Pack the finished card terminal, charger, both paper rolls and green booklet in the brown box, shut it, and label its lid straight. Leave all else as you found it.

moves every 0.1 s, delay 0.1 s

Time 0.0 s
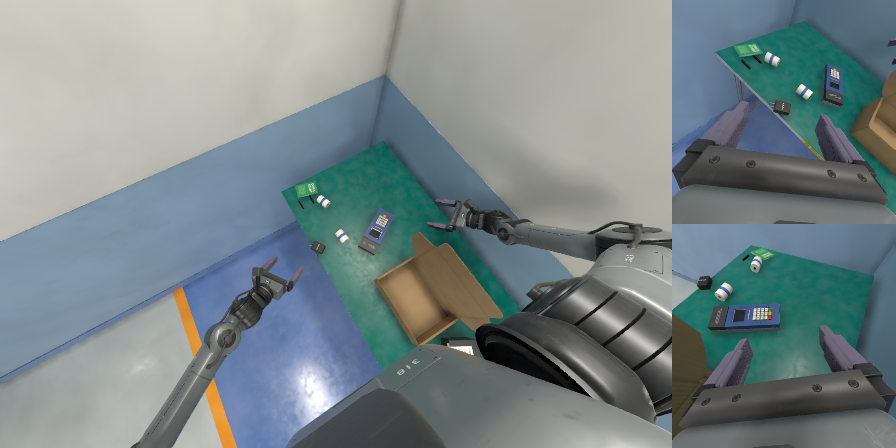C570 R597714337428557540542489590094e638604271 L458701281537557573592489462094e408632165

hold
R498494499 L494497498499498500500
R496485498 L485493496498495501500
R493473495 L473487492497490502500
R489462493 L463482489495486502500
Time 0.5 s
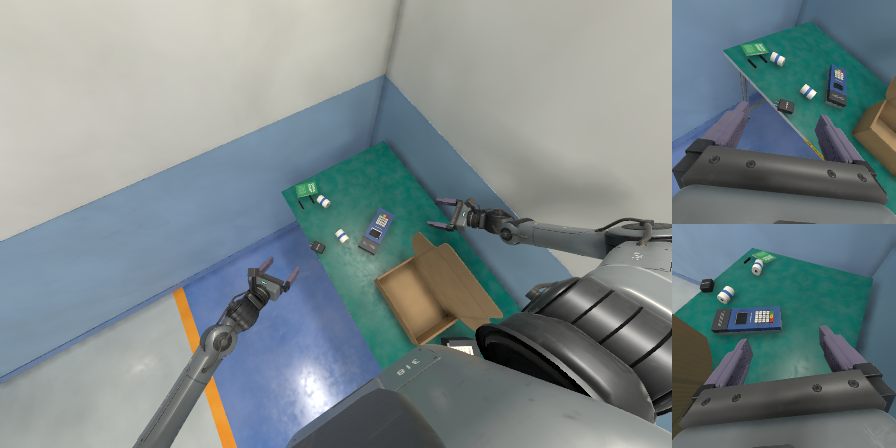C570 R596709337429557540542489590094e640601271 L453699280532559574594489468094e407630163

R486456492 L458480487494485502500
R485455492 L455478488494484503500
R484455492 L456478486494484503500
R484454492e477450541 L456478485494484502500e493487492
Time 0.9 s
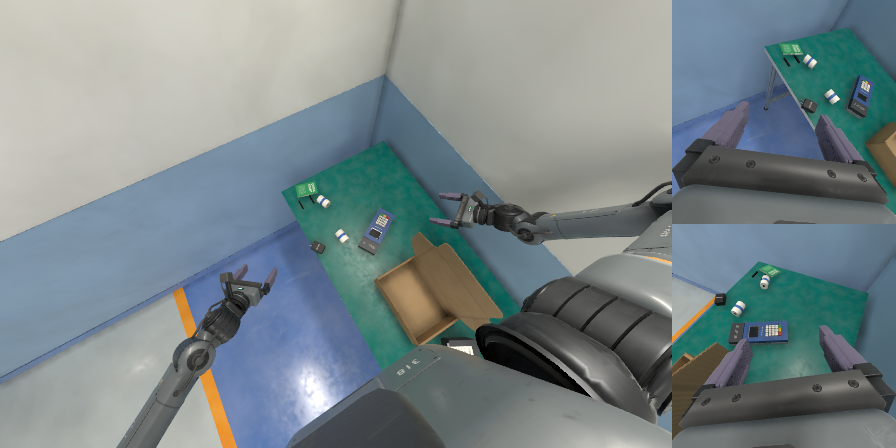C570 R590690333429558540542489590094e641579281 L434690274512567573599491492094e401622155

R485453492e474453535 L455478486494484502500e486476488
R488453493 L455478485494484501500
R486455492 L453476485494484501500
R486454492 L455478484493484501500
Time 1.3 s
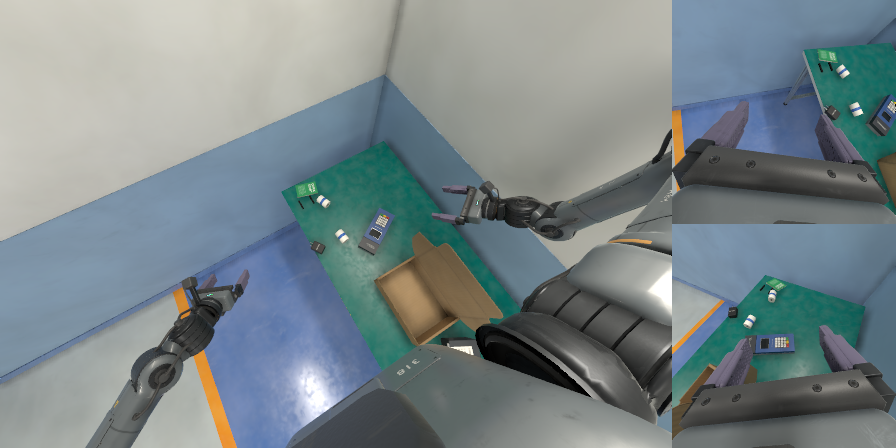C570 R584670329429558540542489590094e630558297 L414680267493573568598493517094e394611149

R487454492 L456478484493484500500
R487454493e472460508 L456477485494484500500
R488460494e475466505 L455478484493484499500
R491470496e482475501 L456478484493484498500
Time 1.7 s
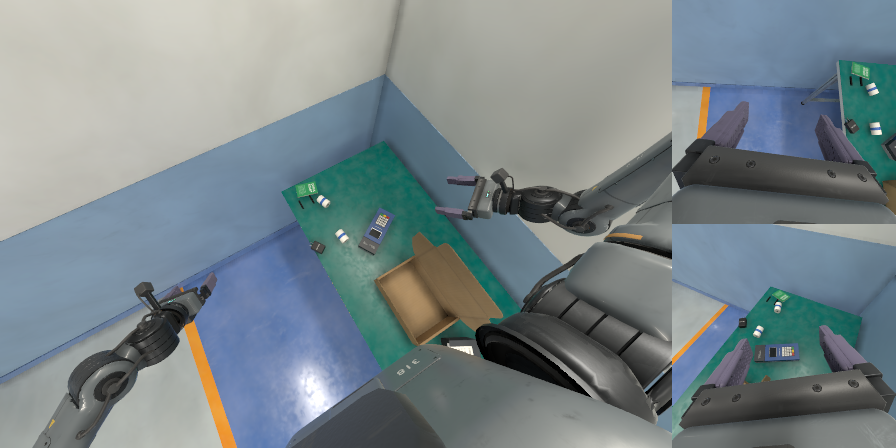C570 R578650325429558540542489590094e617539303 L395670260478579557591496540094e389599147

R495482498 L456477484493483498500
R498493499 L457478483493484498500
L463481486495486498500
L471486489496489499500
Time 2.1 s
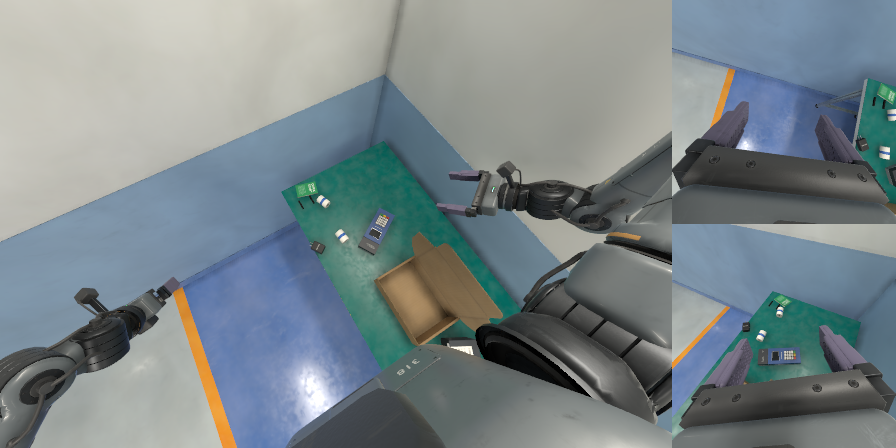C570 R576644324429557540542489590094e612532303 L376660252468585542579499562094e386593149

L483492493497494499500
hold
L499500500499499500500
hold
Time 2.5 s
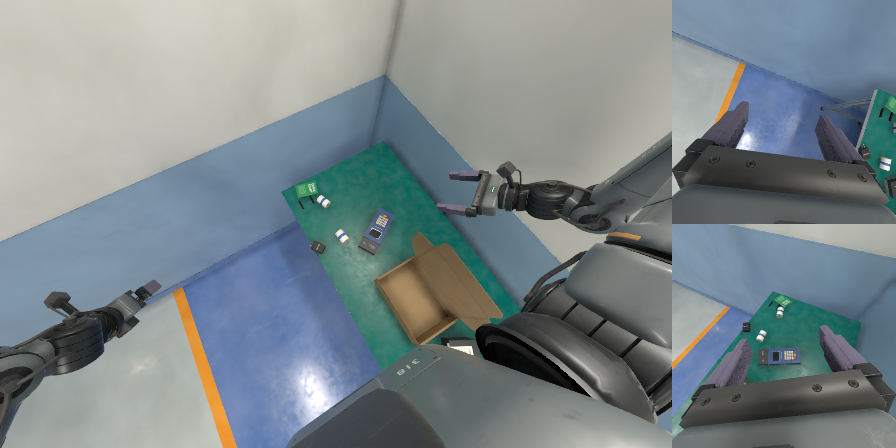C570 R576644324428557540542489590094e612532303 L370657250467587537574500568094e385591150

hold
hold
B500500498
B499502492
B497503484
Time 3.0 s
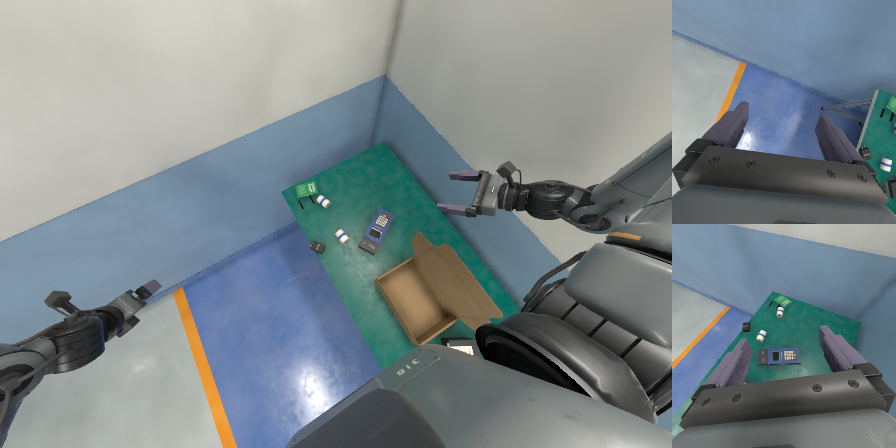C570 R576644324428557540542489590094e612532303 L370657250466587536573500568094e385592151

B496505475
B495506468
B494508461
B493509454
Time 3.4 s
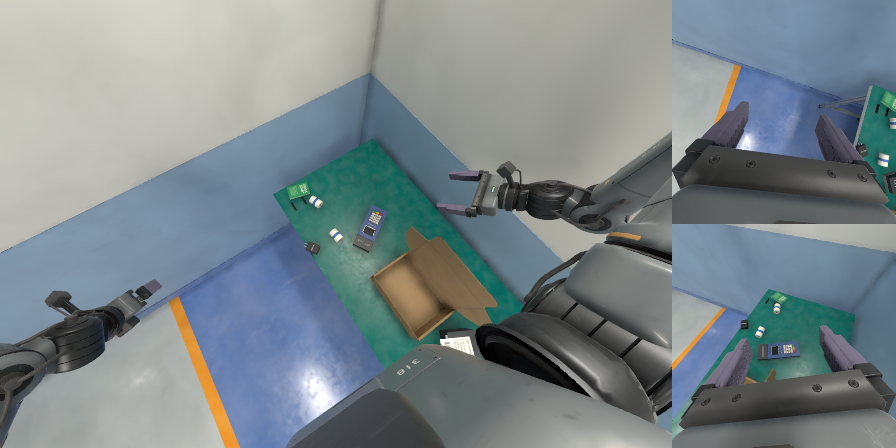C570 R576644324429557540542489590094e612532303 L370657250466587536573500568094e385592151

B492511447
B491512441
B490513436
B489514431
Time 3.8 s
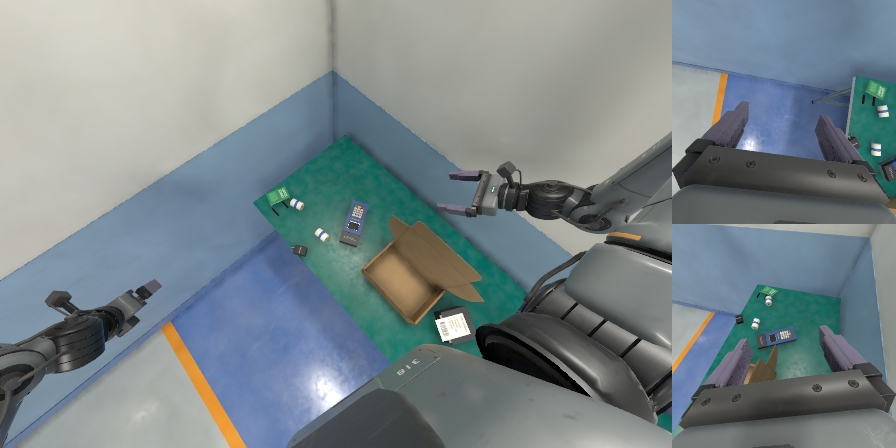C570 R576644324429557540542489590094e612532303 L370657250466587536573500568094e385592151

B489515427
B489516424
L500499500 B489516421
B488516419
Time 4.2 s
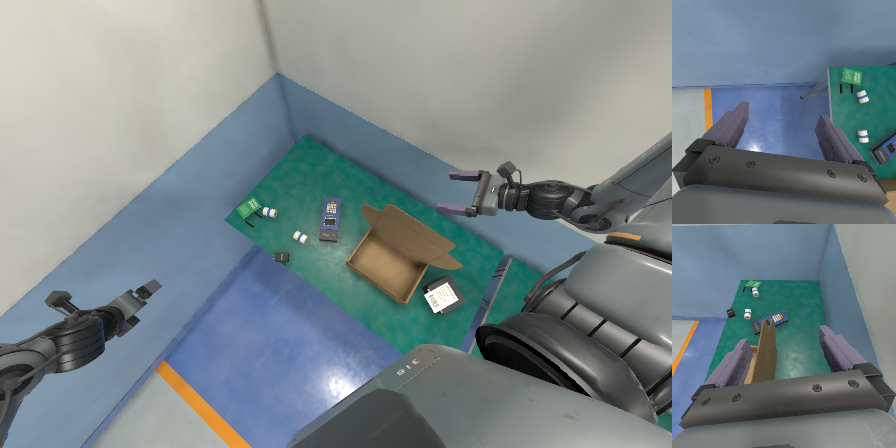C570 R576644324429557540542489590094e612532303 L370657250466587536573500568094e385592151

B488517419
B488517419
B488516419
B489516421
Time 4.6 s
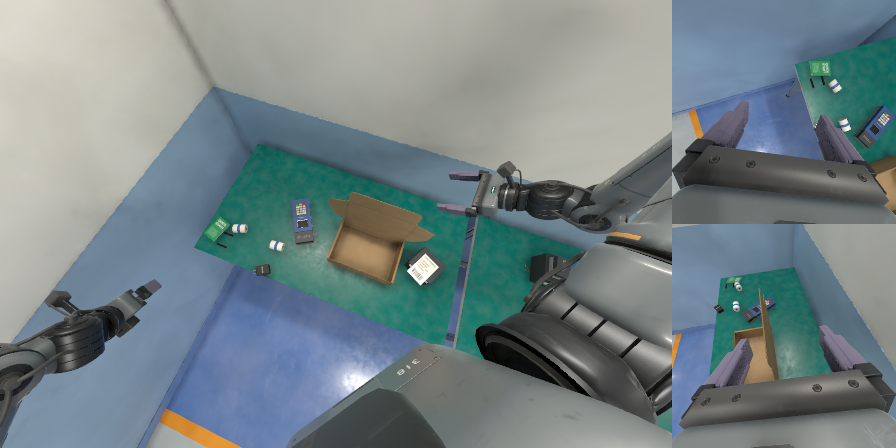C570 R576644324428557540542489590094e612532303 L370657250466587536573500568094e385592151

B489516423
B489515426
B489514431
B490513435
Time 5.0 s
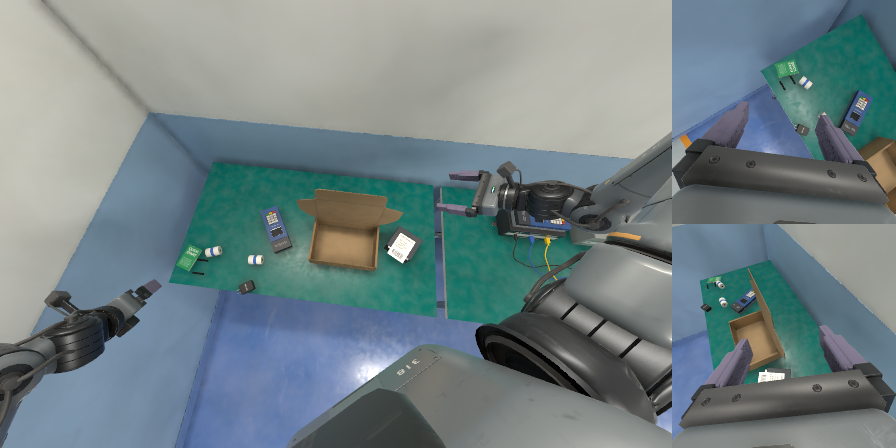C571 R576644324428557540542489590094e612532303 L370657250466587536573500568094e385592151

B491512440
L500500500 B492511445
B493510452
B494508459
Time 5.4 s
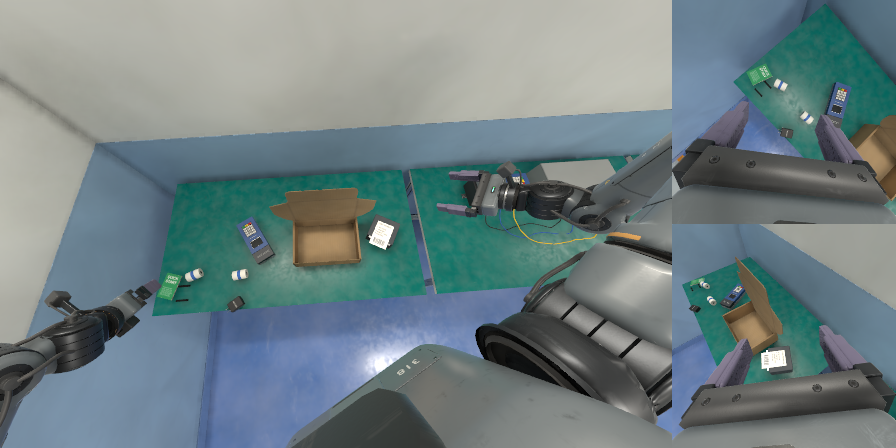C570 R576644324428557540542489590094e612532303 L370657250466587536573500568094e385592151

B495507466
B496505474
B497503482
B498502490
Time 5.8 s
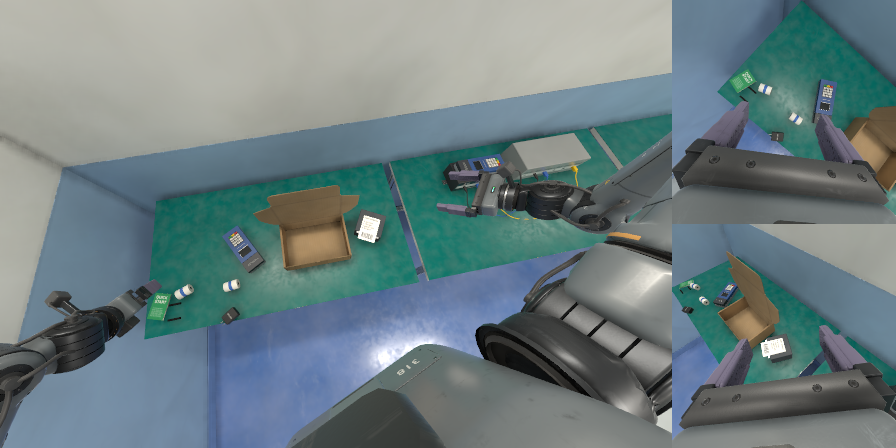C571 R576644324428557540542489590094e612532303 L370657250466587536573500568094e385592151

hold
hold
hold
hold
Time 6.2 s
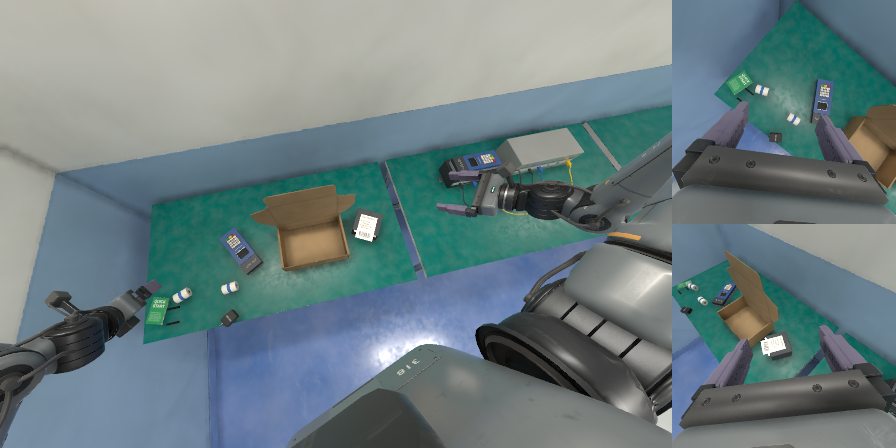C570 R576644324428557540542489590094e612532303 L370657250466587536573500568094e385591151

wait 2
R500503500 L500503500
R500507500e500507500 L500507500e500507500
R500511500e499511500 L500511500e500512500
R500514500e499514500 L500514500e500516500
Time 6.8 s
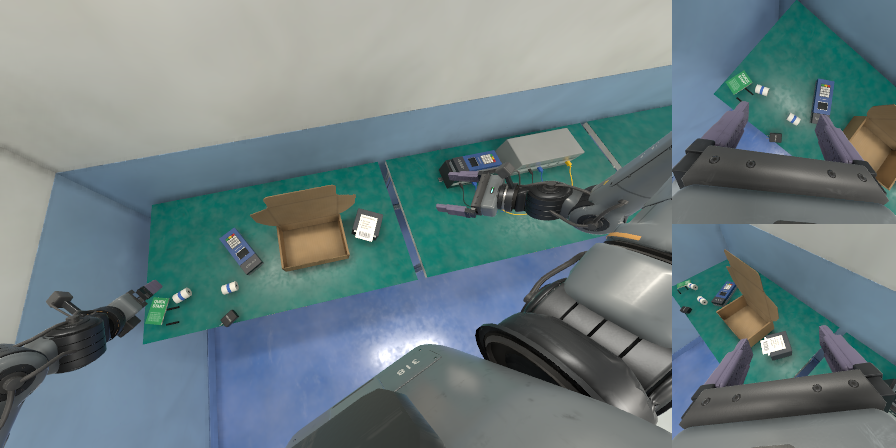C570 R576644324429557540542489590094e612532303 L370657250466587536573500568094e385592151

R500517500e500517500 L500517500e500517500
R500521500e501521500 L500521500e500520500
R500524500e502523500 L500523500e500521500
R500524500e502524500 L500524500e500522500
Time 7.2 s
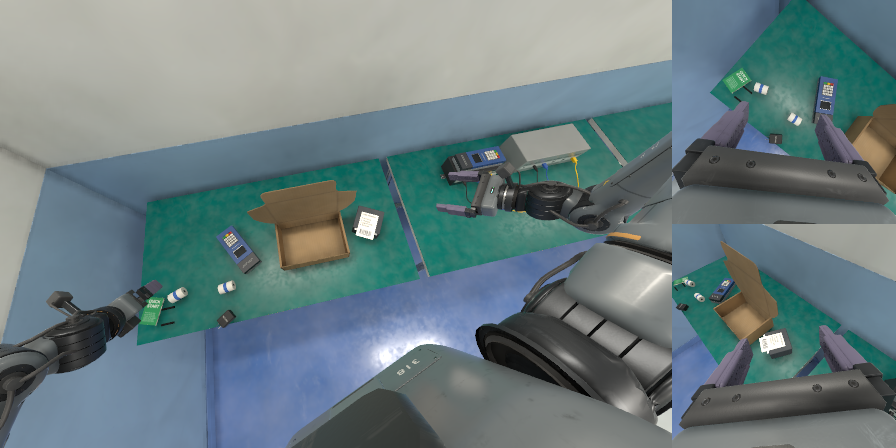C570 R576644324428557540542489590094e612533303 L370657250466587536573500568094e385592151

R500522500e501522500 L500523500e500522500
R500522500e501522500 L500522500e500521500
R500521500e500521500 L500521500e500521500
R500520500e499520500 L500520500e500521500
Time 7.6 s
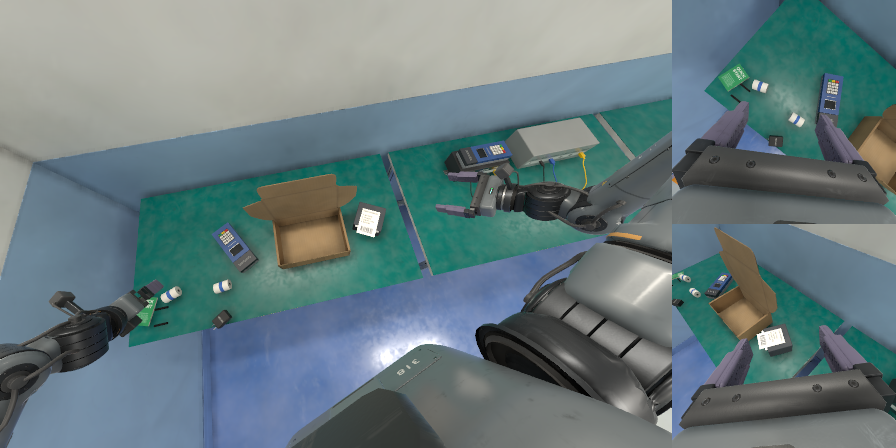C570 R576645325428557540542489590094e613533303 L370659250466587536573500568094e385592151

R500520500e500521500 L500520500e500521500
R500521500e501521500 L500521500e500520500
R500521500e500520500 L500520500e500520500
R500521500e500521500 L500520500e500521500
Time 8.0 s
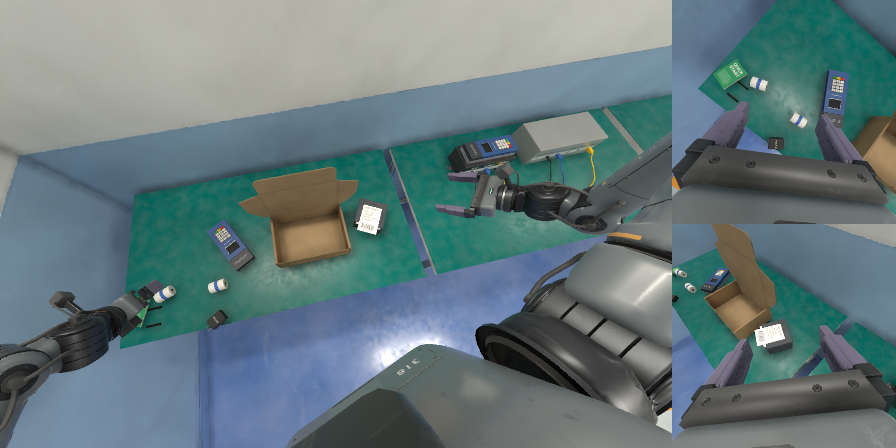C570 R576645325428557540542489590094e613533303 L370659250466587536573500568094e385592151

R500520500e499520500 L500520500e500521500
R500521499e500521500 L500521500e500521500
R500520500e500520500 L500520500e500520500
R500519500e499519500 L500519500e500520500
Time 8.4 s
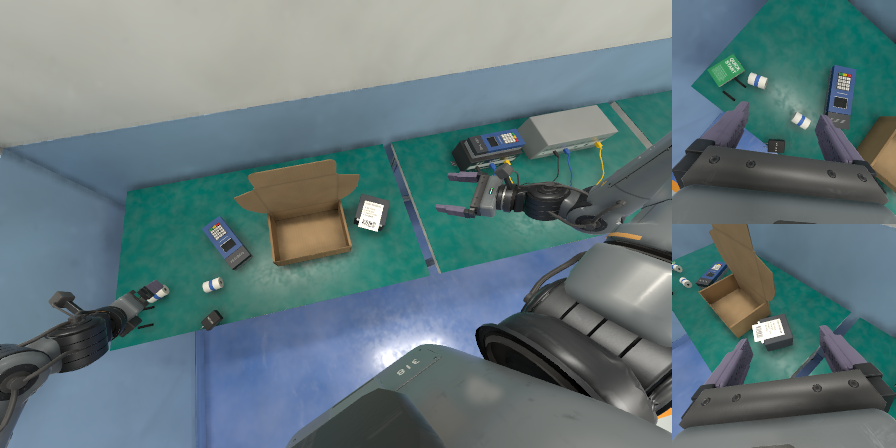C570 R576645324428557540542489590094e613533303 L370658250466587536573500568094e385592151

R500520500e500520500 L500521500e500520500
R500520500e500520500 L500521500e500520500
R500519500e499520500 L500519500e500520500
R500520500e500520500 L500519500e500520500
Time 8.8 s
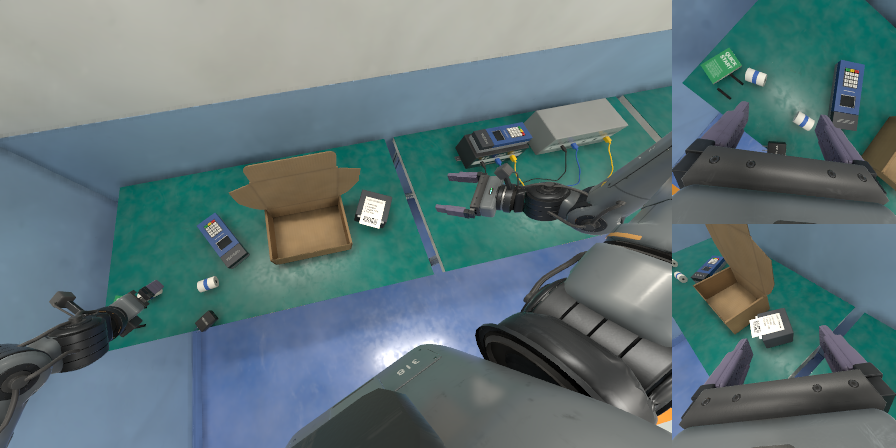C570 R576645324428557540542489590094e613533303 L370659250466587536573500568094e385592151

R500520500e500520500 L500519500e500520500
R500520500e500520500 L500520500e500520500
R500520500e500520500 L500520500e500520500
R500520500e500520500 L500520500e500520500
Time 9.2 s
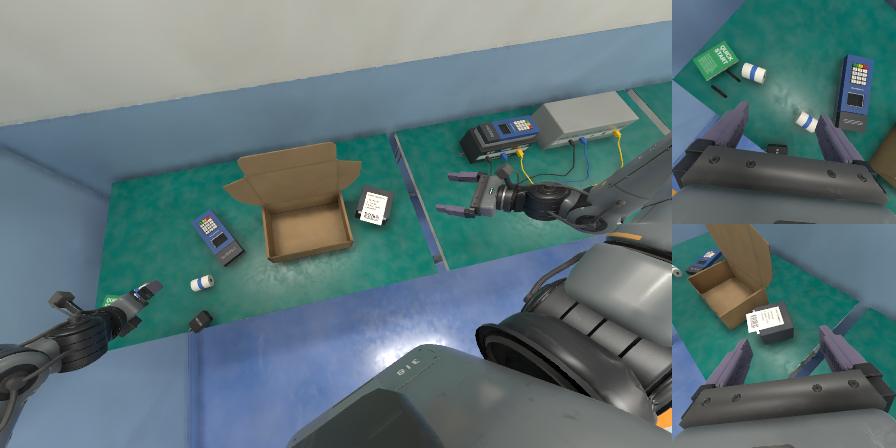C570 R576645324428557540542489590094e613533303 L370658250466587536573500568094e385592151

R500519500e500520500 L500520500e500520500
R500520500e500520500 L500520500e500520500
R500520500e500520500 L500520500e500520500
R500520500e500520500 L500519500e500519500
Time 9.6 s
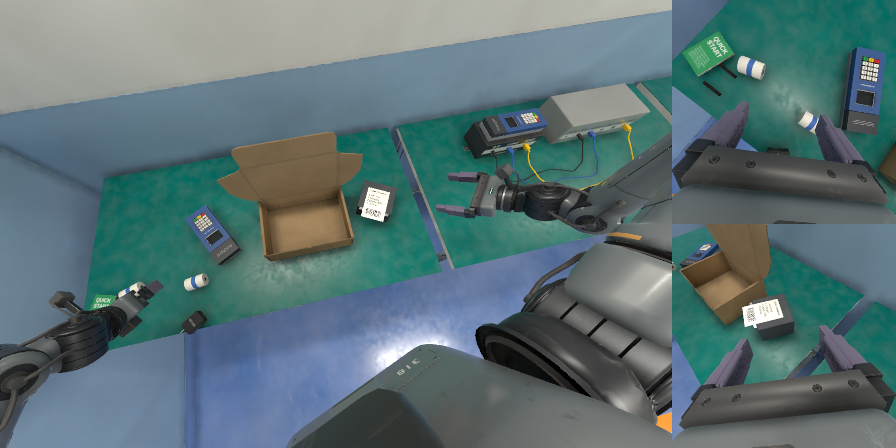C570 R576645324428557540542489590094e613533303 L370658250466587536573500568094e385592151

R500519500e500519500 L500519500e500519500
R500519500e500519500 L500519500e500519500
R500519500e499519500 L500519500e500519500
R500517500e498517500 L500517500e499519501
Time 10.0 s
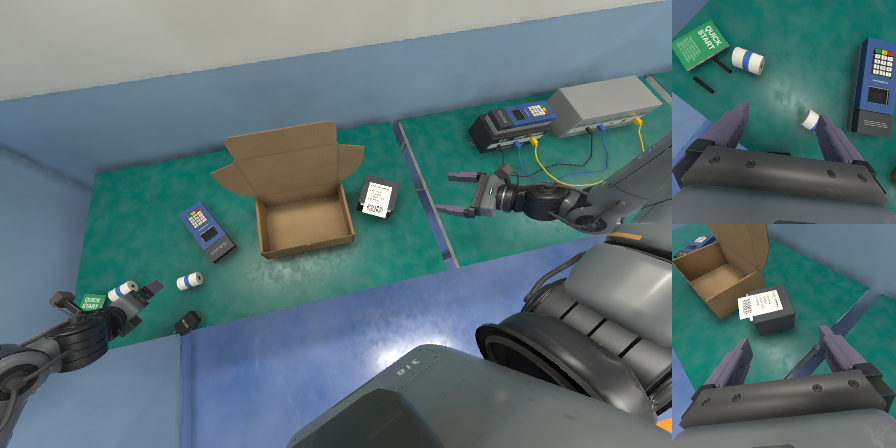C570 R576645324428557540542489590094e613533303 L370658250466587536573500568094e385592151

R500513500e496514500 L500513500e499518501
R500509500e497509500 L500509500e500512500
R500505500e499505500 L500505500e500506500
hold
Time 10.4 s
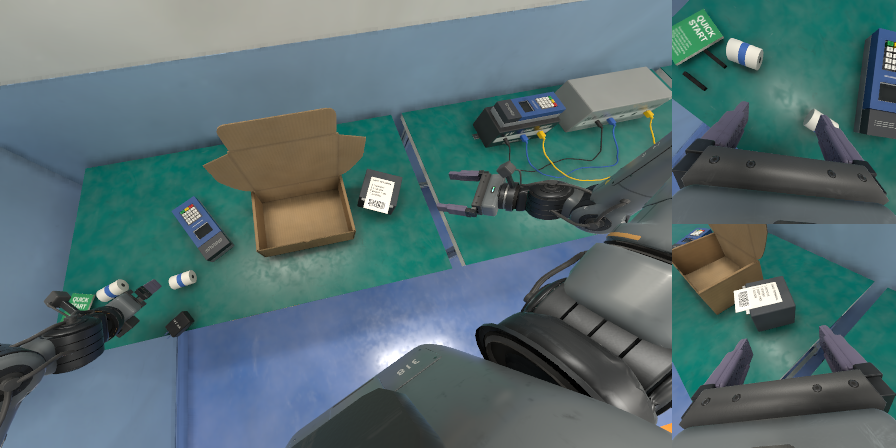C571 R576643324429557540542489590094e612532303 L370656250466587536573500568094e385591151

hold
hold
hold
L505500511
L511499523
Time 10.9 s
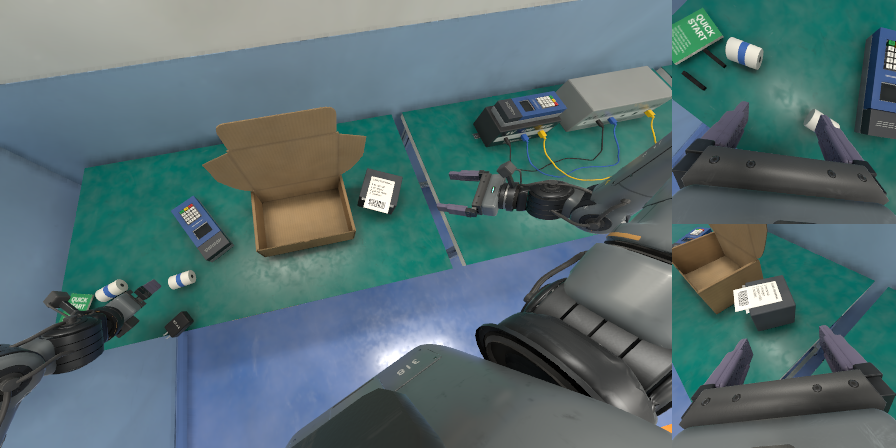C570 R576643324429557540542489590094e612532303 L370656250466587536573500568094e385591151

L517497536e499521540
L520496544e498513551
L521495548e497504556
L522495548e498496556
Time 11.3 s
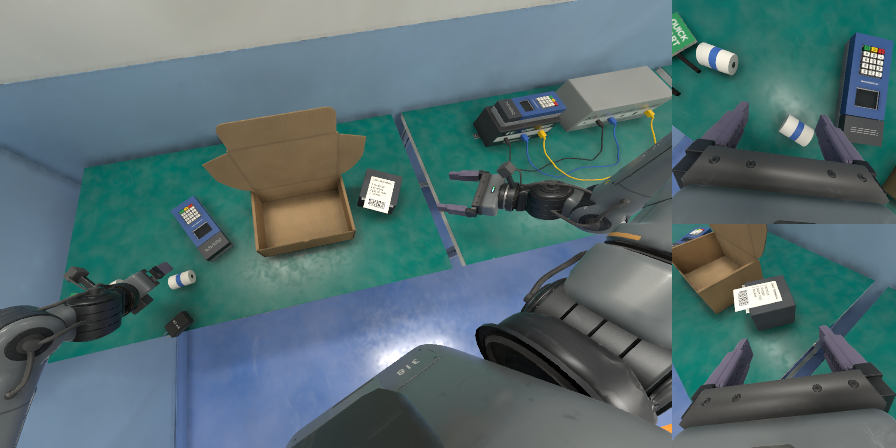C570 R576644324429557540542489590094e612532303 L376656264466587536573500568094e384599167

L522495547e500490555
L522495548e503485554
L522496548e506481553
L522495545e508479549
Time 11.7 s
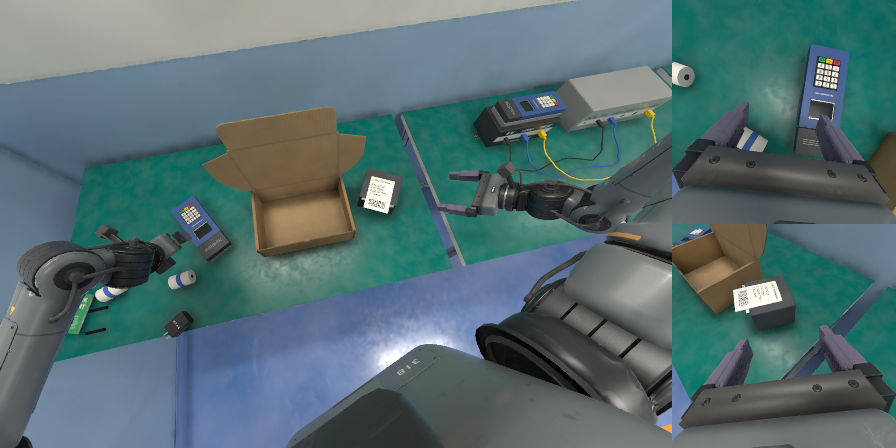C570 R576644324428557540542489590094e612532303 L386653285466587536573500568094e384595192

L518496537e509481540
R500500500 L512497526e509487529
L506499513e504492514
L502500504
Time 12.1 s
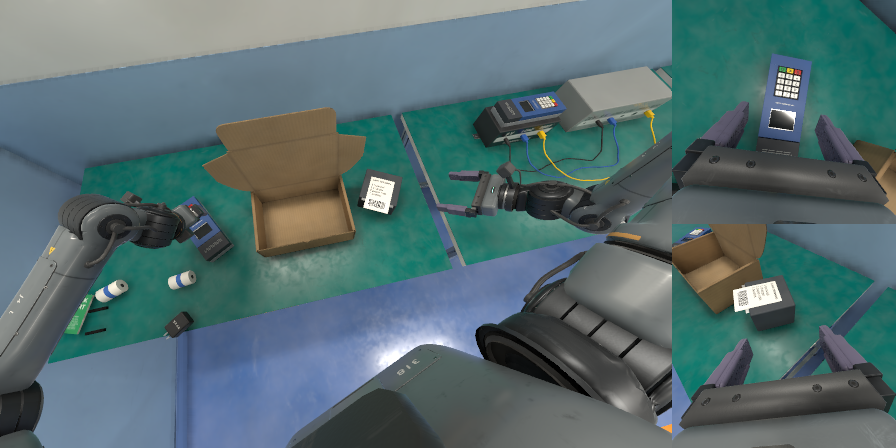C570 R576644324429557540542489590094e612532303 L393652302466587536573500568094e388587210

L500500500
hold
L500502500
L498509500
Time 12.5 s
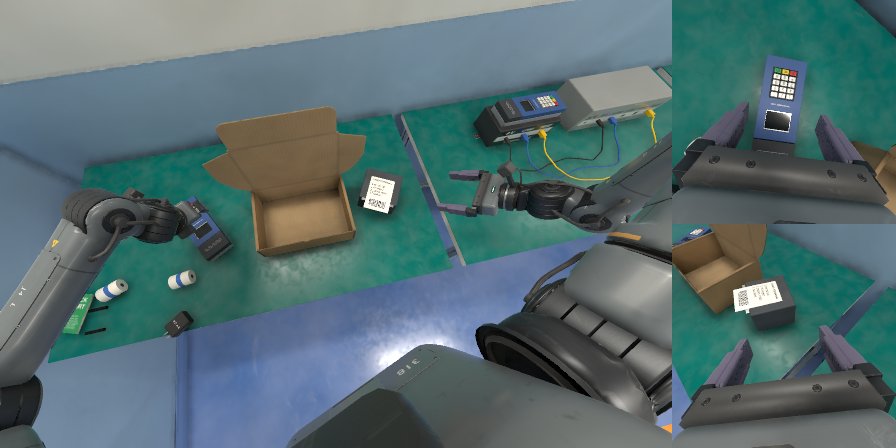C570 R576643324428557540542489590094e612532303 L394651303466587536573500568094e388586211

L495518500
L494525501
L495528502
L497528503
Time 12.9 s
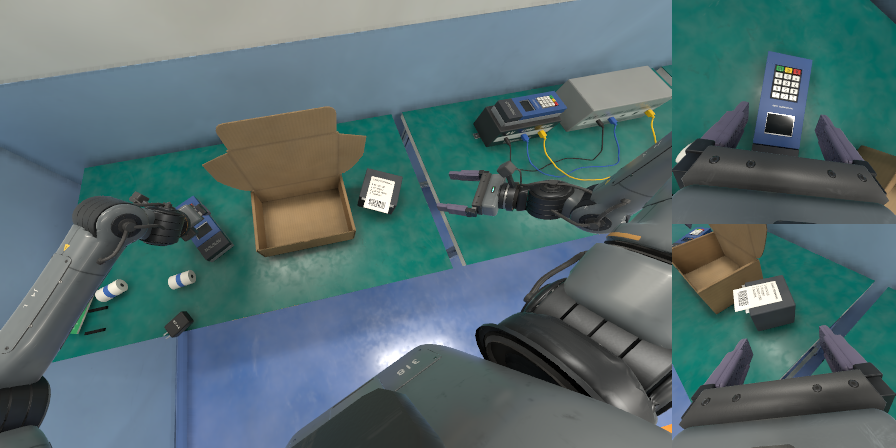C570 R576643324428557540542489590094e612532303 L392658303466587536573500568094e388589210

L497526503
L497519503
L498514502
L499507501
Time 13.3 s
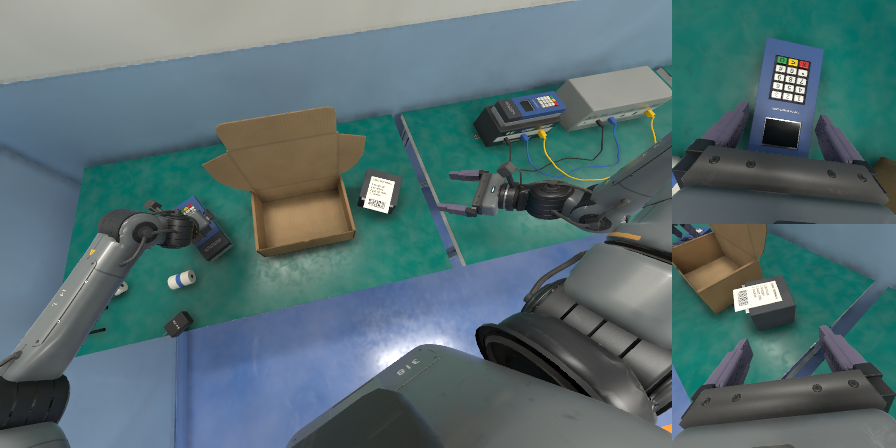C570 R576643324429557540542489590094e612532303 L390669305466587536573500568094e390594210

hold
hold
L500500500500500500482
hold
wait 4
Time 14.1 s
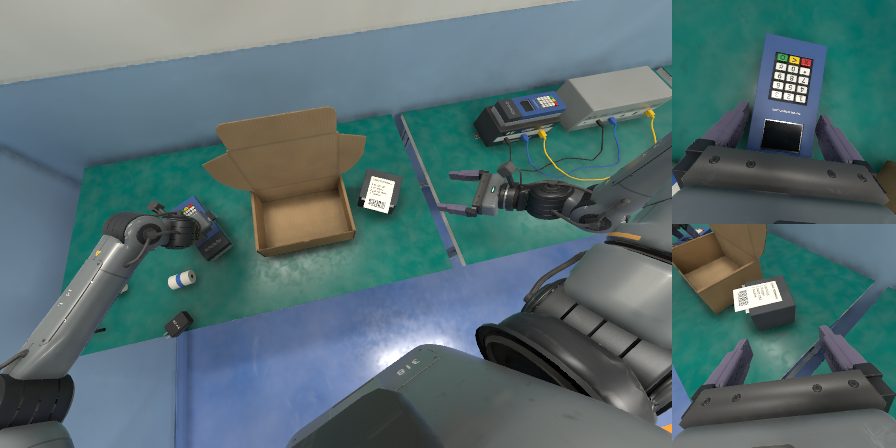C570 R576643324428557540542489590094e612532303 L390671305466587536573500568094e390594210

hold
hold
hold
hold
L503490497500501501490
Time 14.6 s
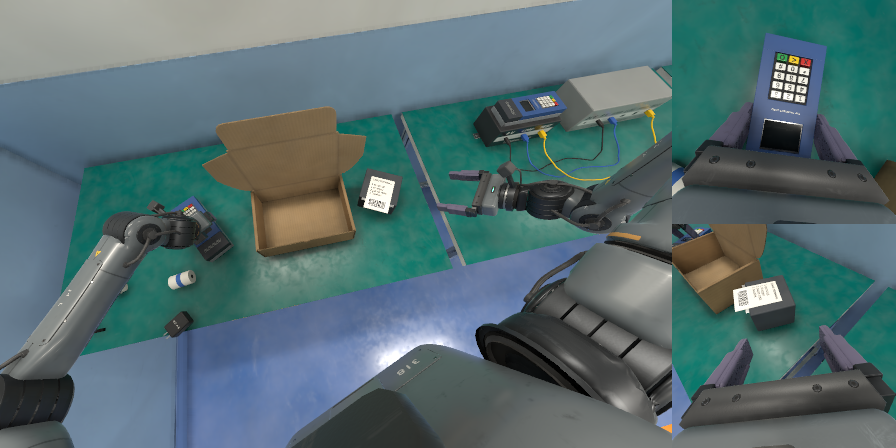C570 R576643324428557540542489590094e612532303 L390671305466587536573500568083e390594210

L508478493500504501500
L516468487500512500500
L524464480500520500500
L530464475500524500500
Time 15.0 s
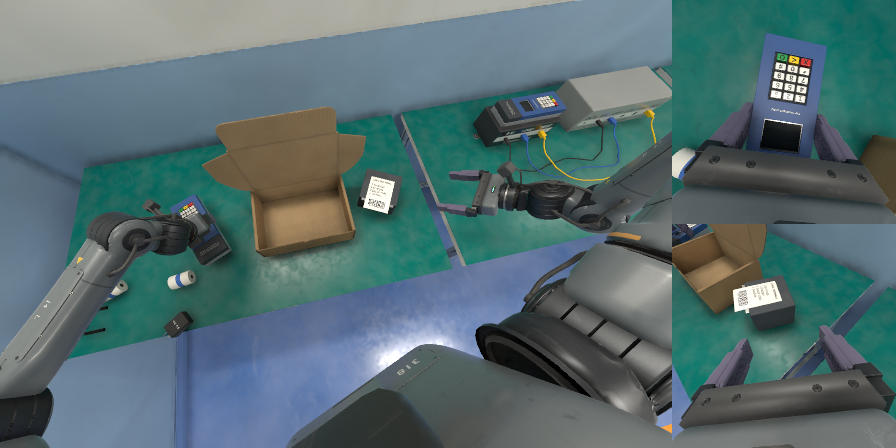C570 R576643325428557540542489590094e612532303 L396661300471587540582501558083e387591206

L534467474500526500500
L537470475500526500500
L540471476500526499500
L542473477500526499500
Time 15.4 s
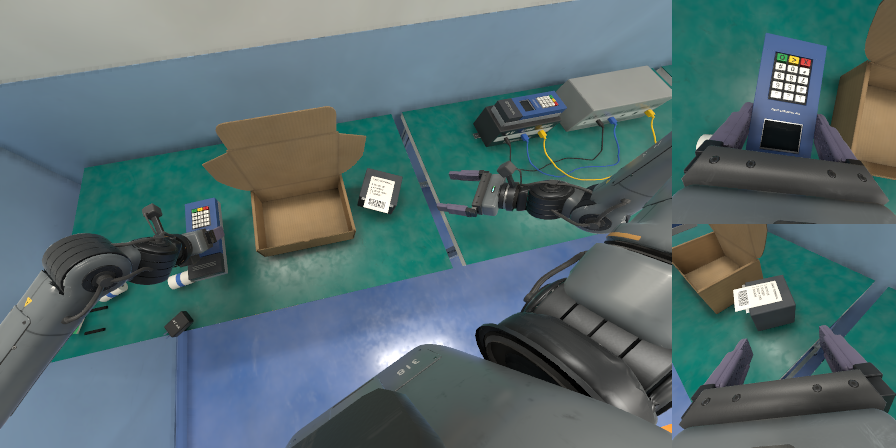C571 R576643324428557540542489590094e612532303 L411648289488587548597501523083e382585194

L544474479500526500500
L547477483500526500500e498489499
L549479488500527500500e499490506
L551482495500527499500e503495517
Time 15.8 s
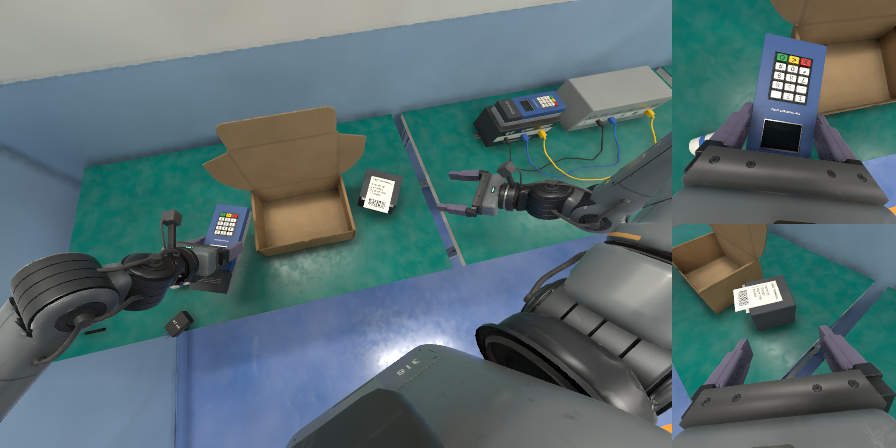C571 R576644324428557540542489590094e612532303 L431637281508587549599500484083e380581190

L553487504500526499500e506498528
L550493517501526500500
L545499527501526500500
L538504535500526500500
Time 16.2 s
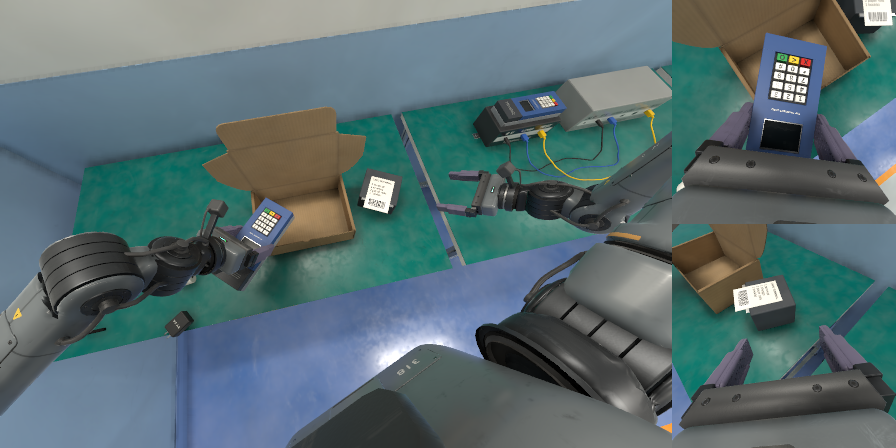C571 R576644324429557540542489590094e612532303 L453634285527587542584500446083e383580201

L531508539500526500500
L526510542500525499500
L522512543501525499500
L519513543501525500500
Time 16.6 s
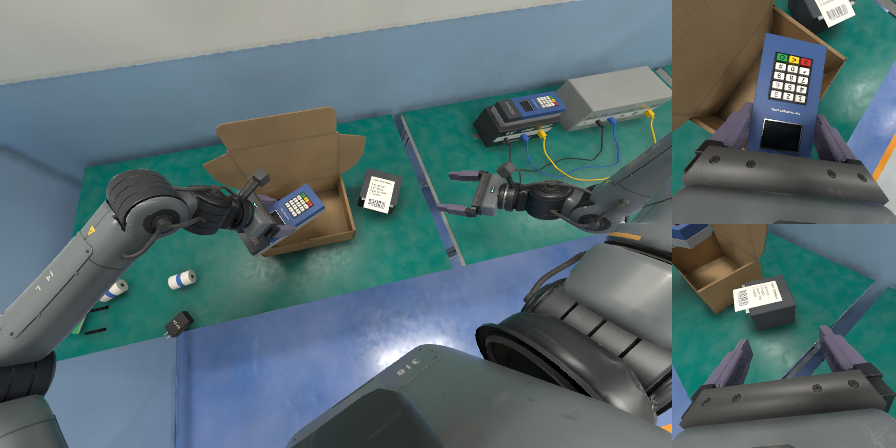C570 R576644324429557540542489590094e612532303 L466638303541587528557499418083e393582222

L516512542501524500500
L512510536501520500500
L508507526501514501500
L503504513500507501500
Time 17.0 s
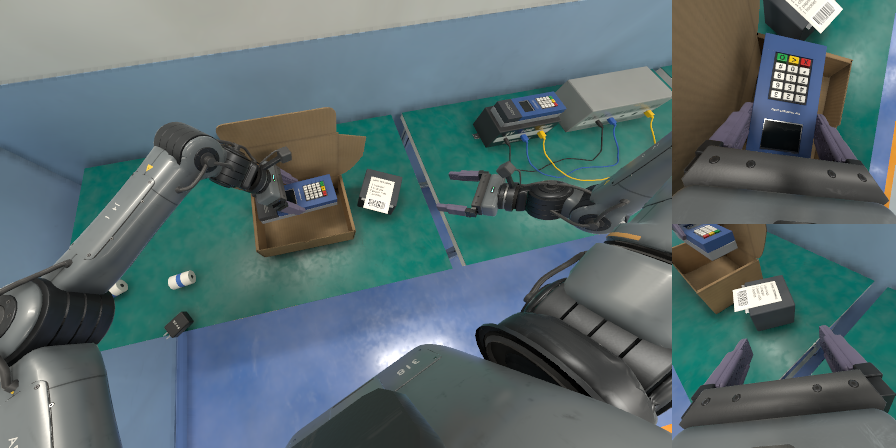C570 R576644325429557540542489590094e612532303 L473644319549586513526500403083e409578241

hold
hold
hold
L500510500
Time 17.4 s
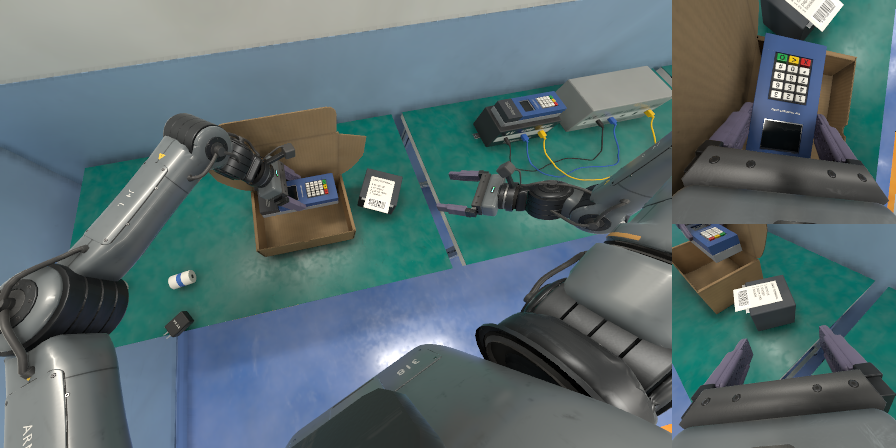C571 R576644324428557540542489590094e612532303 L473644321548587511522500403083e415577245

L500523499
L499534499
L499538500
L499538500
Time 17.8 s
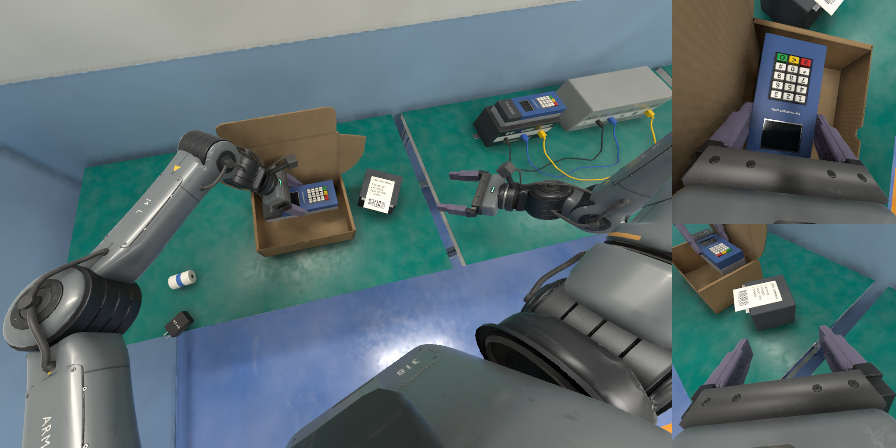C571 R576644324429557540542489590094e612532303 L473656321548587511522500403083e415581245

L499533500
L500523500
L500516500500500500510
L499507501500500500508
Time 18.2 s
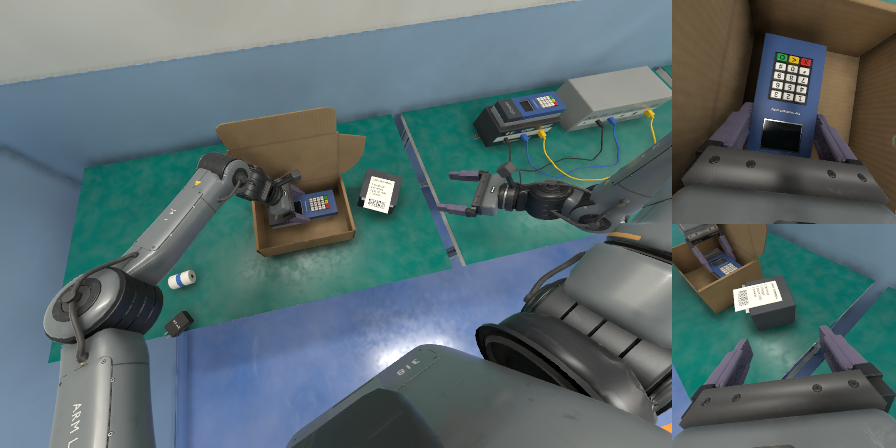C571 R576644324429557540542489590094e612532303 L473669321549587511522500403083e418588245

hold
hold
L500499500
hold
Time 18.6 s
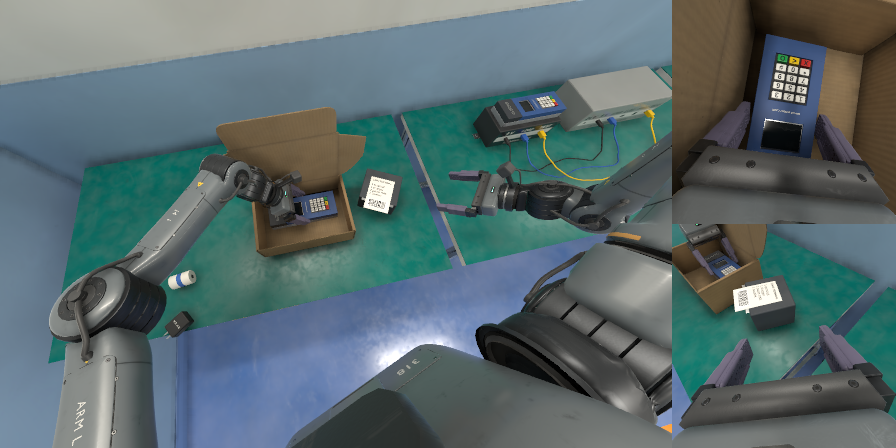C570 R576644324428557540542489590094e612532303 L473670321549587511522500403091e419589245

hold
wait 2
L500488500
L500474500
L499459501
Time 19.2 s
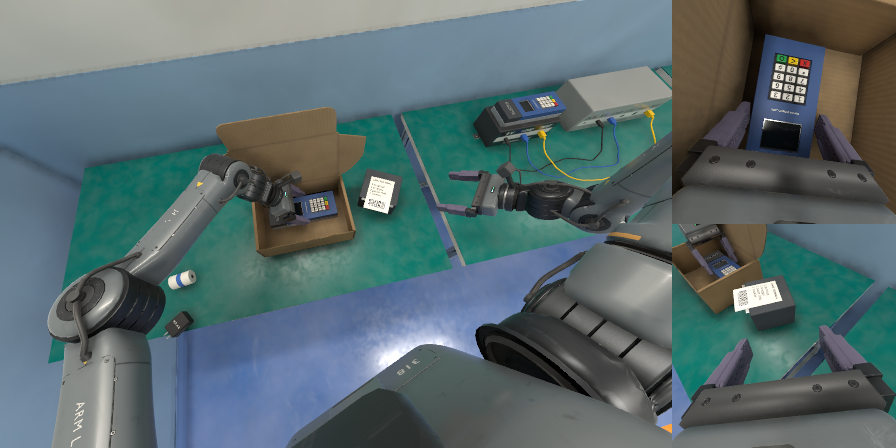C570 R576644324429557540542489590094e612532303 L473668321549587511522500403091e418588245

L498451499500500500475
L490453489500498500500
L479462478500496501500
L469475468499495502500
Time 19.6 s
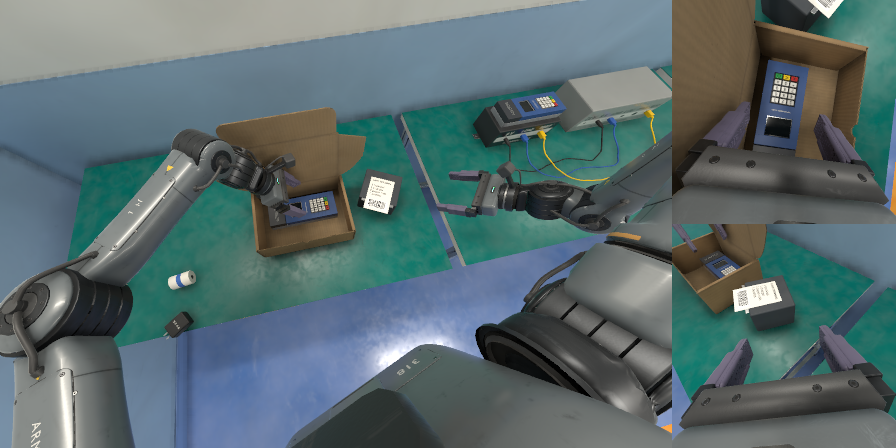C570 R576644325428557540542489590094e612532303 L471649319548587512524500403089e412579242

L464487463499494502500
L463495461499493501500
L462499460499493502500e466494457
L462501460499493502500e470492456
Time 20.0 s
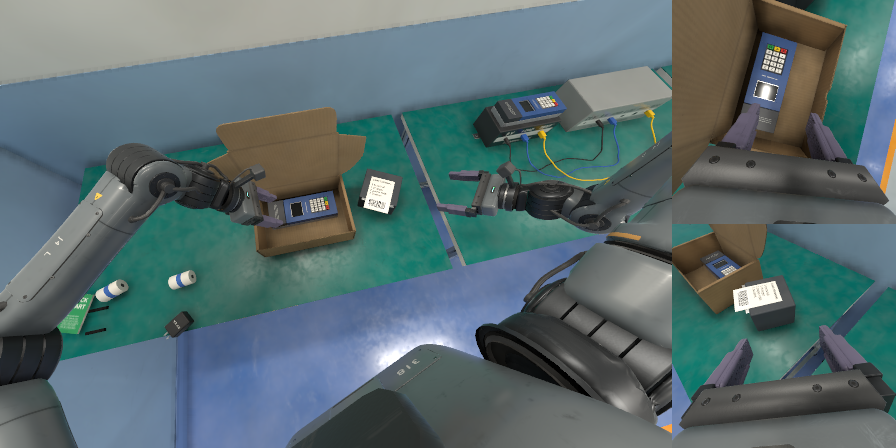C570 R576644324428557540542489590094e612532303 L456642304544588516533501406066e395578226

L462503461499493502500e474495453
L462505461498493502500
L462506460498493502500
L462506460499492501500
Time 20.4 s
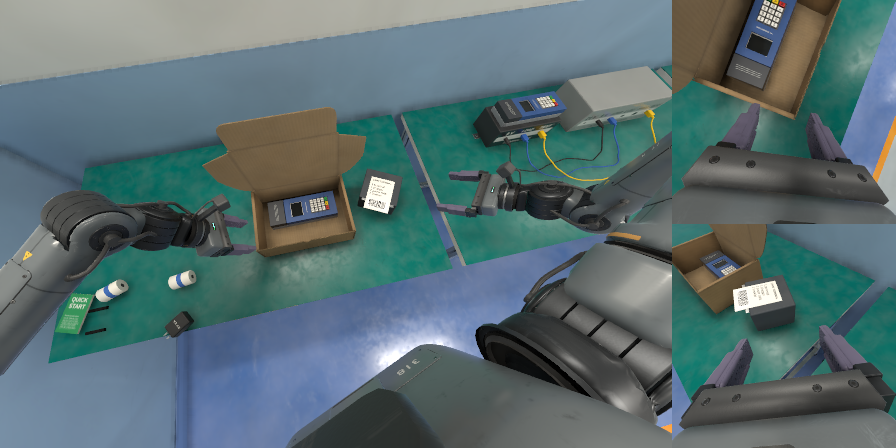C570 R576644324428557540542489590094e612532303 L440643286539590519543500410066e384575205

L462507460499492501500
L461507461498493502500
L462508461498493502500
L462508461499493502500
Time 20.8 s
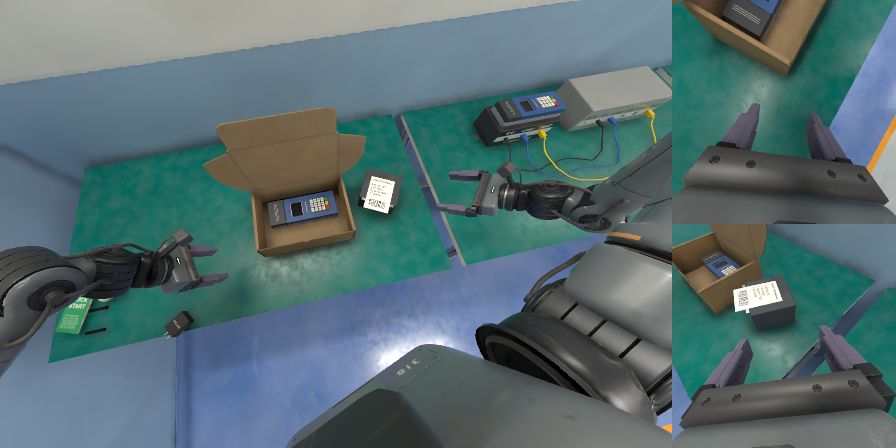C571 R576644324428557540542489590094e612532303 L423645268535591522553500415066e379575183

L462508461499493502500
L462508460498493502500
L462509461498493502500
L462509461498493502500
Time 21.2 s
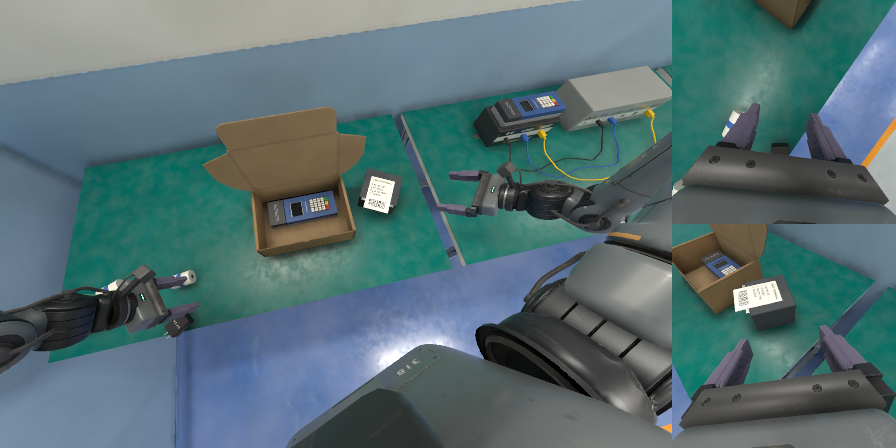C570 R576644324428557540542489590094e612532303 L406649250530593524562500422066e379574161

L463509462498493502500
L470507469499494501500
L479505477499495501500
L488502488
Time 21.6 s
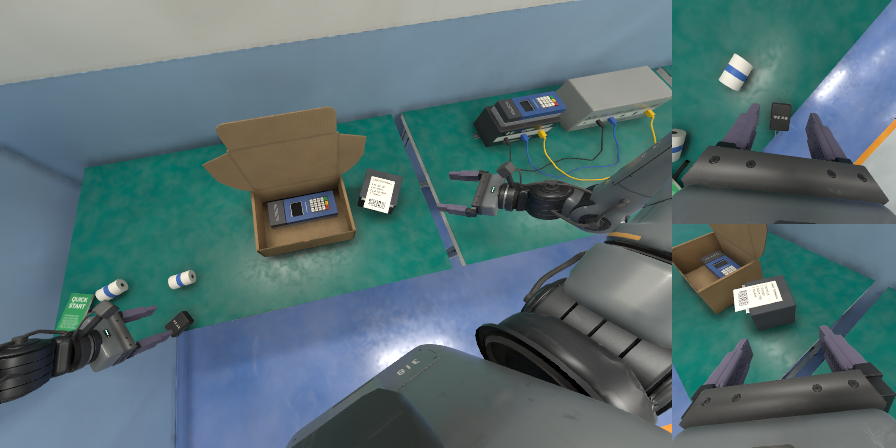C571 R576644324428557540542489590094e612532303 L391653234525594525570500429066e383571146

L496501497
hold
hold
L501509500
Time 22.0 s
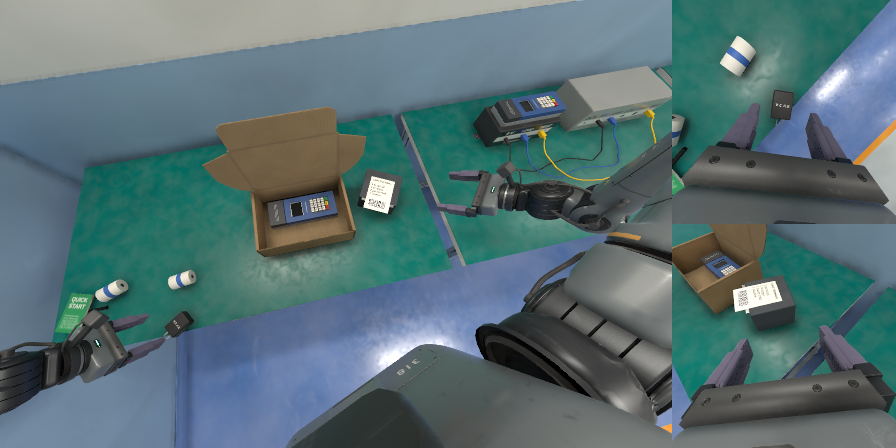C570 R576644324428557540542489590094e612532303 L388653231524594525572500430066e384571143

L502519501500499500500
L503527503
L503531503500499500500
L503530502
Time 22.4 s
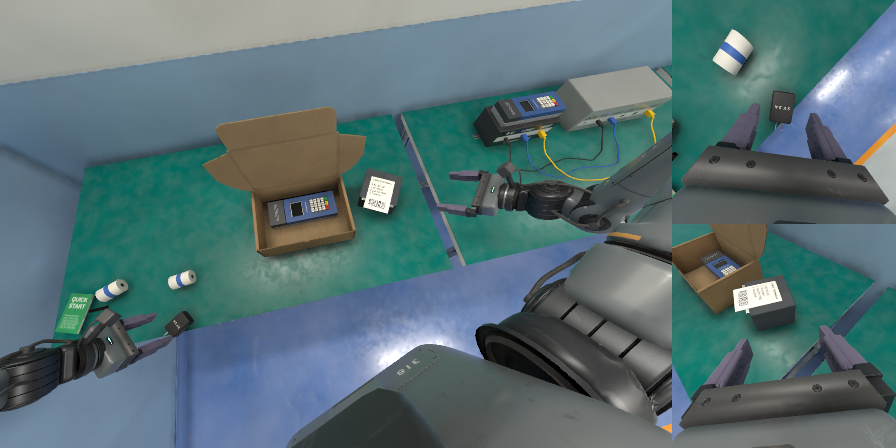C570 R576644324429557540542489590094e612532303 L389661232524594525572500431066e384572145

L502526502
L502521502
L501514502
L500507500
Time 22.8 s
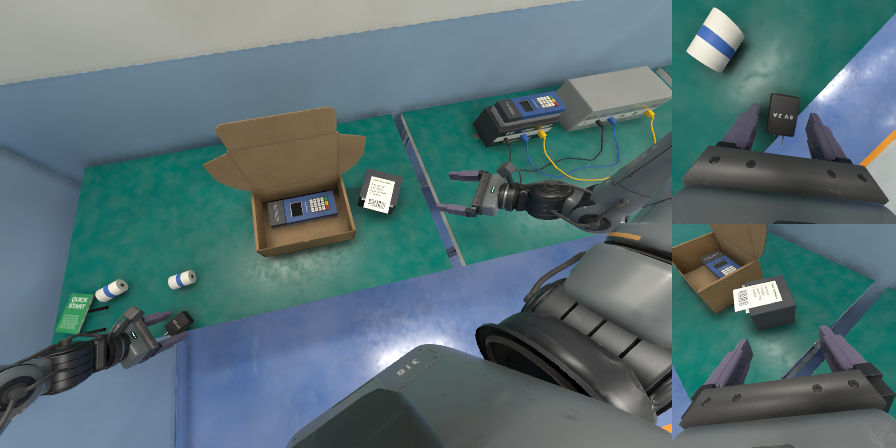C570 R576644324429557540542489590094e612532303 L390672233524594525573500431066e383576149

L500502500
hold
L500500500500500500472
hold
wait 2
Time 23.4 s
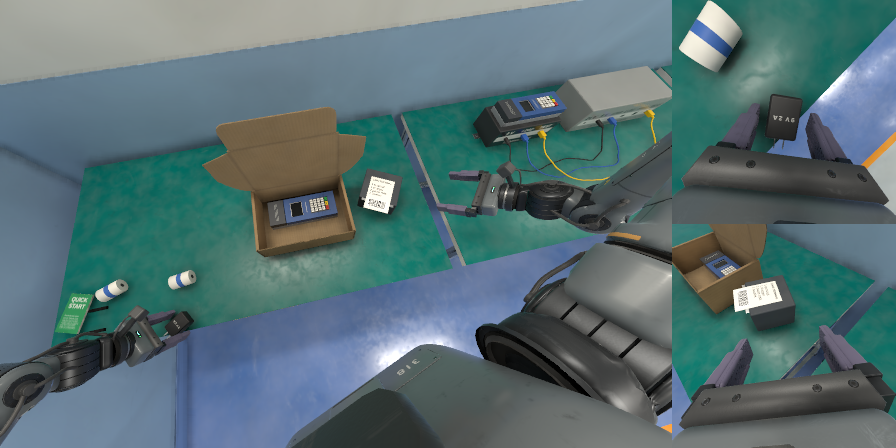C570 R576644324429557540542489590094e612532303 L390674233523594525573500431066e382577149

hold
hold
hold
hold
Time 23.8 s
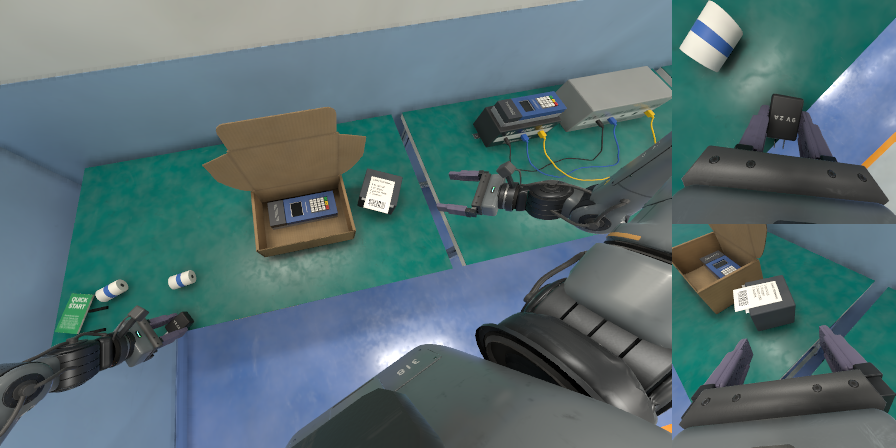C570 R576644324428557540542489590094e612532303 L390674233523594525573500431042e383577149

hold
L501500500500500500496
hold
L500500500
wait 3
L503490502
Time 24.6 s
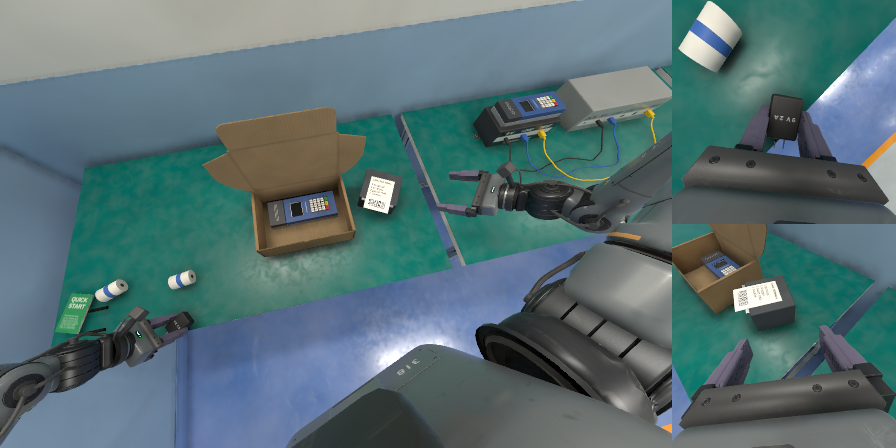C570 R576644324429557540542489590094e612532303 L390674233523594525573500431042e383576149

L508479506500501500500
L518471513500503500500
L528469520500505500500
L535471524500507500500
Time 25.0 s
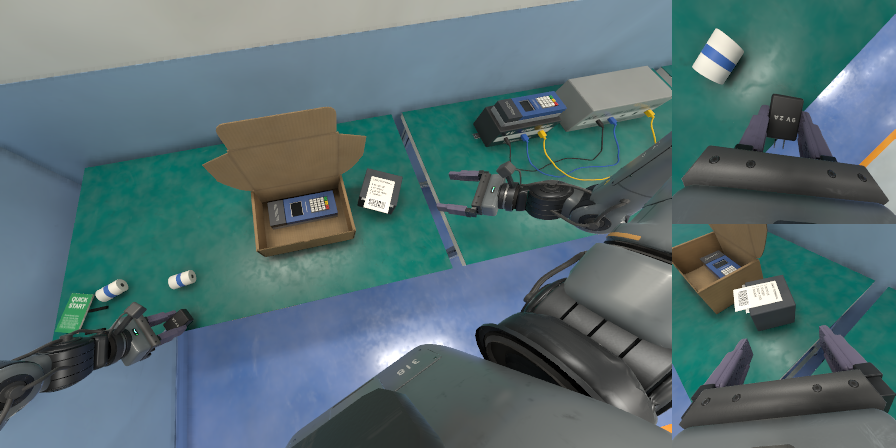C571 R576644324428557540542489590094e612532303 L394666235524594524571500430042e382575149

L538475525500507500500e493498528
L539478526500506500500
L539480527500506500500
L540483528500507499500
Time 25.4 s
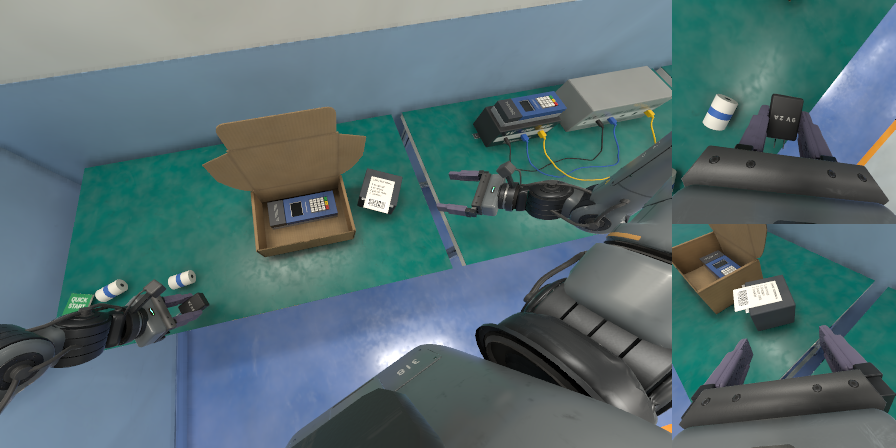C570 R576644324429557540542489590094e612532303 L410655247525594522564501423042e380575161

L541485528500507499500
L542487528500507500500
L542488528500507500500
L542490529500507499500e507497551
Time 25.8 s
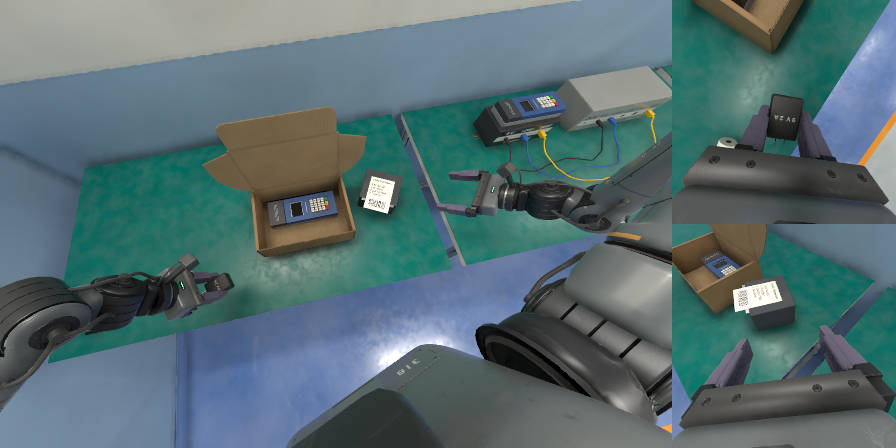C570 R576644324429557540542489590094e612532303 L428648259528594519556500417042e379576180

L542492529500506499500e510490552
L542493528500506500500e513490549
L542494528501507500500e517494549
L543496529501507500500
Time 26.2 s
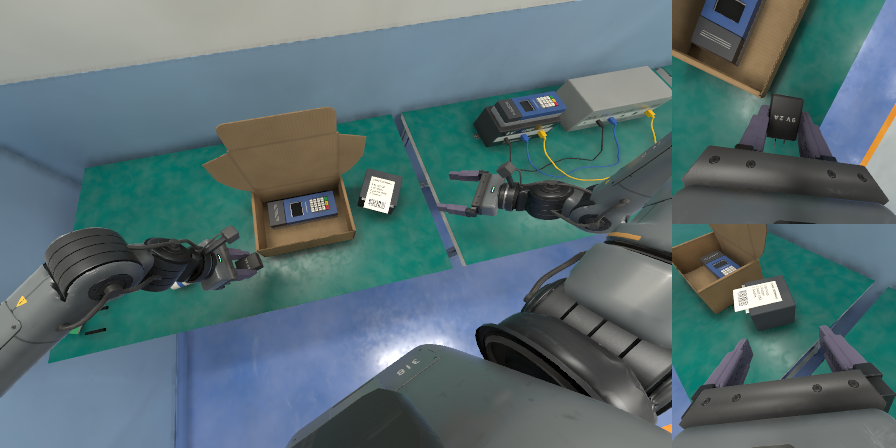C570 R576644324429557540542489590094e612532303 L446644272530594516547500412042e383574202

L543498529500506500500
L543499529500506500500e528493546
L542501529501507500500e530489543
L541503528501507500500e532492540
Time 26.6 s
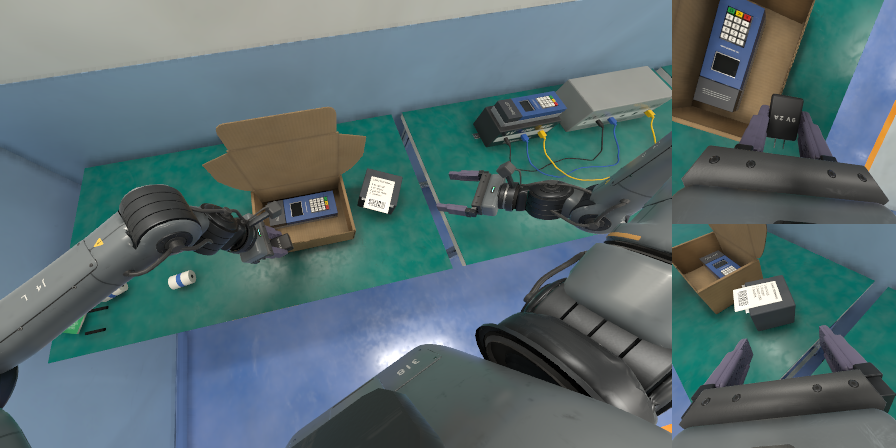C570 R576644324429557540542489590094e612532303 L465643285531594513538500407042e393572224

L542504528500506500500
L542505528500506499500
L541505527501506499500
L533506522501505500500
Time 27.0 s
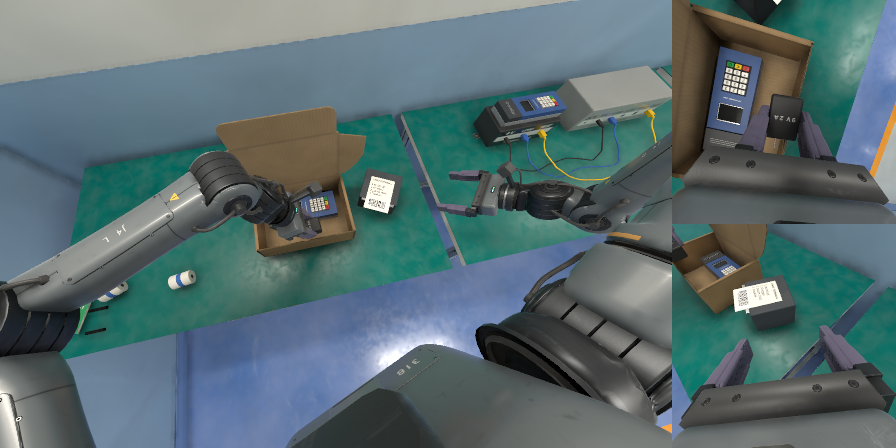C570 R576644324429557540542489590094e612532303 L484645298533594509528500404042e409570241

L523504516500504500500
L511502508500502500500
L503500502
hold
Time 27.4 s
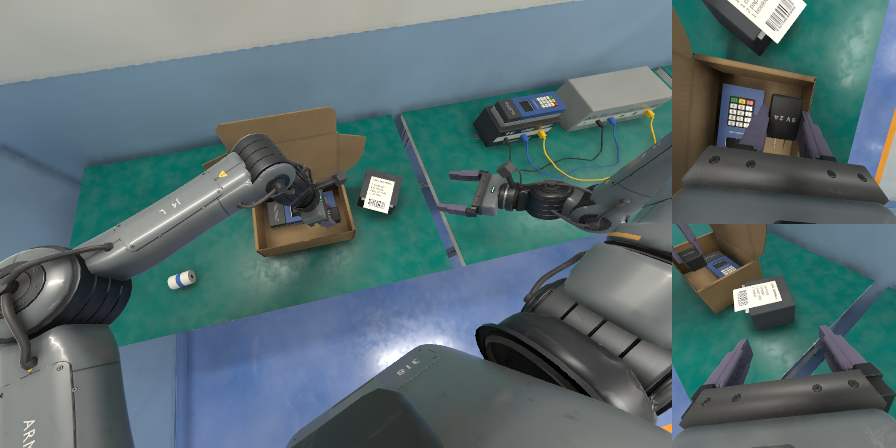C570 R576644325429557540542489590094e612532303 L495647305533594508522500403042e420570249

hold
L499511500
L499524500
L500535499
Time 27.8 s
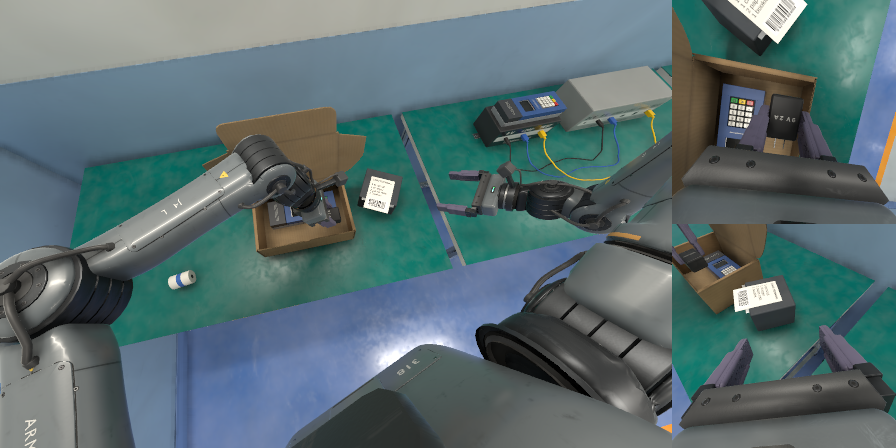C570 R576644324428557540542489590094e612532303 L494649305533594508522500403042e420571249

L500539500
L500539500
L500534500
L500525500
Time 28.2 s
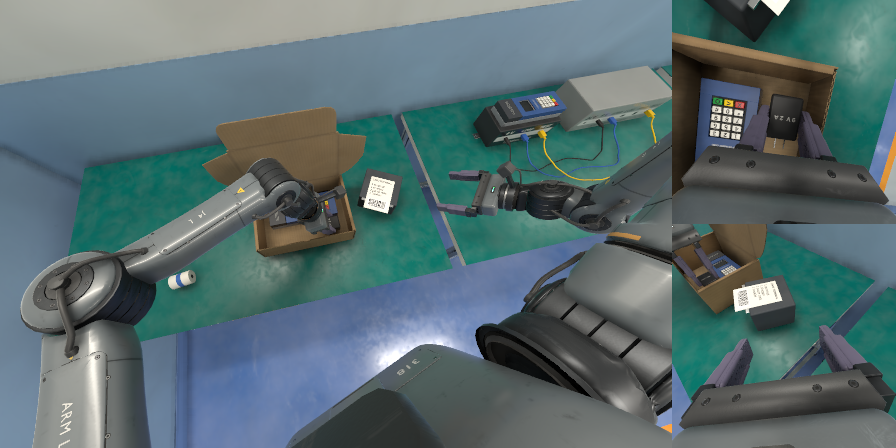C570 R576644324429557540542489590094e612532303 L494665305533594508522500403042e422580249

L499516500500500500510
L499507500500500500507
hold
L500500500
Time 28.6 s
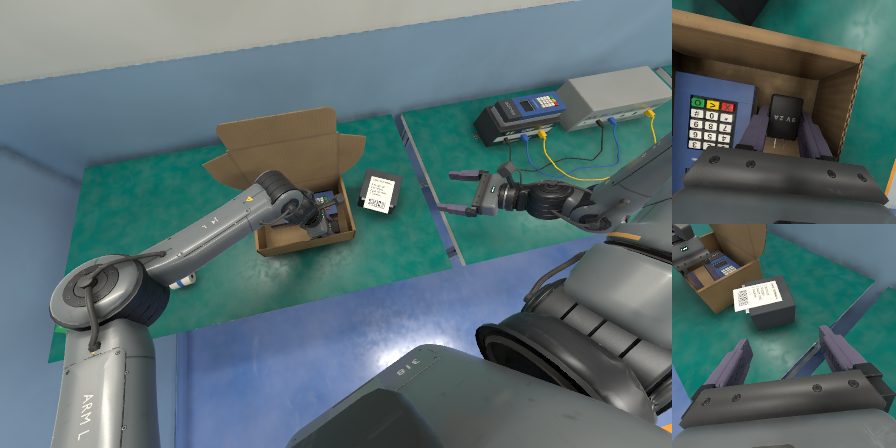C570 R576644324429557540542489590094e612532303 L494673305533594508522500403042e423585249

hold
hold
hold
hold
L500488500
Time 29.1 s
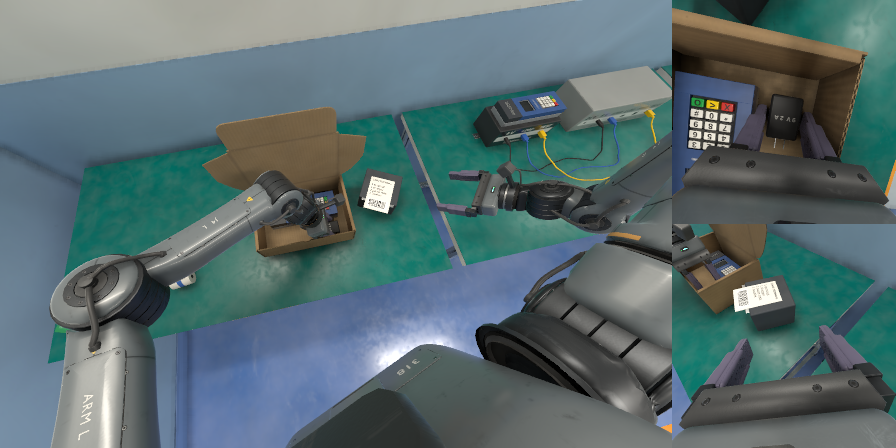C570 R576644324428557540542489590094e612532303 L494673305533594508522500403049e423585249

L500474500
L500460501
L497452500500500500516
L488453496
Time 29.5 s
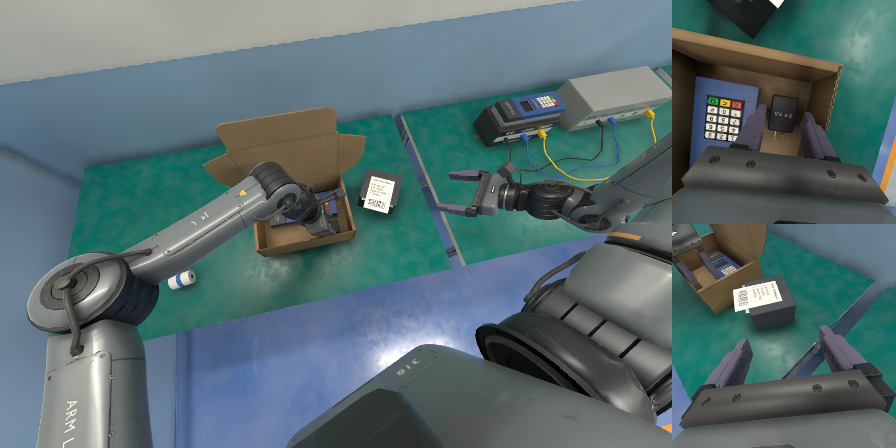C570 R576644324428557540542489590094e612532303 L494663305533594508523500403049e421579249

L476460491
L463473486500499500500
L454485483
L451493481499498500500
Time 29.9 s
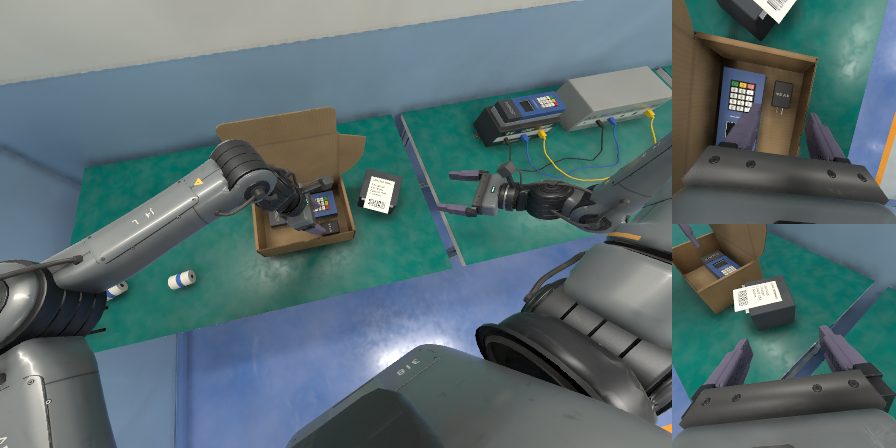C570 R576644325428557540542489590094e612532303 L484646301533594509523501403065e411569243

L450497481
L450500481500499500500
L450502481500498500500
L450503482
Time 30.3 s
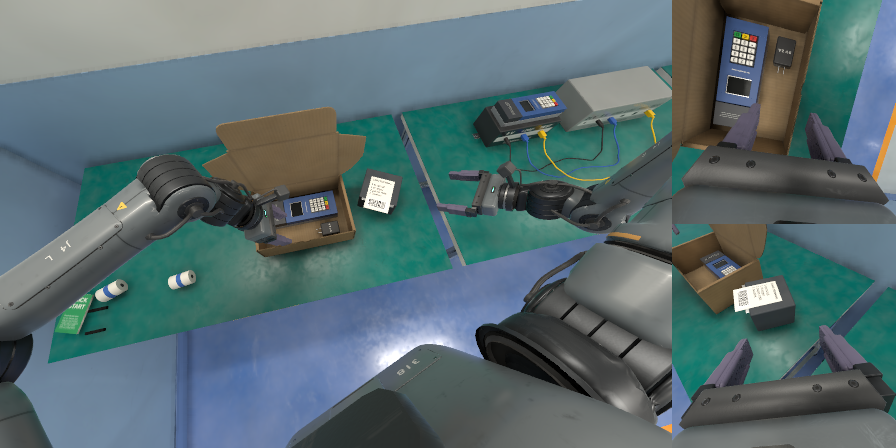C570 R576644324428557540542489590094e612532303 L462644293533594509525501403065e396568228

L450504482499499500500
L450505482500498500500
L450506481
L450507481499499500500
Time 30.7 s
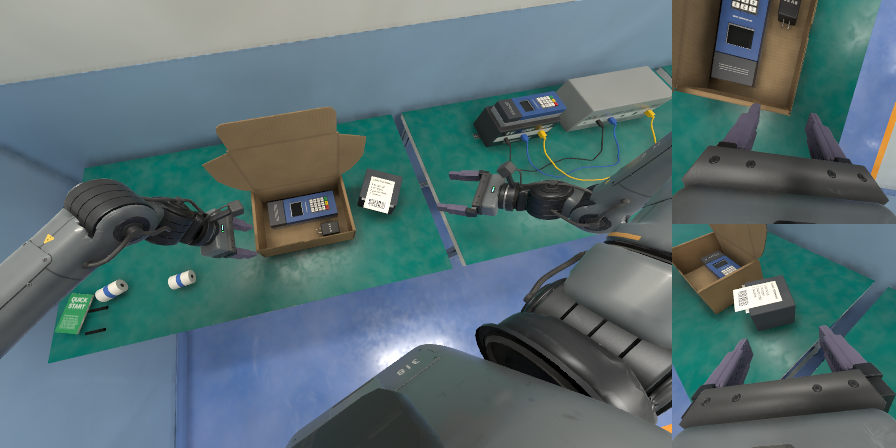C570 R576644324428557540542489590094e612532303 L440645285533594510528500404065e386568212

L450507482499498500500
L451506482
L450507481500498501500e491496473
L450507482
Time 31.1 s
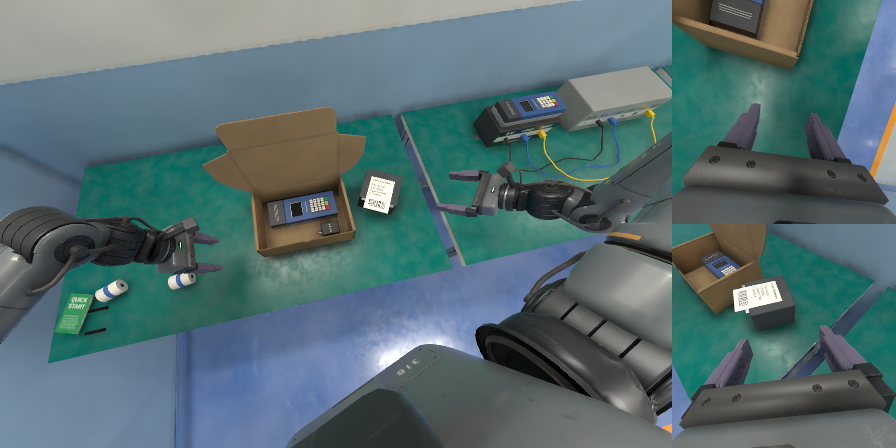C570 R576644324428557540542489590094e612532303 L418648276533594510530500405065e381568198

L450507482500498500500
L451508482
L452508482500499500500
L461506486500499501500e498496491
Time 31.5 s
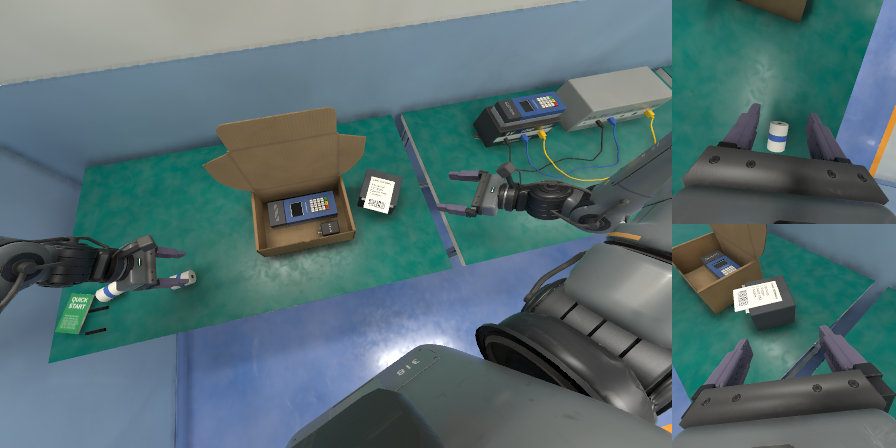C570 R576644324428557540542489590094e612532303 L396652267533594511533500405065e379568188

L472504490500499501500e498492495
L485502495e499495498
Le499496500
L500500500
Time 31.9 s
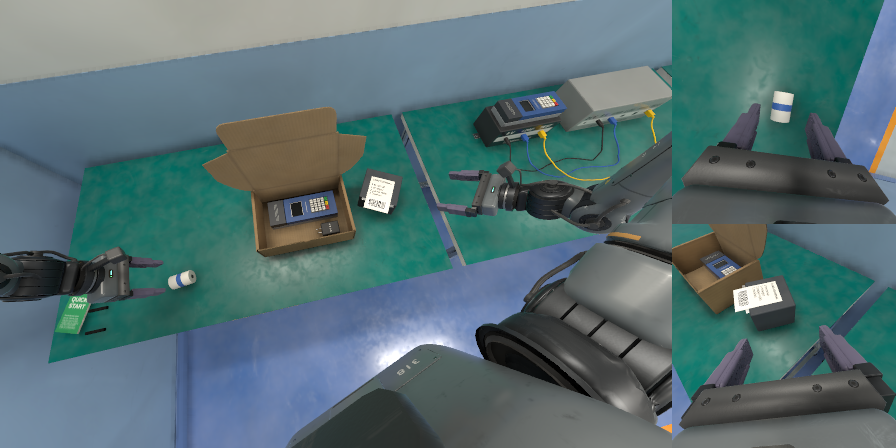C570 R576644324428557540542489590094e612532303 L383653262532594512534500406065e379566185

hold
L500502500
L501510500
L502519500
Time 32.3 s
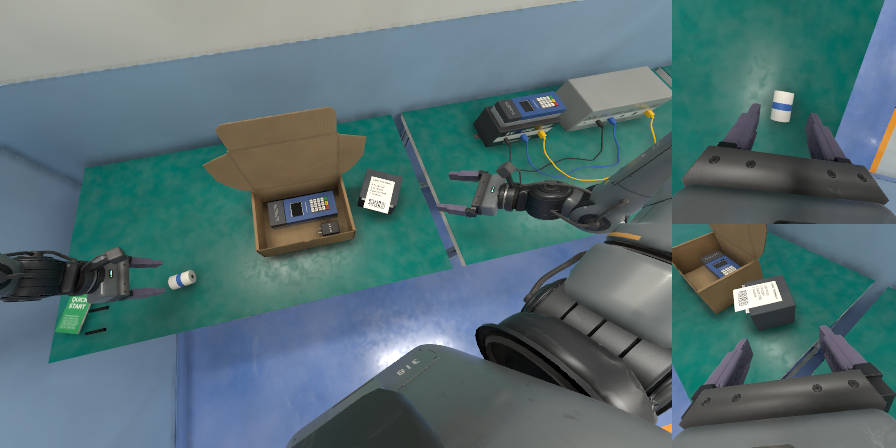C570 R576644324428557540542489590094e612532303 L383654262532594512534500406065e379566186

L503526500
L504530500
L504530501
L503527501500499500500
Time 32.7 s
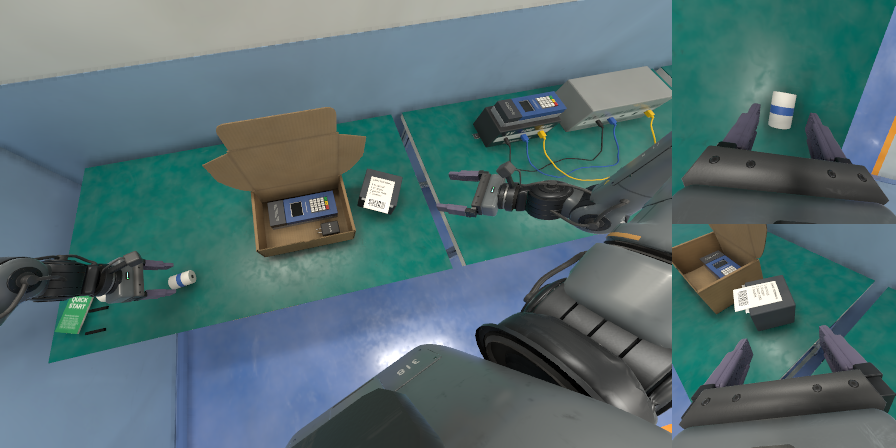C570 R576644324429557540542489590094e612532303 L385664262532594511534500406065e379570188

L502520501
L501514500
L501508500
hold
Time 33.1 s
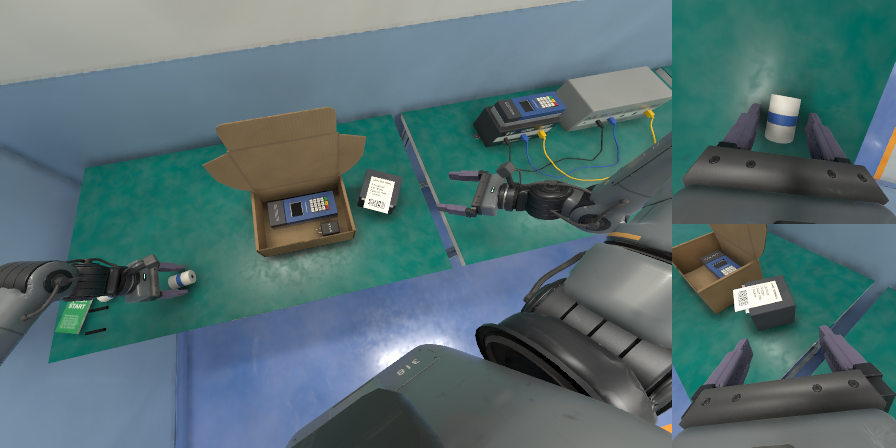C570 R576644324429557540542489590094e612532303 L386674263532594512535500406065e379575190

hold
L499500500500500500471
hold
hold
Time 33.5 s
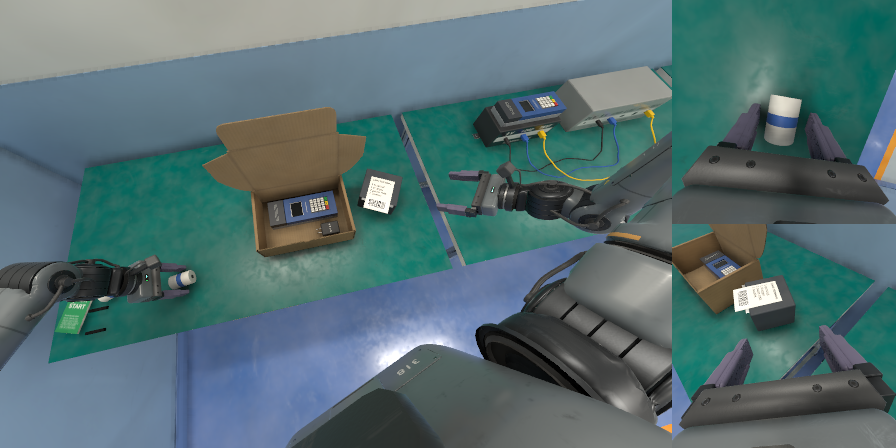C570 R576644324429557540542489590094e612532303 L386674263532594512535500406065e379575190

hold
hold
hold
hold
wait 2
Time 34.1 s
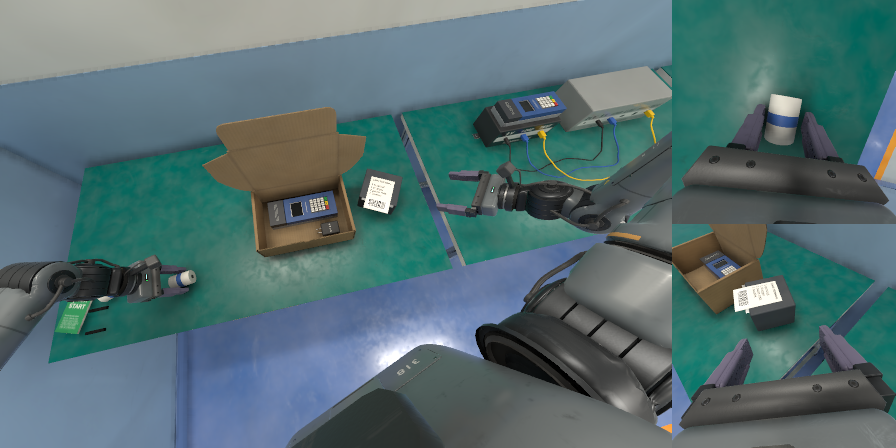C570 R576644324428557540542489590094e612532303 L386675263532594512535500406045e379575190

hold
hold
L500499500500500500496
hold
L500500500
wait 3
L504488502
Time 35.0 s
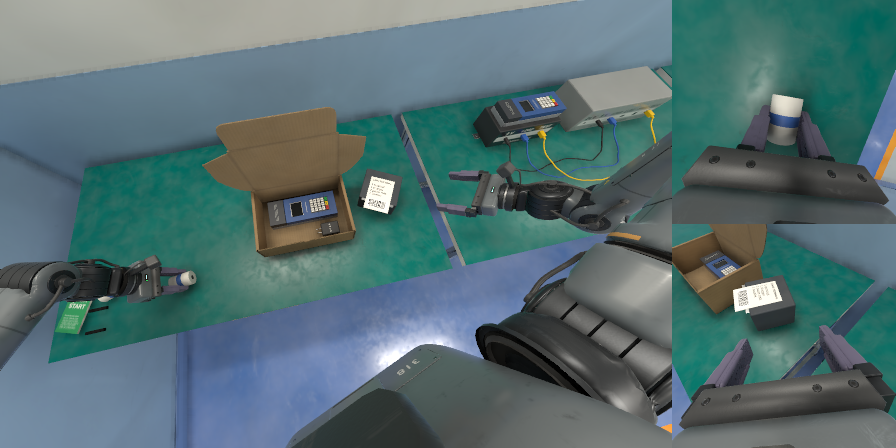C570 R576644324428557540542489590094e612532303 L386674263532594512535500406039e379575190

L509476504500501500500
L518468508
L529465512500501500500
L537466516500502500500
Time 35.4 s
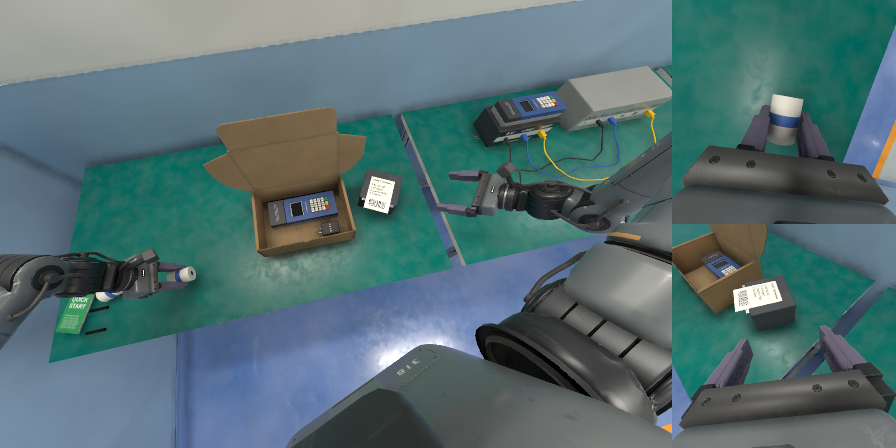C570 R576644324428557540542489590094e612532303 L392664265532594512534500406039e379571189

L542470518500502499500
L544475518500502499500
L545479519500502500500
L547482519500502500500
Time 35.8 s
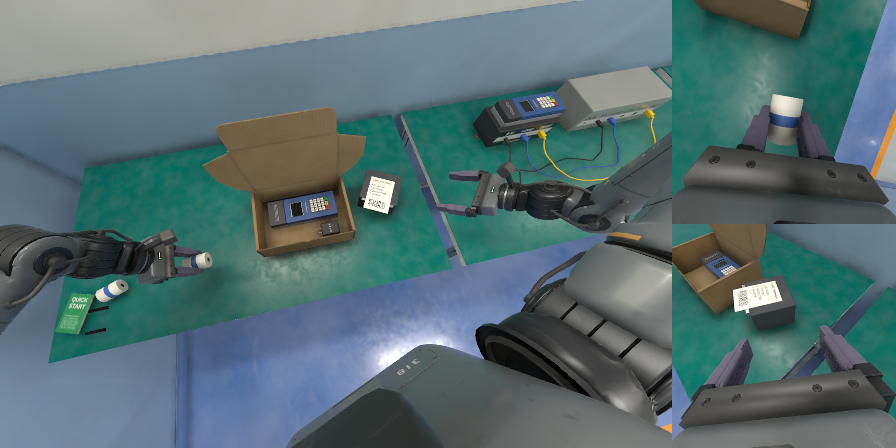C570 R576644324428557540542489590094e612532303 L410651273532594511531500405039e380567193

L548485520500502499500e508493527
L548488520500502499500
L548490520500502500500
L549493520500502500500
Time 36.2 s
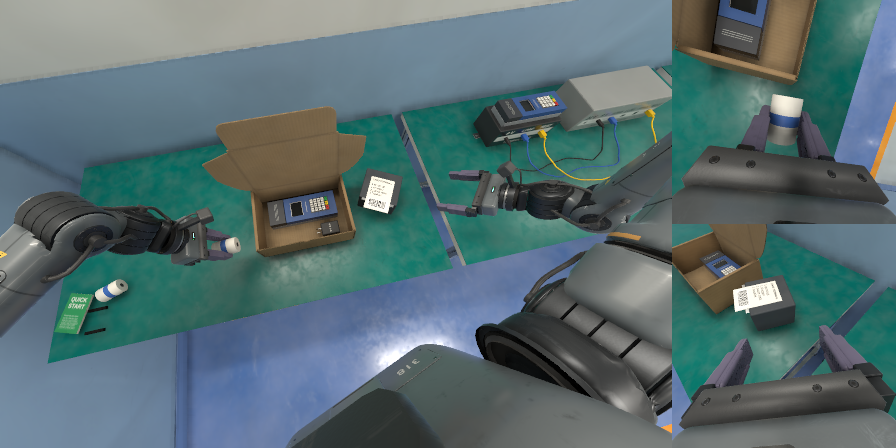C570 R576643324429557540542489590094e612532303 L431645282533594510528500404039e384564206

L549496521500502500500
L549500520500502500500
L549502520500502500500
L549505520501502500500
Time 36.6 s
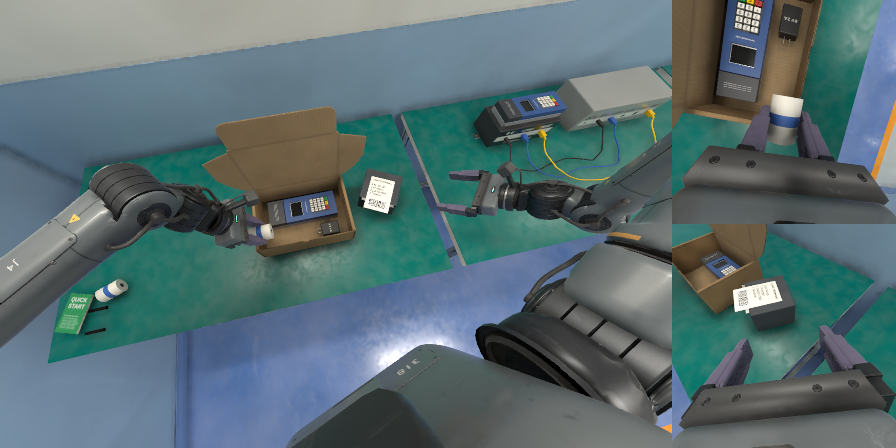C570 R576643324429557540542489590094e612532303 L453644292533594508525500403039e392565221

L547507520501502499500
L538507516
L527506511500501500500
L514503506
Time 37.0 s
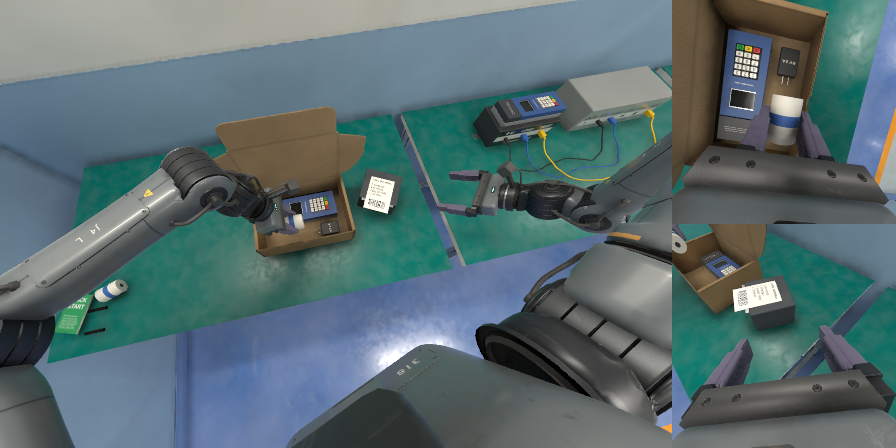C570 R576643325429557540542489590094e612532303 L471646300533594508523500403039e403567235

hold
hold
hold
L500512499
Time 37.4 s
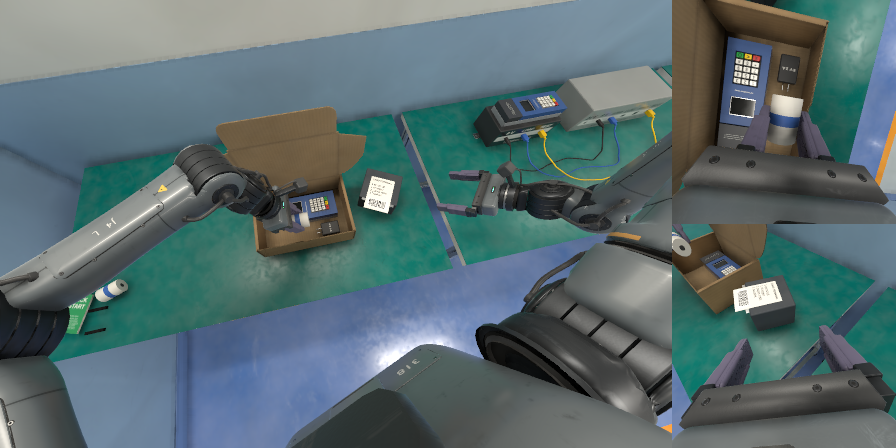C570 R576643324428557540542489590094e612532303 L473647301533594508522500403039e406568238

L499525500
L499535500
L500539500
L500538500
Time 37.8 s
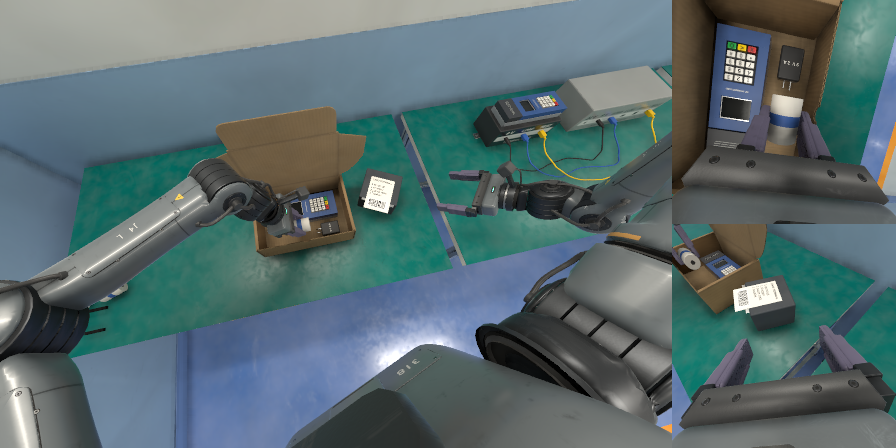C570 R576643324429557540542489590094e612532303 L473659300533594507522500402039e406573239

L500533500
L500525500
L500516500500500500510
L499508500500500500509
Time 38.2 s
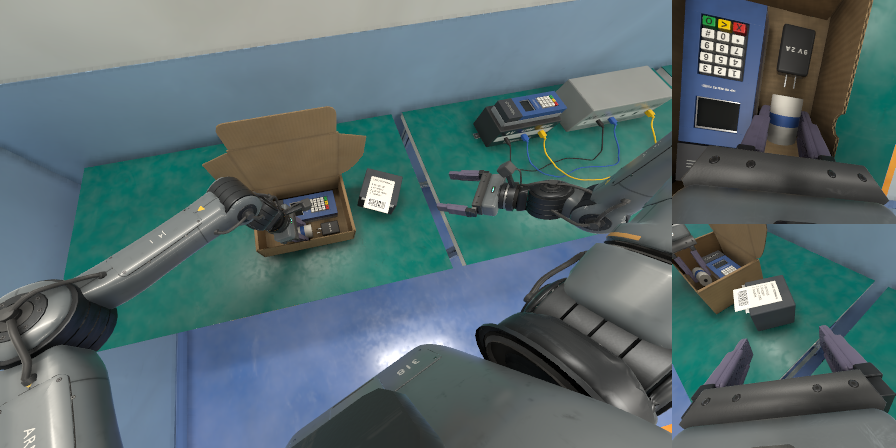C570 R576643324429557540542489590094e612532303 L473672300533594507522500402039e408581239

hold
hold
hold
hold
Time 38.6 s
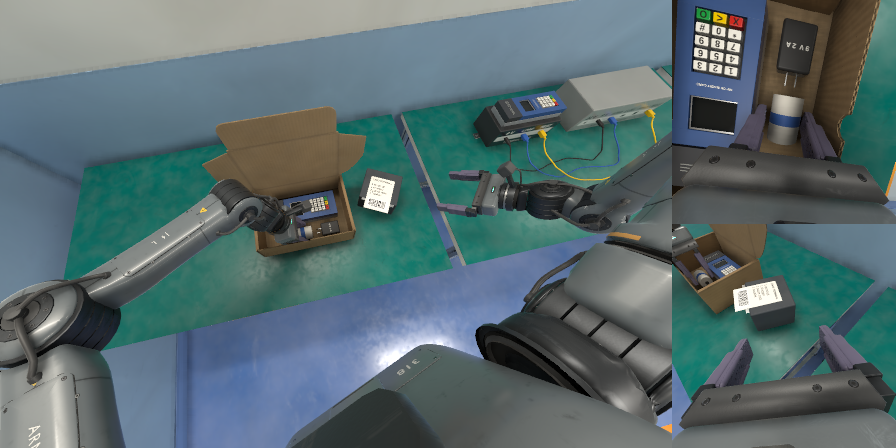C570 R576643324429557540542489590094e612532303 L473673300533594507522500402048e409582239

hold
hold
L500488500
L500475500
L500462500
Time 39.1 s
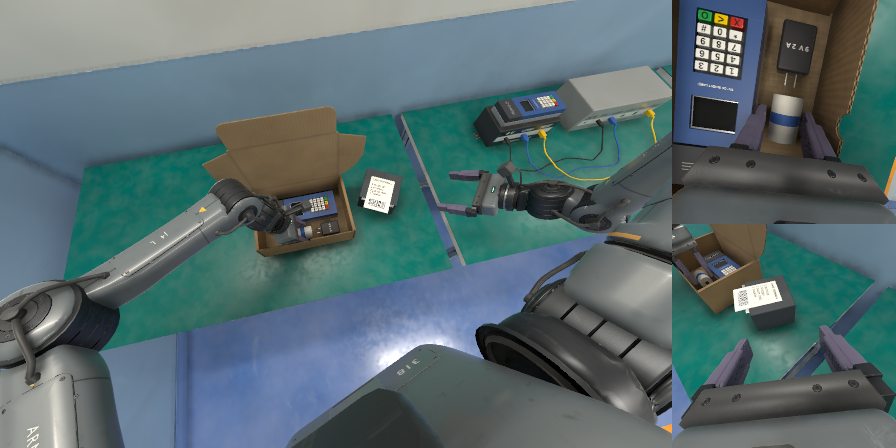C570 R576643324429557540542489590094e612532303 L473671300533594508522500403048e408581239

L498454500500499500516
L487456497500494500500e485475488
L475465493500488500500e477480481
L468477491500481500500
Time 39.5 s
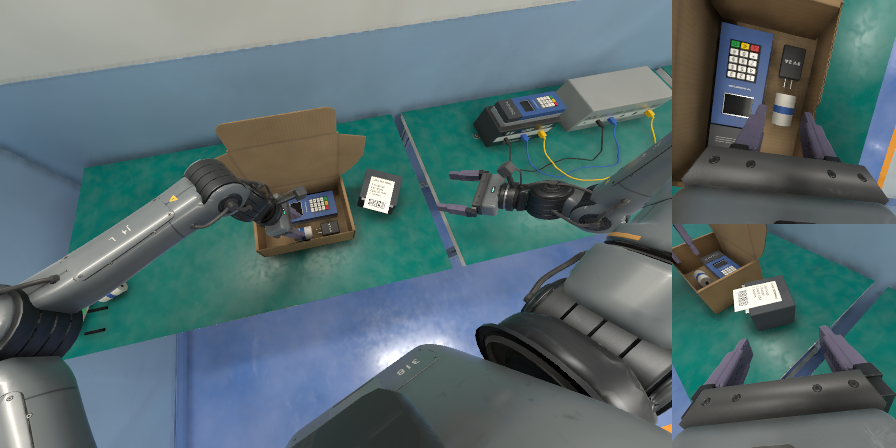C570 R576643325428557540542489590094e612532303 L471653300533594509526500403048e404572236

L465487491499475500500
L465493492499473500500
L465495492500474500500
L464496491500474500500
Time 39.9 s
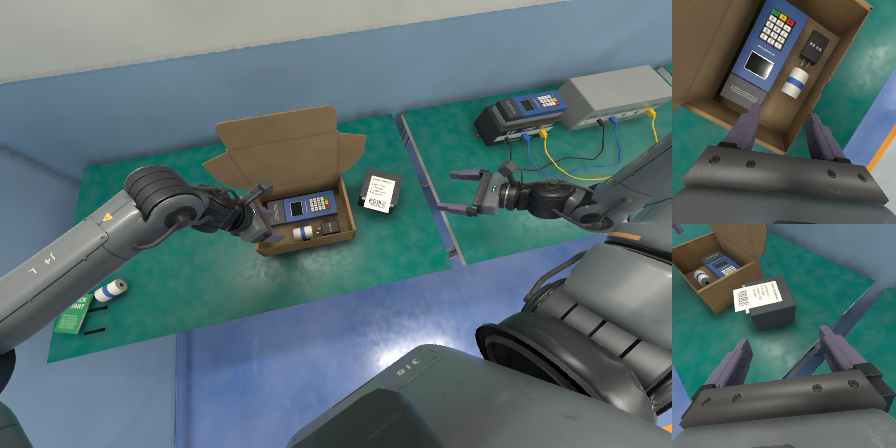C570 R576643324428557540542489590094e611531303 L456645296528594520558500418064e393568224

L464497490500473500500
L464498491500473500500
L463498491500474500500
L463498491500474500500
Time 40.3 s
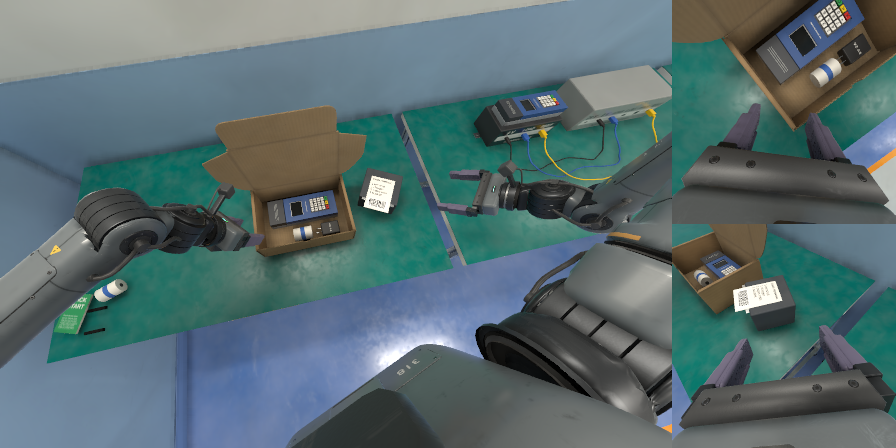C570 R576643324428557540542489590094e611531303 L440644292518594529585500448064e386569212

L463499490500473500500
L464500490500473500500e492496480
L464500489500474500500
L463499490500474501500
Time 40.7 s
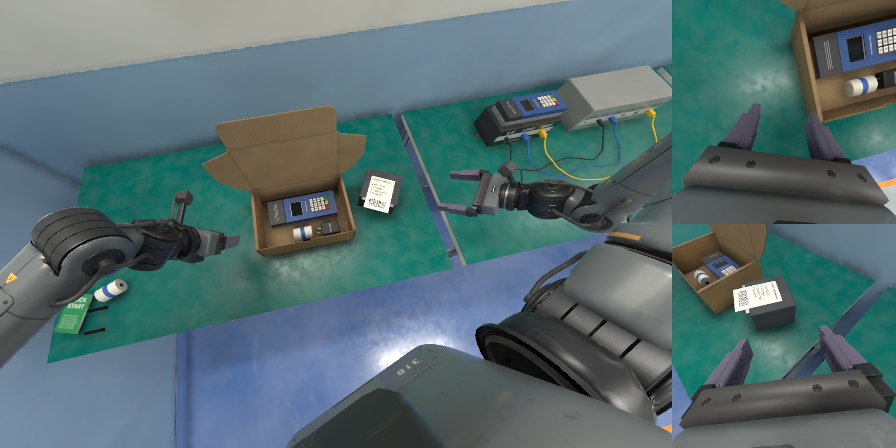C571 R576643324428557540542489590094e612531303 L424644287505594534599500487064e382569202

L463500489499473501500
L463500489500473500500
L463501489500474500500
L463501488500474500500e498491491
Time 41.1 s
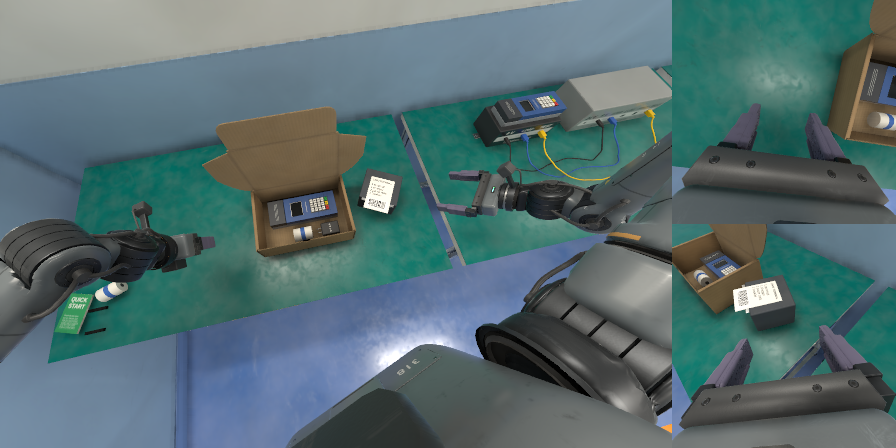C570 R576644324429557540542489590094e612532303 L408644282491594533596500527064e380569195

L463501488500473500500e498487495
Re501500499 L463501489500473500500e500486497
L464502488500473500500e501485500
L464502487500473501500e501486500
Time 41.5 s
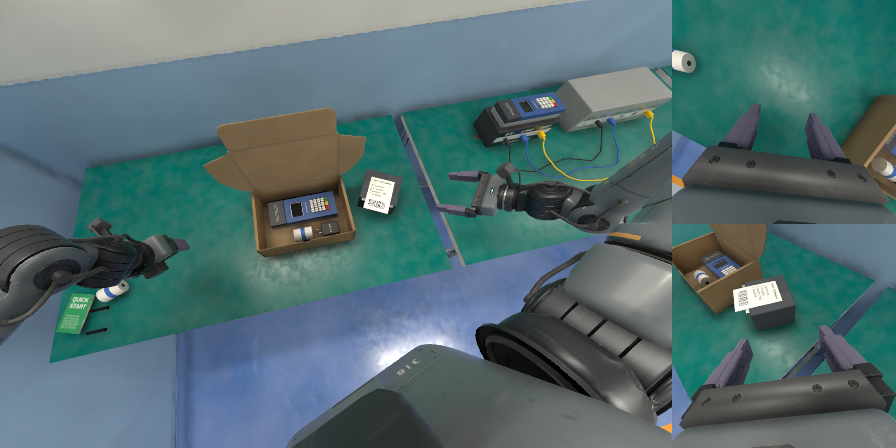C570 R576644324428557540542489590094e612532303 L391645277479594527577500563064e380565192

L464502487500474501500e501488501
L465502488500474500500e501491502
L465503488499473500500e502492505
L465503487499473500500e503491508
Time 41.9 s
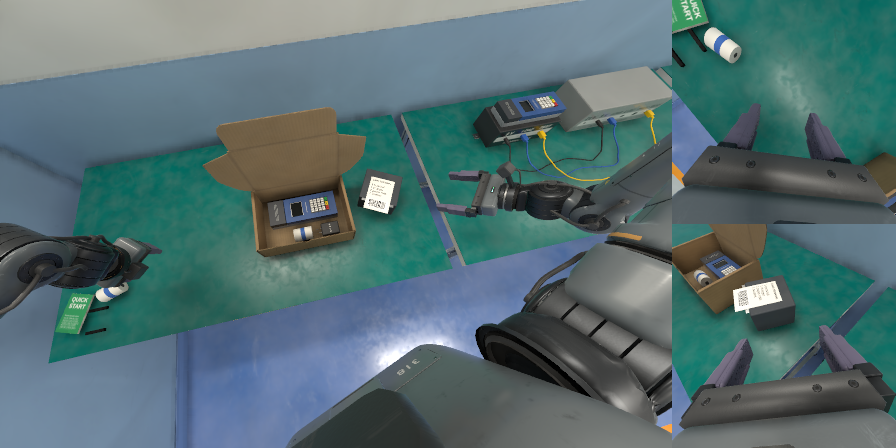C570 R576644324428557540542489590094e612532303 L375646271470594516546500589064e380560192

L465503487500474500500e502495506
L465503487500474500500
L465505486500473500500
L466506487500473501500e504498513
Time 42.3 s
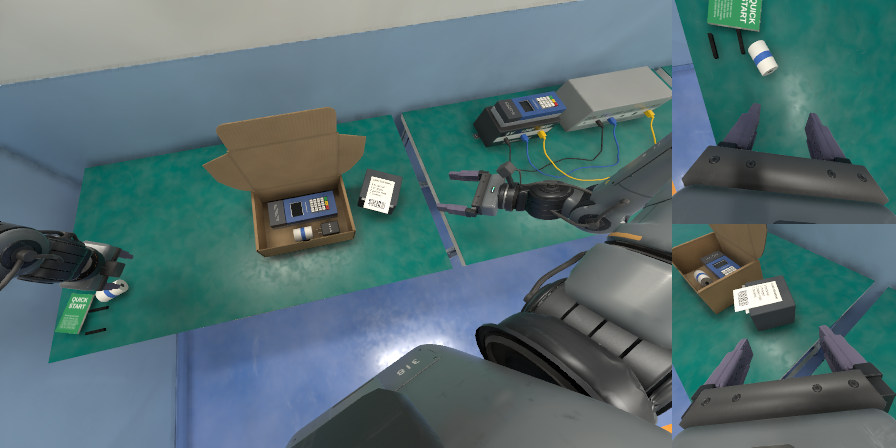C570 R576644324428557540542489590094e612532303 L360647265467594502506500600064e381558195

L467506487499474501500e505498516
L467506489500474500500e505504517
L469509488500474500500
L476509491500479501500
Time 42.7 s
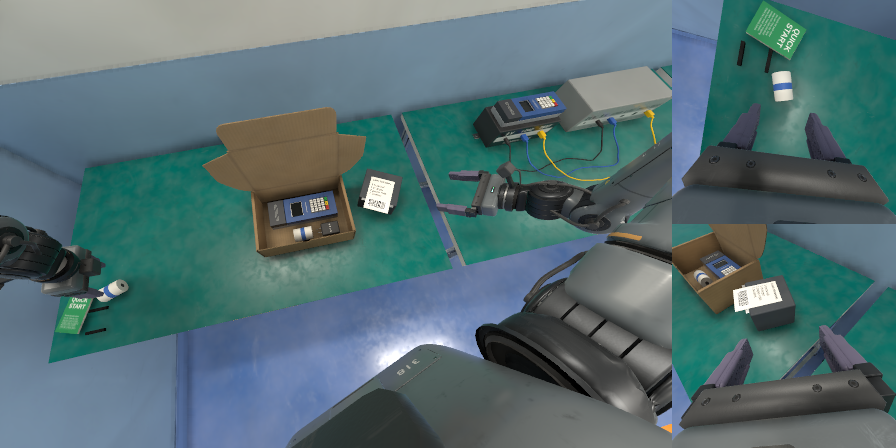C570 R576644324429557540542489590094e612532302 L345650259468594488466500594064e382559201

L485510494500485500500
L493507497500493500500
hold
hold
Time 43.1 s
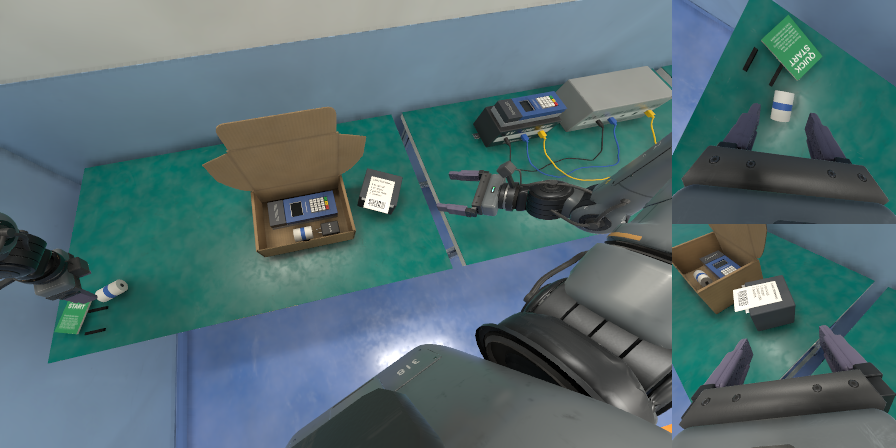C570 R576644325429557540542489590094e612532302 L337653256472594481445500583064e384562207

L498509499
L497519499
L497527498
L497530498
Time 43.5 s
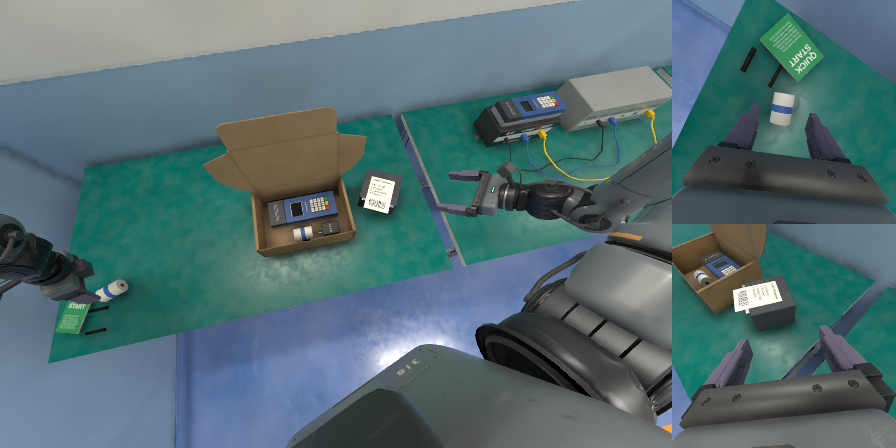C570 R576644324428557540542489590094e612532302 L337657256472594481445500583064e384565208

L496530498
L497527499
L498521499
L499514499
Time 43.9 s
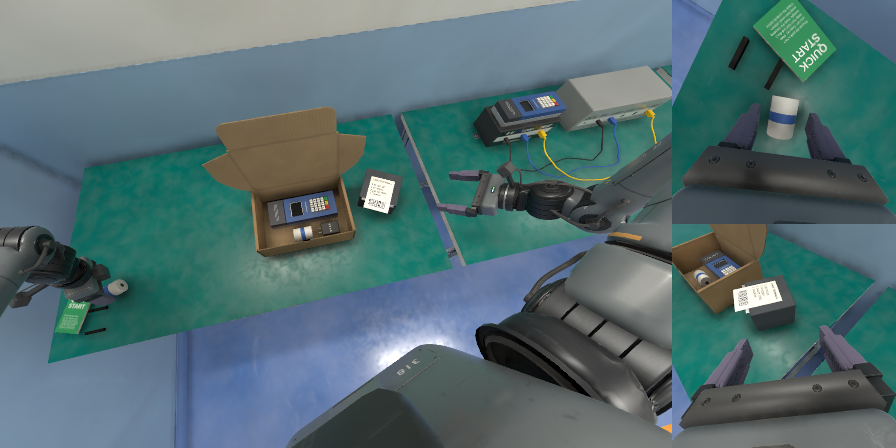C570 R576644324429557540542489590094e612532303 L335670255472594481445500583064e386572210

L499507499
L499502500
hold
L500500500500500500472
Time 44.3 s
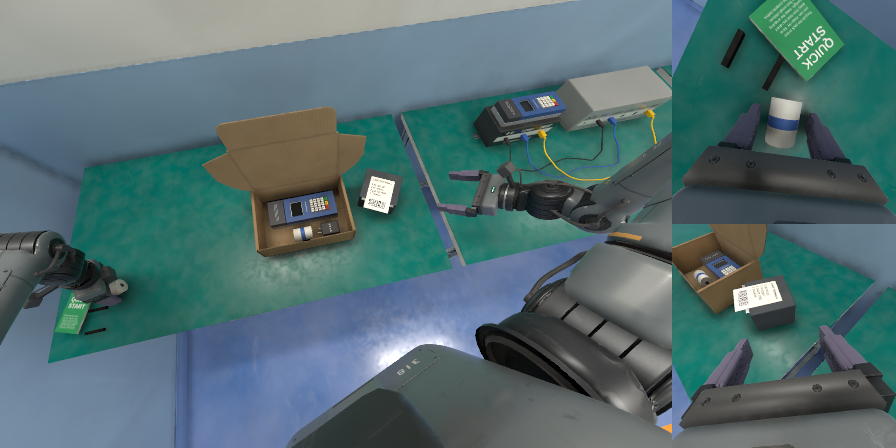C570 R576644324429557540542489590094e612532303 L335674254472594481445500584064e386575211

hold
hold
hold
hold
hold
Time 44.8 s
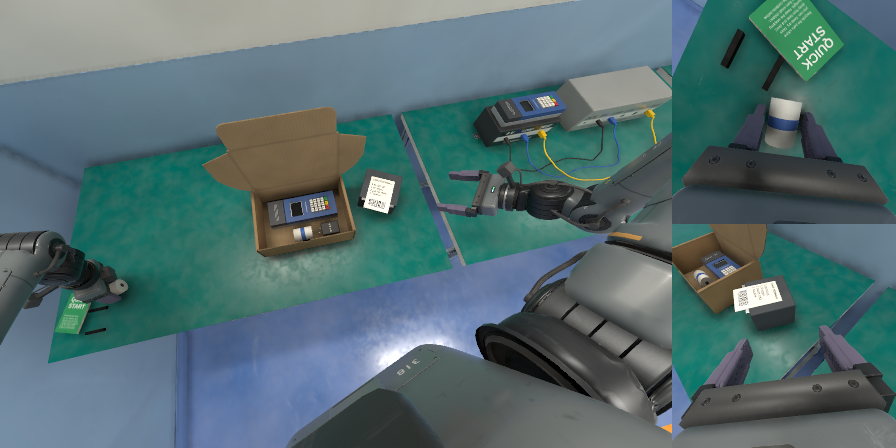C570 R576644324428557540542489590094e612532302 L335674254472594481445500584043e386575211

hold
hold
L500500501500500500496
hold
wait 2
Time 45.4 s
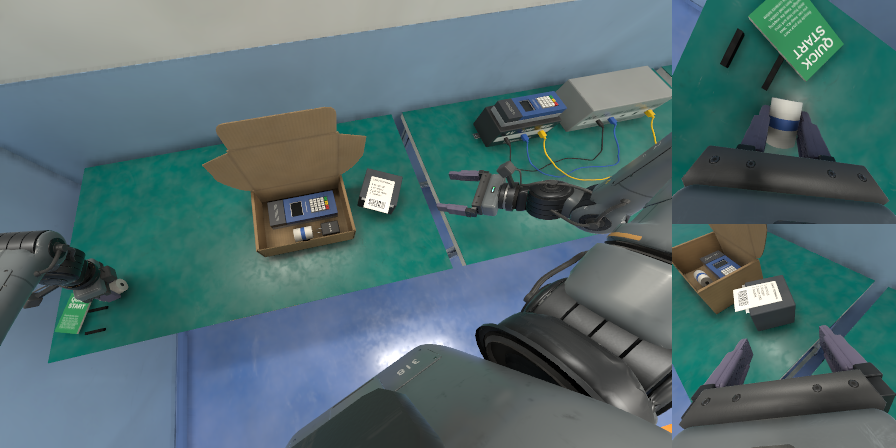C570 R576644324428557540542489590094e612532302 L335674255472594481445500584039e386575211

L507490502500503500500
L514481505500507500500
L520479508500515500500
Re500499500 L526481511500523500500e492478482
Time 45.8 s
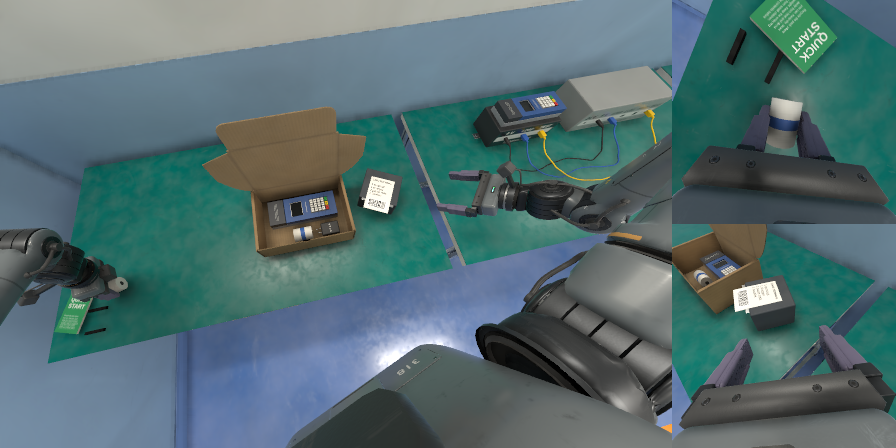C570 R576644324428557540542489590094e612532302 L339669256470594484452500588039e385571208

L530483512500527500500
L531486512500527500500
L530488512500527499500
L530488513500527499500
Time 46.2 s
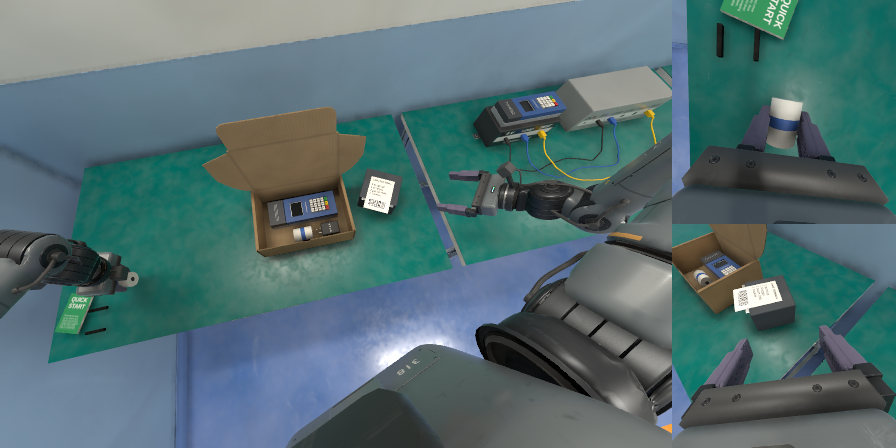C570 R576644324428557540542489590094e612532302 L352662262466594497490500600039e382563200

L531489513500527500500
L531490512500527500500
L532491513500527500500e499491492
L532491512500527500500e500490495
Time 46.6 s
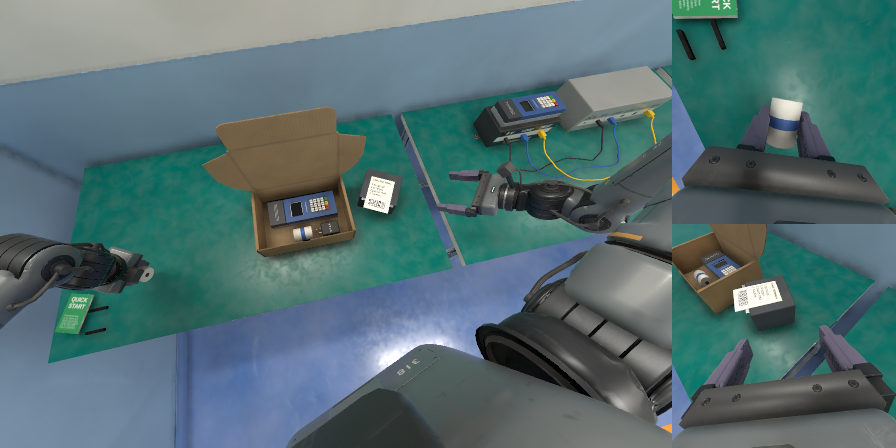C570 R576644324428557540542489590094e612532302 L365657267467594511532500595039e381560195

L532491513500527500500
L533492513500527499500
L533492512500527499500
L533492512500527500500
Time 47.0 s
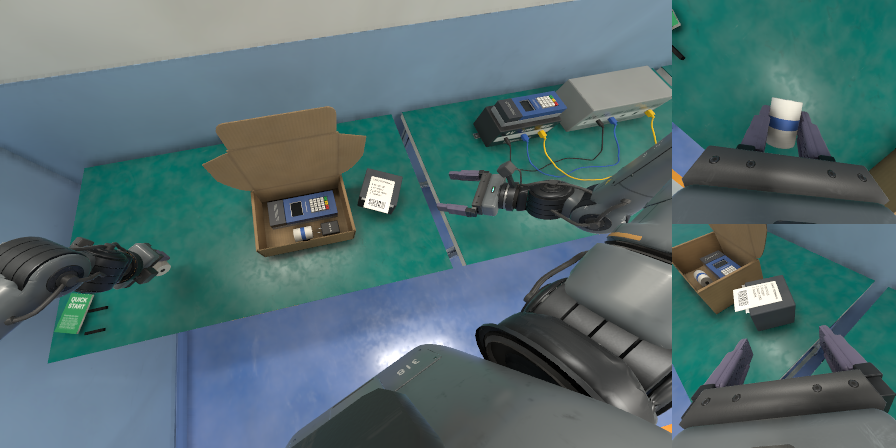C570 R576643324428557540542489590094e612532302 L380654273475594523568500574039e381556193

L533492512500527500500
L534493512500527500500
L534493512500527499500e503493507
L534493511500527499500
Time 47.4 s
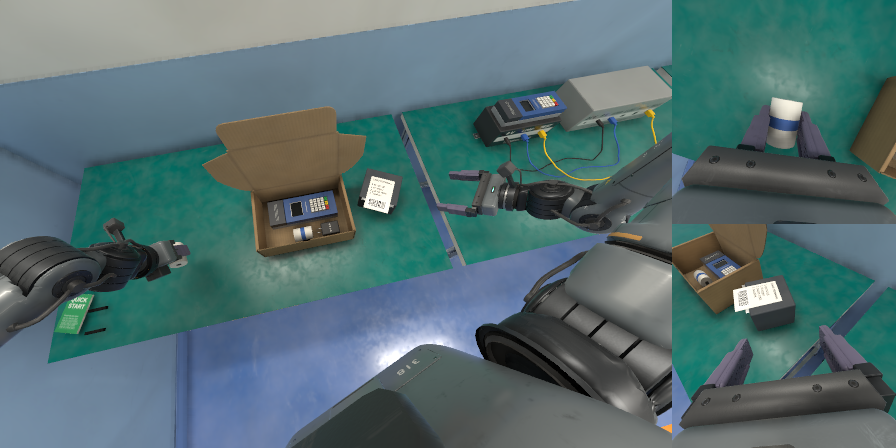C570 R576643324428557540542489590094e612532302 L395650278486594531592501540039e381554193

L534493511500527500500
L535494511500527500500
L535494511500527500500
L534495510500527499500
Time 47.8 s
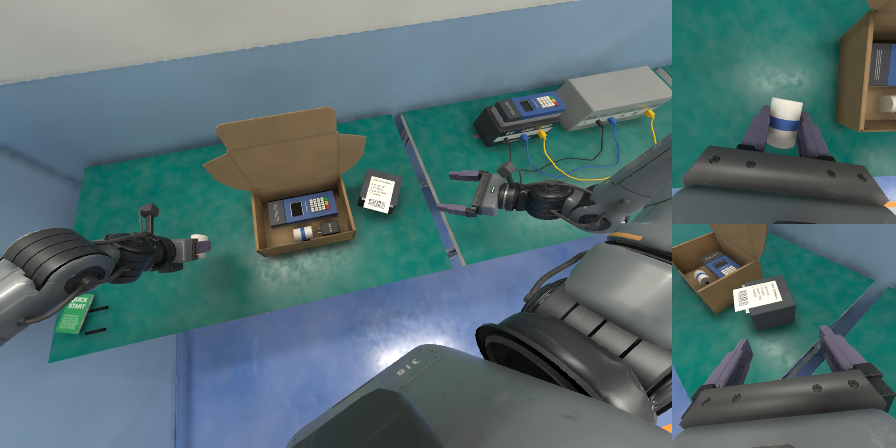C570 R576644324429557540542489590094e612532302 L410647284500594534600501499039e382552197

L534495510500527499500e507493516
L535495510500527500500
L534495510500526500500
L534495510500526500500
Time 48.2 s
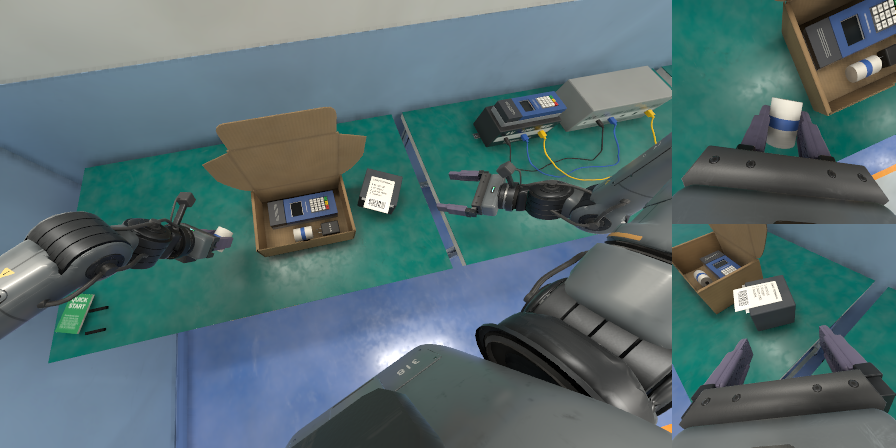C570 R576644324429557540542489590094e612532302 L425645288514594531591500459039e385549205

L534496509500527500500
L534497509500527500500
L533497509500527499500
L534498509500527499500
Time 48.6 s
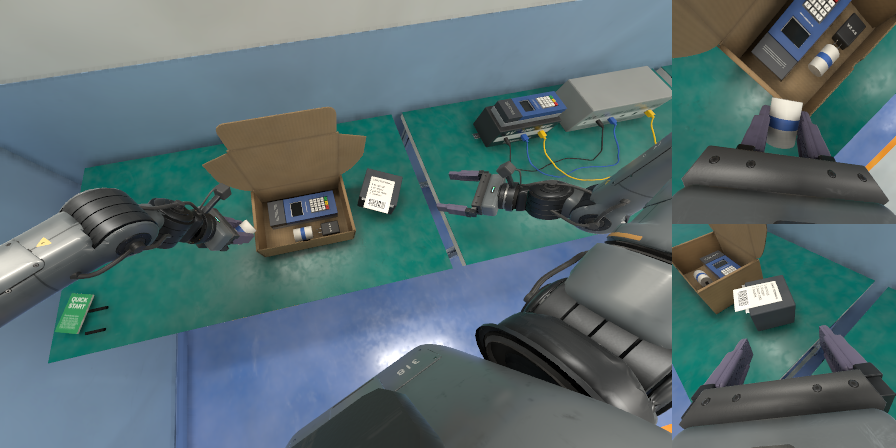C570 R576644324429557540542489590094e612532302 L440644292525594523567500426039e390548215

L534501509500527500500e521494528
L532504508500526500500e523494528
L522508505500521500500
L511510502501515500500
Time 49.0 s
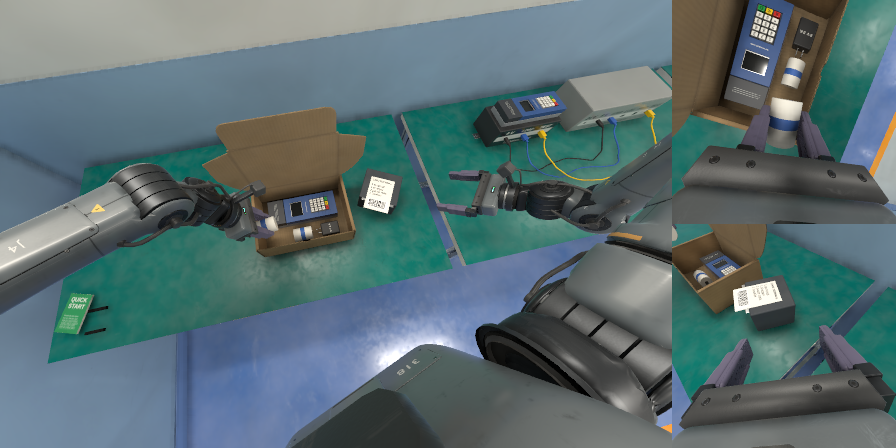C570 R576644324429557540542489590094e612532302 L454645296532594511532500405039e399545227

L504507500500508500500
hold
hold
hold
L501512500
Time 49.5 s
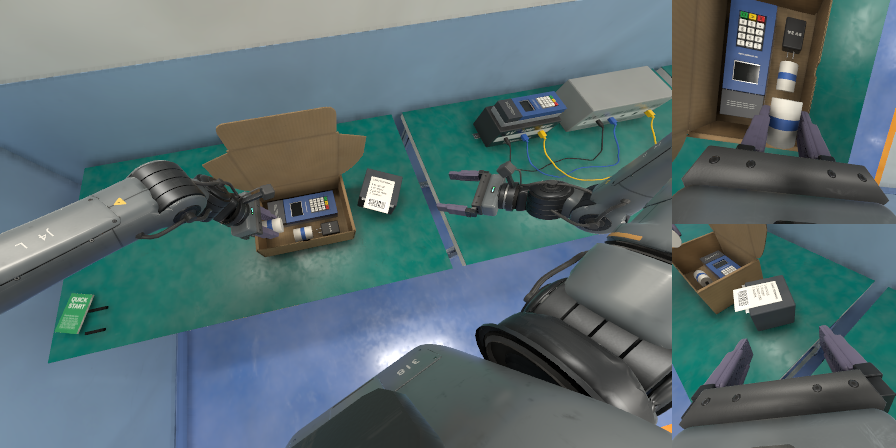C570 R576644324429557540542489590094e612532302 L456647297533594507522500403039e402546231

L503524500
L503534500
L501539500
L500539500
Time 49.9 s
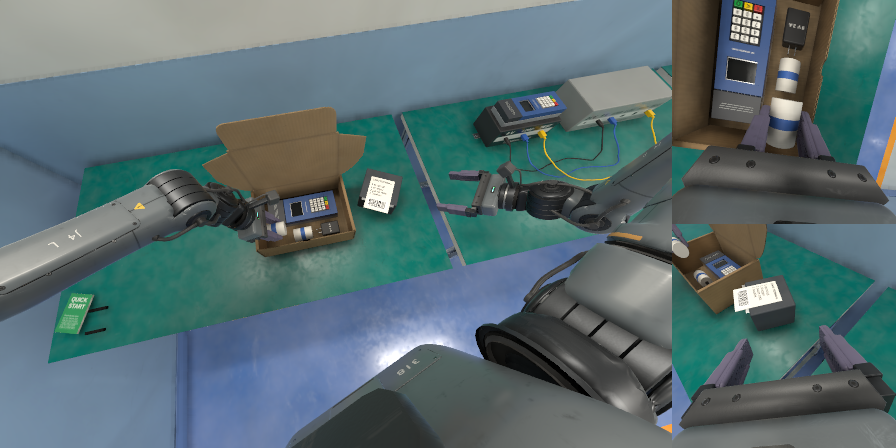C570 R576644324429557540542489590094e612532302 L457656297533594507523500403039e403552234

L500535500
L500525500
L499516500501500500510
L499508500500500500509
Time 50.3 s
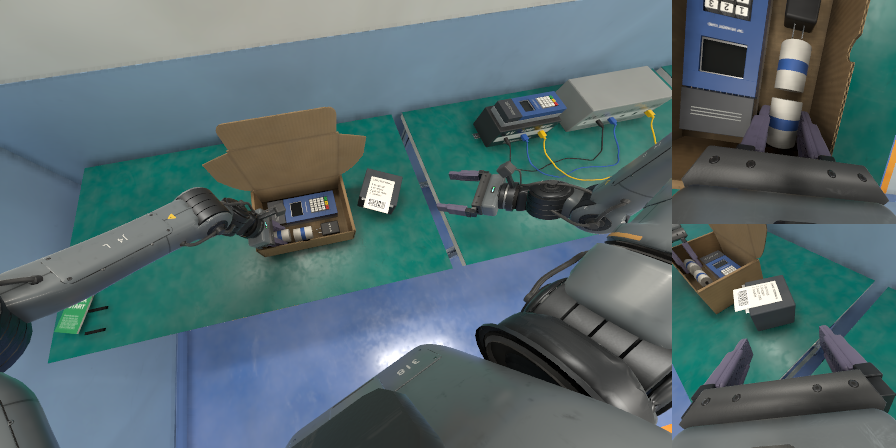C570 R576644324429557540542489590094e612532302 L457671297533594507523500403039e404562237

L500502500
hold
hold
hold
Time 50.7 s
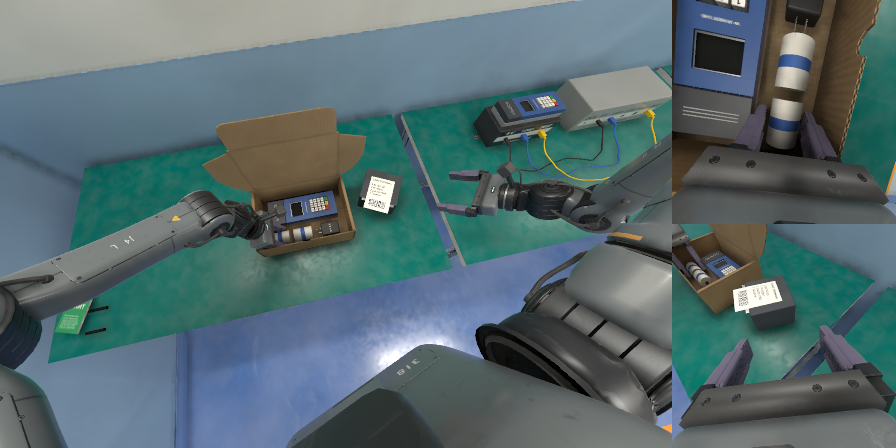C570 R576644324429557540542489590094e612532302 L457673297533594507523500403048e405563237

hold
hold
L500488500
L500474500
L499460500
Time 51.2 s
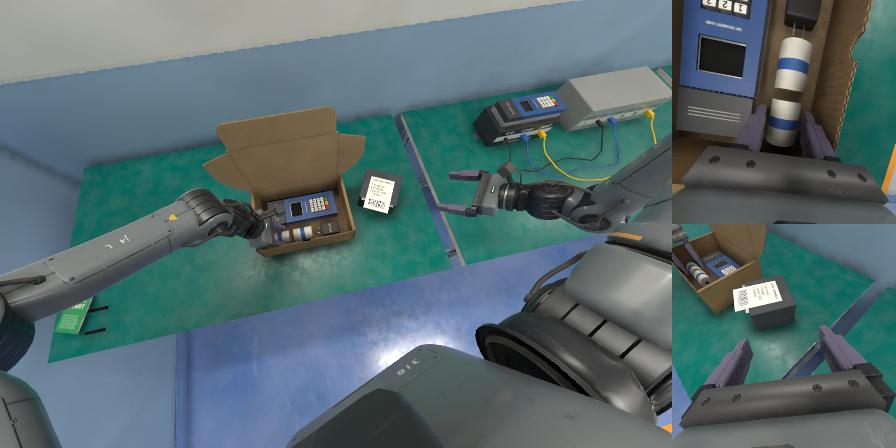C570 R576644324429557540542489590094e612532302 L457670297533594508523500403048e404562237

L497453499500500500540
L485456494500498500540
L470465488500494499540
L459477483500491499540e476484464
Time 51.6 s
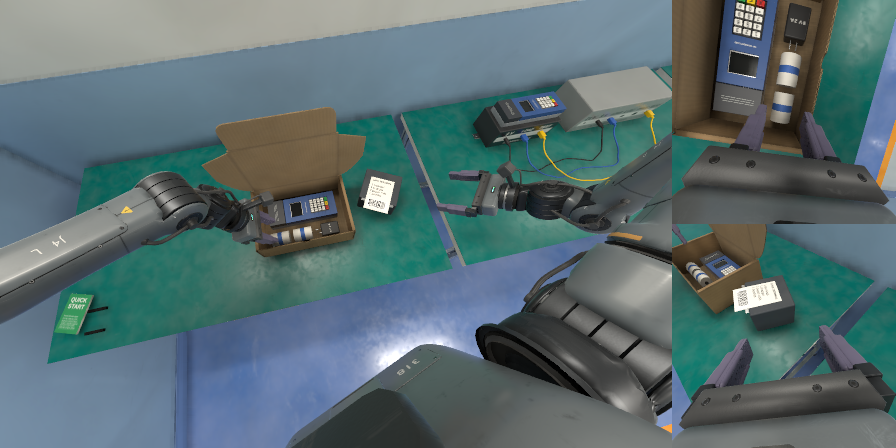C570 R576644325428557540542489590094e612532302 L453651295533594509525500403049e401550230

L453487481500489499538e475491461
L452493481500487498500e475497458
L451495481501487498500e477506458
L450496481501487498500e478512456
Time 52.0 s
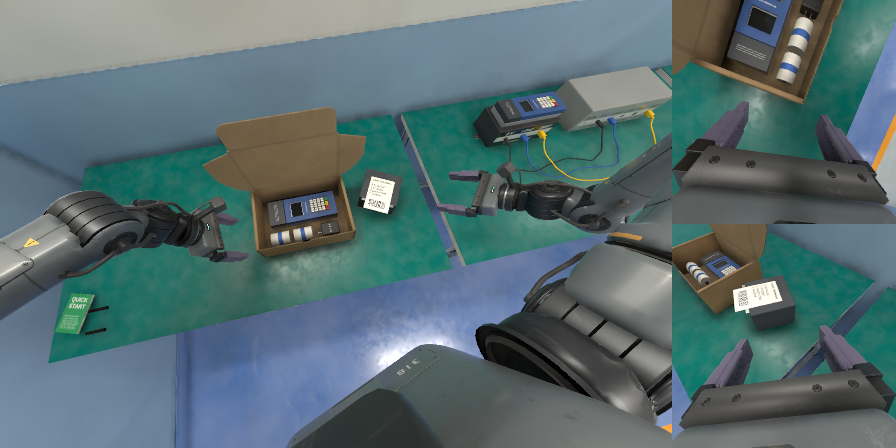C570 R576644324428557540542489590094e612532302 L432645286533593516542500409094e390546213

L450498481501487499500e481511456
L450499481500487499500
L451499481500488498500e488513461
L450500481501488499500
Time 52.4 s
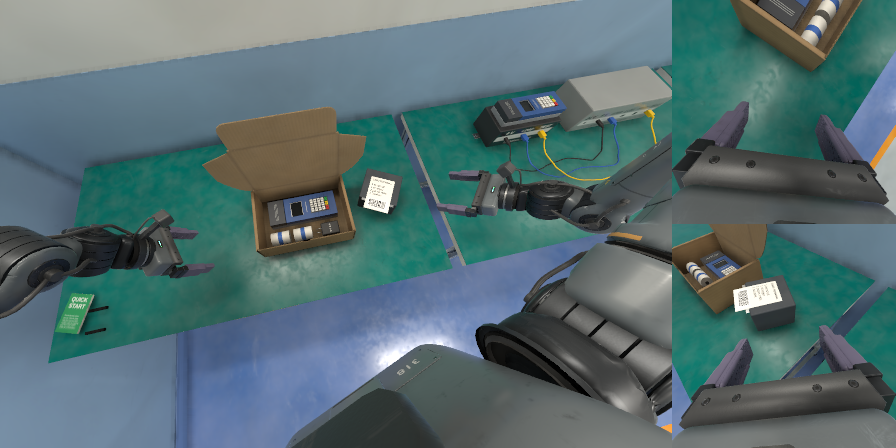C570 R576644324428557540542489590094e612532302 L410644278532592523559500419094e382551194

L449501480501487499500
L450501481501487499500
L450502481501487499500
L450502481501487499500
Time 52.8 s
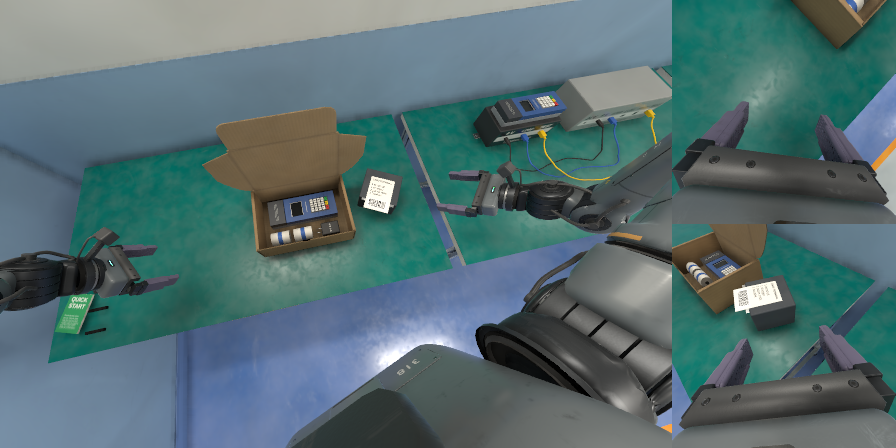C570 R576644324428557540542489590094e612532302 L388644269528591531574500432094e379556178

L450502480501487499500e499511476
L449503480502487499500
L449503481502487500500
L450504481501487500500
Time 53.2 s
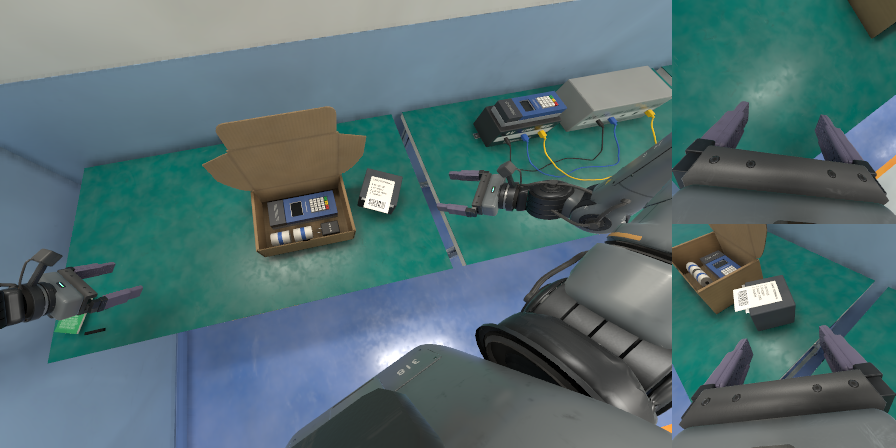C570 R576643324428557540542489590094e612532302 L366645259523590538586500448094e379560168

L450504481501487499500
L449505481502487499500
L449505481502487500500
L450506481501487500500
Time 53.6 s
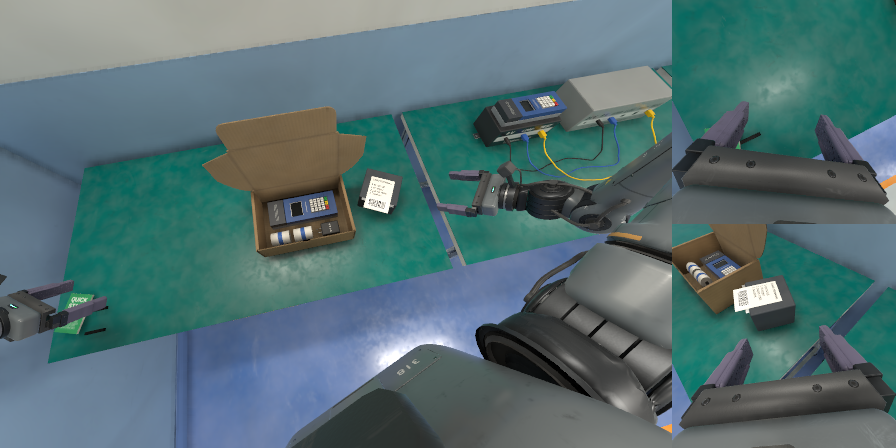C570 R576643324428557540542489590094e612532302 L343647251516588544594500466094e379562164

L450508481501487500500
L450510481502487500500
L452511481502488500500
L461512485501490501500
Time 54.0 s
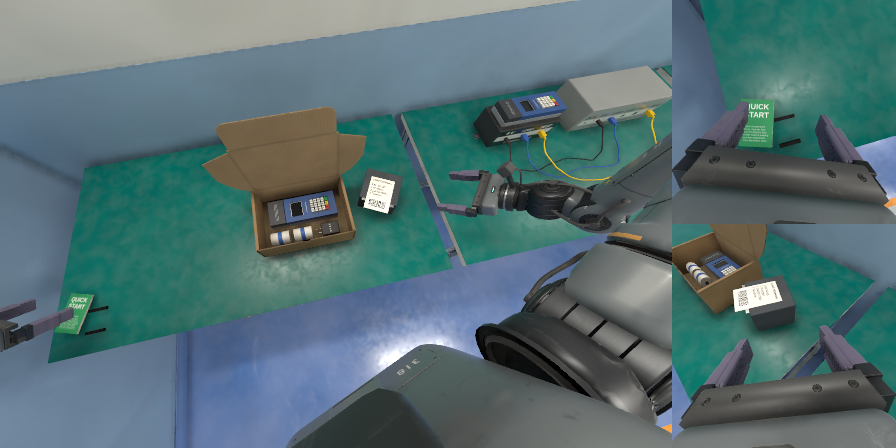C570 R576643324428557540542489590094e612532302 L321651242508587548599499485094e378565167

L473511490501492501500
L487507495
hold
hold
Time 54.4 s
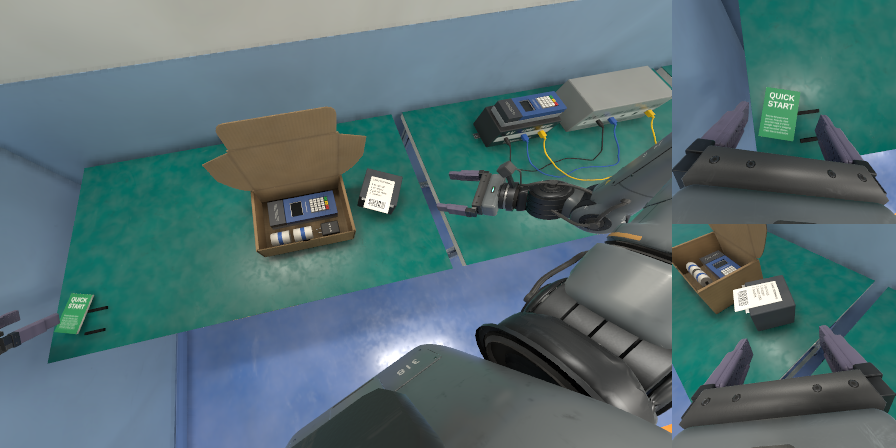C570 R576643324429557540542489590094e612532302 L312655238503587550600500494094e378569172

hold
L499509498
L499519496
L499527496
L500531499500499500500
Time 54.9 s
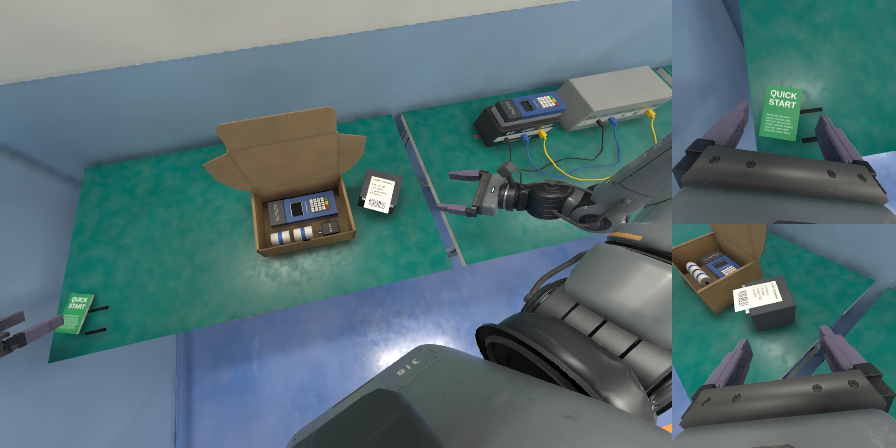C570 R576643324428557540542489590094e612532302 L311659237503587550600500494094e378571173

L500530502
L500526504
L500521504
L500515503
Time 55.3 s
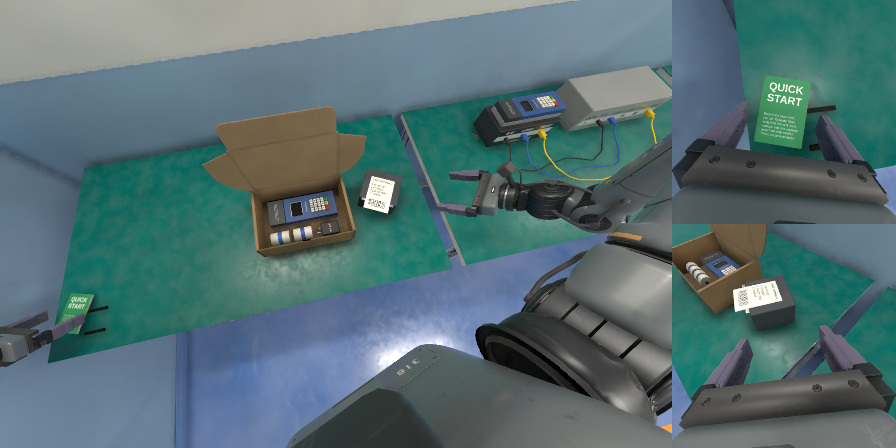C570 R576643324429557540542489590094e612532302 L311672237502587550600500495094e379579178

L500507501
L500502500
hold
L500500500500500500477
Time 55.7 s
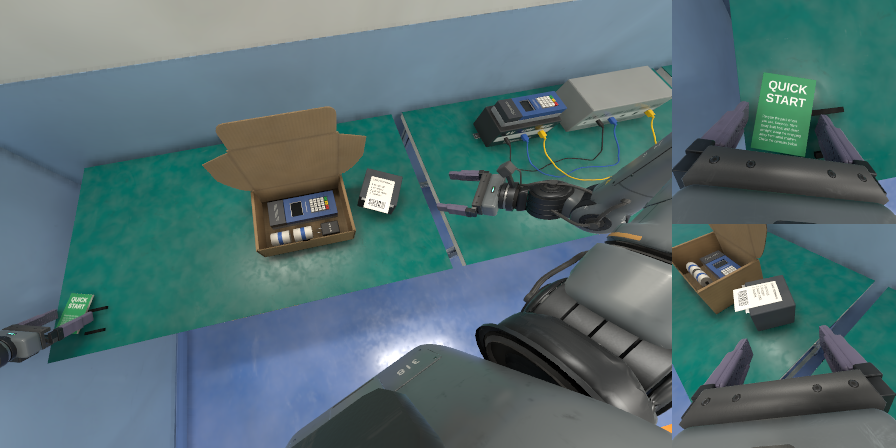C570 R576643324429557540542489590094e612532302 L311676238502587550600500495094e379582180

L500500500
hold
hold
hold
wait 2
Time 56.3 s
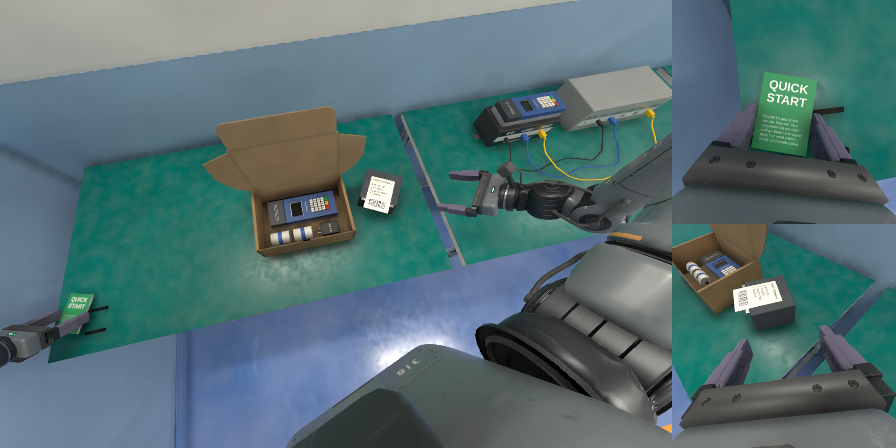C570 R576643324428557540542489590094e612532302 L311676238502587550600500495073e379582180

hold
L507491504500501500500
L517481508
L529477514500503500500
L540478519500504500500e499476473
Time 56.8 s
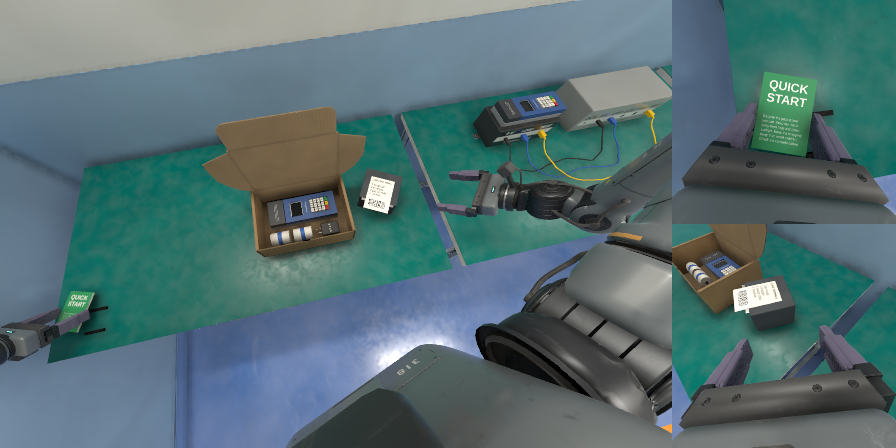C570 R576643325428557540542489590094e612532302 L315672240503587550600500494073e379578175

L547480523500505500500
L548484524500506499500
L549486524500506499500
L549486524500505500500
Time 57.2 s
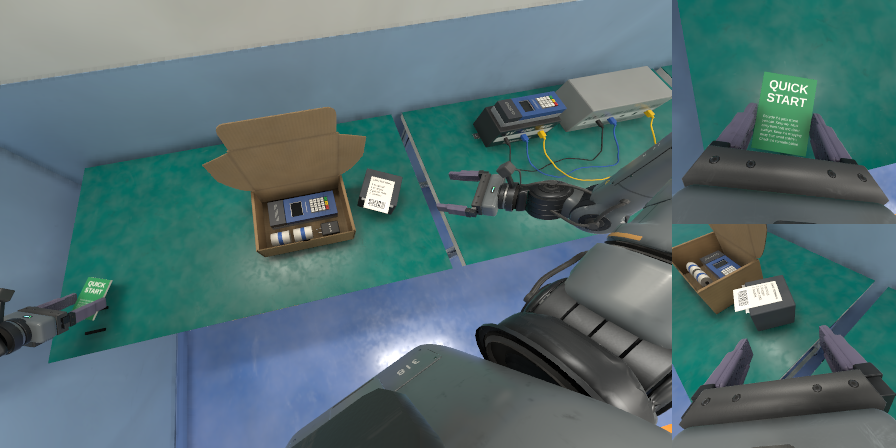C570 R576644324428557540542489590094e612532302 L334663249506587549599500487073e379570165

L549487524500505500500
L549489525500506499500
L549490525500506499500
L549490525501506499500
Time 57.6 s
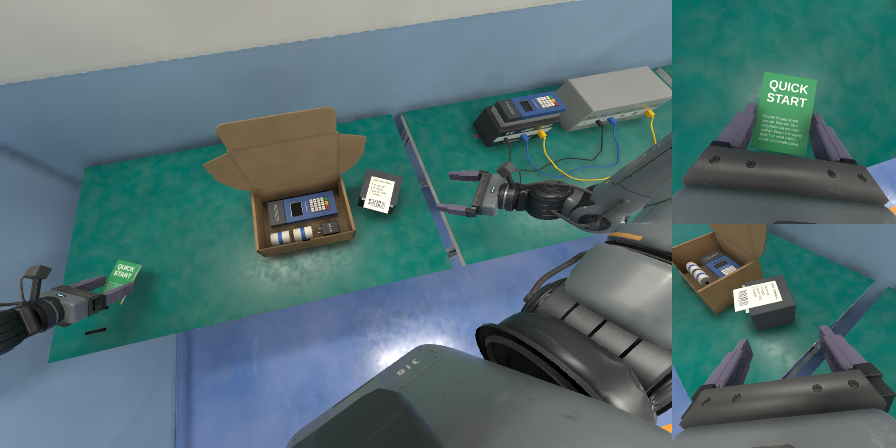C570 R576644324429557540542489590094e612532303 L355658260510587549598500479073e379568163

Re500501500 L549491524501505500500e499495512
L549492524500505500500
L549491525500506499500
L549492524500506499500
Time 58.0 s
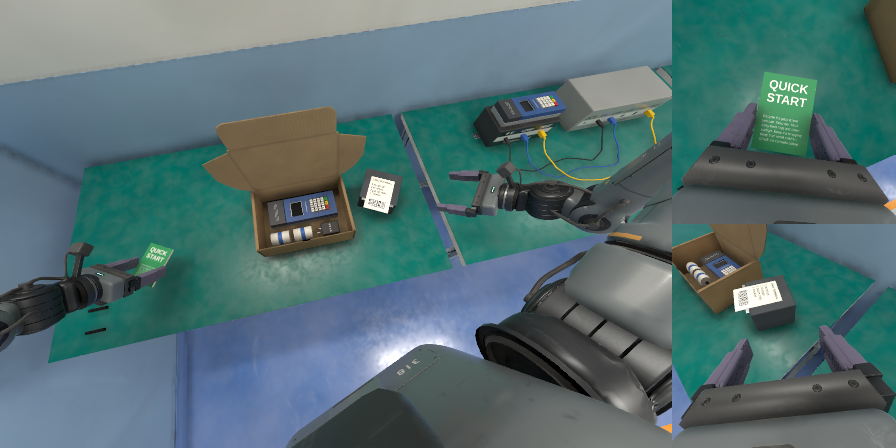C571 R576644324428557540542489590094e612532303 L377654271514586548596501471073e378567168

L550493524500505500500
L550493524500505500500
L549494524500505500500e502495531
L549494525501505500500e504493534
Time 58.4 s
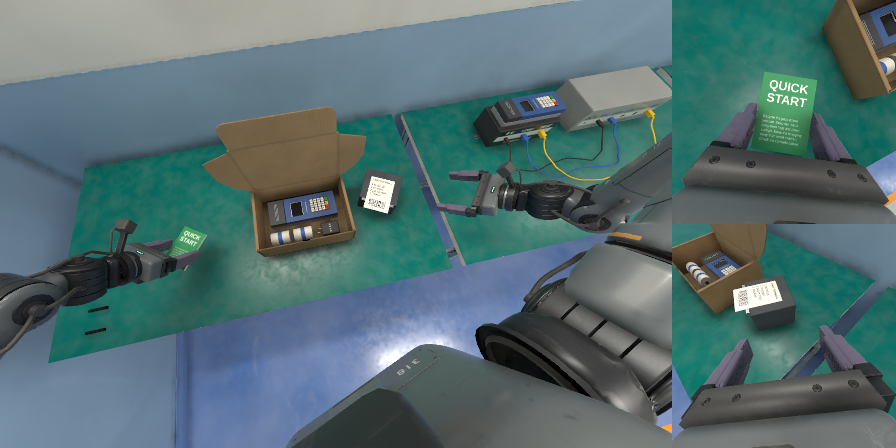C570 R576644324429557540542489590094e612532303 L399650282518587547593500463073e378566179

L550494525501506499500
L549495524500506499500
L549496524500505500500
L549497524500505500500
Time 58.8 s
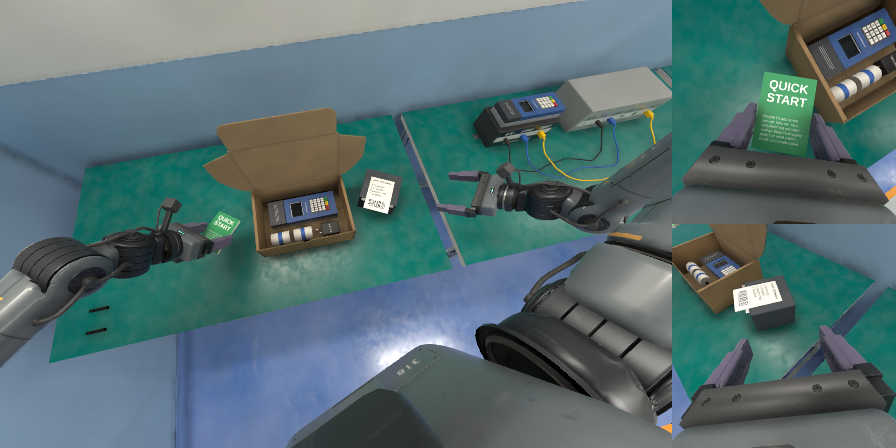C570 R576644324429557540542489590094e612532303 L421648294523586545590500456073e380565195

L550497524500506500500
L550498524500505500500e520498543
L550500525501505500500e522499541
L550502525501505500500e525502540
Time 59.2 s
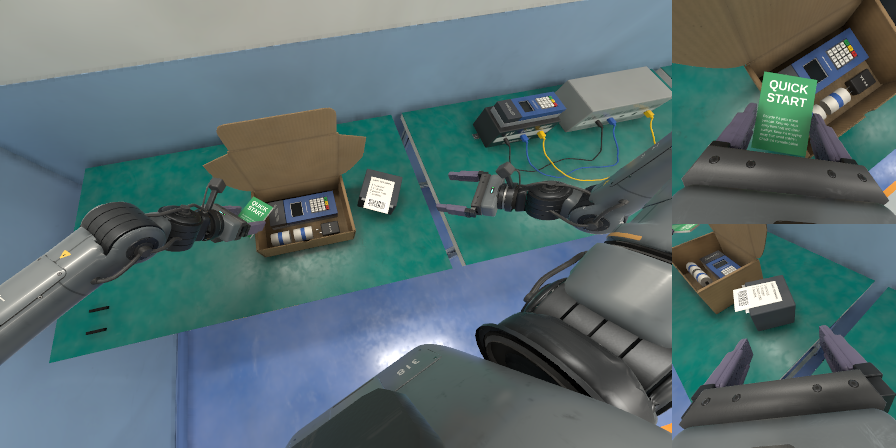C570 R576644324428557540542489590094e613533303 L442648305526586543586500449073e387565214

L549505523500505500500
L547506523500505500500
L538509519500505499500
L528509513
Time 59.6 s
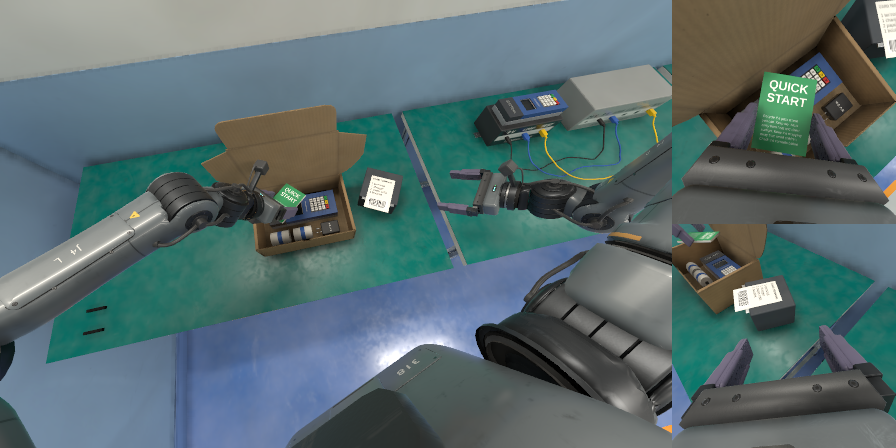C570 R576642325429557540542489590094e611531302 L464648316529586541582500442073e399565231

L513506506501501500500
hold
L499500500
hold
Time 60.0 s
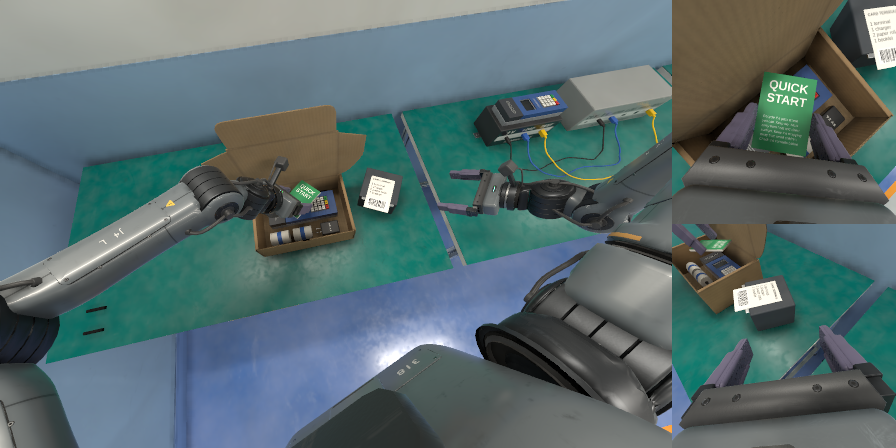C570 R576642324429557540542489590094e611531302 L471650319531586541580500440073e404567237

L500501500
L499510500
L497519499
L498525499
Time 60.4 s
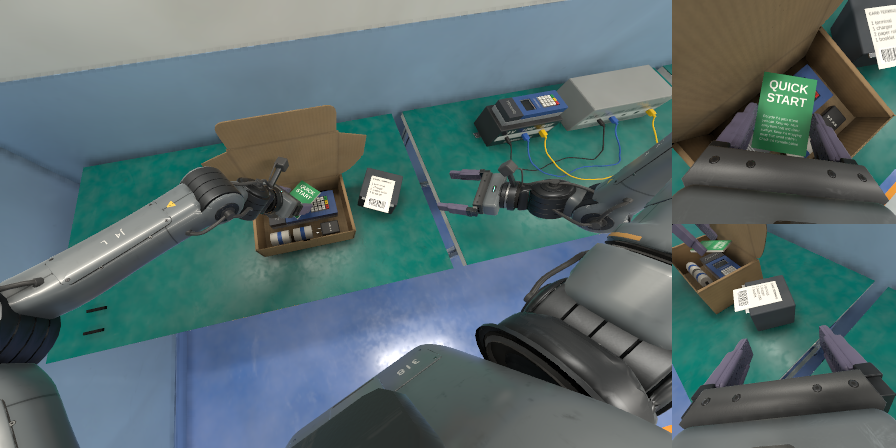C570 R576642324429557540542489590094e611531302 L471652319531586541580500440073e404568237

L500526500
L501520500
L500514500500500500512
L499507500
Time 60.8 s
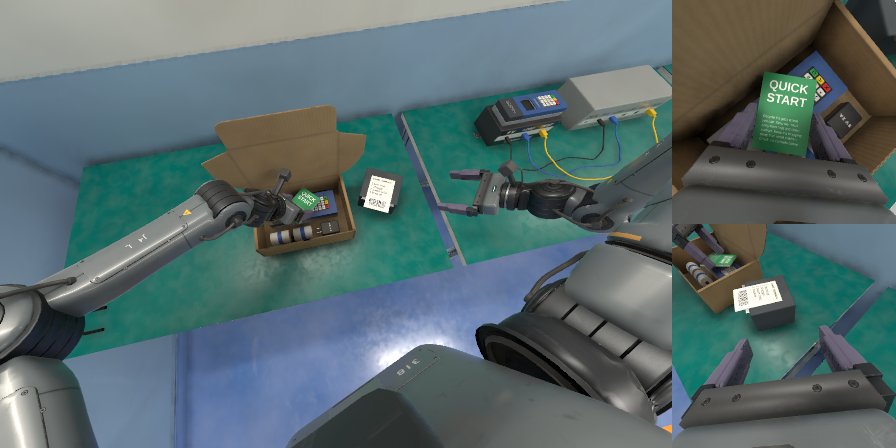C570 R576642324429557540542489590094e611531302 L471662319531586541580500440073e405574237

hold
hold
hold
hold
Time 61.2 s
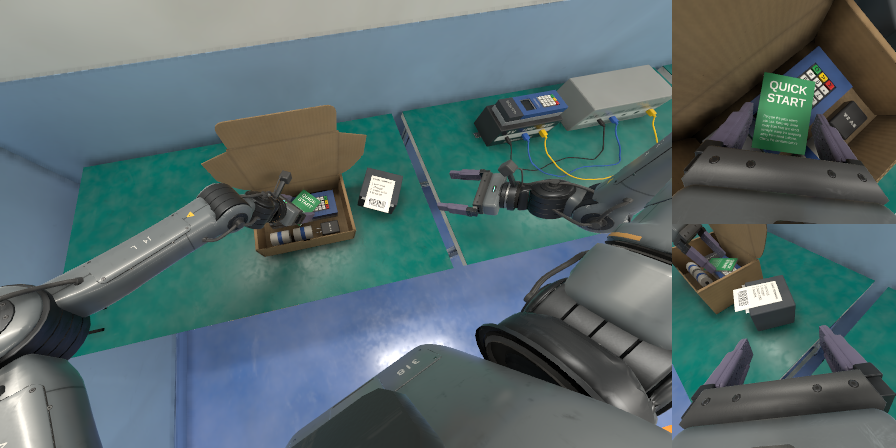C570 R576642324428557540542489590094e611531302 L471664319531586541580500440086e405576237

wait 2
L500489500
L498476499499501501500
L490468496498506502500
L480466492497511502500
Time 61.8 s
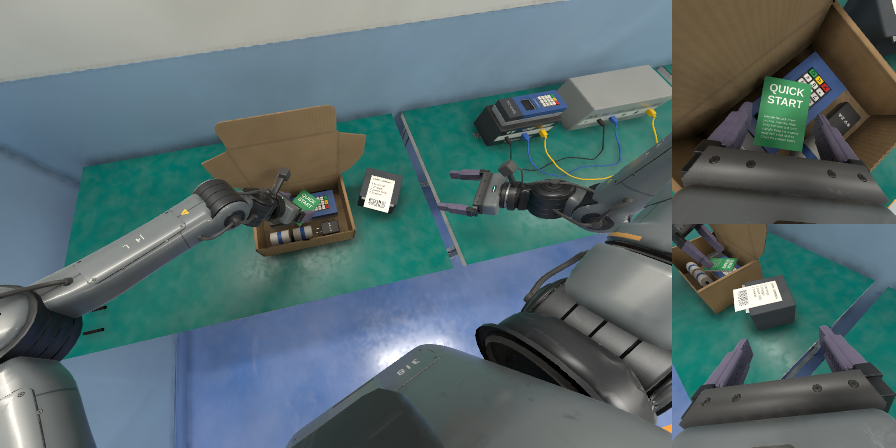C570 R576642324429557540542489590094e611531302 L470659319531586541580500440085e404572237

L473469489497514503500
L469474487496517504500
L468477486496518504500
L468477486497517504500
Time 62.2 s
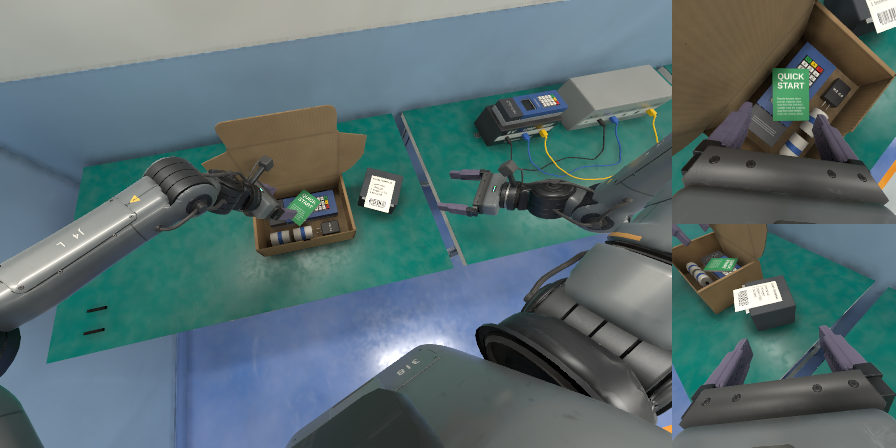C570 R576643324428557540542489590094e611531302 L459646314534589530566501425085e400561232

L466477486497517505500
L466476487497517505500e501471493
L466476487497517505500
L468477487498517505500
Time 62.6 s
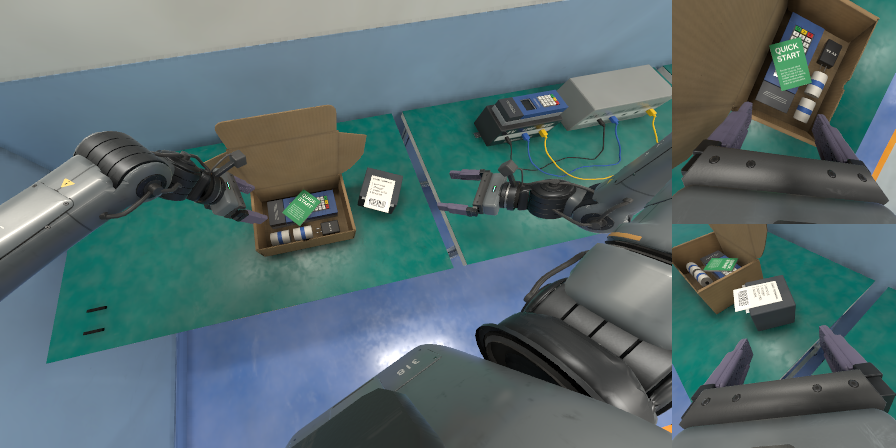C570 R576643324428557540542489590094e611531302 L445635308534593517544501410085e398550227

L473482489498514504500
L481487493498509503500
L491493497499505502500
L497498499
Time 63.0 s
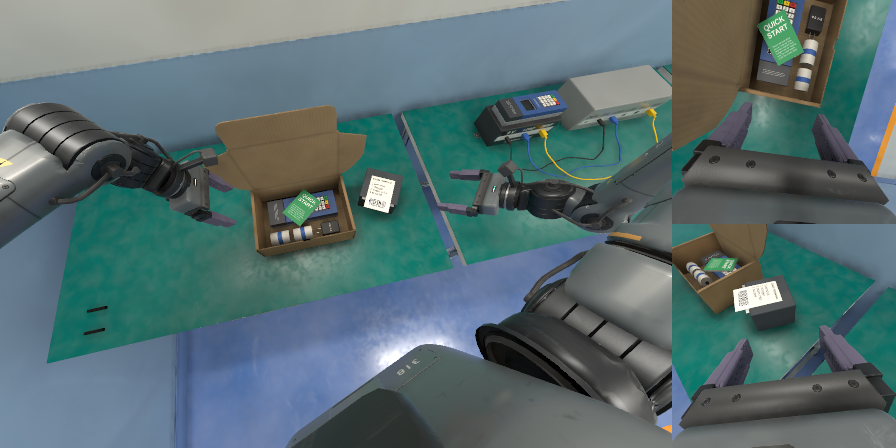C570 R576643324428557540542489590094e612531302 L433627303531595508524500403085e399541225

hold
hold
hold
R500495500e500495500 L501496500e500495500
R500487500e500488500 L501488500e500488500
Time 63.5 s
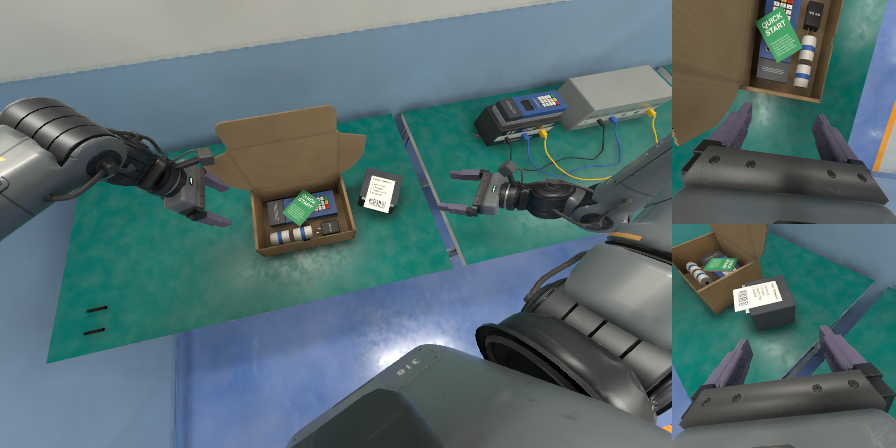C570 R576643324428557540542489590094e611531302 L432626303530595507522500403085e399540225

R500480500e500480500 L500480501e500480500
R500476500e499476499 L499475501e501476500
R500474500e497474499 L500473500e501476499
R500477500e498478500 L500477500e500479499
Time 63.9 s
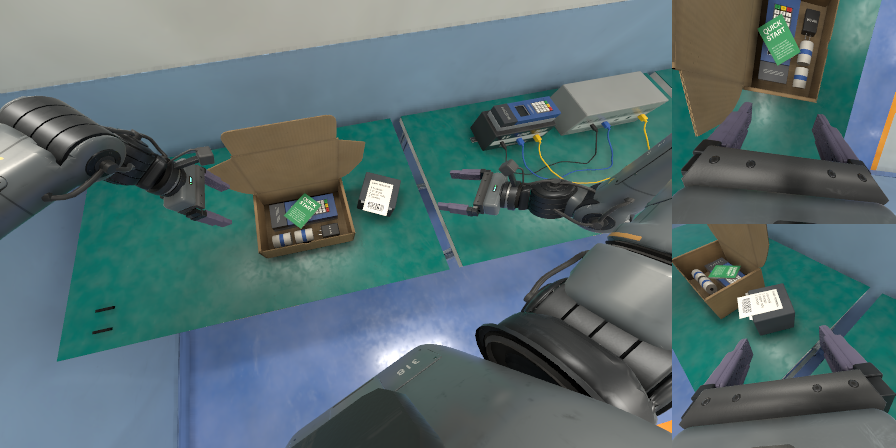C570 R576642324429557540542489590094e611530302 L432626303530595507523500403085e400540225

R500480500e500480500 L500480500e500480500
R500482500e501481500 L500482500e500481500
R500485500e502485501 L500485500e499483501
R500492500e503492501 L500493500e499489501
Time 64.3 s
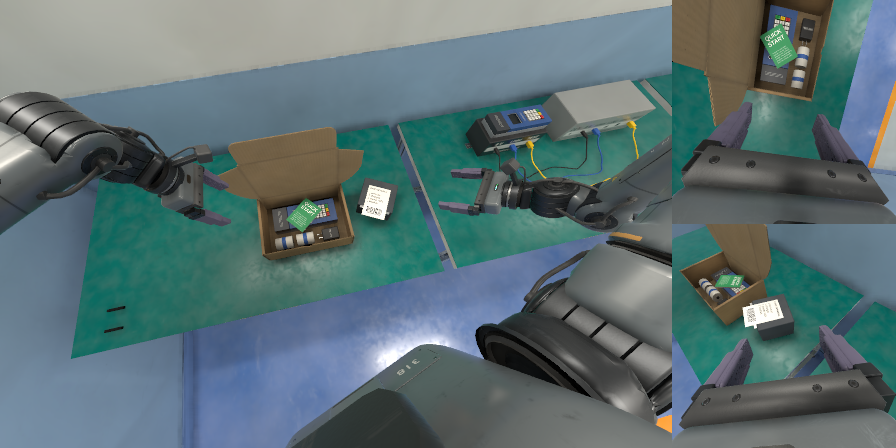C570 R576641324429557540542489590094e611529302 L432625303530595507523500403085e400539225

hold
hold
hold
hold
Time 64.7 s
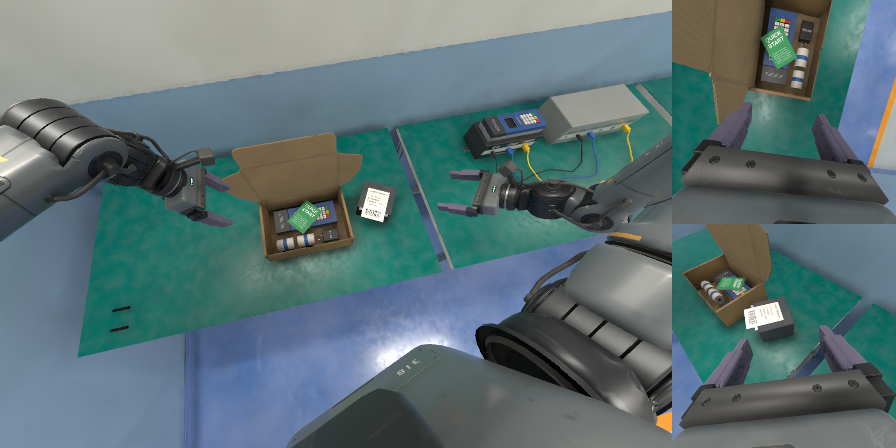C570 R576643324429557540542489590094e611531302 L432627303530595507523500403085e400540225

R492497504502497505460 L499497502500500500460
R483493509504494510460e519511492 L498495503500500500460
R475490514506490515460e530520487 L496492506500500500460
R468488517508487519500 L495490508
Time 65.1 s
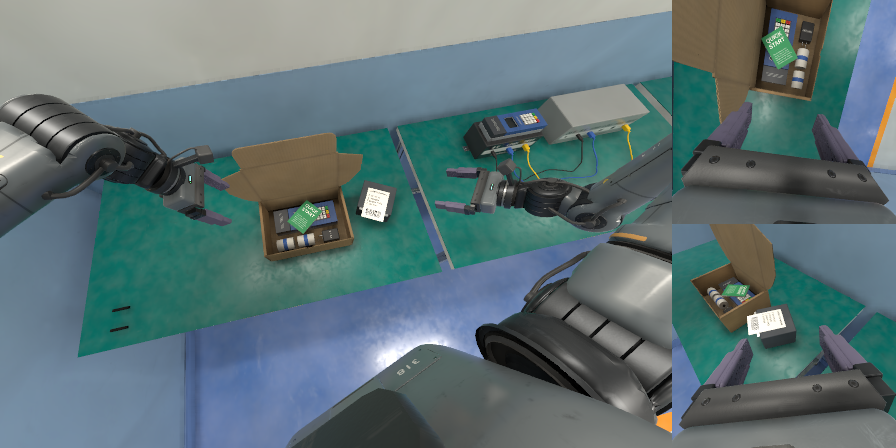C570 R572641326423551538538489592094e615533301 L432625303530595507523500403085e400540225

R464487519510485521500 L493489511500500500460
R463487519510485520460 L491488513500500500463
R464488519510485518460 L491488514
R464489519510486515460 L491490514
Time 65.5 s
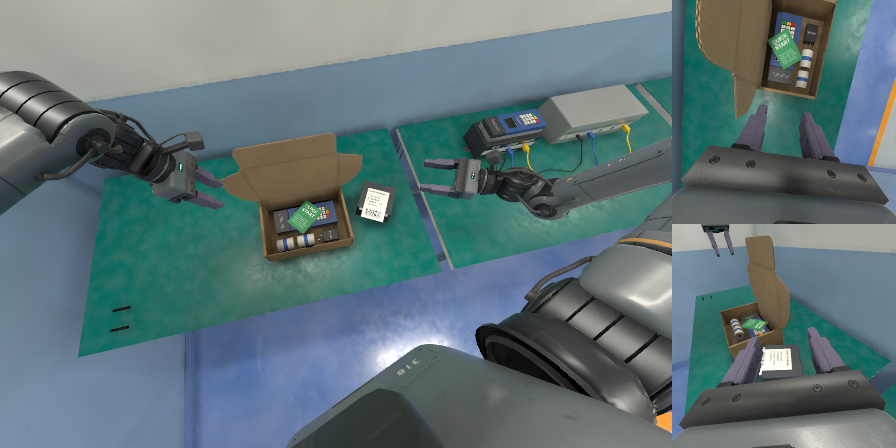C570 R557636334405520524521486597057e629550296 L429621308530595507523500403045e403538228

R468492518509488510460 L491494513
R474495517507490505460 L492499512
R477497515506491503463e509550479 L494501511
R476498514505491501500 L494502510
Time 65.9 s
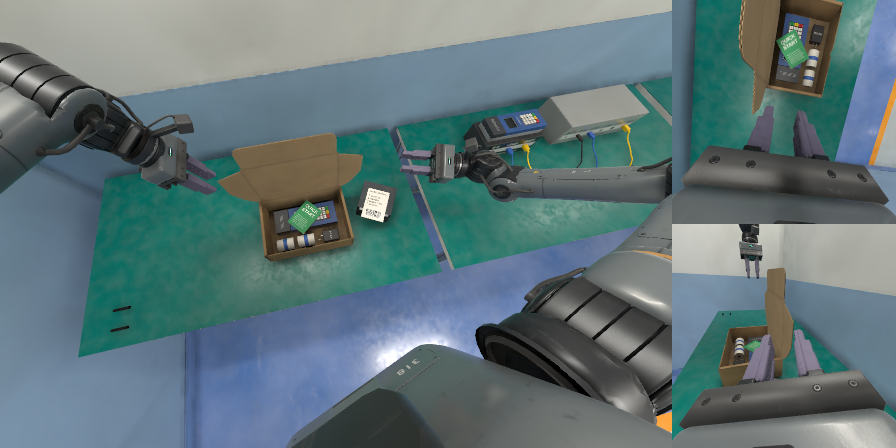C570 R543633342400501506506475597023e638574287 L425618314530595507523500403030e408537233

R474501513502491495500 L493504511
R476505513500492488500 L493507511
R479507514499494485500 L493508511
R483511510496495481500 L493510511
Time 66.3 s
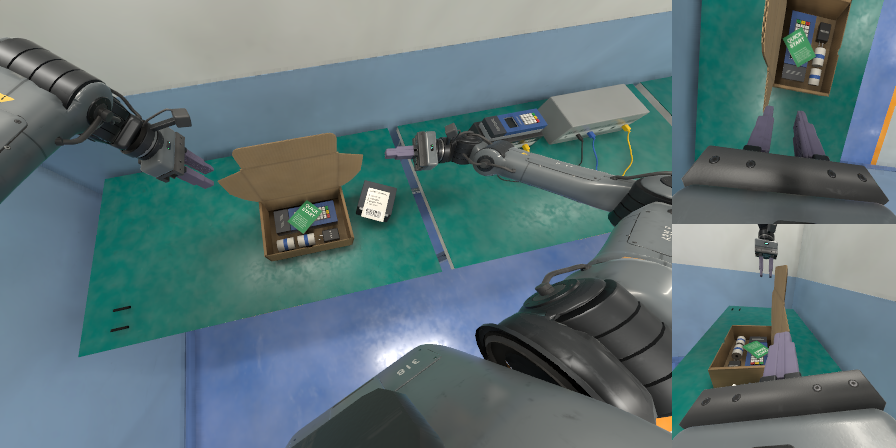C570 R532633348400507493491472595000e636588287 L422620318530595507523500403030e412539237

R488514507493497476500 L492513512
R493514505491498474500 L493514511
R498513503490499474500 L495512509
R500511500492500478500 L495509506
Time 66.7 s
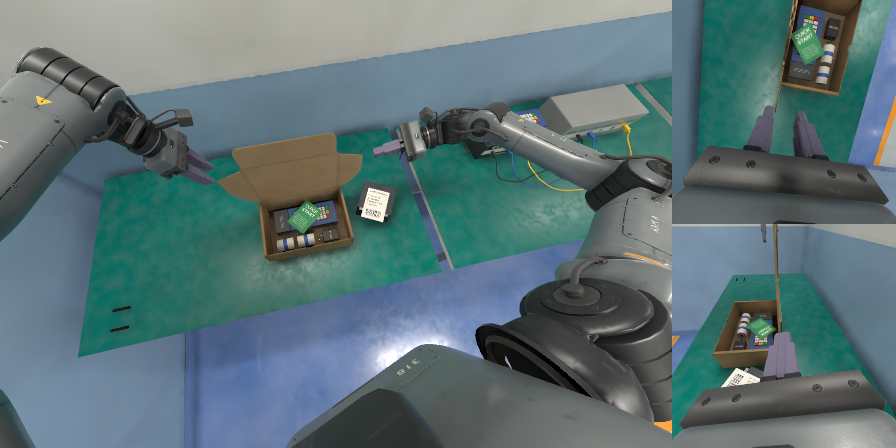C570 R526638351408537486479485597000e629588295 L419625323531595507522500403030e417544243

R502508499494501484500 L497506504
R501505498496501491500 L499503502
hold
R500500500
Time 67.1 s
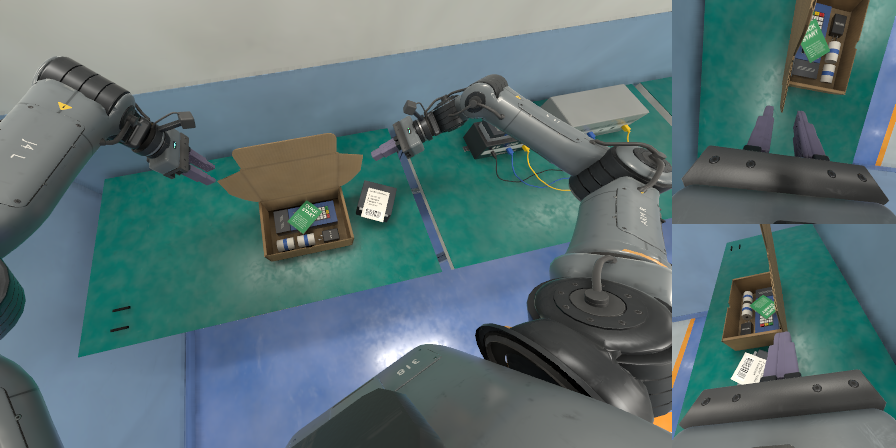C570 R526642351420557482478500598000e623588301 L417628325530595507522500403030e419547245

hold
L500501500
R498499500 L501505501
R497500499 L503510501
R496500499 L505514501
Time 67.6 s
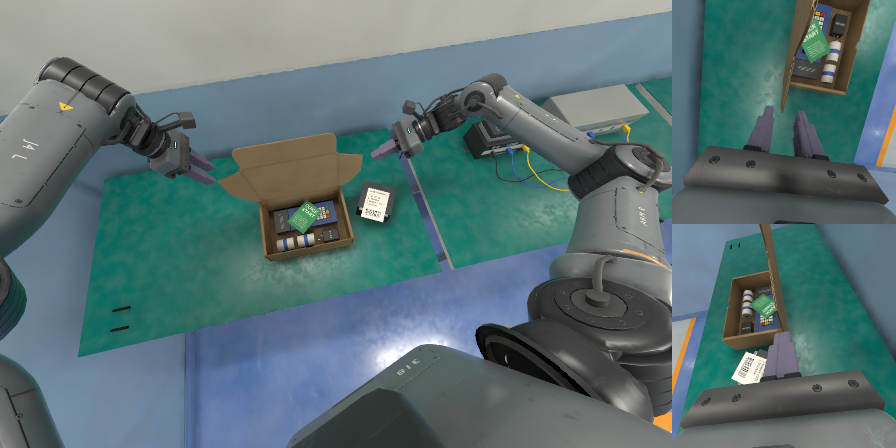C570 R526642351420557482478500598000e623588301 L418629325530595507523500403030e419548245

R496500499 L505518501
R495500499 L506520501
R494500499 L506519502500500500470
R494500499 L505516501
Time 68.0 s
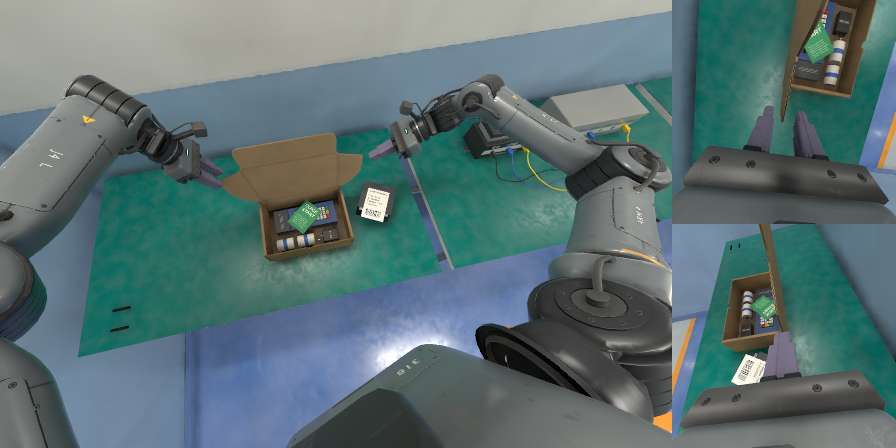C570 R524642351420557482478500598000e622589301 L420636326530595507523500403030e418552246

R494500499 L504512501
R494500499 L502507500
R495500499
R496500499 L500501500
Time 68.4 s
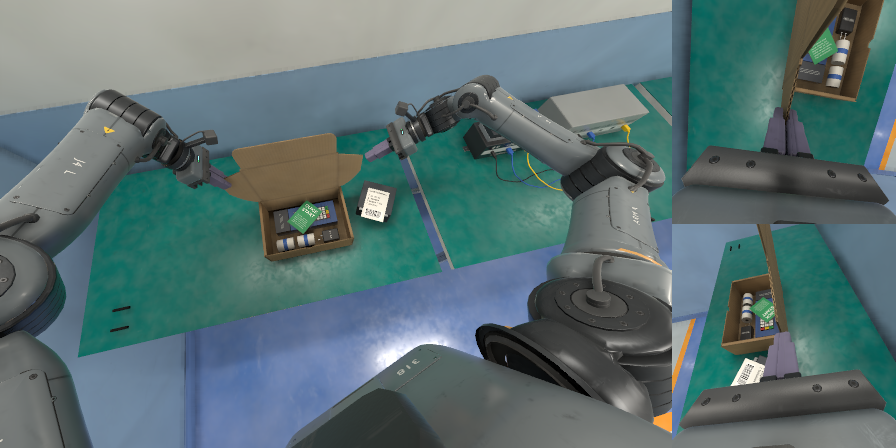C570 R521642350420557482478500598000e621590302 L422641327530595507522500403005e419555247

R497500499
R497500499
R496500498
R497500495 L502503496500495500500
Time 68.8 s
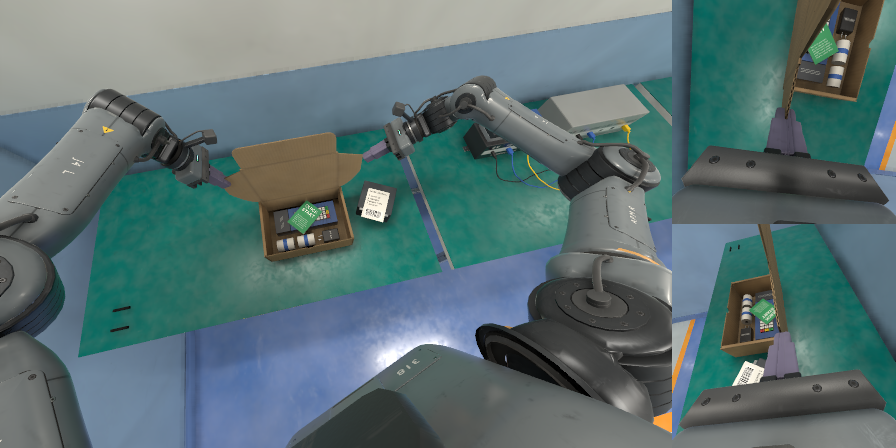C570 R520642350420557482478500598000e621591302 L421641327530595507523500403002e419555247

R498499491 L503503493501490501500
R498500485 L505503489501484500500
R498501481 L506504486502478500500
R498502480 L508504485502476499500
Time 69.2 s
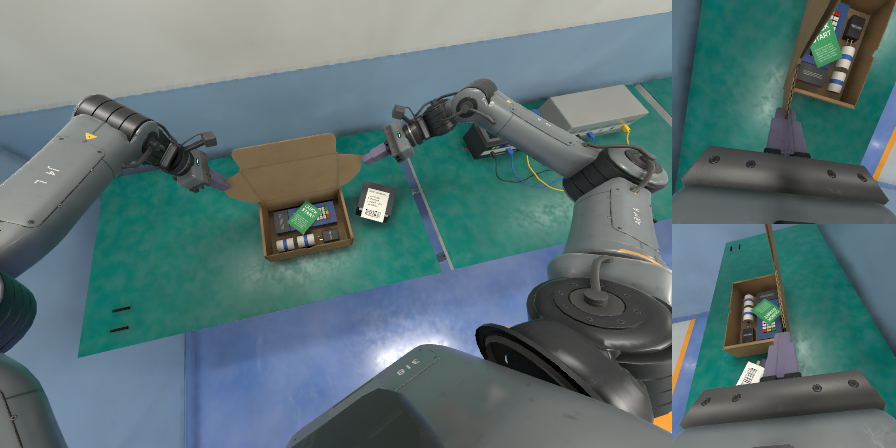C570 R520642347420557482478500598000e623590300 L422641324528595513537502407002e411553241

R497502480 L509504486502475499500
R495503479 L510505486503475499500
R494504478 L511506485505475499500
R492505477499499501500 L512506485506476498500
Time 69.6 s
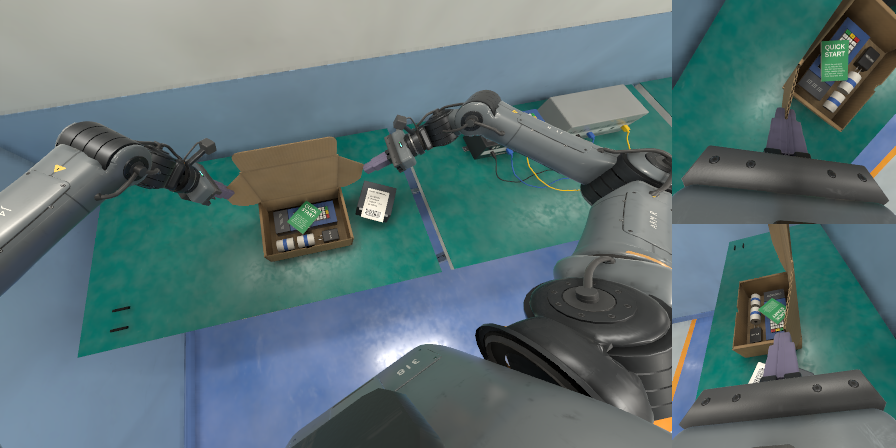C570 R520642339420557483478499598000e628587297 L425642318521594526568506427002e398555229

R491506478 L513507485507476498500
R490506480 L513507487507476497500
R489506481500500501500 L514508488507476497500
R488507482 L514509488508477496500
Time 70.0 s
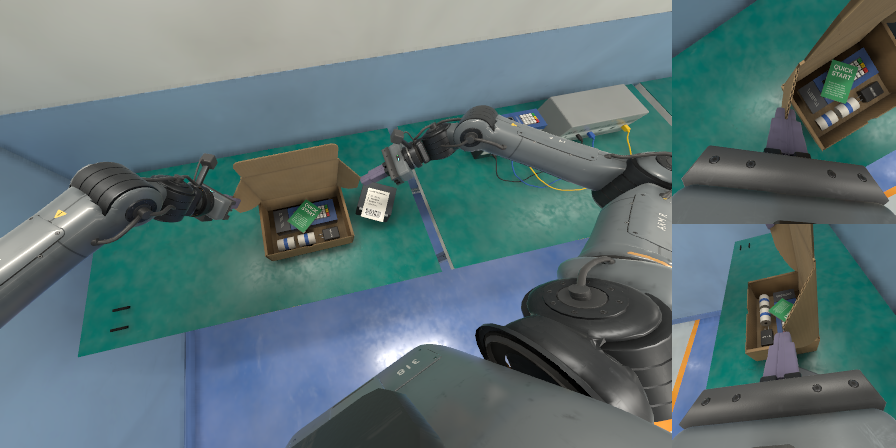C570 R517644330420557481477500597000e630585295 L430643312510590542590510457002e391560220

R489508482 L514510488509478496500
R488509483500500501500 L514511489510478495500
R488510484 L514512490510479495500
R489510485500500502500 L513513491510481495500
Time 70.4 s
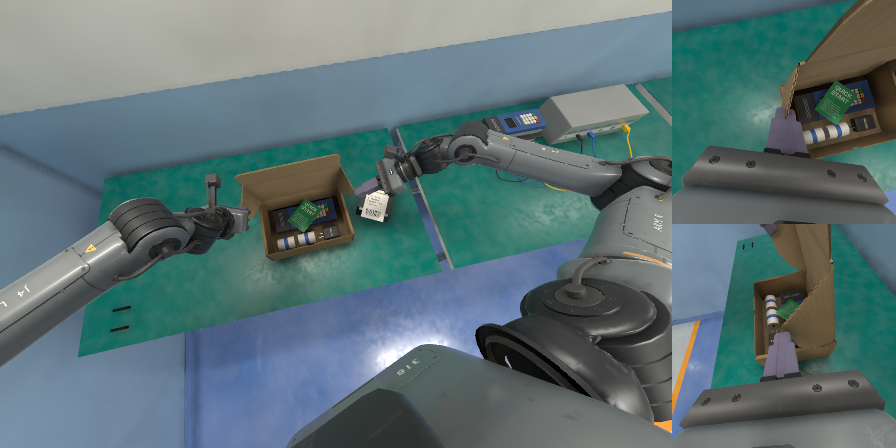C570 R513648322419556481477500597000e630587294 L436646307496583556599509493002e389566217

R491511486 L512514491511483495500
R492512487 L511515492511485495500
R493513488499500501500 L510516492511487494500
R495513489499500502500 L508516493511491495500
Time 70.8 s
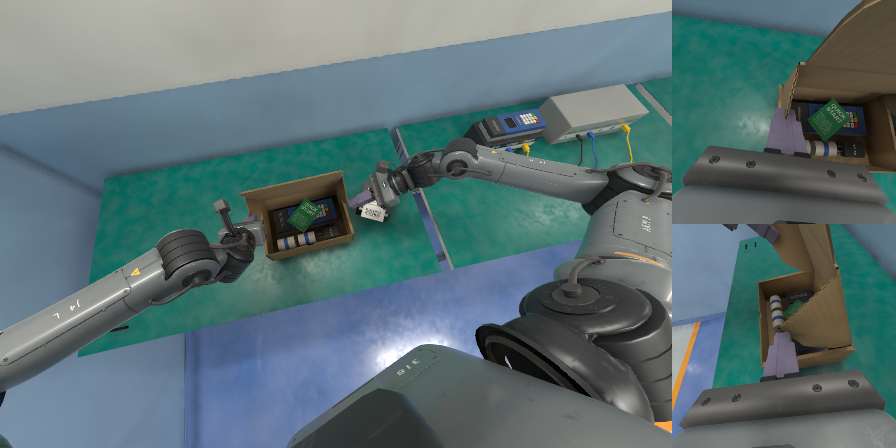C571 R509653316419555481477500597000e629591294 L441650303484571568598502520002e389574217

R498513491 L506516494511495497500e499506496
R499513492500500501500 L505516494510497498500e504488509
R500513494500500501500 L504515495509499499500
R501511496500500501500 L502513496507500500500
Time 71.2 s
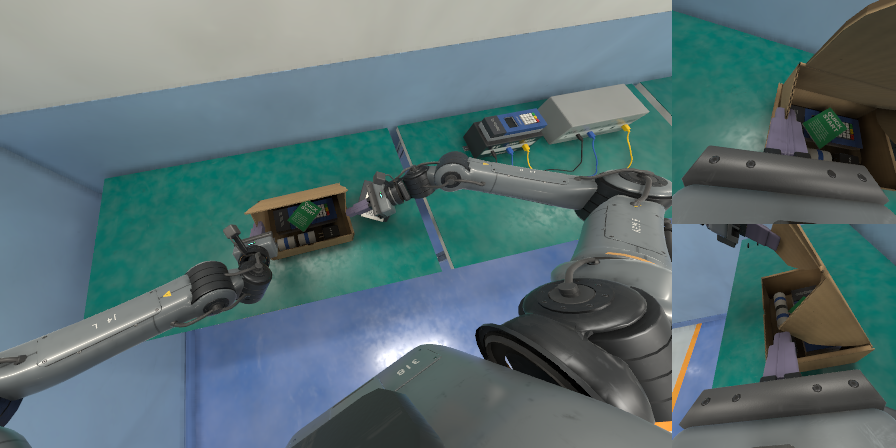C571 R508659311418553481477500597000e629594293 L444656300478558579595495530002e390576218

R501508497 L500511497505501500500e520481527
R500506498500500501500 L502510499504502499500e513499516
R500505499 L505509500503503499500e497530495
R500506498500501501500 L501509499504502500500e490552481
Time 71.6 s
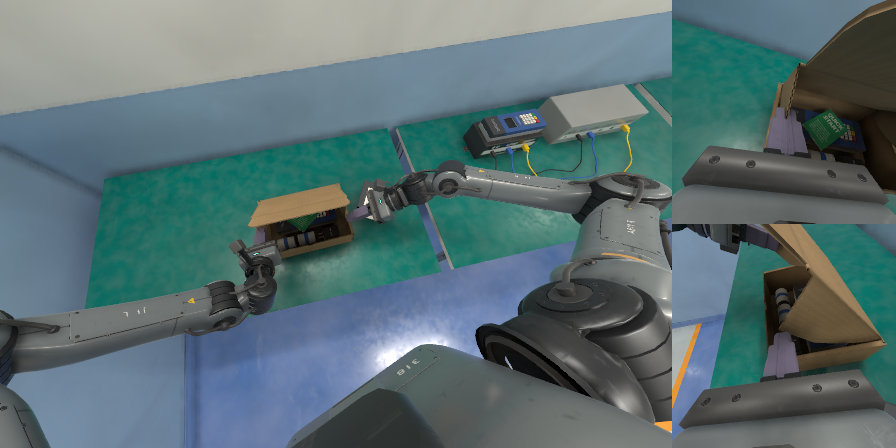C570 R508663310417552481477500597000e629596292 L444659298477548584595494530002e398568231

R502509497500501501500 L498511497506502501500e497555484
R503512496499500501500 L498512496508502502500e506549491
R501510498 L498511496507501502500e508540493
R500508498500500501500 L498509497506501501500e507528494
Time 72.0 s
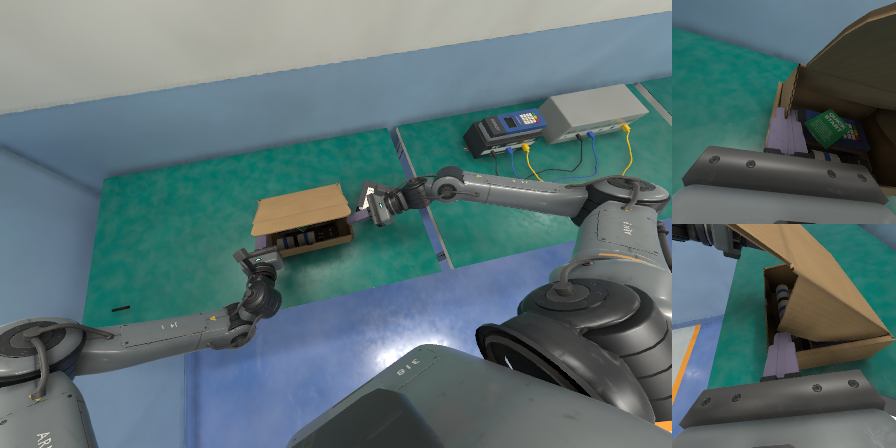C571 R509667308416551481478500598000e629597291 L444663297477540589596494528002e399590227

R501504499496501501500 L499506498503500500500e503514496
R504499500490503500500
R507494501483505498500 L499501500499500499500
R508491500477506498536
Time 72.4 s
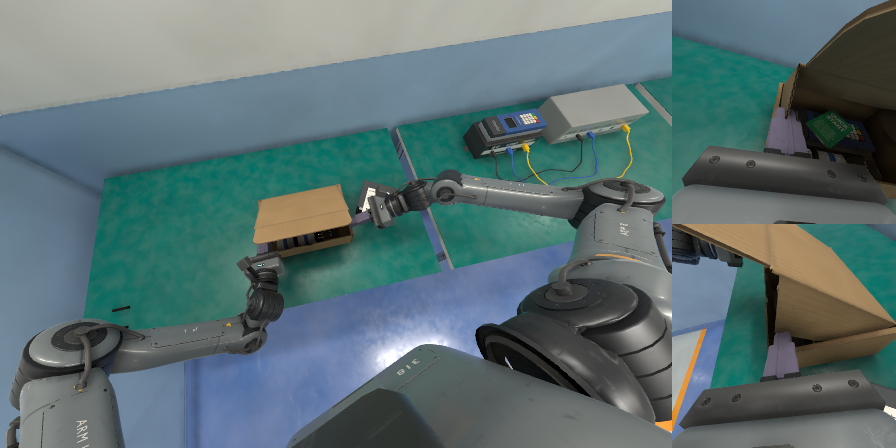C570 R510668308415549479480507598000e629598291 L444665296476534591596495527002e401598226

R506489498474506498500
R505488497474507498500
R503487497474507498500
R502487495474507498500
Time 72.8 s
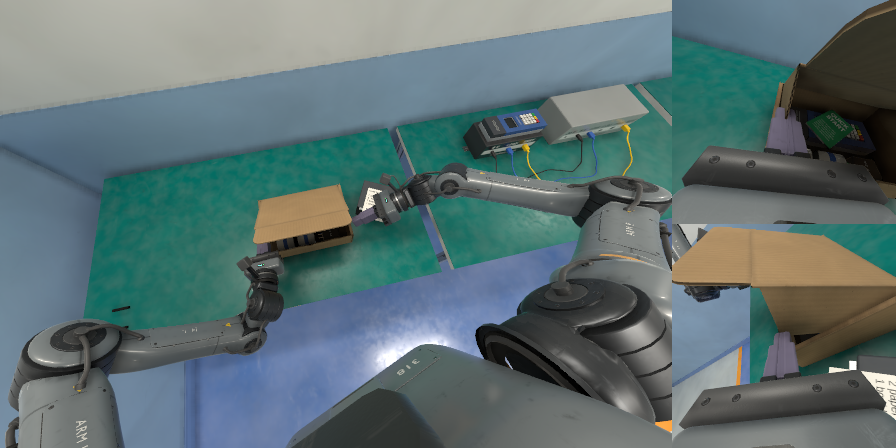C570 R513664307415543470490543590000e630596291 L444665296476534591596495527002e401598225

R500486494474507498500
R500485494474507498500
R499486495474507498500
R499486496474506498500
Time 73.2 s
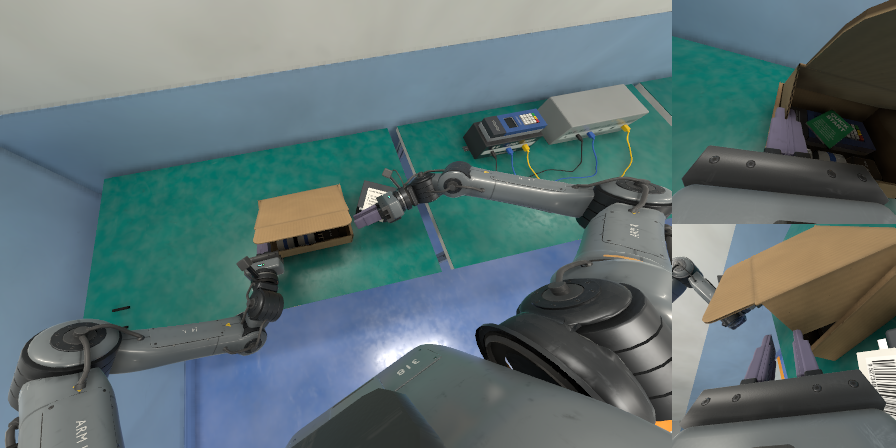C570 R514658305412533464501575566035e631596289 L444665296476534591596495527002e401598225

R500486495474506498500
R500486495474507498500
R500485496474507498500
R499485496474507498500
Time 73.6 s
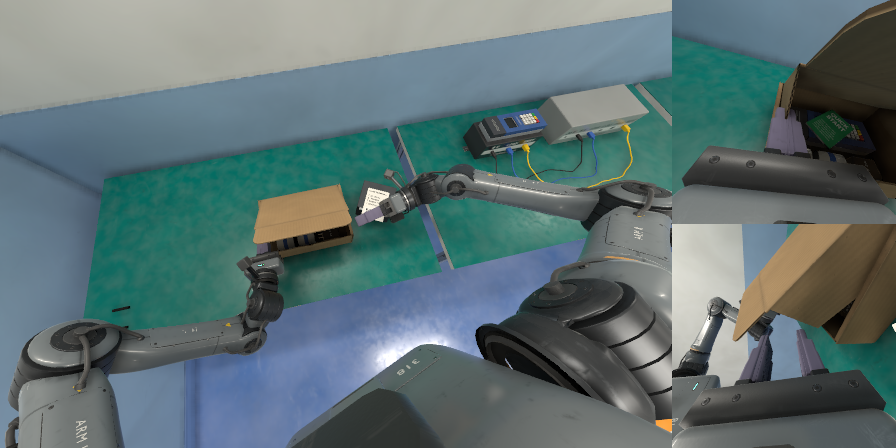C570 R514651303410521463509595531036e632596287 L444665296476534591596495527002e401598225

R499486496474507498500
R500486496474507498500
R500486497474507498500
R500486497474507498500
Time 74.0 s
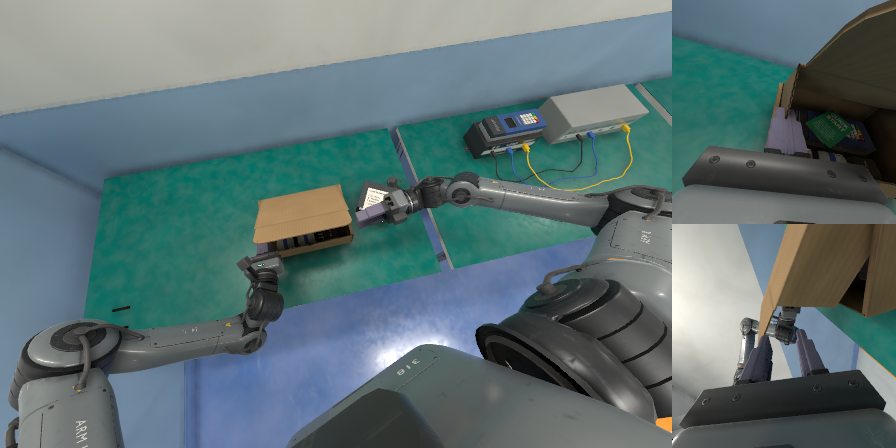C570 R514645301407511466514599491036e635595284 L444665296476534591596495527002e401598226

R499486497474507498500
R499487497475507498500
R500489498479506498500
R500492498484504499500
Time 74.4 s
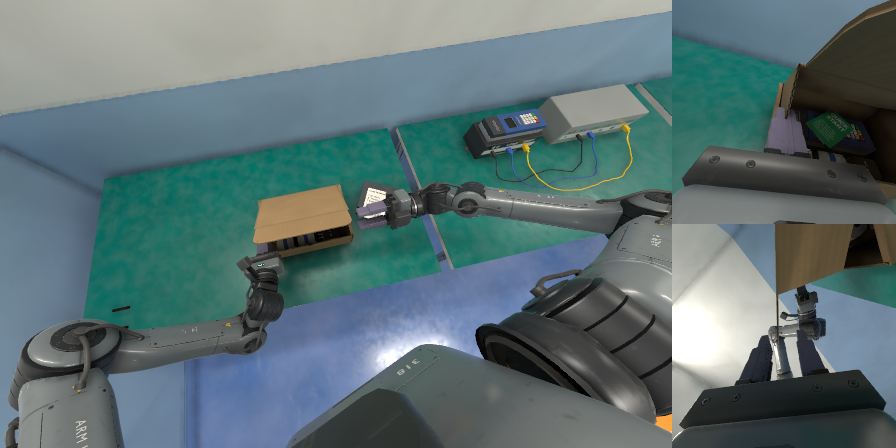C570 R514639300404502474515587453036e638592281 L444665296476534591596495527002e401598225

R500495499490502500500
R499498500496501500500
hold
hold
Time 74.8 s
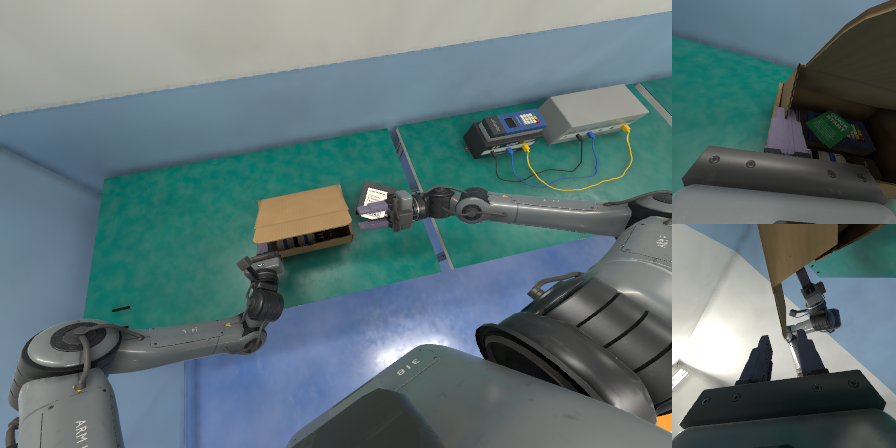C570 R514636299403500478514577438036e639591280 L444665296476534591596495527002e401598225

R494501502502499500500
R487501504503498500500
R481501502
R478501498500499500464
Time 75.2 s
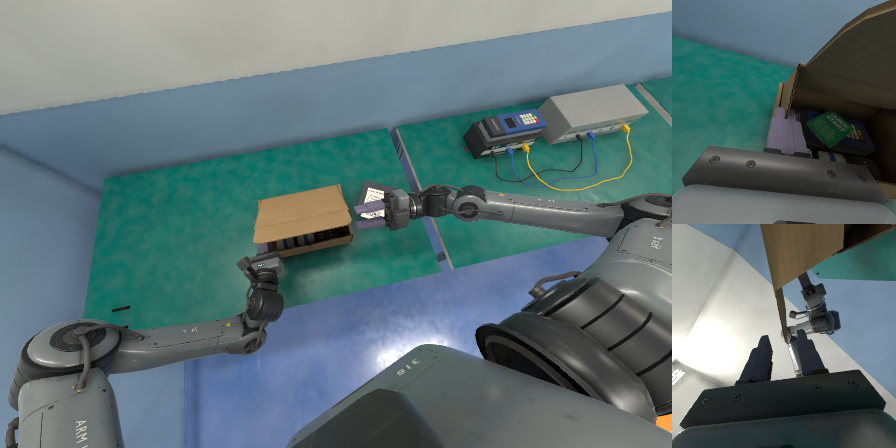C570 R511637300403500476515579440036e638595280 L444665296476534591596495527002e401598225

R480500496
R484500496 L499501500499500499516
R491500498
hold
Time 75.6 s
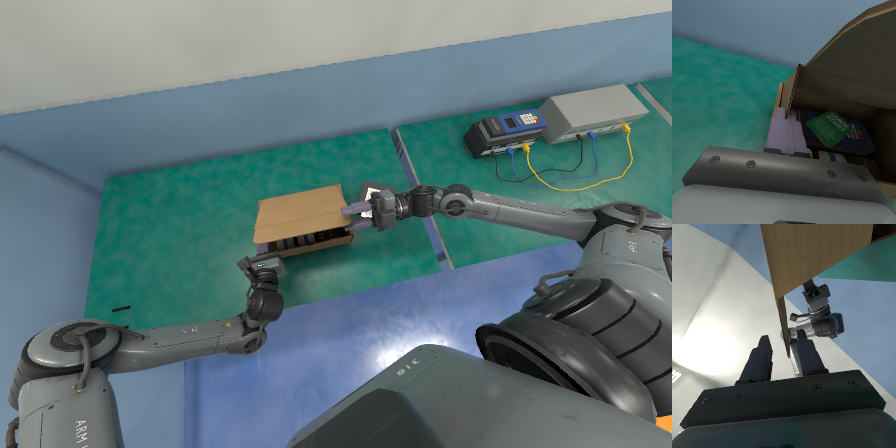C570 R503637299403500475515579440035e634603280 L444665296476534591596495527002e401598226

hold
hold
hold
L501499498
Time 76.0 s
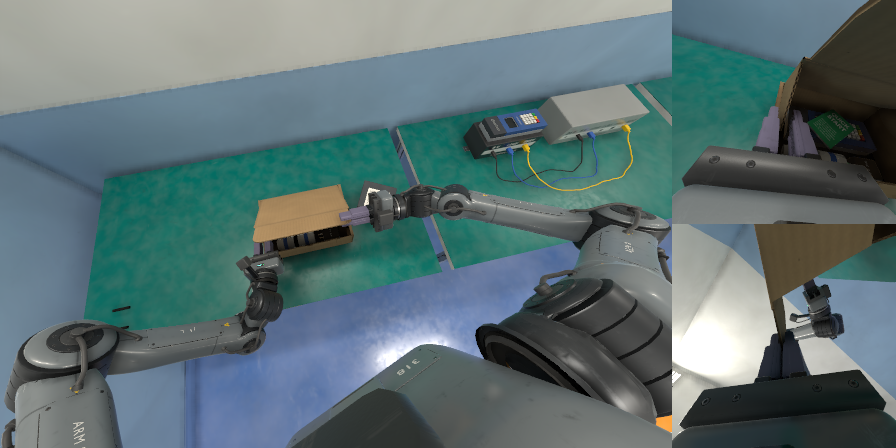C570 R502637299403500475515579440006e633604280 L444665296477534591596495527018e401597225

L504496489500501501500e497511489
L505493479499502502500e488527464
L496490476497505505500e474514449
R501501499501500501500 L485487478496510507500e465487447
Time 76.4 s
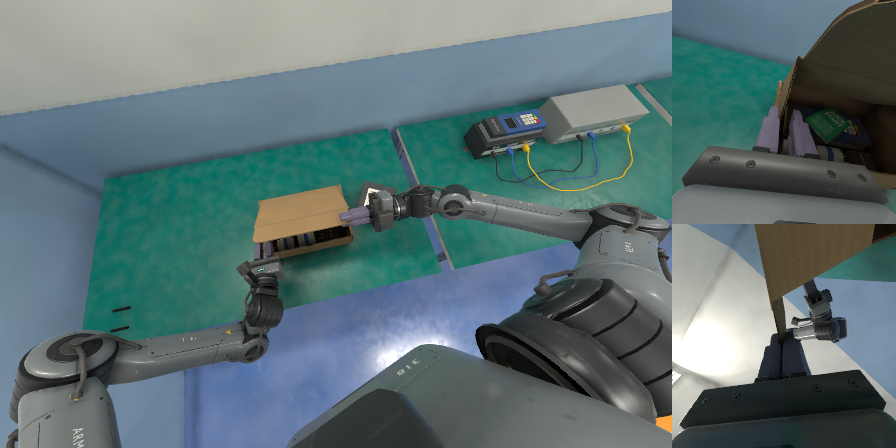C570 R502637299403500475515579440006e633604280 L445664292477535591597496525018e398603218

R500502499504500501500 L479487486496514506500e462465448
R501504498509500502500 L479489491494517505500e466457445
R501507497514500503500 L483489494493517505500e474458447
R501508496517500504500 L489487495493517505500e483465452
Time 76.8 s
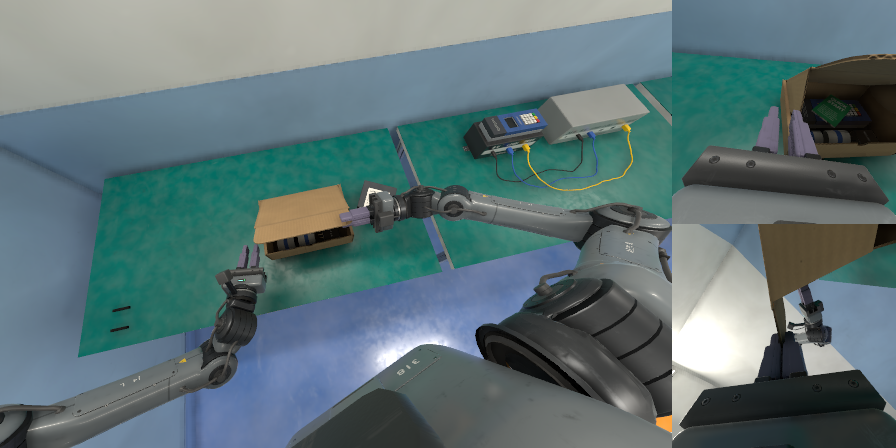C570 R502637298403500475514583446006e634604280 L438658285491540591600507507018e384592195

R501509497518500504500 L495485497493517506500e489471458
R501509497519500505500 L498483498493517506500e494478465
R501509498520500505500 L500482498493517505500e497480475
R500509499520500505500 L501482498493517505500e498478485
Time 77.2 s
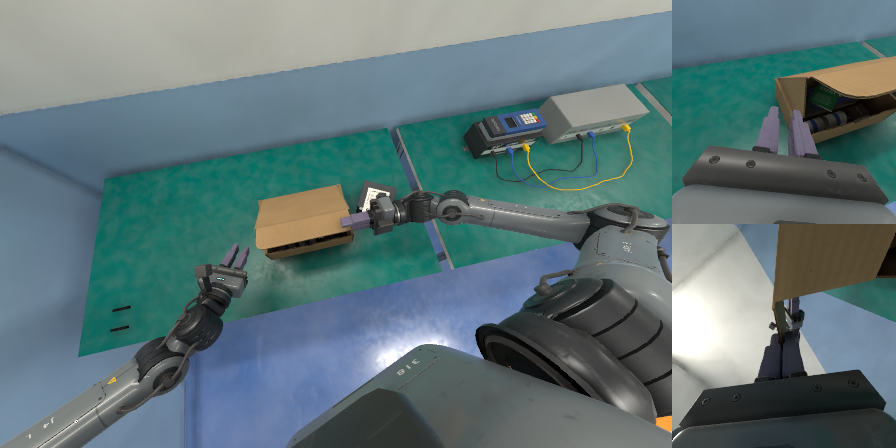C571 R503641296403500476508595469007e633604280 L435652283510549587597515480018e379579177

R500509500520500504500 L502482498493517506500
R500509501520500504500 L504480499493516506540
R500509501520500505500 L514477503493515504540
R500509502520500505500 L525475507493514503540
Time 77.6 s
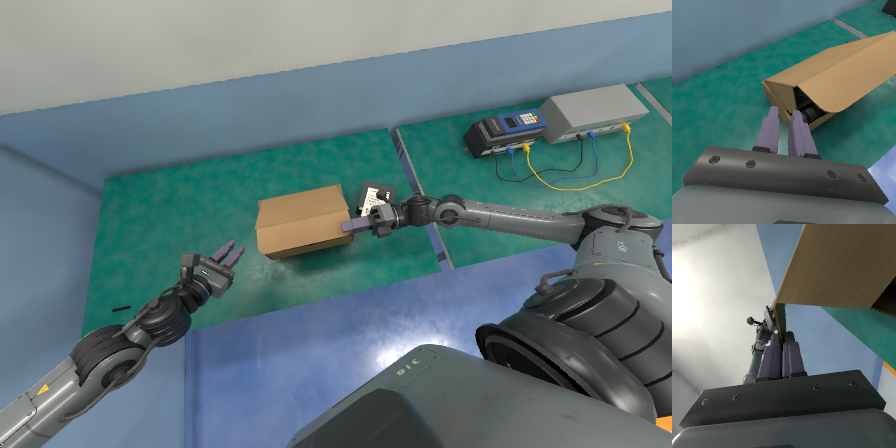C571 R503645295403500476501600497007e632605280 L436643282526559576587519455018e378570172

R499509503519500504500 L530481509493514504540
R499509504519500504500 L531491510493515504540
R499509504519500504500 L531498512493516504540
R499508505519500504500 L531503513493517505540e512483549
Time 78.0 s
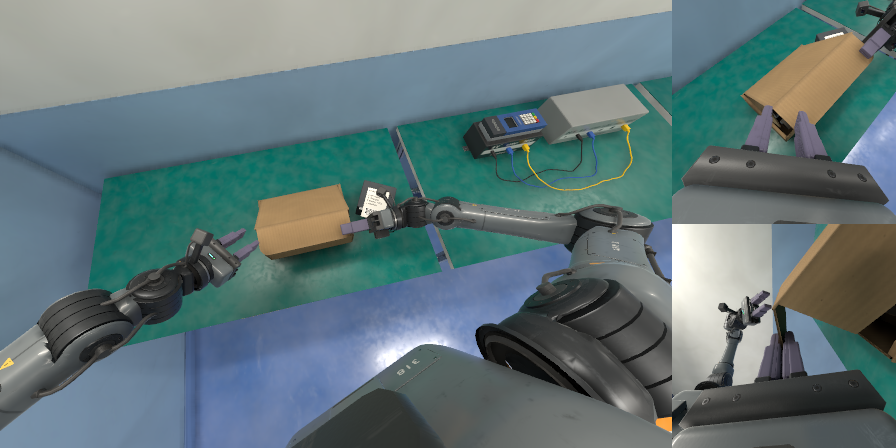C571 R503649296403500475493597525006e631607281 L448635286538568563574518435041e379561185

R499508505519500504500 L530507513493517505539
R499508506520500504500 L528510513494516505500
R498507506519500505500 L527512513494516506500
R498506507518500504500 L527513512494516507500
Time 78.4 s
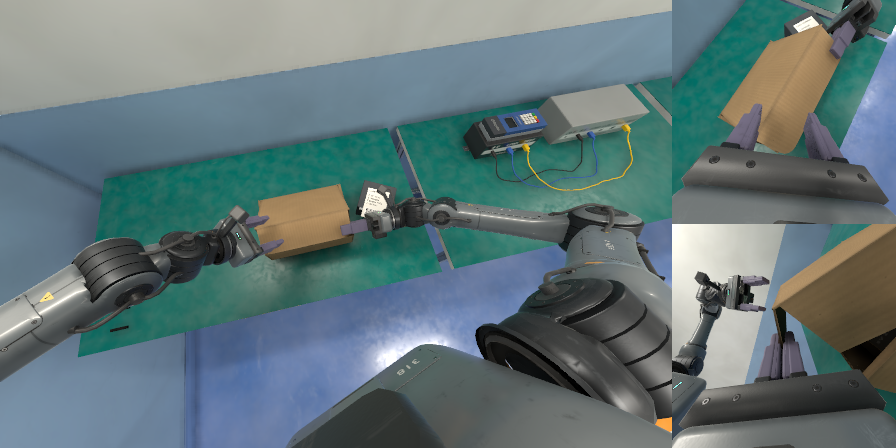C571 R502653297403500475487585551006e629608282 L461638291546577544554515417068e385556206

R498505506515501503500 L526514513495516507500
R499504504511501503500 L524516512496516506500
R499503503506500502500 L516520511497512505500
L508523510499506503500
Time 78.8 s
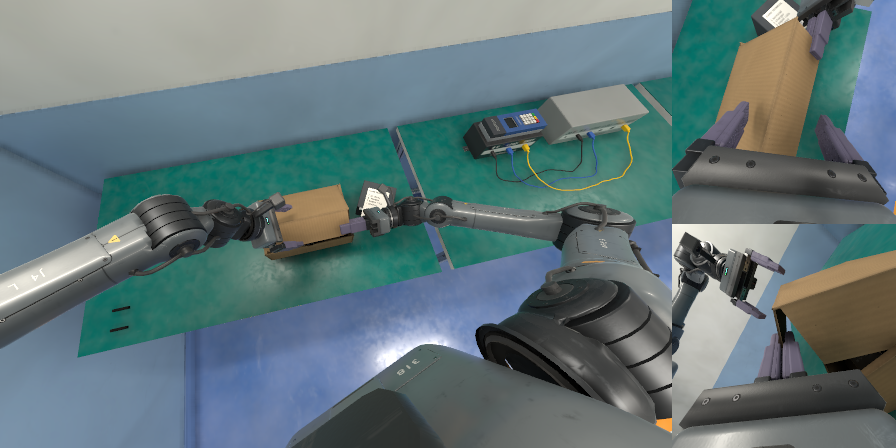C570 R502655299403500475482571568006e628610283 L472645297547584526530512406094e396554226

R500500501501501500500 L501520510500502501500
R500500501500501500510 L498513510e508505509
L498506507500500500500e506500506
Le501500501
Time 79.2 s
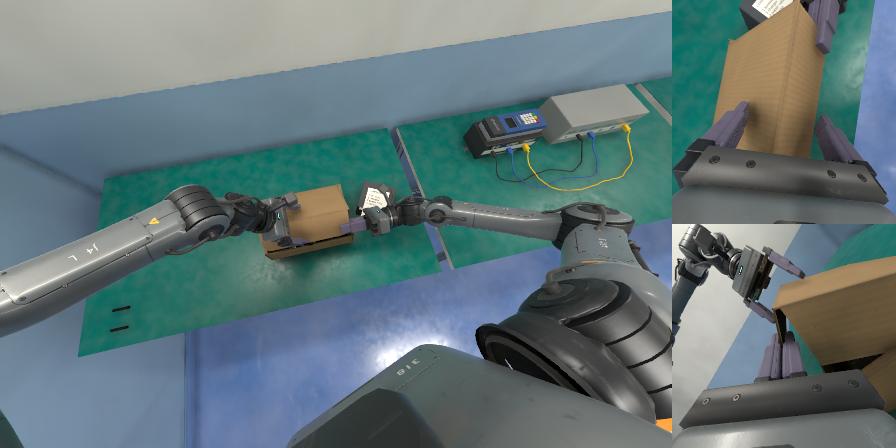C571 R502655299403500475482569570006e628610283 L474653301546586522525511404094e401557233

hold
R501500500
R508499501 L500500501
R516499503 L500501501500500500496
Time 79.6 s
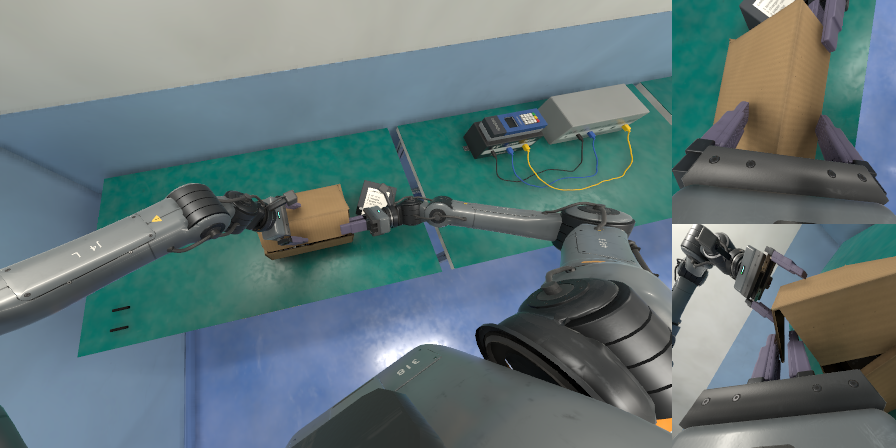C571 R502655299403500475482569570016e628610283 L474653302546586521524511404094e401557233

R525499505 L500503501
R530500507 L501505501501500500489
R528499507 L501507501504500501500
R520499505 L500507502507500502490
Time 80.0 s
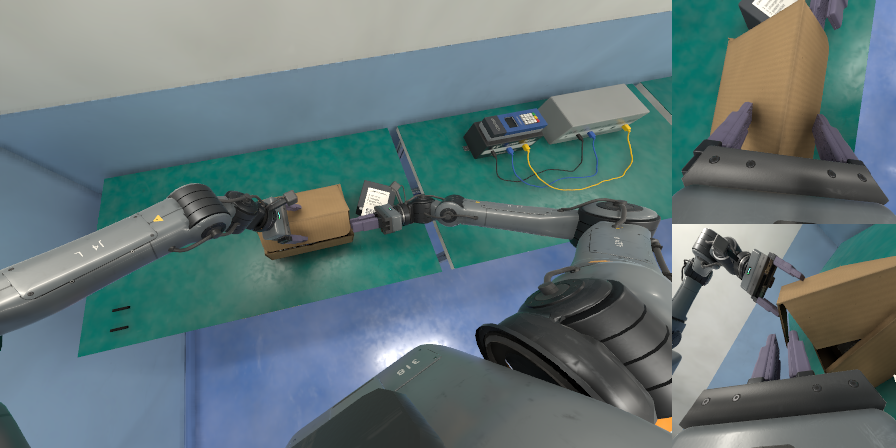C571 R512655302403500476482569570016e632603283 L474654302546586521524511404084e402558233

R510500502 L499506503509499502493
R503500501 L499506504510499502493
L499505504510500503495
L499504505510500503489
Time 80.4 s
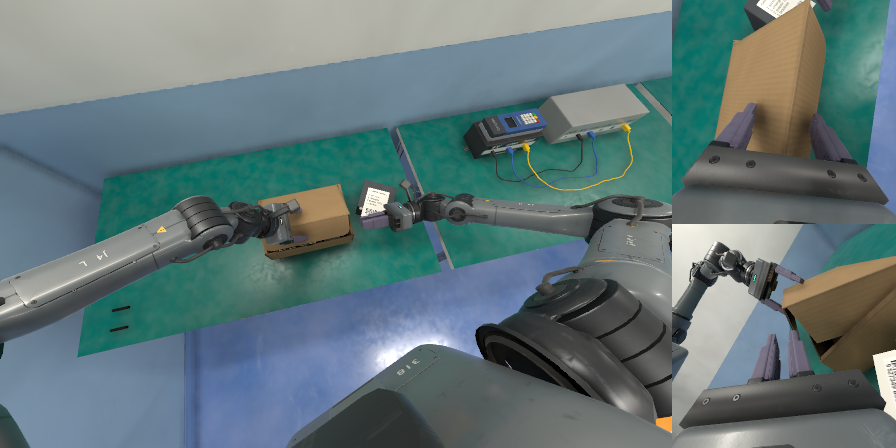C571 R518655303403500475482569570016e634599283 L474656302544584531524522405075e400560232

L499504505510500502500
L498504505509500502500
L499503503506499501500
hold
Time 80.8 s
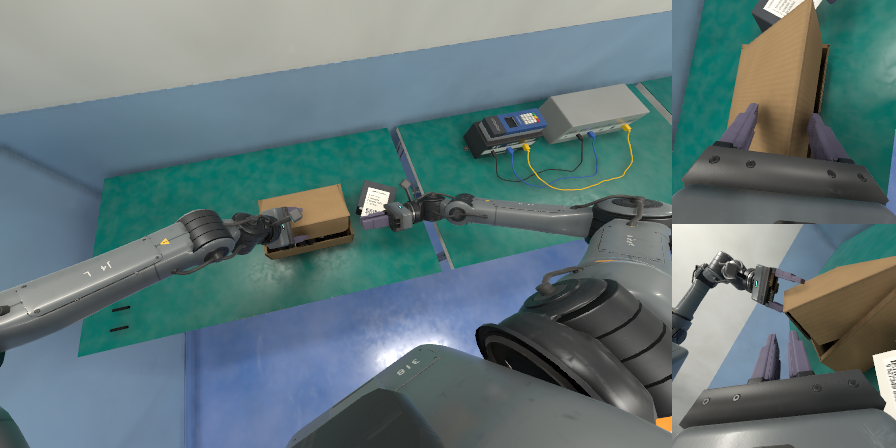C571 R518655303403500475482570570016e634599283 L474658303541581541522535409068e398562230

hold
hold
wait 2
R498500498500504499512 L498503499500500500500
R496501495499509498500 L498507497499501500500
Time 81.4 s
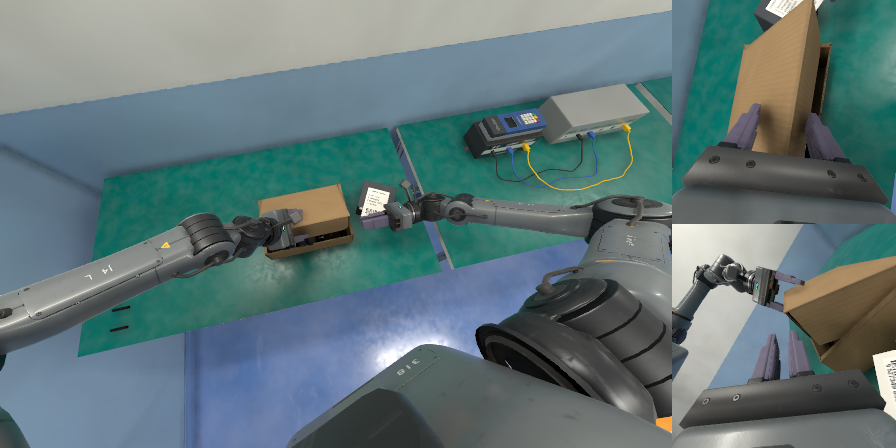C571 R518655303403500475482570570016e634599283 L474658303541581543523536410064e398563230

R494501492498513497500 L498511495
R493501491497517497500 L498515495502500501497
R494501493497519499500 L498515496503499501500
R495502494497519500500 L498512497
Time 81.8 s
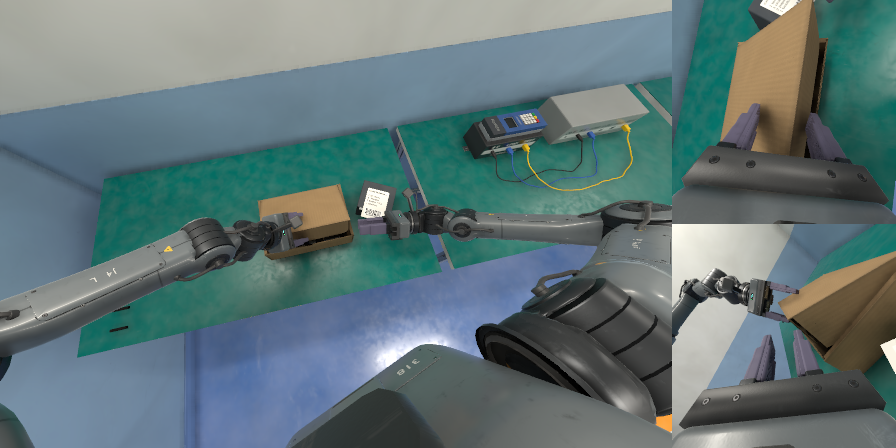C570 R515655300400504494498572570028e637598279 L474662301541580543522537410065e397565229

R495502496497518502500 L499511496501499501500
R495502498496518503500 L500511495500500501530
R496502500496519503500 L500508495497500500500
R498502501496518504500 L501505494493499498500
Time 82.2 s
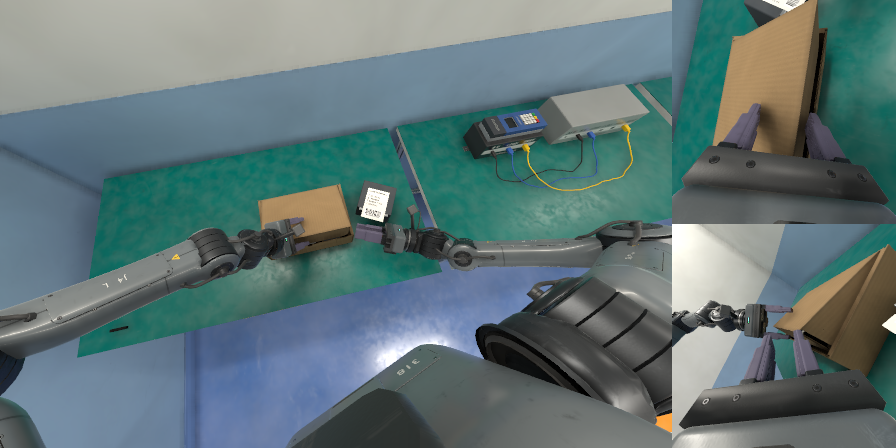C570 R513656298402502522516576564028e638604270 L474666300540580545522539411064e397568229

R499503502496518505500 L503506493489499497500
R500502503497518505500 L504507493486500497500
R501502503496518506500 L503509495485500497500
R502503505496517506500 L502511498486500497500
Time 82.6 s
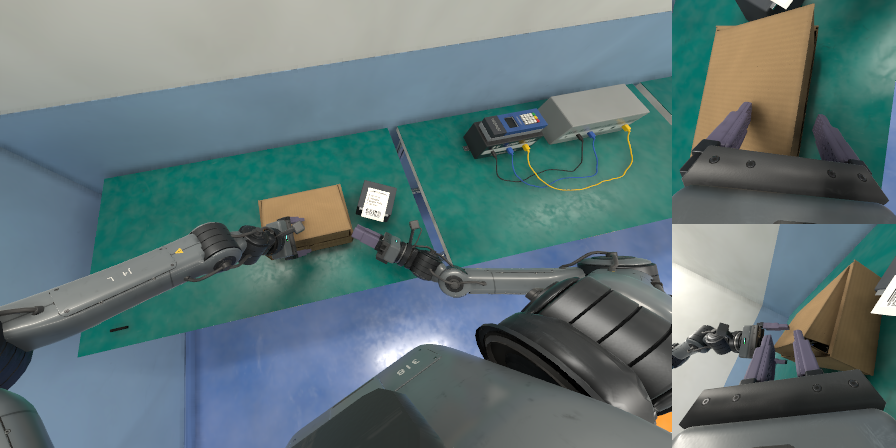C571 R513657299412498548527580553028e636615258 L475669297543584534524525406093e399568231

R502504505496517506500 L501512499490500498500
R503504505495517507500 L501511500493500498500
R504505505495517507500 L500509500
R505505506495517507500 L500508500
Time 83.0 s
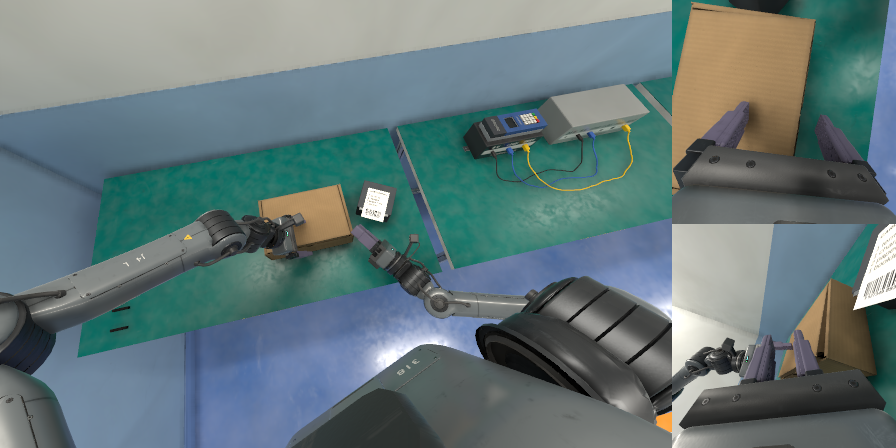C570 R514659301428494569531587539028e629627243 L475673297546586520525510404094e402570235

R506505506495517507500
R506506506495517507500 L500501500
R506506506494516507500 L500491500
R507507506494516508500 L499480502500499500460
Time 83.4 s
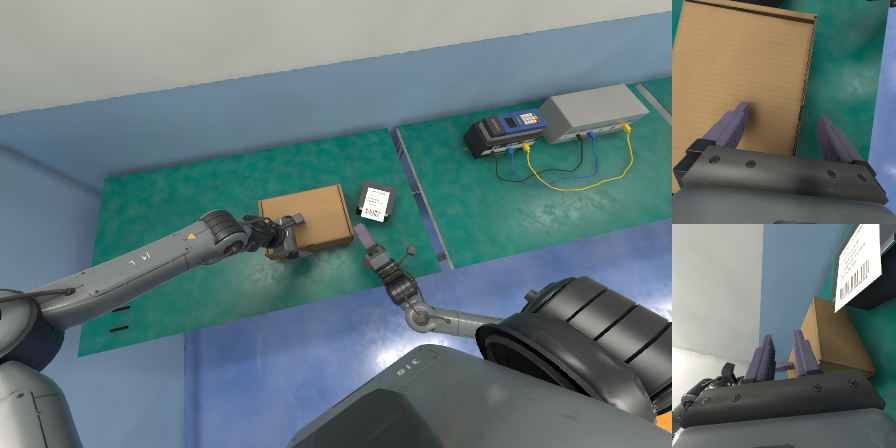C570 R516661304449494586530592524028e619635229 L475675297547586520525509403094e403572235

R507507505494517508500 L494474509499494500460
R507508505493517507500 L488473517498488500460e497482497
R507509505493516507500 L485473524498484499500
R508509504493516507500 L483475528498482499460
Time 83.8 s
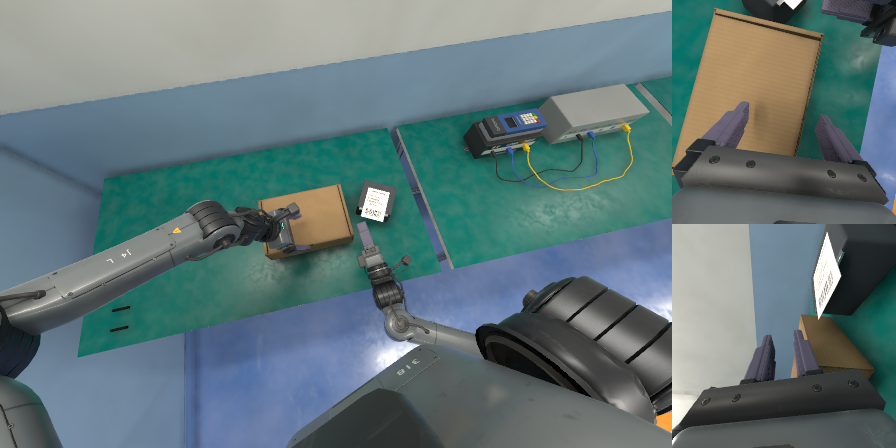C571 R519664306473498596523597508028e605641217 L473665300545586523533507406092e401565234

R509509503493516507500 L480483531498482499460
R508510503493516507500 L478492533498482499460
R508511503492516507500 L479503534498482498460
R508511502492516507500 L480512531498482498460
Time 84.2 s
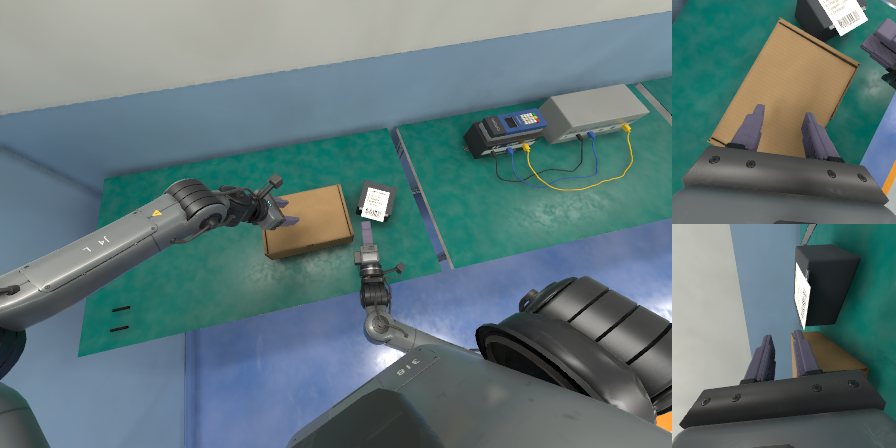C571 R523669308496507600512599493028e590644209 L464657314539587532558504419052e401563234

R508511501492515507500 L484514524499485499469
R507511501492515507500 L489512517499490500500
R506509500493512505500 L494507509500495500500
R504506500495509504500 L498503503500498500500
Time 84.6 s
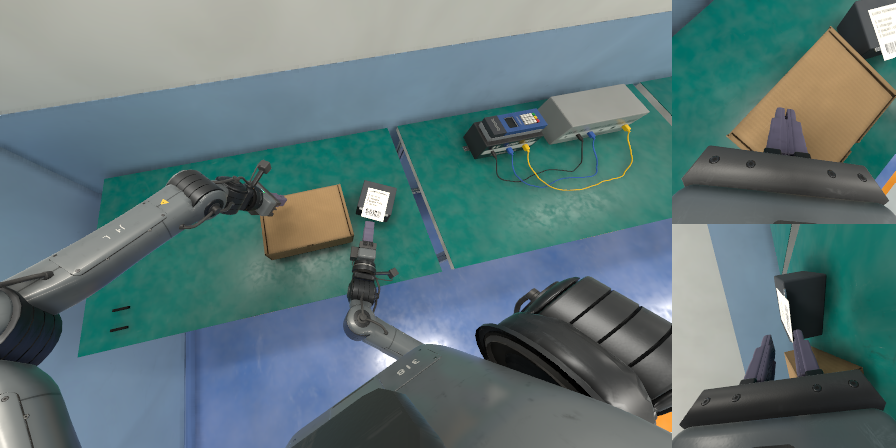C570 R526674308518520596498598480028e575645205 L457662325533587537574500433002e405569237

R502504500497505502500
Re497501503
hold
hold
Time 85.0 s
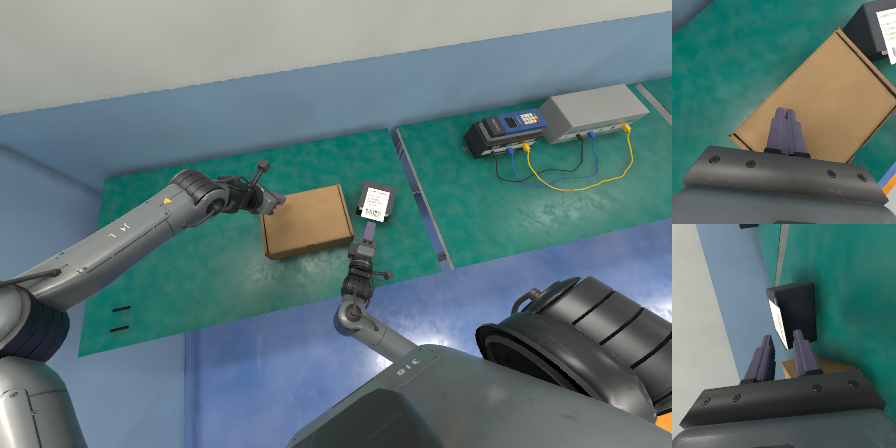C570 R527675308526526593493597475028e570645204 L456663325533587538576500434002e405569237

R502499507
R504498514
R506499518e498502506
R506500519e496502504
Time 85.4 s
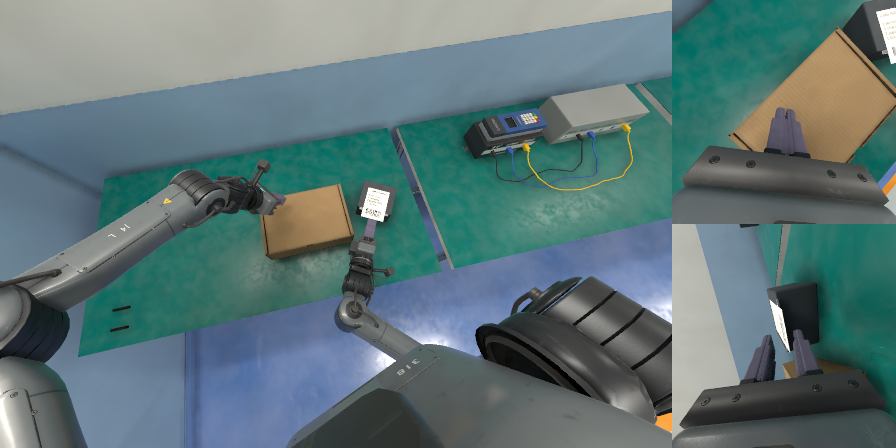C571 R528675311525526593493597475028e570646206 L456663325533587538575500434002e405569237

R505500517e495501503
R504499514e496501504
R502499508
hold
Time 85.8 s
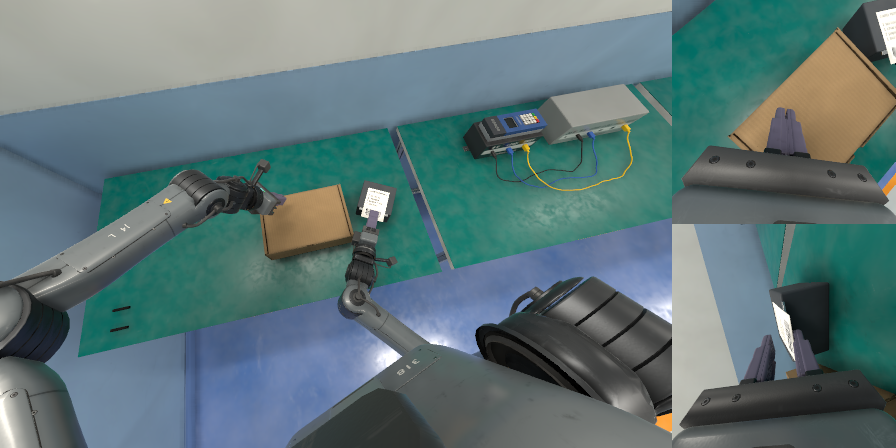C570 R530675319526526593493597475028e568647208 L456663325533587538575500434002e405570237

L500500499
R500501499500500500472
hold
hold
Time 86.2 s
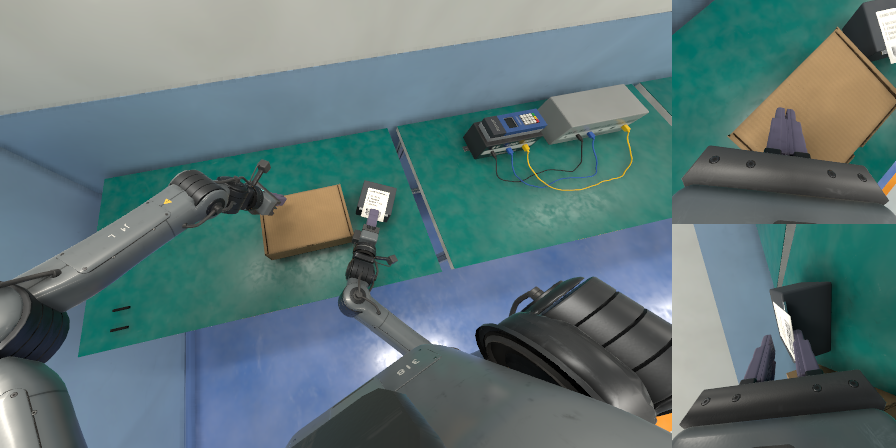C570 R530675319525526593493597475028e568647208 L456663325533587538575500434002e405570237

hold
hold
hold
hold
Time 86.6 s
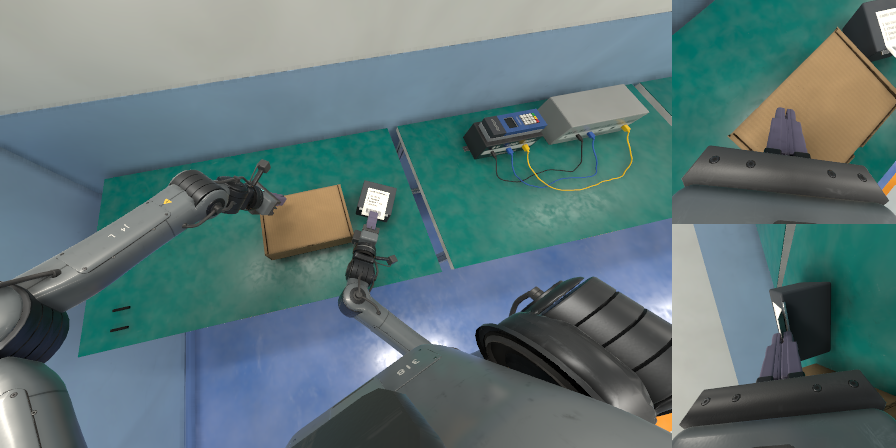C570 R530675319525526593493597475000e568647208 L456663325533587538575500434002e405570237

hold
R500491501
R499480500
R495472496e500501501
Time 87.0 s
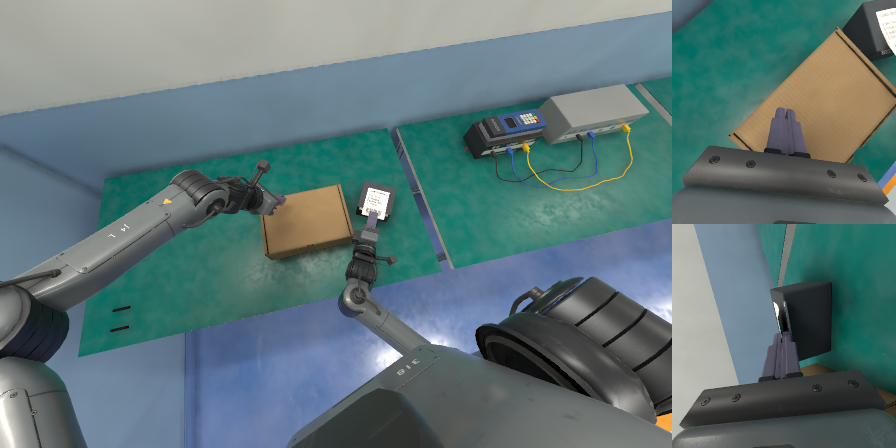C570 R530674319525526593493597475000e568647208 L456663325533587538575500434002e405570237

R488468490e499502504
R475468488499496500500e496502505
R462473487499492500500e493502504
R453484486498488500500e494503508
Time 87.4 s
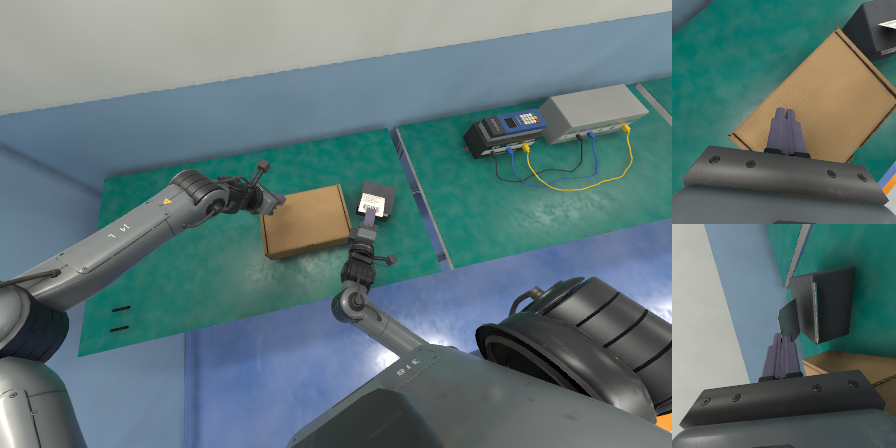C570 R524660316523527594494596474000e568647209 L456663325533587538575500434002e405569237

R448494487498485500500e495503509
R446499488498484500500e494502506
R445501488497483500500e493503510
R445503487497483500500e493503512
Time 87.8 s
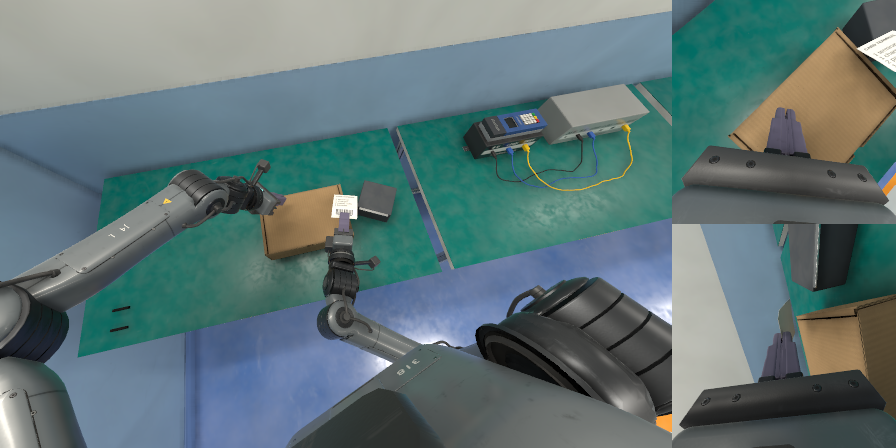C570 R502656310503530595500596470000e564648212 L456663325533587538575500434002e405569237

R448504487497484500500e492502510
R458504489498487500500e493503512
R470503492498491500500e496503511
R484502496499495500500
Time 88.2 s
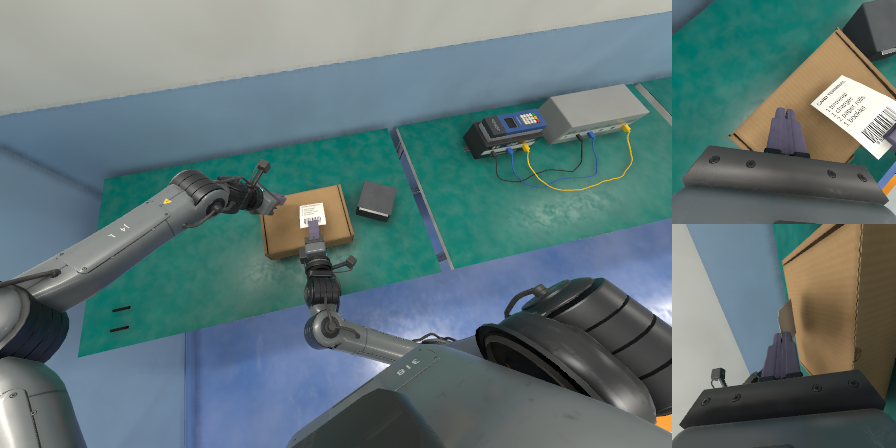C570 R480658304482533592507594467000e561649217 L456663325533587538575500434002e405569237

hold
R500500500
hold
hold
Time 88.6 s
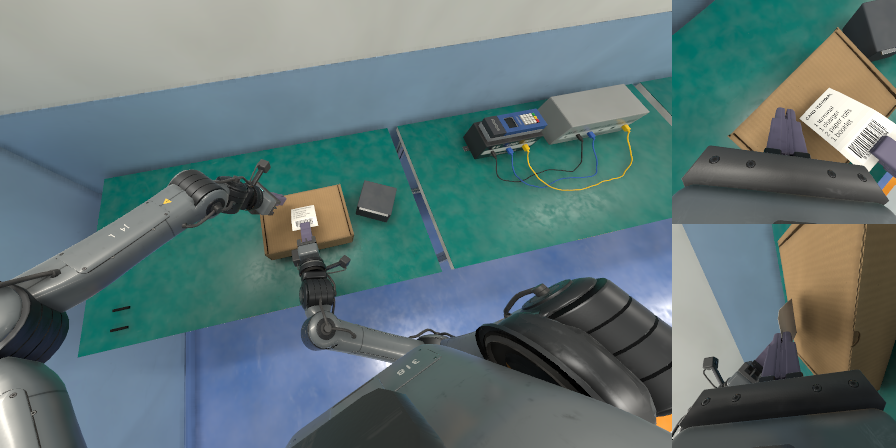C570 R476658303478534591509594467000e560650218 L456663325533587538575500434002e405569237

hold
R500505500 L506503501
R500511501 L514505501
R501513501500499500500 L521508502
R501513501 L523509502
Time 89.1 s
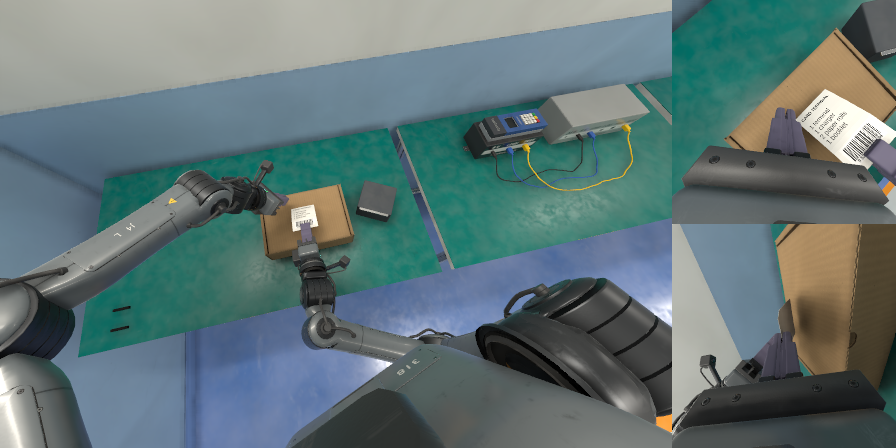C570 R476660303478534591509594467000e560650218 L459664325533587538575500434002e406570239

R500513503 L524510502
R499513504 L523509502
R498512504 L518509501
R499513503 L512508501
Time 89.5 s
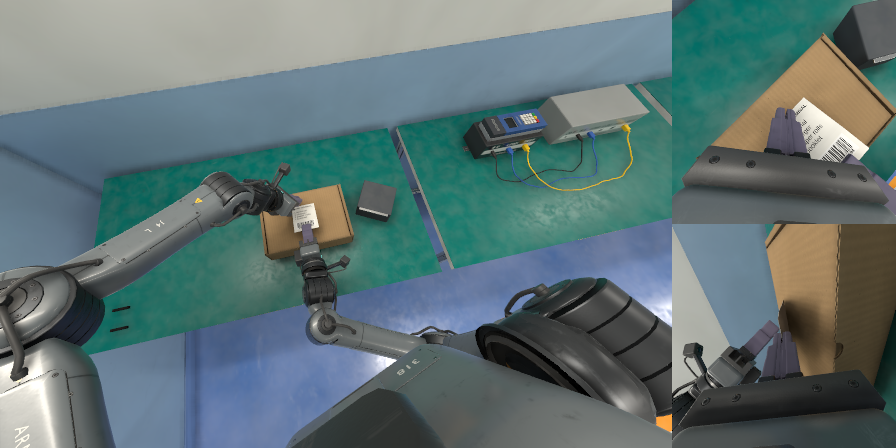C570 R476666304477534591509594467000e562650220 L469668326533587537575500434002e412574243

R499513503 L506508500
R499511503 L502508500
R500507502 L500508500
R500502501500500500514 L500507500
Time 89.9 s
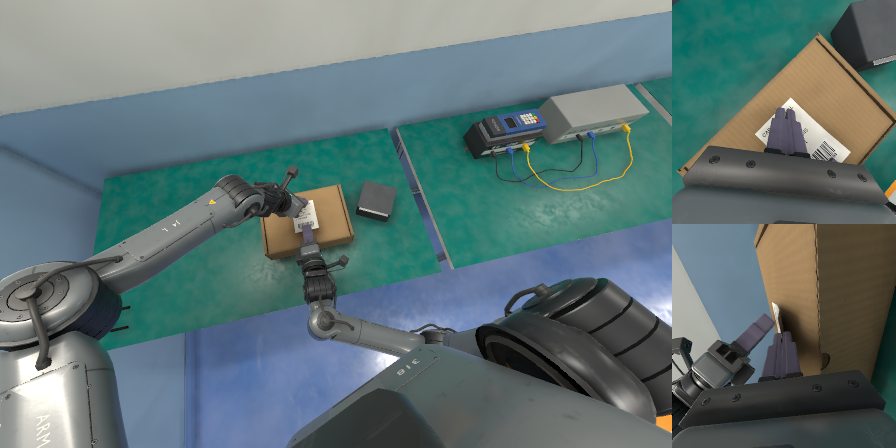C570 R476672306477534591509594467000e562651221 L472672327533587538575500434002e414577244

R500499500
R499497499
R499497499
R500497499
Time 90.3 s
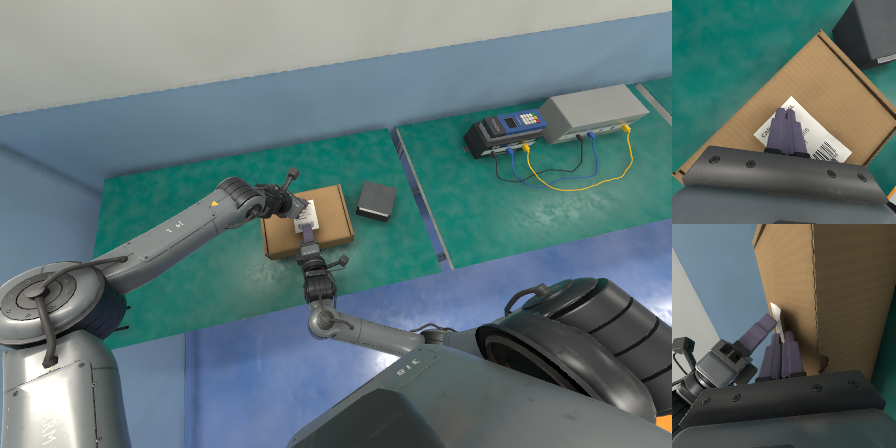C570 R476671306477534591509594467012e562651221 L473673327533587538575500434002e414578244

hold
hold
hold
R502497492
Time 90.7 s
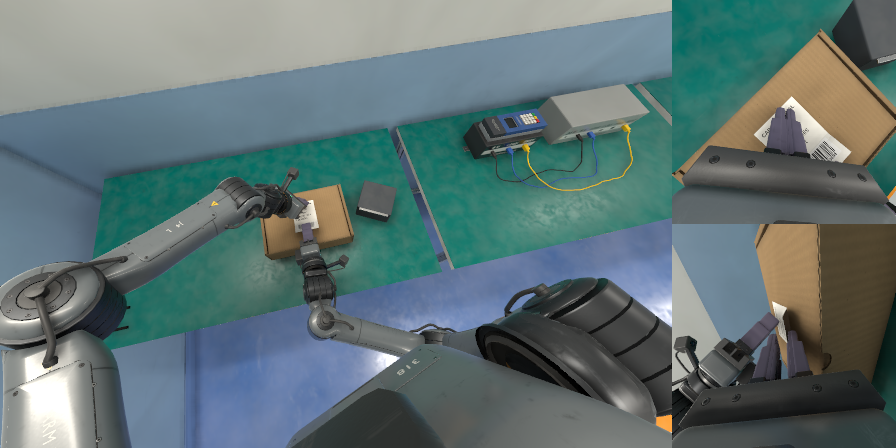C570 R476671306477534591509594467014e562651221 L472673327533587538575500434002e414578244

R505493483500500500540 L500501498
R511490479500500500540 L502501492
R517486480500500500540 L504501484
R527481484500500500540 L505501479
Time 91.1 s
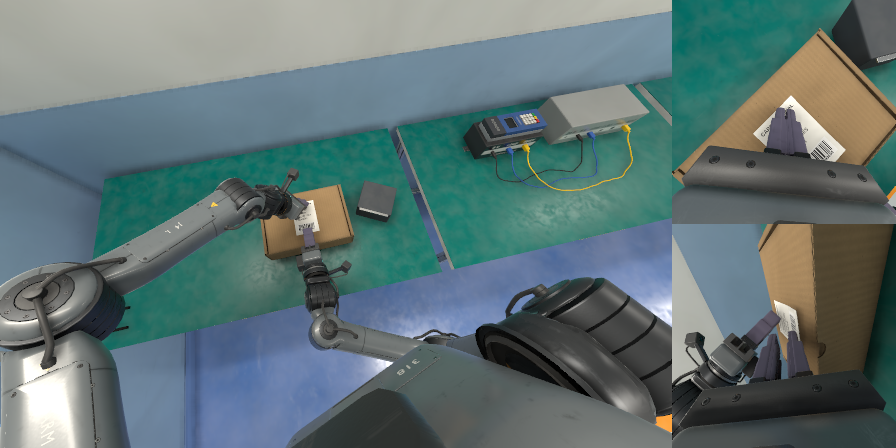C570 R478668300477534591509594467018e565650217 L473673326533587538575500434002e414578244

R535477488500500500540e530493482 L505501477
R539476490500501500540e532489476 L506501477
R538476491500501500540e532490481 L506501477
R531481493e527492489 L505501478e492497494
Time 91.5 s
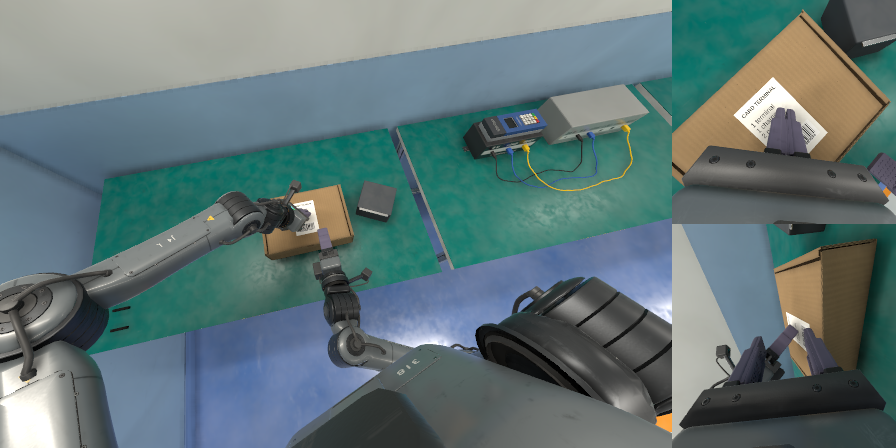C570 R492659294477535591509594466054e577647209 L475674316533587538576500434002e409577240

R522486495 L505500479500500500540e492495494
R510493497 L504494481500500500540e491494493
R502498499 L499486484500500500540
L486478487500500500540
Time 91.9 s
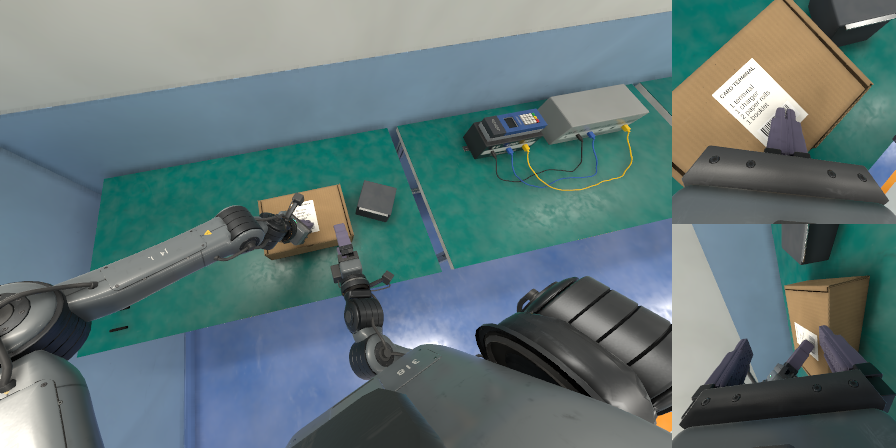C571 R502652292477535591509594466094e586644206 L477673307533587538576500435002e405575237

L473473488499500500540
L465470487499500500540
L463469486500500500540
L463469486500500500540
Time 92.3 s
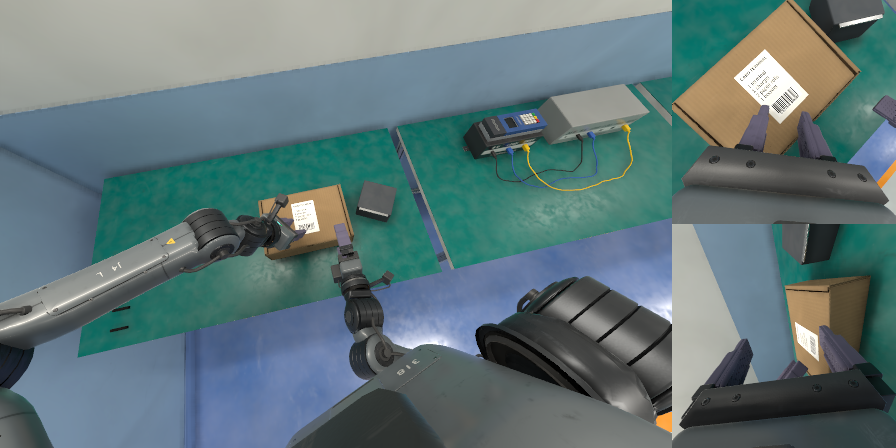C570 R502652292477535591509594466094e586644206 L467661301532587538576500435042e396567228

L465470486500500500540
L472476489500500499540e487482474
L480483492499500500530e491486481
L489491496e496495491
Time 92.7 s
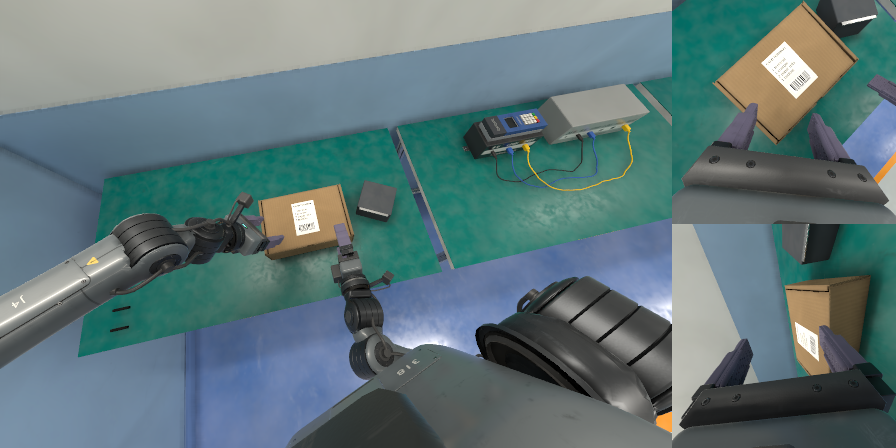C571 R502652292477535591509594466094e586644206 L453649295533586538576500435079e388559214

L497497499500500500500e499499497
L500501500
hold
hold
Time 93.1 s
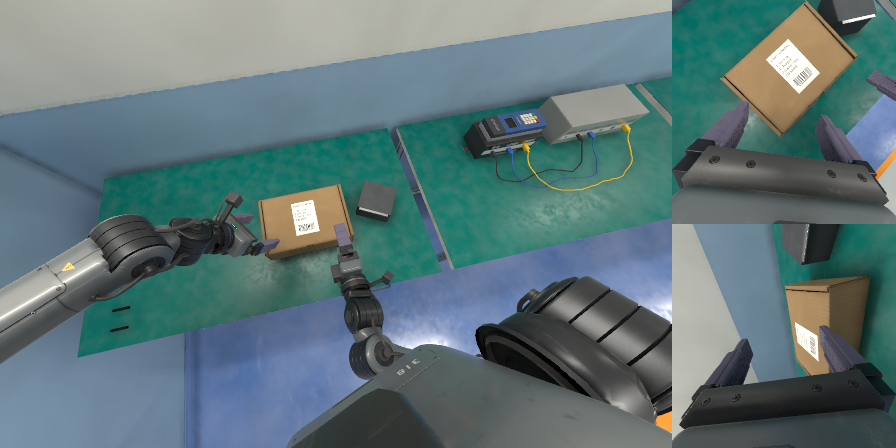C570 R502652292477535591509594467094e586644206 L450646294532587538576500435094e387557211

hold
hold
hold
hold
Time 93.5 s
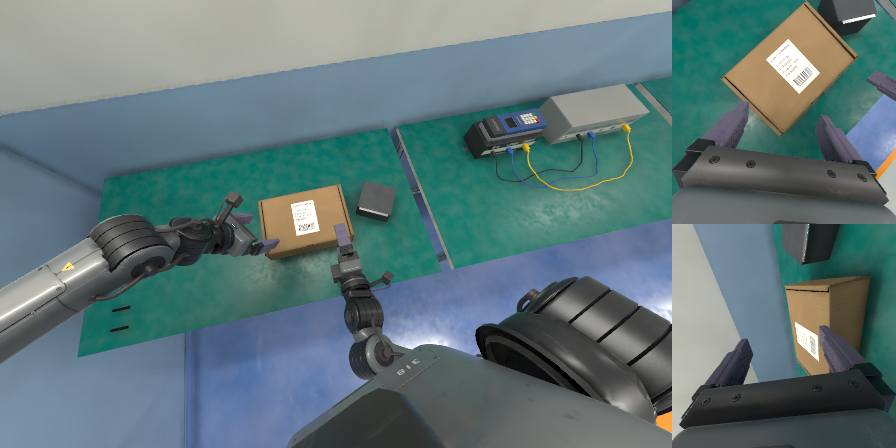C570 R502652292477535591509594466094e585644206 L450646294532587538576500435094e387557211

hold
hold
hold
hold
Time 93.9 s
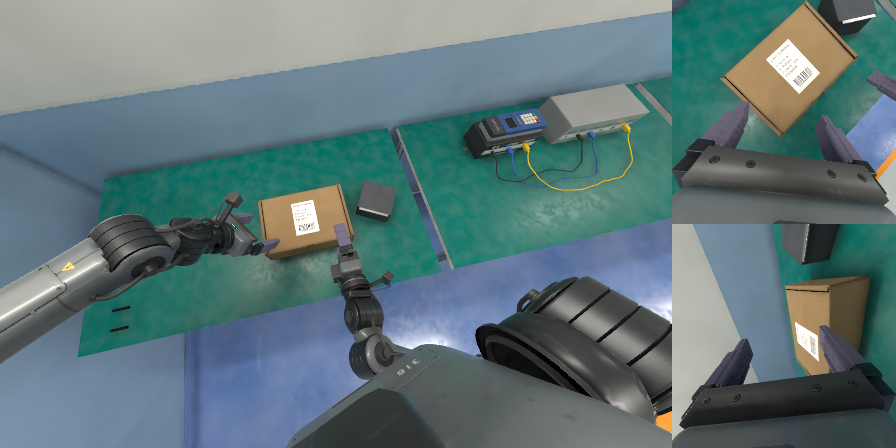C570 R502652292477535591509594466094e585644206 L450646294532587538576500435094e387557211

done
